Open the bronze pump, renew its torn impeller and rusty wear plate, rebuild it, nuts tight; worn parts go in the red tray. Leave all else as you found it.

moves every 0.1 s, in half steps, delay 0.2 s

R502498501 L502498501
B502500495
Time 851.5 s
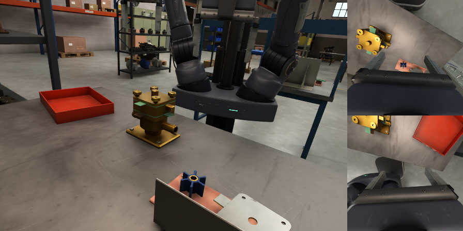C522 R471502445500600500405500531110e489444522 L528514379500600500595500469110e588452429

B507499482
B513498464
B518497450
B521497441
B523496437
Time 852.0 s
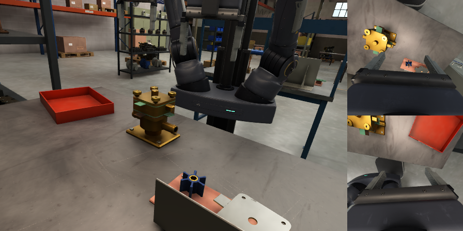C522 R463502451500600500408500540110e489444525 L514514379500600500591500460110e578452423

B522496438
B520497445
B515498457
B509498473
hold
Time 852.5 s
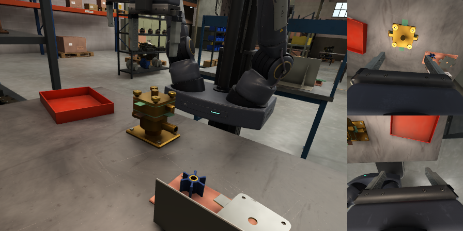C522 R449503464500600500419500559110e490444531 L483514383500600500581500441110e556452413

L504498502
hold
hold
hold
hold
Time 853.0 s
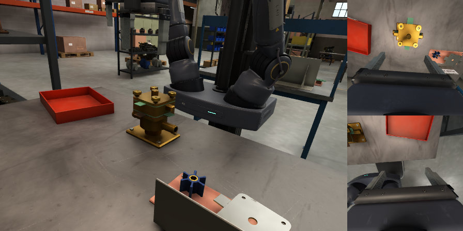C522 R448502466500600500420500560110e490444532 L481514384500600500580500440110e554452412

hold
R511504487500512500460 L518502495500510500500
R521512470500528500460 L537508487500522500500
R538522445500550500460 L566514474500538500500
R549528426500568500460 L587520467500552500500
R556534416500578500460 L598522463500560500500
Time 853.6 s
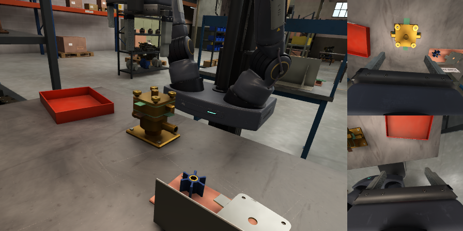C522 R451504461500600500430500571093e488443528 L486516382500600500572500431110e561450410

R556534416499582502462 L601524462500562500500
R557536414499584502500 L601524462500562500500
R556536416498580499500 L598522463500560500500
R555536413498582499500 L600522464500562500500
R555534413498584499500 L601524462500564500500
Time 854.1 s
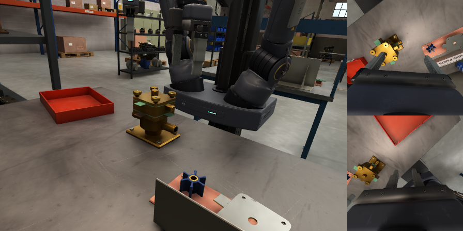C522 R466514438500600501497499600033e481442511 L512522372500600500524500403110e582446408

R553534417498582499500 L598524463500562500500
R553534417499582502500 L600524464501562498500
R553534417499580502500 L597522465499560497500
R549532422498576499500 L592520467498558499500
R537524442498558499500 L568514475500544500500
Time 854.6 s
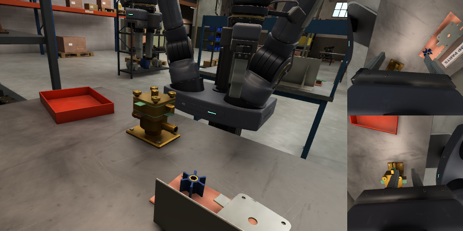C522 R481524414500600501568500573033e482444486 L540529361500600500465500406110e597446410

R524516465497538501500 L545510484500530500500
R511506483497518501500 L520504494
L504500500498504499500
hold
R498498504500500500500
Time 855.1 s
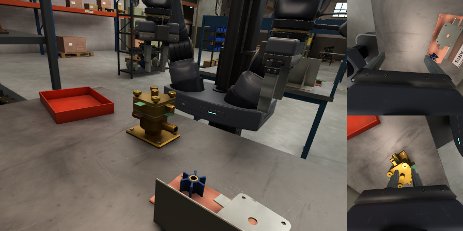C522 R488529402500600500591500542033e486446476 L553533356500600500439500421110e601446411

hold
L501498503
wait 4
R500498504 L500496504
hold
hold
hold
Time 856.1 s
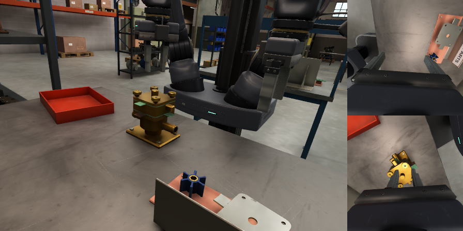C522 R488529402500600500591500542033e486446477 L553533356500600500439500421110e601445411

R500514504
R500532504
R498546504
R498550504
R500544504
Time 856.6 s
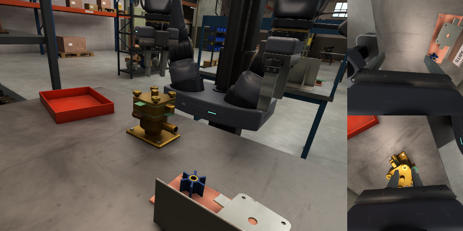C522 R488535402500600500591500542033e485447475 L553532356500600500439500421110e601445411

R501534503
R501516503
hold
hold
R499498502500500500467
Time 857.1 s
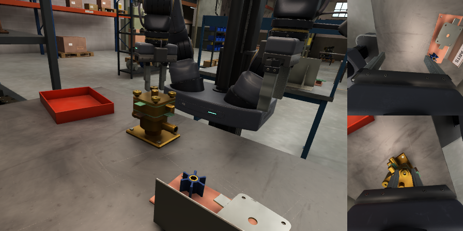C522 R488543403500600500591500542033e485448472 L553532356500600500439500421110e601445411

hold
hold
hold
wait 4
R503500504501454498500
R503500504501408498500
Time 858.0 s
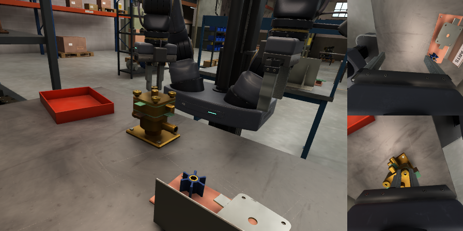C522 R487543403500600500591500542021e485448472 L553533356500600500439500421110e601445411

R503500504501390498500
R503500504501388498500
R503500504501388498500
R503500504501388498500
R505500504501386498500e467516500
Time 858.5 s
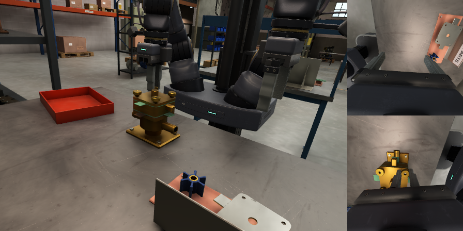C522 R487543402500600500529500596021e479450473 L553533356500600500439500421110e601445411

R505500504501390498500
R505500504501388498500
R504500506501388498500
R504500506500386500500
R504500506502388501500e468518498
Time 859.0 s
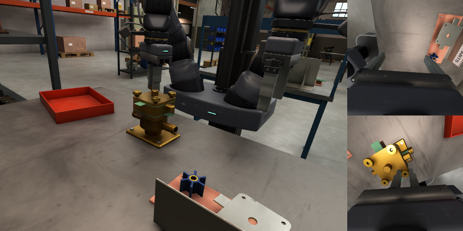C522 R487543402500600499431500573021e471454473 L553532356500600500439500421110e601446412

R504500506503386499500
R501500507503390499500
R501500507502388501500
R501500507502386501500
R501500507502390501500
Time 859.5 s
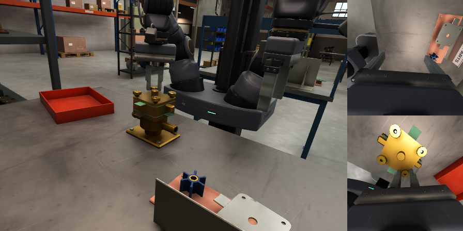C522 R488543402500600499403500476021e464458473 L553533356500600500439500421110e601445412

R499500506502388501500e471526495
R499500506502388501500
R499500506499388502500
R499500506499390502500
R497500505499390502500e474528494
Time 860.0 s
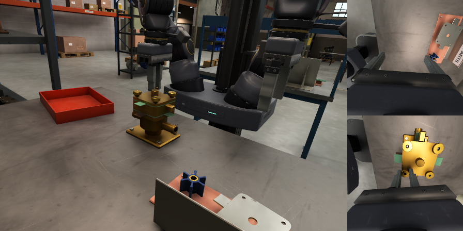C522 R488543402501600500472500404021e457464472 L553533356500600500439500421110e601445412

R498500504499388502500
R498500504500394500510
R498500504498418499500
R498500504498456499500
R499500502500520500500e500500500
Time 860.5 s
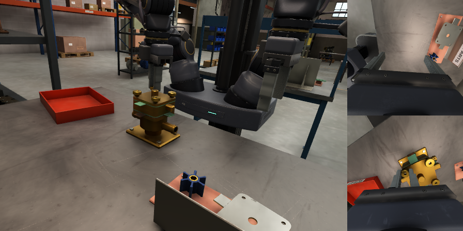C522 R488543403500600501565500424021e451470471 L553532356500600500439500421110e601445412

R499498502500580500500
R502498501499606502500
R502498501499608502500e520476505
R499498502498608499500
R499498502500610500500
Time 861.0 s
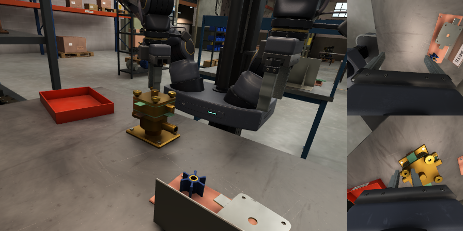C522 R488543403500600500522501403031e455466471 L553532356500600500439500421110e601445411

R501498503500610500500
R501498503500610500500
R499498502500612500500e521482502
R500498500500608500500
R501500503500610500500
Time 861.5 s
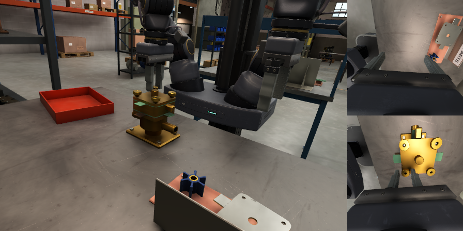C522 R488543403500600500427500431031e462460473 L553532356500600500439500421110e601445411

R501500503500610500500
R501498503500610500500
R499498502500608500500
R499498502500610500500e521490499
R499498502500610500500
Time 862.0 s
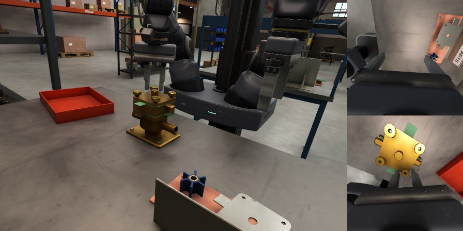C522 R488543403500600500404500529031e469454473 L553532356500600500439500421110e601445411

R502498501500610500500
R502498501500610500500
R501500503500608500500
R499498502500610500500
R499498502500610500500
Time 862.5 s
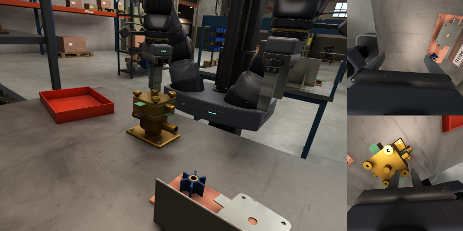C522 R488543403500600500477500597031e476451473 L553532356500600500439500421110e601446411

R499498502500610500500e521492497
R501500503500608500500
R501500503500606500469
R501498503500580500500
R501498503500552500500
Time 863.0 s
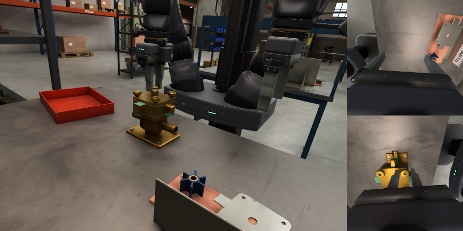C522 R488543403501600500572500569031e483448472 L553532356500600500439500421110e601445411

R501498503500524500500
hold
hold
hold
hold
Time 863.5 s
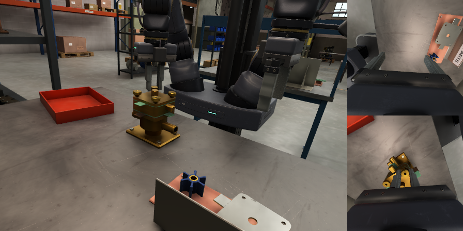C522 R488543402500600500591500541022e485448472 L553533356500600500439500421110e601445411

R501498503500452500500
R501498503500406500500
R501498503500390500500e467512500
R501498503500390500500
R503498504500388500500
R503498504500388500500
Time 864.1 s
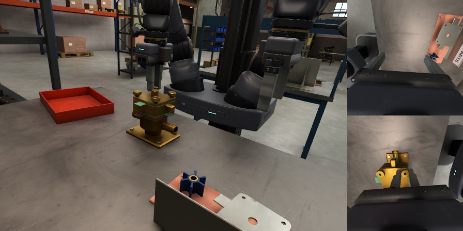C522 R487543402500600500538500592022e480450473 L553533356500600500439500421110e601445411

R503498504500390500500
R503498504500388500500
R502498505500386500500e466516501
R502498505498386499500
R502498505498390499500
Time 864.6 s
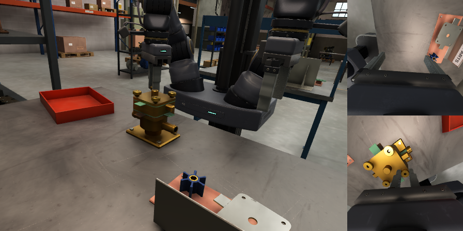C522 R487543402500600500438500579022e472453473 L553533356500600500439500421110e601445412

R502498505500390500500
R502498505500386500500
R502498505500390500500
R502498505501390498500e469522500
R502498505501388498500
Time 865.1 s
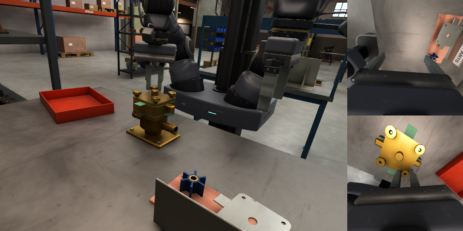C522 R488543402499600500401499487022e466457472 L553533356500600500439500421110e601445412

R500498504501390498500
R500498504501388498500
R500498504501388498500
R500498504501390498500e469528496
R500498504501386498500
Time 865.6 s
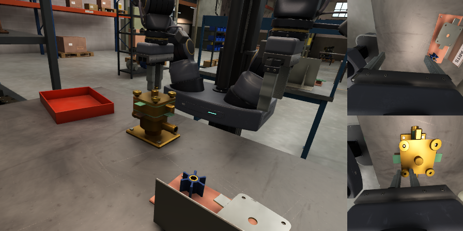C522 R488543402500600500461500408022e459462472 L553532356500600500439500421110e601446412

R500498504501388498500
R500498504501390498500
R500498504500396500510e475532492
R500498504500420500509
R500498504503456499500
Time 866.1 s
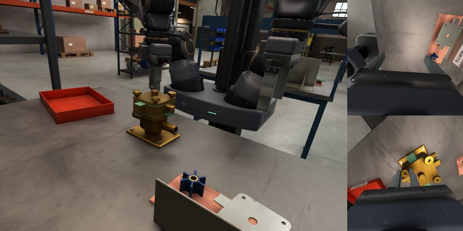C522 R488543402500600499559500420022e452470471 L553533356500600500439500421110e601445412

R500498504502522501500
R499500502500580500500
R500500500500606500500
R500498500500610500500e521478503
R501498503500610500500
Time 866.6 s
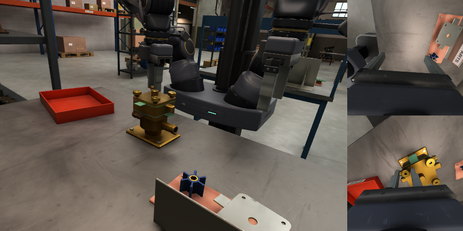C522 R488543403500600500533500406031e454467471 L553532356500600500439500421110e601445412

R501498503500608500500
R501498503500612500500
R499498502500610500500
R499498502500610500500e520482501
R500498500500608500500
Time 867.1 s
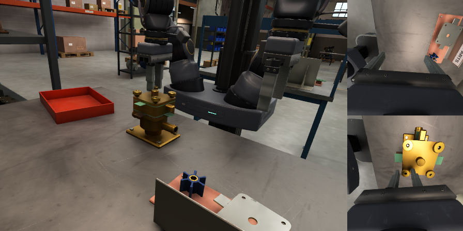C522 R488543403500600500434500425031e461461472 L553532356500600500439500421110e601446411

R501500503500610500500
R501498503500608500500
R501498503500608500500
R499498502500610500500
R499498502500610500500e521490499
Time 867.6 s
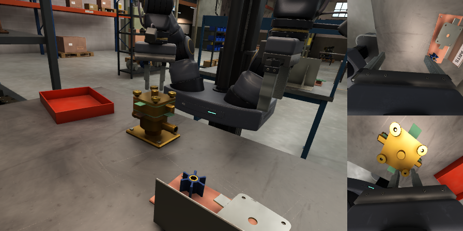C522 R488543403500600500402500519031e468455473 L553533356500600500439500421110e601445411

R499498502500612500500
R501500503500612500500
R502498501500608500500
R501498503500610500500
R499498502500610500500
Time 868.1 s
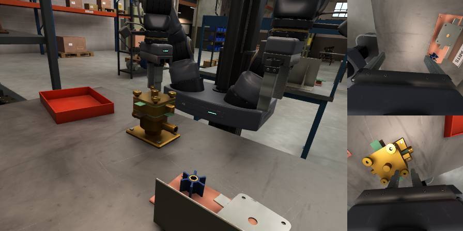C522 R488543403500600500467500594031e475452473 L553532356500600500439500421110e601445411

R499500502500610500500
R501500503500610500500e521492497
R501498503500608500500
R501498503500606500469
R500498500500582500500
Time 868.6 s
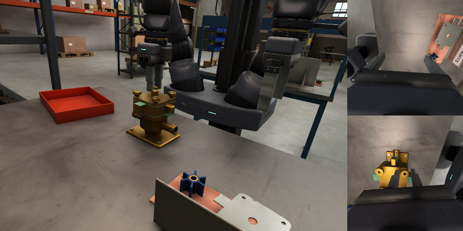C522 R488543403501600500565500576031e482449473 L553532356500600500439500421110e601445411

R499498502500550500500
R501500503500524500500
hold
hold
R501500503502500501500
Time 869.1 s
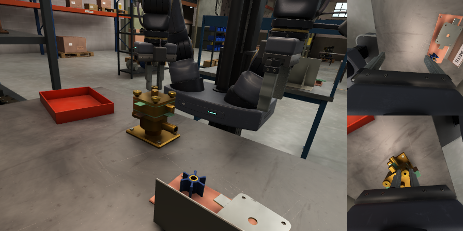C522 R488543402500600500591500542021e485448472 L553532356500600500439500421110e601445411

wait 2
R500500504500454500500
R500500504500406500500
R500500504500390500500e468512502
R501500503500390500500
R501500503500388500500
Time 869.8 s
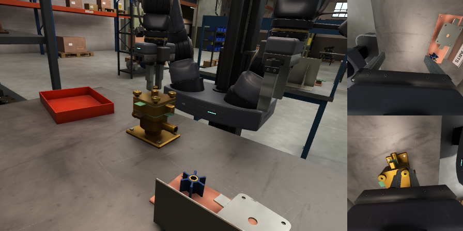C522 R488543402500600500557500582021e481449473 L553533356500600500439500421110e601445411

R501500503500386500500
R500500504500390500500
R502500505500390500500
R502500505500388500500e466516501
R502500505498390499500
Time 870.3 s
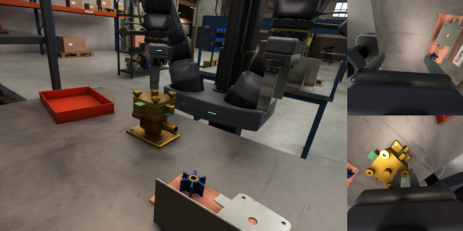C522 R488543402500600500456500590021e474452473 L553533356500600500439500421110e601446412

R502500505498390499500
R502500505500388500500
R502500505501388498500
R502500505501390498500
R502500505501388498500
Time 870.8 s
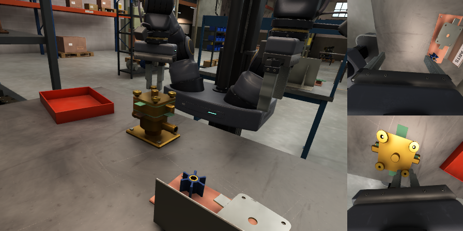C522 R488543402500600500400500508021e467456473 L553533356500600500439500421110e601445412

R500500504501390498500e469524496
R500500504500390500500
R500500504500390500500
R500500504500388500500e470528494
R500500504500388500500
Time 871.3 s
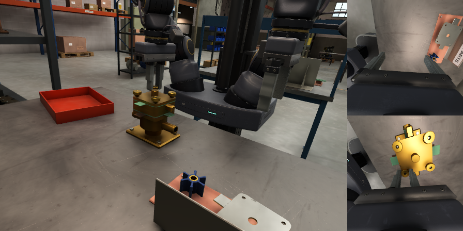C522 R488543402500600500443500418021e460461472 L553532356500600500439500421110e601445412

R500500504500390500500
R500500504500388500500
R500500504500390500500
R500500504500392500510e475532492
R500500504500420500500
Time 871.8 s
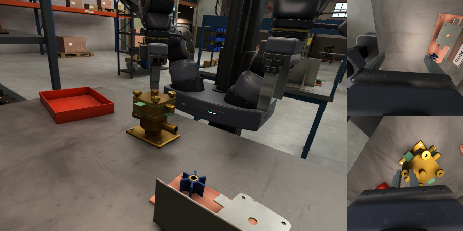C522 R488542402500600500543500410021e453468471 L553533356500600500439500421110e601445412

R500500504500458500500
R501500503500520500500
R500498500500578500500
R500498500500604500500
R499498502500612500500e521476503
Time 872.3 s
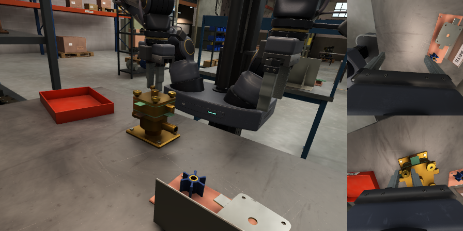C522 R488543403500600500552500415031e452469471 L553532356500600500439500421110e601445412

R501498503500610500500
R501498503500608500500
R501498503500610500500
R499498502500610500500e521482502
R499498502500608500500
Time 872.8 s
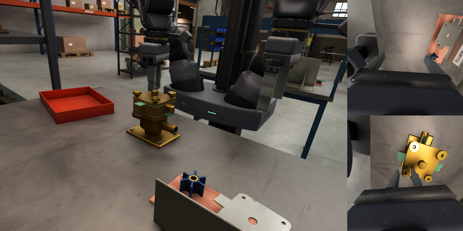C522 R488543403500600500451500413031e459462472 L553532356500600500439500421110e601445411

R499498502500610500500
R502498501500612500500
R502500501500612500500
R501498503500610500500e521486499
R500498504500608500500
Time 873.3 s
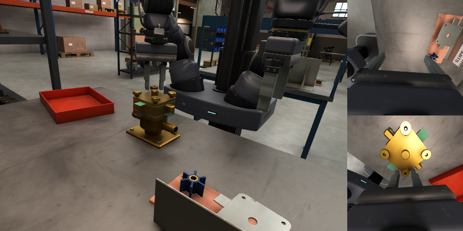C522 R488543402500600500400500498031e466456473 L553532356500600500439500421110e601445411

R499498502500610500500
R500498500500610500500
R502500501500610500500
R501500503500610500500
R498498504500612500500
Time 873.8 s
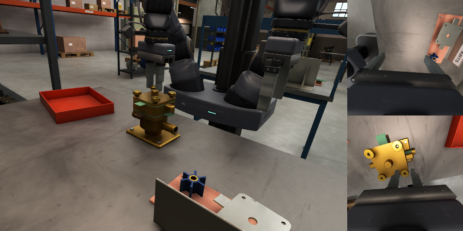C522 R488543402500600500447500585031e473452473 L553533356500600500439500421110e601445411

R499498502500610500500e521492499
R502498501500610500500
R501498503500612500500
R501498503499610502500
R499500502500604500469
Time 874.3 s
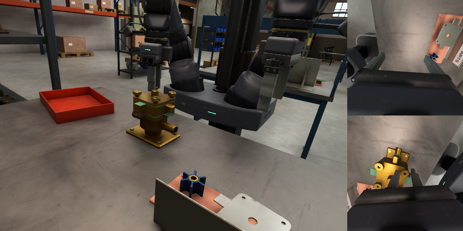C522 R488542403500600500548500588031e480449473 L553533356500600500439500421110e601445411

R499500502500580500500
R499498502500552500500
R501498503500524500500
hold
R501498503500500500500
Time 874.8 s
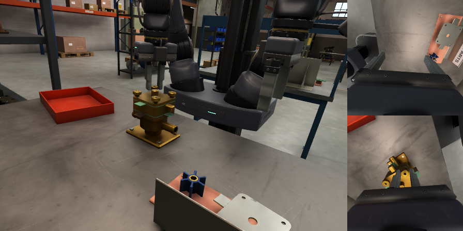C522 R488543402500600500591500542022e485448472 L553532356500600500439500421110e601445411

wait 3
R501498503500454500500
R501498503500406500500e470510503
R501498503500388500500
R501498503500388500500
R503498504500390500500
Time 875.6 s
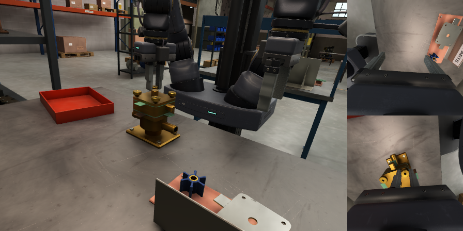C522 R487543402500600500564500577021e481449473 L553533356500600500439500421110e601446411

R503498504500388500500
R503500504500388500500
R503500504501388498500
R503500504501390498500e465516499
R502498505501390498500
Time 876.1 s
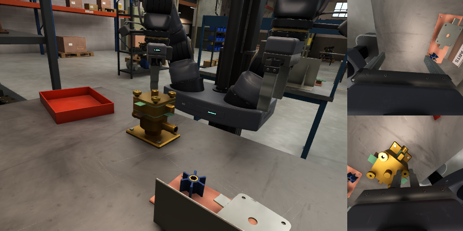C522 R487542402499600500466500594021e474452473 L553532356500600500439500421110e601445412

R502498505501388498500
R502500505500388500500
R502500505500390500500
R502500505503388499500
R500500504503388499500e469526496
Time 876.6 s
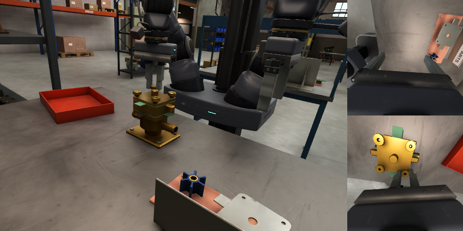C522 R488542402500600499402500518021e467456473 L553533356500600500439500421110e601445411

R500500504500390500500
R500500504500390500500
R500500504500390500500 L499498502
R500500504500390500500e470526494
R500498504500390500500
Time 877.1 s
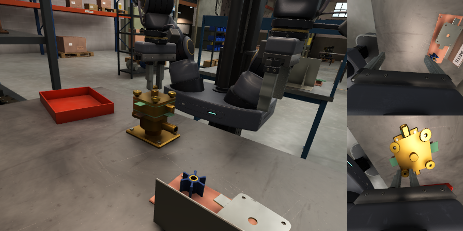C522 R488542402500600500435500424021e460462472 L553532356500600500439500421110e601446412

R500498504502390501500
R500498504502388501500
R500500504500392500500e474530494
R498500504500390500500
R498500504500388500500
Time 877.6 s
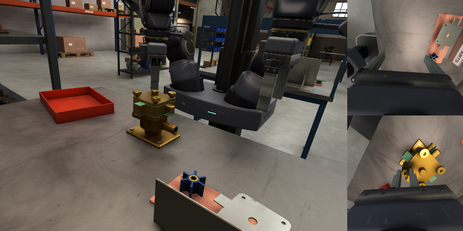C522 R488542402500600500533500406021e453468471 L553533356500600500439500421110e601445411

R501498503500396500500
R501498503500422500500e483526494
R499498502500452500500
R499496502500476500500
R501492503
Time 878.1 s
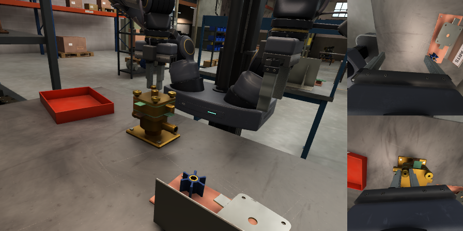C522 R488542403500600500594500466021e448475470 L553533356500600500439500421110e601446411

R501492503
hold
hold
hold
R501484503
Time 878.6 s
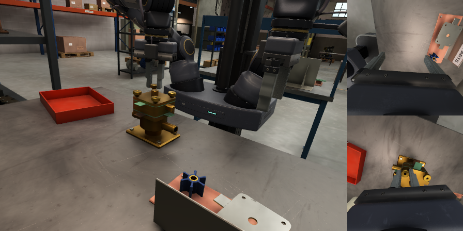C522 R488541403500600500596500472021e448475470 L553533356500600500439500421110e601445411

R500470504500508500500
R497462510500542500500
R495462520500576500500
R491482538500592500500
R486504556500598500500e508462557
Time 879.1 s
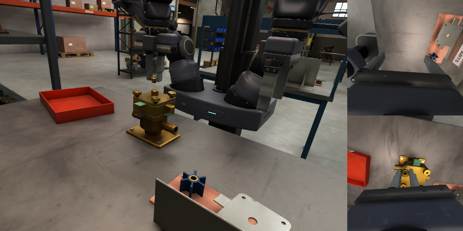C522 R487534405500600500583500445021e451469474 L553533356500600500439500421110e601445411

R485520564500598500500e507466563
R483526567500600500500e513464564
R484528566500600500500
R485532559501600498500
R487536549501598498500
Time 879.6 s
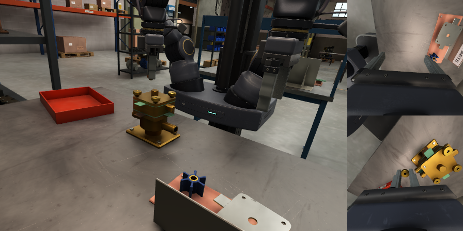C522 R483539421500600500504500400021e455458491 L553532356500600500439500421110e601445411

R490542544502598501500
R492546536502596501500
R493552528500598500500
R497558521500600500500e502502483
R498562513500598500500e497508470
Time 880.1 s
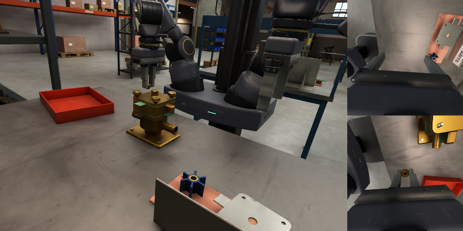C522 R480552432500600500422501438021e460453496 L553532356500600500439500421110e601445411

R499566506500596500500e498510459
R501566503499590502500e498514453
R501554503499560502500
R502536501500526500500
R502516501
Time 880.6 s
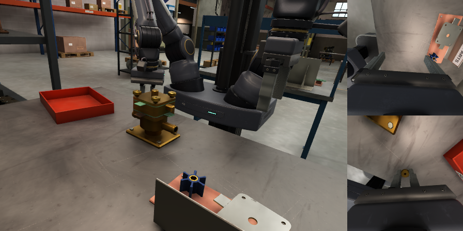C522 R480570433500600500401500513021e460456486 L553533356500600500439500421110e601446411

R499504502500502500500
R499498502
hold
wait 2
R501500503
R501504503
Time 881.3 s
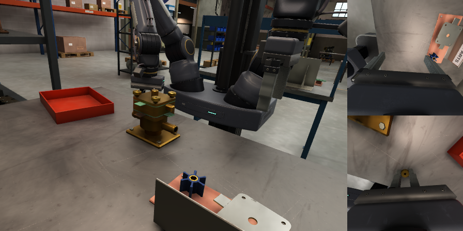C522 R480572433500600500401500517021e459457484 L553532356500600500439500421110e601446411

R500508500
R500508500
R500508500
R501508503
R501498503
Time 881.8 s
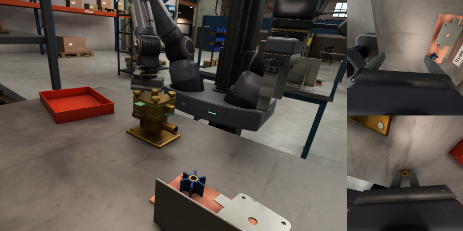C522 R480573433500600500401500517021e459458482 L553532356500600500439500421110e601446411

hold
hold
hold
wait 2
R502500501500500500512
hold
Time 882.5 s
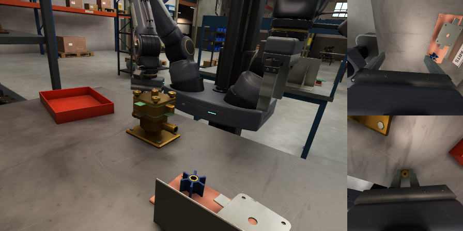C522 R480573433500600500401500517021e459458483 L553532356500600500439500421110e601446411

hold
hold
hold
R499498502
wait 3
R501484503
R501466503499508502500
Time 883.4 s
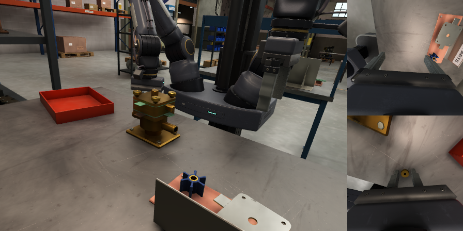C522 R480573433500600500401500517033e459458483 L553533356500600500439500421110e601446411

R500442500499532502500
R500420500500556500500
R502404501498570499500
R502398496498578499500
R505402480501588498500
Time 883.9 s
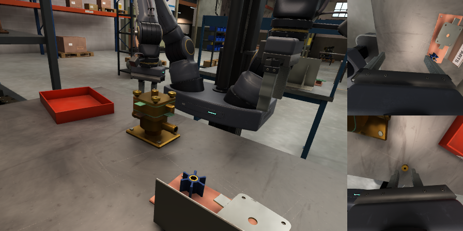C522 R479559433500600500411500545033e467450494 L553533356500600500439500421110e601446411

R509414458501596498500
R515438432500594500500
R519462411502590501500
R521478401502586501500e501518411
R522486400500582500500
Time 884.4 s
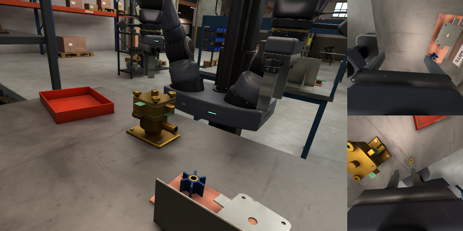C522 R482537422500600500474500597033e473447490 L553532356500600500439500421110e601446411

R521490401498578499500
R520490403497576501500
R520488403499578502500
R520490408500576500500
R517502424497568501500
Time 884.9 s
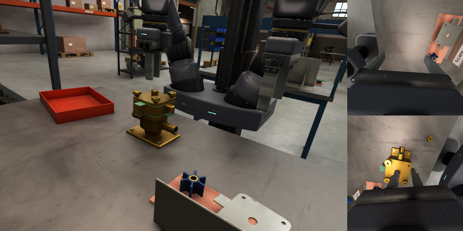C522 R488533394500600501548500587033e479454466 L553533356500600500439500421110e601446411

R511516450497556501500
R505532476498542499500
R501546494498528499500
R498544504499514502500
R498534504499504502467e490510493
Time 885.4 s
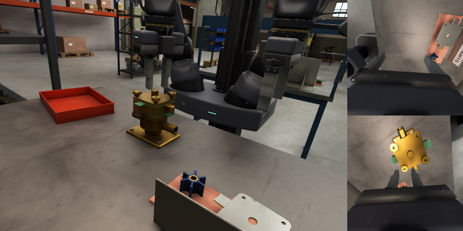C522 R491537378500600500587499550033e485460454 L553533356500600500439500421110e601446411

R499516502e491508496
R499504502
hold
hold
hold
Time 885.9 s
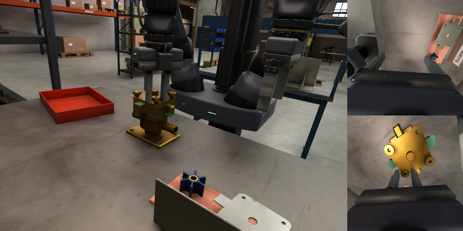C522 R491544378499600500588501547021e484461453 L553533356500600500439500421110e601446411

hold
hold
R501498503501454498500
R500498504501406498500
R500498504501390498500
R500498504501388498500
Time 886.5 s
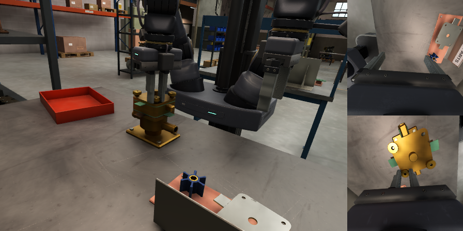C522 R491544378500600500568500573021e482462453 L553533356500600500439500421110e601446412

R501498503500392500500e470516499
R501498503500390500500
R501498503501390498500
R501498503500388500500
R501498503500390500500
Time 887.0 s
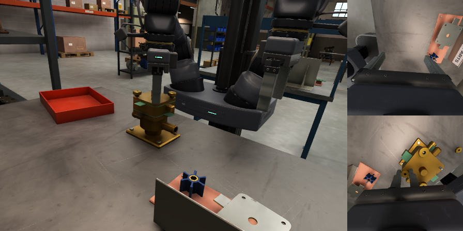C522 R491544378500600500470500595021e475465453 L553533356500600500439500421110e601445411

R501498503500388500500e474522494
R501498503500390500500
R501498503500388500500
R501498503500392500500
R501498503500390500500e481522493
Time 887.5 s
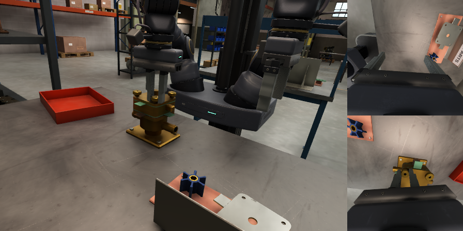C522 R491544378500600500402500522021e469470453 L553533356500600500439500421110e601446411

R501498503500390500500
R501498503500388500500
R501498503500388500500e483524494
R501498503499390502500
R501498503499392502500
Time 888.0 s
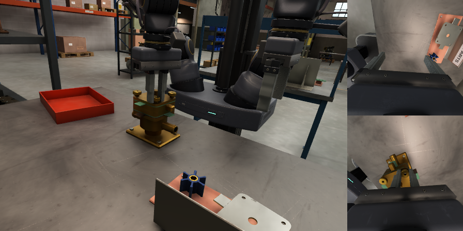C522 R491544378500600500433500426021e464475452 L553533356500600500439500421110e601446412

R503498504499390502500e486522493
R503498504500390500500
R503498504498388499500
R503498504498390499500
R503498504498396499511e487522496
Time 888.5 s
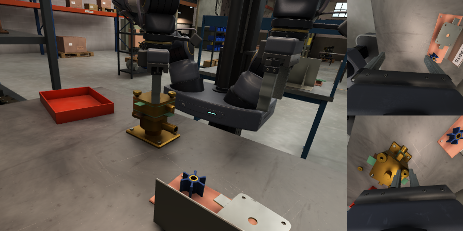C522 R491544378500600500530500405021e460481450 L553533356500600500439500421110e601446412

R503498504498420499500
R503498504498454499500
R503498504498522499500
R501498503498582499500
R499498502500606500500e507486503
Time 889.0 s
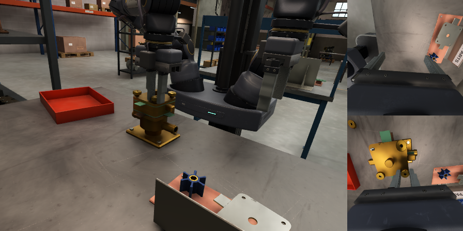C522 R491544378500600500571500430032e459483450 L553533356500600500439500421110e601446412

R499500502500608500500
R499500502500608500500
R501498503500610500500
R501498503500610500500e512484503
R499498502500610500500
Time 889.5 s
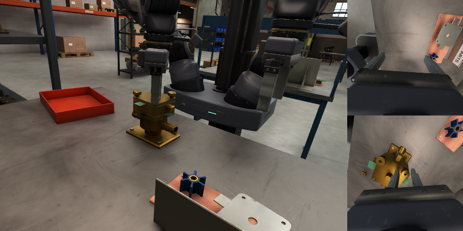C522 R491544379500600500477500403032e462478451 L553533356500600500439500421110e601445411

R499498502500612500500
R499498502499612502500
R501498503500610500500e514486502
R501498503500610500500
R499498502500610500500
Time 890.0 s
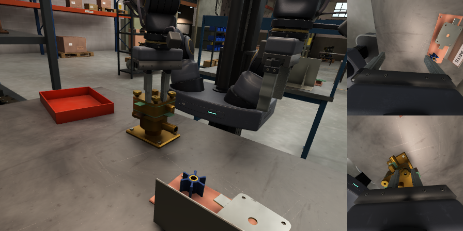C522 R491544378500600500404500471032e466473452 L553533356500600500439500421110e601446411

R499498502500612500500
R501498503500610500500e517486502
R501498503500612500500
R499498502500612500500
R499498502499610502500
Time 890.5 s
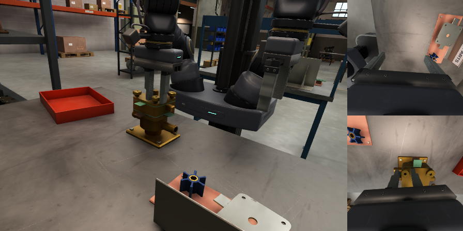C522 R491544378500600501427500569032e472468452 L553533356500600500439500421110e601446411

R501498503499610502500e520488501
R501498503498608499500
R499498502498608499500
R499498502500608500500
R501500503500610500500
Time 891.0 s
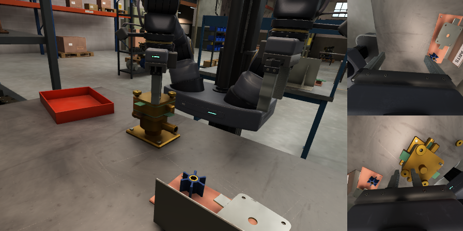C522 R491543378500600500522500597032e478464453 L553533356500600500439500421110e601446411

R501500503500604500468
R499498502500580500500e514494498
R499498502500552500500
R499498502500524500500
R500500504500508500500
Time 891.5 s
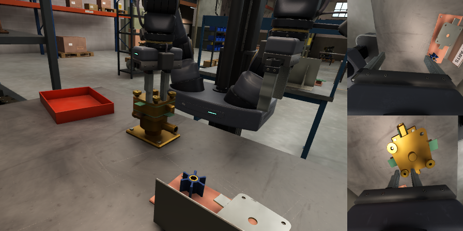C522 R491543378500600500587500550023e483461453 L553532356500600500439500421110e601445411

hold
hold
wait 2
R500500504500452500500
R500500504500406500500
R500500504500392500500
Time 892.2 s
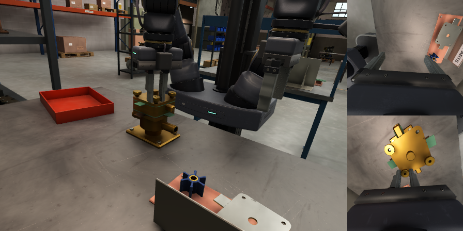C522 R491543378500600500581500559022e483461453 L553533356500600500439500421110e601445411

R501500503500388500500e470518499
R501500503500386500500
R501500503500388500500
R501500503500390500500
R501500503500390500500
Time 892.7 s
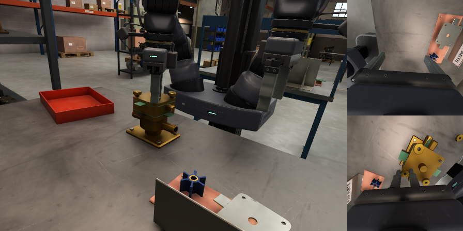C522 R491543378500600500490500600022e476465453 L553533356500600500439500421110e601446411

R501500503500390500500e472520498
R501500503500390500500
R501500503500388500500
R501500503500392500500
R501500503500390500500e478522496
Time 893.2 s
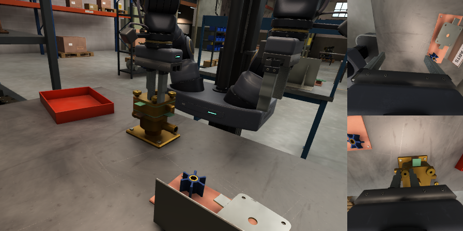C522 R491543378500600500409500542022e470469452 L553533356500600500439500421110e601446411

R501500503500390500500
R501500503500388500500
R501500503500392500500
R501500503500390500500e481524493
R501500503500390500500
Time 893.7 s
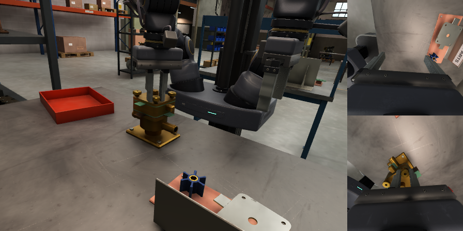C522 R491543378500600500418500442022e465474452 L553533356500600500439500421110e601446411

R501500503500390500500
R503500504500388500500e486524493
R503500504500388500500
R503500504500388500500
R503500504500388500500e487524494
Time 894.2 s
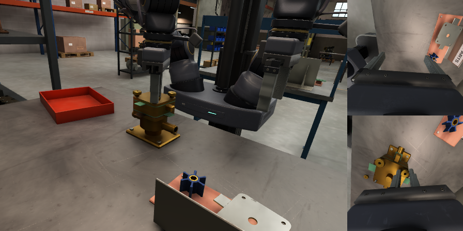C522 R491543378500600500509500400022e460480451 L553533356500600500439500421110e601446412

R503500504500396500510
R503500504500422500509
R503500504500456500500
R503500504500522500500
R499498502500580500500e506490501
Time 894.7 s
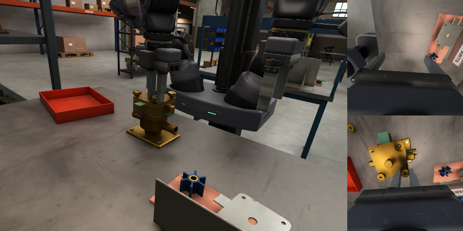C522 R491543378500600500578500437032e458484450 L553533356500600500439500421110e601446412

R499498502500606500500
R499498502500610500500
R499498502500610500500e510484503
R499498502500610500500
R501500503500608500500
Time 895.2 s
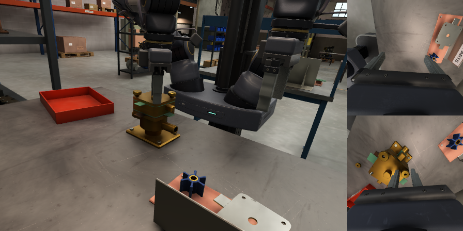C522 R491543378500600500497500400031e461479451 L553532356500600500439500421110e601446411

R501498503500610500500
R501498503500610500500e513486502
R499498502500610500500
R499498502500610500500
R499498502500612500500
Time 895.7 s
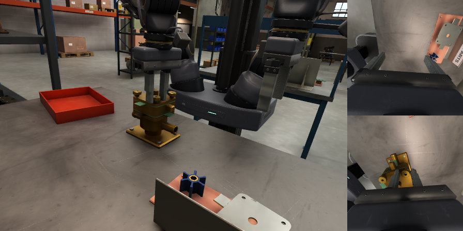C522 R491544378500600500413500452031e465474452 L553533356500600500439500421110e601446411

R501498503500610500500e517486502
R501498503500610500500
R501498503500608500500
R499498502500610500500
R499498502500608500500e517486502
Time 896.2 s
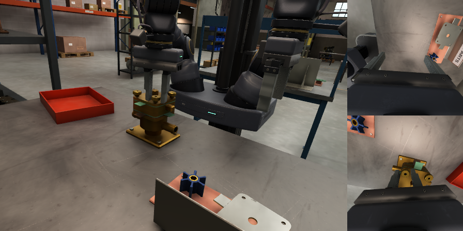C522 R491543378500600500415500552031e471469452 L553533356500600500439500421110e601446411

R499498502500608500500
R499498502500610500500
R501498503499610502500
R501498503499610502500e520488501
R501498503500612500500
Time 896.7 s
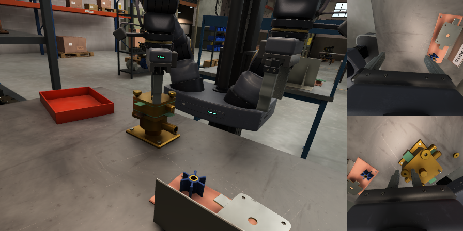C522 R491543378500600500501500600031e477464453 L553533356500600500439500421110e601445411

R499500502498610499500
R499498502498604499469
R500498504500580500500
R501498503500552500500
R499498502500524500500
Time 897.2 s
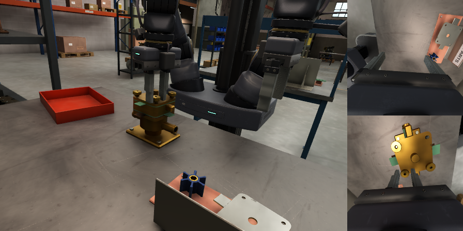C522 R491543378500600500583500556031e483461453 L553533356500600500439500421110e601445411

R499498502500508500500
hold
hold
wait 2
R501498503500454500500
R501498503500406500500e471514499
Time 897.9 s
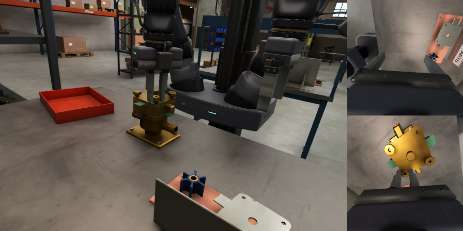C522 R491543378500600500588500547021e484461453 L553533356500600500439500421110e601445411

R500498504500390500500
R501498503500390500500
R501498503500392500500
R501498503500390500500
R501498503500390500500e472520498
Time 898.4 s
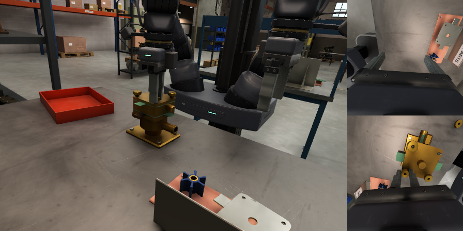C522 R491543378500600500511500599021e477464453 L553533356500600500439500421110e601445411

R501498503500388500500
R501498503500390500500
R501498503500390500500
R501498503500390500500
R501498503500390500500e476522495
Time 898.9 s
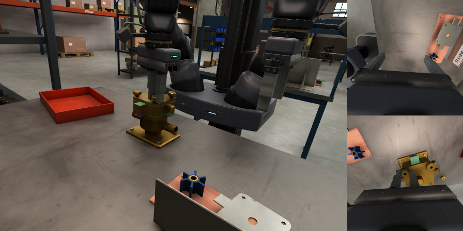C522 R491543378500600500420500560021e471468453 L553533356500600500439500421110e601446412

R501498503500390500500
R501498503500388500500
R501498503500390500500
R501498503500390500500e480524495
R501498503500388500500
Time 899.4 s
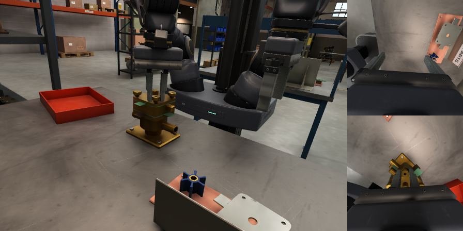C522 R491543378500600500408500461021e466473452 L553533356500600500439500421110e601445411

R501498503500390500500
R501498503500390500500
R501498503500390500500e485524495
R503498504500392500500
R503498504500390500500
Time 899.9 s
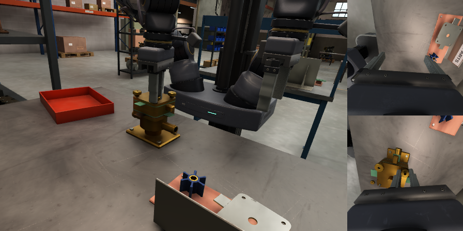C522 R491543378500600500488500401021e461479451 L553533356500600500439500421110e601446412

R503498504500390500500
R503498504500394500510e487524494
R503500504500420500500
R503500504500456500500
R503500504500520500500
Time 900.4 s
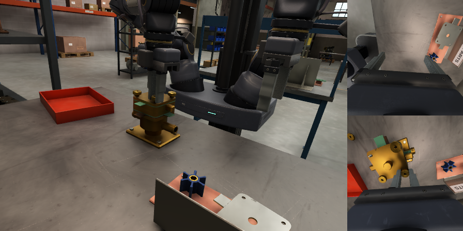C522 R491543378500600500574500432021e458484450 L553532356500600500439500421110e601446412

R501498503500580500500
R499498502500606500500e509484504
R499498502500612500500
R499498502500608500500
R499498502498610499500e512482503
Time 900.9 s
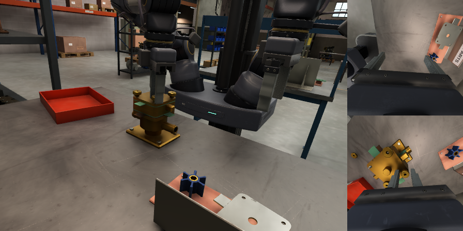C522 R491543378500600500518500402031e460480450 L553533356500600500439500421110e601446411

R499500502500612500500
R501498503500610500500
R501498503500610500500e513484502
R498498504500610500500
R499498502500610500500
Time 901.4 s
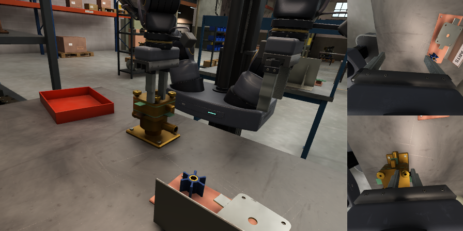C522 R491543378500600500424500435031e464475451 L553532356500600500439500421110e601446411

R501498503500610500500
R501498503500610500500e515486501
R499498502500610500500
R499500502500610500500
R501498503500610500500
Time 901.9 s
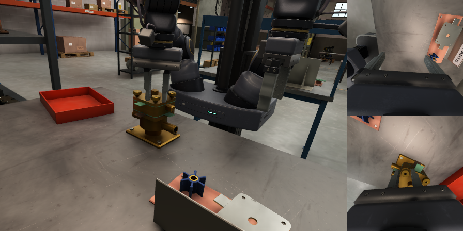C522 R491543378500600500406500533031e469470452 L553533356500600500439500421110e601445411

R501498503500612500500
R499498502498610499500e517488502
R499498502500610500500
R499498502500608500500
R501498503499610502500
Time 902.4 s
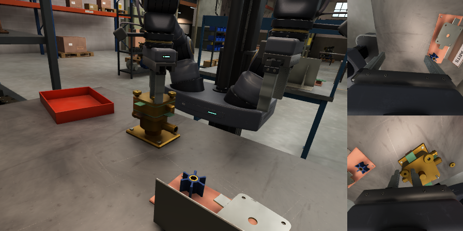C522 R491543378500600500481500598031e475465453 L553533356500600500439500421110e601446411

R500498504500610500500e520488501
R501498503500610500500
R499500502500606500469
R499498502500582500500
R499498502500550500500
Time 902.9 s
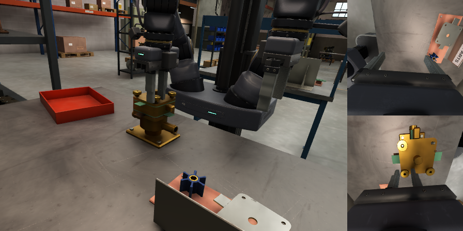C522 R491543378500600500575500567031e482462453 L553533356500600500439500421110e601445411

R501498503500526500500
hold
hold
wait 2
R501500503500452500500
R501500503500406500500e471514499
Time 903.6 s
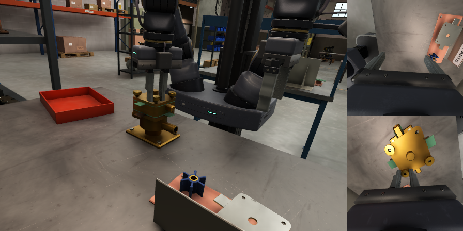C522 R491543378500600500589500546022e484461453 L553533356500600500439500421110e601445411

R501500503500388500500
R501500503500390500500
R501500503500388500500
R501500503498390499500
R501500503500390500500e471518499
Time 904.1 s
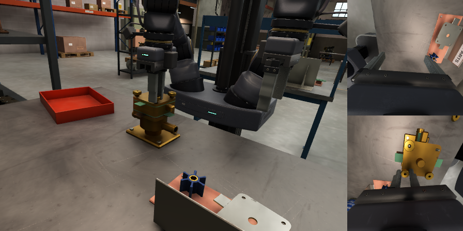C522 R491543378500600500522500598022e477464453 L553533356500600500439500421110e601445411

R501500503500390500500
R501500503500390500500
R501498503500388500500
R501498503501390498500e476522495
R501498503501390498500
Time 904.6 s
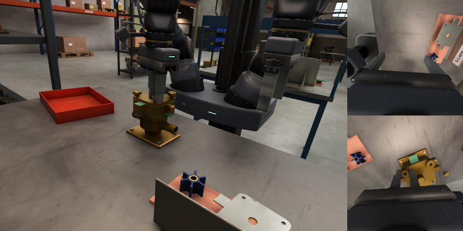C522 R491543378500600500427500568022e471468453 L553533356500600500439500421110e601445411

R501498503500388500500
R501498503500390500500
R501498503500392500500e480524495
R501498503500392500500
R501500503500390500500
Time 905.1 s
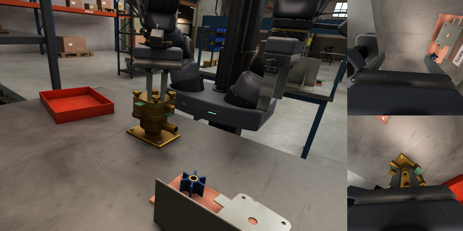C522 R491543378500600500405500470022e465473452 L553533356500600500439500421110e601446411

R501498503500388500500
R501498503500390500500e482524496
R501498503500388500500
R501500503501390498500
R501498503500390500500
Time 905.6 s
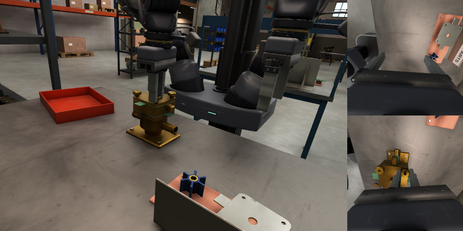C522 R491543378500600500478500402022e461479451 L553533356500600500439500421110e601446412

R501498503500388500500e485526495
R501498503500390500500
R501500503501390498500
R501498503500394500500
R501498503500424500500
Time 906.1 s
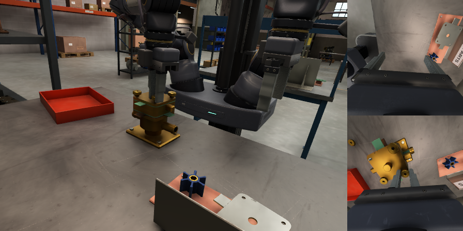C522 R491543378500600500574500432022e458484449 L553533356500600500439500421110e601446412

R501498503500452500500
R501494503500478500500
R501492503
R501492503
hold
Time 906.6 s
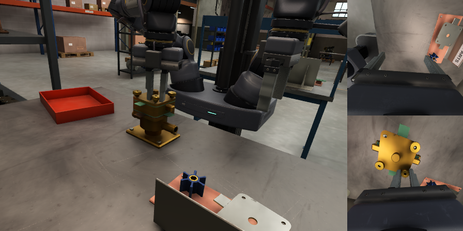C522 R491542378499600500597501477022e458485449 L553533356500600500439500421110e601446412

hold
hold
R501484503e498504499
R500468504501508498500
R496458513498540499500
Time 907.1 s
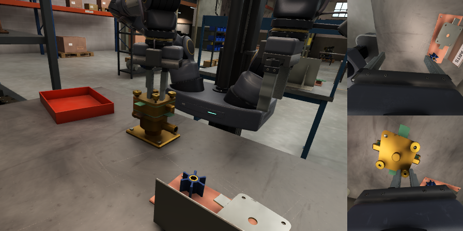C522 R491541378499600500597501477022e458485449 L553533356500600500439500421110e601445412

R489456528500574500500
R476472549500592500500
R470492567500596500500e471464564
R464502578500600500500e468464576
R463504580500600500500e477460580
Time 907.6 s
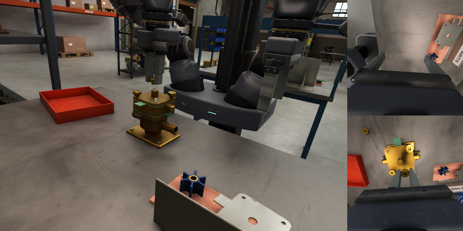C522 R487533388500600500563500422022e454476460 L553533356500600500439500421110e601446411

R464506578501598498500e486458580
R467508577501598498500e496458578
R468512576502600501500e504460575
R469516569502598501500
R473522560500598500500
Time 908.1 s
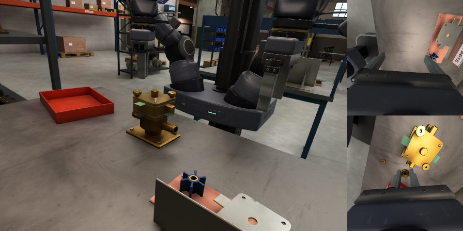C522 R477536409500600500473500404022e451464482 L553533356500600500439500421110e601446411

R475528557500600500500
R478534549500598500500
R481542544500600500500
R484550537500600500500e507492512
R488554530500598500500
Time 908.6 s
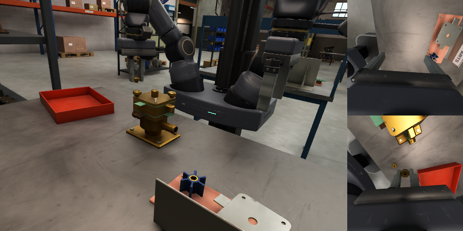C522 R470545424500600500406500466022e457456495 L553532356500600500439500421110e601446411

R491560522500598500500
R495566515500598500500
R497572510500596500500
R499574506500590500500
R500562504500560500500
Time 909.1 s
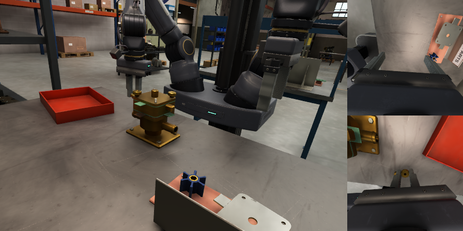C522 R468563429500600500416500555022e457457490 L553532356500600500439500421110e601446411

R499542502499526502500e487518476
R502526501e487514485
R502514501498502499512e493508492
hold
hold
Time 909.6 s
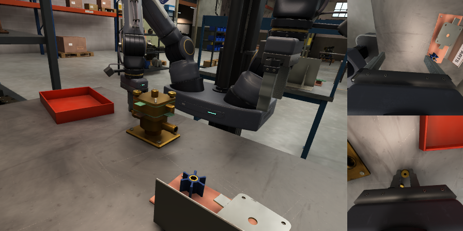C522 R468574429500600500435500576022e455460484 L553532356500600500439500421110e601446411

hold
hold
hold
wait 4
R502484501
R502466501500504500500
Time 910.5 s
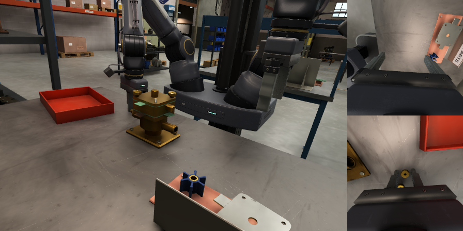C522 R468574429500600500435500576034e455460484 L553532356500600500439500421110e601446411

R501442498500526500500
R502422496500552500500
R505410485500574500500
R508404470500586500500
R513412451500590500500
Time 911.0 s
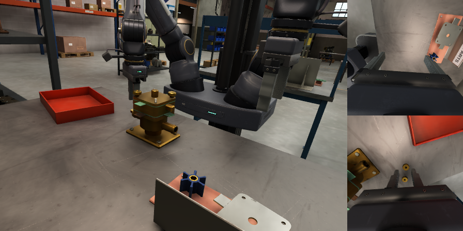C522 R468557427500600500466500594034e463453491 L553532356500600500439500421110e601446411

R515424436500592500500
R520442423501588498500e514506449
R522454413500582500500e512514435
R522462408500578500500
R522466408500576500500
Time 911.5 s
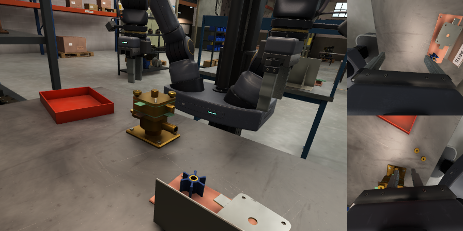C522 R473538408500600500547500588034e469451481 L553533356500600500439500421110e601446411

R519482418500574500500
R516500439499568502500
R508524464497554501500
R502542487497532501500
R498542499500516500500
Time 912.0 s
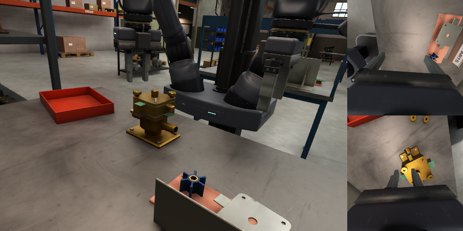C522 R478536389500600500591500542034e476456465 L553533356500600500439500421110e601446411

R500532500500504500466
R499518502
hold
hold
hold
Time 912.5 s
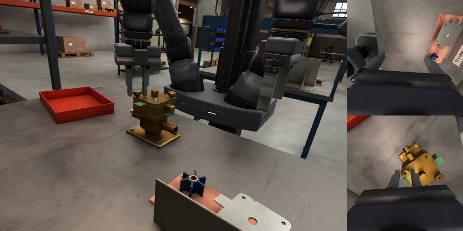C522 R477544388500600500593500536022e476458462 L553533356500600500439500421110e601446412

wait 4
R500498504498454499500e481506502
R500498504498408499500
R500498504500390500500
R500498504500390500500
R498498504500390500500e470518501
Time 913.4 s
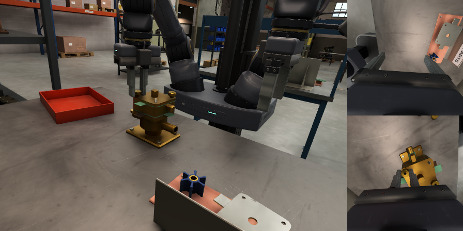C522 R477544389500600500569500572021e472459463 L553533356500600500439500421110e601445411

R498498504500388500500
R498498504500392500500
R498498504500390500500
R498498504500388500500e471522499
R499498502500390500500
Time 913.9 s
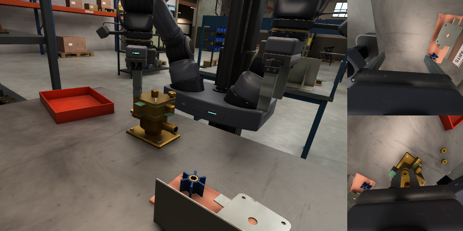C522 R477544389500600500472500596021e465463463 L553533356500600500439500421110e601445411

R499498502500392500500
R499498502500392500500
R499498502500392500500e477524498
R499498502500390500500
R500498500500388500500
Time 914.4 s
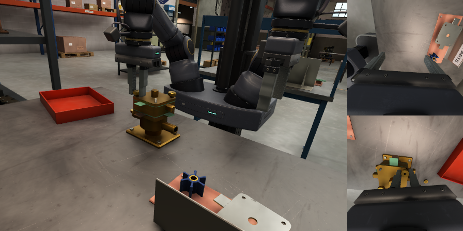C522 R477544389500600500403500524021e458469463 L553533356500600500439500421110e601446411

R500498500500390500500
R502498501500390500500e478526496
R502498501500390500500
R502498501500388500500
R502498501500390500500
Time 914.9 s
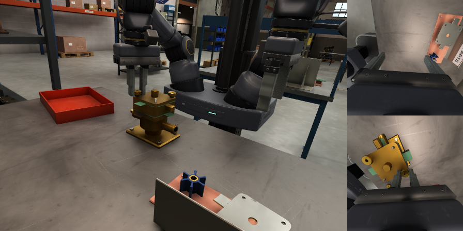C522 R477544389500600500430500428021e453475463 L553532356500600500439500421110e601445411

R503498504500390500500e485526495
R503498504500390500500
R503498504500390500500
R503498504500394500510e487524494
R503498504500420500500
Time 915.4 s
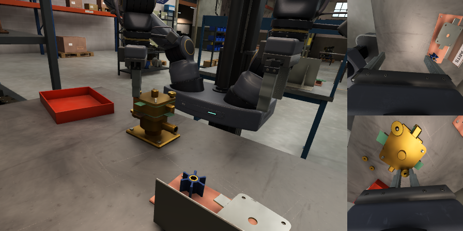C522 R477544389500600500528500404021e449481462 L553533356500600500439500421110e601446412

R503498504500456500500
R503498504500522500500
R501500503500580500500e508488502
R501500503500604500500
R499498502500610500500
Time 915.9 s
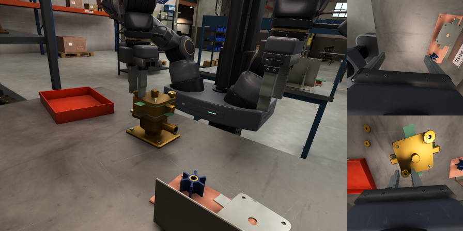C522 R477543389500600500554500416031e449481462 L553532356500600500439500421110e601446412

R499498502500610500500e513480502
R501498503500610500500
R501500503500610500500
R501498503500610500500e514480502
R499498502500610500500
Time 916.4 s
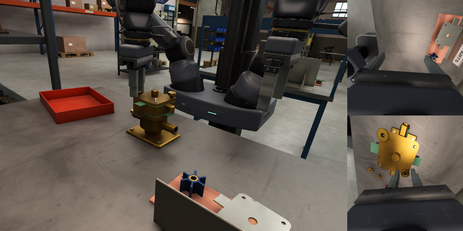C522 R477544389500600500455500411031e453475463 L553532356500600500439500421110e601446411

R499498502500610500500
R502498501500608500500e517482502
R502498501500608500500
R499498502500608500500
R501498503500610500500e520482501
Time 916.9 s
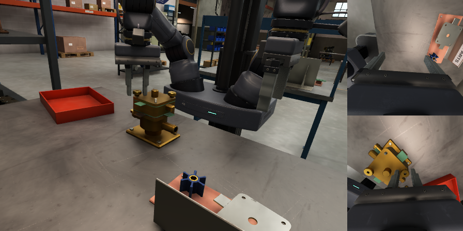C522 R477544389500600500400500494031e458469463 L553533356500600500439500421110e601446411

R501500503500608500500
R499498502500612500500
R501498503500610500500e521484499
R501498503500608500500
R499498502499610502500
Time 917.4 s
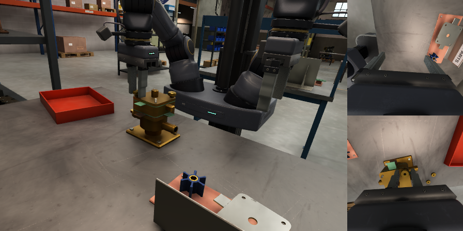C522 R477544389500600500445500583031e464464463 L553533356500600500439500421110e601446411

R500498500499608502500e521486497
R501498503500610500500
R499498502500610500500
R501498503500612500500
R501498503498606499469e521490499
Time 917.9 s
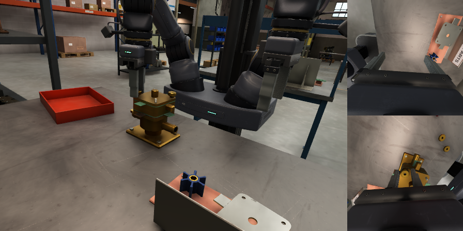C522 R477544389500600500544500590031e471460463 L553533356500600500439500421110e601445411

R501500503498578499500
R499500502500550500500
R499498502500524500500
R501498503500508500500
hold
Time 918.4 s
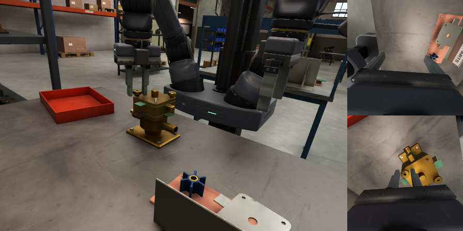C522 R477544389500600500593500537023e475458463 L553533356500600500439500421110e601446411

hold
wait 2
R501498503500452500500
R501498503500406500500
R501498503500392500500e470516501
R501498503500390500500
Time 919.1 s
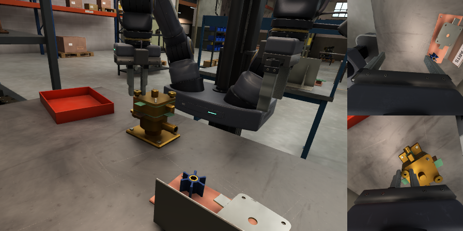C522 R477544389500600500582500557022e473459463 L553533356500600500439500421110e601446411

R501498503500392500500
R501498503500390500500
R501498503500390500500e473518500
R501498503500390500500
R501498503500392500500
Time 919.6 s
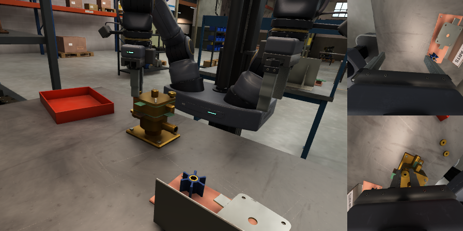C522 R477544389500600500492500600022e466463463 L553533356500600500439500421110e601445411

R501498503500388500500
R501498503500388500500e473524500
R501498503500392500500
R500498504500390500500
R500498504500390500500
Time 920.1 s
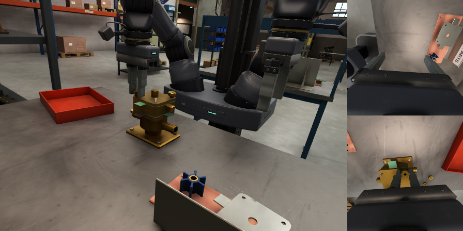C522 R477543389500600500410500543022e459468463 L553533356500600500439500421110e601446412

R500498504500390500500e477524498
R500498504500390500500
R500498504500392500500
R500498504500390500500
R500498504500392500500e479528497
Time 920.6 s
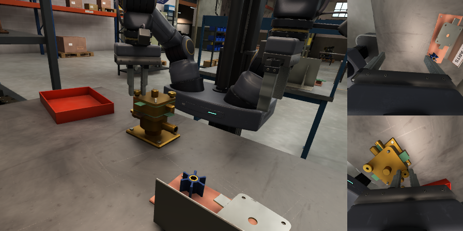C522 R477543389500600500418500443022e454473463 L553533356500600500439500421110e601445412

R500498504500390500500
R500498504500390500500
R500498504500388500500
R498498504500390500500e485528495
R498498504500394500510
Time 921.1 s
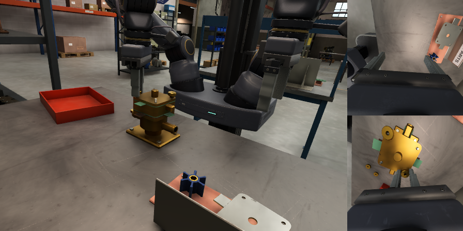C522 R477543389500600500507500400022e450479462 L553533356500600500439500421110e601446412

R499498502500420500509
R499498502500458500500
R499498502500522500500
R501500503500580500500e507488499
R501500503500606500500
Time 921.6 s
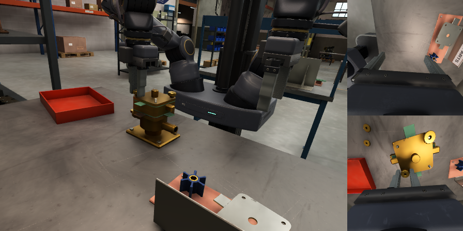C522 R477543389500600500567500426032e448482462 L553532356500600500439500421110e601446412

R501498503500612500500
R502498501500608500500e513482502
R501498503500608500500
R499500502500610500500
R501498503500610500500
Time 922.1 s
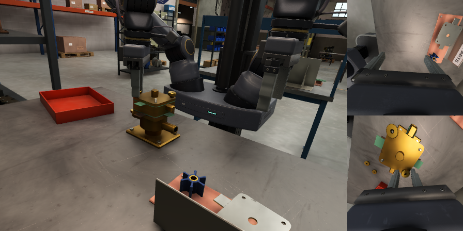C522 R477543389500600500475500403031e452477463 L553533356500600500439500421110e601446411

R501498503500608500500e515482501
R501498503500610500500
R500498500500608500500
R499498502500608500500e517484502
R499498502498610499500
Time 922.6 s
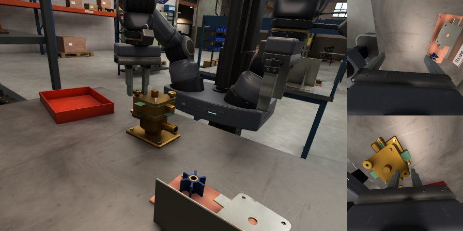C522 R477543389500600500404500474031e457470463 L553533356500600500439500421110e601446411

R501498503500610500500
R501498503500610500500
R501498503500610500500e518484500
R501498503500612500500
R499500502500610500500
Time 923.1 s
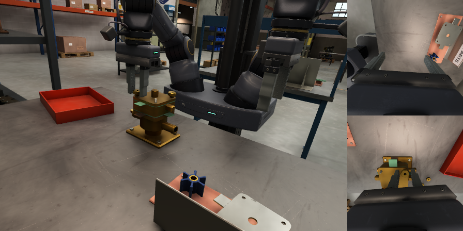C522 R477543389500600500428500570031e463465463 L553532356500600500439500421110e601446411

R502498501500608500500
R502498501500610500500e521488499
R499498502499610502500
R498500504499610502500
R501498503498608499500
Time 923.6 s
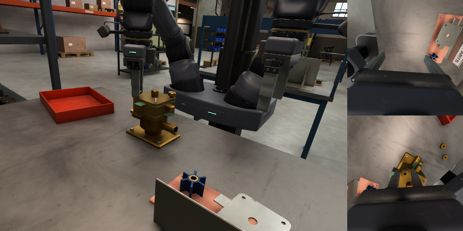C522 R477543389500600500525500597031e469461463 L553533356500600500439500421110e601446411

R501498503498606499469e519490498
R501498503500580500500
R499498502500550500500
R500498500500524500500
R501500503500508500500
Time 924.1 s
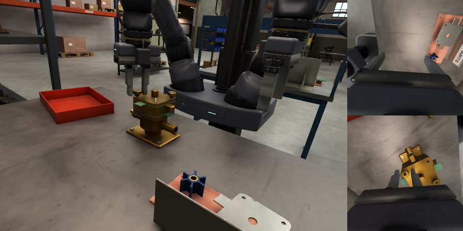C522 R477543389500600500591500542031e474458463 L553533356500600500439500421110e601446411

hold
hold
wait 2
R501500503500454500500
R501500503500406500500
R501500503500388500500
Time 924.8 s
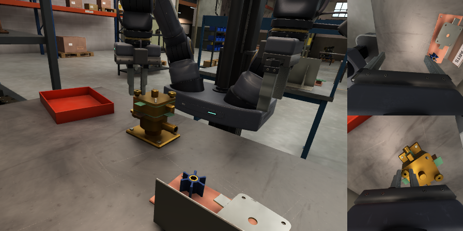C522 R477543389500600500592500539021e474458463 L553533356500600500439500421110e601446411

R501500503500388500500e469518500
R501500503500392500500
R501500503500390500500
R501500503500392500500
R501500503500390500500e473520500
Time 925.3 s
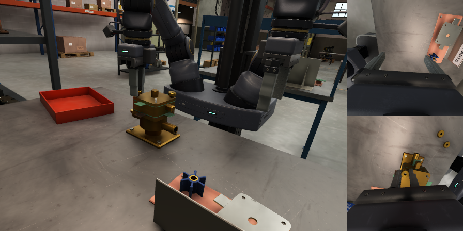C522 R477543389500600500513500599021e467462463 L553533356500600500439500421110e601446411

R501500503500390500500
R501500503500390500500
R501500503500388500500
R500500504500392500500e474522499
R500500504500390500500
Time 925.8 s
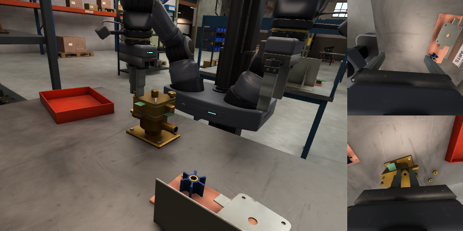C522 R477543389500600500421500561021e461466463 L553533356500600500439500421110e601446412

R500500504500388500500
R500500504500390500500e479524498
R500500504500392500500
R500500504500390500500
R500500504500390500500e479526497
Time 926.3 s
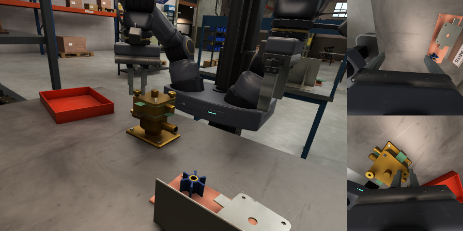C522 R477543389500600500408500462021e455472463 L553533356500600500439500421110e601446411

R500500504500390500500
R500500504500390500500
R500500504500388500500e482526496
R498500504500388500500
R498500504500390500500
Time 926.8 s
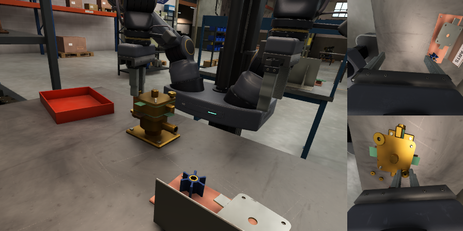C522 R477543389500600500486500401021e450479462 L553533356500600500439500421110e601445411

R498500504500394500511e487526496
R499500502500418500500
R499500502500456500500
R499500502500522500500
R499500502500580500500
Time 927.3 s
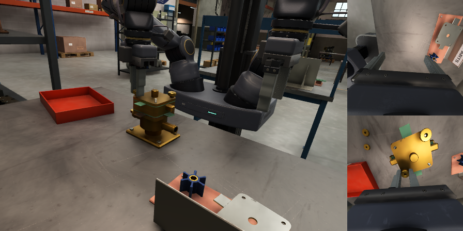C522 R477543389500600500568500427021e448483461 L553533356500600500439500421110e601446411

R501498503500606500500e510482503
R501496503500612500500
R502498501500610500500
R502498501500608500500e514482502
R499498502500608500500
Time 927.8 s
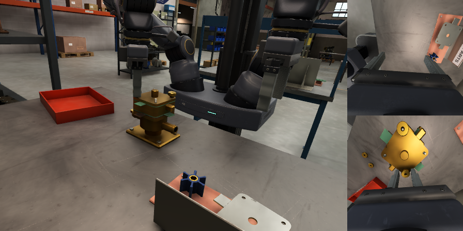C522 R477543389500600500495500400032e451477462 L553532356500600500439500421110e601445411

R499498502500610500500
R501498503500610500500e514480502
R501500503500612500500
R499498502500612500500
R501498503500610500500e517482502
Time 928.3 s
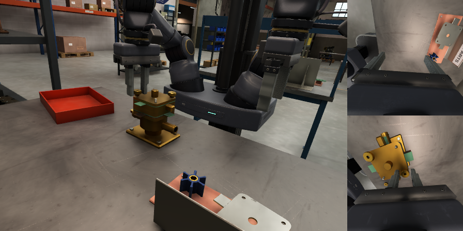C522 R477543389500600500411500454032e455472463 L553532356500600500439500421110e601446411

R501498503500608500500
R501498503500608500500
R499498502500608500500
R499498502500610500500e518486500
R501498503500610500500
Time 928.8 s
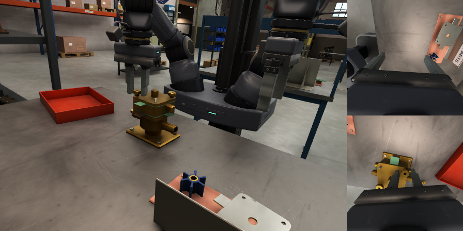C522 R477543389500600500415500553032e461466464 L553533356500600500439500421110e601446411

R501500503500610500500
R502498501499610502500
R500498500499610502500e521486497
R499498502500608500500
R498500504500610500500
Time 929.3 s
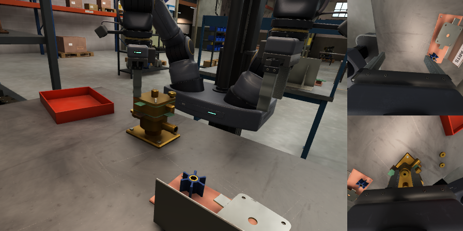C522 R477543389500600500503500600032e468462463 L553532356500600500439500421110e601446411

R501498503498610499500
R501498503498606499469e521490499
R501498503500578500500
R499500502500552500500
R502498501500526500500
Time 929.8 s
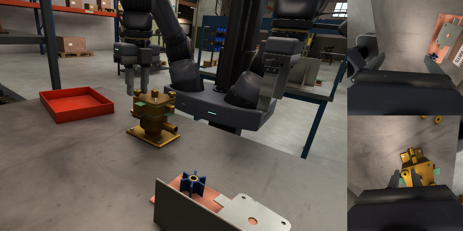C522 R477543389500600500586500551032e474458463 L553533356500600500439500421110e601446411

hold
hold
hold
hold
R501498503500452500500
R501498503500406500500
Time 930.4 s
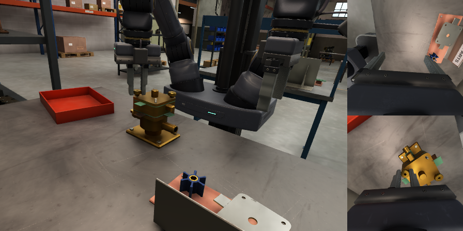C522 R477543389500600500594500535022e475458463 L553533356500600500439500421110e601446411

R501498503500390500500e470516501
R501498503500392500500
R501498503500390500500
R501498503500390500500
R501498503500392500500e471518499
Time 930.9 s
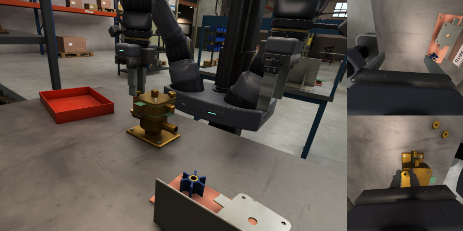C522 R477543389500600500533500594022e468461463 L553533356500600500439500421110e601446412

R501500503500390500500
R501500503500388500500
R501498503500388500500
R501498503500392500500e476524499
R501498503500390500500
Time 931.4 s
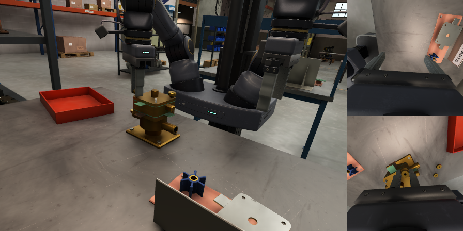C522 R477543389500600500435500576022e462465464 L553533356500600500439500421110e601445411

R501500503500392500500
R501498503500390500500
R500498504500390500500e476526495
R500498504502390501500
R500500504502388501500
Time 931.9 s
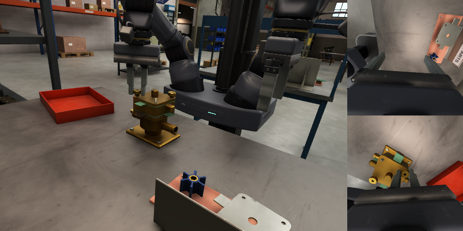C522 R477543389500600499401500483022e456471463 L553532356500600500439500421110e601446412

R501500503500392500500
R501498503500390500500e482526496
R498498504500388500500
R498500504500390500500
R501500503500390500500e485526495
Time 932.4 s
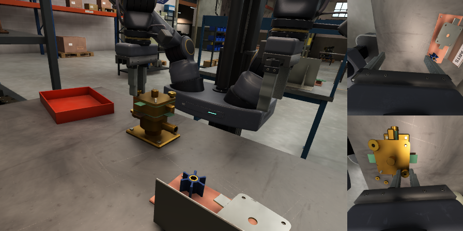C522 R477543389500600500466500406022e451478463 L553533356500600500439500421110e601446412

R499498502500390500500
R499498502500392500500
R501498503500392500500e487526496
R501498503500394500500
R499500502500420500500
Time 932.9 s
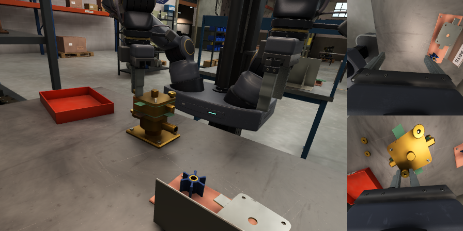C522 R477543389500600500564500423022e448484461 L553532356500600500439500421110e601446411

R499498502498454499500
R501494503498478499500
R501490503
hold
hold
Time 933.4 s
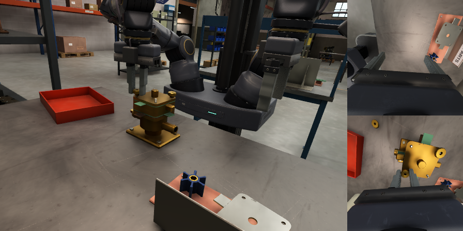C522 R477542389500600500594500466022e446486461 L553533356500600500439500421110e601445411

hold
R499484502
R498470504500508500500
R494460513500540500500
R484462523500572500500e501472525
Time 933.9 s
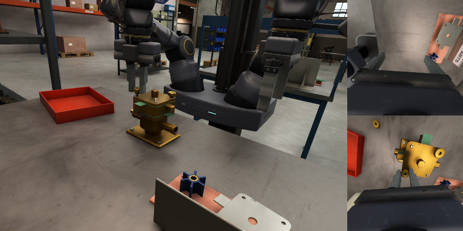C522 R477540389500600500594500465022e447484462 L553533356500600500439500421110e601445411

R469486541500588500500e487476545
R459512558500596500500e478476563
R453524566500598500500e481474571
R449530569502598501500e486474571
R456534563500598500500e492478563
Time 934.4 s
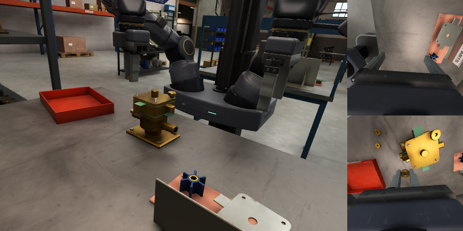C522 R470537399500600499545499411022e444476476 L553532356500600500439500421110e601446411

R462540555500600500500
R467548544501598498500
R474556536501596498500
R480566528500600500500e498498508
R489570519500598500500e496506494
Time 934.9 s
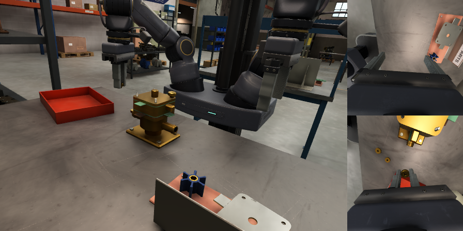C522 R458549414500600500454500411022e444471489 L553532356500600500439500421110e601446411

R494578513502596501500e496510480
R497576505500588500500e498514472
R501560503499556502500e496516476
R502542501499522502500
R502524501500508500500
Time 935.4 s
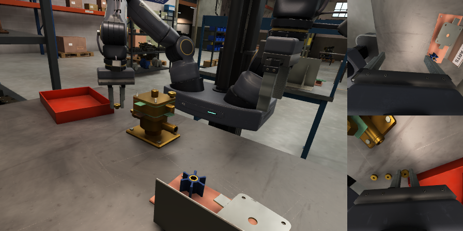C522 R456569417500600500403500476022e443474485 L553533356500600500439500421110e601446411

R500512500500502500512
R500504500
hold
hold
hold
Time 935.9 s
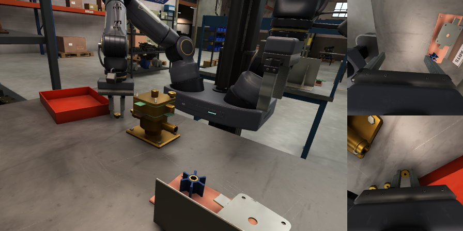C522 R456574417500600500402500482034e442475483 L553532356500600500439500421110e601446411

hold
R501482503
R501464503500508500500
R502438501500536500500
R503416499500566500500
R511406496500588500500
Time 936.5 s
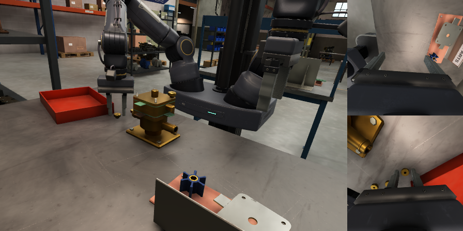C522 R456569417500600500401500488034e445471485 L553532356500600500439500421110e601446411

R520404490500600500500e543452512
R535410483500606500500e543460503
R546426478500604500500e543466490
R560438469500606500500e543472476
R572450461500606500500e542480465
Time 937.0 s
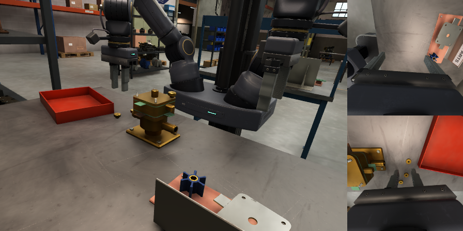C522 R462545414500600500428500569034e457458487 L553533356500600500439500421110e601446411

R584464456500604500500
R591476451500602500500
R593482450498598499500
R595486450498598499500
R586496455500596500500e548502446
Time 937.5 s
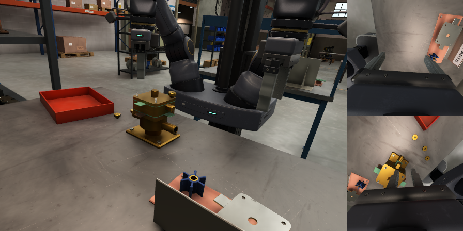C522 R483534402500600501517500599034e470454475 L553533356500600500439500421110e601446411

R574508462500590500500e544506450
R544528477498570499500
R517546493498546499500
R502546501500524500500
R501536503500508500466
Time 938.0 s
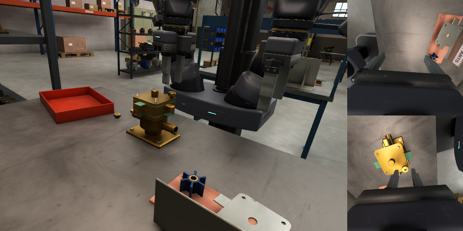C522 R501537392500600500581500559034e480455463 L553533356500600500439500421110e601446411

R501518503
hold
hold
hold
hold
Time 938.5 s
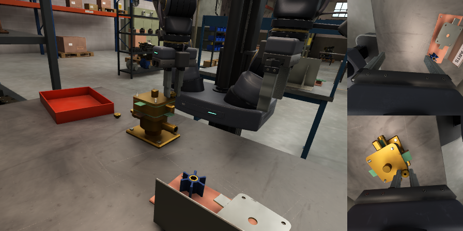C522 R501544392500600500585500553021e480456462 L553533356500600500439500421110e601446411

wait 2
R501498503500452500500
R501498503500406500500e471516495
R501498503500390500500
R501498503500390500500
R501498503500388500500
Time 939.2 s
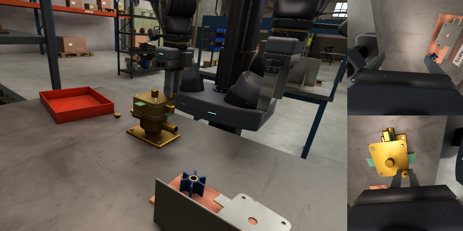C522 R501544392500600500545500589021e476458461 L553532356500600500439500421110e601446411

R501498503500390500500e470522494
R501498503500388500500
R501498503500388500500
R501498503500390500500
R501498503500390500500e472526493
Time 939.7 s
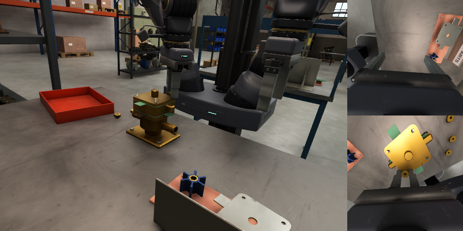C522 R501544392500600500444500583021e469463460 L553533356500600500439500421110e601446411

R501498503500390500500
R501498503500392500500
R501498503500390500500e478528491
R501498503500388500500
R501498503500392500500
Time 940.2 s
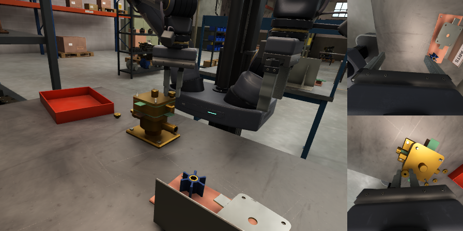C522 R501544392500600500400500493021e462470458 L553533356500600500439500421110e601446412

R501498503500390500500e480528490
R501498503500390500500
R501498503500390500500
R501498503500390500500e483530489
R501498503500388500500
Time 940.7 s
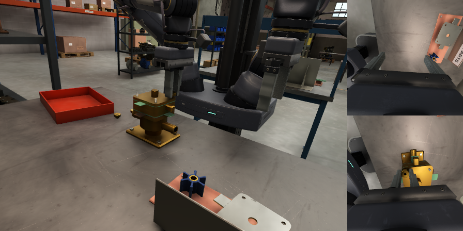C522 R501544392500600500455500411021e457476456 L553533356500600500439500421110e601446412

R501498503500390500500
R501498503500392500500e486530491
R501498503500390500500
R501498503500396500511
R501498503500418500500e492522494
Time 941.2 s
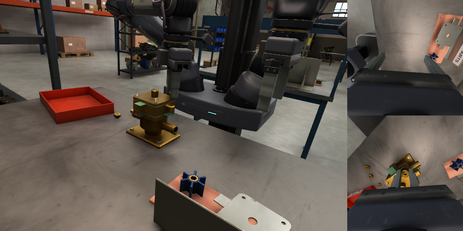C522 R501543392500600500554500416021e453484454 L553533356500600500439500421110e601446411

R500498504500456500500
R500498504500522500500
R501498503500580500500
R501498503500606500500e509478504
R499500502500610500500
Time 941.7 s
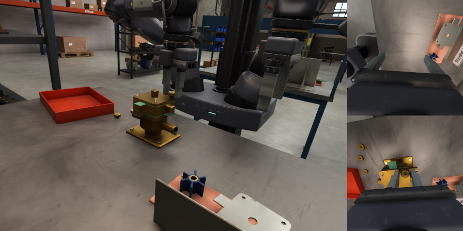C522 R501543392500600500563500422032e453484454 L553532356500600500439500421110e601446412

R499500502500610500500
R501498503500608500500e513478506
R501498503500610500500
R499500502500610500500
R500498500500612500500e516474508
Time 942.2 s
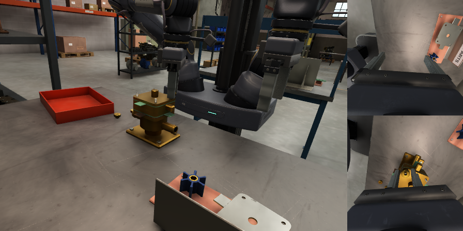C522 R501544392500600500465500406032e456478456 L553533356500600500439500421110e601446411

R499498502500610500500
R499498502500610500500e517478506
R501498503500608500500
R501498503500608500500
R501498503500612500500e520478505
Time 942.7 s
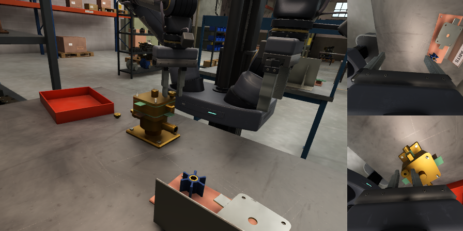C522 R501544392500600500401500484032e462470458 L553533356500600500439500421110e601446411

R501498503500610500500
R499498502500612500500
R499498502500608500500e520480505
R501498503500610500500
R501498503500610500500
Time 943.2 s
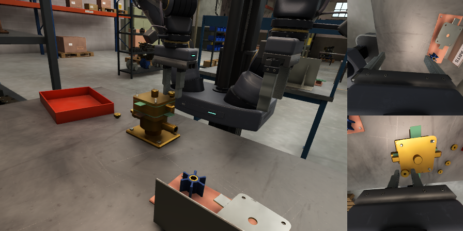C522 R501543392500600500437500578032e468464460 L553532356500600500439500421110e601446411

R501500503500610500500e522484504
R499498502499608502500
R499498502499608502500
R501498503500610500500
R499498502498604499468e521488503
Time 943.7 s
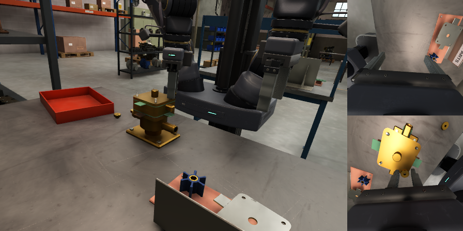C522 R501543392500600500536500593032e475458461 L553533356500600500439500421110e601446411

R499498502498580499500
R501500503500552500500
R501498503500524500500
hold
hold
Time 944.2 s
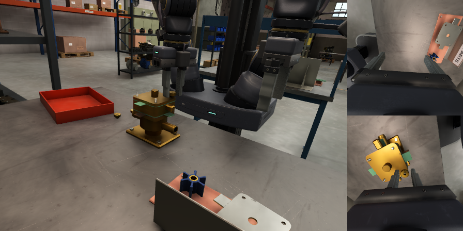C522 R501543392500600500585500553023e480456462 L553533356500600500439500421110e601446411

hold
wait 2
R501498503500454500500
R501498503500406500500
R501498503500388500500e468520493
R501498503500390500500
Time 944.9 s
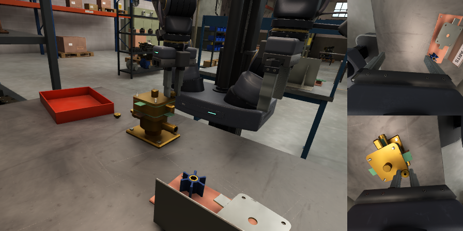C522 R501543392500600500570500572022e477457462 L553533356500600500439500421110e601446411

R501498503500390500500
R501498503500390500500e472522493
R501498503500388500500
R501498503500388500500
R501498503500390500500e473524491
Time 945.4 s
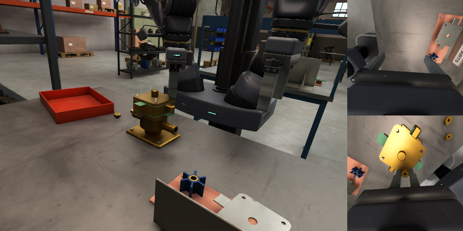C522 R501543392500600500473500596022e470462460 L553533356500600500439500421110e601446412

R501498503500390500500
R500498504500390500500
R500498504500388500500e477526493
R500498504500390500500
R500498504500392500500
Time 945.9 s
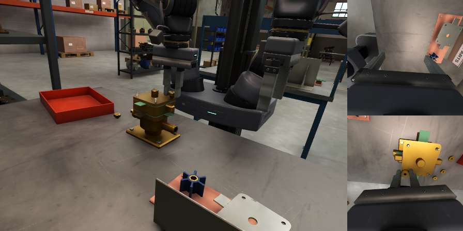C522 R501543392500600500403500524022e463469459 L553533356500600500439500421110e601446411

R501498503500390500500e478528491
R500498504500390500500
R500498504500388500500
R500498504500390500500e482530491
R500498504500388500500
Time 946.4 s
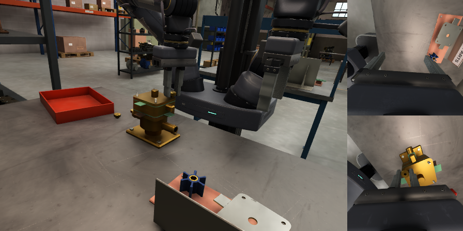C522 R501543392500600500429500429022e458475457 L553533356500600500439500421110e601445411

R500498504500390500500
R501498503500390500500e485530490
R501498503500388500500
R501498503500392500500
R500498504500396500510e490526493
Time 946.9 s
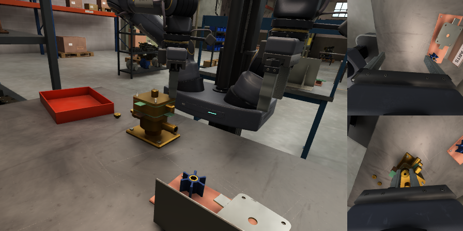C522 R501543392500600500527500404022e454483454 L553532356500600500439500421110e601445411

R500498504500418500509
R500500504500456500500
R501500503500520500500
R499500502500580500500e505486503
R499498502500608500500
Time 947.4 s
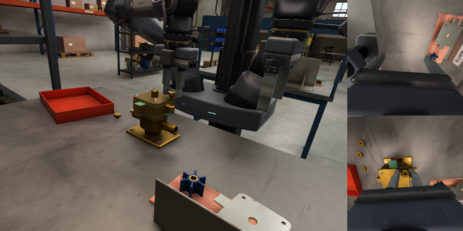C522 R501543392500600500581500441032e453486453 L553532356500600500439500421110e601446412

R501498503500612500500
R501498503500610500500e512478508
R502498501500610500500
R499498502500610500500
R499498502498608499500e512476508
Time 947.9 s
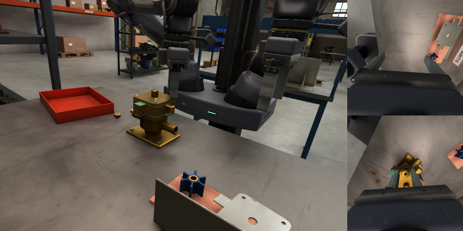C522 R501543392500600500494500400031e456479455 L553533356500600500439500421110e601446412

R501498503498610499500
R501498503500610500500
R499498502500612500500e518476504
R499498502500612500500
R501500503500610500500
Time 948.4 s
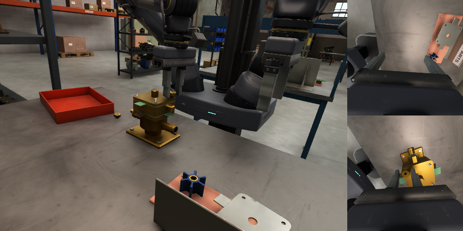C522 R501543392500600500411500454031e460472458 L553533356500600500439500421110e601446411

R502498501500610500500e520480505
R499498502500612500500
R499498502500612500500
R501498503500608500500e520480505
R501498503498608499500
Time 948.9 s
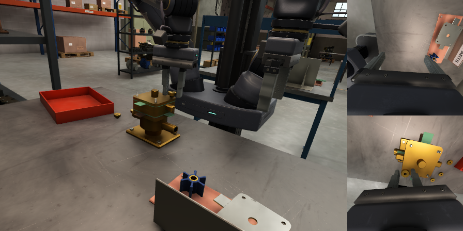C522 R501543392500600500417500555031e467465459 L553533356500600500439500421110e601446411

R498498504500608500500
R499498502500608500500
R502498501500612500500e522484504
R501498503500612500500
R499500502500610500500
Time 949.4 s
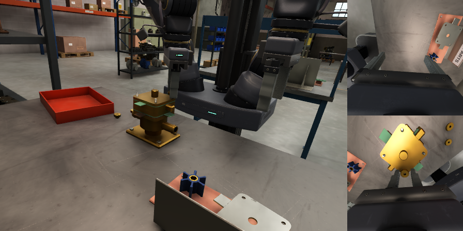C522 R501543392500600500504500600031e473460461 L553533356500600500439500421110e601446411

R499498502499604502469
R501498503499580502500e516490503
R501498503498552499500
R499500502498526499500
hold
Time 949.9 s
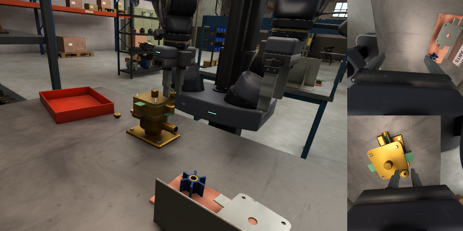C522 R501543392500600500581500559024e479456462 L553533356500600500439500421110e601446411

hold
hold
hold
R500500504500452500500
R500500504500406500500
R500500504500390500500
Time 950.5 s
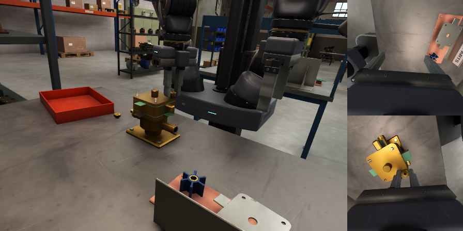C522 R501543392500600500576500564021e478456462 L553533356500600500439500421110e601446411

R500500504500390500500e470522494
R500500504500388500500
R500500504500388500500
R500500504500388500500e471522491
R501500503500388500500
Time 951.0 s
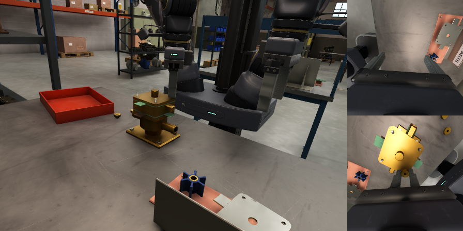C522 R501543392500600500484500599021e471461461 L553533356500600500439500421110e601446412

R501500503500388500500
R501500503500386500500e475526492
R501500503500388500500
R501500503500388500500e475528492
R501500503500390500500
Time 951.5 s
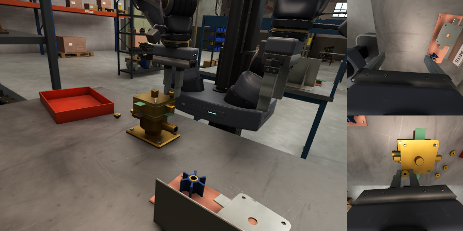C522 R501543392500600500406500535021e464467459 L553533356500600500439500421110e601446411

R501500503500390500500
R501500503500388500500e478530491
R501500503500390500500
R501500503500388500500
R501500503500390500500e480532490
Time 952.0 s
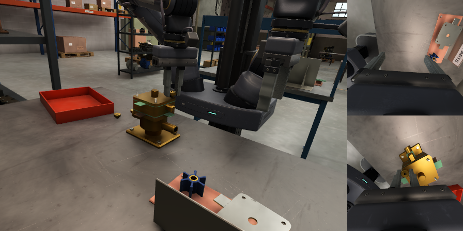C522 R501543392500600500423500437021e459474457 L553533356500600500439500421110e601446411

R501500503500390500500
R501500503500390500500
R501500503500390500500e486528493
R501500503500390500500
R501500503500390500500e486530491
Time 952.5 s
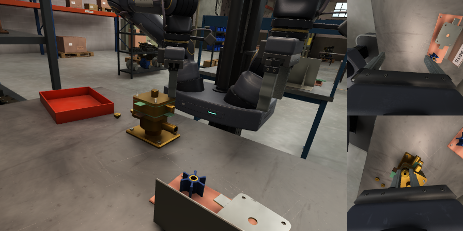C522 R501543392500600500516500401021e455481455 L553533356500600500439500421110e601446411

R503500504500396500510
R501500503500420500500
R500500504501454498500
R500500504500520500500e500502500
R500500504500580500500
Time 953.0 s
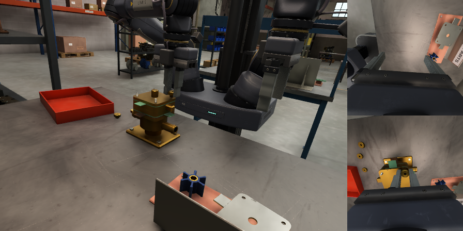C522 R501543392500600500582500443021e452487453 L553533356500600500439500421110e601445411

R501498503501608498500
R502498501501612498500e510476507
R500498500500612500500
R499498502499612502500e510476507
R501498503499612502500
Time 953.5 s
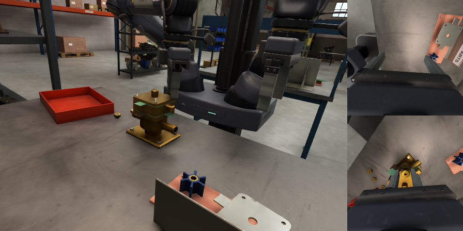C522 R501543392500600500505500400031e455481455 L553532356500600500439500421110e601446411

R501500503500610500500
R499498502498612499500e514478509
R499498502498608499500
R501498503500608500500
R501498503500612500500e520476505
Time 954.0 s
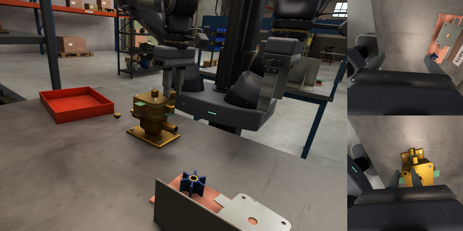C522 R501543392500600500416500445031e459474457 L553533356500600500439500421110e601446411

R499498502500610500500
R499498502500612500500
R501498503500608500500e520478505
R501498503498608499500
R499498502498608499500
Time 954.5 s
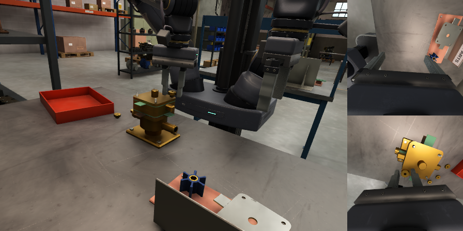C522 R501543392500600500411500546031e465467459 L553532356500600500439500421110e601446411

R501498503500608500500e522482504
R499498502500612500500
R499500502500610500500
R501498503500612500500e523482502
R501498503500608500500
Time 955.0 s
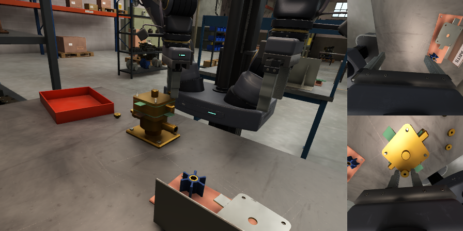C522 R501543392500600500495500600031e472461461 L553533356500600500439500421110e601446411

R499500502500608500500
R499498502498606499469
R499498502498582499500e518490504
R501498503500550500500
R501498503500524500500
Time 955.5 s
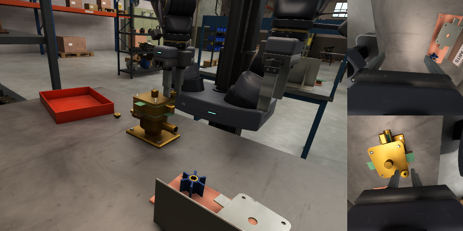C522 R501543392500600500578500562029e478456462 L553533356500600500439500421110e601446411

R501498503
R501498503500500500500
hold
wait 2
R501498503500454500500
R501498503500408500500e474516494
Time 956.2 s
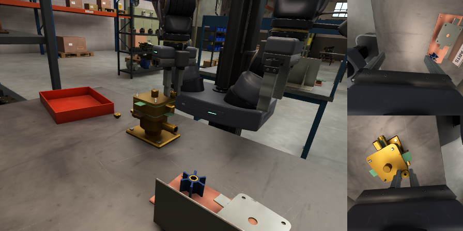C522 R501543392500600500584500553022e479456462 L553533356500600500439500421110e601446411

R501498503500392500500
R501498503500390500500
R503498504500388500500e471520495
R503498504500388500500
R501498503500390500500
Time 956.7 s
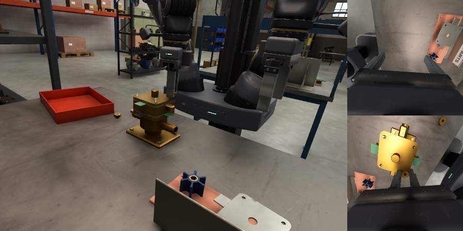C522 R501543392500600500504500600022e472460461 L553533356500600500439500421110e601446411

R503498504500390500500e472524493
R503498504500390500500
R503500504501388498500
R502500505501390498500e475526492
R502500505500388500500
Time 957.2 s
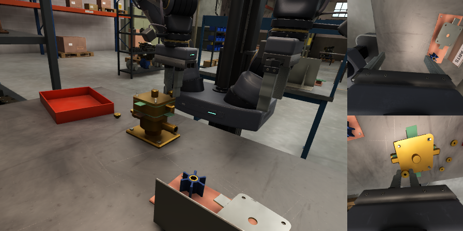C522 R501543392500600500416500554022e465466459 L553533356500600500439500421110e601446412

R500500504500390500500e478528491
R500498504502390501500
R500498504502388501500e478530490
R500500504500388500500
R500500504500392500500
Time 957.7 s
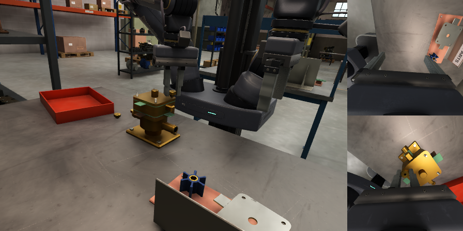C522 R501543392500600500412500453022e459473457 L553532356500600500439500421110e601446412

R500500504502390501500e483530489
R500498504502390501500
R500500504500392500500
R498498504500390500500e485532490
R498498504500390500500
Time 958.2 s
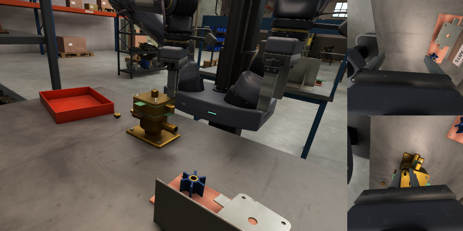C522 R501543392500600500495500400022e455480455 L553533356500600500439500421110e601445411

R499500502500392500500
R501500503500390500500e491528491
R501498503500392500500
R499498502500394500500e491528491
R499498502500422500500
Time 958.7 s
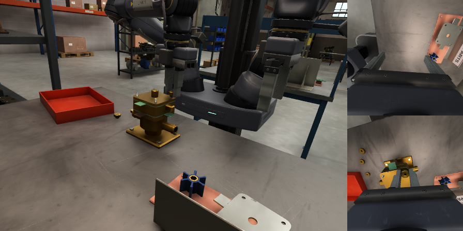C522 R501543392500600500584500446022e452487453 L553533356500600500439500421110e601446412

R499498502500452500500
R501494503498476499500
R501492503
hold
R499496502
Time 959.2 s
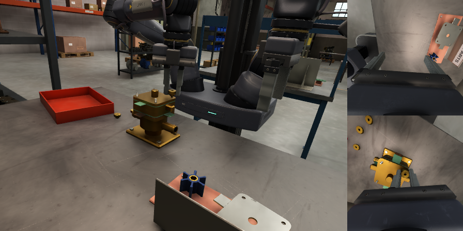C522 R501542392500600500599500485022e451490452 L553533356500600500439500421110e601446411

hold
R501498503
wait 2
R499484502500502500500
R496468503500510500500
R484456506500540500500
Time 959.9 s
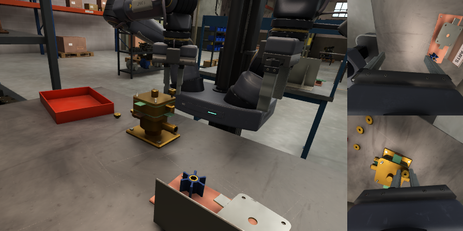C522 R501541392500600500599500484022e452489452 L553533356500600500439500421110e601446411

R465454512500574500500e496468527
R437474521500592500500e478476545
R412496526500600500500e467482559
R399508529500604500500e466482566
R398510528502604501500e471482564
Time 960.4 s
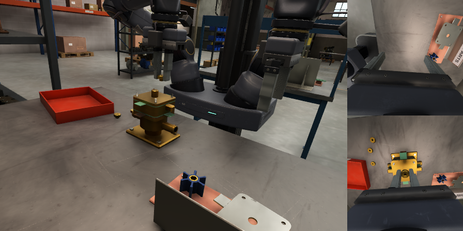C522 R488533396500600500567500426022e448482463 L553533356500600500439500421110e601446411

R404514529502604501500e477484558
R412520526499604502500e482488551
R422528522499602502500e486492542
R430536520500604500500e491496533
R443548517500604500500e491500522
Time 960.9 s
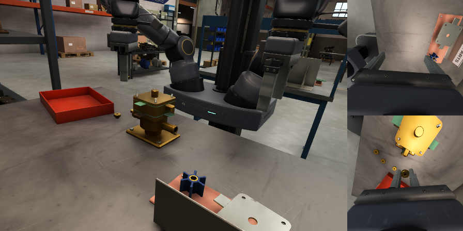C522 R462539403500600500475500403022e442478478 L553533356500600500439500421110e601445411

R453558515500604500500e493504514
R465570512500604500500e494508504
R476578508500602500500e494512495
R487586505500602500500e494516486
R495584502500592500500e496520480
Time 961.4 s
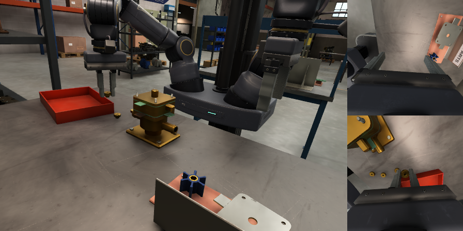C522 R450556406500600500405500468022e440479481 L553532356500600500439500421110e601446411

R499572502499562502500e495520482
R501548503499528502500
R502528501500510500500
R500516500500504500512
hold
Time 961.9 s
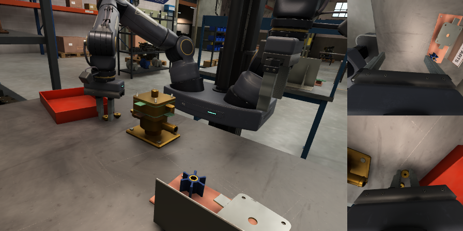C522 R450574406500600500401500516022e439484477 L553532356500600500439500421110e601445411

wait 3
R501498503
hold
hold
R502484501 L487498509500500500460
R501464503500494500500 L468498520500500500460
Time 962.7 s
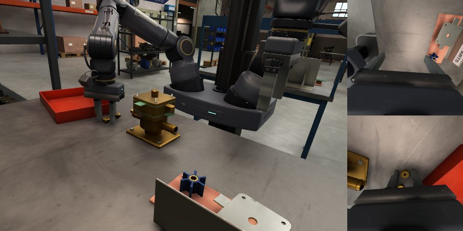C522 R449574406500600500401500517034e438484477 L553532356500600500439500421110e601445411

R498442513500474500500 L441498536500500500460
R496426527500454500540 L420496546
R493418548500440500540e501468563 L409496551500500500460
R490420566500434500540 L406496552500500500460
R488422576500430500540 L403496553499500502460
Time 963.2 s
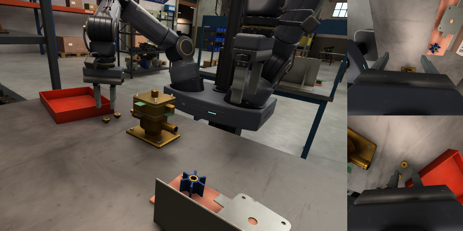C522 R449558412500600500401500486036e440477486 L536532365500600500439500421074e595446409

R488422576500432500540 L405496554499500502472
R488424574500432500540e518468582 L405498554
R489432568501438498527e519476571 L409498551
R492446554503452499500e519482553 L407498550
R496464536502468501500 L409498551
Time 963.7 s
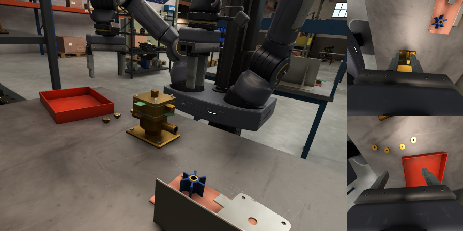C522 R445538431500600499428500430107e445467509 L510532379500600499439500421032e580448405

R499484515500486500500 L418506545
R502494505500496500500 L433520538
L459538525
L488546507
L499544502
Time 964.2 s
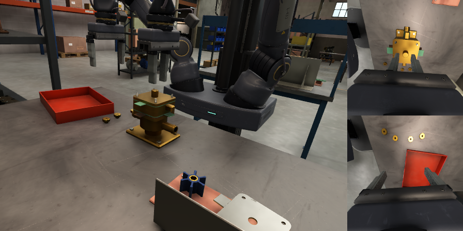C522 R444533436500600500440500420106e447465514 L489536391500600499439500421032e563453404

L503536499500500500468
L503518499
hold
hold
hold
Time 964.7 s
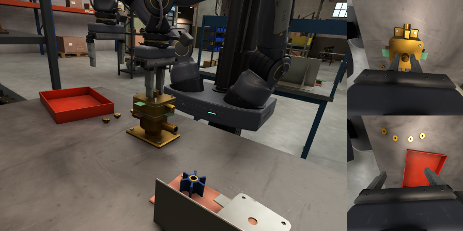C522 R444533436500600500439500420106e447465514 L489544391501600499439500421019e560455403

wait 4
L504498502
L504498500
hold
hold
L504490500
L504482500
L504472500
L503468499
L503470499
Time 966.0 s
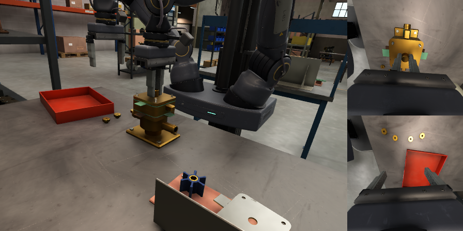C522 R444533436500600500439500420106e447465514 L489542391500600500439500421019e561454403

L502474501
hold
L502492501
L502490501
hold
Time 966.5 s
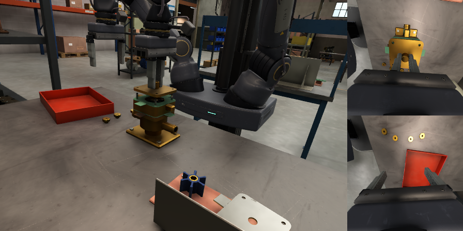C522 R444533436500600500439500420106e447465514 L489538391501600500439500421019e562453404

hold
hold
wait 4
L505482498
L512468494501502503500
L529470481501510503500
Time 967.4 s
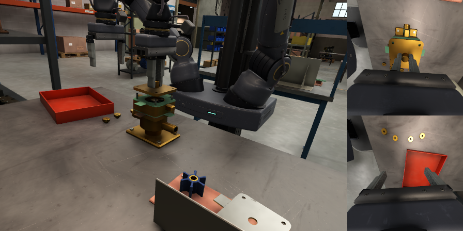C522 R444533436500600500439500420106e447465514 L489537391501600500439500421019e562453404

L551482463500516500500
L569498449500520500500
L577506442500522500500
L581512439498524499500
L579512443498524499500
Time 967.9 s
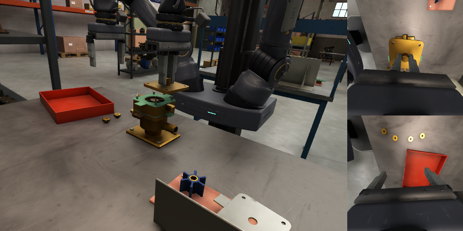C522 R444533436500600500439500420106e447465514 L501534381499600500429500429019e575451402

L582512442500524500500
L579512443500524500500
L577516442500524500500
L574522444500526500500
L573536446500528500500
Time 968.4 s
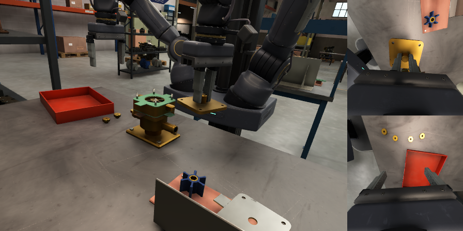C522 R444533436500600500439500420106e447465514 L523539365500600500415500447019e587451400

L564548455498530499500
L554566462498532499500
L538578472500530500500
L524582483500526500500
L512576493500522500500
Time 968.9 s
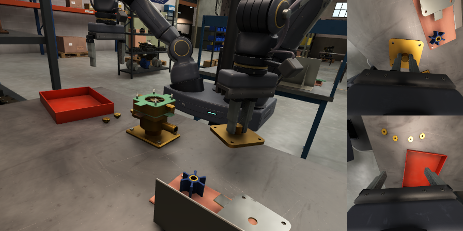C522 R444533436500600500439500420106e447465514 L539554352499600500404499473019e592456393

L504558500500514500500
L501538503500506500500
L501518503
L502512501500500500513
L500504500
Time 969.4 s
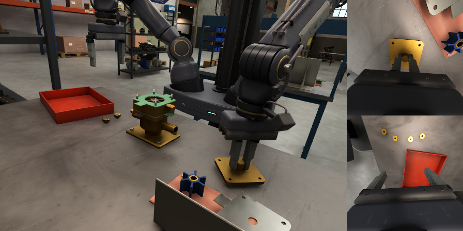C522 R444533436500600500439500420106e447465514 L542572350500600500401500487019e589462386

L501504503500500500500
L501502503
hold
hold
hold
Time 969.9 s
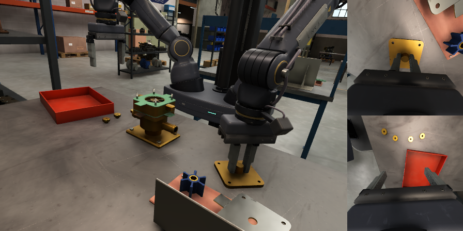C522 R444533436500600500439500420106e447465514 L542573350500600500401500487032e589462385

hold
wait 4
L499484502
L499468502
L496450505500492500500
R503498499500500500460 L489438510500482500497
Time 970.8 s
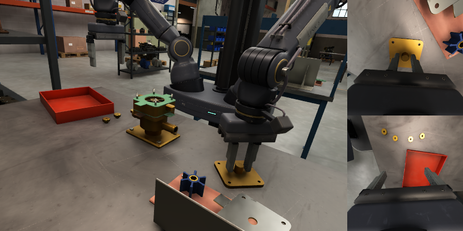C522 R444533436500600500439500420106e447465514 L542570350500600500401500487032e590461387

R511498490500500500460 L466436528500474500500
R522500477500500500460 L445440545500470500500
R539500457500500500460 L435448553500468500500
R556498438500500500460 L431450555500468500500
R567498430500500500460e488516423 L431450555502468501500
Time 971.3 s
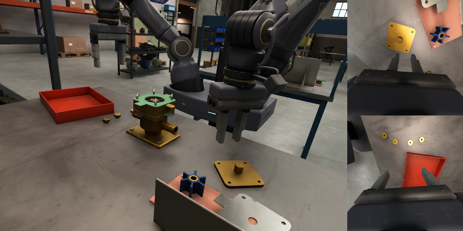C522 R449533431500600500439500420076e446466508 L530554358500600499407500463029e587454395

R570498429500500500465e492518416 L431450555502466501500
R568500428e501516416 L431452555500466500500
R568500428e509516413 L431452555500468500500
R565502429e514518416 L435456553500470500500
R560508436e518518422 L442466547500470500500
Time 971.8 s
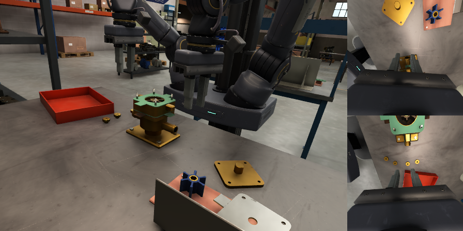C522 R467534410500600501439501420030e445470485 L511540374500600500423500436029e578451401

R544526455e510520443 L459496534500472500500
R522542477e500522467 L478528518502478501500
R511550492e493522483 L491542509501486503500
R505546498 L498544504
R502542501 L502542501500500500500
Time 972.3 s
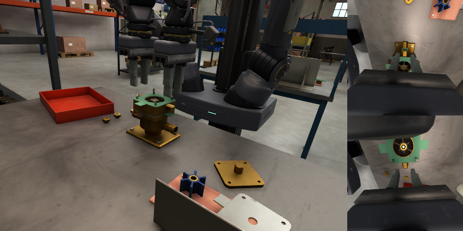C522 R477542400500600501439501420030e447475471 L501542381500600500439500421029e570452402

R499540502 L502540501
R499526502 L502528501
R501512503 L502514501
hold
hold
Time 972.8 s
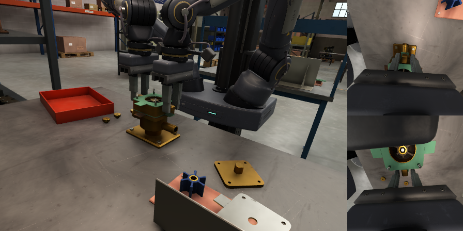C522 R477551400500600500439500420030e446478470 L501551381500600500439500421029e567454400

R500498500498500499470 L501498503500500500471
hold
hold
hold
hold
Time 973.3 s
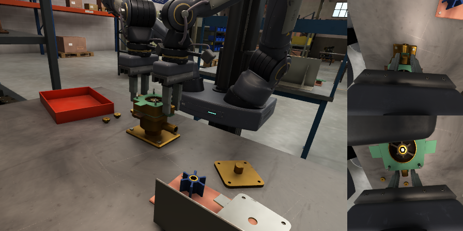C522 R477551400501600500439500420019e445478470 L501551381500600500439500421029e567454400

hold
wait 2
R501490503 L502490501
R501480503 L502480501
R501470503 L502470501
R501466503 L502466501
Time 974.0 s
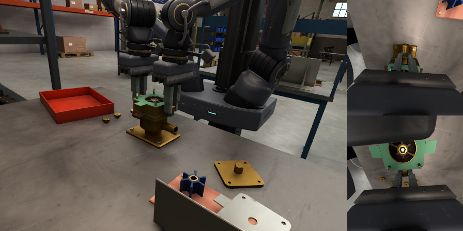C522 R477550400501600500439500420016e446478471 L501550381500600500439500421016e568454400

R501464503 L502464501
R501464503 L502464501
R501466503e502496501 L502466501
R501470503 L502470501
R501472503 L502472501
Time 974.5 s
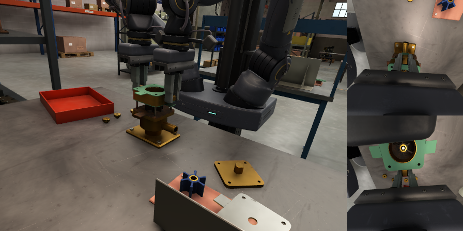C522 R477542400500600500439500421016e447475472 L501542381500600500439500421016e570452402

R501474503 L502474501
hold
hold
R499496502 L502496501
hold
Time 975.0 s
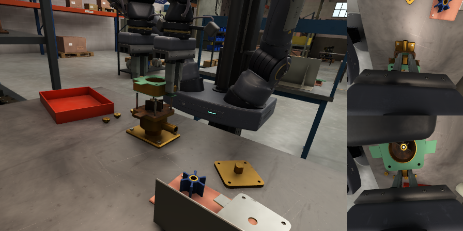C522 R477537400501600500439500421016e448473473 L501537381500600500439500421016e571451403

R502494501 L503494499
R504484502 L504484500
R511476501 L512476499
R535480497 L538480496
R563490493 L564490491
R586496488 L587496486
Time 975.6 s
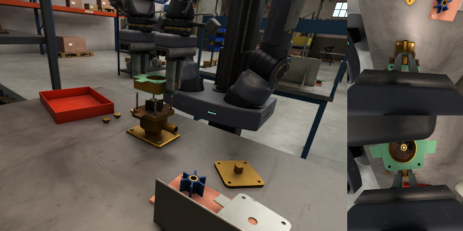C522 R479535400501600500439500421016e450472471 L503534381500600500439500421016e575449404

R598498485e534504448 L601498484
R600498486e538506445 L603498485
R600498486e546504447 L603498485
R600502486500500500500e550504447 L603502485
R595512488e550508447 L597512487
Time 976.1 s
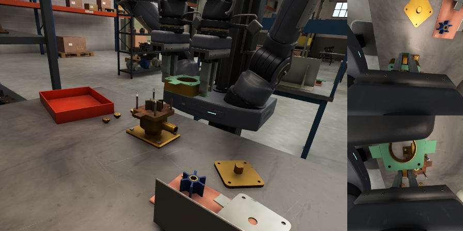C522 R503535396500600500439500420016e460472458 L527535377499600500439500421016e594445411

R578538491e539518452 L579538489
R552566494 L554564493
R528586498 L529586496
R508596502 L509594500
R501594503e493542474 L502594501
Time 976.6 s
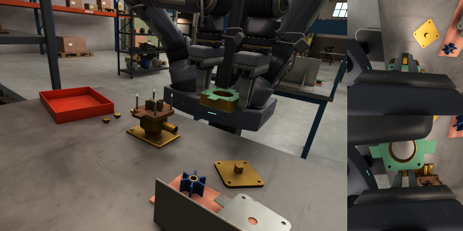C522 R524546392500600500439500420016e469477446 L548546374499600500439500421016e600445412

R500586504e494544475 L501586503
R500566504 L501566503
R498544504 L501542503
R498524504 L501522503498498499500
R498514504499498502516 L499514502498498499516
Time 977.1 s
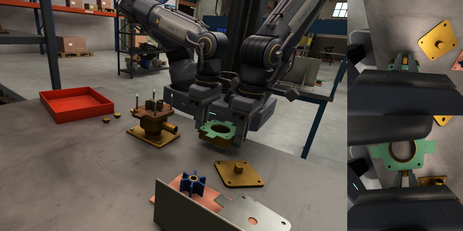C522 R524569392500600500439501421016e468487441 L548569374499600500439500421016e591451400

hold
hold
hold
R501500503 L501498503
hold
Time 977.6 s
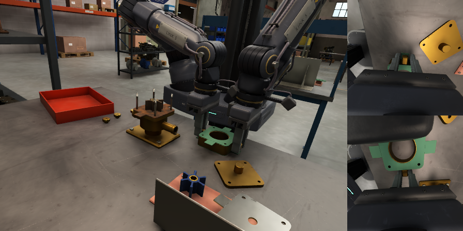C522 R524572392500600500440500420027e468487440 L548572374500600500440500420032e589451399

hold
R499498502
hold
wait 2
R499484502 L499484502
R499468502500504500500 L500468500
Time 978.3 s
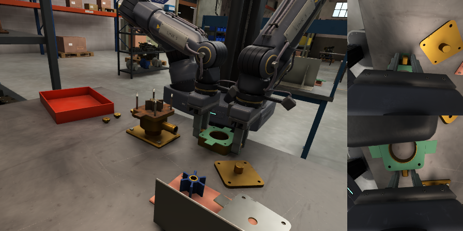C522 R524572392500600500440500420032e468487440 L549572374500600500440500420032e589451399

R501448503500516500500 L497454496500502500500
R501432503500530500524 L493448488500504500504
R499414502498546499500e506456525 L483458463500506500500
R496402500500560500500e506452529 L470476434500506500500
R484400501500570500500e508450535 L462488417500508500500
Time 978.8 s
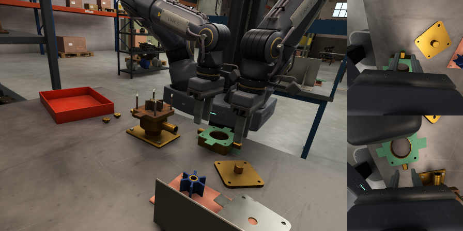C522 R525557392500600500424500435038e469479445 L547561369500600500438499422036e593449403

R467406500500578500500 L459494411500508500500
R441426498500582500500 L459496409500506500500
R418450496500580500500 L459496411500506500500
R402472495500576500500 L459496409498506499500
R400490496500568500500e469496532 L459494409497508501500
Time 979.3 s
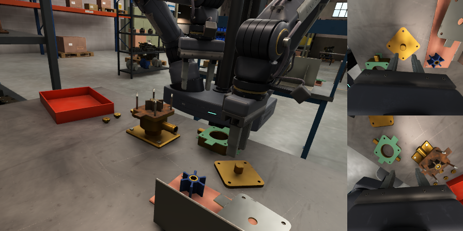C522 R512535391500600500400500502056e469466456 L536560345500600501433500426036e584459390

R409506496500564500500 L460494412497508501500
R424520497500560500500 L462496417498506499500
R456534499500546500500 L471496437500504500500
R484546501500528500500 L483496461499502502500
R496550503500512500500 L493496481
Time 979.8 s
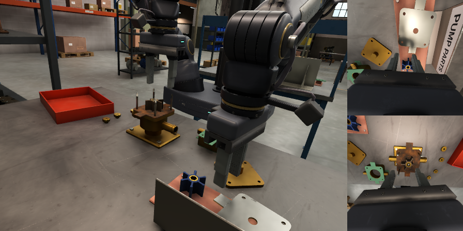C522 R491538390500600500417500556056e463466462 L526559322500600501428501430036e573473378

R499546502 L497498496
R502540501
R501532503500500500460
R501518503499500502460
R501504503499500502460
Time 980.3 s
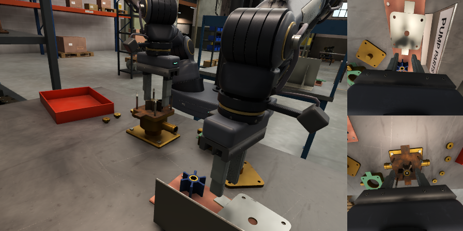C522 R490550390500600500421500561056e462469459 L525559320500600500428500430036e572475377

R501498503500500500460
R499498502500500500490
R499498502500500500490
R499498502500500500490
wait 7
L499498502
hold
hold
R501490503
R501482503e496500503
R501472503
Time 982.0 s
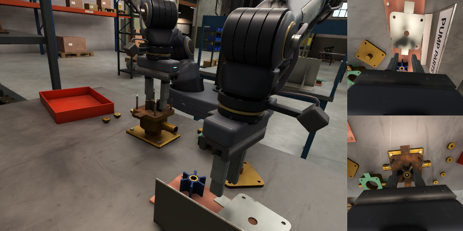C522 R490551390500600500421500561041e462469459 L525559320500600500428500430036e572475377

R501464503
R501462503
R501464503
R501466503
R501458503
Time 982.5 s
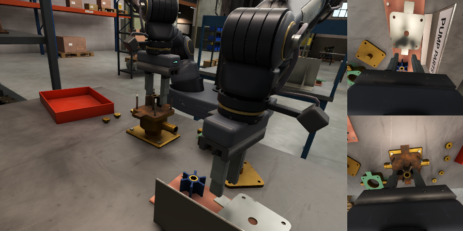C522 R490546390500600500421500561041e462468461 L525559320500600500428500430036e572474377

R501466503
R499480502 L499498502
R499492502
R499490502
R501492503
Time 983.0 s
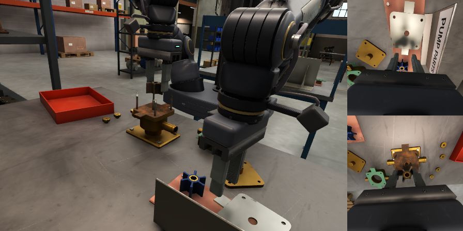C522 R490538390500600500421500561041e464465462 L524559320500600500428500430036e572475377

R501496503
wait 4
R498500504
hold
hold
hold
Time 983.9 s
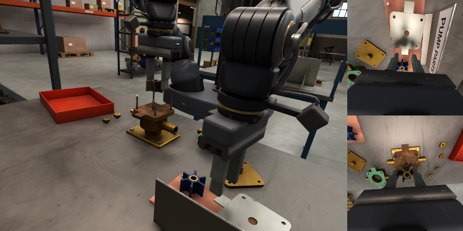C522 R490537390500600500421500561041e464465462 L524559320500600500428500430036e572475377

R498482504
R495466506
R480460519
R458470531e480490537
R439498544e466496548
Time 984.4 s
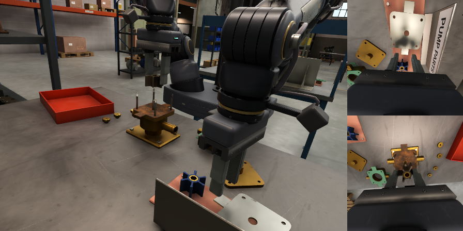C522 R488532391500600500421500561041e464463465 L524559320500600500428500430036e572475377

R428526552
R421538557
R422540556
R422542556
R422544556
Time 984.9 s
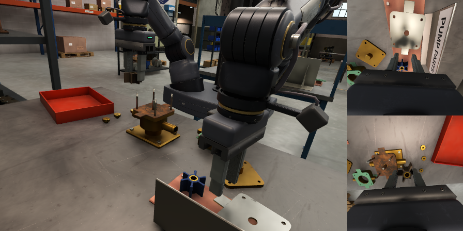C522 R469538405500600500421500561041e455461480 L524559320500600500428500430036e572475377

R425540555e474510545
R422542556
R423540554
R422542556500500500500
R424542556
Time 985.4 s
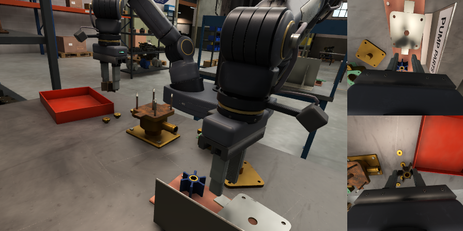C522 R447550420500600500421500561041e449463493 L524559320500600500428500430036e572475377

R427544554
R442552543e474528521
R459560529
R479554516
R495538506
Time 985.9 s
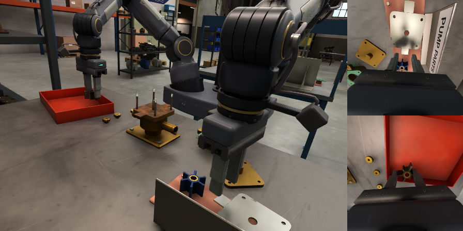C522 R430564432501600500421500561041e443469500 L524559320500600500428500430036e572475377

R502518501
hold
hold
hold
hold
hold
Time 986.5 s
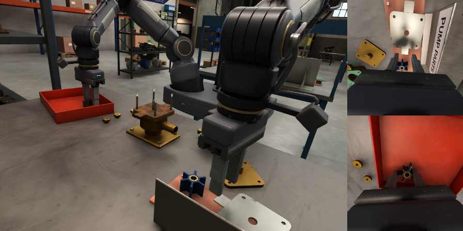C522 R429570432500600500421500561041e442471499 L524559320500600500428500430036e572475377

R502496501
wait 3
R500500500
R500504500
R502506501
R502508501
R502508501
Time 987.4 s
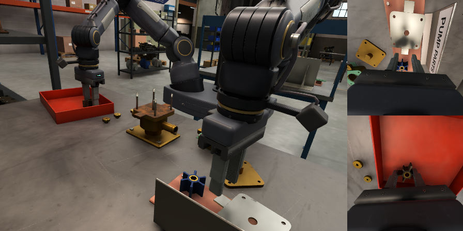C522 R429570432500600500421500561041e441471498 L524559320500600500428500430036e572475377

R502508501
R502498501
hold
hold
R501498503
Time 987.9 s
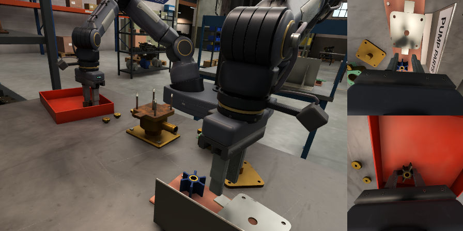C522 R429571432500600500421500561041e441472498 L524559320500600500428500430036e572475377

hold
hold
R502498501500500500510
hold
hold
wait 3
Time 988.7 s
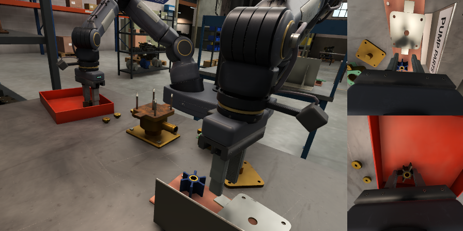C522 R429571432500600500421500561051e441472498 L524559320500600500428500430036e572475377

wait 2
R501484503
R502468501
R504450497
R512438488500500500484
R534440467
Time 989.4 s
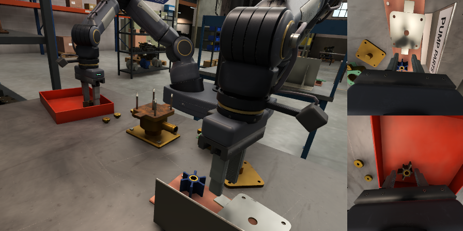C522 R429567432500600500421500561051e443469499 L524559320500600500428500430036e572475377

R555446447
R564454437e510496461
R568456433e509500453
R568460433e512502448
R571460432e514502444
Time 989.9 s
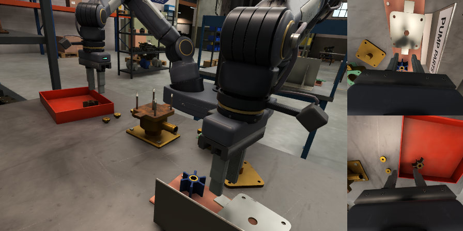C522 R441552420500600500421500561035e448465491 L524559320500600500428500430036e572475377

R568458433e517504442
R568458433e521504439
R568460433e524508436
R565460434e529508436
R567460435e533510436
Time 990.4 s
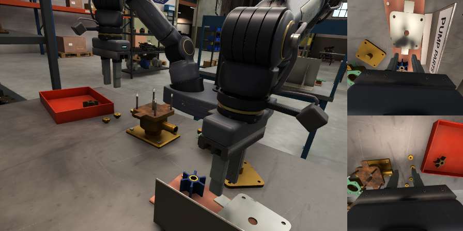C522 R460540400500600500421500561035e453466475 L524559320500600500428500430036e572475377

R568462433e538514432
R563482439e536518435
R554504448e530522443
R531532468
R513554486497498501500
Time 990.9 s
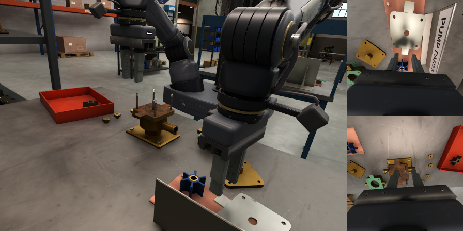C522 R478533382500600501421500561035e463470458 L524559320500600500428500430036e572475377

R505556498
R501550503
R499548502
R499544502
R501540503
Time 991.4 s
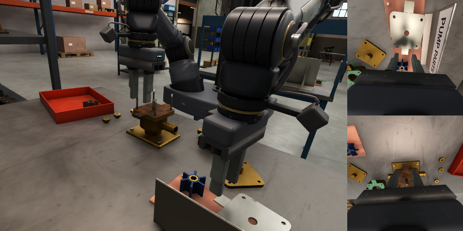C522 R481546379500600500420500560035e462474454 L524559320500600500428500430036e572475377

R501532503
R499518502
hold
hold
R501498503500500500465
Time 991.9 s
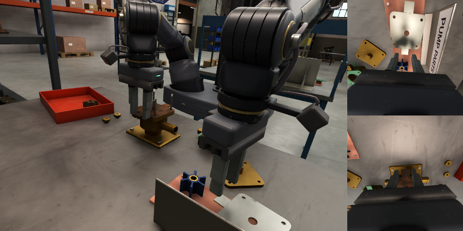C522 R481555379500600500420500560035e461476453 L524559320500600500428500430036e572475377

hold
hold
hold
hold
hold
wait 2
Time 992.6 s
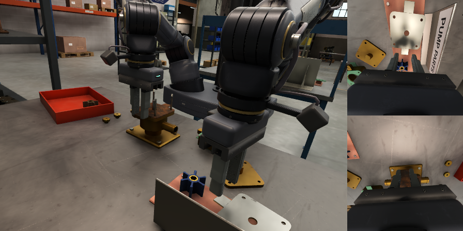C522 R481555379500600500420500560023e461476452 L524559320500600500428500430036e572475377

hold
hold
R498498504
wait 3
R501488503
R501478503
R501470503e498500504
R501470503501500498500
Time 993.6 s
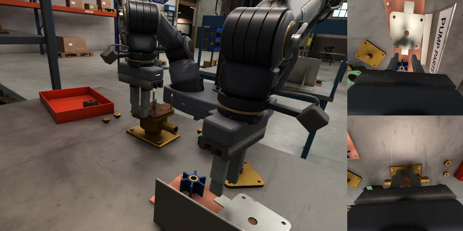C522 R481553379500600499420500560023e461475453 L524559320500600500428500430036e572475377

R501468503
R501466503
R501466503
R501468503
R501470503
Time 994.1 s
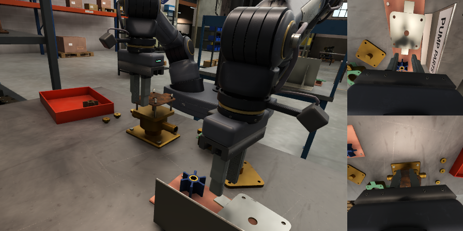C522 R481545379500600500420500561023e462474455 L524559320500600500428500430036e572475377

R501476503
R499486502
hold
hold
hold
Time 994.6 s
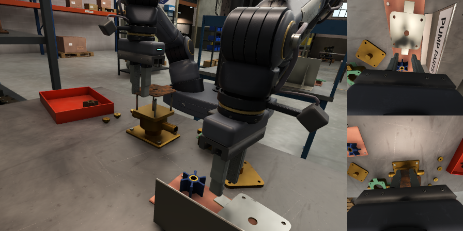C522 R481540379500600500420500560023e463472455 L524559320500600500428500430036e572475377

R498480504
R494464508
R477456520501502498500
R456464532503504499500
R434488544500504500500
R423516554e458498551
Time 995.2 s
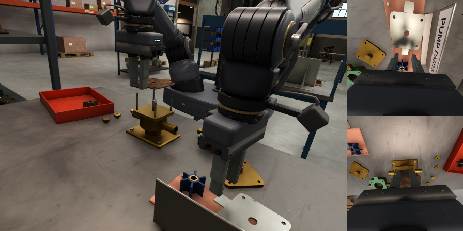C522 R477534382500600500421500561023e462469460 L525559320500600500428500430036e572475377

R417528557501502498500e455504552
R417532557503504499500e460504550
R419530557e467504546
R420530555500502500500e471506546
R417530557500504500500e472508544
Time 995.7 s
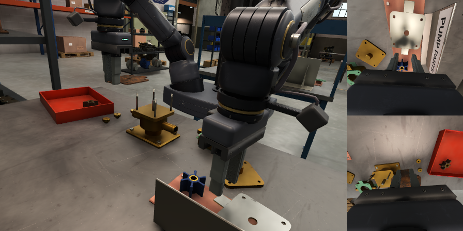C522 R455539396500600500423500563023e451468475 L524559320500600500428500430036e572475377

R420530555
R418530554503502499500
R418530556503502499500
R418530556500504500500
R419530557e476520535
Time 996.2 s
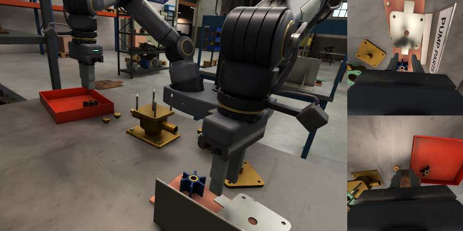C522 R432549410500600500424500565023e445470486 L524559320500600500428500430036e572475377

R419530557500504500500e474524532
R418530556e476526526
R418530556502502501500e478528523
R423534554502502501500
R440544542500504500500
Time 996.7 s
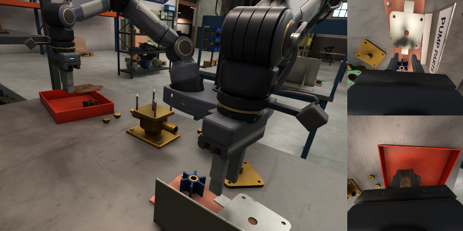C522 R409558426500600500426500567023e438476495 L524559320500600500428500430036e572475377

R457552528
R477548516
R495534506
R504516502
R504502502
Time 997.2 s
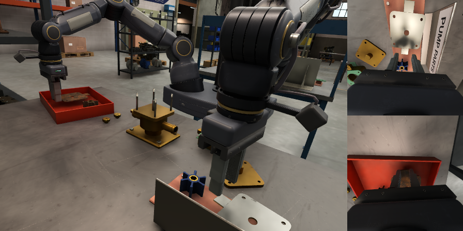C522 R396571434500600500427500569023e434483497 L524559320500600500428500430036e572475377

hold
hold
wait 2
R504496500
hold
hold
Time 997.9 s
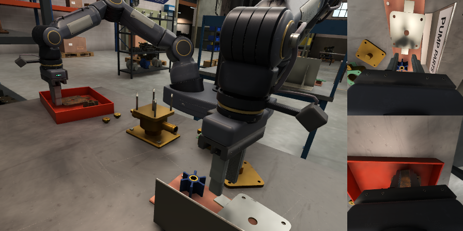C522 R396572434500600500427500569023e434484497 L524559320500600500428500430036e572475377

hold
R502498501
R502502501
R502506501
R502506501
R502506501
R504506502
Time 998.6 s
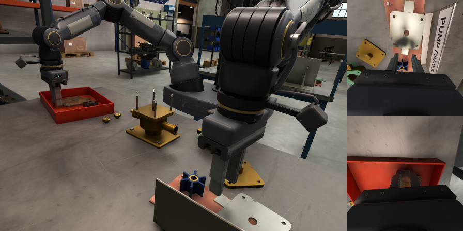C522 R396574434500600500427500569023e433484496 L524559320500600500428500430036e572475377

R502496501
hold
hold
hold
hold
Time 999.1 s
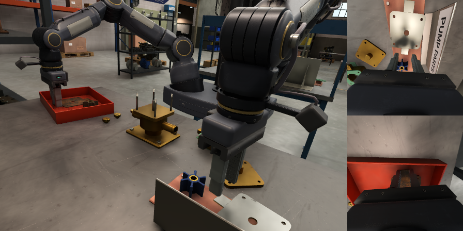C522 R396574434500600500427500569023e434484496 L524559320500600500428500430036e572475377

hold
R502498501500500500513
hold
R503498504
hold
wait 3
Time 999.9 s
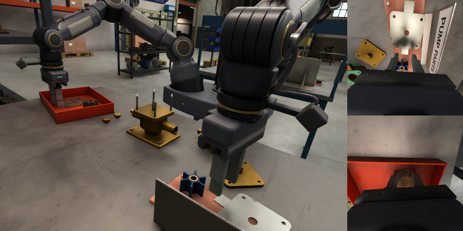C522 R396574434500600500427500569036e434484496 L524559320500600500428500430036e572475377

hold
R502484501 L502508501
R502470501 L502518501
R501456498500496500500 L502528501
R504446500500486500500 L502532501
R523438502500460500500 L502528501
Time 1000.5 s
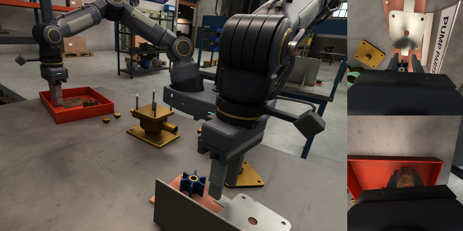C522 R396568434500600500426500568036e435482497 L524563320500600500428500430036e572476376

R547432503500432500495 L501522503500500500464
R569436504500420500500e521464530
R584446505500420500500 L502502501
R590448506500418500500
R590448506501418498500
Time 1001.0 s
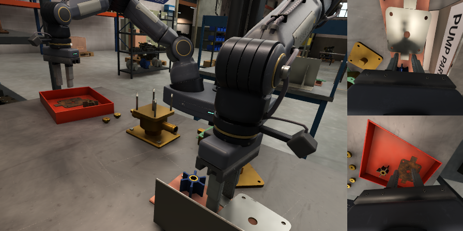C522 R410552434500600500401500515036e441471504 L524568320500600500428500430033e571478375

R591450504501420498500
R589452503500422500500e523476522
R587450504500420500500
R580454505501426498500
R563466504501444498500
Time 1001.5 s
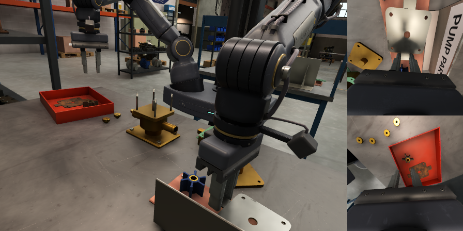C522 R435538435499600500419499442031e449462511 L524568320500600500428500430023e571478375

R539478503500466500500
R519488502500484500500
hold
R502500501
hold
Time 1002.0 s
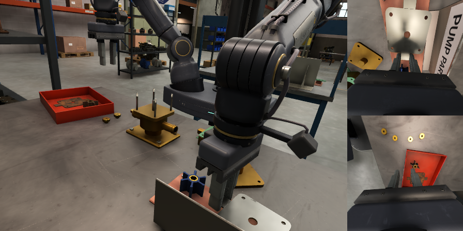C522 R444533436500600500440500420031e452459512 L524568320500600500428500430023e571478375

hold
hold
R499500502
hold
hold
R501498503
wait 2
L502482501500496500500
L500466504500490500500
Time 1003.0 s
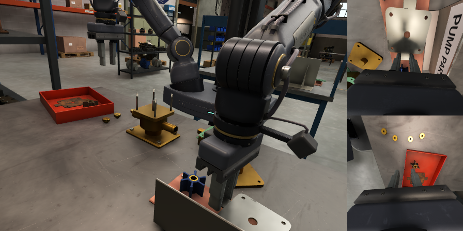C522 R444533436500600500440500420031e452459512 L524568320500600500428500430023e571478375

L486446520497474501500
L472434540498456499500
L458438560499448497500
L447450572500448500500
L443458577500448500500
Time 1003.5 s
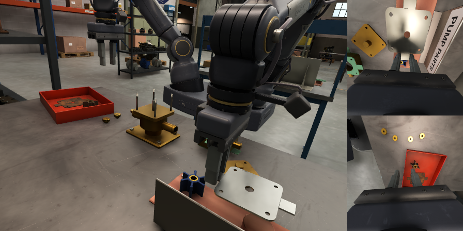C522 R444533436500600500440500420031e452459512 L518555328500600500452500412023e569470382

L442456579500448500500
L443456577501448498500
L443456577501448498500
L446458576500448500500
L445458578500448500500
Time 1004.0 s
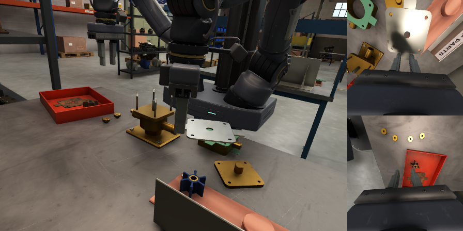C522 R444533436500600500440500420031e452459512 L502544349500600500500500400023e562461394

L445458578501448498500
L444460575501448498500
L444464575500444500500
L447474572500442500500
L461506557500442500500
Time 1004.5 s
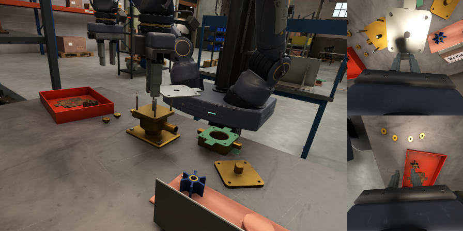C522 R444533436500600500440500420031e452459512 L486533370499600500549500413023e554456406

L475538537500448500500
L490542515501466498500
L500532504501482498500
L504516502
hold
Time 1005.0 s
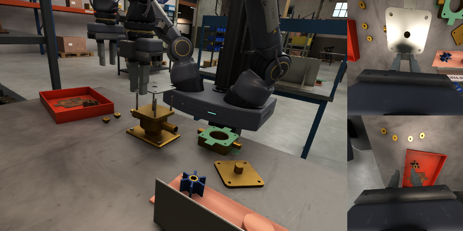C522 R444533436500600500440500420031e452459512 L480540378500600499579500438023e547457411

hold
L503496499502500501500
hold
L504500500
L504504502
L504506502
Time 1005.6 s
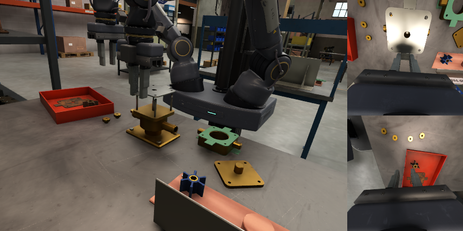C522 R444533436500600500440500420031e452459512 L480541378499600500579500439023e547457410

L504508502503500499500
L504508500
L502508501
L502508501
L502508501
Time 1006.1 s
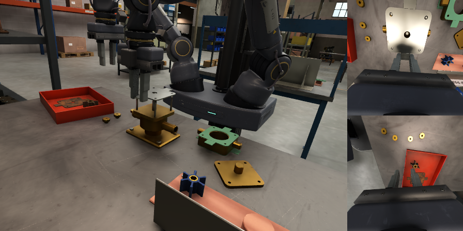C522 R444533436500600500440500420031e452459512 L480544378500600501579501439023e547458410

L503508499
L503508499
L502508501
L502508501
L502508501
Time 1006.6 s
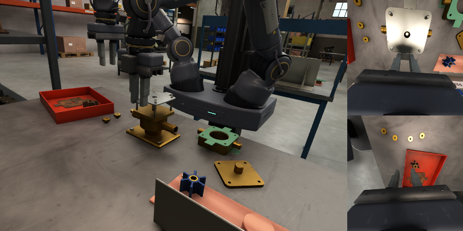C522 R444533436500600500440500420031e452459512 L480547378500600501579501438023e546459409

L503508499
L503508499
L502508501
L502510501
L502510501
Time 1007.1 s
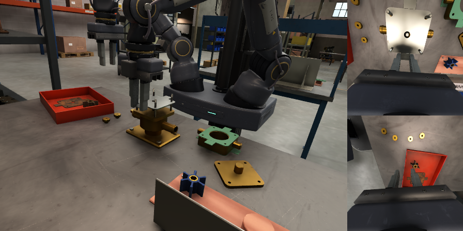C522 R444533436500600500440500420031e452459512 L480550378500600501579501438023e545460409

L503508499
L503506499
L502508501
L502508501
L502508501
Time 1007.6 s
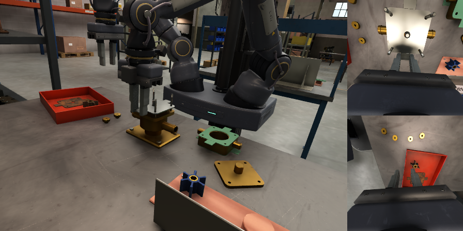C522 R444533436500600500440500420031e452459512 L480553378500600501579501438023e544461408

L503508499
L503506499
hold
hold
L502496501
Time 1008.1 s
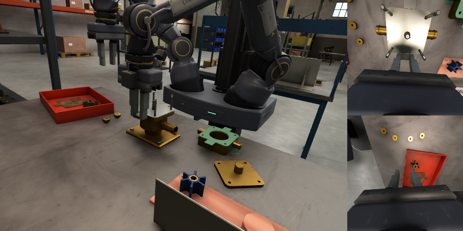C522 R444533436500600500440500420031e452459512 L480556378500600501579501438023e544461408

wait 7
L502500501500500500513
hold
hold
hold
hold
hold
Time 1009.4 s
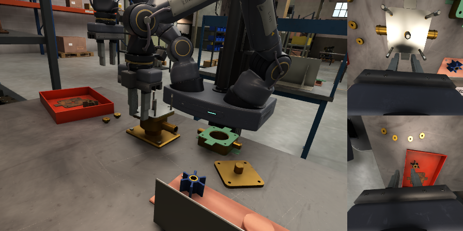C522 R444533436500600500440500420031e452459512 L480556378500600500579501439036e544461408

hold
hold
L504498500
L505498498
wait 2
L502496501
L502486501
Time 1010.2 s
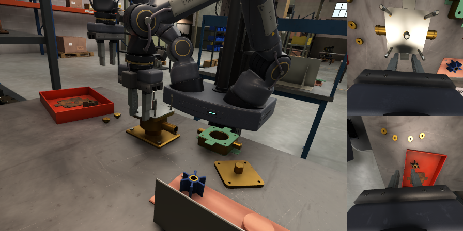C522 R444533436500600500440500420031e452459512 L480556378500600501579501439036e544461408

L502472501
L502458501
L502450501
L502448501
L504448500
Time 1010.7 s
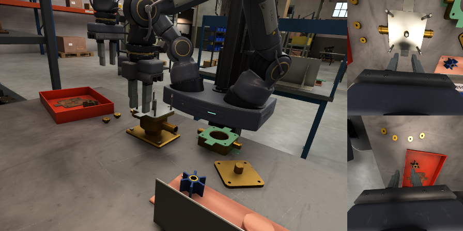C522 R444533436500600500440500420031e452459512 L480547378500600501579501439036e546459409

L511454490500502500500
L521466475500504500530
L536494453500504500500
L548524437500504500500
L555540429500506500500
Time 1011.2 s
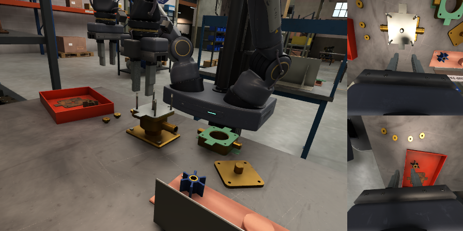C522 R444533436500600500440500420031e452459512 L485538372500600501578501437036e551456408

L558540426500506500500
L561540425500504500500
L558540426500504500500
L559542424498504499500
L559542424497506501500
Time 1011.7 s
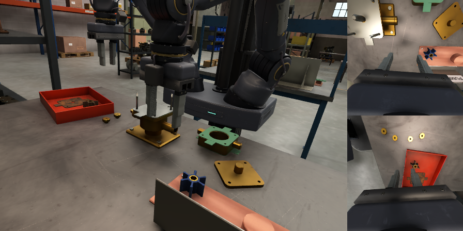C522 R444533436500600500440500420031e452459512 L500549352500600501574501433066e556461397

L555540431
L552538434500504500500
L534534457500504500500
L518530477
L504516495
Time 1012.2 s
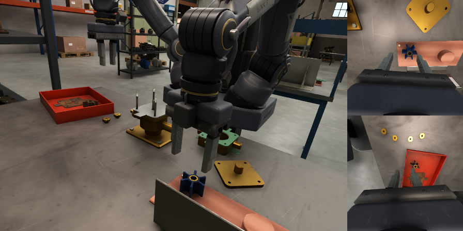C522 R444533436500600500440500420031e452459512 L513561334500600501572501430066e560468387

hold
hold
hold
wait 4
L500506500
L500514500
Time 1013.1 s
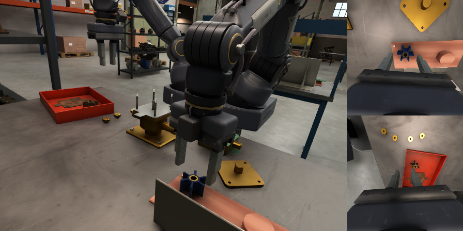C522 R444533436500600500440500420031e452459512 L514563333500600500571501430066e560469386

L502524501
L502528501
L502526501
L502520501
hold
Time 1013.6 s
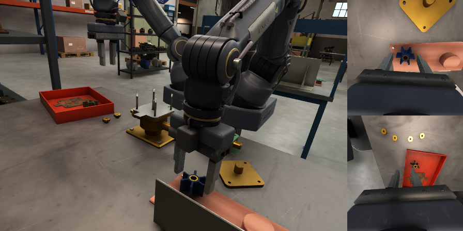C522 R444533436500600500440500420031e452459512 L514570333500600501571501430066e558472385

hold
L502498501500500500460
L502498501500500500460
L502498501500500500460
hold
L500498500500500500460
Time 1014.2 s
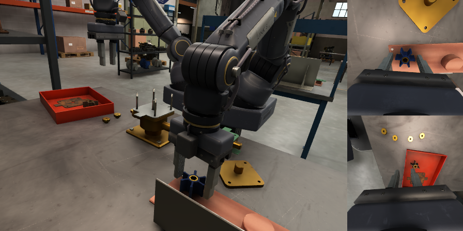C522 R444533436500600500440500420031e452459512 L514571333500600501571501430062e558472384

L500498500500500500490
L502498501500502500490
L501498503500502500490
hold
hold
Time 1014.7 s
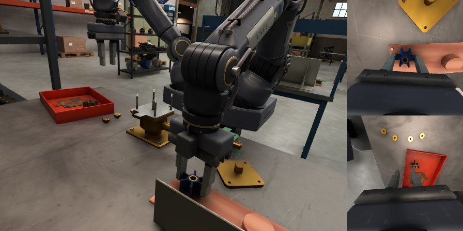C522 R444533436500600500440500420031e452459512 L514571333500600501571501429052e558472384

L502500501
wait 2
L502484501
L502466501498498499500
L499438506
L496416513500496500500
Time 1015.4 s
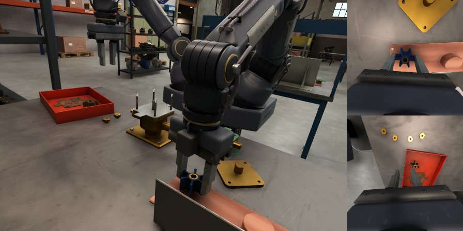C522 R444533436500600500440500420031e452459512 L514567333500600500571500430052e559471385

L490406526
L484412541500496500500
L478424558500494500500
L472438571500494500500
L466452584502496501500
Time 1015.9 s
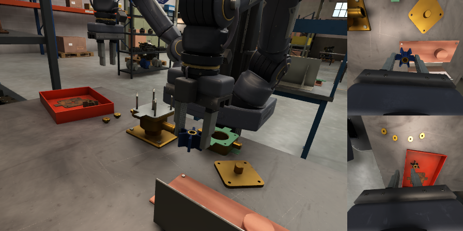C522 R444533436500600500440500420031e452459512 L510545342500600500574500433052e562460395

L464464589502496501500
L463472591500496500500
L462476593500496500500
L463478591500496500500
L462476593502496501500
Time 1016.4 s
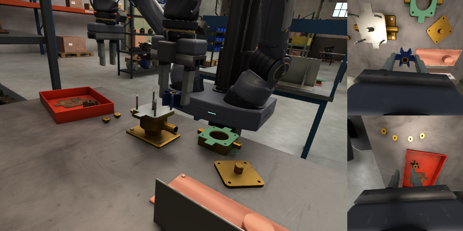C522 R444533436500600500440500420031e452459512 L500536366500600500577500436052e562452407

L463478591502496501500
L466484584
L476506564500498500500
L488530539500496500500
L497540516
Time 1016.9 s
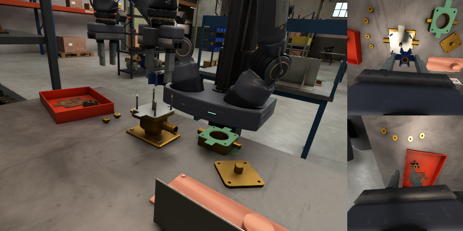C522 R444533436500600500440500420031e452459512 L490532389500600500579500438052e560449415

L500538504
L502532501
L502526501
L503516499
hold
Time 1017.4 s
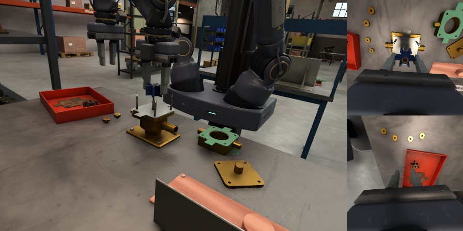C522 R444533436500600500440500420031e452459512 L489542391500600500579500439052e556450415

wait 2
L502498501
L502502501
L502508501
L503510499
L503508499
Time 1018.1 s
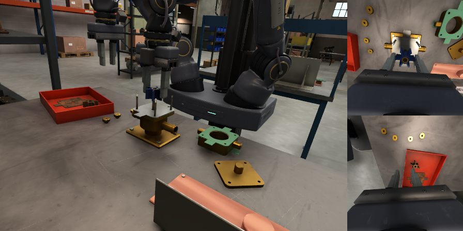C522 R444533436500600500440500420031e452459512 L489544391500600500579500439052e556451415

L502508501
L502510501
L502510501
L502512501
L502514501
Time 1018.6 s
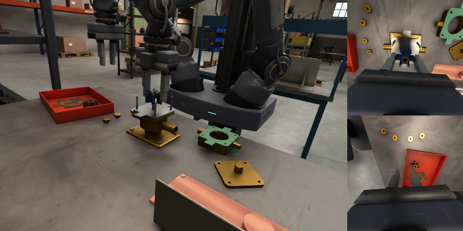C522 R444533436500600500440500420031e452459512 L489546390500600500579500439052e555451414

L502514501
L504514502
L504514502
L502514501
L502514501
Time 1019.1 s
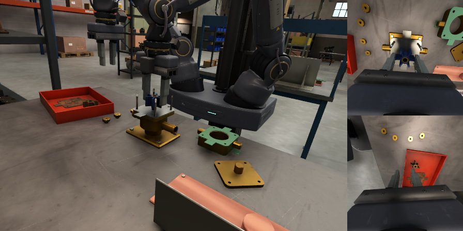C522 R444533436500600500440500420031e452459512 L489549390500600500579500439052e554452414

L502514501
L502514501
L504514502
L504514502
L504520502
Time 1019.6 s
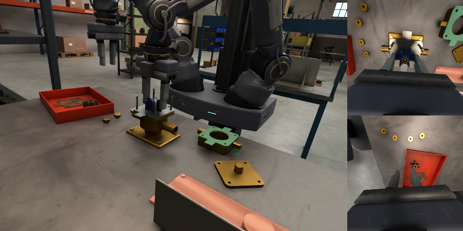C522 R444533436500600500440500420031e452459512 L489551390499600500579501439052e553453413

L504524502
L504528502
L504534502
L504538502
L504542502
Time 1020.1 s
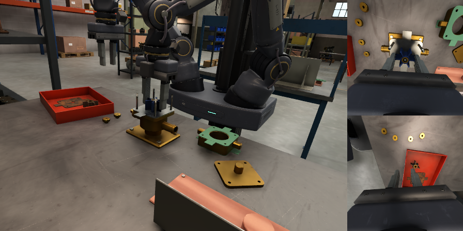C522 R444533436500600500440500420031e452460512 L489551390499600500579501439052e553453413

L504546502
L502500501
L499500497
hold
L498502499
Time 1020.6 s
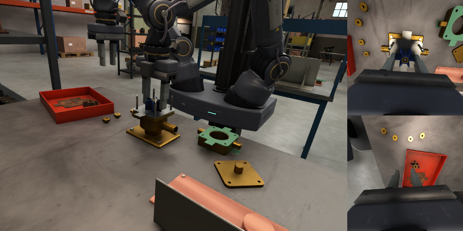C522 R444534436500600500440500420031e452460512 L489551390500600500579500439052e553453413

R502500501
hold
L502498501500500500500
hold
hold
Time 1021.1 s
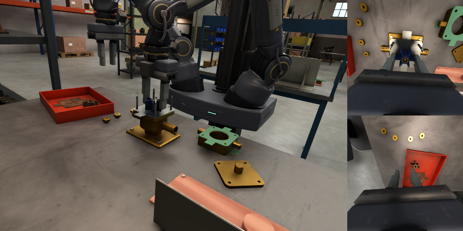C522 R444533436500600500440500420031e452460512 L489551390500600500579500439052e553453413

hold
L502498501500500500514
hold
hold
hold
hold
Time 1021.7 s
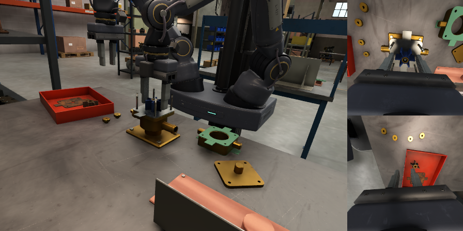C522 R444533436500600500440500420031e452459512 L489551390501600501579500439066e553453413

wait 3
L503500499499500502500
hold
L503500499499500502500
hold
hold
R517498493
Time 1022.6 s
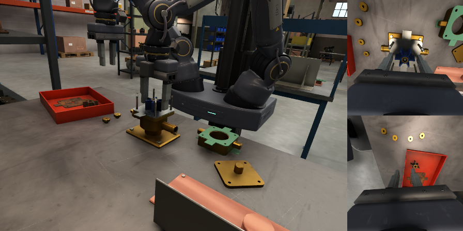C522 R444533436500600500440500420031e452459512 L489551390500600500579500439066e553453413

R536500482 L502498501
R562502468 L502486501
R581504457 L502472501
R592504451 L502458501
R595506450e492512434 L503448499500504500500
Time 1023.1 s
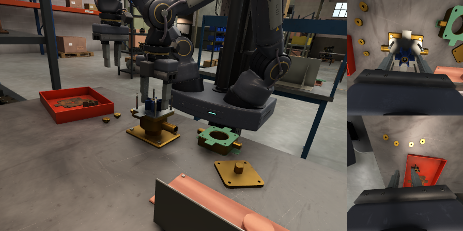C522 R453534431500600500440500420031e452460506 L489549390500600500579500439066e554452414

R594506452e494514430 L510440498500524500500
R593506450e503514426 L522438495500546500464
R596504449e511512418 L551460487500562500500
R595504450e516514417 L577492479500568500500
R596506449 L591518477500566500500
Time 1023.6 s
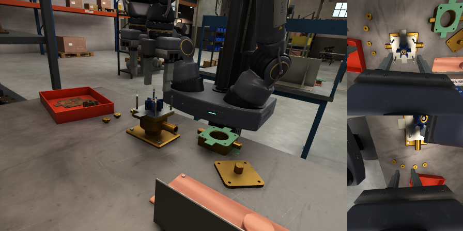C522 R479536417500600500440500420031e452463486 L492535389499600500563500422066e564448413

R595506450 L596530475500564500500
R595506450 L597536474498564499500
R592506451 L595536477498562499500
R590504443e547524416 L599540483498564499500
R582508440e548530419 L600544486496566498500
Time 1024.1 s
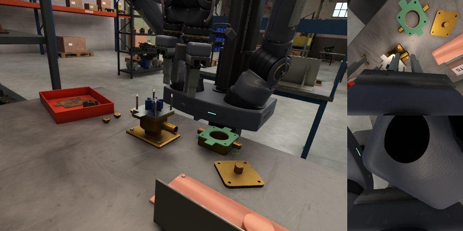C522 R505539404499600500441500419031e462465464 L517540381499600501507501400030e583446410

R562534446e541536429 L601550489490566497500
R536558453e527544440 L602556491487566500500
R528584484e510548452 L576556481487554505500
R510592498e498544468 L556566485492540503500
R499574502 L532562493496522500500
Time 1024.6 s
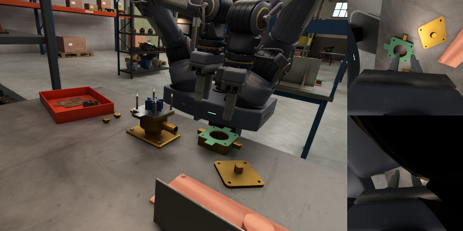C522 R524550392498600499441498420031e472475446 L543553375500600503452502412030e594446409

R499548502 L512544497496508498500
R498520504 L502520501498502499500
R498504504 L499504502
hold
hold
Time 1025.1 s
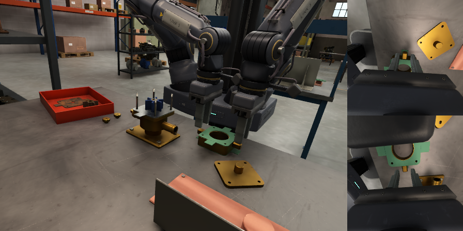C522 R525564392500600500440500420031e472479443 L549565373500600500440500420030e592448404

hold
hold
L499498502
L496498503
hold
L499498502
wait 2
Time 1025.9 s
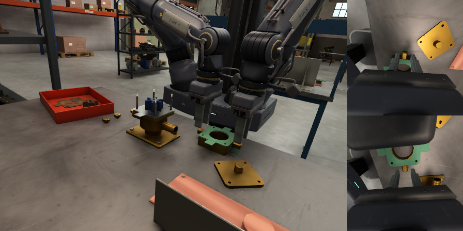C522 R525564392500600500440500420031e472479443 L548565373500600500440500420030e592448404

R499512502 L501508503
R501524503 L501520503
R500530504 L501528503
R501530503 L500528504
R499524502 L500522504
R499512502 L501510503
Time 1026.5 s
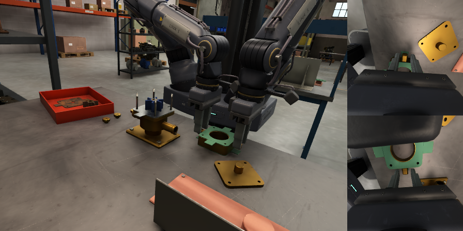C522 R525570392500600500440500420031e472482441 L549570373500600500440500420030e589450401

L501502503
hold
R501498503500500500469 L499498502498500499470
hold
hold
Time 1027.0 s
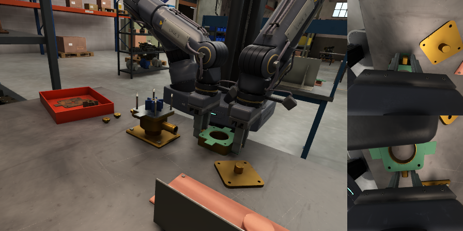C522 R525572392500600500440500420031e472483441 L549572374500600500440500420030e588451400

R499498502
hold
hold
hold
hold
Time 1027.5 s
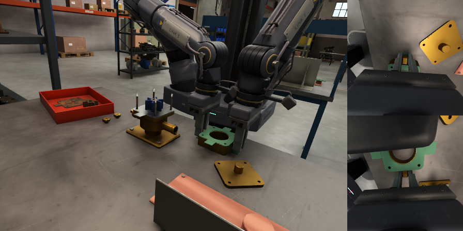C522 R525572392500600500440500420016e472483441 L549572374500600500440500420016e588451400

hold
R499486502 L499484502
R499468502 L499466502
R499440502e495478515 L499438502
R501416503e497470521 L499416502
R501404503e501464525 L499402502
R496400503e502464528 L496398503
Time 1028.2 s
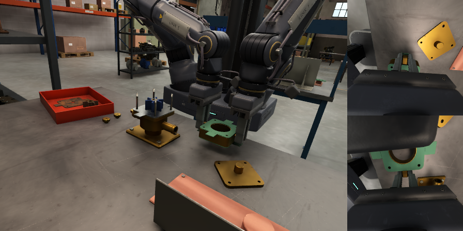C522 R525561392500600500440500420016e471478444 L549561374500600500440500420016e594447407

R482402505 L482400505
R463414509 L463408509
R437436512 L437430512
R417456515 L417454515
R407472517 L405472516501500503500
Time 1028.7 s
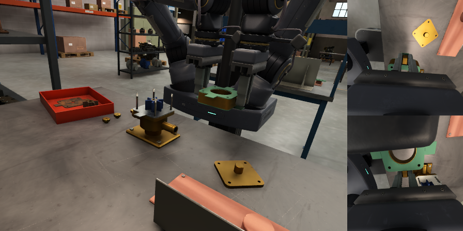C522 R517537393500600500440500420016e468469454 L541537375501600499440500420016e599444415

R405480518e455498547 L403478517
R405482518e456502545 L403480517
R403482517 L403480517
R410484516 L410480516
R419488516 L418486514
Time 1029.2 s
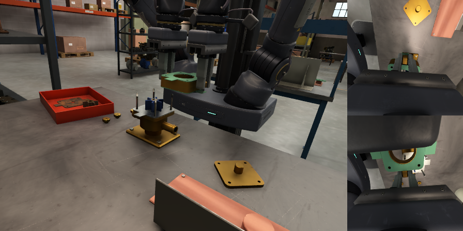C522 R491532397500600500440500420016e457467468 L515531379501600500440500420016e583447408

R443508512 L442504510
R468526507 L468524507
R490532502 L490528502
R499526502 L499524502
R501512503 L502510501
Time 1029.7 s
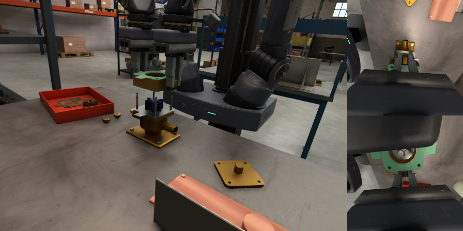C522 R477536399500600500440500420016e452468473 L501535381501600500440500420016e571450405

R503502504
hold
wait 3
R501500503 L500496500
R501502503 L500500500
R501504503 L502502501
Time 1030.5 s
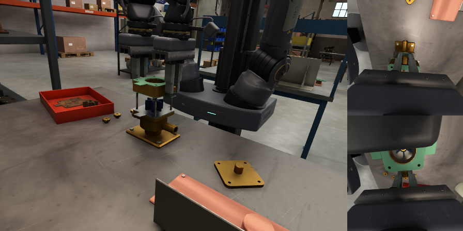C522 R477538399500600500440500420016e452469473 L501538381500600500440500420016e570451404

R502506501 L502502501
R502506501 L502502501
R501506503 L501502503
R501506503 L499502502
hold
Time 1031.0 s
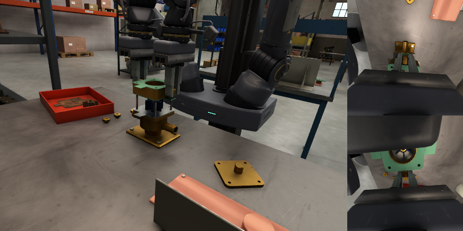C522 R477540399500600500440500420016e451469472 L501540381501600500440500420016e570451404

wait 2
R501504503 L499500502
R501510503e492512494 L499508502
R501516503 L499512502
R501516503 L499512502
R501518503 L499514502
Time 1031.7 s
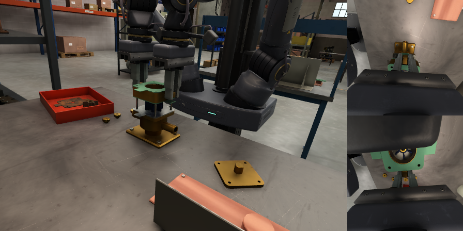C522 R477543399500600500439500420016e450471472 L501542381501600500439500420016e569452403

R501518503 L499514502
R501518503 L499514502
R501520503 L499518502
R499522502 L499518502
R499520502 L499518502
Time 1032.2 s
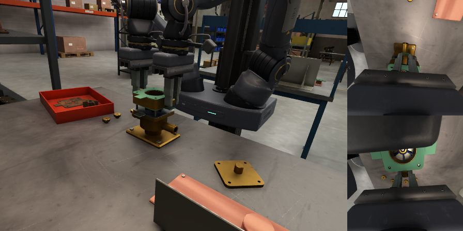C522 R477547399500600499439499420016e449473471 L501547381501600500439500420016e567453402

R501518503 L499516502
R501518503 L499516502
R501516503 L499514502
R501514503 L499512502
R501516503
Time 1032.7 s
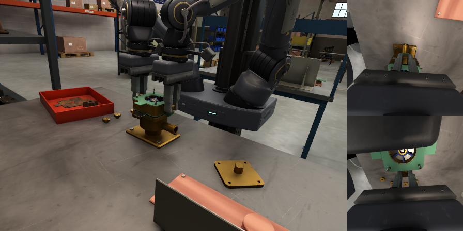C522 R477551399500600500439500420016e449474470 L501551381500600500440500420016e566454401

hold
hold
R501512503 L499506502
R501506503 L499502502
R501502503 L499498502
R501500503500500500514 L499500502499500502514
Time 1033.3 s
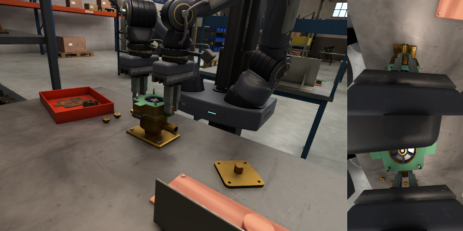C522 R477551399499600500439500420016e449474470 L501551381500600500439500420016e566454401

L499498502
hold
hold
hold
hold
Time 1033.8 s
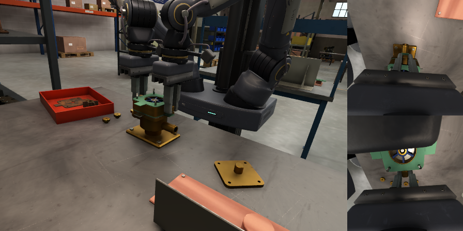C522 R477551399499600500439500421030e449474470 L501551381500600500439500420028e566454401

hold
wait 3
L504500502
hold
hold
hold
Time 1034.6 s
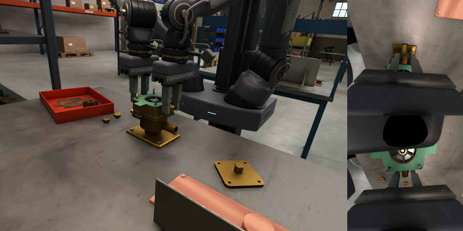C522 R477551400499600500439500420030e449474470 L501551381499600500439500420030e567454401

R500484500 L502486501
R500470500 L502470501
R503458504 L501458503
R501450503500502500500 L502452501
R495444506500516500500e506484516 L508450497500510500500
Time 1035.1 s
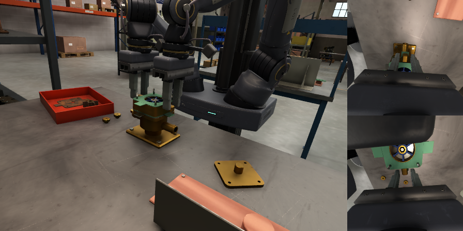C522 R477546400499600500439500420030e450471471 L501546381499600500439499420030e569452402

R488446516500532500504 L516458490500520500503
R467460540500546500500 L534488476500526500500
R446480561500554500500 L552518461500530500500
R437492572500556500500 L563538453500534500500
R434494577500558500500 L569546449498536499500
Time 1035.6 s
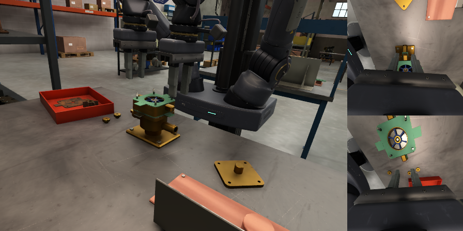C522 R470535407500600500417500444030e452464483 L508540376499600500426499433033e576451402

R434494577500558500500e511474579 L572550448498534499500
R434494577500556500500e515478574 L572550448500534500500
R436496573500554500500 L570548447500536500500
R440496569500550500500 L570548447500536500500
R454496553500540500500 L569548449500534500500
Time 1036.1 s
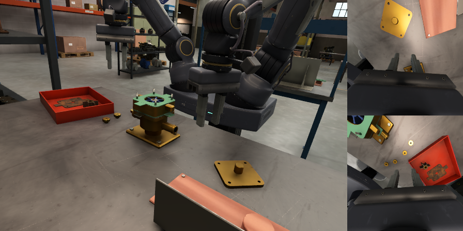C522 R451534428500600500400500495034e456456504 L527553361499600500408499461033e585454396

R471496533502526501500 L565544454498532499500
R486498515502512501500 L551534463498524499500
L531520477500514500500
L513508491500508500500
hold
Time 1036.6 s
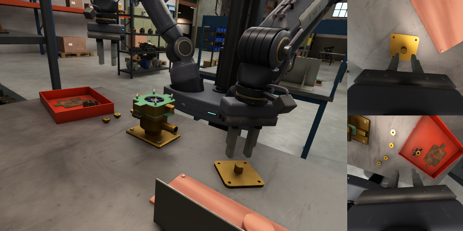C522 R444533436500600500401500516034e460454510 L542564350500600500401500485033e591459390

L502498501
hold
L502500501
L499506502
L500516500
L502524501
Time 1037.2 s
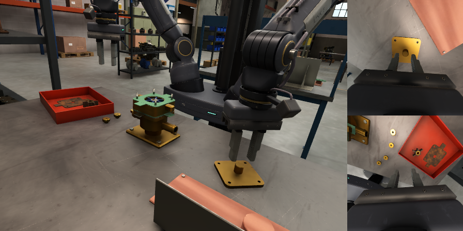C522 R444533436500600500401500516034e460454510 L542564349500600500401500487033e591459389

L502530501498502499500
L502526501
L502520501
L501510498
L500502500
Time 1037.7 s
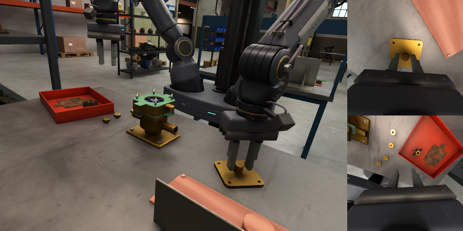C522 R444533436500600500401500516034e460454510 L542571349500600500401500488033e589462386

hold
L501498503500500500467
hold
hold
hold
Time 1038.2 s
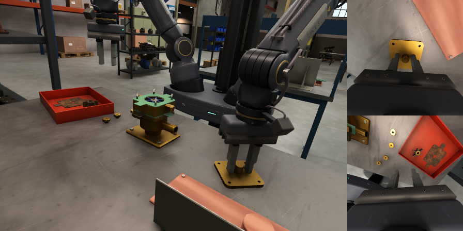C522 R444533436500600500401500516034e460454510 L542572349500600500401500488030e588462386

hold
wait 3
L502482501500498500500
L499462502500496500500
L494428504499488502500
L489400510499480502500
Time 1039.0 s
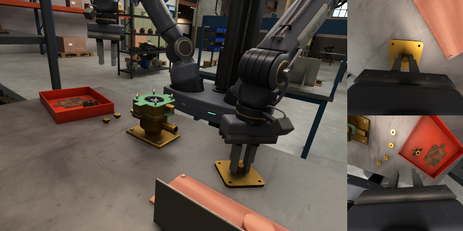C522 R444533436500600500401500516034e460454510 L542571349500600500401500487019e589461387

L476392522500474500500
L460402532500474500500
L445416540500474500500
L435428551500474500500
L427444558500474500500
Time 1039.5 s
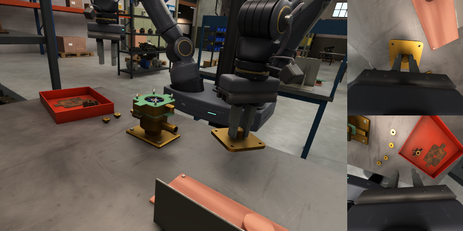C522 R444533436500600500401500516034e460454510 L535547354500600500406500467019e590452398

L424456561499476502500
L420462564499476502500
L419464565500476500500
L418464565500478500500
L420466564500478500500
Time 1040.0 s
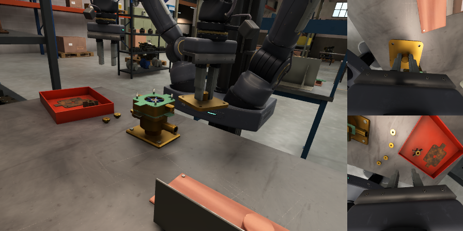C522 R444533436500600500401500516034e460454510 L515534371500600500417500445019e581450402

L420470564499476502500
L424480561499476502500
L444510546500476500500e446506511
L462538533502476501500e454510507
L484544515502484501500
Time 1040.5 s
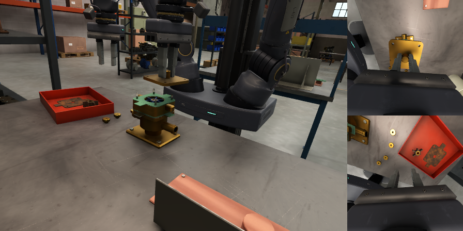C522 R444533436500600500401500516034e460453510 L493529387500600499431500428019e566451405

L498532504500492500500
L503514499
hold
hold
hold
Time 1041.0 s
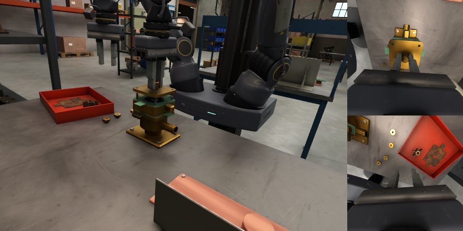C522 R444533436500600500401500516034e460453510 L489538390500600500439500421019e561453405

hold
hold
L504492500
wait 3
L502496501
L502500501
L502504501
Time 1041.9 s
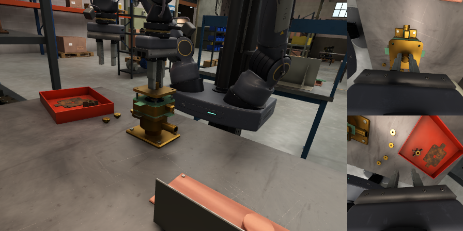C522 R444533436500600500401500516034e460453510 L489538390500600500439500421019e562453405

L502504501
L502504501
L502504501
L502504501
L502504501499500502500
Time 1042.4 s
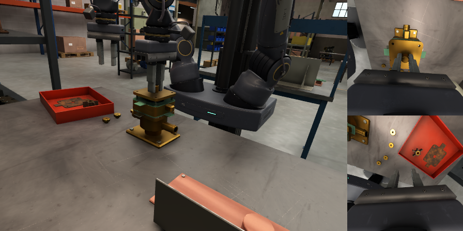C522 R444533436500600500401500516034e460453510 L489541390500600500439500421019e561454405

L502504501
L502504501
L502504501
L502504501
L502500501
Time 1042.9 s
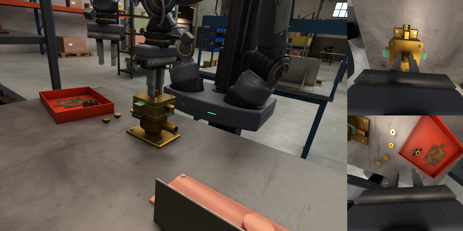C522 R444533436500600500401500516034e460453510 L489544390500600500439500421019e560454404

L502500501
hold
hold
L502498501
L502500501499500502513
L502498501
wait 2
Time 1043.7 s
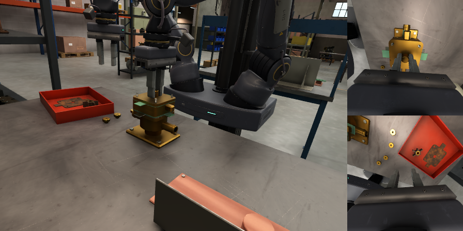C522 R444533436500600500401500516034e460454510 L489544390500600500439500421027e560454404

hold
hold
R503508493 L502484501
R506520483 L504466500
R509538467 L509450495
R510554452 L520446490500500500540
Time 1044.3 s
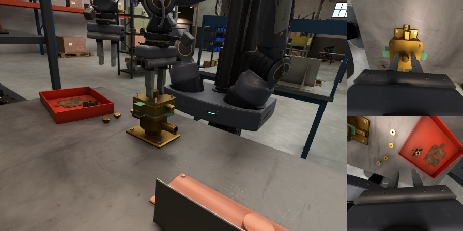C522 R444535435500600500401500516034e458455508 L489542390500600500439499421032e561453405

R512562443 L550464475500500500540
R513564442 L577484460500500500540
R514566440e462548435 L594494452500500500540
R513564442 L597498451500500500540
R513566442 L598500450500500500540
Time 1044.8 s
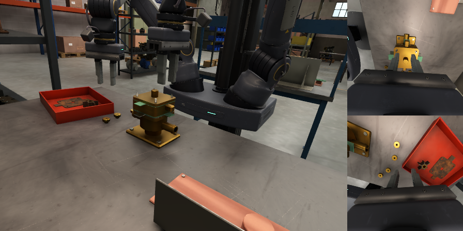C522 R447551420500600501401500516034e448465491 L502532383499600499439499421038e575449406

R512558448 L598500450501500498540
R509542462 L598500450501500498538
R506524478 L595500450
R503512490 L597500451
L597500451
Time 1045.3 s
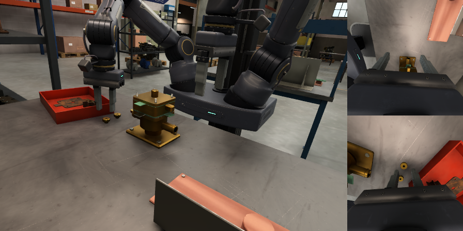C522 R449566407500600501401500516034e444475477 L528533369500600500438500421099e592446408

L594500452
L590500452
L568498464
L544498479
L520500492
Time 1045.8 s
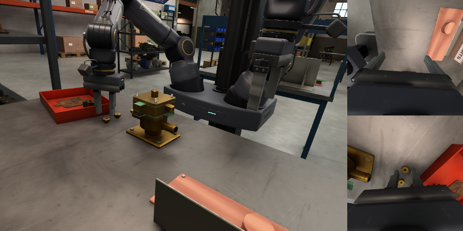C522 R450567406500600500401500516034e444475477 L554533355500600500439500421110e601446412

hold
L502498501
hold
R499500502
R499512502
R501524503
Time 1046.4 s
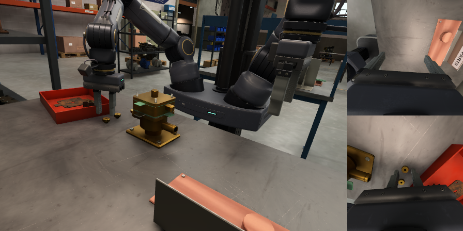C522 R449567406500600500401500516034e444475477 L558533353500600500439500421110e602446412

R502530501
R502528501498502499500
R501516503
R501504503500500500500
hold
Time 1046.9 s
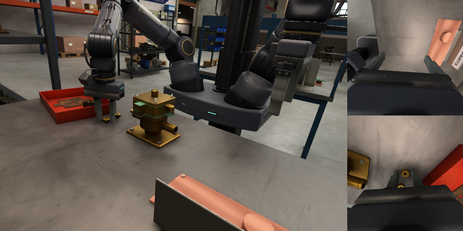C522 R449574406500600500401500517034e443478475 L558533353500600500439500421110e602446412

R500498500500500500466
hold
hold
hold
hold
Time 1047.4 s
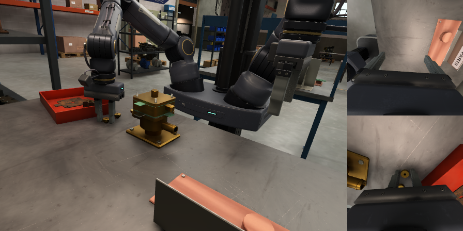C522 R449574406500600500401500517022e443478475 L558533353500600500439500421110e602446412

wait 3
R501484503500494500500
R502464501500484500500
R502436501500458500500e501486521
R504414500500430500500e500484527
R514404498500412500500e505482522
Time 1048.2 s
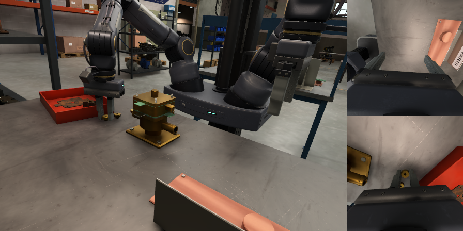C522 R450569406500600500400500507021e444476478 L558533353500600500439500421110e602446412

R527406495500402500500e507484512
R542416491500398500500e509488500
R555426487500396500500e510494489
R569438482500398500500e509500478
R578450480500398500500e512504466
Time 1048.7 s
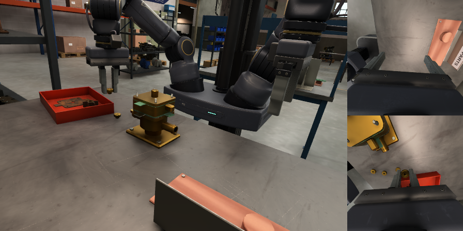C522 R457544404500600500431500427021e446472480 L558533353500600500439500421110e602446412

R591464477500402500500e515508456
R599472475500406500500e519512447
R597478474500410500500e521514443
R599482475498410499500e527516440
R593488478498412499500e529518441
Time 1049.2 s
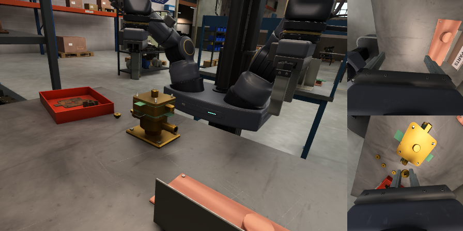C522 R480533398500600500517500402021e450474468 L558533353500600500439500421110e602446412

R583496480500414500500e527522444
R553518486500430500500
R527538495500448500500
R508540502498470499500
R501530503
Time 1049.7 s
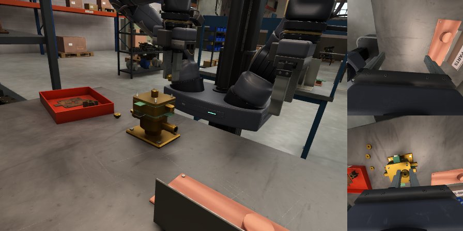C522 R501534392500600500580501440021e456480455 L558533353500600500439500421110e602446412

R499516502
R499504502
hold
hold
hold
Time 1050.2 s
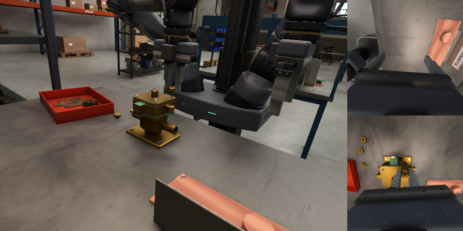C522 R501540392500600500585500447021e454481455 L558533353500600500439500421110e602446412

R501502503
R501506503
R499510502
R499510502
R499498502
hold
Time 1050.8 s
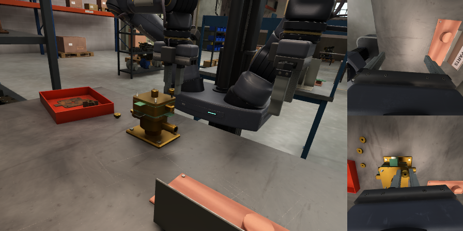C522 R501542392500600500585500447021e454482455 L558533353500600500439500421110e602446412

hold
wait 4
R501500503
R501504503
R499506502
R499506502
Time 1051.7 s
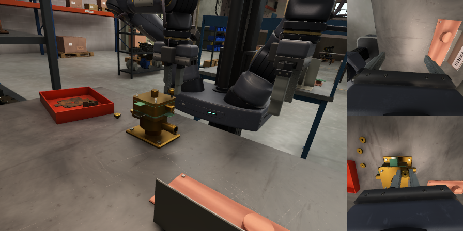C522 R501542392500600500585500447021e454482455 L558533353500600500439500421110e602446412

R501506503
R501506503
R499506502
hold
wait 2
R499504502
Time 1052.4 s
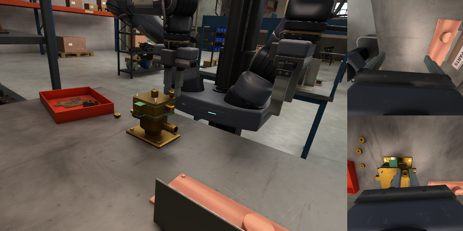C522 R501543392500600500585500447021e454482455 L558533353500600500439500421110e602446412

R500504500
R499504502
R497506501
R496504503
R498504504
R500506504
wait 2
R503504504
hold
R502504501
hold
R503506499
hold
R499506497
R499504497
hold
R496506498
R495506497
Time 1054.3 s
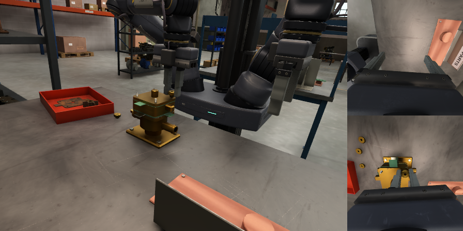C522 R501543392500600500585500448021e454482455 L558533353500600500439500421110e602446412

R494504499
R495504502
R495506502
R492506503
R494506504
R495506506
hold
R496504509
R498506508
R500506509
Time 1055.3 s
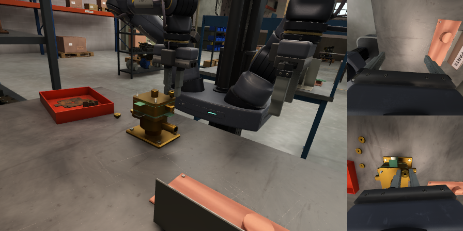C522 R501543392500600500585500448021e454482455 L558533353500600500439500421110e602446412

hold
R502506505
R501504503
R502506501
R501506498500498500500
hold
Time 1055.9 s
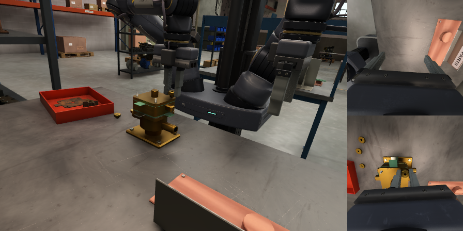C522 R501543392500600500585500447021e454482455 L558533353500600500439500421110e602446412

R499506497
hold
R500504500
R501506498
R501506494
hold
R503504495
R501504498
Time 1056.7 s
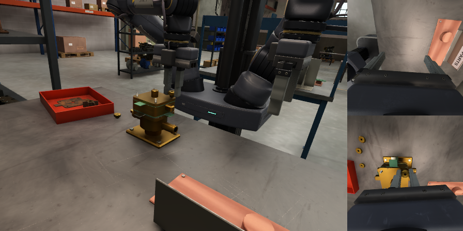C522 R501543392500600500585500448021e455482454 L558533354500600500439500421110e602446412

R502504501
R501504503
R500502504
R500500504
R499498506
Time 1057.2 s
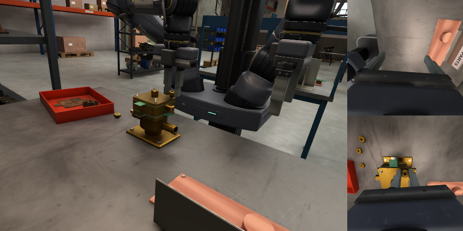C522 R501543392500600500585500448021e454482455 L558533353500600500439500421110e602446412

hold
R499502506
R499504506
R500508504
hold
R498506504
hold
R496506503
R496506500
R493506501
R491506500
R487506498
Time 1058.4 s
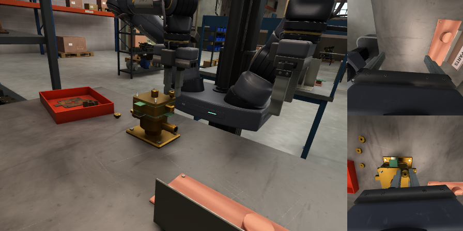C522 R501543392500600500586500448021e454482455 L558533353500600500439500421110e602446412

R486506498
hold
R487506500497502501500
R490506502
R496506505
R500506504
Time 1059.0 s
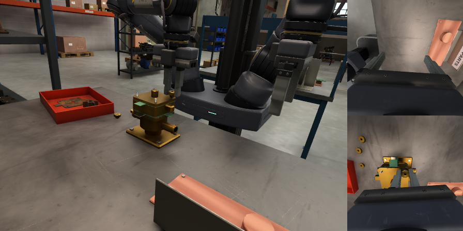C522 R501543392500600500586500449021e454482455 L558533353500600500439500421110e602446411

R502506505
R505504504
hold
R505504503500498500500
R504504502
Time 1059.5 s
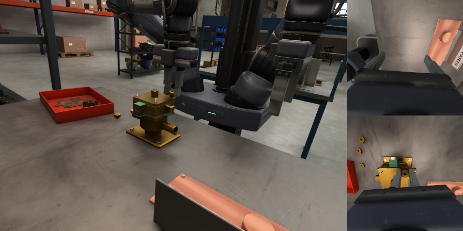C522 R501543392500600500585500448021e454481455 L557533353500600500439500421110e602446412

hold
R503506504
R502506505
R502504505
R503504508
R502504510
R501504512
R502506514
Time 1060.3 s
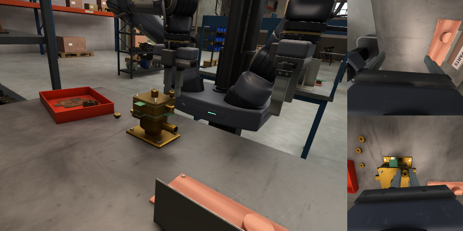C522 R501543392500600499586500448021e454481455 L558533353500600500439500421110e602446412

R501498503500500500500
hold
hold
hold
hold
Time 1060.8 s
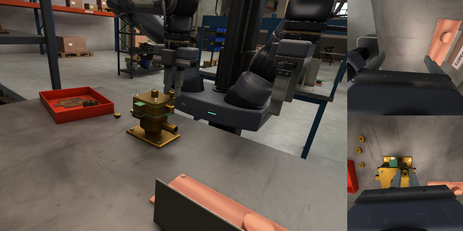C522 R501543392500600499586500448021e455481455 L558533353500600500439500421110e602446412

R500498504500544500500
R500498504501588498500
R500498504501604498500e510480507
R500498504498604499500
R498498504498606499500
R498498504499606497500
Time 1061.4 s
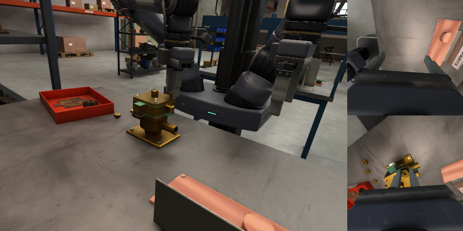C522 R501543392499600499531500405021e457476457 L558533353500600500439500421110e602446412

R498498504498606499500e513480506
R498498504498606499500
R498498504498604499500
R498498504498604499500
R498498504500604500500e519480507
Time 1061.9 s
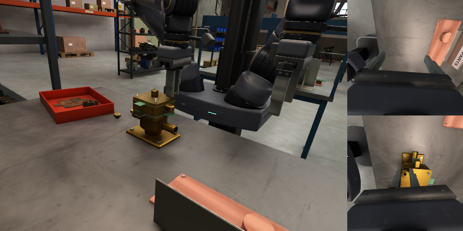C522 R501543392500600500438499422021e462469458 L558533353500600500439500421110e602446412

R498498504500608500500
R498498504498608499500
R497498505498604499500
R497498505498604499500e517484506
R500498504499606497500
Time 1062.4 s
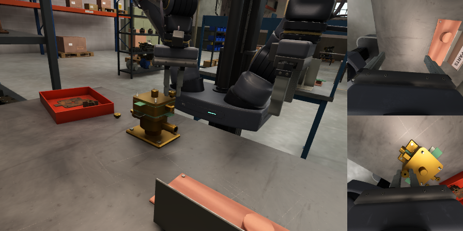C522 R501543392499600499400499509021e469463460 L558533353500600500439500421110e602446412

R500498504499604497500
R500498504499604497500
R500498504498606499500
R500498504498604499500
R500498504498602499500e517486506
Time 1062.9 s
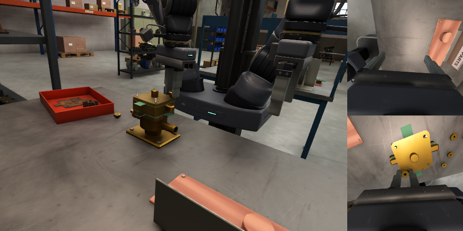C522 R501543392499600500453500589021e475458461 L558533353500600500439500421110e602446412

R500498504498606499500
R500498504498606499500
R500498504496606498500
R500498504498606499500
R500498504497600501510
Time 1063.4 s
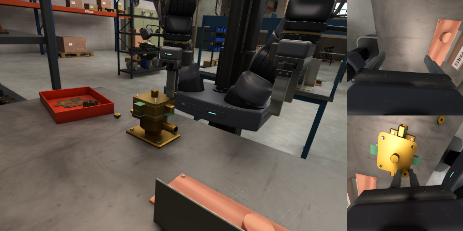C522 R501543392500600500547500588021e482455462 L558533353500600500439500421110e602446412

R500498504497566501500e513494504
R500498504500522500500
R500498504499464502500
R499498502499416502500
R500498500500394500500
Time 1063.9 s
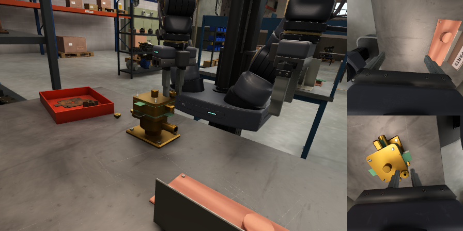C522 R501543392500600500576500565031e485453463 L558533353500600500439500421110e602446412

R498500499500390500500
R499498502500388500500e466516497
R500498504500392500500
R499500502500392500500
R499500502499392502500
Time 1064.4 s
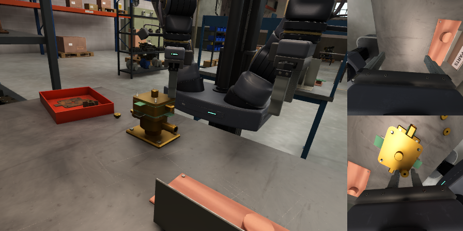C522 R501543392500600500484500599031e477457462 L558533353500600500439500421110e602446412

R499498502499388502500e470520494
R501498503500390500500
R499500502500392500500
R501500503500392500500
R501498503500392500500e475524492
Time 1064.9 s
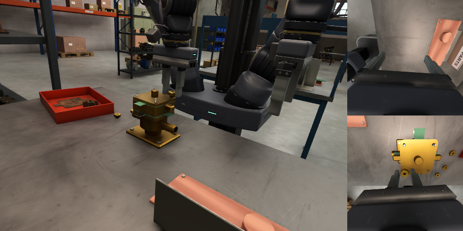C522 R501543392500600499407500536031e470462461 L558533353500600500439500421110e602446412

R499498502499392502500
R499500502499390502500
R501498503502392501500e477528489
R501500503502390501500
R499500502499390502500
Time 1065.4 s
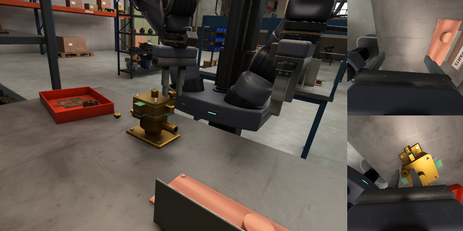C522 R501543392500600500421500439031e463468459 L558533353500600500439500421110e602446412

R501498503499392502500
R501498503500390500500e480530490
R499500502500390500500
R497500501500390500500
R501498503499390502500e483528489
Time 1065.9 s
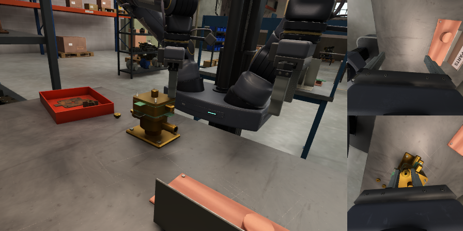C522 R501543392500600499513499401031e458475457 L558533353500600500439500421110e602446412

R501498503499398502469
R501500503500432500500
R501500503500468500500
hold
hold
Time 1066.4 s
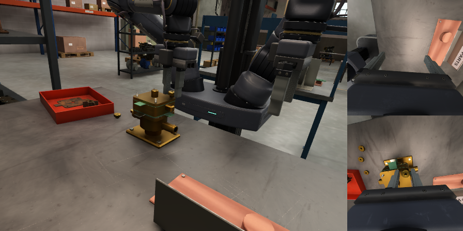C522 R501543392500600499576500435031e455480456 L558533353500600500439500421110e602446412

hold
hold
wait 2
R498498504500546500500
R498498504500592500500e511482505
R496498503500608500500
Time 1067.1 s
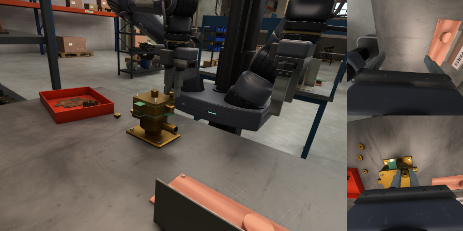C522 R501543392500600499568499426021e455479456 L558533353500600500439500421110e602446412

R496498503501612498500
R496498503501614498500
R498498504500614500500e516476508
R497498505498610499500
R497498505498610499500
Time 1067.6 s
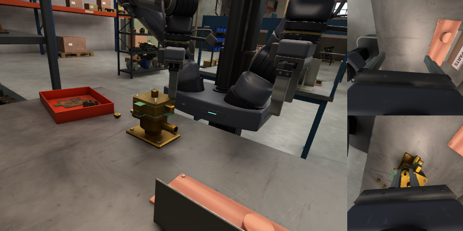C522 R501543392500600500471499404021e460472458 L558533353500600500439500421110e602446412

R497498505500610500500
R497498505500612500500e519478507
R497498505498610499500
R497498505498610499500
R499498506500614500500
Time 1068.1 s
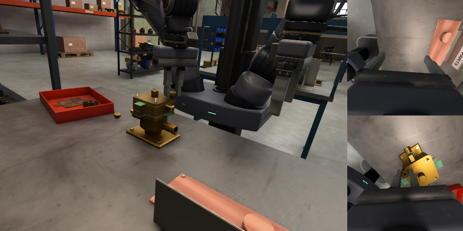C522 R501543392500600499403500475021e466466459 L558533353500600500439500421110e602446412

R499498506500612500500e522482506
R499498506500610500500
R499498506501612498500
R499498506499614497500
R502498505498610499500
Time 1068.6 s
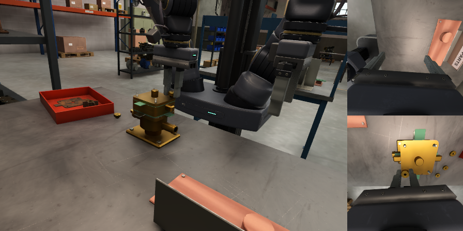C522 R501543392499600500430500571021e473460461 L558533353500600500439500421110e602446412

R502498505498612499500e522486504
R502498505499612497500
R502498505498610499500
R500498504498610499500
R501498503498612499500
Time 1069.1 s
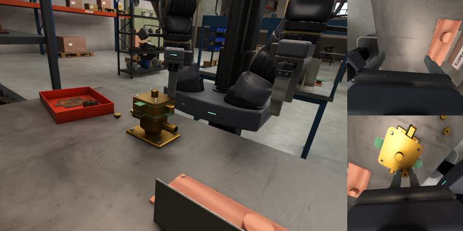C522 R501543392499600500525500597021e480456462 L558533353500600500439500421110e602446412

R501498503498604499510
R501498503498568499500
R501498503497524501500
R501498503497464501500e482504500
R501498503498414499500
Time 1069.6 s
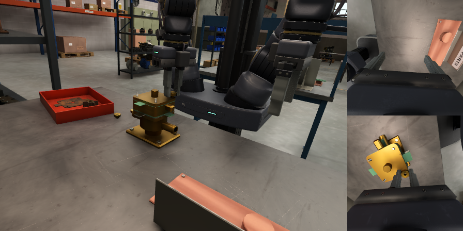C522 R501543392500600500583500556025e486453462 L558533353500600500439500421110e602446412

R497498501500392500500
R499498502500390500500
R501498503500392500500
R499500502500392500500
R499500502500392500500e467520495
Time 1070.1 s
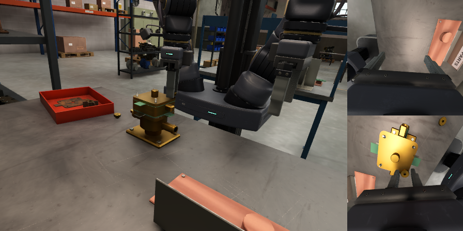C522 R501543392500600500504500600031e479456462 L558533353500600500439500421110e602446412

R499500502500390500500
R499498502499390502500
R501498503499392502500
R501500503500390500500e471524495
R499500502500392500500
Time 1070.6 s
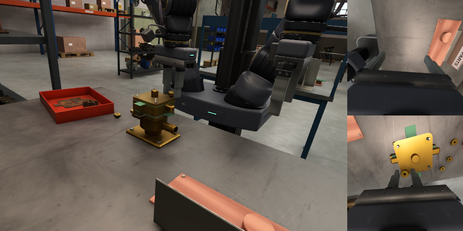C522 R501543392499600499416500554031e471461461 L558533353500600500439500421110e602446412

R499498502500392500500
R501498503502392501500
R501500503499392502500e474526490
R499498502499392502500
R499500502500392500500
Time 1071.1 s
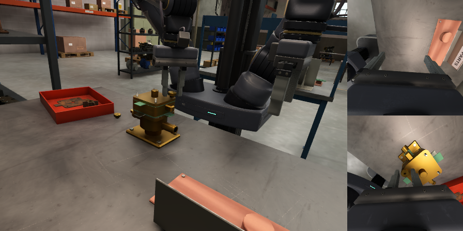C522 R501543392500600499411499455031e464467459 L558533353500600500439500421110e602446412

R501500503500392500500
R501498503499394502500e480528490
R499498502499392502500
R499500502502392501500
R501498503500392500500
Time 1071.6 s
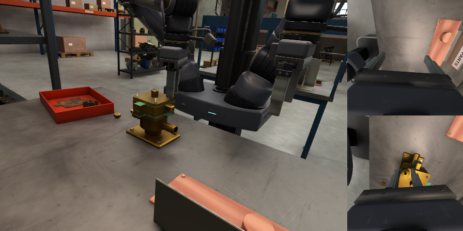C522 R501543392500600499493499400031e458474458 L558533353500600500439500421110e602446412

R501498503500392500500e482530491
R499500502499398502469
R499500502500432500500
R501498503500470500500
hold
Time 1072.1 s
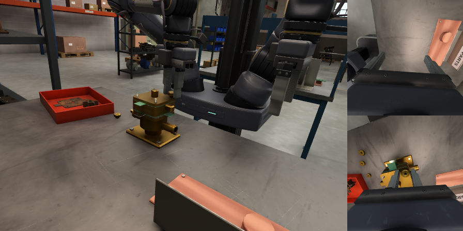C522 R501543392500600500574500433031e455480456 L558533353500600500439500421110e602446412

hold
hold
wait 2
R500500504500546500500
R500500504500592500500e511482505
R500500504500608500500
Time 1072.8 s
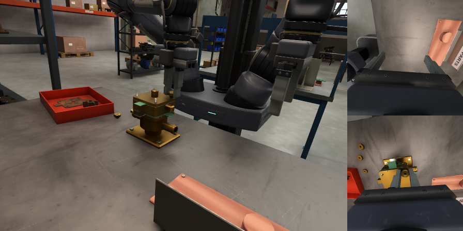C522 R501543392500600499567499426022e455479456 L558533353500600500439500421110e602446412

R500500504500612500500
R500500504500612500500e514476507
R500500504501610498500
R500500504499610497500
R500500504498612499500
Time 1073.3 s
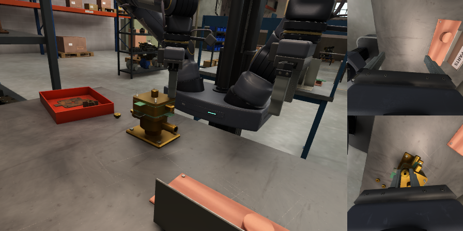C522 R501543392499600499472499404022e460473458 L558533353500600500439500421110e602446412

R500500504498610499500e519478507
R500500504498610499500
R500500504498612499500
R498500504498614499500
R498500504498612499500e519480507
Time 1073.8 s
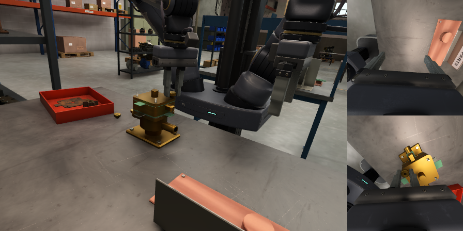C522 R501543392499600500403499475022e466466459 L558533353500600500439500421110e602446412

R498500504498612499500
R498500504498612499500
R498500504498612499500
R498500504498612499500e522482509
R498500504498610499500
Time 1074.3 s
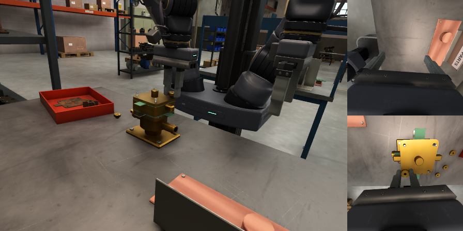C522 R501543392500600500430499572022e473460461 L558533353500600500439500421110e602446412

R498500504498612499500
R498500504497610501500e523484507
R498500504497612501500
R498500504497612501500
R498500504497610501500
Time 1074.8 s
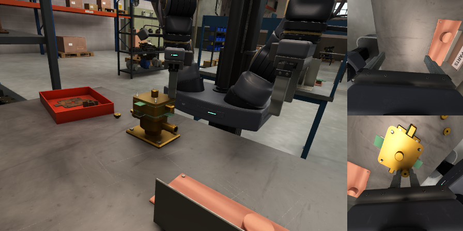C522 R501543392500600501527499596022e480456462 L558533353500600500439500421110e602446412

R498500504497602501510
R498498504497570501509
R498498504497524501500
R498498504497464501500e484504501
R501498503497416501500
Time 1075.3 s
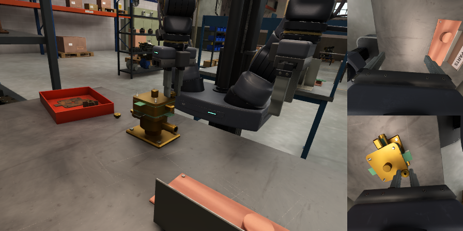C522 R501543392500600500583500556031e486453462 L558533353500600500439500421110e602446412

R499500502499394502500
R499500502499392502500
R499498502500388500500e469518496
R501498503500392500500
R499500502500392500500
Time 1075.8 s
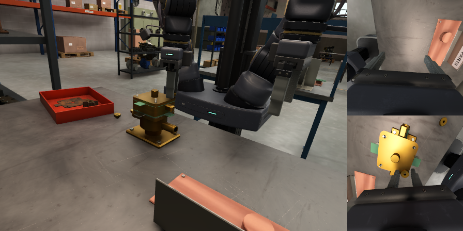C522 R501543392500600499504501600031e478457462 L558533353500600500439500421110e602446412

R501500503499392502500e470520492
R499498502499390502500
R499498502500390500500
R501500503502392501500
R501500503500390500500
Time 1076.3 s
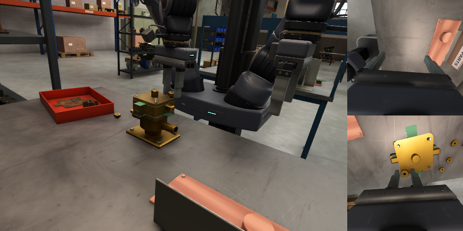C522 R501543392500600499415500553031e470461461 L558533353500600500439500421110e602446412

R501498503500390500500e472524493
R499498502499392502500
R499500502499392502500
R501500503500392500500e478528491
R501500503500392500500
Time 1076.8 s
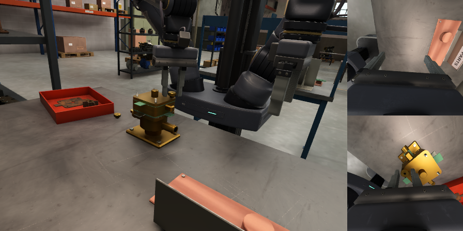C522 R501543392500600499412499453031e464467459 L558533353500600500439500421110e602446412

R499498502499390502500
R501498503499388502500e480526490
R501498503502388501500
R499500502502392501500
R499500502499390502500e482530491
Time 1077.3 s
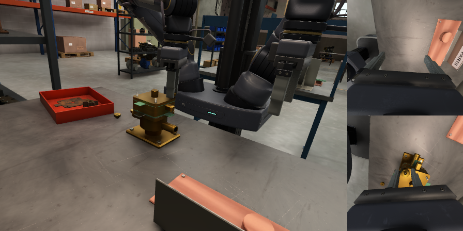C522 R501543392500600500495500400031e458474457 L558533353500600500439500421110e602446412

R501500503497390501500
R501498503500394500469
R499498502500420500500
R499500502500448500500e492518494
R499500502500474500500
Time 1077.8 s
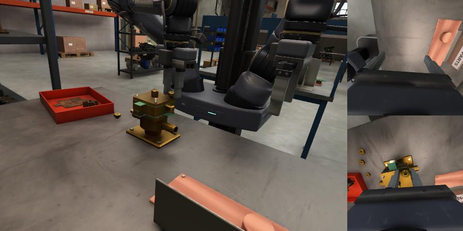C522 R501543392500600499578500438024e455481456 L558533353500600500439500421110e602446412

hold
hold
hold
hold
R498500504500548500500
R498500504500594500500
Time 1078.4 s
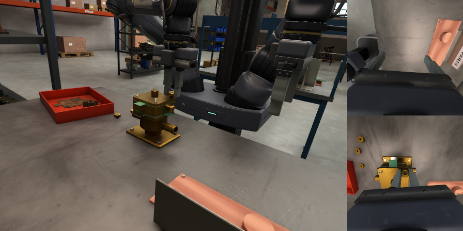C522 R501543392500600499585499448021e454482455 L558533353500600500439500421110e602446412

R498500504500608500500e513476506
R498500504500612500500
R498500504501612498500
R498500504501612498500e516476508
R498500504501614498500
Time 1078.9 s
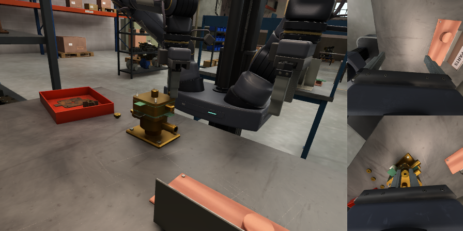C522 R501543392500600499508499400021e458475457 L558533353500600500439500421110e602446412

R498500504501612498500e517478506
R498500504501612498500
R498500504499608497500
R498500504499584497500
R498500504499558497500e505494503
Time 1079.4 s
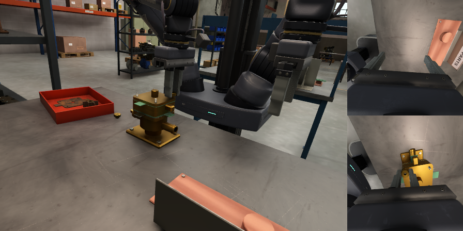C522 R501543392499600499420499441021e464468459 L558533353500600500439500421110e602446412

R498500504501546498500
R498500504501544498500
R500500504499542497500
R500500504499542497500
R500500504499542497500
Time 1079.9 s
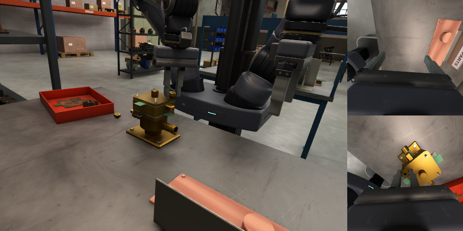C522 R501543392499600499402499478021e466466460 L558533353500600500439500421110e602446412

R500500504501542498500
R500500504499544497500
R500500504499544497500
R500500504499542497500
R500500504499544497500e502496501
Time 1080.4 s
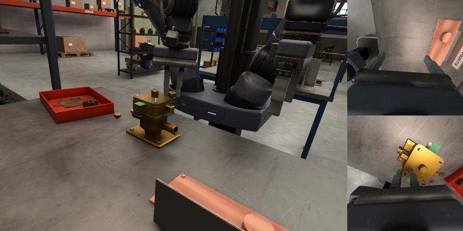C522 R501543392499600499401499512021e468464460 L558533353500600500439500421110e602446412

R500500504499544497500
R500500504499544497500
R499498502500498500500
hold
hold
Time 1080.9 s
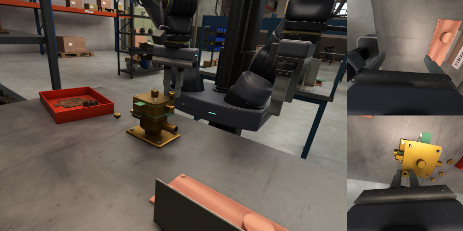C522 R501543392500600499407500536021e469463460 L558533353500600500439500421110e602446412

hold
hold
R500498504500526500500
R500498504500552500500
R500498504500550500500
R500498504500530500500
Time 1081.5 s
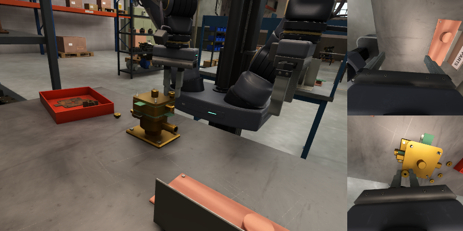C522 R501543392499600499410500543021e471462461 L558533353500600500439500421110e602446412

R500498504500518500500
hold
hold
R501498503500500500500
hold
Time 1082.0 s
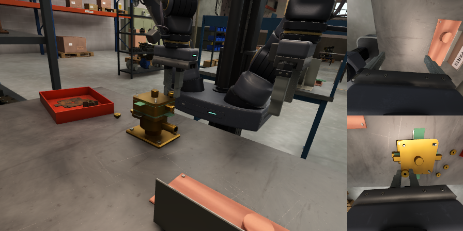C522 R501543392499600499417500556021e471461461 L558533353500600500439500421110e602446412

hold
hold
R499498502500500500513
hold
hold
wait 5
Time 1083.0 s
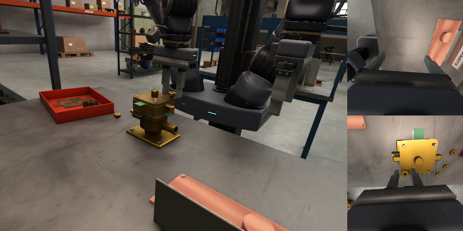C522 R501543392499600499417500556034e472461461 L558533353500600500439500421110e602446412

R500484504499506502500
R499468506
R497448507500496500500
R488440512500484500500
R464452525500476500500
R439474539502470501500
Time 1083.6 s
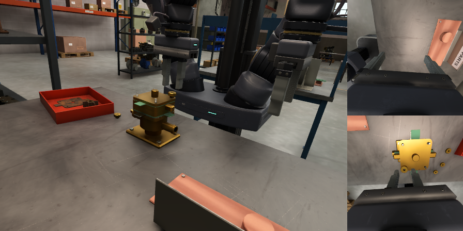C522 R500534393499600499416499554034e472458465 L558533353500600500439500421110e602446412

R422502547502470501500
R416520550500472500500e458500555
R415526552500474500500e460502556
R414530554500474500500e466502552
R417540551502472501500e468506547
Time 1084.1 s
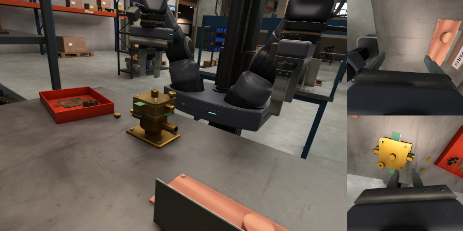C522 R479534405499600499404499530034e463456479 L558533353500600500439500421110e602446412

R425550546502470501500
R434564539500468500500
R446576534499468502500
R462586524501470503500
R476586513502474501500
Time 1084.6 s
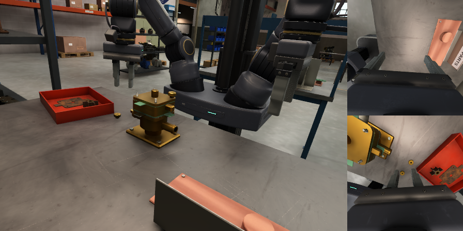C522 R459550417499600499400499501034e454460488 L558533353500600500439500421110e602446412

R488570507500480500500
R496546505500486500500
R499520502
hold
R502498501
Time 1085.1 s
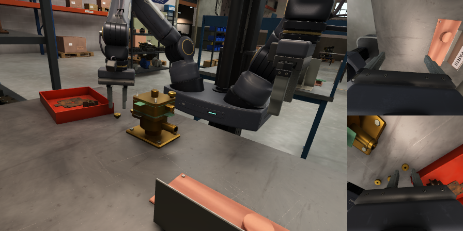C522 R456567418499600500401499484034e449466485 L558533353500600500439500421110e602446412

hold
R502500501
R499512497498498499500
R498526495499496497500e483522489
R499532497e483526485
R501528498
R502518501
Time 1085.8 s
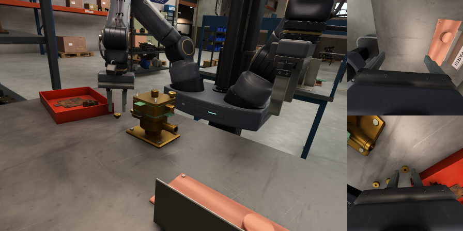C522 R456570417500600499402500483034e446470482 L558533353500600500439500421110e602446412

hold
hold
R499498502500500500466
hold
hold
hold
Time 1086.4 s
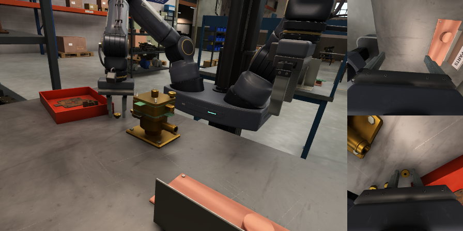C522 R456574417500600499402500483034e446471482 L558533353500600500439500421110e602446412

hold
hold
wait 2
R502484501500496500500
R502468501500488500500
R502444501500462500500
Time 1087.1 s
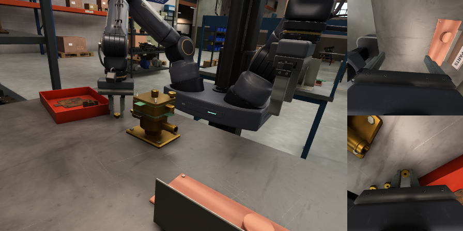C522 R456574417500600500402500482022e446470482 L558533353500600500439500421110e602446412

R503422499500434500500
R509412491500416500500
R516412481500408500500e501494512
R524418469501404503500e498504495
R531426459501404503500
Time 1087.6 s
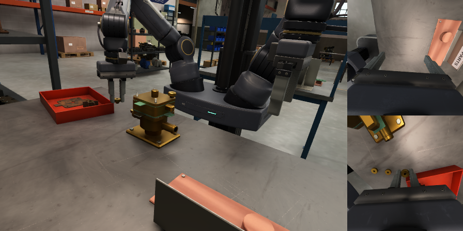C522 R457555416500600499424499435022e448466488 L558533353500600500439500421110e602446412

R540436448500406500500
R547446440500408500500
R549454435500410500500
R553458432500410500500
R547470439499414502500e513530431
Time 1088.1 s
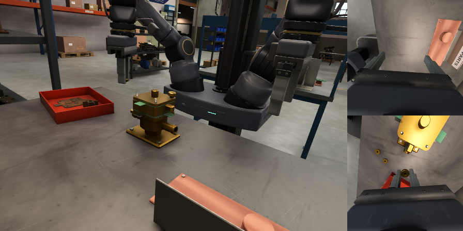C522 R467537402500600500504500400022e449470476 L558533353500600500439500421110e602446412

R536488453499424502500e512530443
R523512471500438500500e503530461
R511532487498454499500
R501536498498474499500
R499526502
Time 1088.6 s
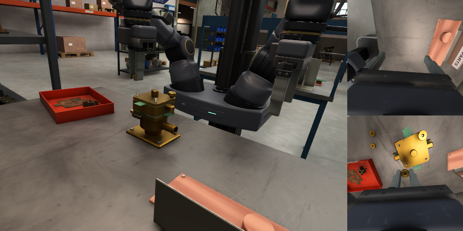C522 R477535389499600500567500426022e451478463 L558533353500600500439500421110e602446412

R501514503
hold
hold
hold
R499502502
R501504503
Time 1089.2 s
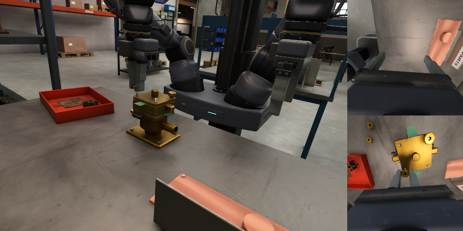C522 R477540389500600499572500431022e450479462 L558533353500600500439500421110e602446412

R501506503
R501506503
R499508502
R499510502
R499498502
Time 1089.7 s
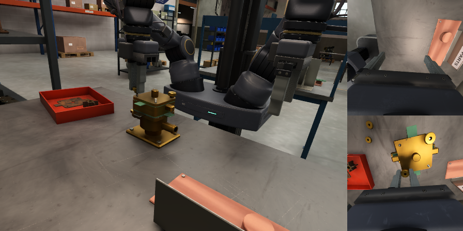C522 R477541389500600499572500431022e450479462 L558533353500600500439500421110e602446412

hold
hold
hold
hold
hold
R501500503500498500500
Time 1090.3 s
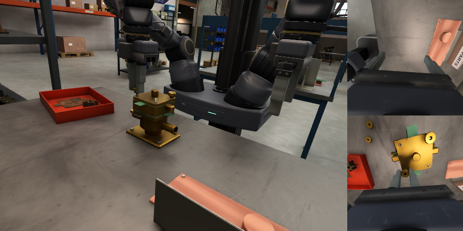C522 R477541389500600499572500431022e450479462 L558533353500600500439500421110e602446412

R501502503
R501506503500498500500
R501508503
R501512503
R501498503
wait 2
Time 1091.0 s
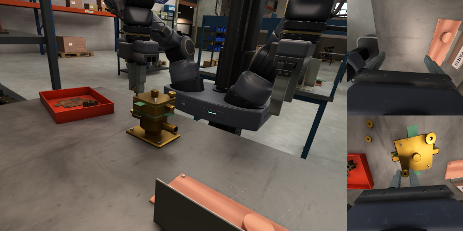C522 R477541389500600499573500432022e450479462 L558533353500600500439500421110e602446412

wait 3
R501500503
R501504503
R501506503
hold
hold
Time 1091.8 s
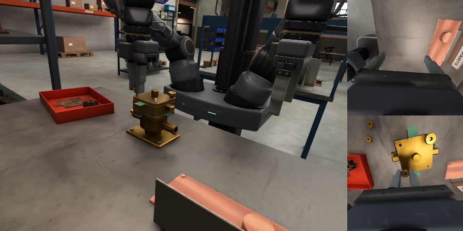C522 R477541389500600499573500432022e450479463 L558533353500600500439500421110e602446412

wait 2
R502506501
R499506502
hold
R498506504
R500506504
hold
R502504505
hold
R505506504
R504506502
hold
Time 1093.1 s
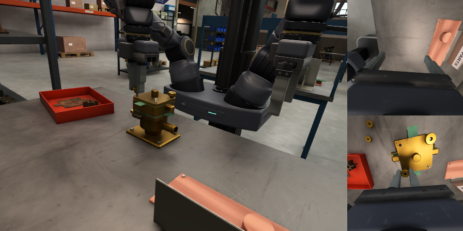C522 R477541389499600499573500432022e450479463 L558533353500600500439500421110e602446412

hold
R504506500
R503506499
R501506498
R499504497
R498504499
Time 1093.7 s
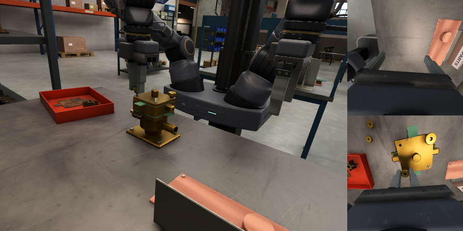C522 R477541389499600500573500432022e450479462 L558533353500600500439500421110e602446412

hold
R496506500
R495506502
R496506505
R495504506
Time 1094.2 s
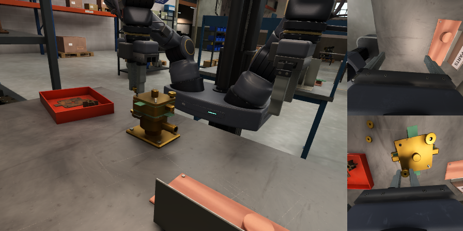C522 R477541388500600500573499432022e450479462 L558533353500600500439500421110e602446412

R495506506
R496506509
R497506510
R500506509
hold
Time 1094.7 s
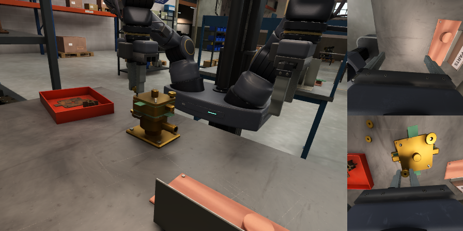C522 R477541389500600498573499432022e449479463 L558533353500600500439500421110e602446412

R503506508
R505506507
R506506505
R508506502
R509506500
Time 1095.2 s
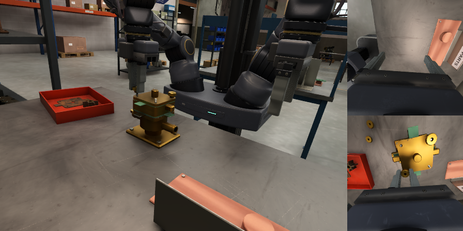C522 R477541389499600499573500432022e450478463 L557533353500600500439500421110e602446412

R510506498
R506506496
R505506494
R501506494
R498506495
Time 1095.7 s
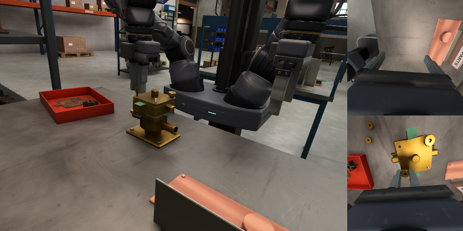C522 R478541389499600500573500432022e451479462 L558533353500600500439500421110e602446412

R495506496
R493506497
R490506497
R489506499
R489506504
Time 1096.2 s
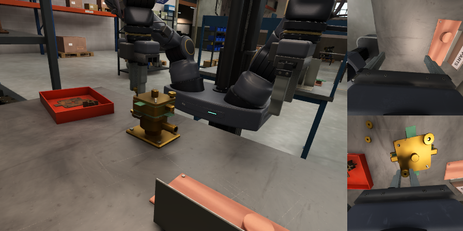C522 R477541388500600500573500432022e451479461 L558533353500600500439500421110e602446412

R488506506
R491506509
R491506509
R493506510
R496506513
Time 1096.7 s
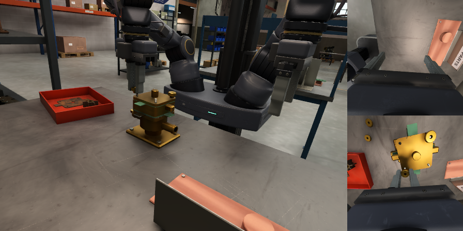C522 R476541388500600499573499432022e450479463 L558533353500600500439500421110e602446412

hold
R500506509
R504506506
R505506507
R507508508
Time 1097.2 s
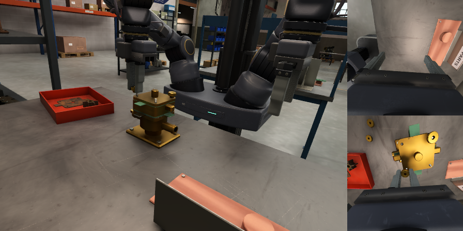C522 R476541389499600498573499432022e449478464 L558533353500600500439500421110e602446412

R510506507
R513506506
R510506503
R506506501
R505506498
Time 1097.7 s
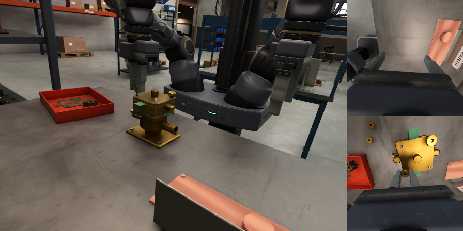C522 R477541390499600499573500432022e450478463 L558533353500600500439500421110e602446412

R506506496
R510506494
R508506493
R500506496
hold
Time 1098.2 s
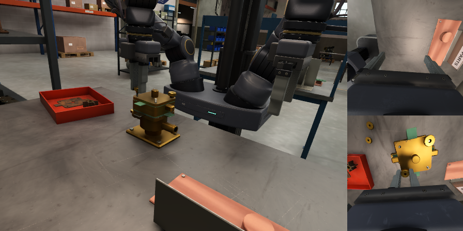C522 R478541389499600500573501432022e451478462 L558533353500600500439500421110e602446412

R495504496
R493506497
R492506498
R491506500
R489506504
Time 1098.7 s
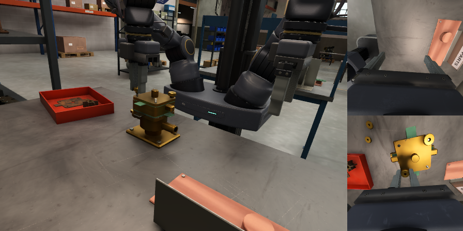C522 R478541388500600500573500432022e451479462 L558533353500600500439500421110e602446412

R490506506
R492506507501502503500
R492506507502504501500
R494506508502502501500
R496506509501496503500
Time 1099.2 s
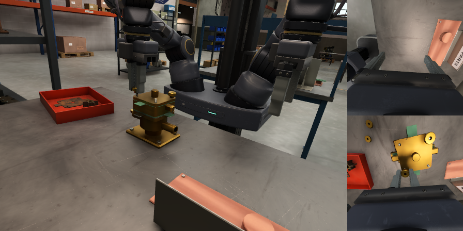C522 R477541388500600499573499431022e450479463 L558533353500600500439500421110e602446412

R497506507501494503500
R498506508
R500506509503504499500
R501506507503508499500
R502508505502504501500
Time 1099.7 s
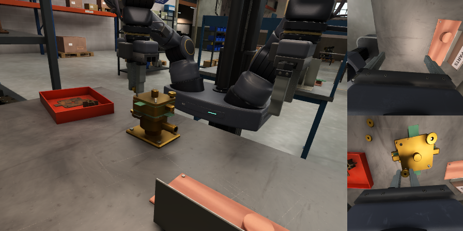C522 R476541389500600499573499432022e450478463 L558533353500600500439500421110e602446412

R504508506502496501500
R505506504503492499500
R505506503
R505506503501502498500
R507506503500506500500
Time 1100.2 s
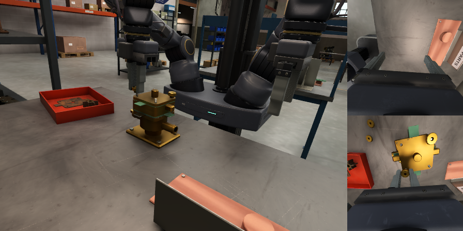C522 R477541389499600500574500433022e450478463 L557533353500600500439500421110e602446412

R506506501
R506506501501498498500
R505508498499494497500
R504506500499494497500
R504506500501500498500
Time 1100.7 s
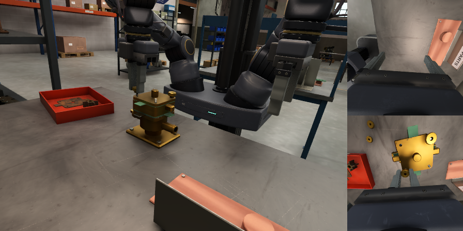C522 R477541389499600500574501432022e451478462 L557533353500600500439500421110e602446412

R505506498501506498500
R504506500499506497500
hold
R505506503498494499500
R506506501500492500500
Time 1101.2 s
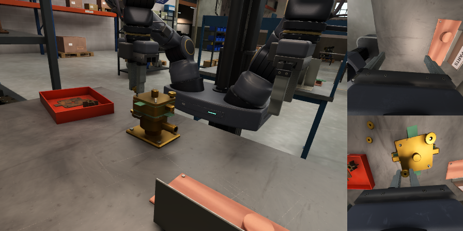C522 R477541389499600500572500431022e451478462 L558533353500600500439500421110e602446412

R505504503501498498500
R505506503499504497500
R504504500498508499500
R502500501
R502502501
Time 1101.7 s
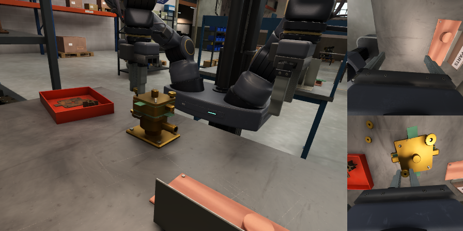C522 R477542389499600499572500431022e451478462 L558533353500600500439500421110e602446412

R502504501
R502506501
R501504503502500501500
R501502503
R501502503
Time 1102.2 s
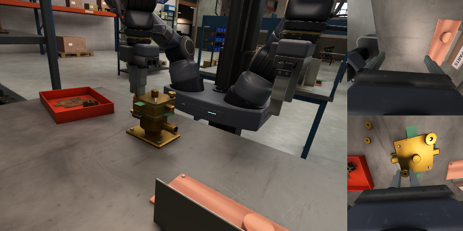C522 R477543389499600500572500430022e450478462 L558533353500600500439500421110e602446412

R501504503500500500500
hold
R499506502498500499500
hold
hold
R499506502501500498500
R499506502503500499500
hold
R499498502500500500500
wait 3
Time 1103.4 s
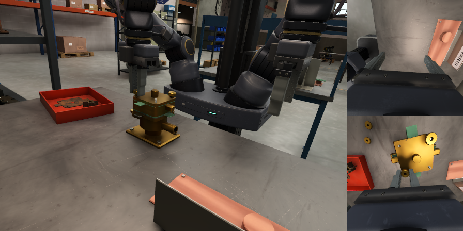C522 R477543389500600500572500430022e451478462 L558533353500600500439500421110e602446412

hold
R499498502500546500500
R499498502500592500500
R499498502500608500500
R499498502498608499500e513484502
R499498502498610499500
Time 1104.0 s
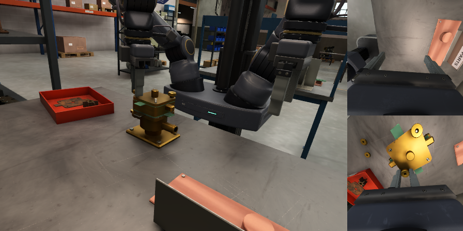C522 R477543389499600500525500403022e453475463 L558533353500600500439500421110e602446412

R499498502498612499500
R499498502498610499500
R499498502498610499500
R499498502497612501500e514482502
R499498502497612501500
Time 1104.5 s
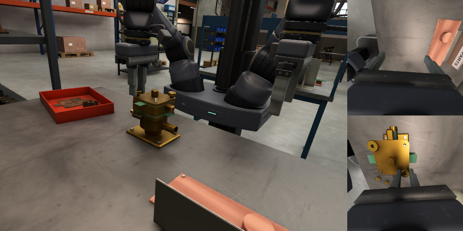C522 R477543389500600500429500429022e458469463 L558533353500600500439500421110e602446412

R499498502497610501500
R499498502497612501500
R499498502497612501500
R499498502497612501500
R499498502499610502500e520486501
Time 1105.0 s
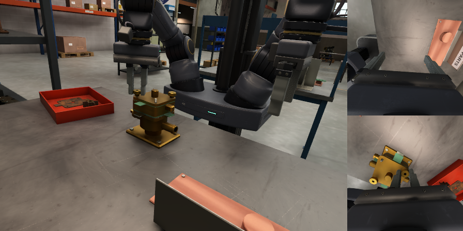C522 R477543389500600500404500526022e464464463 L558533353500600500439500421110e602445412

R499498502499610502500
R499498502499610502500
R501498503499610502500
R499498502499610502500
R499498502499610502500e523490498
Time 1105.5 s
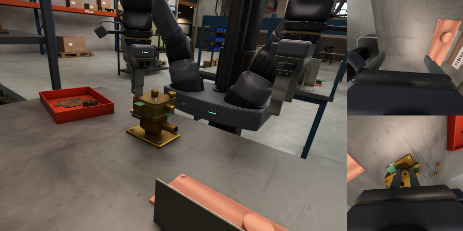C522 R477543389500600500475500597022e470460463 L558533353500600500439500421110e602445412

R499498502499610502500
R499498502499610502500
R499498502499608502500
R499498502499606502510
R499498502499578502509
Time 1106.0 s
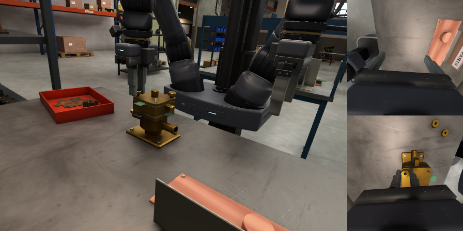C522 R477543389500600500571500570022e478456462 L558533353500600500439500421110e602446412

R499498502499540502500
R499498502499476502500
R499498502500418500500e472510502
R501500503502394501500
R499500502499390502500
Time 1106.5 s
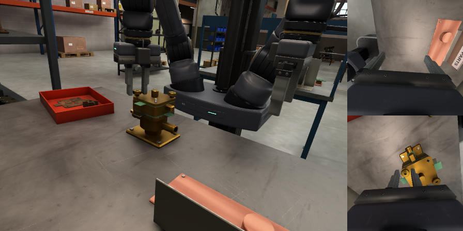C522 R477543389500600500576500565031e478456462 L558533353500600500439500421110e602446412

R501500503500388500500
R500498504500390500500
R499498502500390500500e470516501
R499498502500388500500
R499500502500392500500
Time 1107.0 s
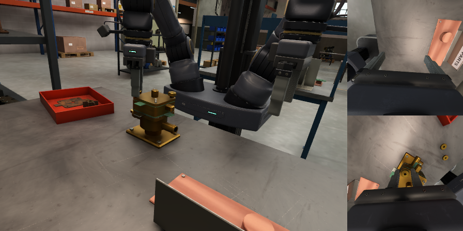C522 R477543389500600500481500598031e471459463 L558533353500600500439500421110e602446412

R501500503499390502500
R501500503499390502500e473520500
R501498503502388501500
R499498502502390501500
R502498501500392500500
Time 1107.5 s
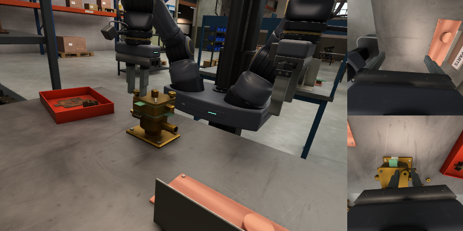C522 R477543389500600500406500533031e464464464 L558533353500600500439500421110e602446412

R501500503500392500500
R499500502500390500500e474524499
R499498502500390500500
R499498502500390500500
R501500503499392502500
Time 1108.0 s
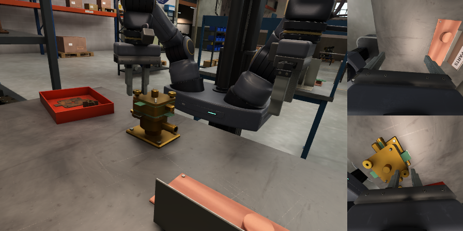C522 R477543389500600500424500435031e458469464 L558533353500600500439500421110e602446412

R501500503499396502469e480522495
R501498503500424500500
R501498503500458500500
R501498503500482500500
R501498503
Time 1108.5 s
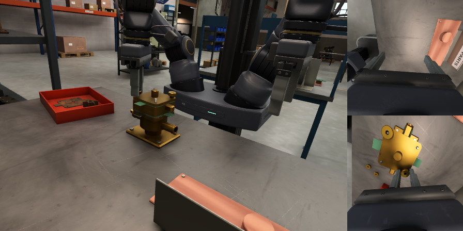C522 R477543389500600499492499400021e454473463 L558533353500600500439500421110e602445412

hold
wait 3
R501498503500546500500
R501498503500592500500
R501498503500610500500e518484500
R501498503500608500500
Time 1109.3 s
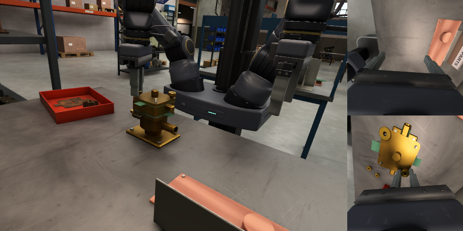C522 R477543389500600500460499408021e456471463 L558533353500600500439500421110e602445412

R499498502500610500500
R500498500500612500500
R500498500500612500500
R500498500498610499500e516486499
R500498500498610499500
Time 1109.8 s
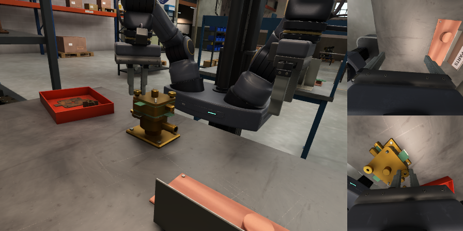C522 R477543389499600500401499488021e462466463 L558533353500600500439500421110e602446412

R499498502498612499500
R499498502498612499500
R497498501498610499500
R497498501497610501500
R497498501497608501500e519488498
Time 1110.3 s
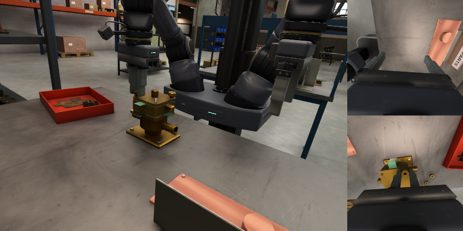C522 R477543389500600500440500580021e468461463 L558533353500600500439500421110e602446412

R497498501497612501500
R497498501497612501500
R497498501497610501500
R496498503497608501500
R496498503499610502500e523490498
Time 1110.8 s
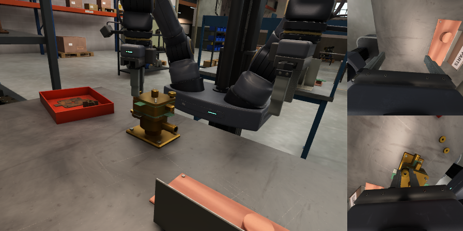C522 R477543389500600500539500592021e475458462 L558533353500600500439500421110e602445412

R498498504499606502510
R498498504499576502500
R498498504499534502500
R498498504499472502500
R499498502499418502500
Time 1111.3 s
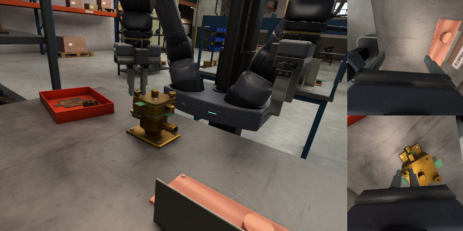C522 R477543389500600500592500540027e480456462 L558533353500600500439500421110e602445412

R501500503499392502500
R501500503500390500500e470514503
R499498502500390500500
R499498502500390500500
R501500503502390501500
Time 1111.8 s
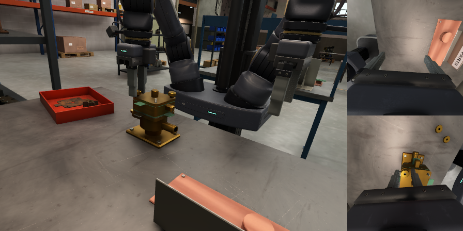C522 R477543389500600499523501597031e473458463 L558533353500600500439500421110e602446412

R501500503502390501500e471518499
R499498502500392500500
R499498502500390500500
R501500503500390500500
R501500503500392500500
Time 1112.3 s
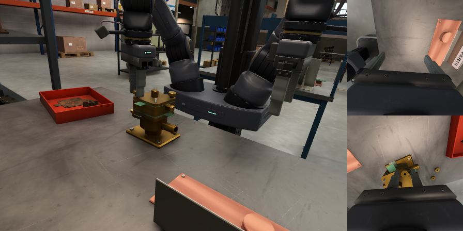C522 R477543389500600500427500569031e467462463 L558533353500600500439500421110e602446412

R501498503500390500500e473522500
R499498502500392500500
R499498502500392500500
R501500503500392500500
R501500503499392502500
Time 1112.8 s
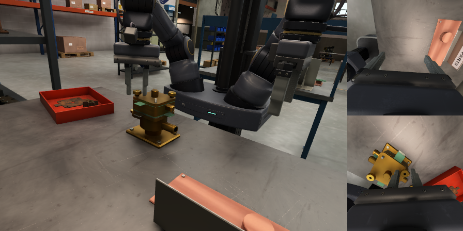C522 R477543389500600500404500471031e460467464 L558533353500600500439500421110e602446412

R499498502499390502500e478524496
R499498502502390501500
R499500502502394501469
R501498503500426500500
R503498504500456500500
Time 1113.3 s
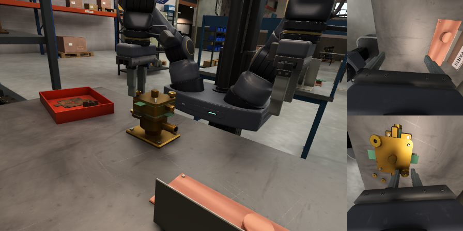C522 R477543389499600500474500403031e455472463 L558533353500600500439500421110e602446412

R501500503500482500500
R501500503
hold
hold
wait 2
R501500503500546500500
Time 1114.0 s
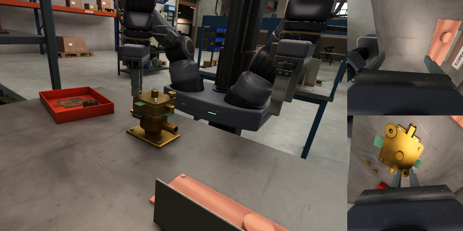C522 R477543389500600500494500400021e454473463 L558533353500600500439500421110e602446412

R501500503500594500500e511486501
R501500503498610499500
R501500503498608499500
R500500500498612499500
R500500500498610499500e518486500
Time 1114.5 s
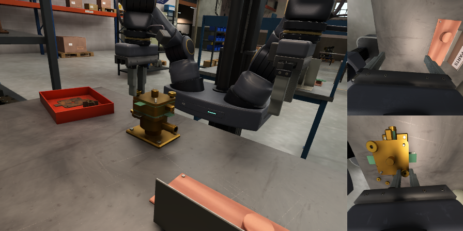C522 R477543389500600500426500432021e458469463 L558533353500600500439500421110e602445412

R500500500498610499500
R500500500497608501500
R500500500497610501500
R499500502497612501500
R499500502497610501500e518486500
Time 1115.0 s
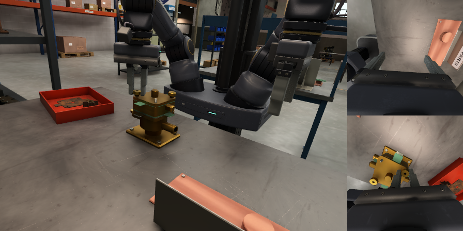C522 R477543389500600500404500529021e464464463 L558533353500600500439500421110e602446412

R497500501499612502500
R497500501499608502500
R497500501499610502500
R497500501499610502500
R497500501499612502500
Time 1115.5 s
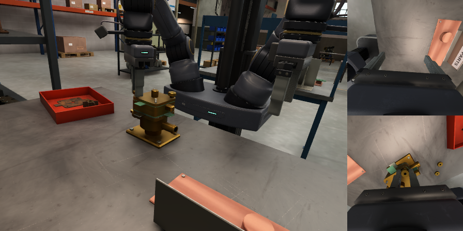C522 R477543389500600500477500597021e470460463 L558533353500600500439500421110e602446412

R497500501499612502500e521490497
R496500503499612502500
R498500504499608502500
R498500504499602502510
R498500504499576502500
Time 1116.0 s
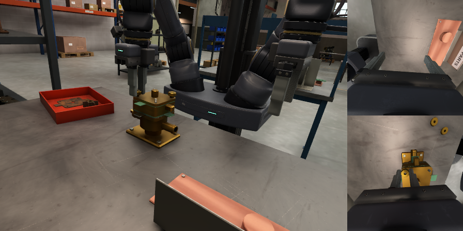C522 R477543389500600500573500569021e477457462 L558533353500600500439500421110e602446412

R498500504499534502500
R499500502499472502500
R501498503500418500500
R501498503500394500500e469512505
R499498502500390500500
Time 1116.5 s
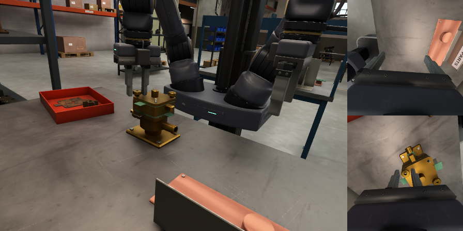C522 R477544389500600500576500565031e478456462 L558533353500600500439500421110e602446412

R499498502500388500500
R499498502500390500500
R501500503500390500500
R501500503500390500500e470518501
R501498503499390502500
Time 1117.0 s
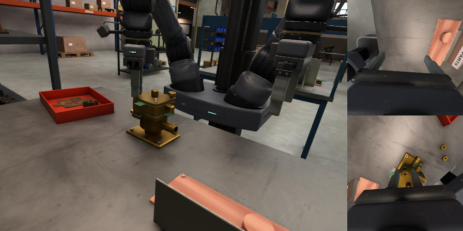C522 R477543389500600500482500598031e471459463 L558533353500600500439500421110e602446412

R499498502499390502500
R499498502502392501500
R499500502502390501500
R501500503500390500500e472522498
R501498503500390500500
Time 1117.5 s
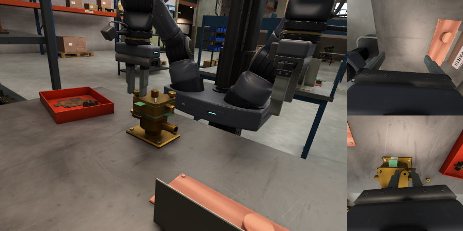C522 R477543389499600500406499534031e464464463 L558533353500600500439500421110e602446412

R499498502500392500500
R502500501500390500500
R501500503500390500500e478524496
R499498502502392501500
R499498502499390502500
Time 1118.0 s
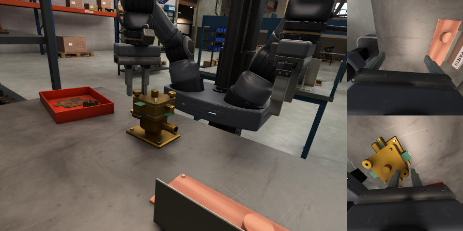C522 R477543389500600500424500436031e458469464 L558533353500600500439500421110e602446412

R501498503499388502500
R501500503500390500500e478526496
R501500503500394500469
R499500502500426500500
R501498503502460501500
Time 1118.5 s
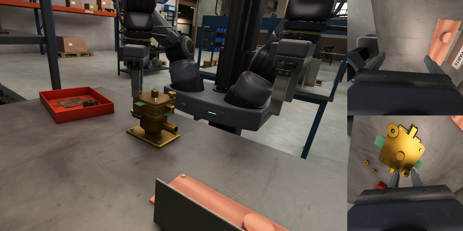C522 R477543389500600499517499401031e453475463 L558533353500600500439500421110e602445412

R502498501500484500500
hold
hold
R501498503500500500500
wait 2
R501498503500546500500
R501498503500592500500e513486502
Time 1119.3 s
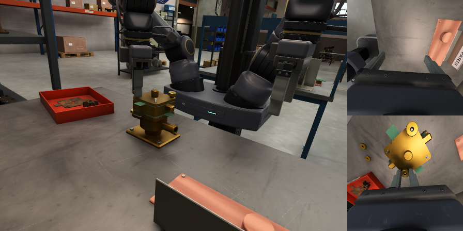C522 R477543389500600500535500406021e452476463 L558533353500600500439500421110e602445412

R501498503498610499500
R499498502498610499500
R499498502498610499500
R499498502498612499500e515482501
R499498502498610499500
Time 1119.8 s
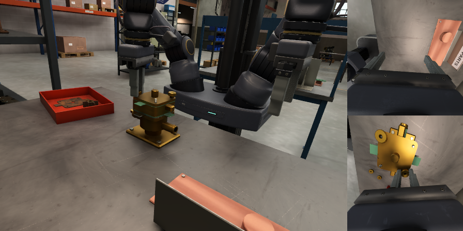C522 R477544389500600500451500413021e457470463 L558533353500600500439500421110e602446412

R499498502497612501500
R499498502497612501500
R499498502497610501500e518486500
R499498502497612501500
R499498502497610501500
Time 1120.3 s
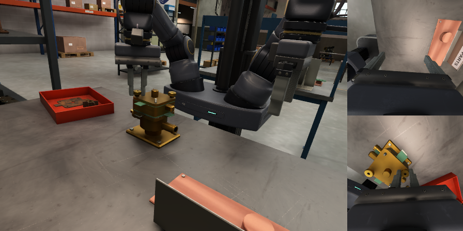C522 R477544389500600500400500498021e462465463 L558533353500600500439500421110e602446412

R499498502499610502500
R499498502499614502500
R499498502499614502500
R499498502499608502500e521488499
R499498502499582502500
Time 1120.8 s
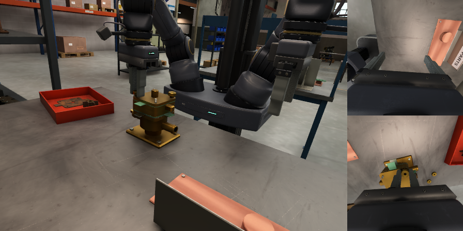C522 R477544389500600500448500585021e469461463 L558533353500600500439500421110e602446412

R499498502500556500500
R499498502500542500500
R499498502500540500500
R499498502499542502500
R499498502499542502500
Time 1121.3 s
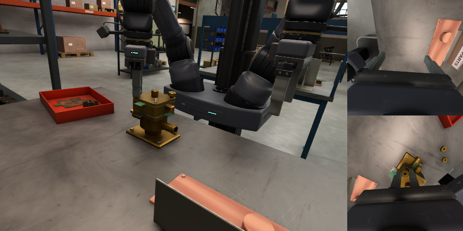C522 R477544389500600500504500600021e472459463 L558533353500600500439500421110e602446412

R499498502498542499500
R499498502498542499500
R499498502500542500500
R499498502500542500500
R499498502500542500500
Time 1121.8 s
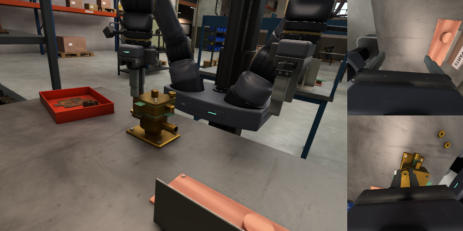C522 R477544389500600500538500593021e475458462 L558533353500600500439500421110e602446412

R499498502500492500500
hold
hold
hold
hold
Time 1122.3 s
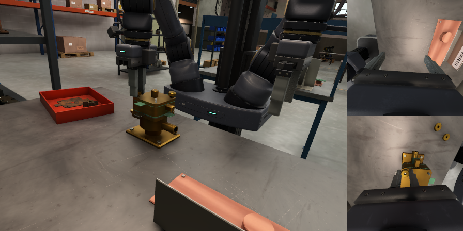C522 R477544389500600500547500588021e475458462 L558533353500600500439500421110e602446412

R499498502500516500500
R499498502500536500500
R499498502500538500500
R499498502500526500500
hold
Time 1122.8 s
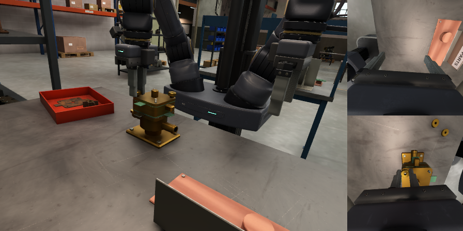C522 R477544389500600500559500580021e477457462 L558533353500600500439500421110e602446412

hold
R499498502500508500513
hold
hold
hold
hold
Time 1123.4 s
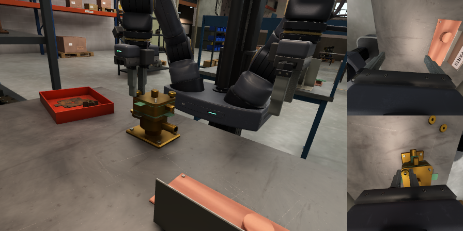C522 R477544389500600500563500578021e477457462 L558533353500600500439500421110e602446412

hold
hold
hold
hold
R501486503
R500468504
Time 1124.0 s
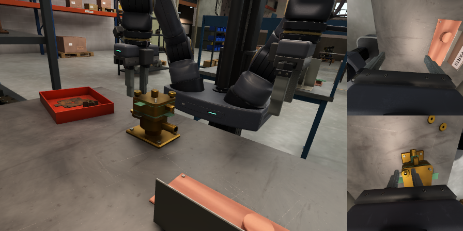C522 R477544389500600500565500576034e477457462 L558533353500600500439500421110e602446412

R501450507500496500500
R498442514500490500500
R492462536500472500500
R486494557500454500500
R482526574500442500500
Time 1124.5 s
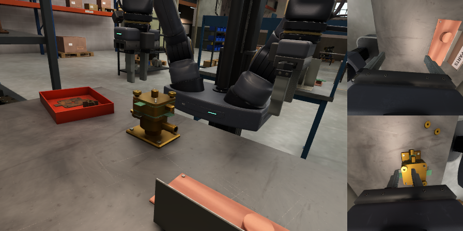C522 R476533392500600500556500583034e477453468 L558533353500600500439500421110e602446412

R481548582500434500500e466492557
R481558586501430498500
R481558586501430498500
R482558583500432500500
R481564582500428500500
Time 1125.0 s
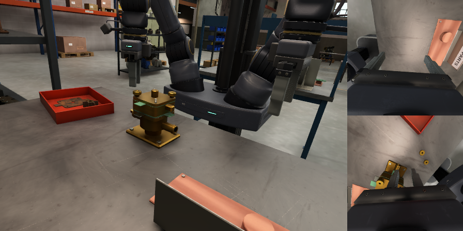C522 R471545414500600500498500600034e470450483 L558533353500600500439500421110e602446412

R485572564500428500500
R491578547500432500500
R496564527500448500500
R498542513500466500500
R500518504500484500500
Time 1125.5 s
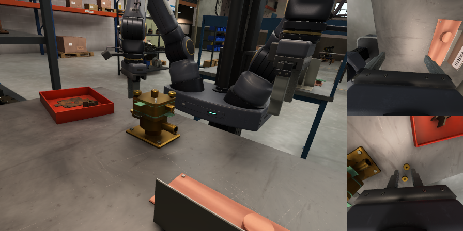C522 R468564429500600500440500580034e463453487 L558533353500600500439500421110e602446412

hold
R500500500
hold
R502500501
R501512503
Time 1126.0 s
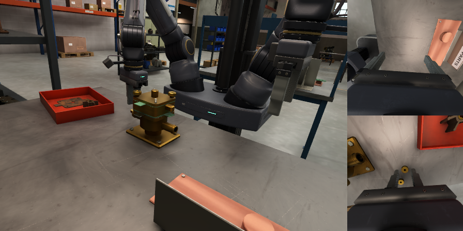C522 R467567429500600500434500575034e462454486 L558533353500600500439500421110e602446412

R501524503
R502530501
R502528501
R501516503
R501504503
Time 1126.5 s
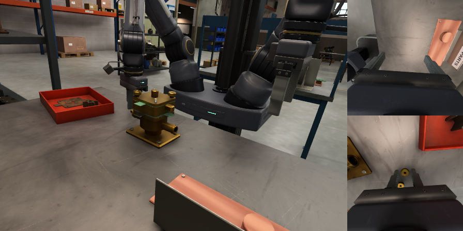C522 R468573429500600500434500576034e461457482 L558533353500600500439500421110e602446412

hold
R502498501500500500466
hold
hold
hold
R499500502
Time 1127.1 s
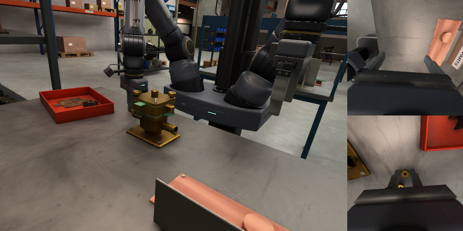C522 R468574429500600500434500576023e461457481 L558533353500600500439500421110e602446412

hold
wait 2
R499484502500494500500
R499464502500482500500
R503438499500452500500
R504420495500420500500e500486551
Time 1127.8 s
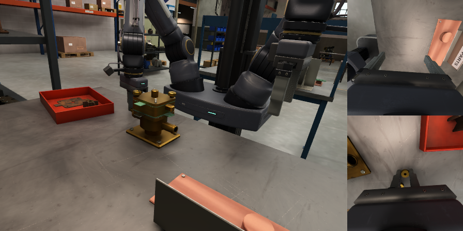C522 R468570429500600500430500571022e461456484 L558533353500600500439500421110e602446412

R504414491500404500500e498490546
R508416484500398500500
R513426473500400500500
R517434464500398500500
R522444455500398500500
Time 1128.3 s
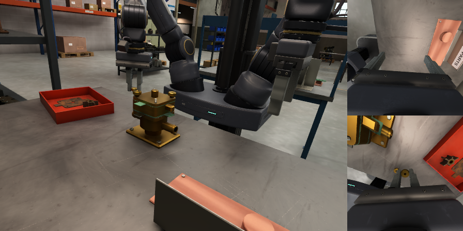C522 R470549425500600500400500492022e461453494 L558533353500600500439500421110e602446412

R526450446500396500500
R530458439498396499500
R534466430498396499500e478536436
R536474422500398500500e482544422
R538480416500398500500e493548412
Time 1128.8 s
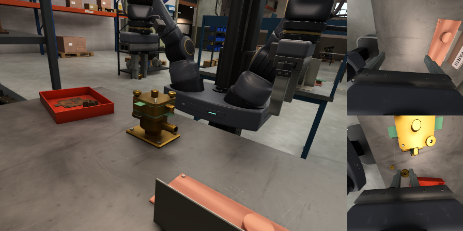C522 R477536409500600500451500413022e457459483 L558533353500600500439500421110e602446412

R543482412497396501500e504548409
R542484414497398501500e515548409
R540488417498398499500
R535498428498402499500
R524520451498416499500
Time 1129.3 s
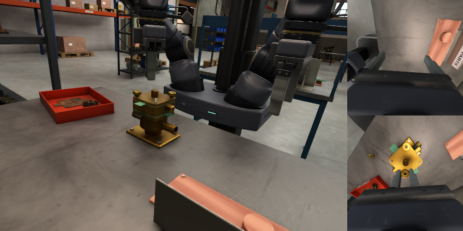C522 R488531385500600501544500410022e460472458 L558533353500600500439500421110e602446412

R512538479498434499500
R503540495497462501500
R500530500
R501516503500500500500
hold
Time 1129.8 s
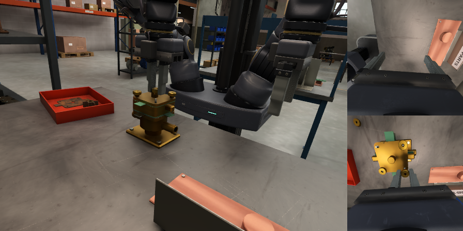C522 R491539378500600500582500442022e461479451 L558533353500600500439500421110e602446412

hold
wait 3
R498502504
R498506504
R498508504
R499510502
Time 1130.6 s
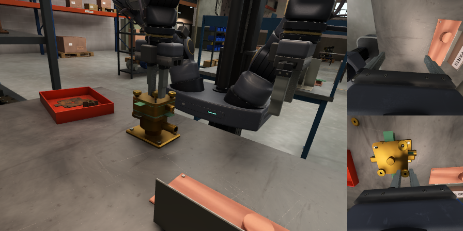C522 R491541378500600500581500442022e461479451 L558533353500600500439500421110e602446412

R501510503
R501508503
hold
R501498503
hold
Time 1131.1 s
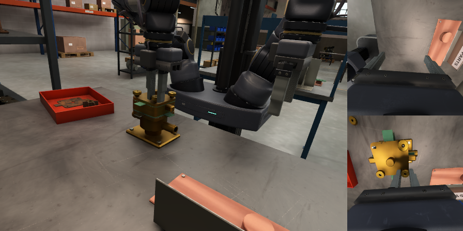C522 R491543378500600500581500441022e460480450 L558533353500600500439500421110e602445412

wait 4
R501498503500508500500
R501498503500546500500
R501498503500588500500
R501498503500608500500
R500498504500610500500e512484503
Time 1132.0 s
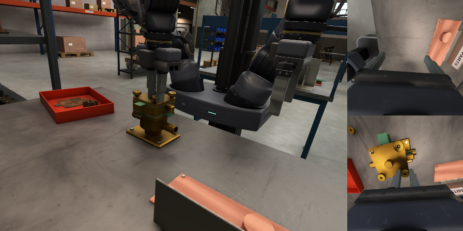C522 R491543378500600500557500418022e462478451 L558533353500600500439500421110e602445412

R500498504500608500500
R500498504500610500500
R500498504500612500500
R500498504500608500500
R500498504500610500500e515486501
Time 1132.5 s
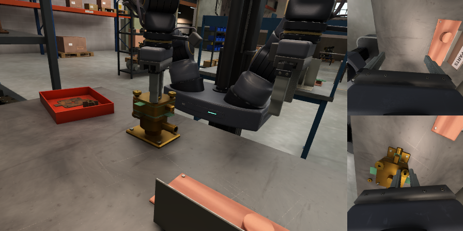C522 R491543378500600500457500410022e466472452 L558533353500600500439500421110e602446412

R500498504500610500500
R500498504500612500500
R500498504500608500500
R500498504500608500500
R500498504500610500500e518488500
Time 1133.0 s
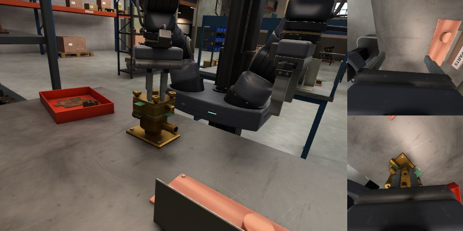C522 R491543378500600500400500491022e471468453 L558533353500600500439500421110e602446412

R500498504500608500500
R500498504500612500500
R500498504500612500500
R501498503500608500500
R501498503500610500500
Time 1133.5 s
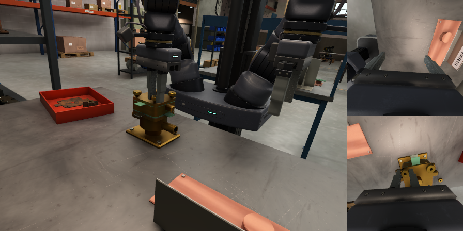C522 R491543378500600500443500582022e478463453 L558533353500600500439500421110e602445412

R501498503500610500500
R501498503500610500500e521494499
R501498503500612500500
R501498503500612500500
R501498503500606500510
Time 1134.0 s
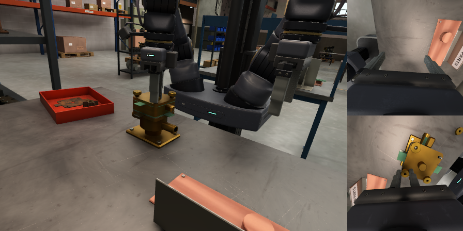C522 R491543378500600500542500591022e485461453 L558533353500600500439500421110e602446412

R501498503500580500500
R501498503500544500500
R501498503500478500500
R501498503500420500500
R501498503500396500500
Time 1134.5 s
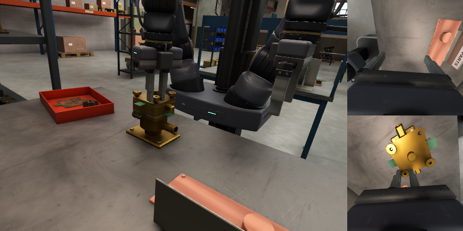C522 R491543378500600500580500560022e489459453 L558533353500600500439500421110e602446412

R499498502500390500500e465512499
R498500504500390500500
R498500504500390500500
R499498502500392500500
R499498502501392498500
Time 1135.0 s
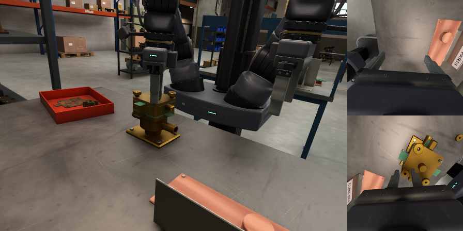C522 R491543378500600500491500600032e481462453 L558533353500600500439500421110e602445412

R501500503501390498500
R499500502500390500500e471518499
R498498504500390500500
R498498504500390500500
R501498503498392499500
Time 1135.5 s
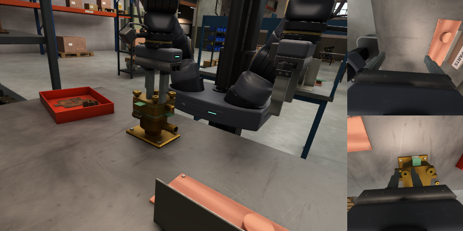C522 R491543378500600501409500542032e474466453 L558533353500600500439500421110e602446412

R501500503500392500500
R499500502500392500500e476522495
R502498501500392500500
R499498502500392500500
R501498503498390499500
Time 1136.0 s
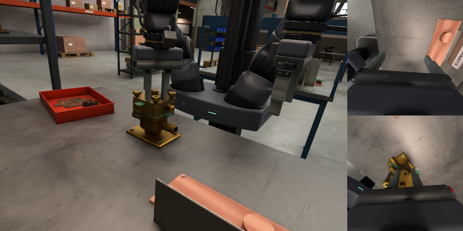C522 R491543378500600500417500444032e468470452 L558533353500600500439500421110e602445412

R499498502498392499500
R499498502500398500468e482522496
R501500503500430500500
R501500503500470500500
R501498503
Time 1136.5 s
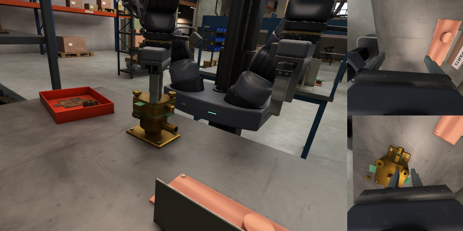C522 R491543378500600500493500400032e464475451 L558533353500600500439500421110e602445412

hold
R501498503500500500500
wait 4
R501498503500546500500
R501498503500592500500
R501498503500606500500e514486502
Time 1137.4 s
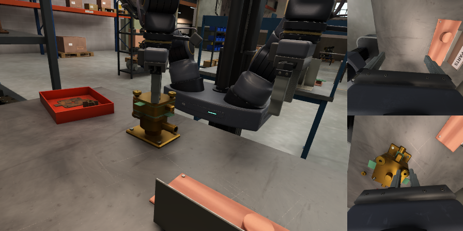C522 R491543378500600500483500401022e464474452 L558533353500600500439500421110e602445412

R501498503500608500500
R501498503500608500500
R501498503500608500500
R501498503500610500500
R501498503502612501500e518488500
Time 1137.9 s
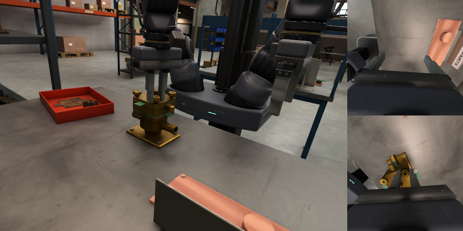C522 R491543378500600500407500463022e470469453 L558533353500600500439500421110e602446412

R501498503502612501500
R501498503500608500500
R501498503500608500500
R501498503500608500500
R501498503500608500500
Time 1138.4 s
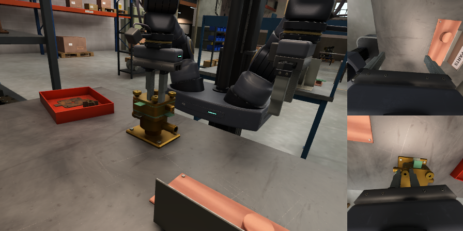C522 R491543378500600500422500562022e476465453 L558533353500600500439500421110e602445412

R501498503501608498500
R501498503501610498500e519494498
R501498503500610500500
R501498503500608500500
R501498503501610498500
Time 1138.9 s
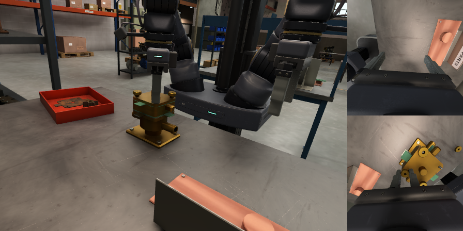C522 R491543378500600500513500599022e482461453 L558533353500600500439500421110e602446412

R501498503501608498500
R501498503500602500510
R501498503500568500509
hold
R501498503500464500500e480506499
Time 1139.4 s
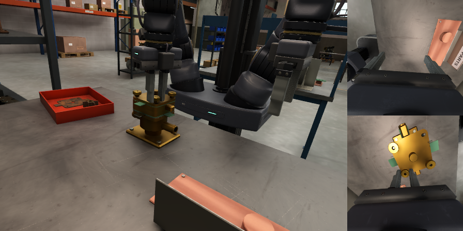C522 R491543378500600500586500551022e490459453 L558533353500600500439500421110e602446412

R498498504500414500500
R496498503500396500500
R499498502500390500500
R499498502500390500500
R498500504501390498500
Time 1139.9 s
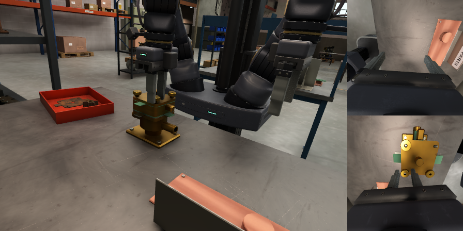C522 R491543378500600500532500595031e484461453 L558533353500600500439500421110e602446412

R499500502501392498500
R501500503500390500500
R501498503500392500500e471516499
R501498503500390500500
R499498502500392500500
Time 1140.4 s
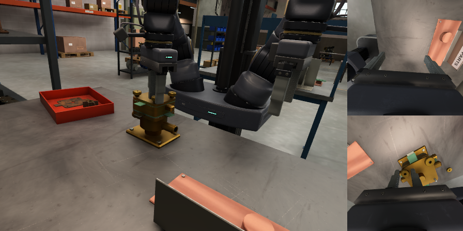C522 R491543378500600500434500575031e477464453 L558533353500600500439500421110e602446412

R499498502500392500500
R499500502498392499500
R500500504500390500500
R500498504500390500500e475522497
R501498503500390500500
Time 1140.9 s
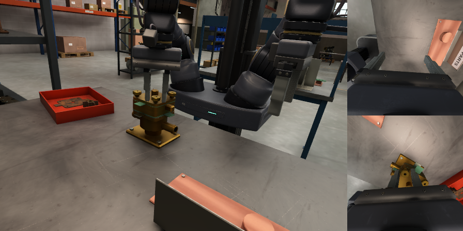C522 R491543379500600500402500483031e471468453 L558533353500600500439500421110e602445412

R499500502500390500500
R502498501500392500500
R499498502500394500500
R499498502500398500469e479522497
R501500503498432499500
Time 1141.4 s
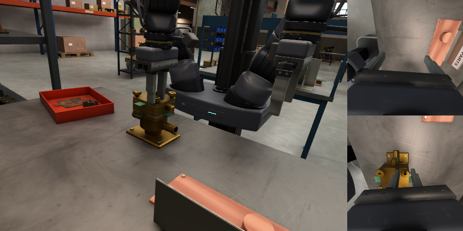C522 R491543378500600500465500406031e466473452 L558533353500600500439500421110e602446412

R501500503500470500500
R501498503500490500500
hold
hold
hold
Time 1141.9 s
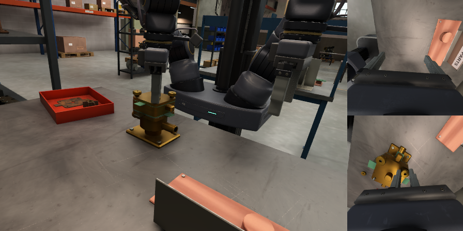C522 R491543378500600500497500400021e464475451 L558533353500600500439500421110e602445412

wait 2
R499498502500546500500
R499498502500592500500
R498498504500606500500
R500498504500608500500
R500498504500610500500e515486501
R500498504500608500500
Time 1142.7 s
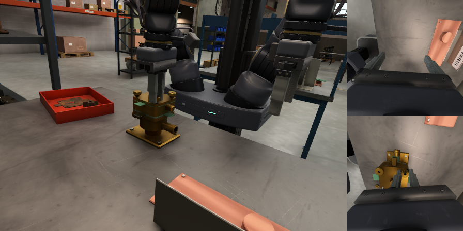C522 R491543378500600500437500422021e468471452 L558533353500600500439500421110e602445412

R500498504500608500500
R500498504500608500500
R500498504500610500500
R500498504500608500500e518490500
R500498504500610500500
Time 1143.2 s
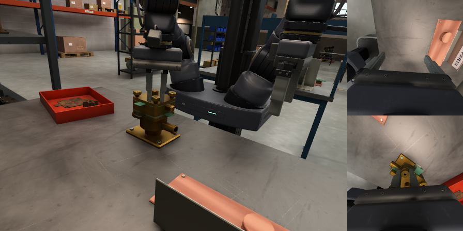C522 R491543378500600500401500514021e473466453 L558533353500600500439500421110e602445412

R500498504500608500500
R501498503500608500500
R501498503500610500500
R501498503500610500500
R501498503500608500500
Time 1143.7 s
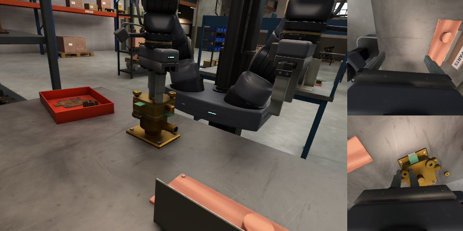C522 R491543378500600500462500593021e480463453 L558533353500600500439500421110e602446412

R501498503500610500500e521492499
R501498503500610500500
R501498503500610500500
R501498503500600500510
R501498503500568500500
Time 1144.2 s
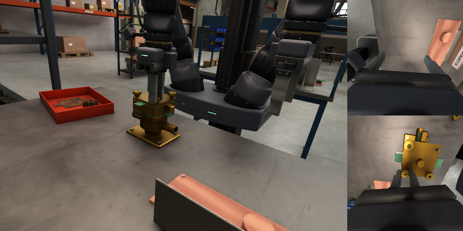C522 R491544378500600500561500580021e487460453 L558533353500600500439500421110e602446412

R501498503500524500500
R499498502500464500500
R496498503500414500500
R498500504500394500500
R498500504500392500500e467512500
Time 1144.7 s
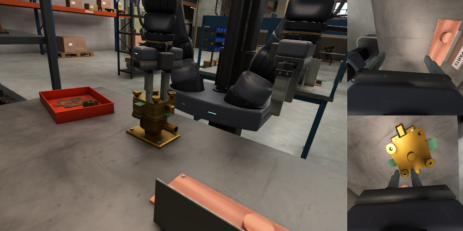C522 R491543378500600500574500567031e487460453 L558533353500600500439500421110e602446412

R501498503500392500500
R499498502500390500500
R501498503500390500500
R499500502500392500500
R499500502500392500500e470518497
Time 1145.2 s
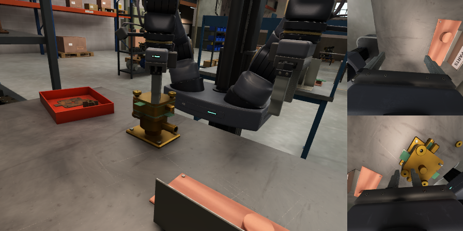C522 R491543378500600500480500598031e480463453 L558533353500600500439500421110e602445412

R501498503501390498500
R501498503500390500500
R499498502500392500500
R499498502500392500500
R501500503500388500500
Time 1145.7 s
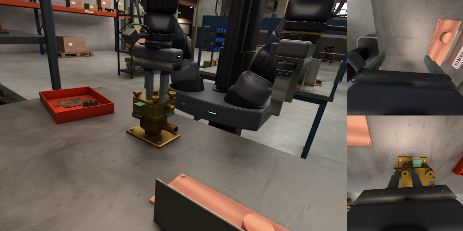C522 R491543378500600500406500534031e473467453 L558533353500600500439500421110e602445412

R500500504500392500500e475522497
R501498503500392500500
R499498502500392500500
R499498502500390500500
R499498502500390500500
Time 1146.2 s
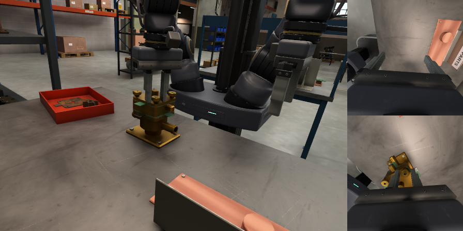C522 R491543378500600500423500436031e467472452 L558533353500600500439500421110e602445412

R501500503500390500500e478526496
R501500503500390500500
R499498502500400500469
R501498503500432500500
R501500503500468500500
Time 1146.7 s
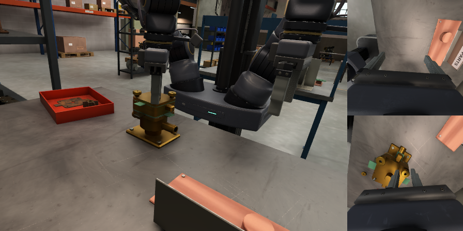C522 R491543378500600500516500401031e462477451 L558533353500600500439500421110e602446412

R499498502498490499500
hold
hold
hold
hold
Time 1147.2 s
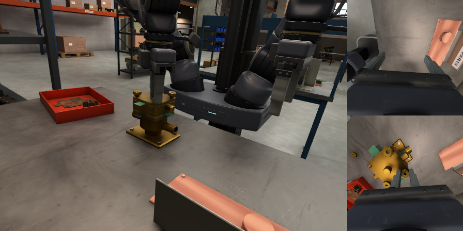C522 R491543378500600500539500408022e462477451 L558533353500600500439500421110e602446412

R499498502500546500500
R499498502500594500500
R499498502500608500500
R498498504500610500500e512486503
R498498504500610500500
R498498504500608500500
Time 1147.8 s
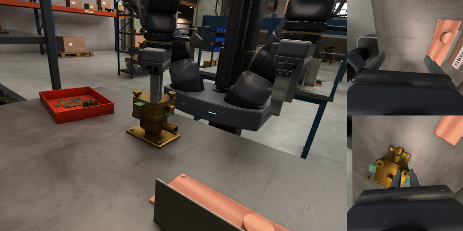C522 R491543378500600500464500407022e465474452 L558533353500600500439500421110e602446412

R500498504500610500500
R500498504500610500500
R500498504500610500500e517486502
R500498504500608500500
R500498504500608500500
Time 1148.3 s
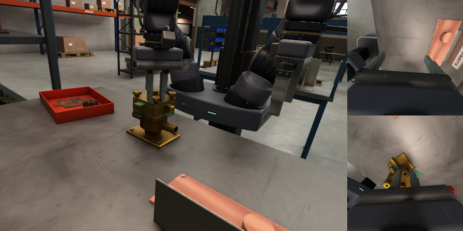C522 R491543378500600500401500484022e470469452 L558533353500600500439500421110e602446412

R500498504500606500500
R500498504500606500500
R500498504500608500500e519490498
R500498504500608500500
R500498504500608500500
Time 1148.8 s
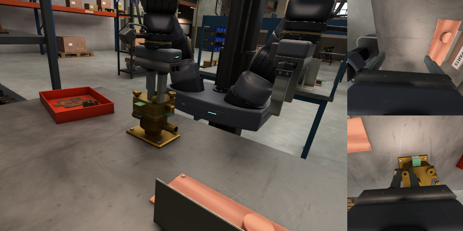C522 R491544378500600500435500576022e476464453 L558533353500600500439500421110e602446412

R501498503500610500500
R501498503500608500500
R501498503500608500500
R501498503500604500500
R501498503500568500500e511498496
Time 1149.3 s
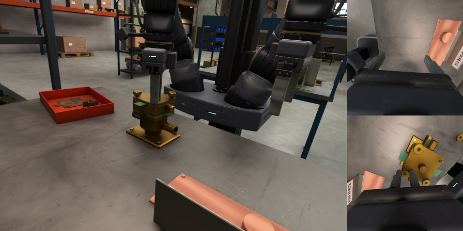C522 R491544378500600500533500595022e484461453 L558533353500600500439500421110e602446412

R501498503500530500500
R501498503500512500500
hold
hold
R501498503500534500500
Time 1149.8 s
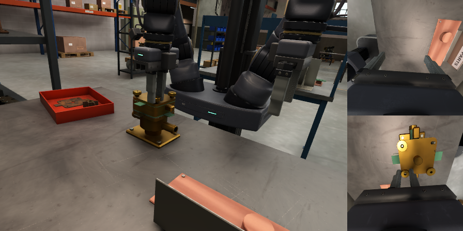C522 R491544378500600500561500579022e486460453 L558533353500600500439500421110e602446412

R501498503500566500500
R501498503500578500500
R501498503500576500500
R501498503500554500500
R501498503500528500500
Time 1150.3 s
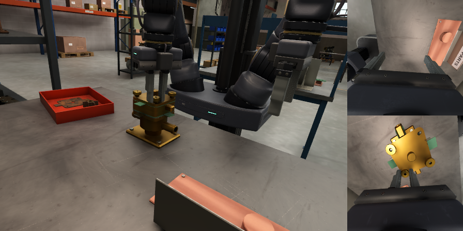C522 R491544378500600500592500538022e490459453 L558533353500600500439500421110e602446412

hold
hold
R501498503500504500512
hold
hold
hold
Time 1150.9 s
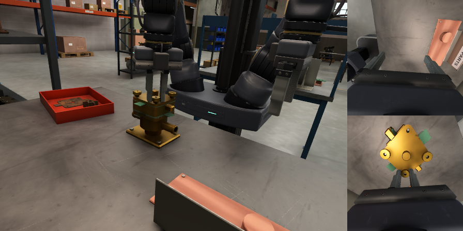C522 R491544378500600500596500528022e491459453 L558533353500600500439500421110e602446412

hold
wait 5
R498498504
hold
hold
R499500502
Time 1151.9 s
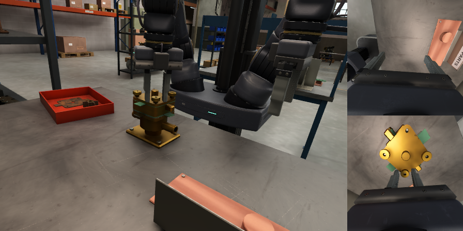C522 R491543379500600500596500526034e491459453 L558533353500600500439500421110e602446412

hold
R499496502
R499484502
R500470504498496499500
R499456511498478499500
R497448521500458500500
R488464548502438501500
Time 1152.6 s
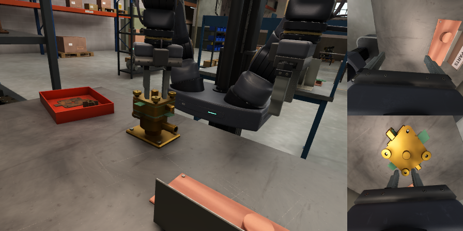C522 R491539379500600500595500530034e490457455 L558533353500600500439500421110e602446412

R483482576500422500500
R482494593500418500500e455468578
R481500600500418500500
R479504603501414498500
R480506601501412498500
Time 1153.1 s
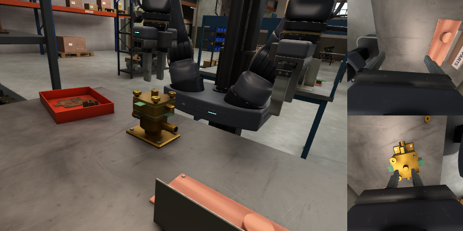C522 R487533396500600500558500582034e482449473 L558533353500600500439500421110e602446412

R480516597500410500500
R481526591502406501500
R484540579502402501500
R487554569500400500500
R490566553500400500500
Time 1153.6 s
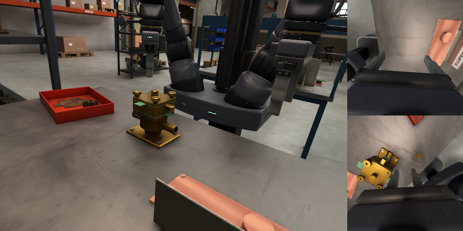C522 R482538422500600500476500597034e476445493 L558533353500600500439500421110e602446411

R492578540500402500500
R497584525500408500500
R499586515500416500500
R501568507500438500500
R500544504500460500500
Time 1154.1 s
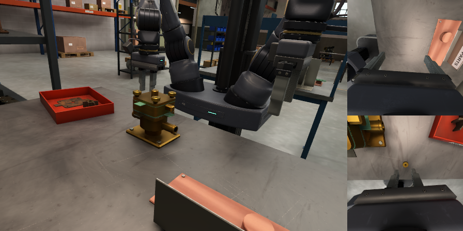C522 R479559433500600500409500540034e469449490 L558533353500600500439500421110e602446411

R499518502500482500500
hold
hold
hold
hold
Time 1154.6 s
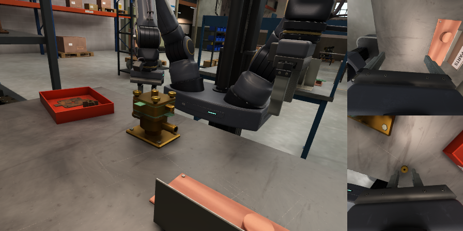C522 R479567434501600500401501516034e466452486 L558533353500600500439500421110e602446412

R502498501
hold
hold
R500500500
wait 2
R502512501499500502500
R502526501
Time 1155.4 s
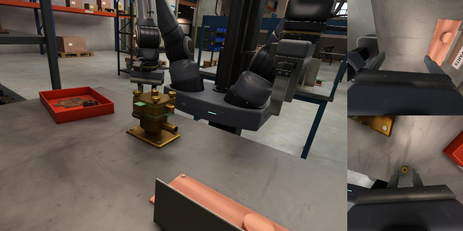C522 R479567433501600500401501516034e466452486 L558533353500600500439500421110e602446411

R501532503e487516476
R501528503
R501516503
hold
hold
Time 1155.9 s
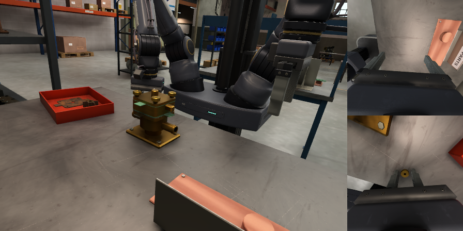C522 R480574433500600500401500516034e464455481 L558533353500600500439500421110e602446412

R502498501500500500466
hold
hold
hold
hold
hold
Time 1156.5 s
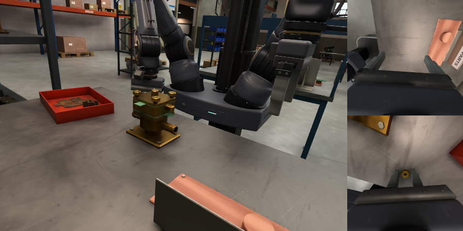C522 R480574433500600500401500516022e464455480 L558533353500600500439500421110e602446412

hold
hold
R501484503500494500500
R499464502500482500500
R500440500500450500500
R501422498500418500500
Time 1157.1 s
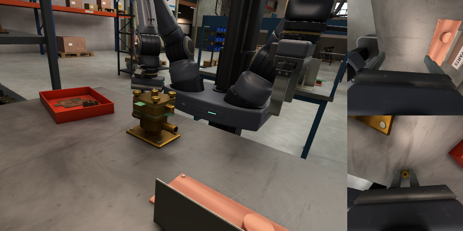C522 R480570433500600500400500510021e464453483 L558533353500600500439500421110e602446412

R502416492500402500500
R505420485500398500500
R509428473500398500500
R511436463500400500500
R513440451500396500500
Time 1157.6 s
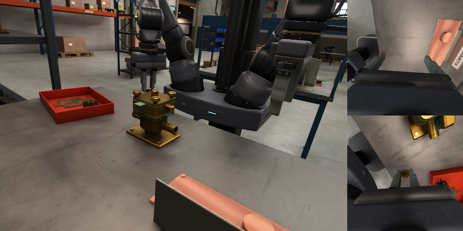C522 R481549429500600500428500430021e465450495 L558533353500600500439500421110e602446411

R516446443500398500500
R519452434500398500500e472530447
R520456427500398500500
R519466429500398500500
R519478438498400499500
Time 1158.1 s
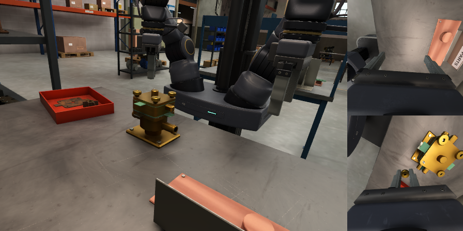C522 R485535413500600501517501401021e459457484 L558533353500600500439500421110e602445411

R513506460498412499500
R507530481497432501500
R503536495497462501500
R500530500500488500500
R499516502500498500500
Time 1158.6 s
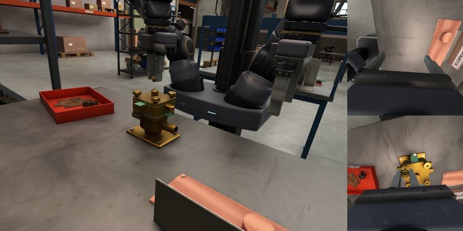C522 R488538403500600500577500436021e456465473 L558533353500600500439500421110e602445412

hold
hold
hold
R501500503
R501504503
R499506502
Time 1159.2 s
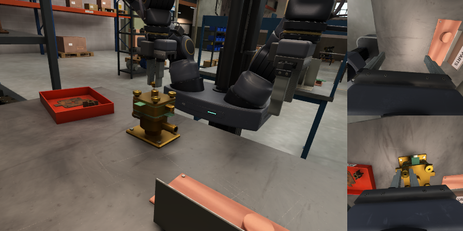C522 R488540403500600500577500436021e455465472 L558533353500600500439500421110e602445412

R499508502
R501510503
R501510503
R501508503
hold
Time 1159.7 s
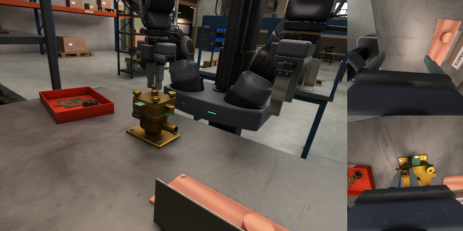C522 R488543403500600500577500436021e455466471 L558533353500600500439500421110e602445412

R501502503
R501498503
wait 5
R501498503500546500500
R501498503500594500500
R501498503500608500500
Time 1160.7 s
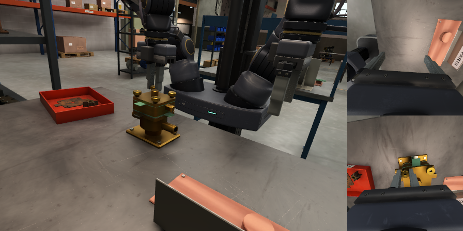C522 R488543402500600500567500426021e456465472 L558533353500600500439500421110e602445412

R499498502500608500500
R499498502500612500500
R499498502500612500500
R499498502500612500500e520484501
R499498502500612500500
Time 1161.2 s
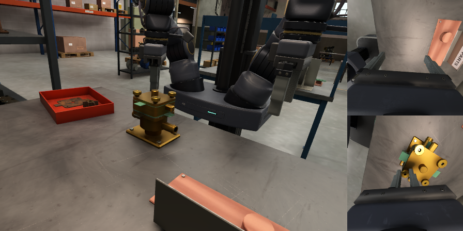C522 R488543402500600500471500404021e463459472 L558533353500600500439500421110e602445412

R498498504500612500500
R498498504500610500500
R498498504500608500500
R498498504500610500500
R500498504500608500500
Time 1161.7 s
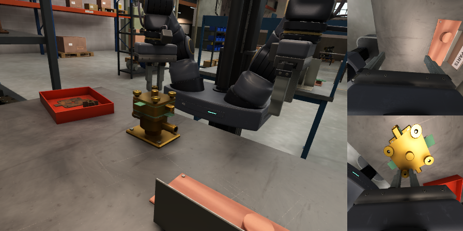C522 R488543402500600500402500478021e470454472 L558533353500600500439500421110e602445411

R500498504500610500500
R500498504500610500500
R500498504500612500500e521492499
R500498504500612500500
R500498504500608500500
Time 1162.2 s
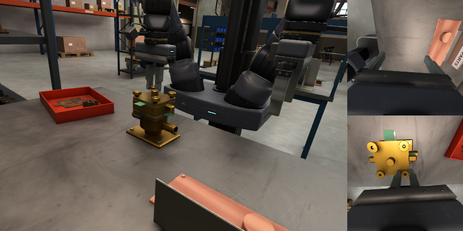C522 R487543402500600500432500573021e477451472 L558533353500600500439500421110e602445412

R500498504500610500500
R500498504500610500500
R501498503500608500500
R503498504500610500500
R501498503500610500500
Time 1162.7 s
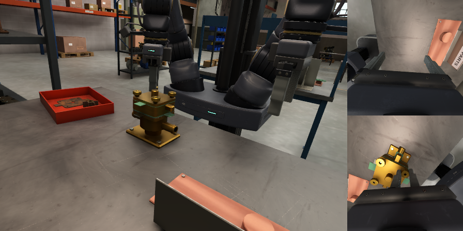C522 R487543402500600500529500596021e485448472 L558533353500600500439500421110e602445412

R501498503500604500510
R501498503500580500500
R501498503500542500500
R501498503500478500500
R501498503500420500500
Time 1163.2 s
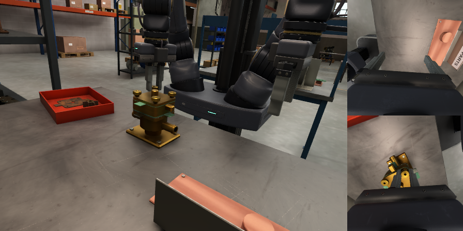C522 R487543403500600500588500547021e491447471 L558533353500600500439500421110e602445411

R499498502500394500500e463510502
R499500502500392500500
R499500502500392500500
R501498503500388500500
R501498503500390500500
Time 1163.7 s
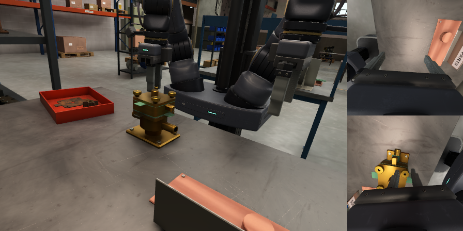C522 R488543403500600500517500599031e484449472 L558533353500600500439500421110e602446412

R501500503500388500500
R500500500500390500500
R500500500500390500500
R499498502500388500500
R500498504500388500500
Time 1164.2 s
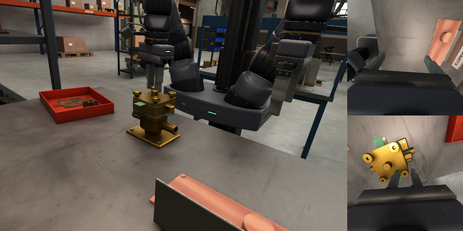C522 R488543402500600500424500565031e477451473 L558533353500600500439500421110e602446412

R501498503500392500500e468516498
R502500501500392500500
R499500502500392500500
R501498503500392500500
R501498503500392500500
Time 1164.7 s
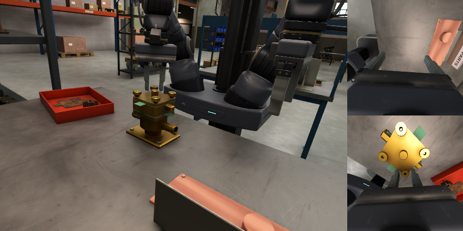C522 R488543402500600500406500466031e469455473 L558533353500600500439500421110e602445411

R499500502500390500500
R499500502500390500500
R501498503500398500469
R501498503500424500500
R499500502500458500500e486514498
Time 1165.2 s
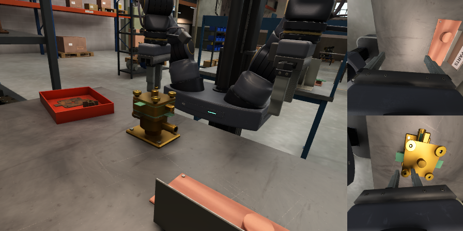C522 R488543402500600500480500402031e462459472 L558533353500600500439500421110e602445411

R501500503500482500500
hold
R501500503500500500500
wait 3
R501500503500546500500
R501500503500592500500
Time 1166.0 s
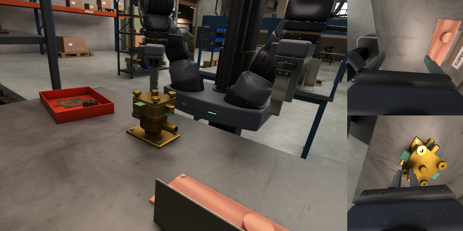C522 R487543402500600500500500400021e460461472 L558533353500600500439500421110e602446412

R501500503500612500500
R501500503500612500500
R501500503500608500500
R501500503500608500500
R501500503500610500500e521488499
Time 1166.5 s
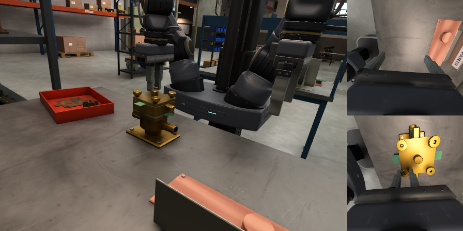C522 R487543402500600500424500436021e468456473 L558533353500600500439500421110e602446412

R501500503500610500500
R501500503500610500500
R499500502500608500500
R499500502500608500500
R499500502500612500500
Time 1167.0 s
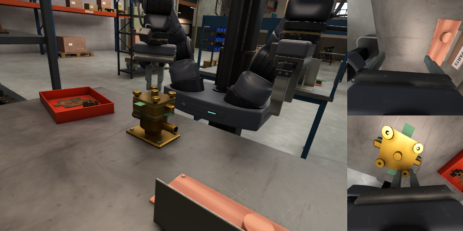C522 R488543402500600500406500533021e474452473 L558533353500600500439500421110e602445411

R499500502500612500500
R499500502500610500500
R499500502500610500500
R499500502500610500500e521494497
R498500504500610500500
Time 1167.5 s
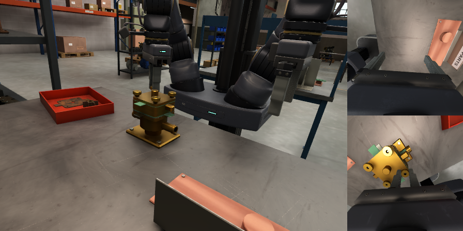C522 R488543402500600500482500598021e482449472 L558533353500600500439500421110e602446411

R498500504500608500500
R498500504500610500500
R498500504500606500510
R498500504500574500500
R500500504500534500500
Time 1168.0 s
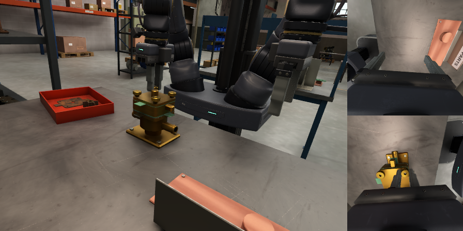C522 R488543402500600500576500565021e490447471 L558533353500600500439500421110e602446411

R500500504500472500500
R500498504500416500500
R499498502500392500500
R500498500500390500500
R500498500500390500500
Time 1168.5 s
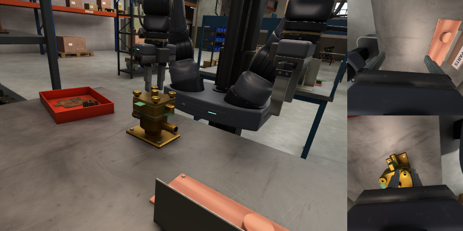C522 R488543403500600500564500577031e487448472 L558533353500600500439500421110e602446412

R501498503500390500500e463510502
R501500503500392500500
R499500502500392500500
R501500503500390500500
R501498503500390500500
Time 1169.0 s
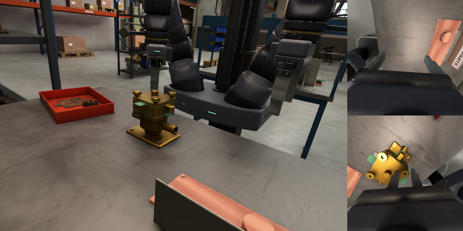C522 R488543402500600500466500594031e479450472 L558533353500600500439500421110e602445411

R501498503500390500500
R499498502500392500500
R499500502500392500500
R501500503500392500500
R501500503500390500500
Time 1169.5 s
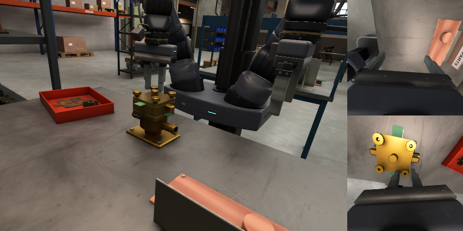C522 R488543402500600500402500518031e472453473 L558533353500600500439500421110e602445411

R501498503500388500500e468522498
R499498502500388500500
R499500502500390500500
R501500503500388500500
R501498503500396500469
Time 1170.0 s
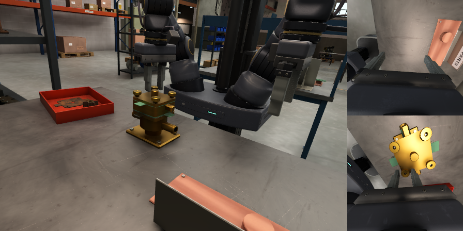C522 R487543402500600500435500424031e464458473 L558533353500600500439500421110e602446412

R499498502500426500500
R499500502500456500500
R502500501500482500500
hold
hold
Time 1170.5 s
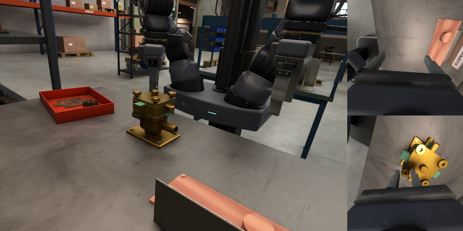C522 R487543402500600500499500400023e461461472 L558533353500600500439500421110e602446412

hold
hold
R501498503500548500500
R501498503500594500500
R501498503500608500500
R501498503500610500500e522484500
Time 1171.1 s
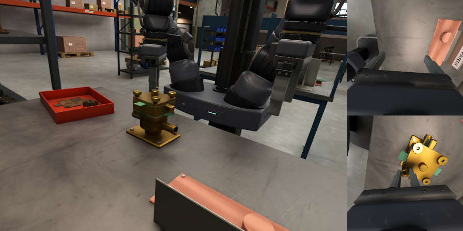C522 R487543402500600500466500406022e463459472 L558533353500600500439500421110e602446412

R501498503500612500500
R501498503500608500500
R501498503500612500500
R501498503500612500500
R499498502500610500500
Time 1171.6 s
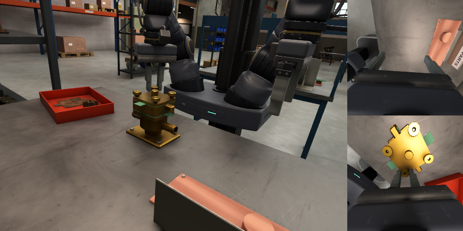C522 R488543402500600500402500482022e470454473 L558533353500600500439500421110e602445412

R499498502500610500500
R499498502500608500500
R499498502500610500500e520492496
R499498502500612500500
R499498502500612500500
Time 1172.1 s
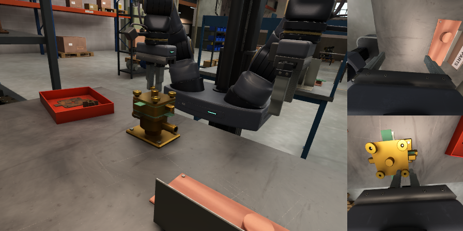C522 R488543402500600500435500576022e477451473 L558533353500600500439500421110e602445411

R499498502500608500500
R499498502500610500500
R498498504500608500500
R498498504500612500500
R498498504500610500500
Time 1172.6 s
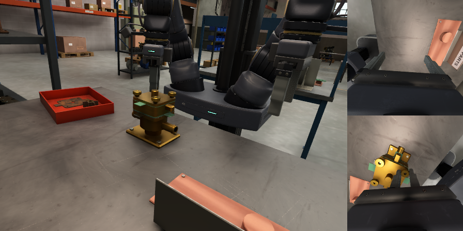C522 R488543402500600500533500594022e485448472 L558533353500600500439500421110e602445411

R498498504500604500510
R498498504500574500509
R498498504500534500500
R500498504500472500500
R501500503500418500500e470506503
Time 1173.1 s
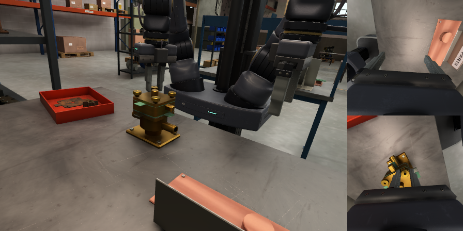C522 R487543402500600500589500545032e491447471 L558533353500600500439500421110e602445411

R501500503500394500500
R499498502500388500500
R501498503500392500500
R501498503500392500500
R499500502500390500500
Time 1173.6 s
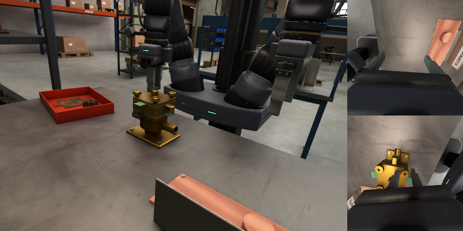C522 R488543402500600500517500598031e484448472 L558533353500600500439500421110e602445411

R499500502501390498500
R501500503501390498500
R501498503500392500500
R501498503500390500500
R499500502500390500500e467516500
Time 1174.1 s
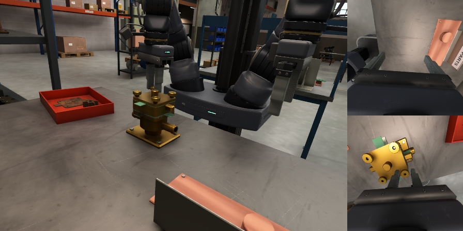C522 R488543402500600500424500565031e476451472 L558533353500600500439500421110e602445411

R499500502498392499500
R501498503500388500500
R501498503500390500500
R502500501500390500500
R499500502500390500500
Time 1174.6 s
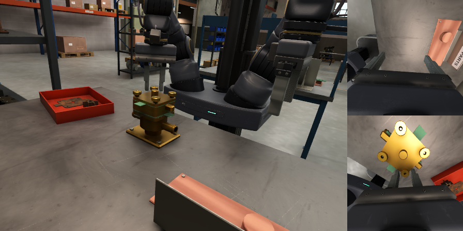C522 R488543402500600500406500466031e469455473 L558533353500600500439500421110e602445411

R499498502500392500500
R501498503500392500500
R501500503500392500500e470524497
R501500503498388499500
R499500502500398500469
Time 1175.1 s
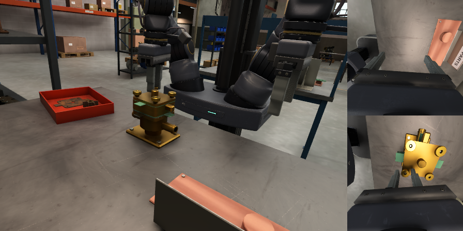C522 R488543402500600500483500402031e461460472 L558533353500600500439500421110e602445411

R499498502500424500500
R501498503500458500500
R502498501498482499500
R501498503500496500500
hold
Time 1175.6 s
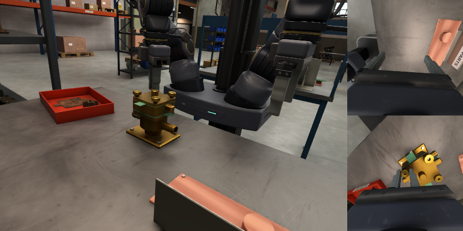C522 R487543402500600500541500409022e457464472 L558533353500600500439500421110e602445412

hold
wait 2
R501498503500546500500
R501498503500592500500
R501498503500608500500
R501498503500610500500e521484502
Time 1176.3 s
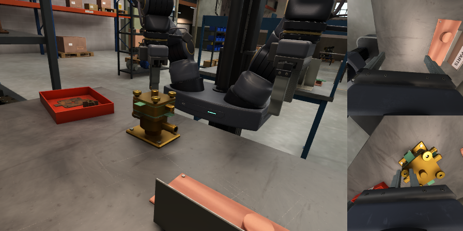C522 R487543402500600500507500400022e460461472 L558533353500600500439500421110e602445412

R501498503500612500500
R501498503500610500500
R501498503500610500500
R501498503500610500500
R501498503500608500500
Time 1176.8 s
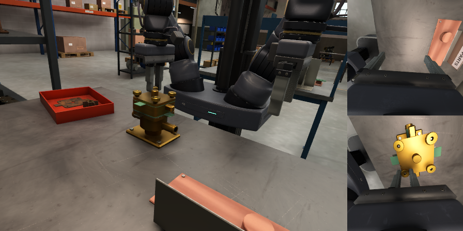C522 R488544402500600500417500444022e467456473 L558533353500600500439500421110e602445412

R501498503500610500500
R501498503500610500500
R499498502500610500500e520490496
R499498502500608500500
R499498502500612500500
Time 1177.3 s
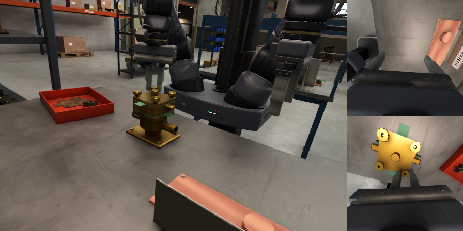C522 R488544402500600500409500542022e474452473 L558533353500600500439500421110e602445412

R499498502500610500500
R499498502500612500500
R499498502500608500500
R499498502500608500500
R498498504500612500500
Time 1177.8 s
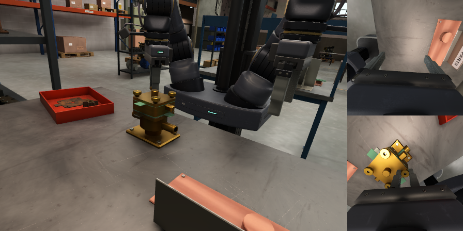C522 R488544402500600500491500600022e482449472 L558533353500600500439500421110e602445411

R498498504500608500500
R498498504500578500500
R501498503500544500500
R501498503500522500500
hold
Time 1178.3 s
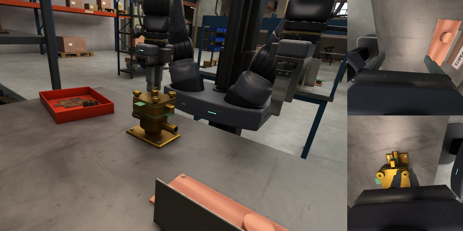C522 R487544402500600500563500578021e488447471 L558533353500600500439500421110e602445411

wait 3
R501498503500502500513
hold
hold
R501498503500502500500
hold
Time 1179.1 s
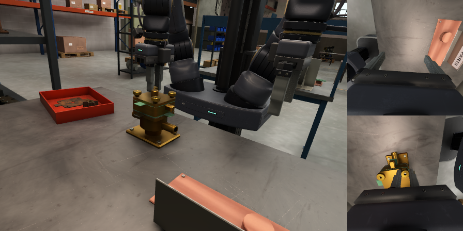C522 R488544402500600500566500575022e488447471 L558533353500600500439500421110e602445411

hold
hold
hold
R499488502
R499474502500498500500
R497456505500482500500
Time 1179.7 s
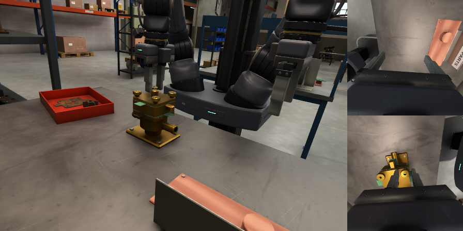C522 R488543402500600500566500575034e488447472 L558533353500600500439500421110e602445411

R495448511500462500500
R479450530500440500500
R464460551500422500540
R454468567500414500540
R450474571500414500540
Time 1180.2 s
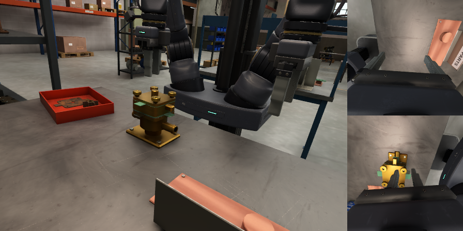C522 R483531409500600500528500596034e484444482 L558533353500600500439500421110e602445411

R450476571500418500540
R455480565500426500540
R466484548500442500540
R479490530502464501540
R490494515502482501531
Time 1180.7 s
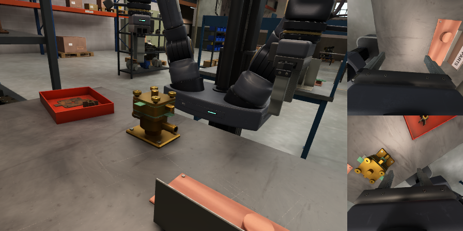C522 R471525425500600499459501591080e480442500 L558533353500600500439500421110e602445411

hold
hold
R502500501
hold
hold
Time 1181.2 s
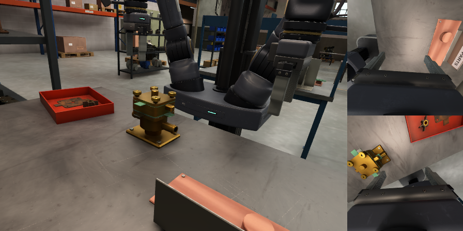C522 R469524427500600500452500588110e480442501 L558533353500600500439500421110e602445411

hold
hold
hold
hold
hold
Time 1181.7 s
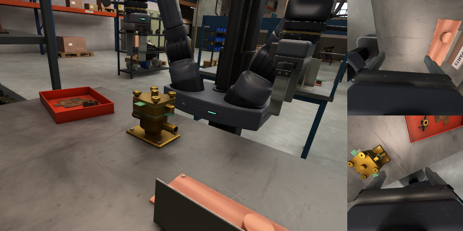C522 R469524427500600500452500588110e480442501 L558533353500600500439500421110e602445411

done
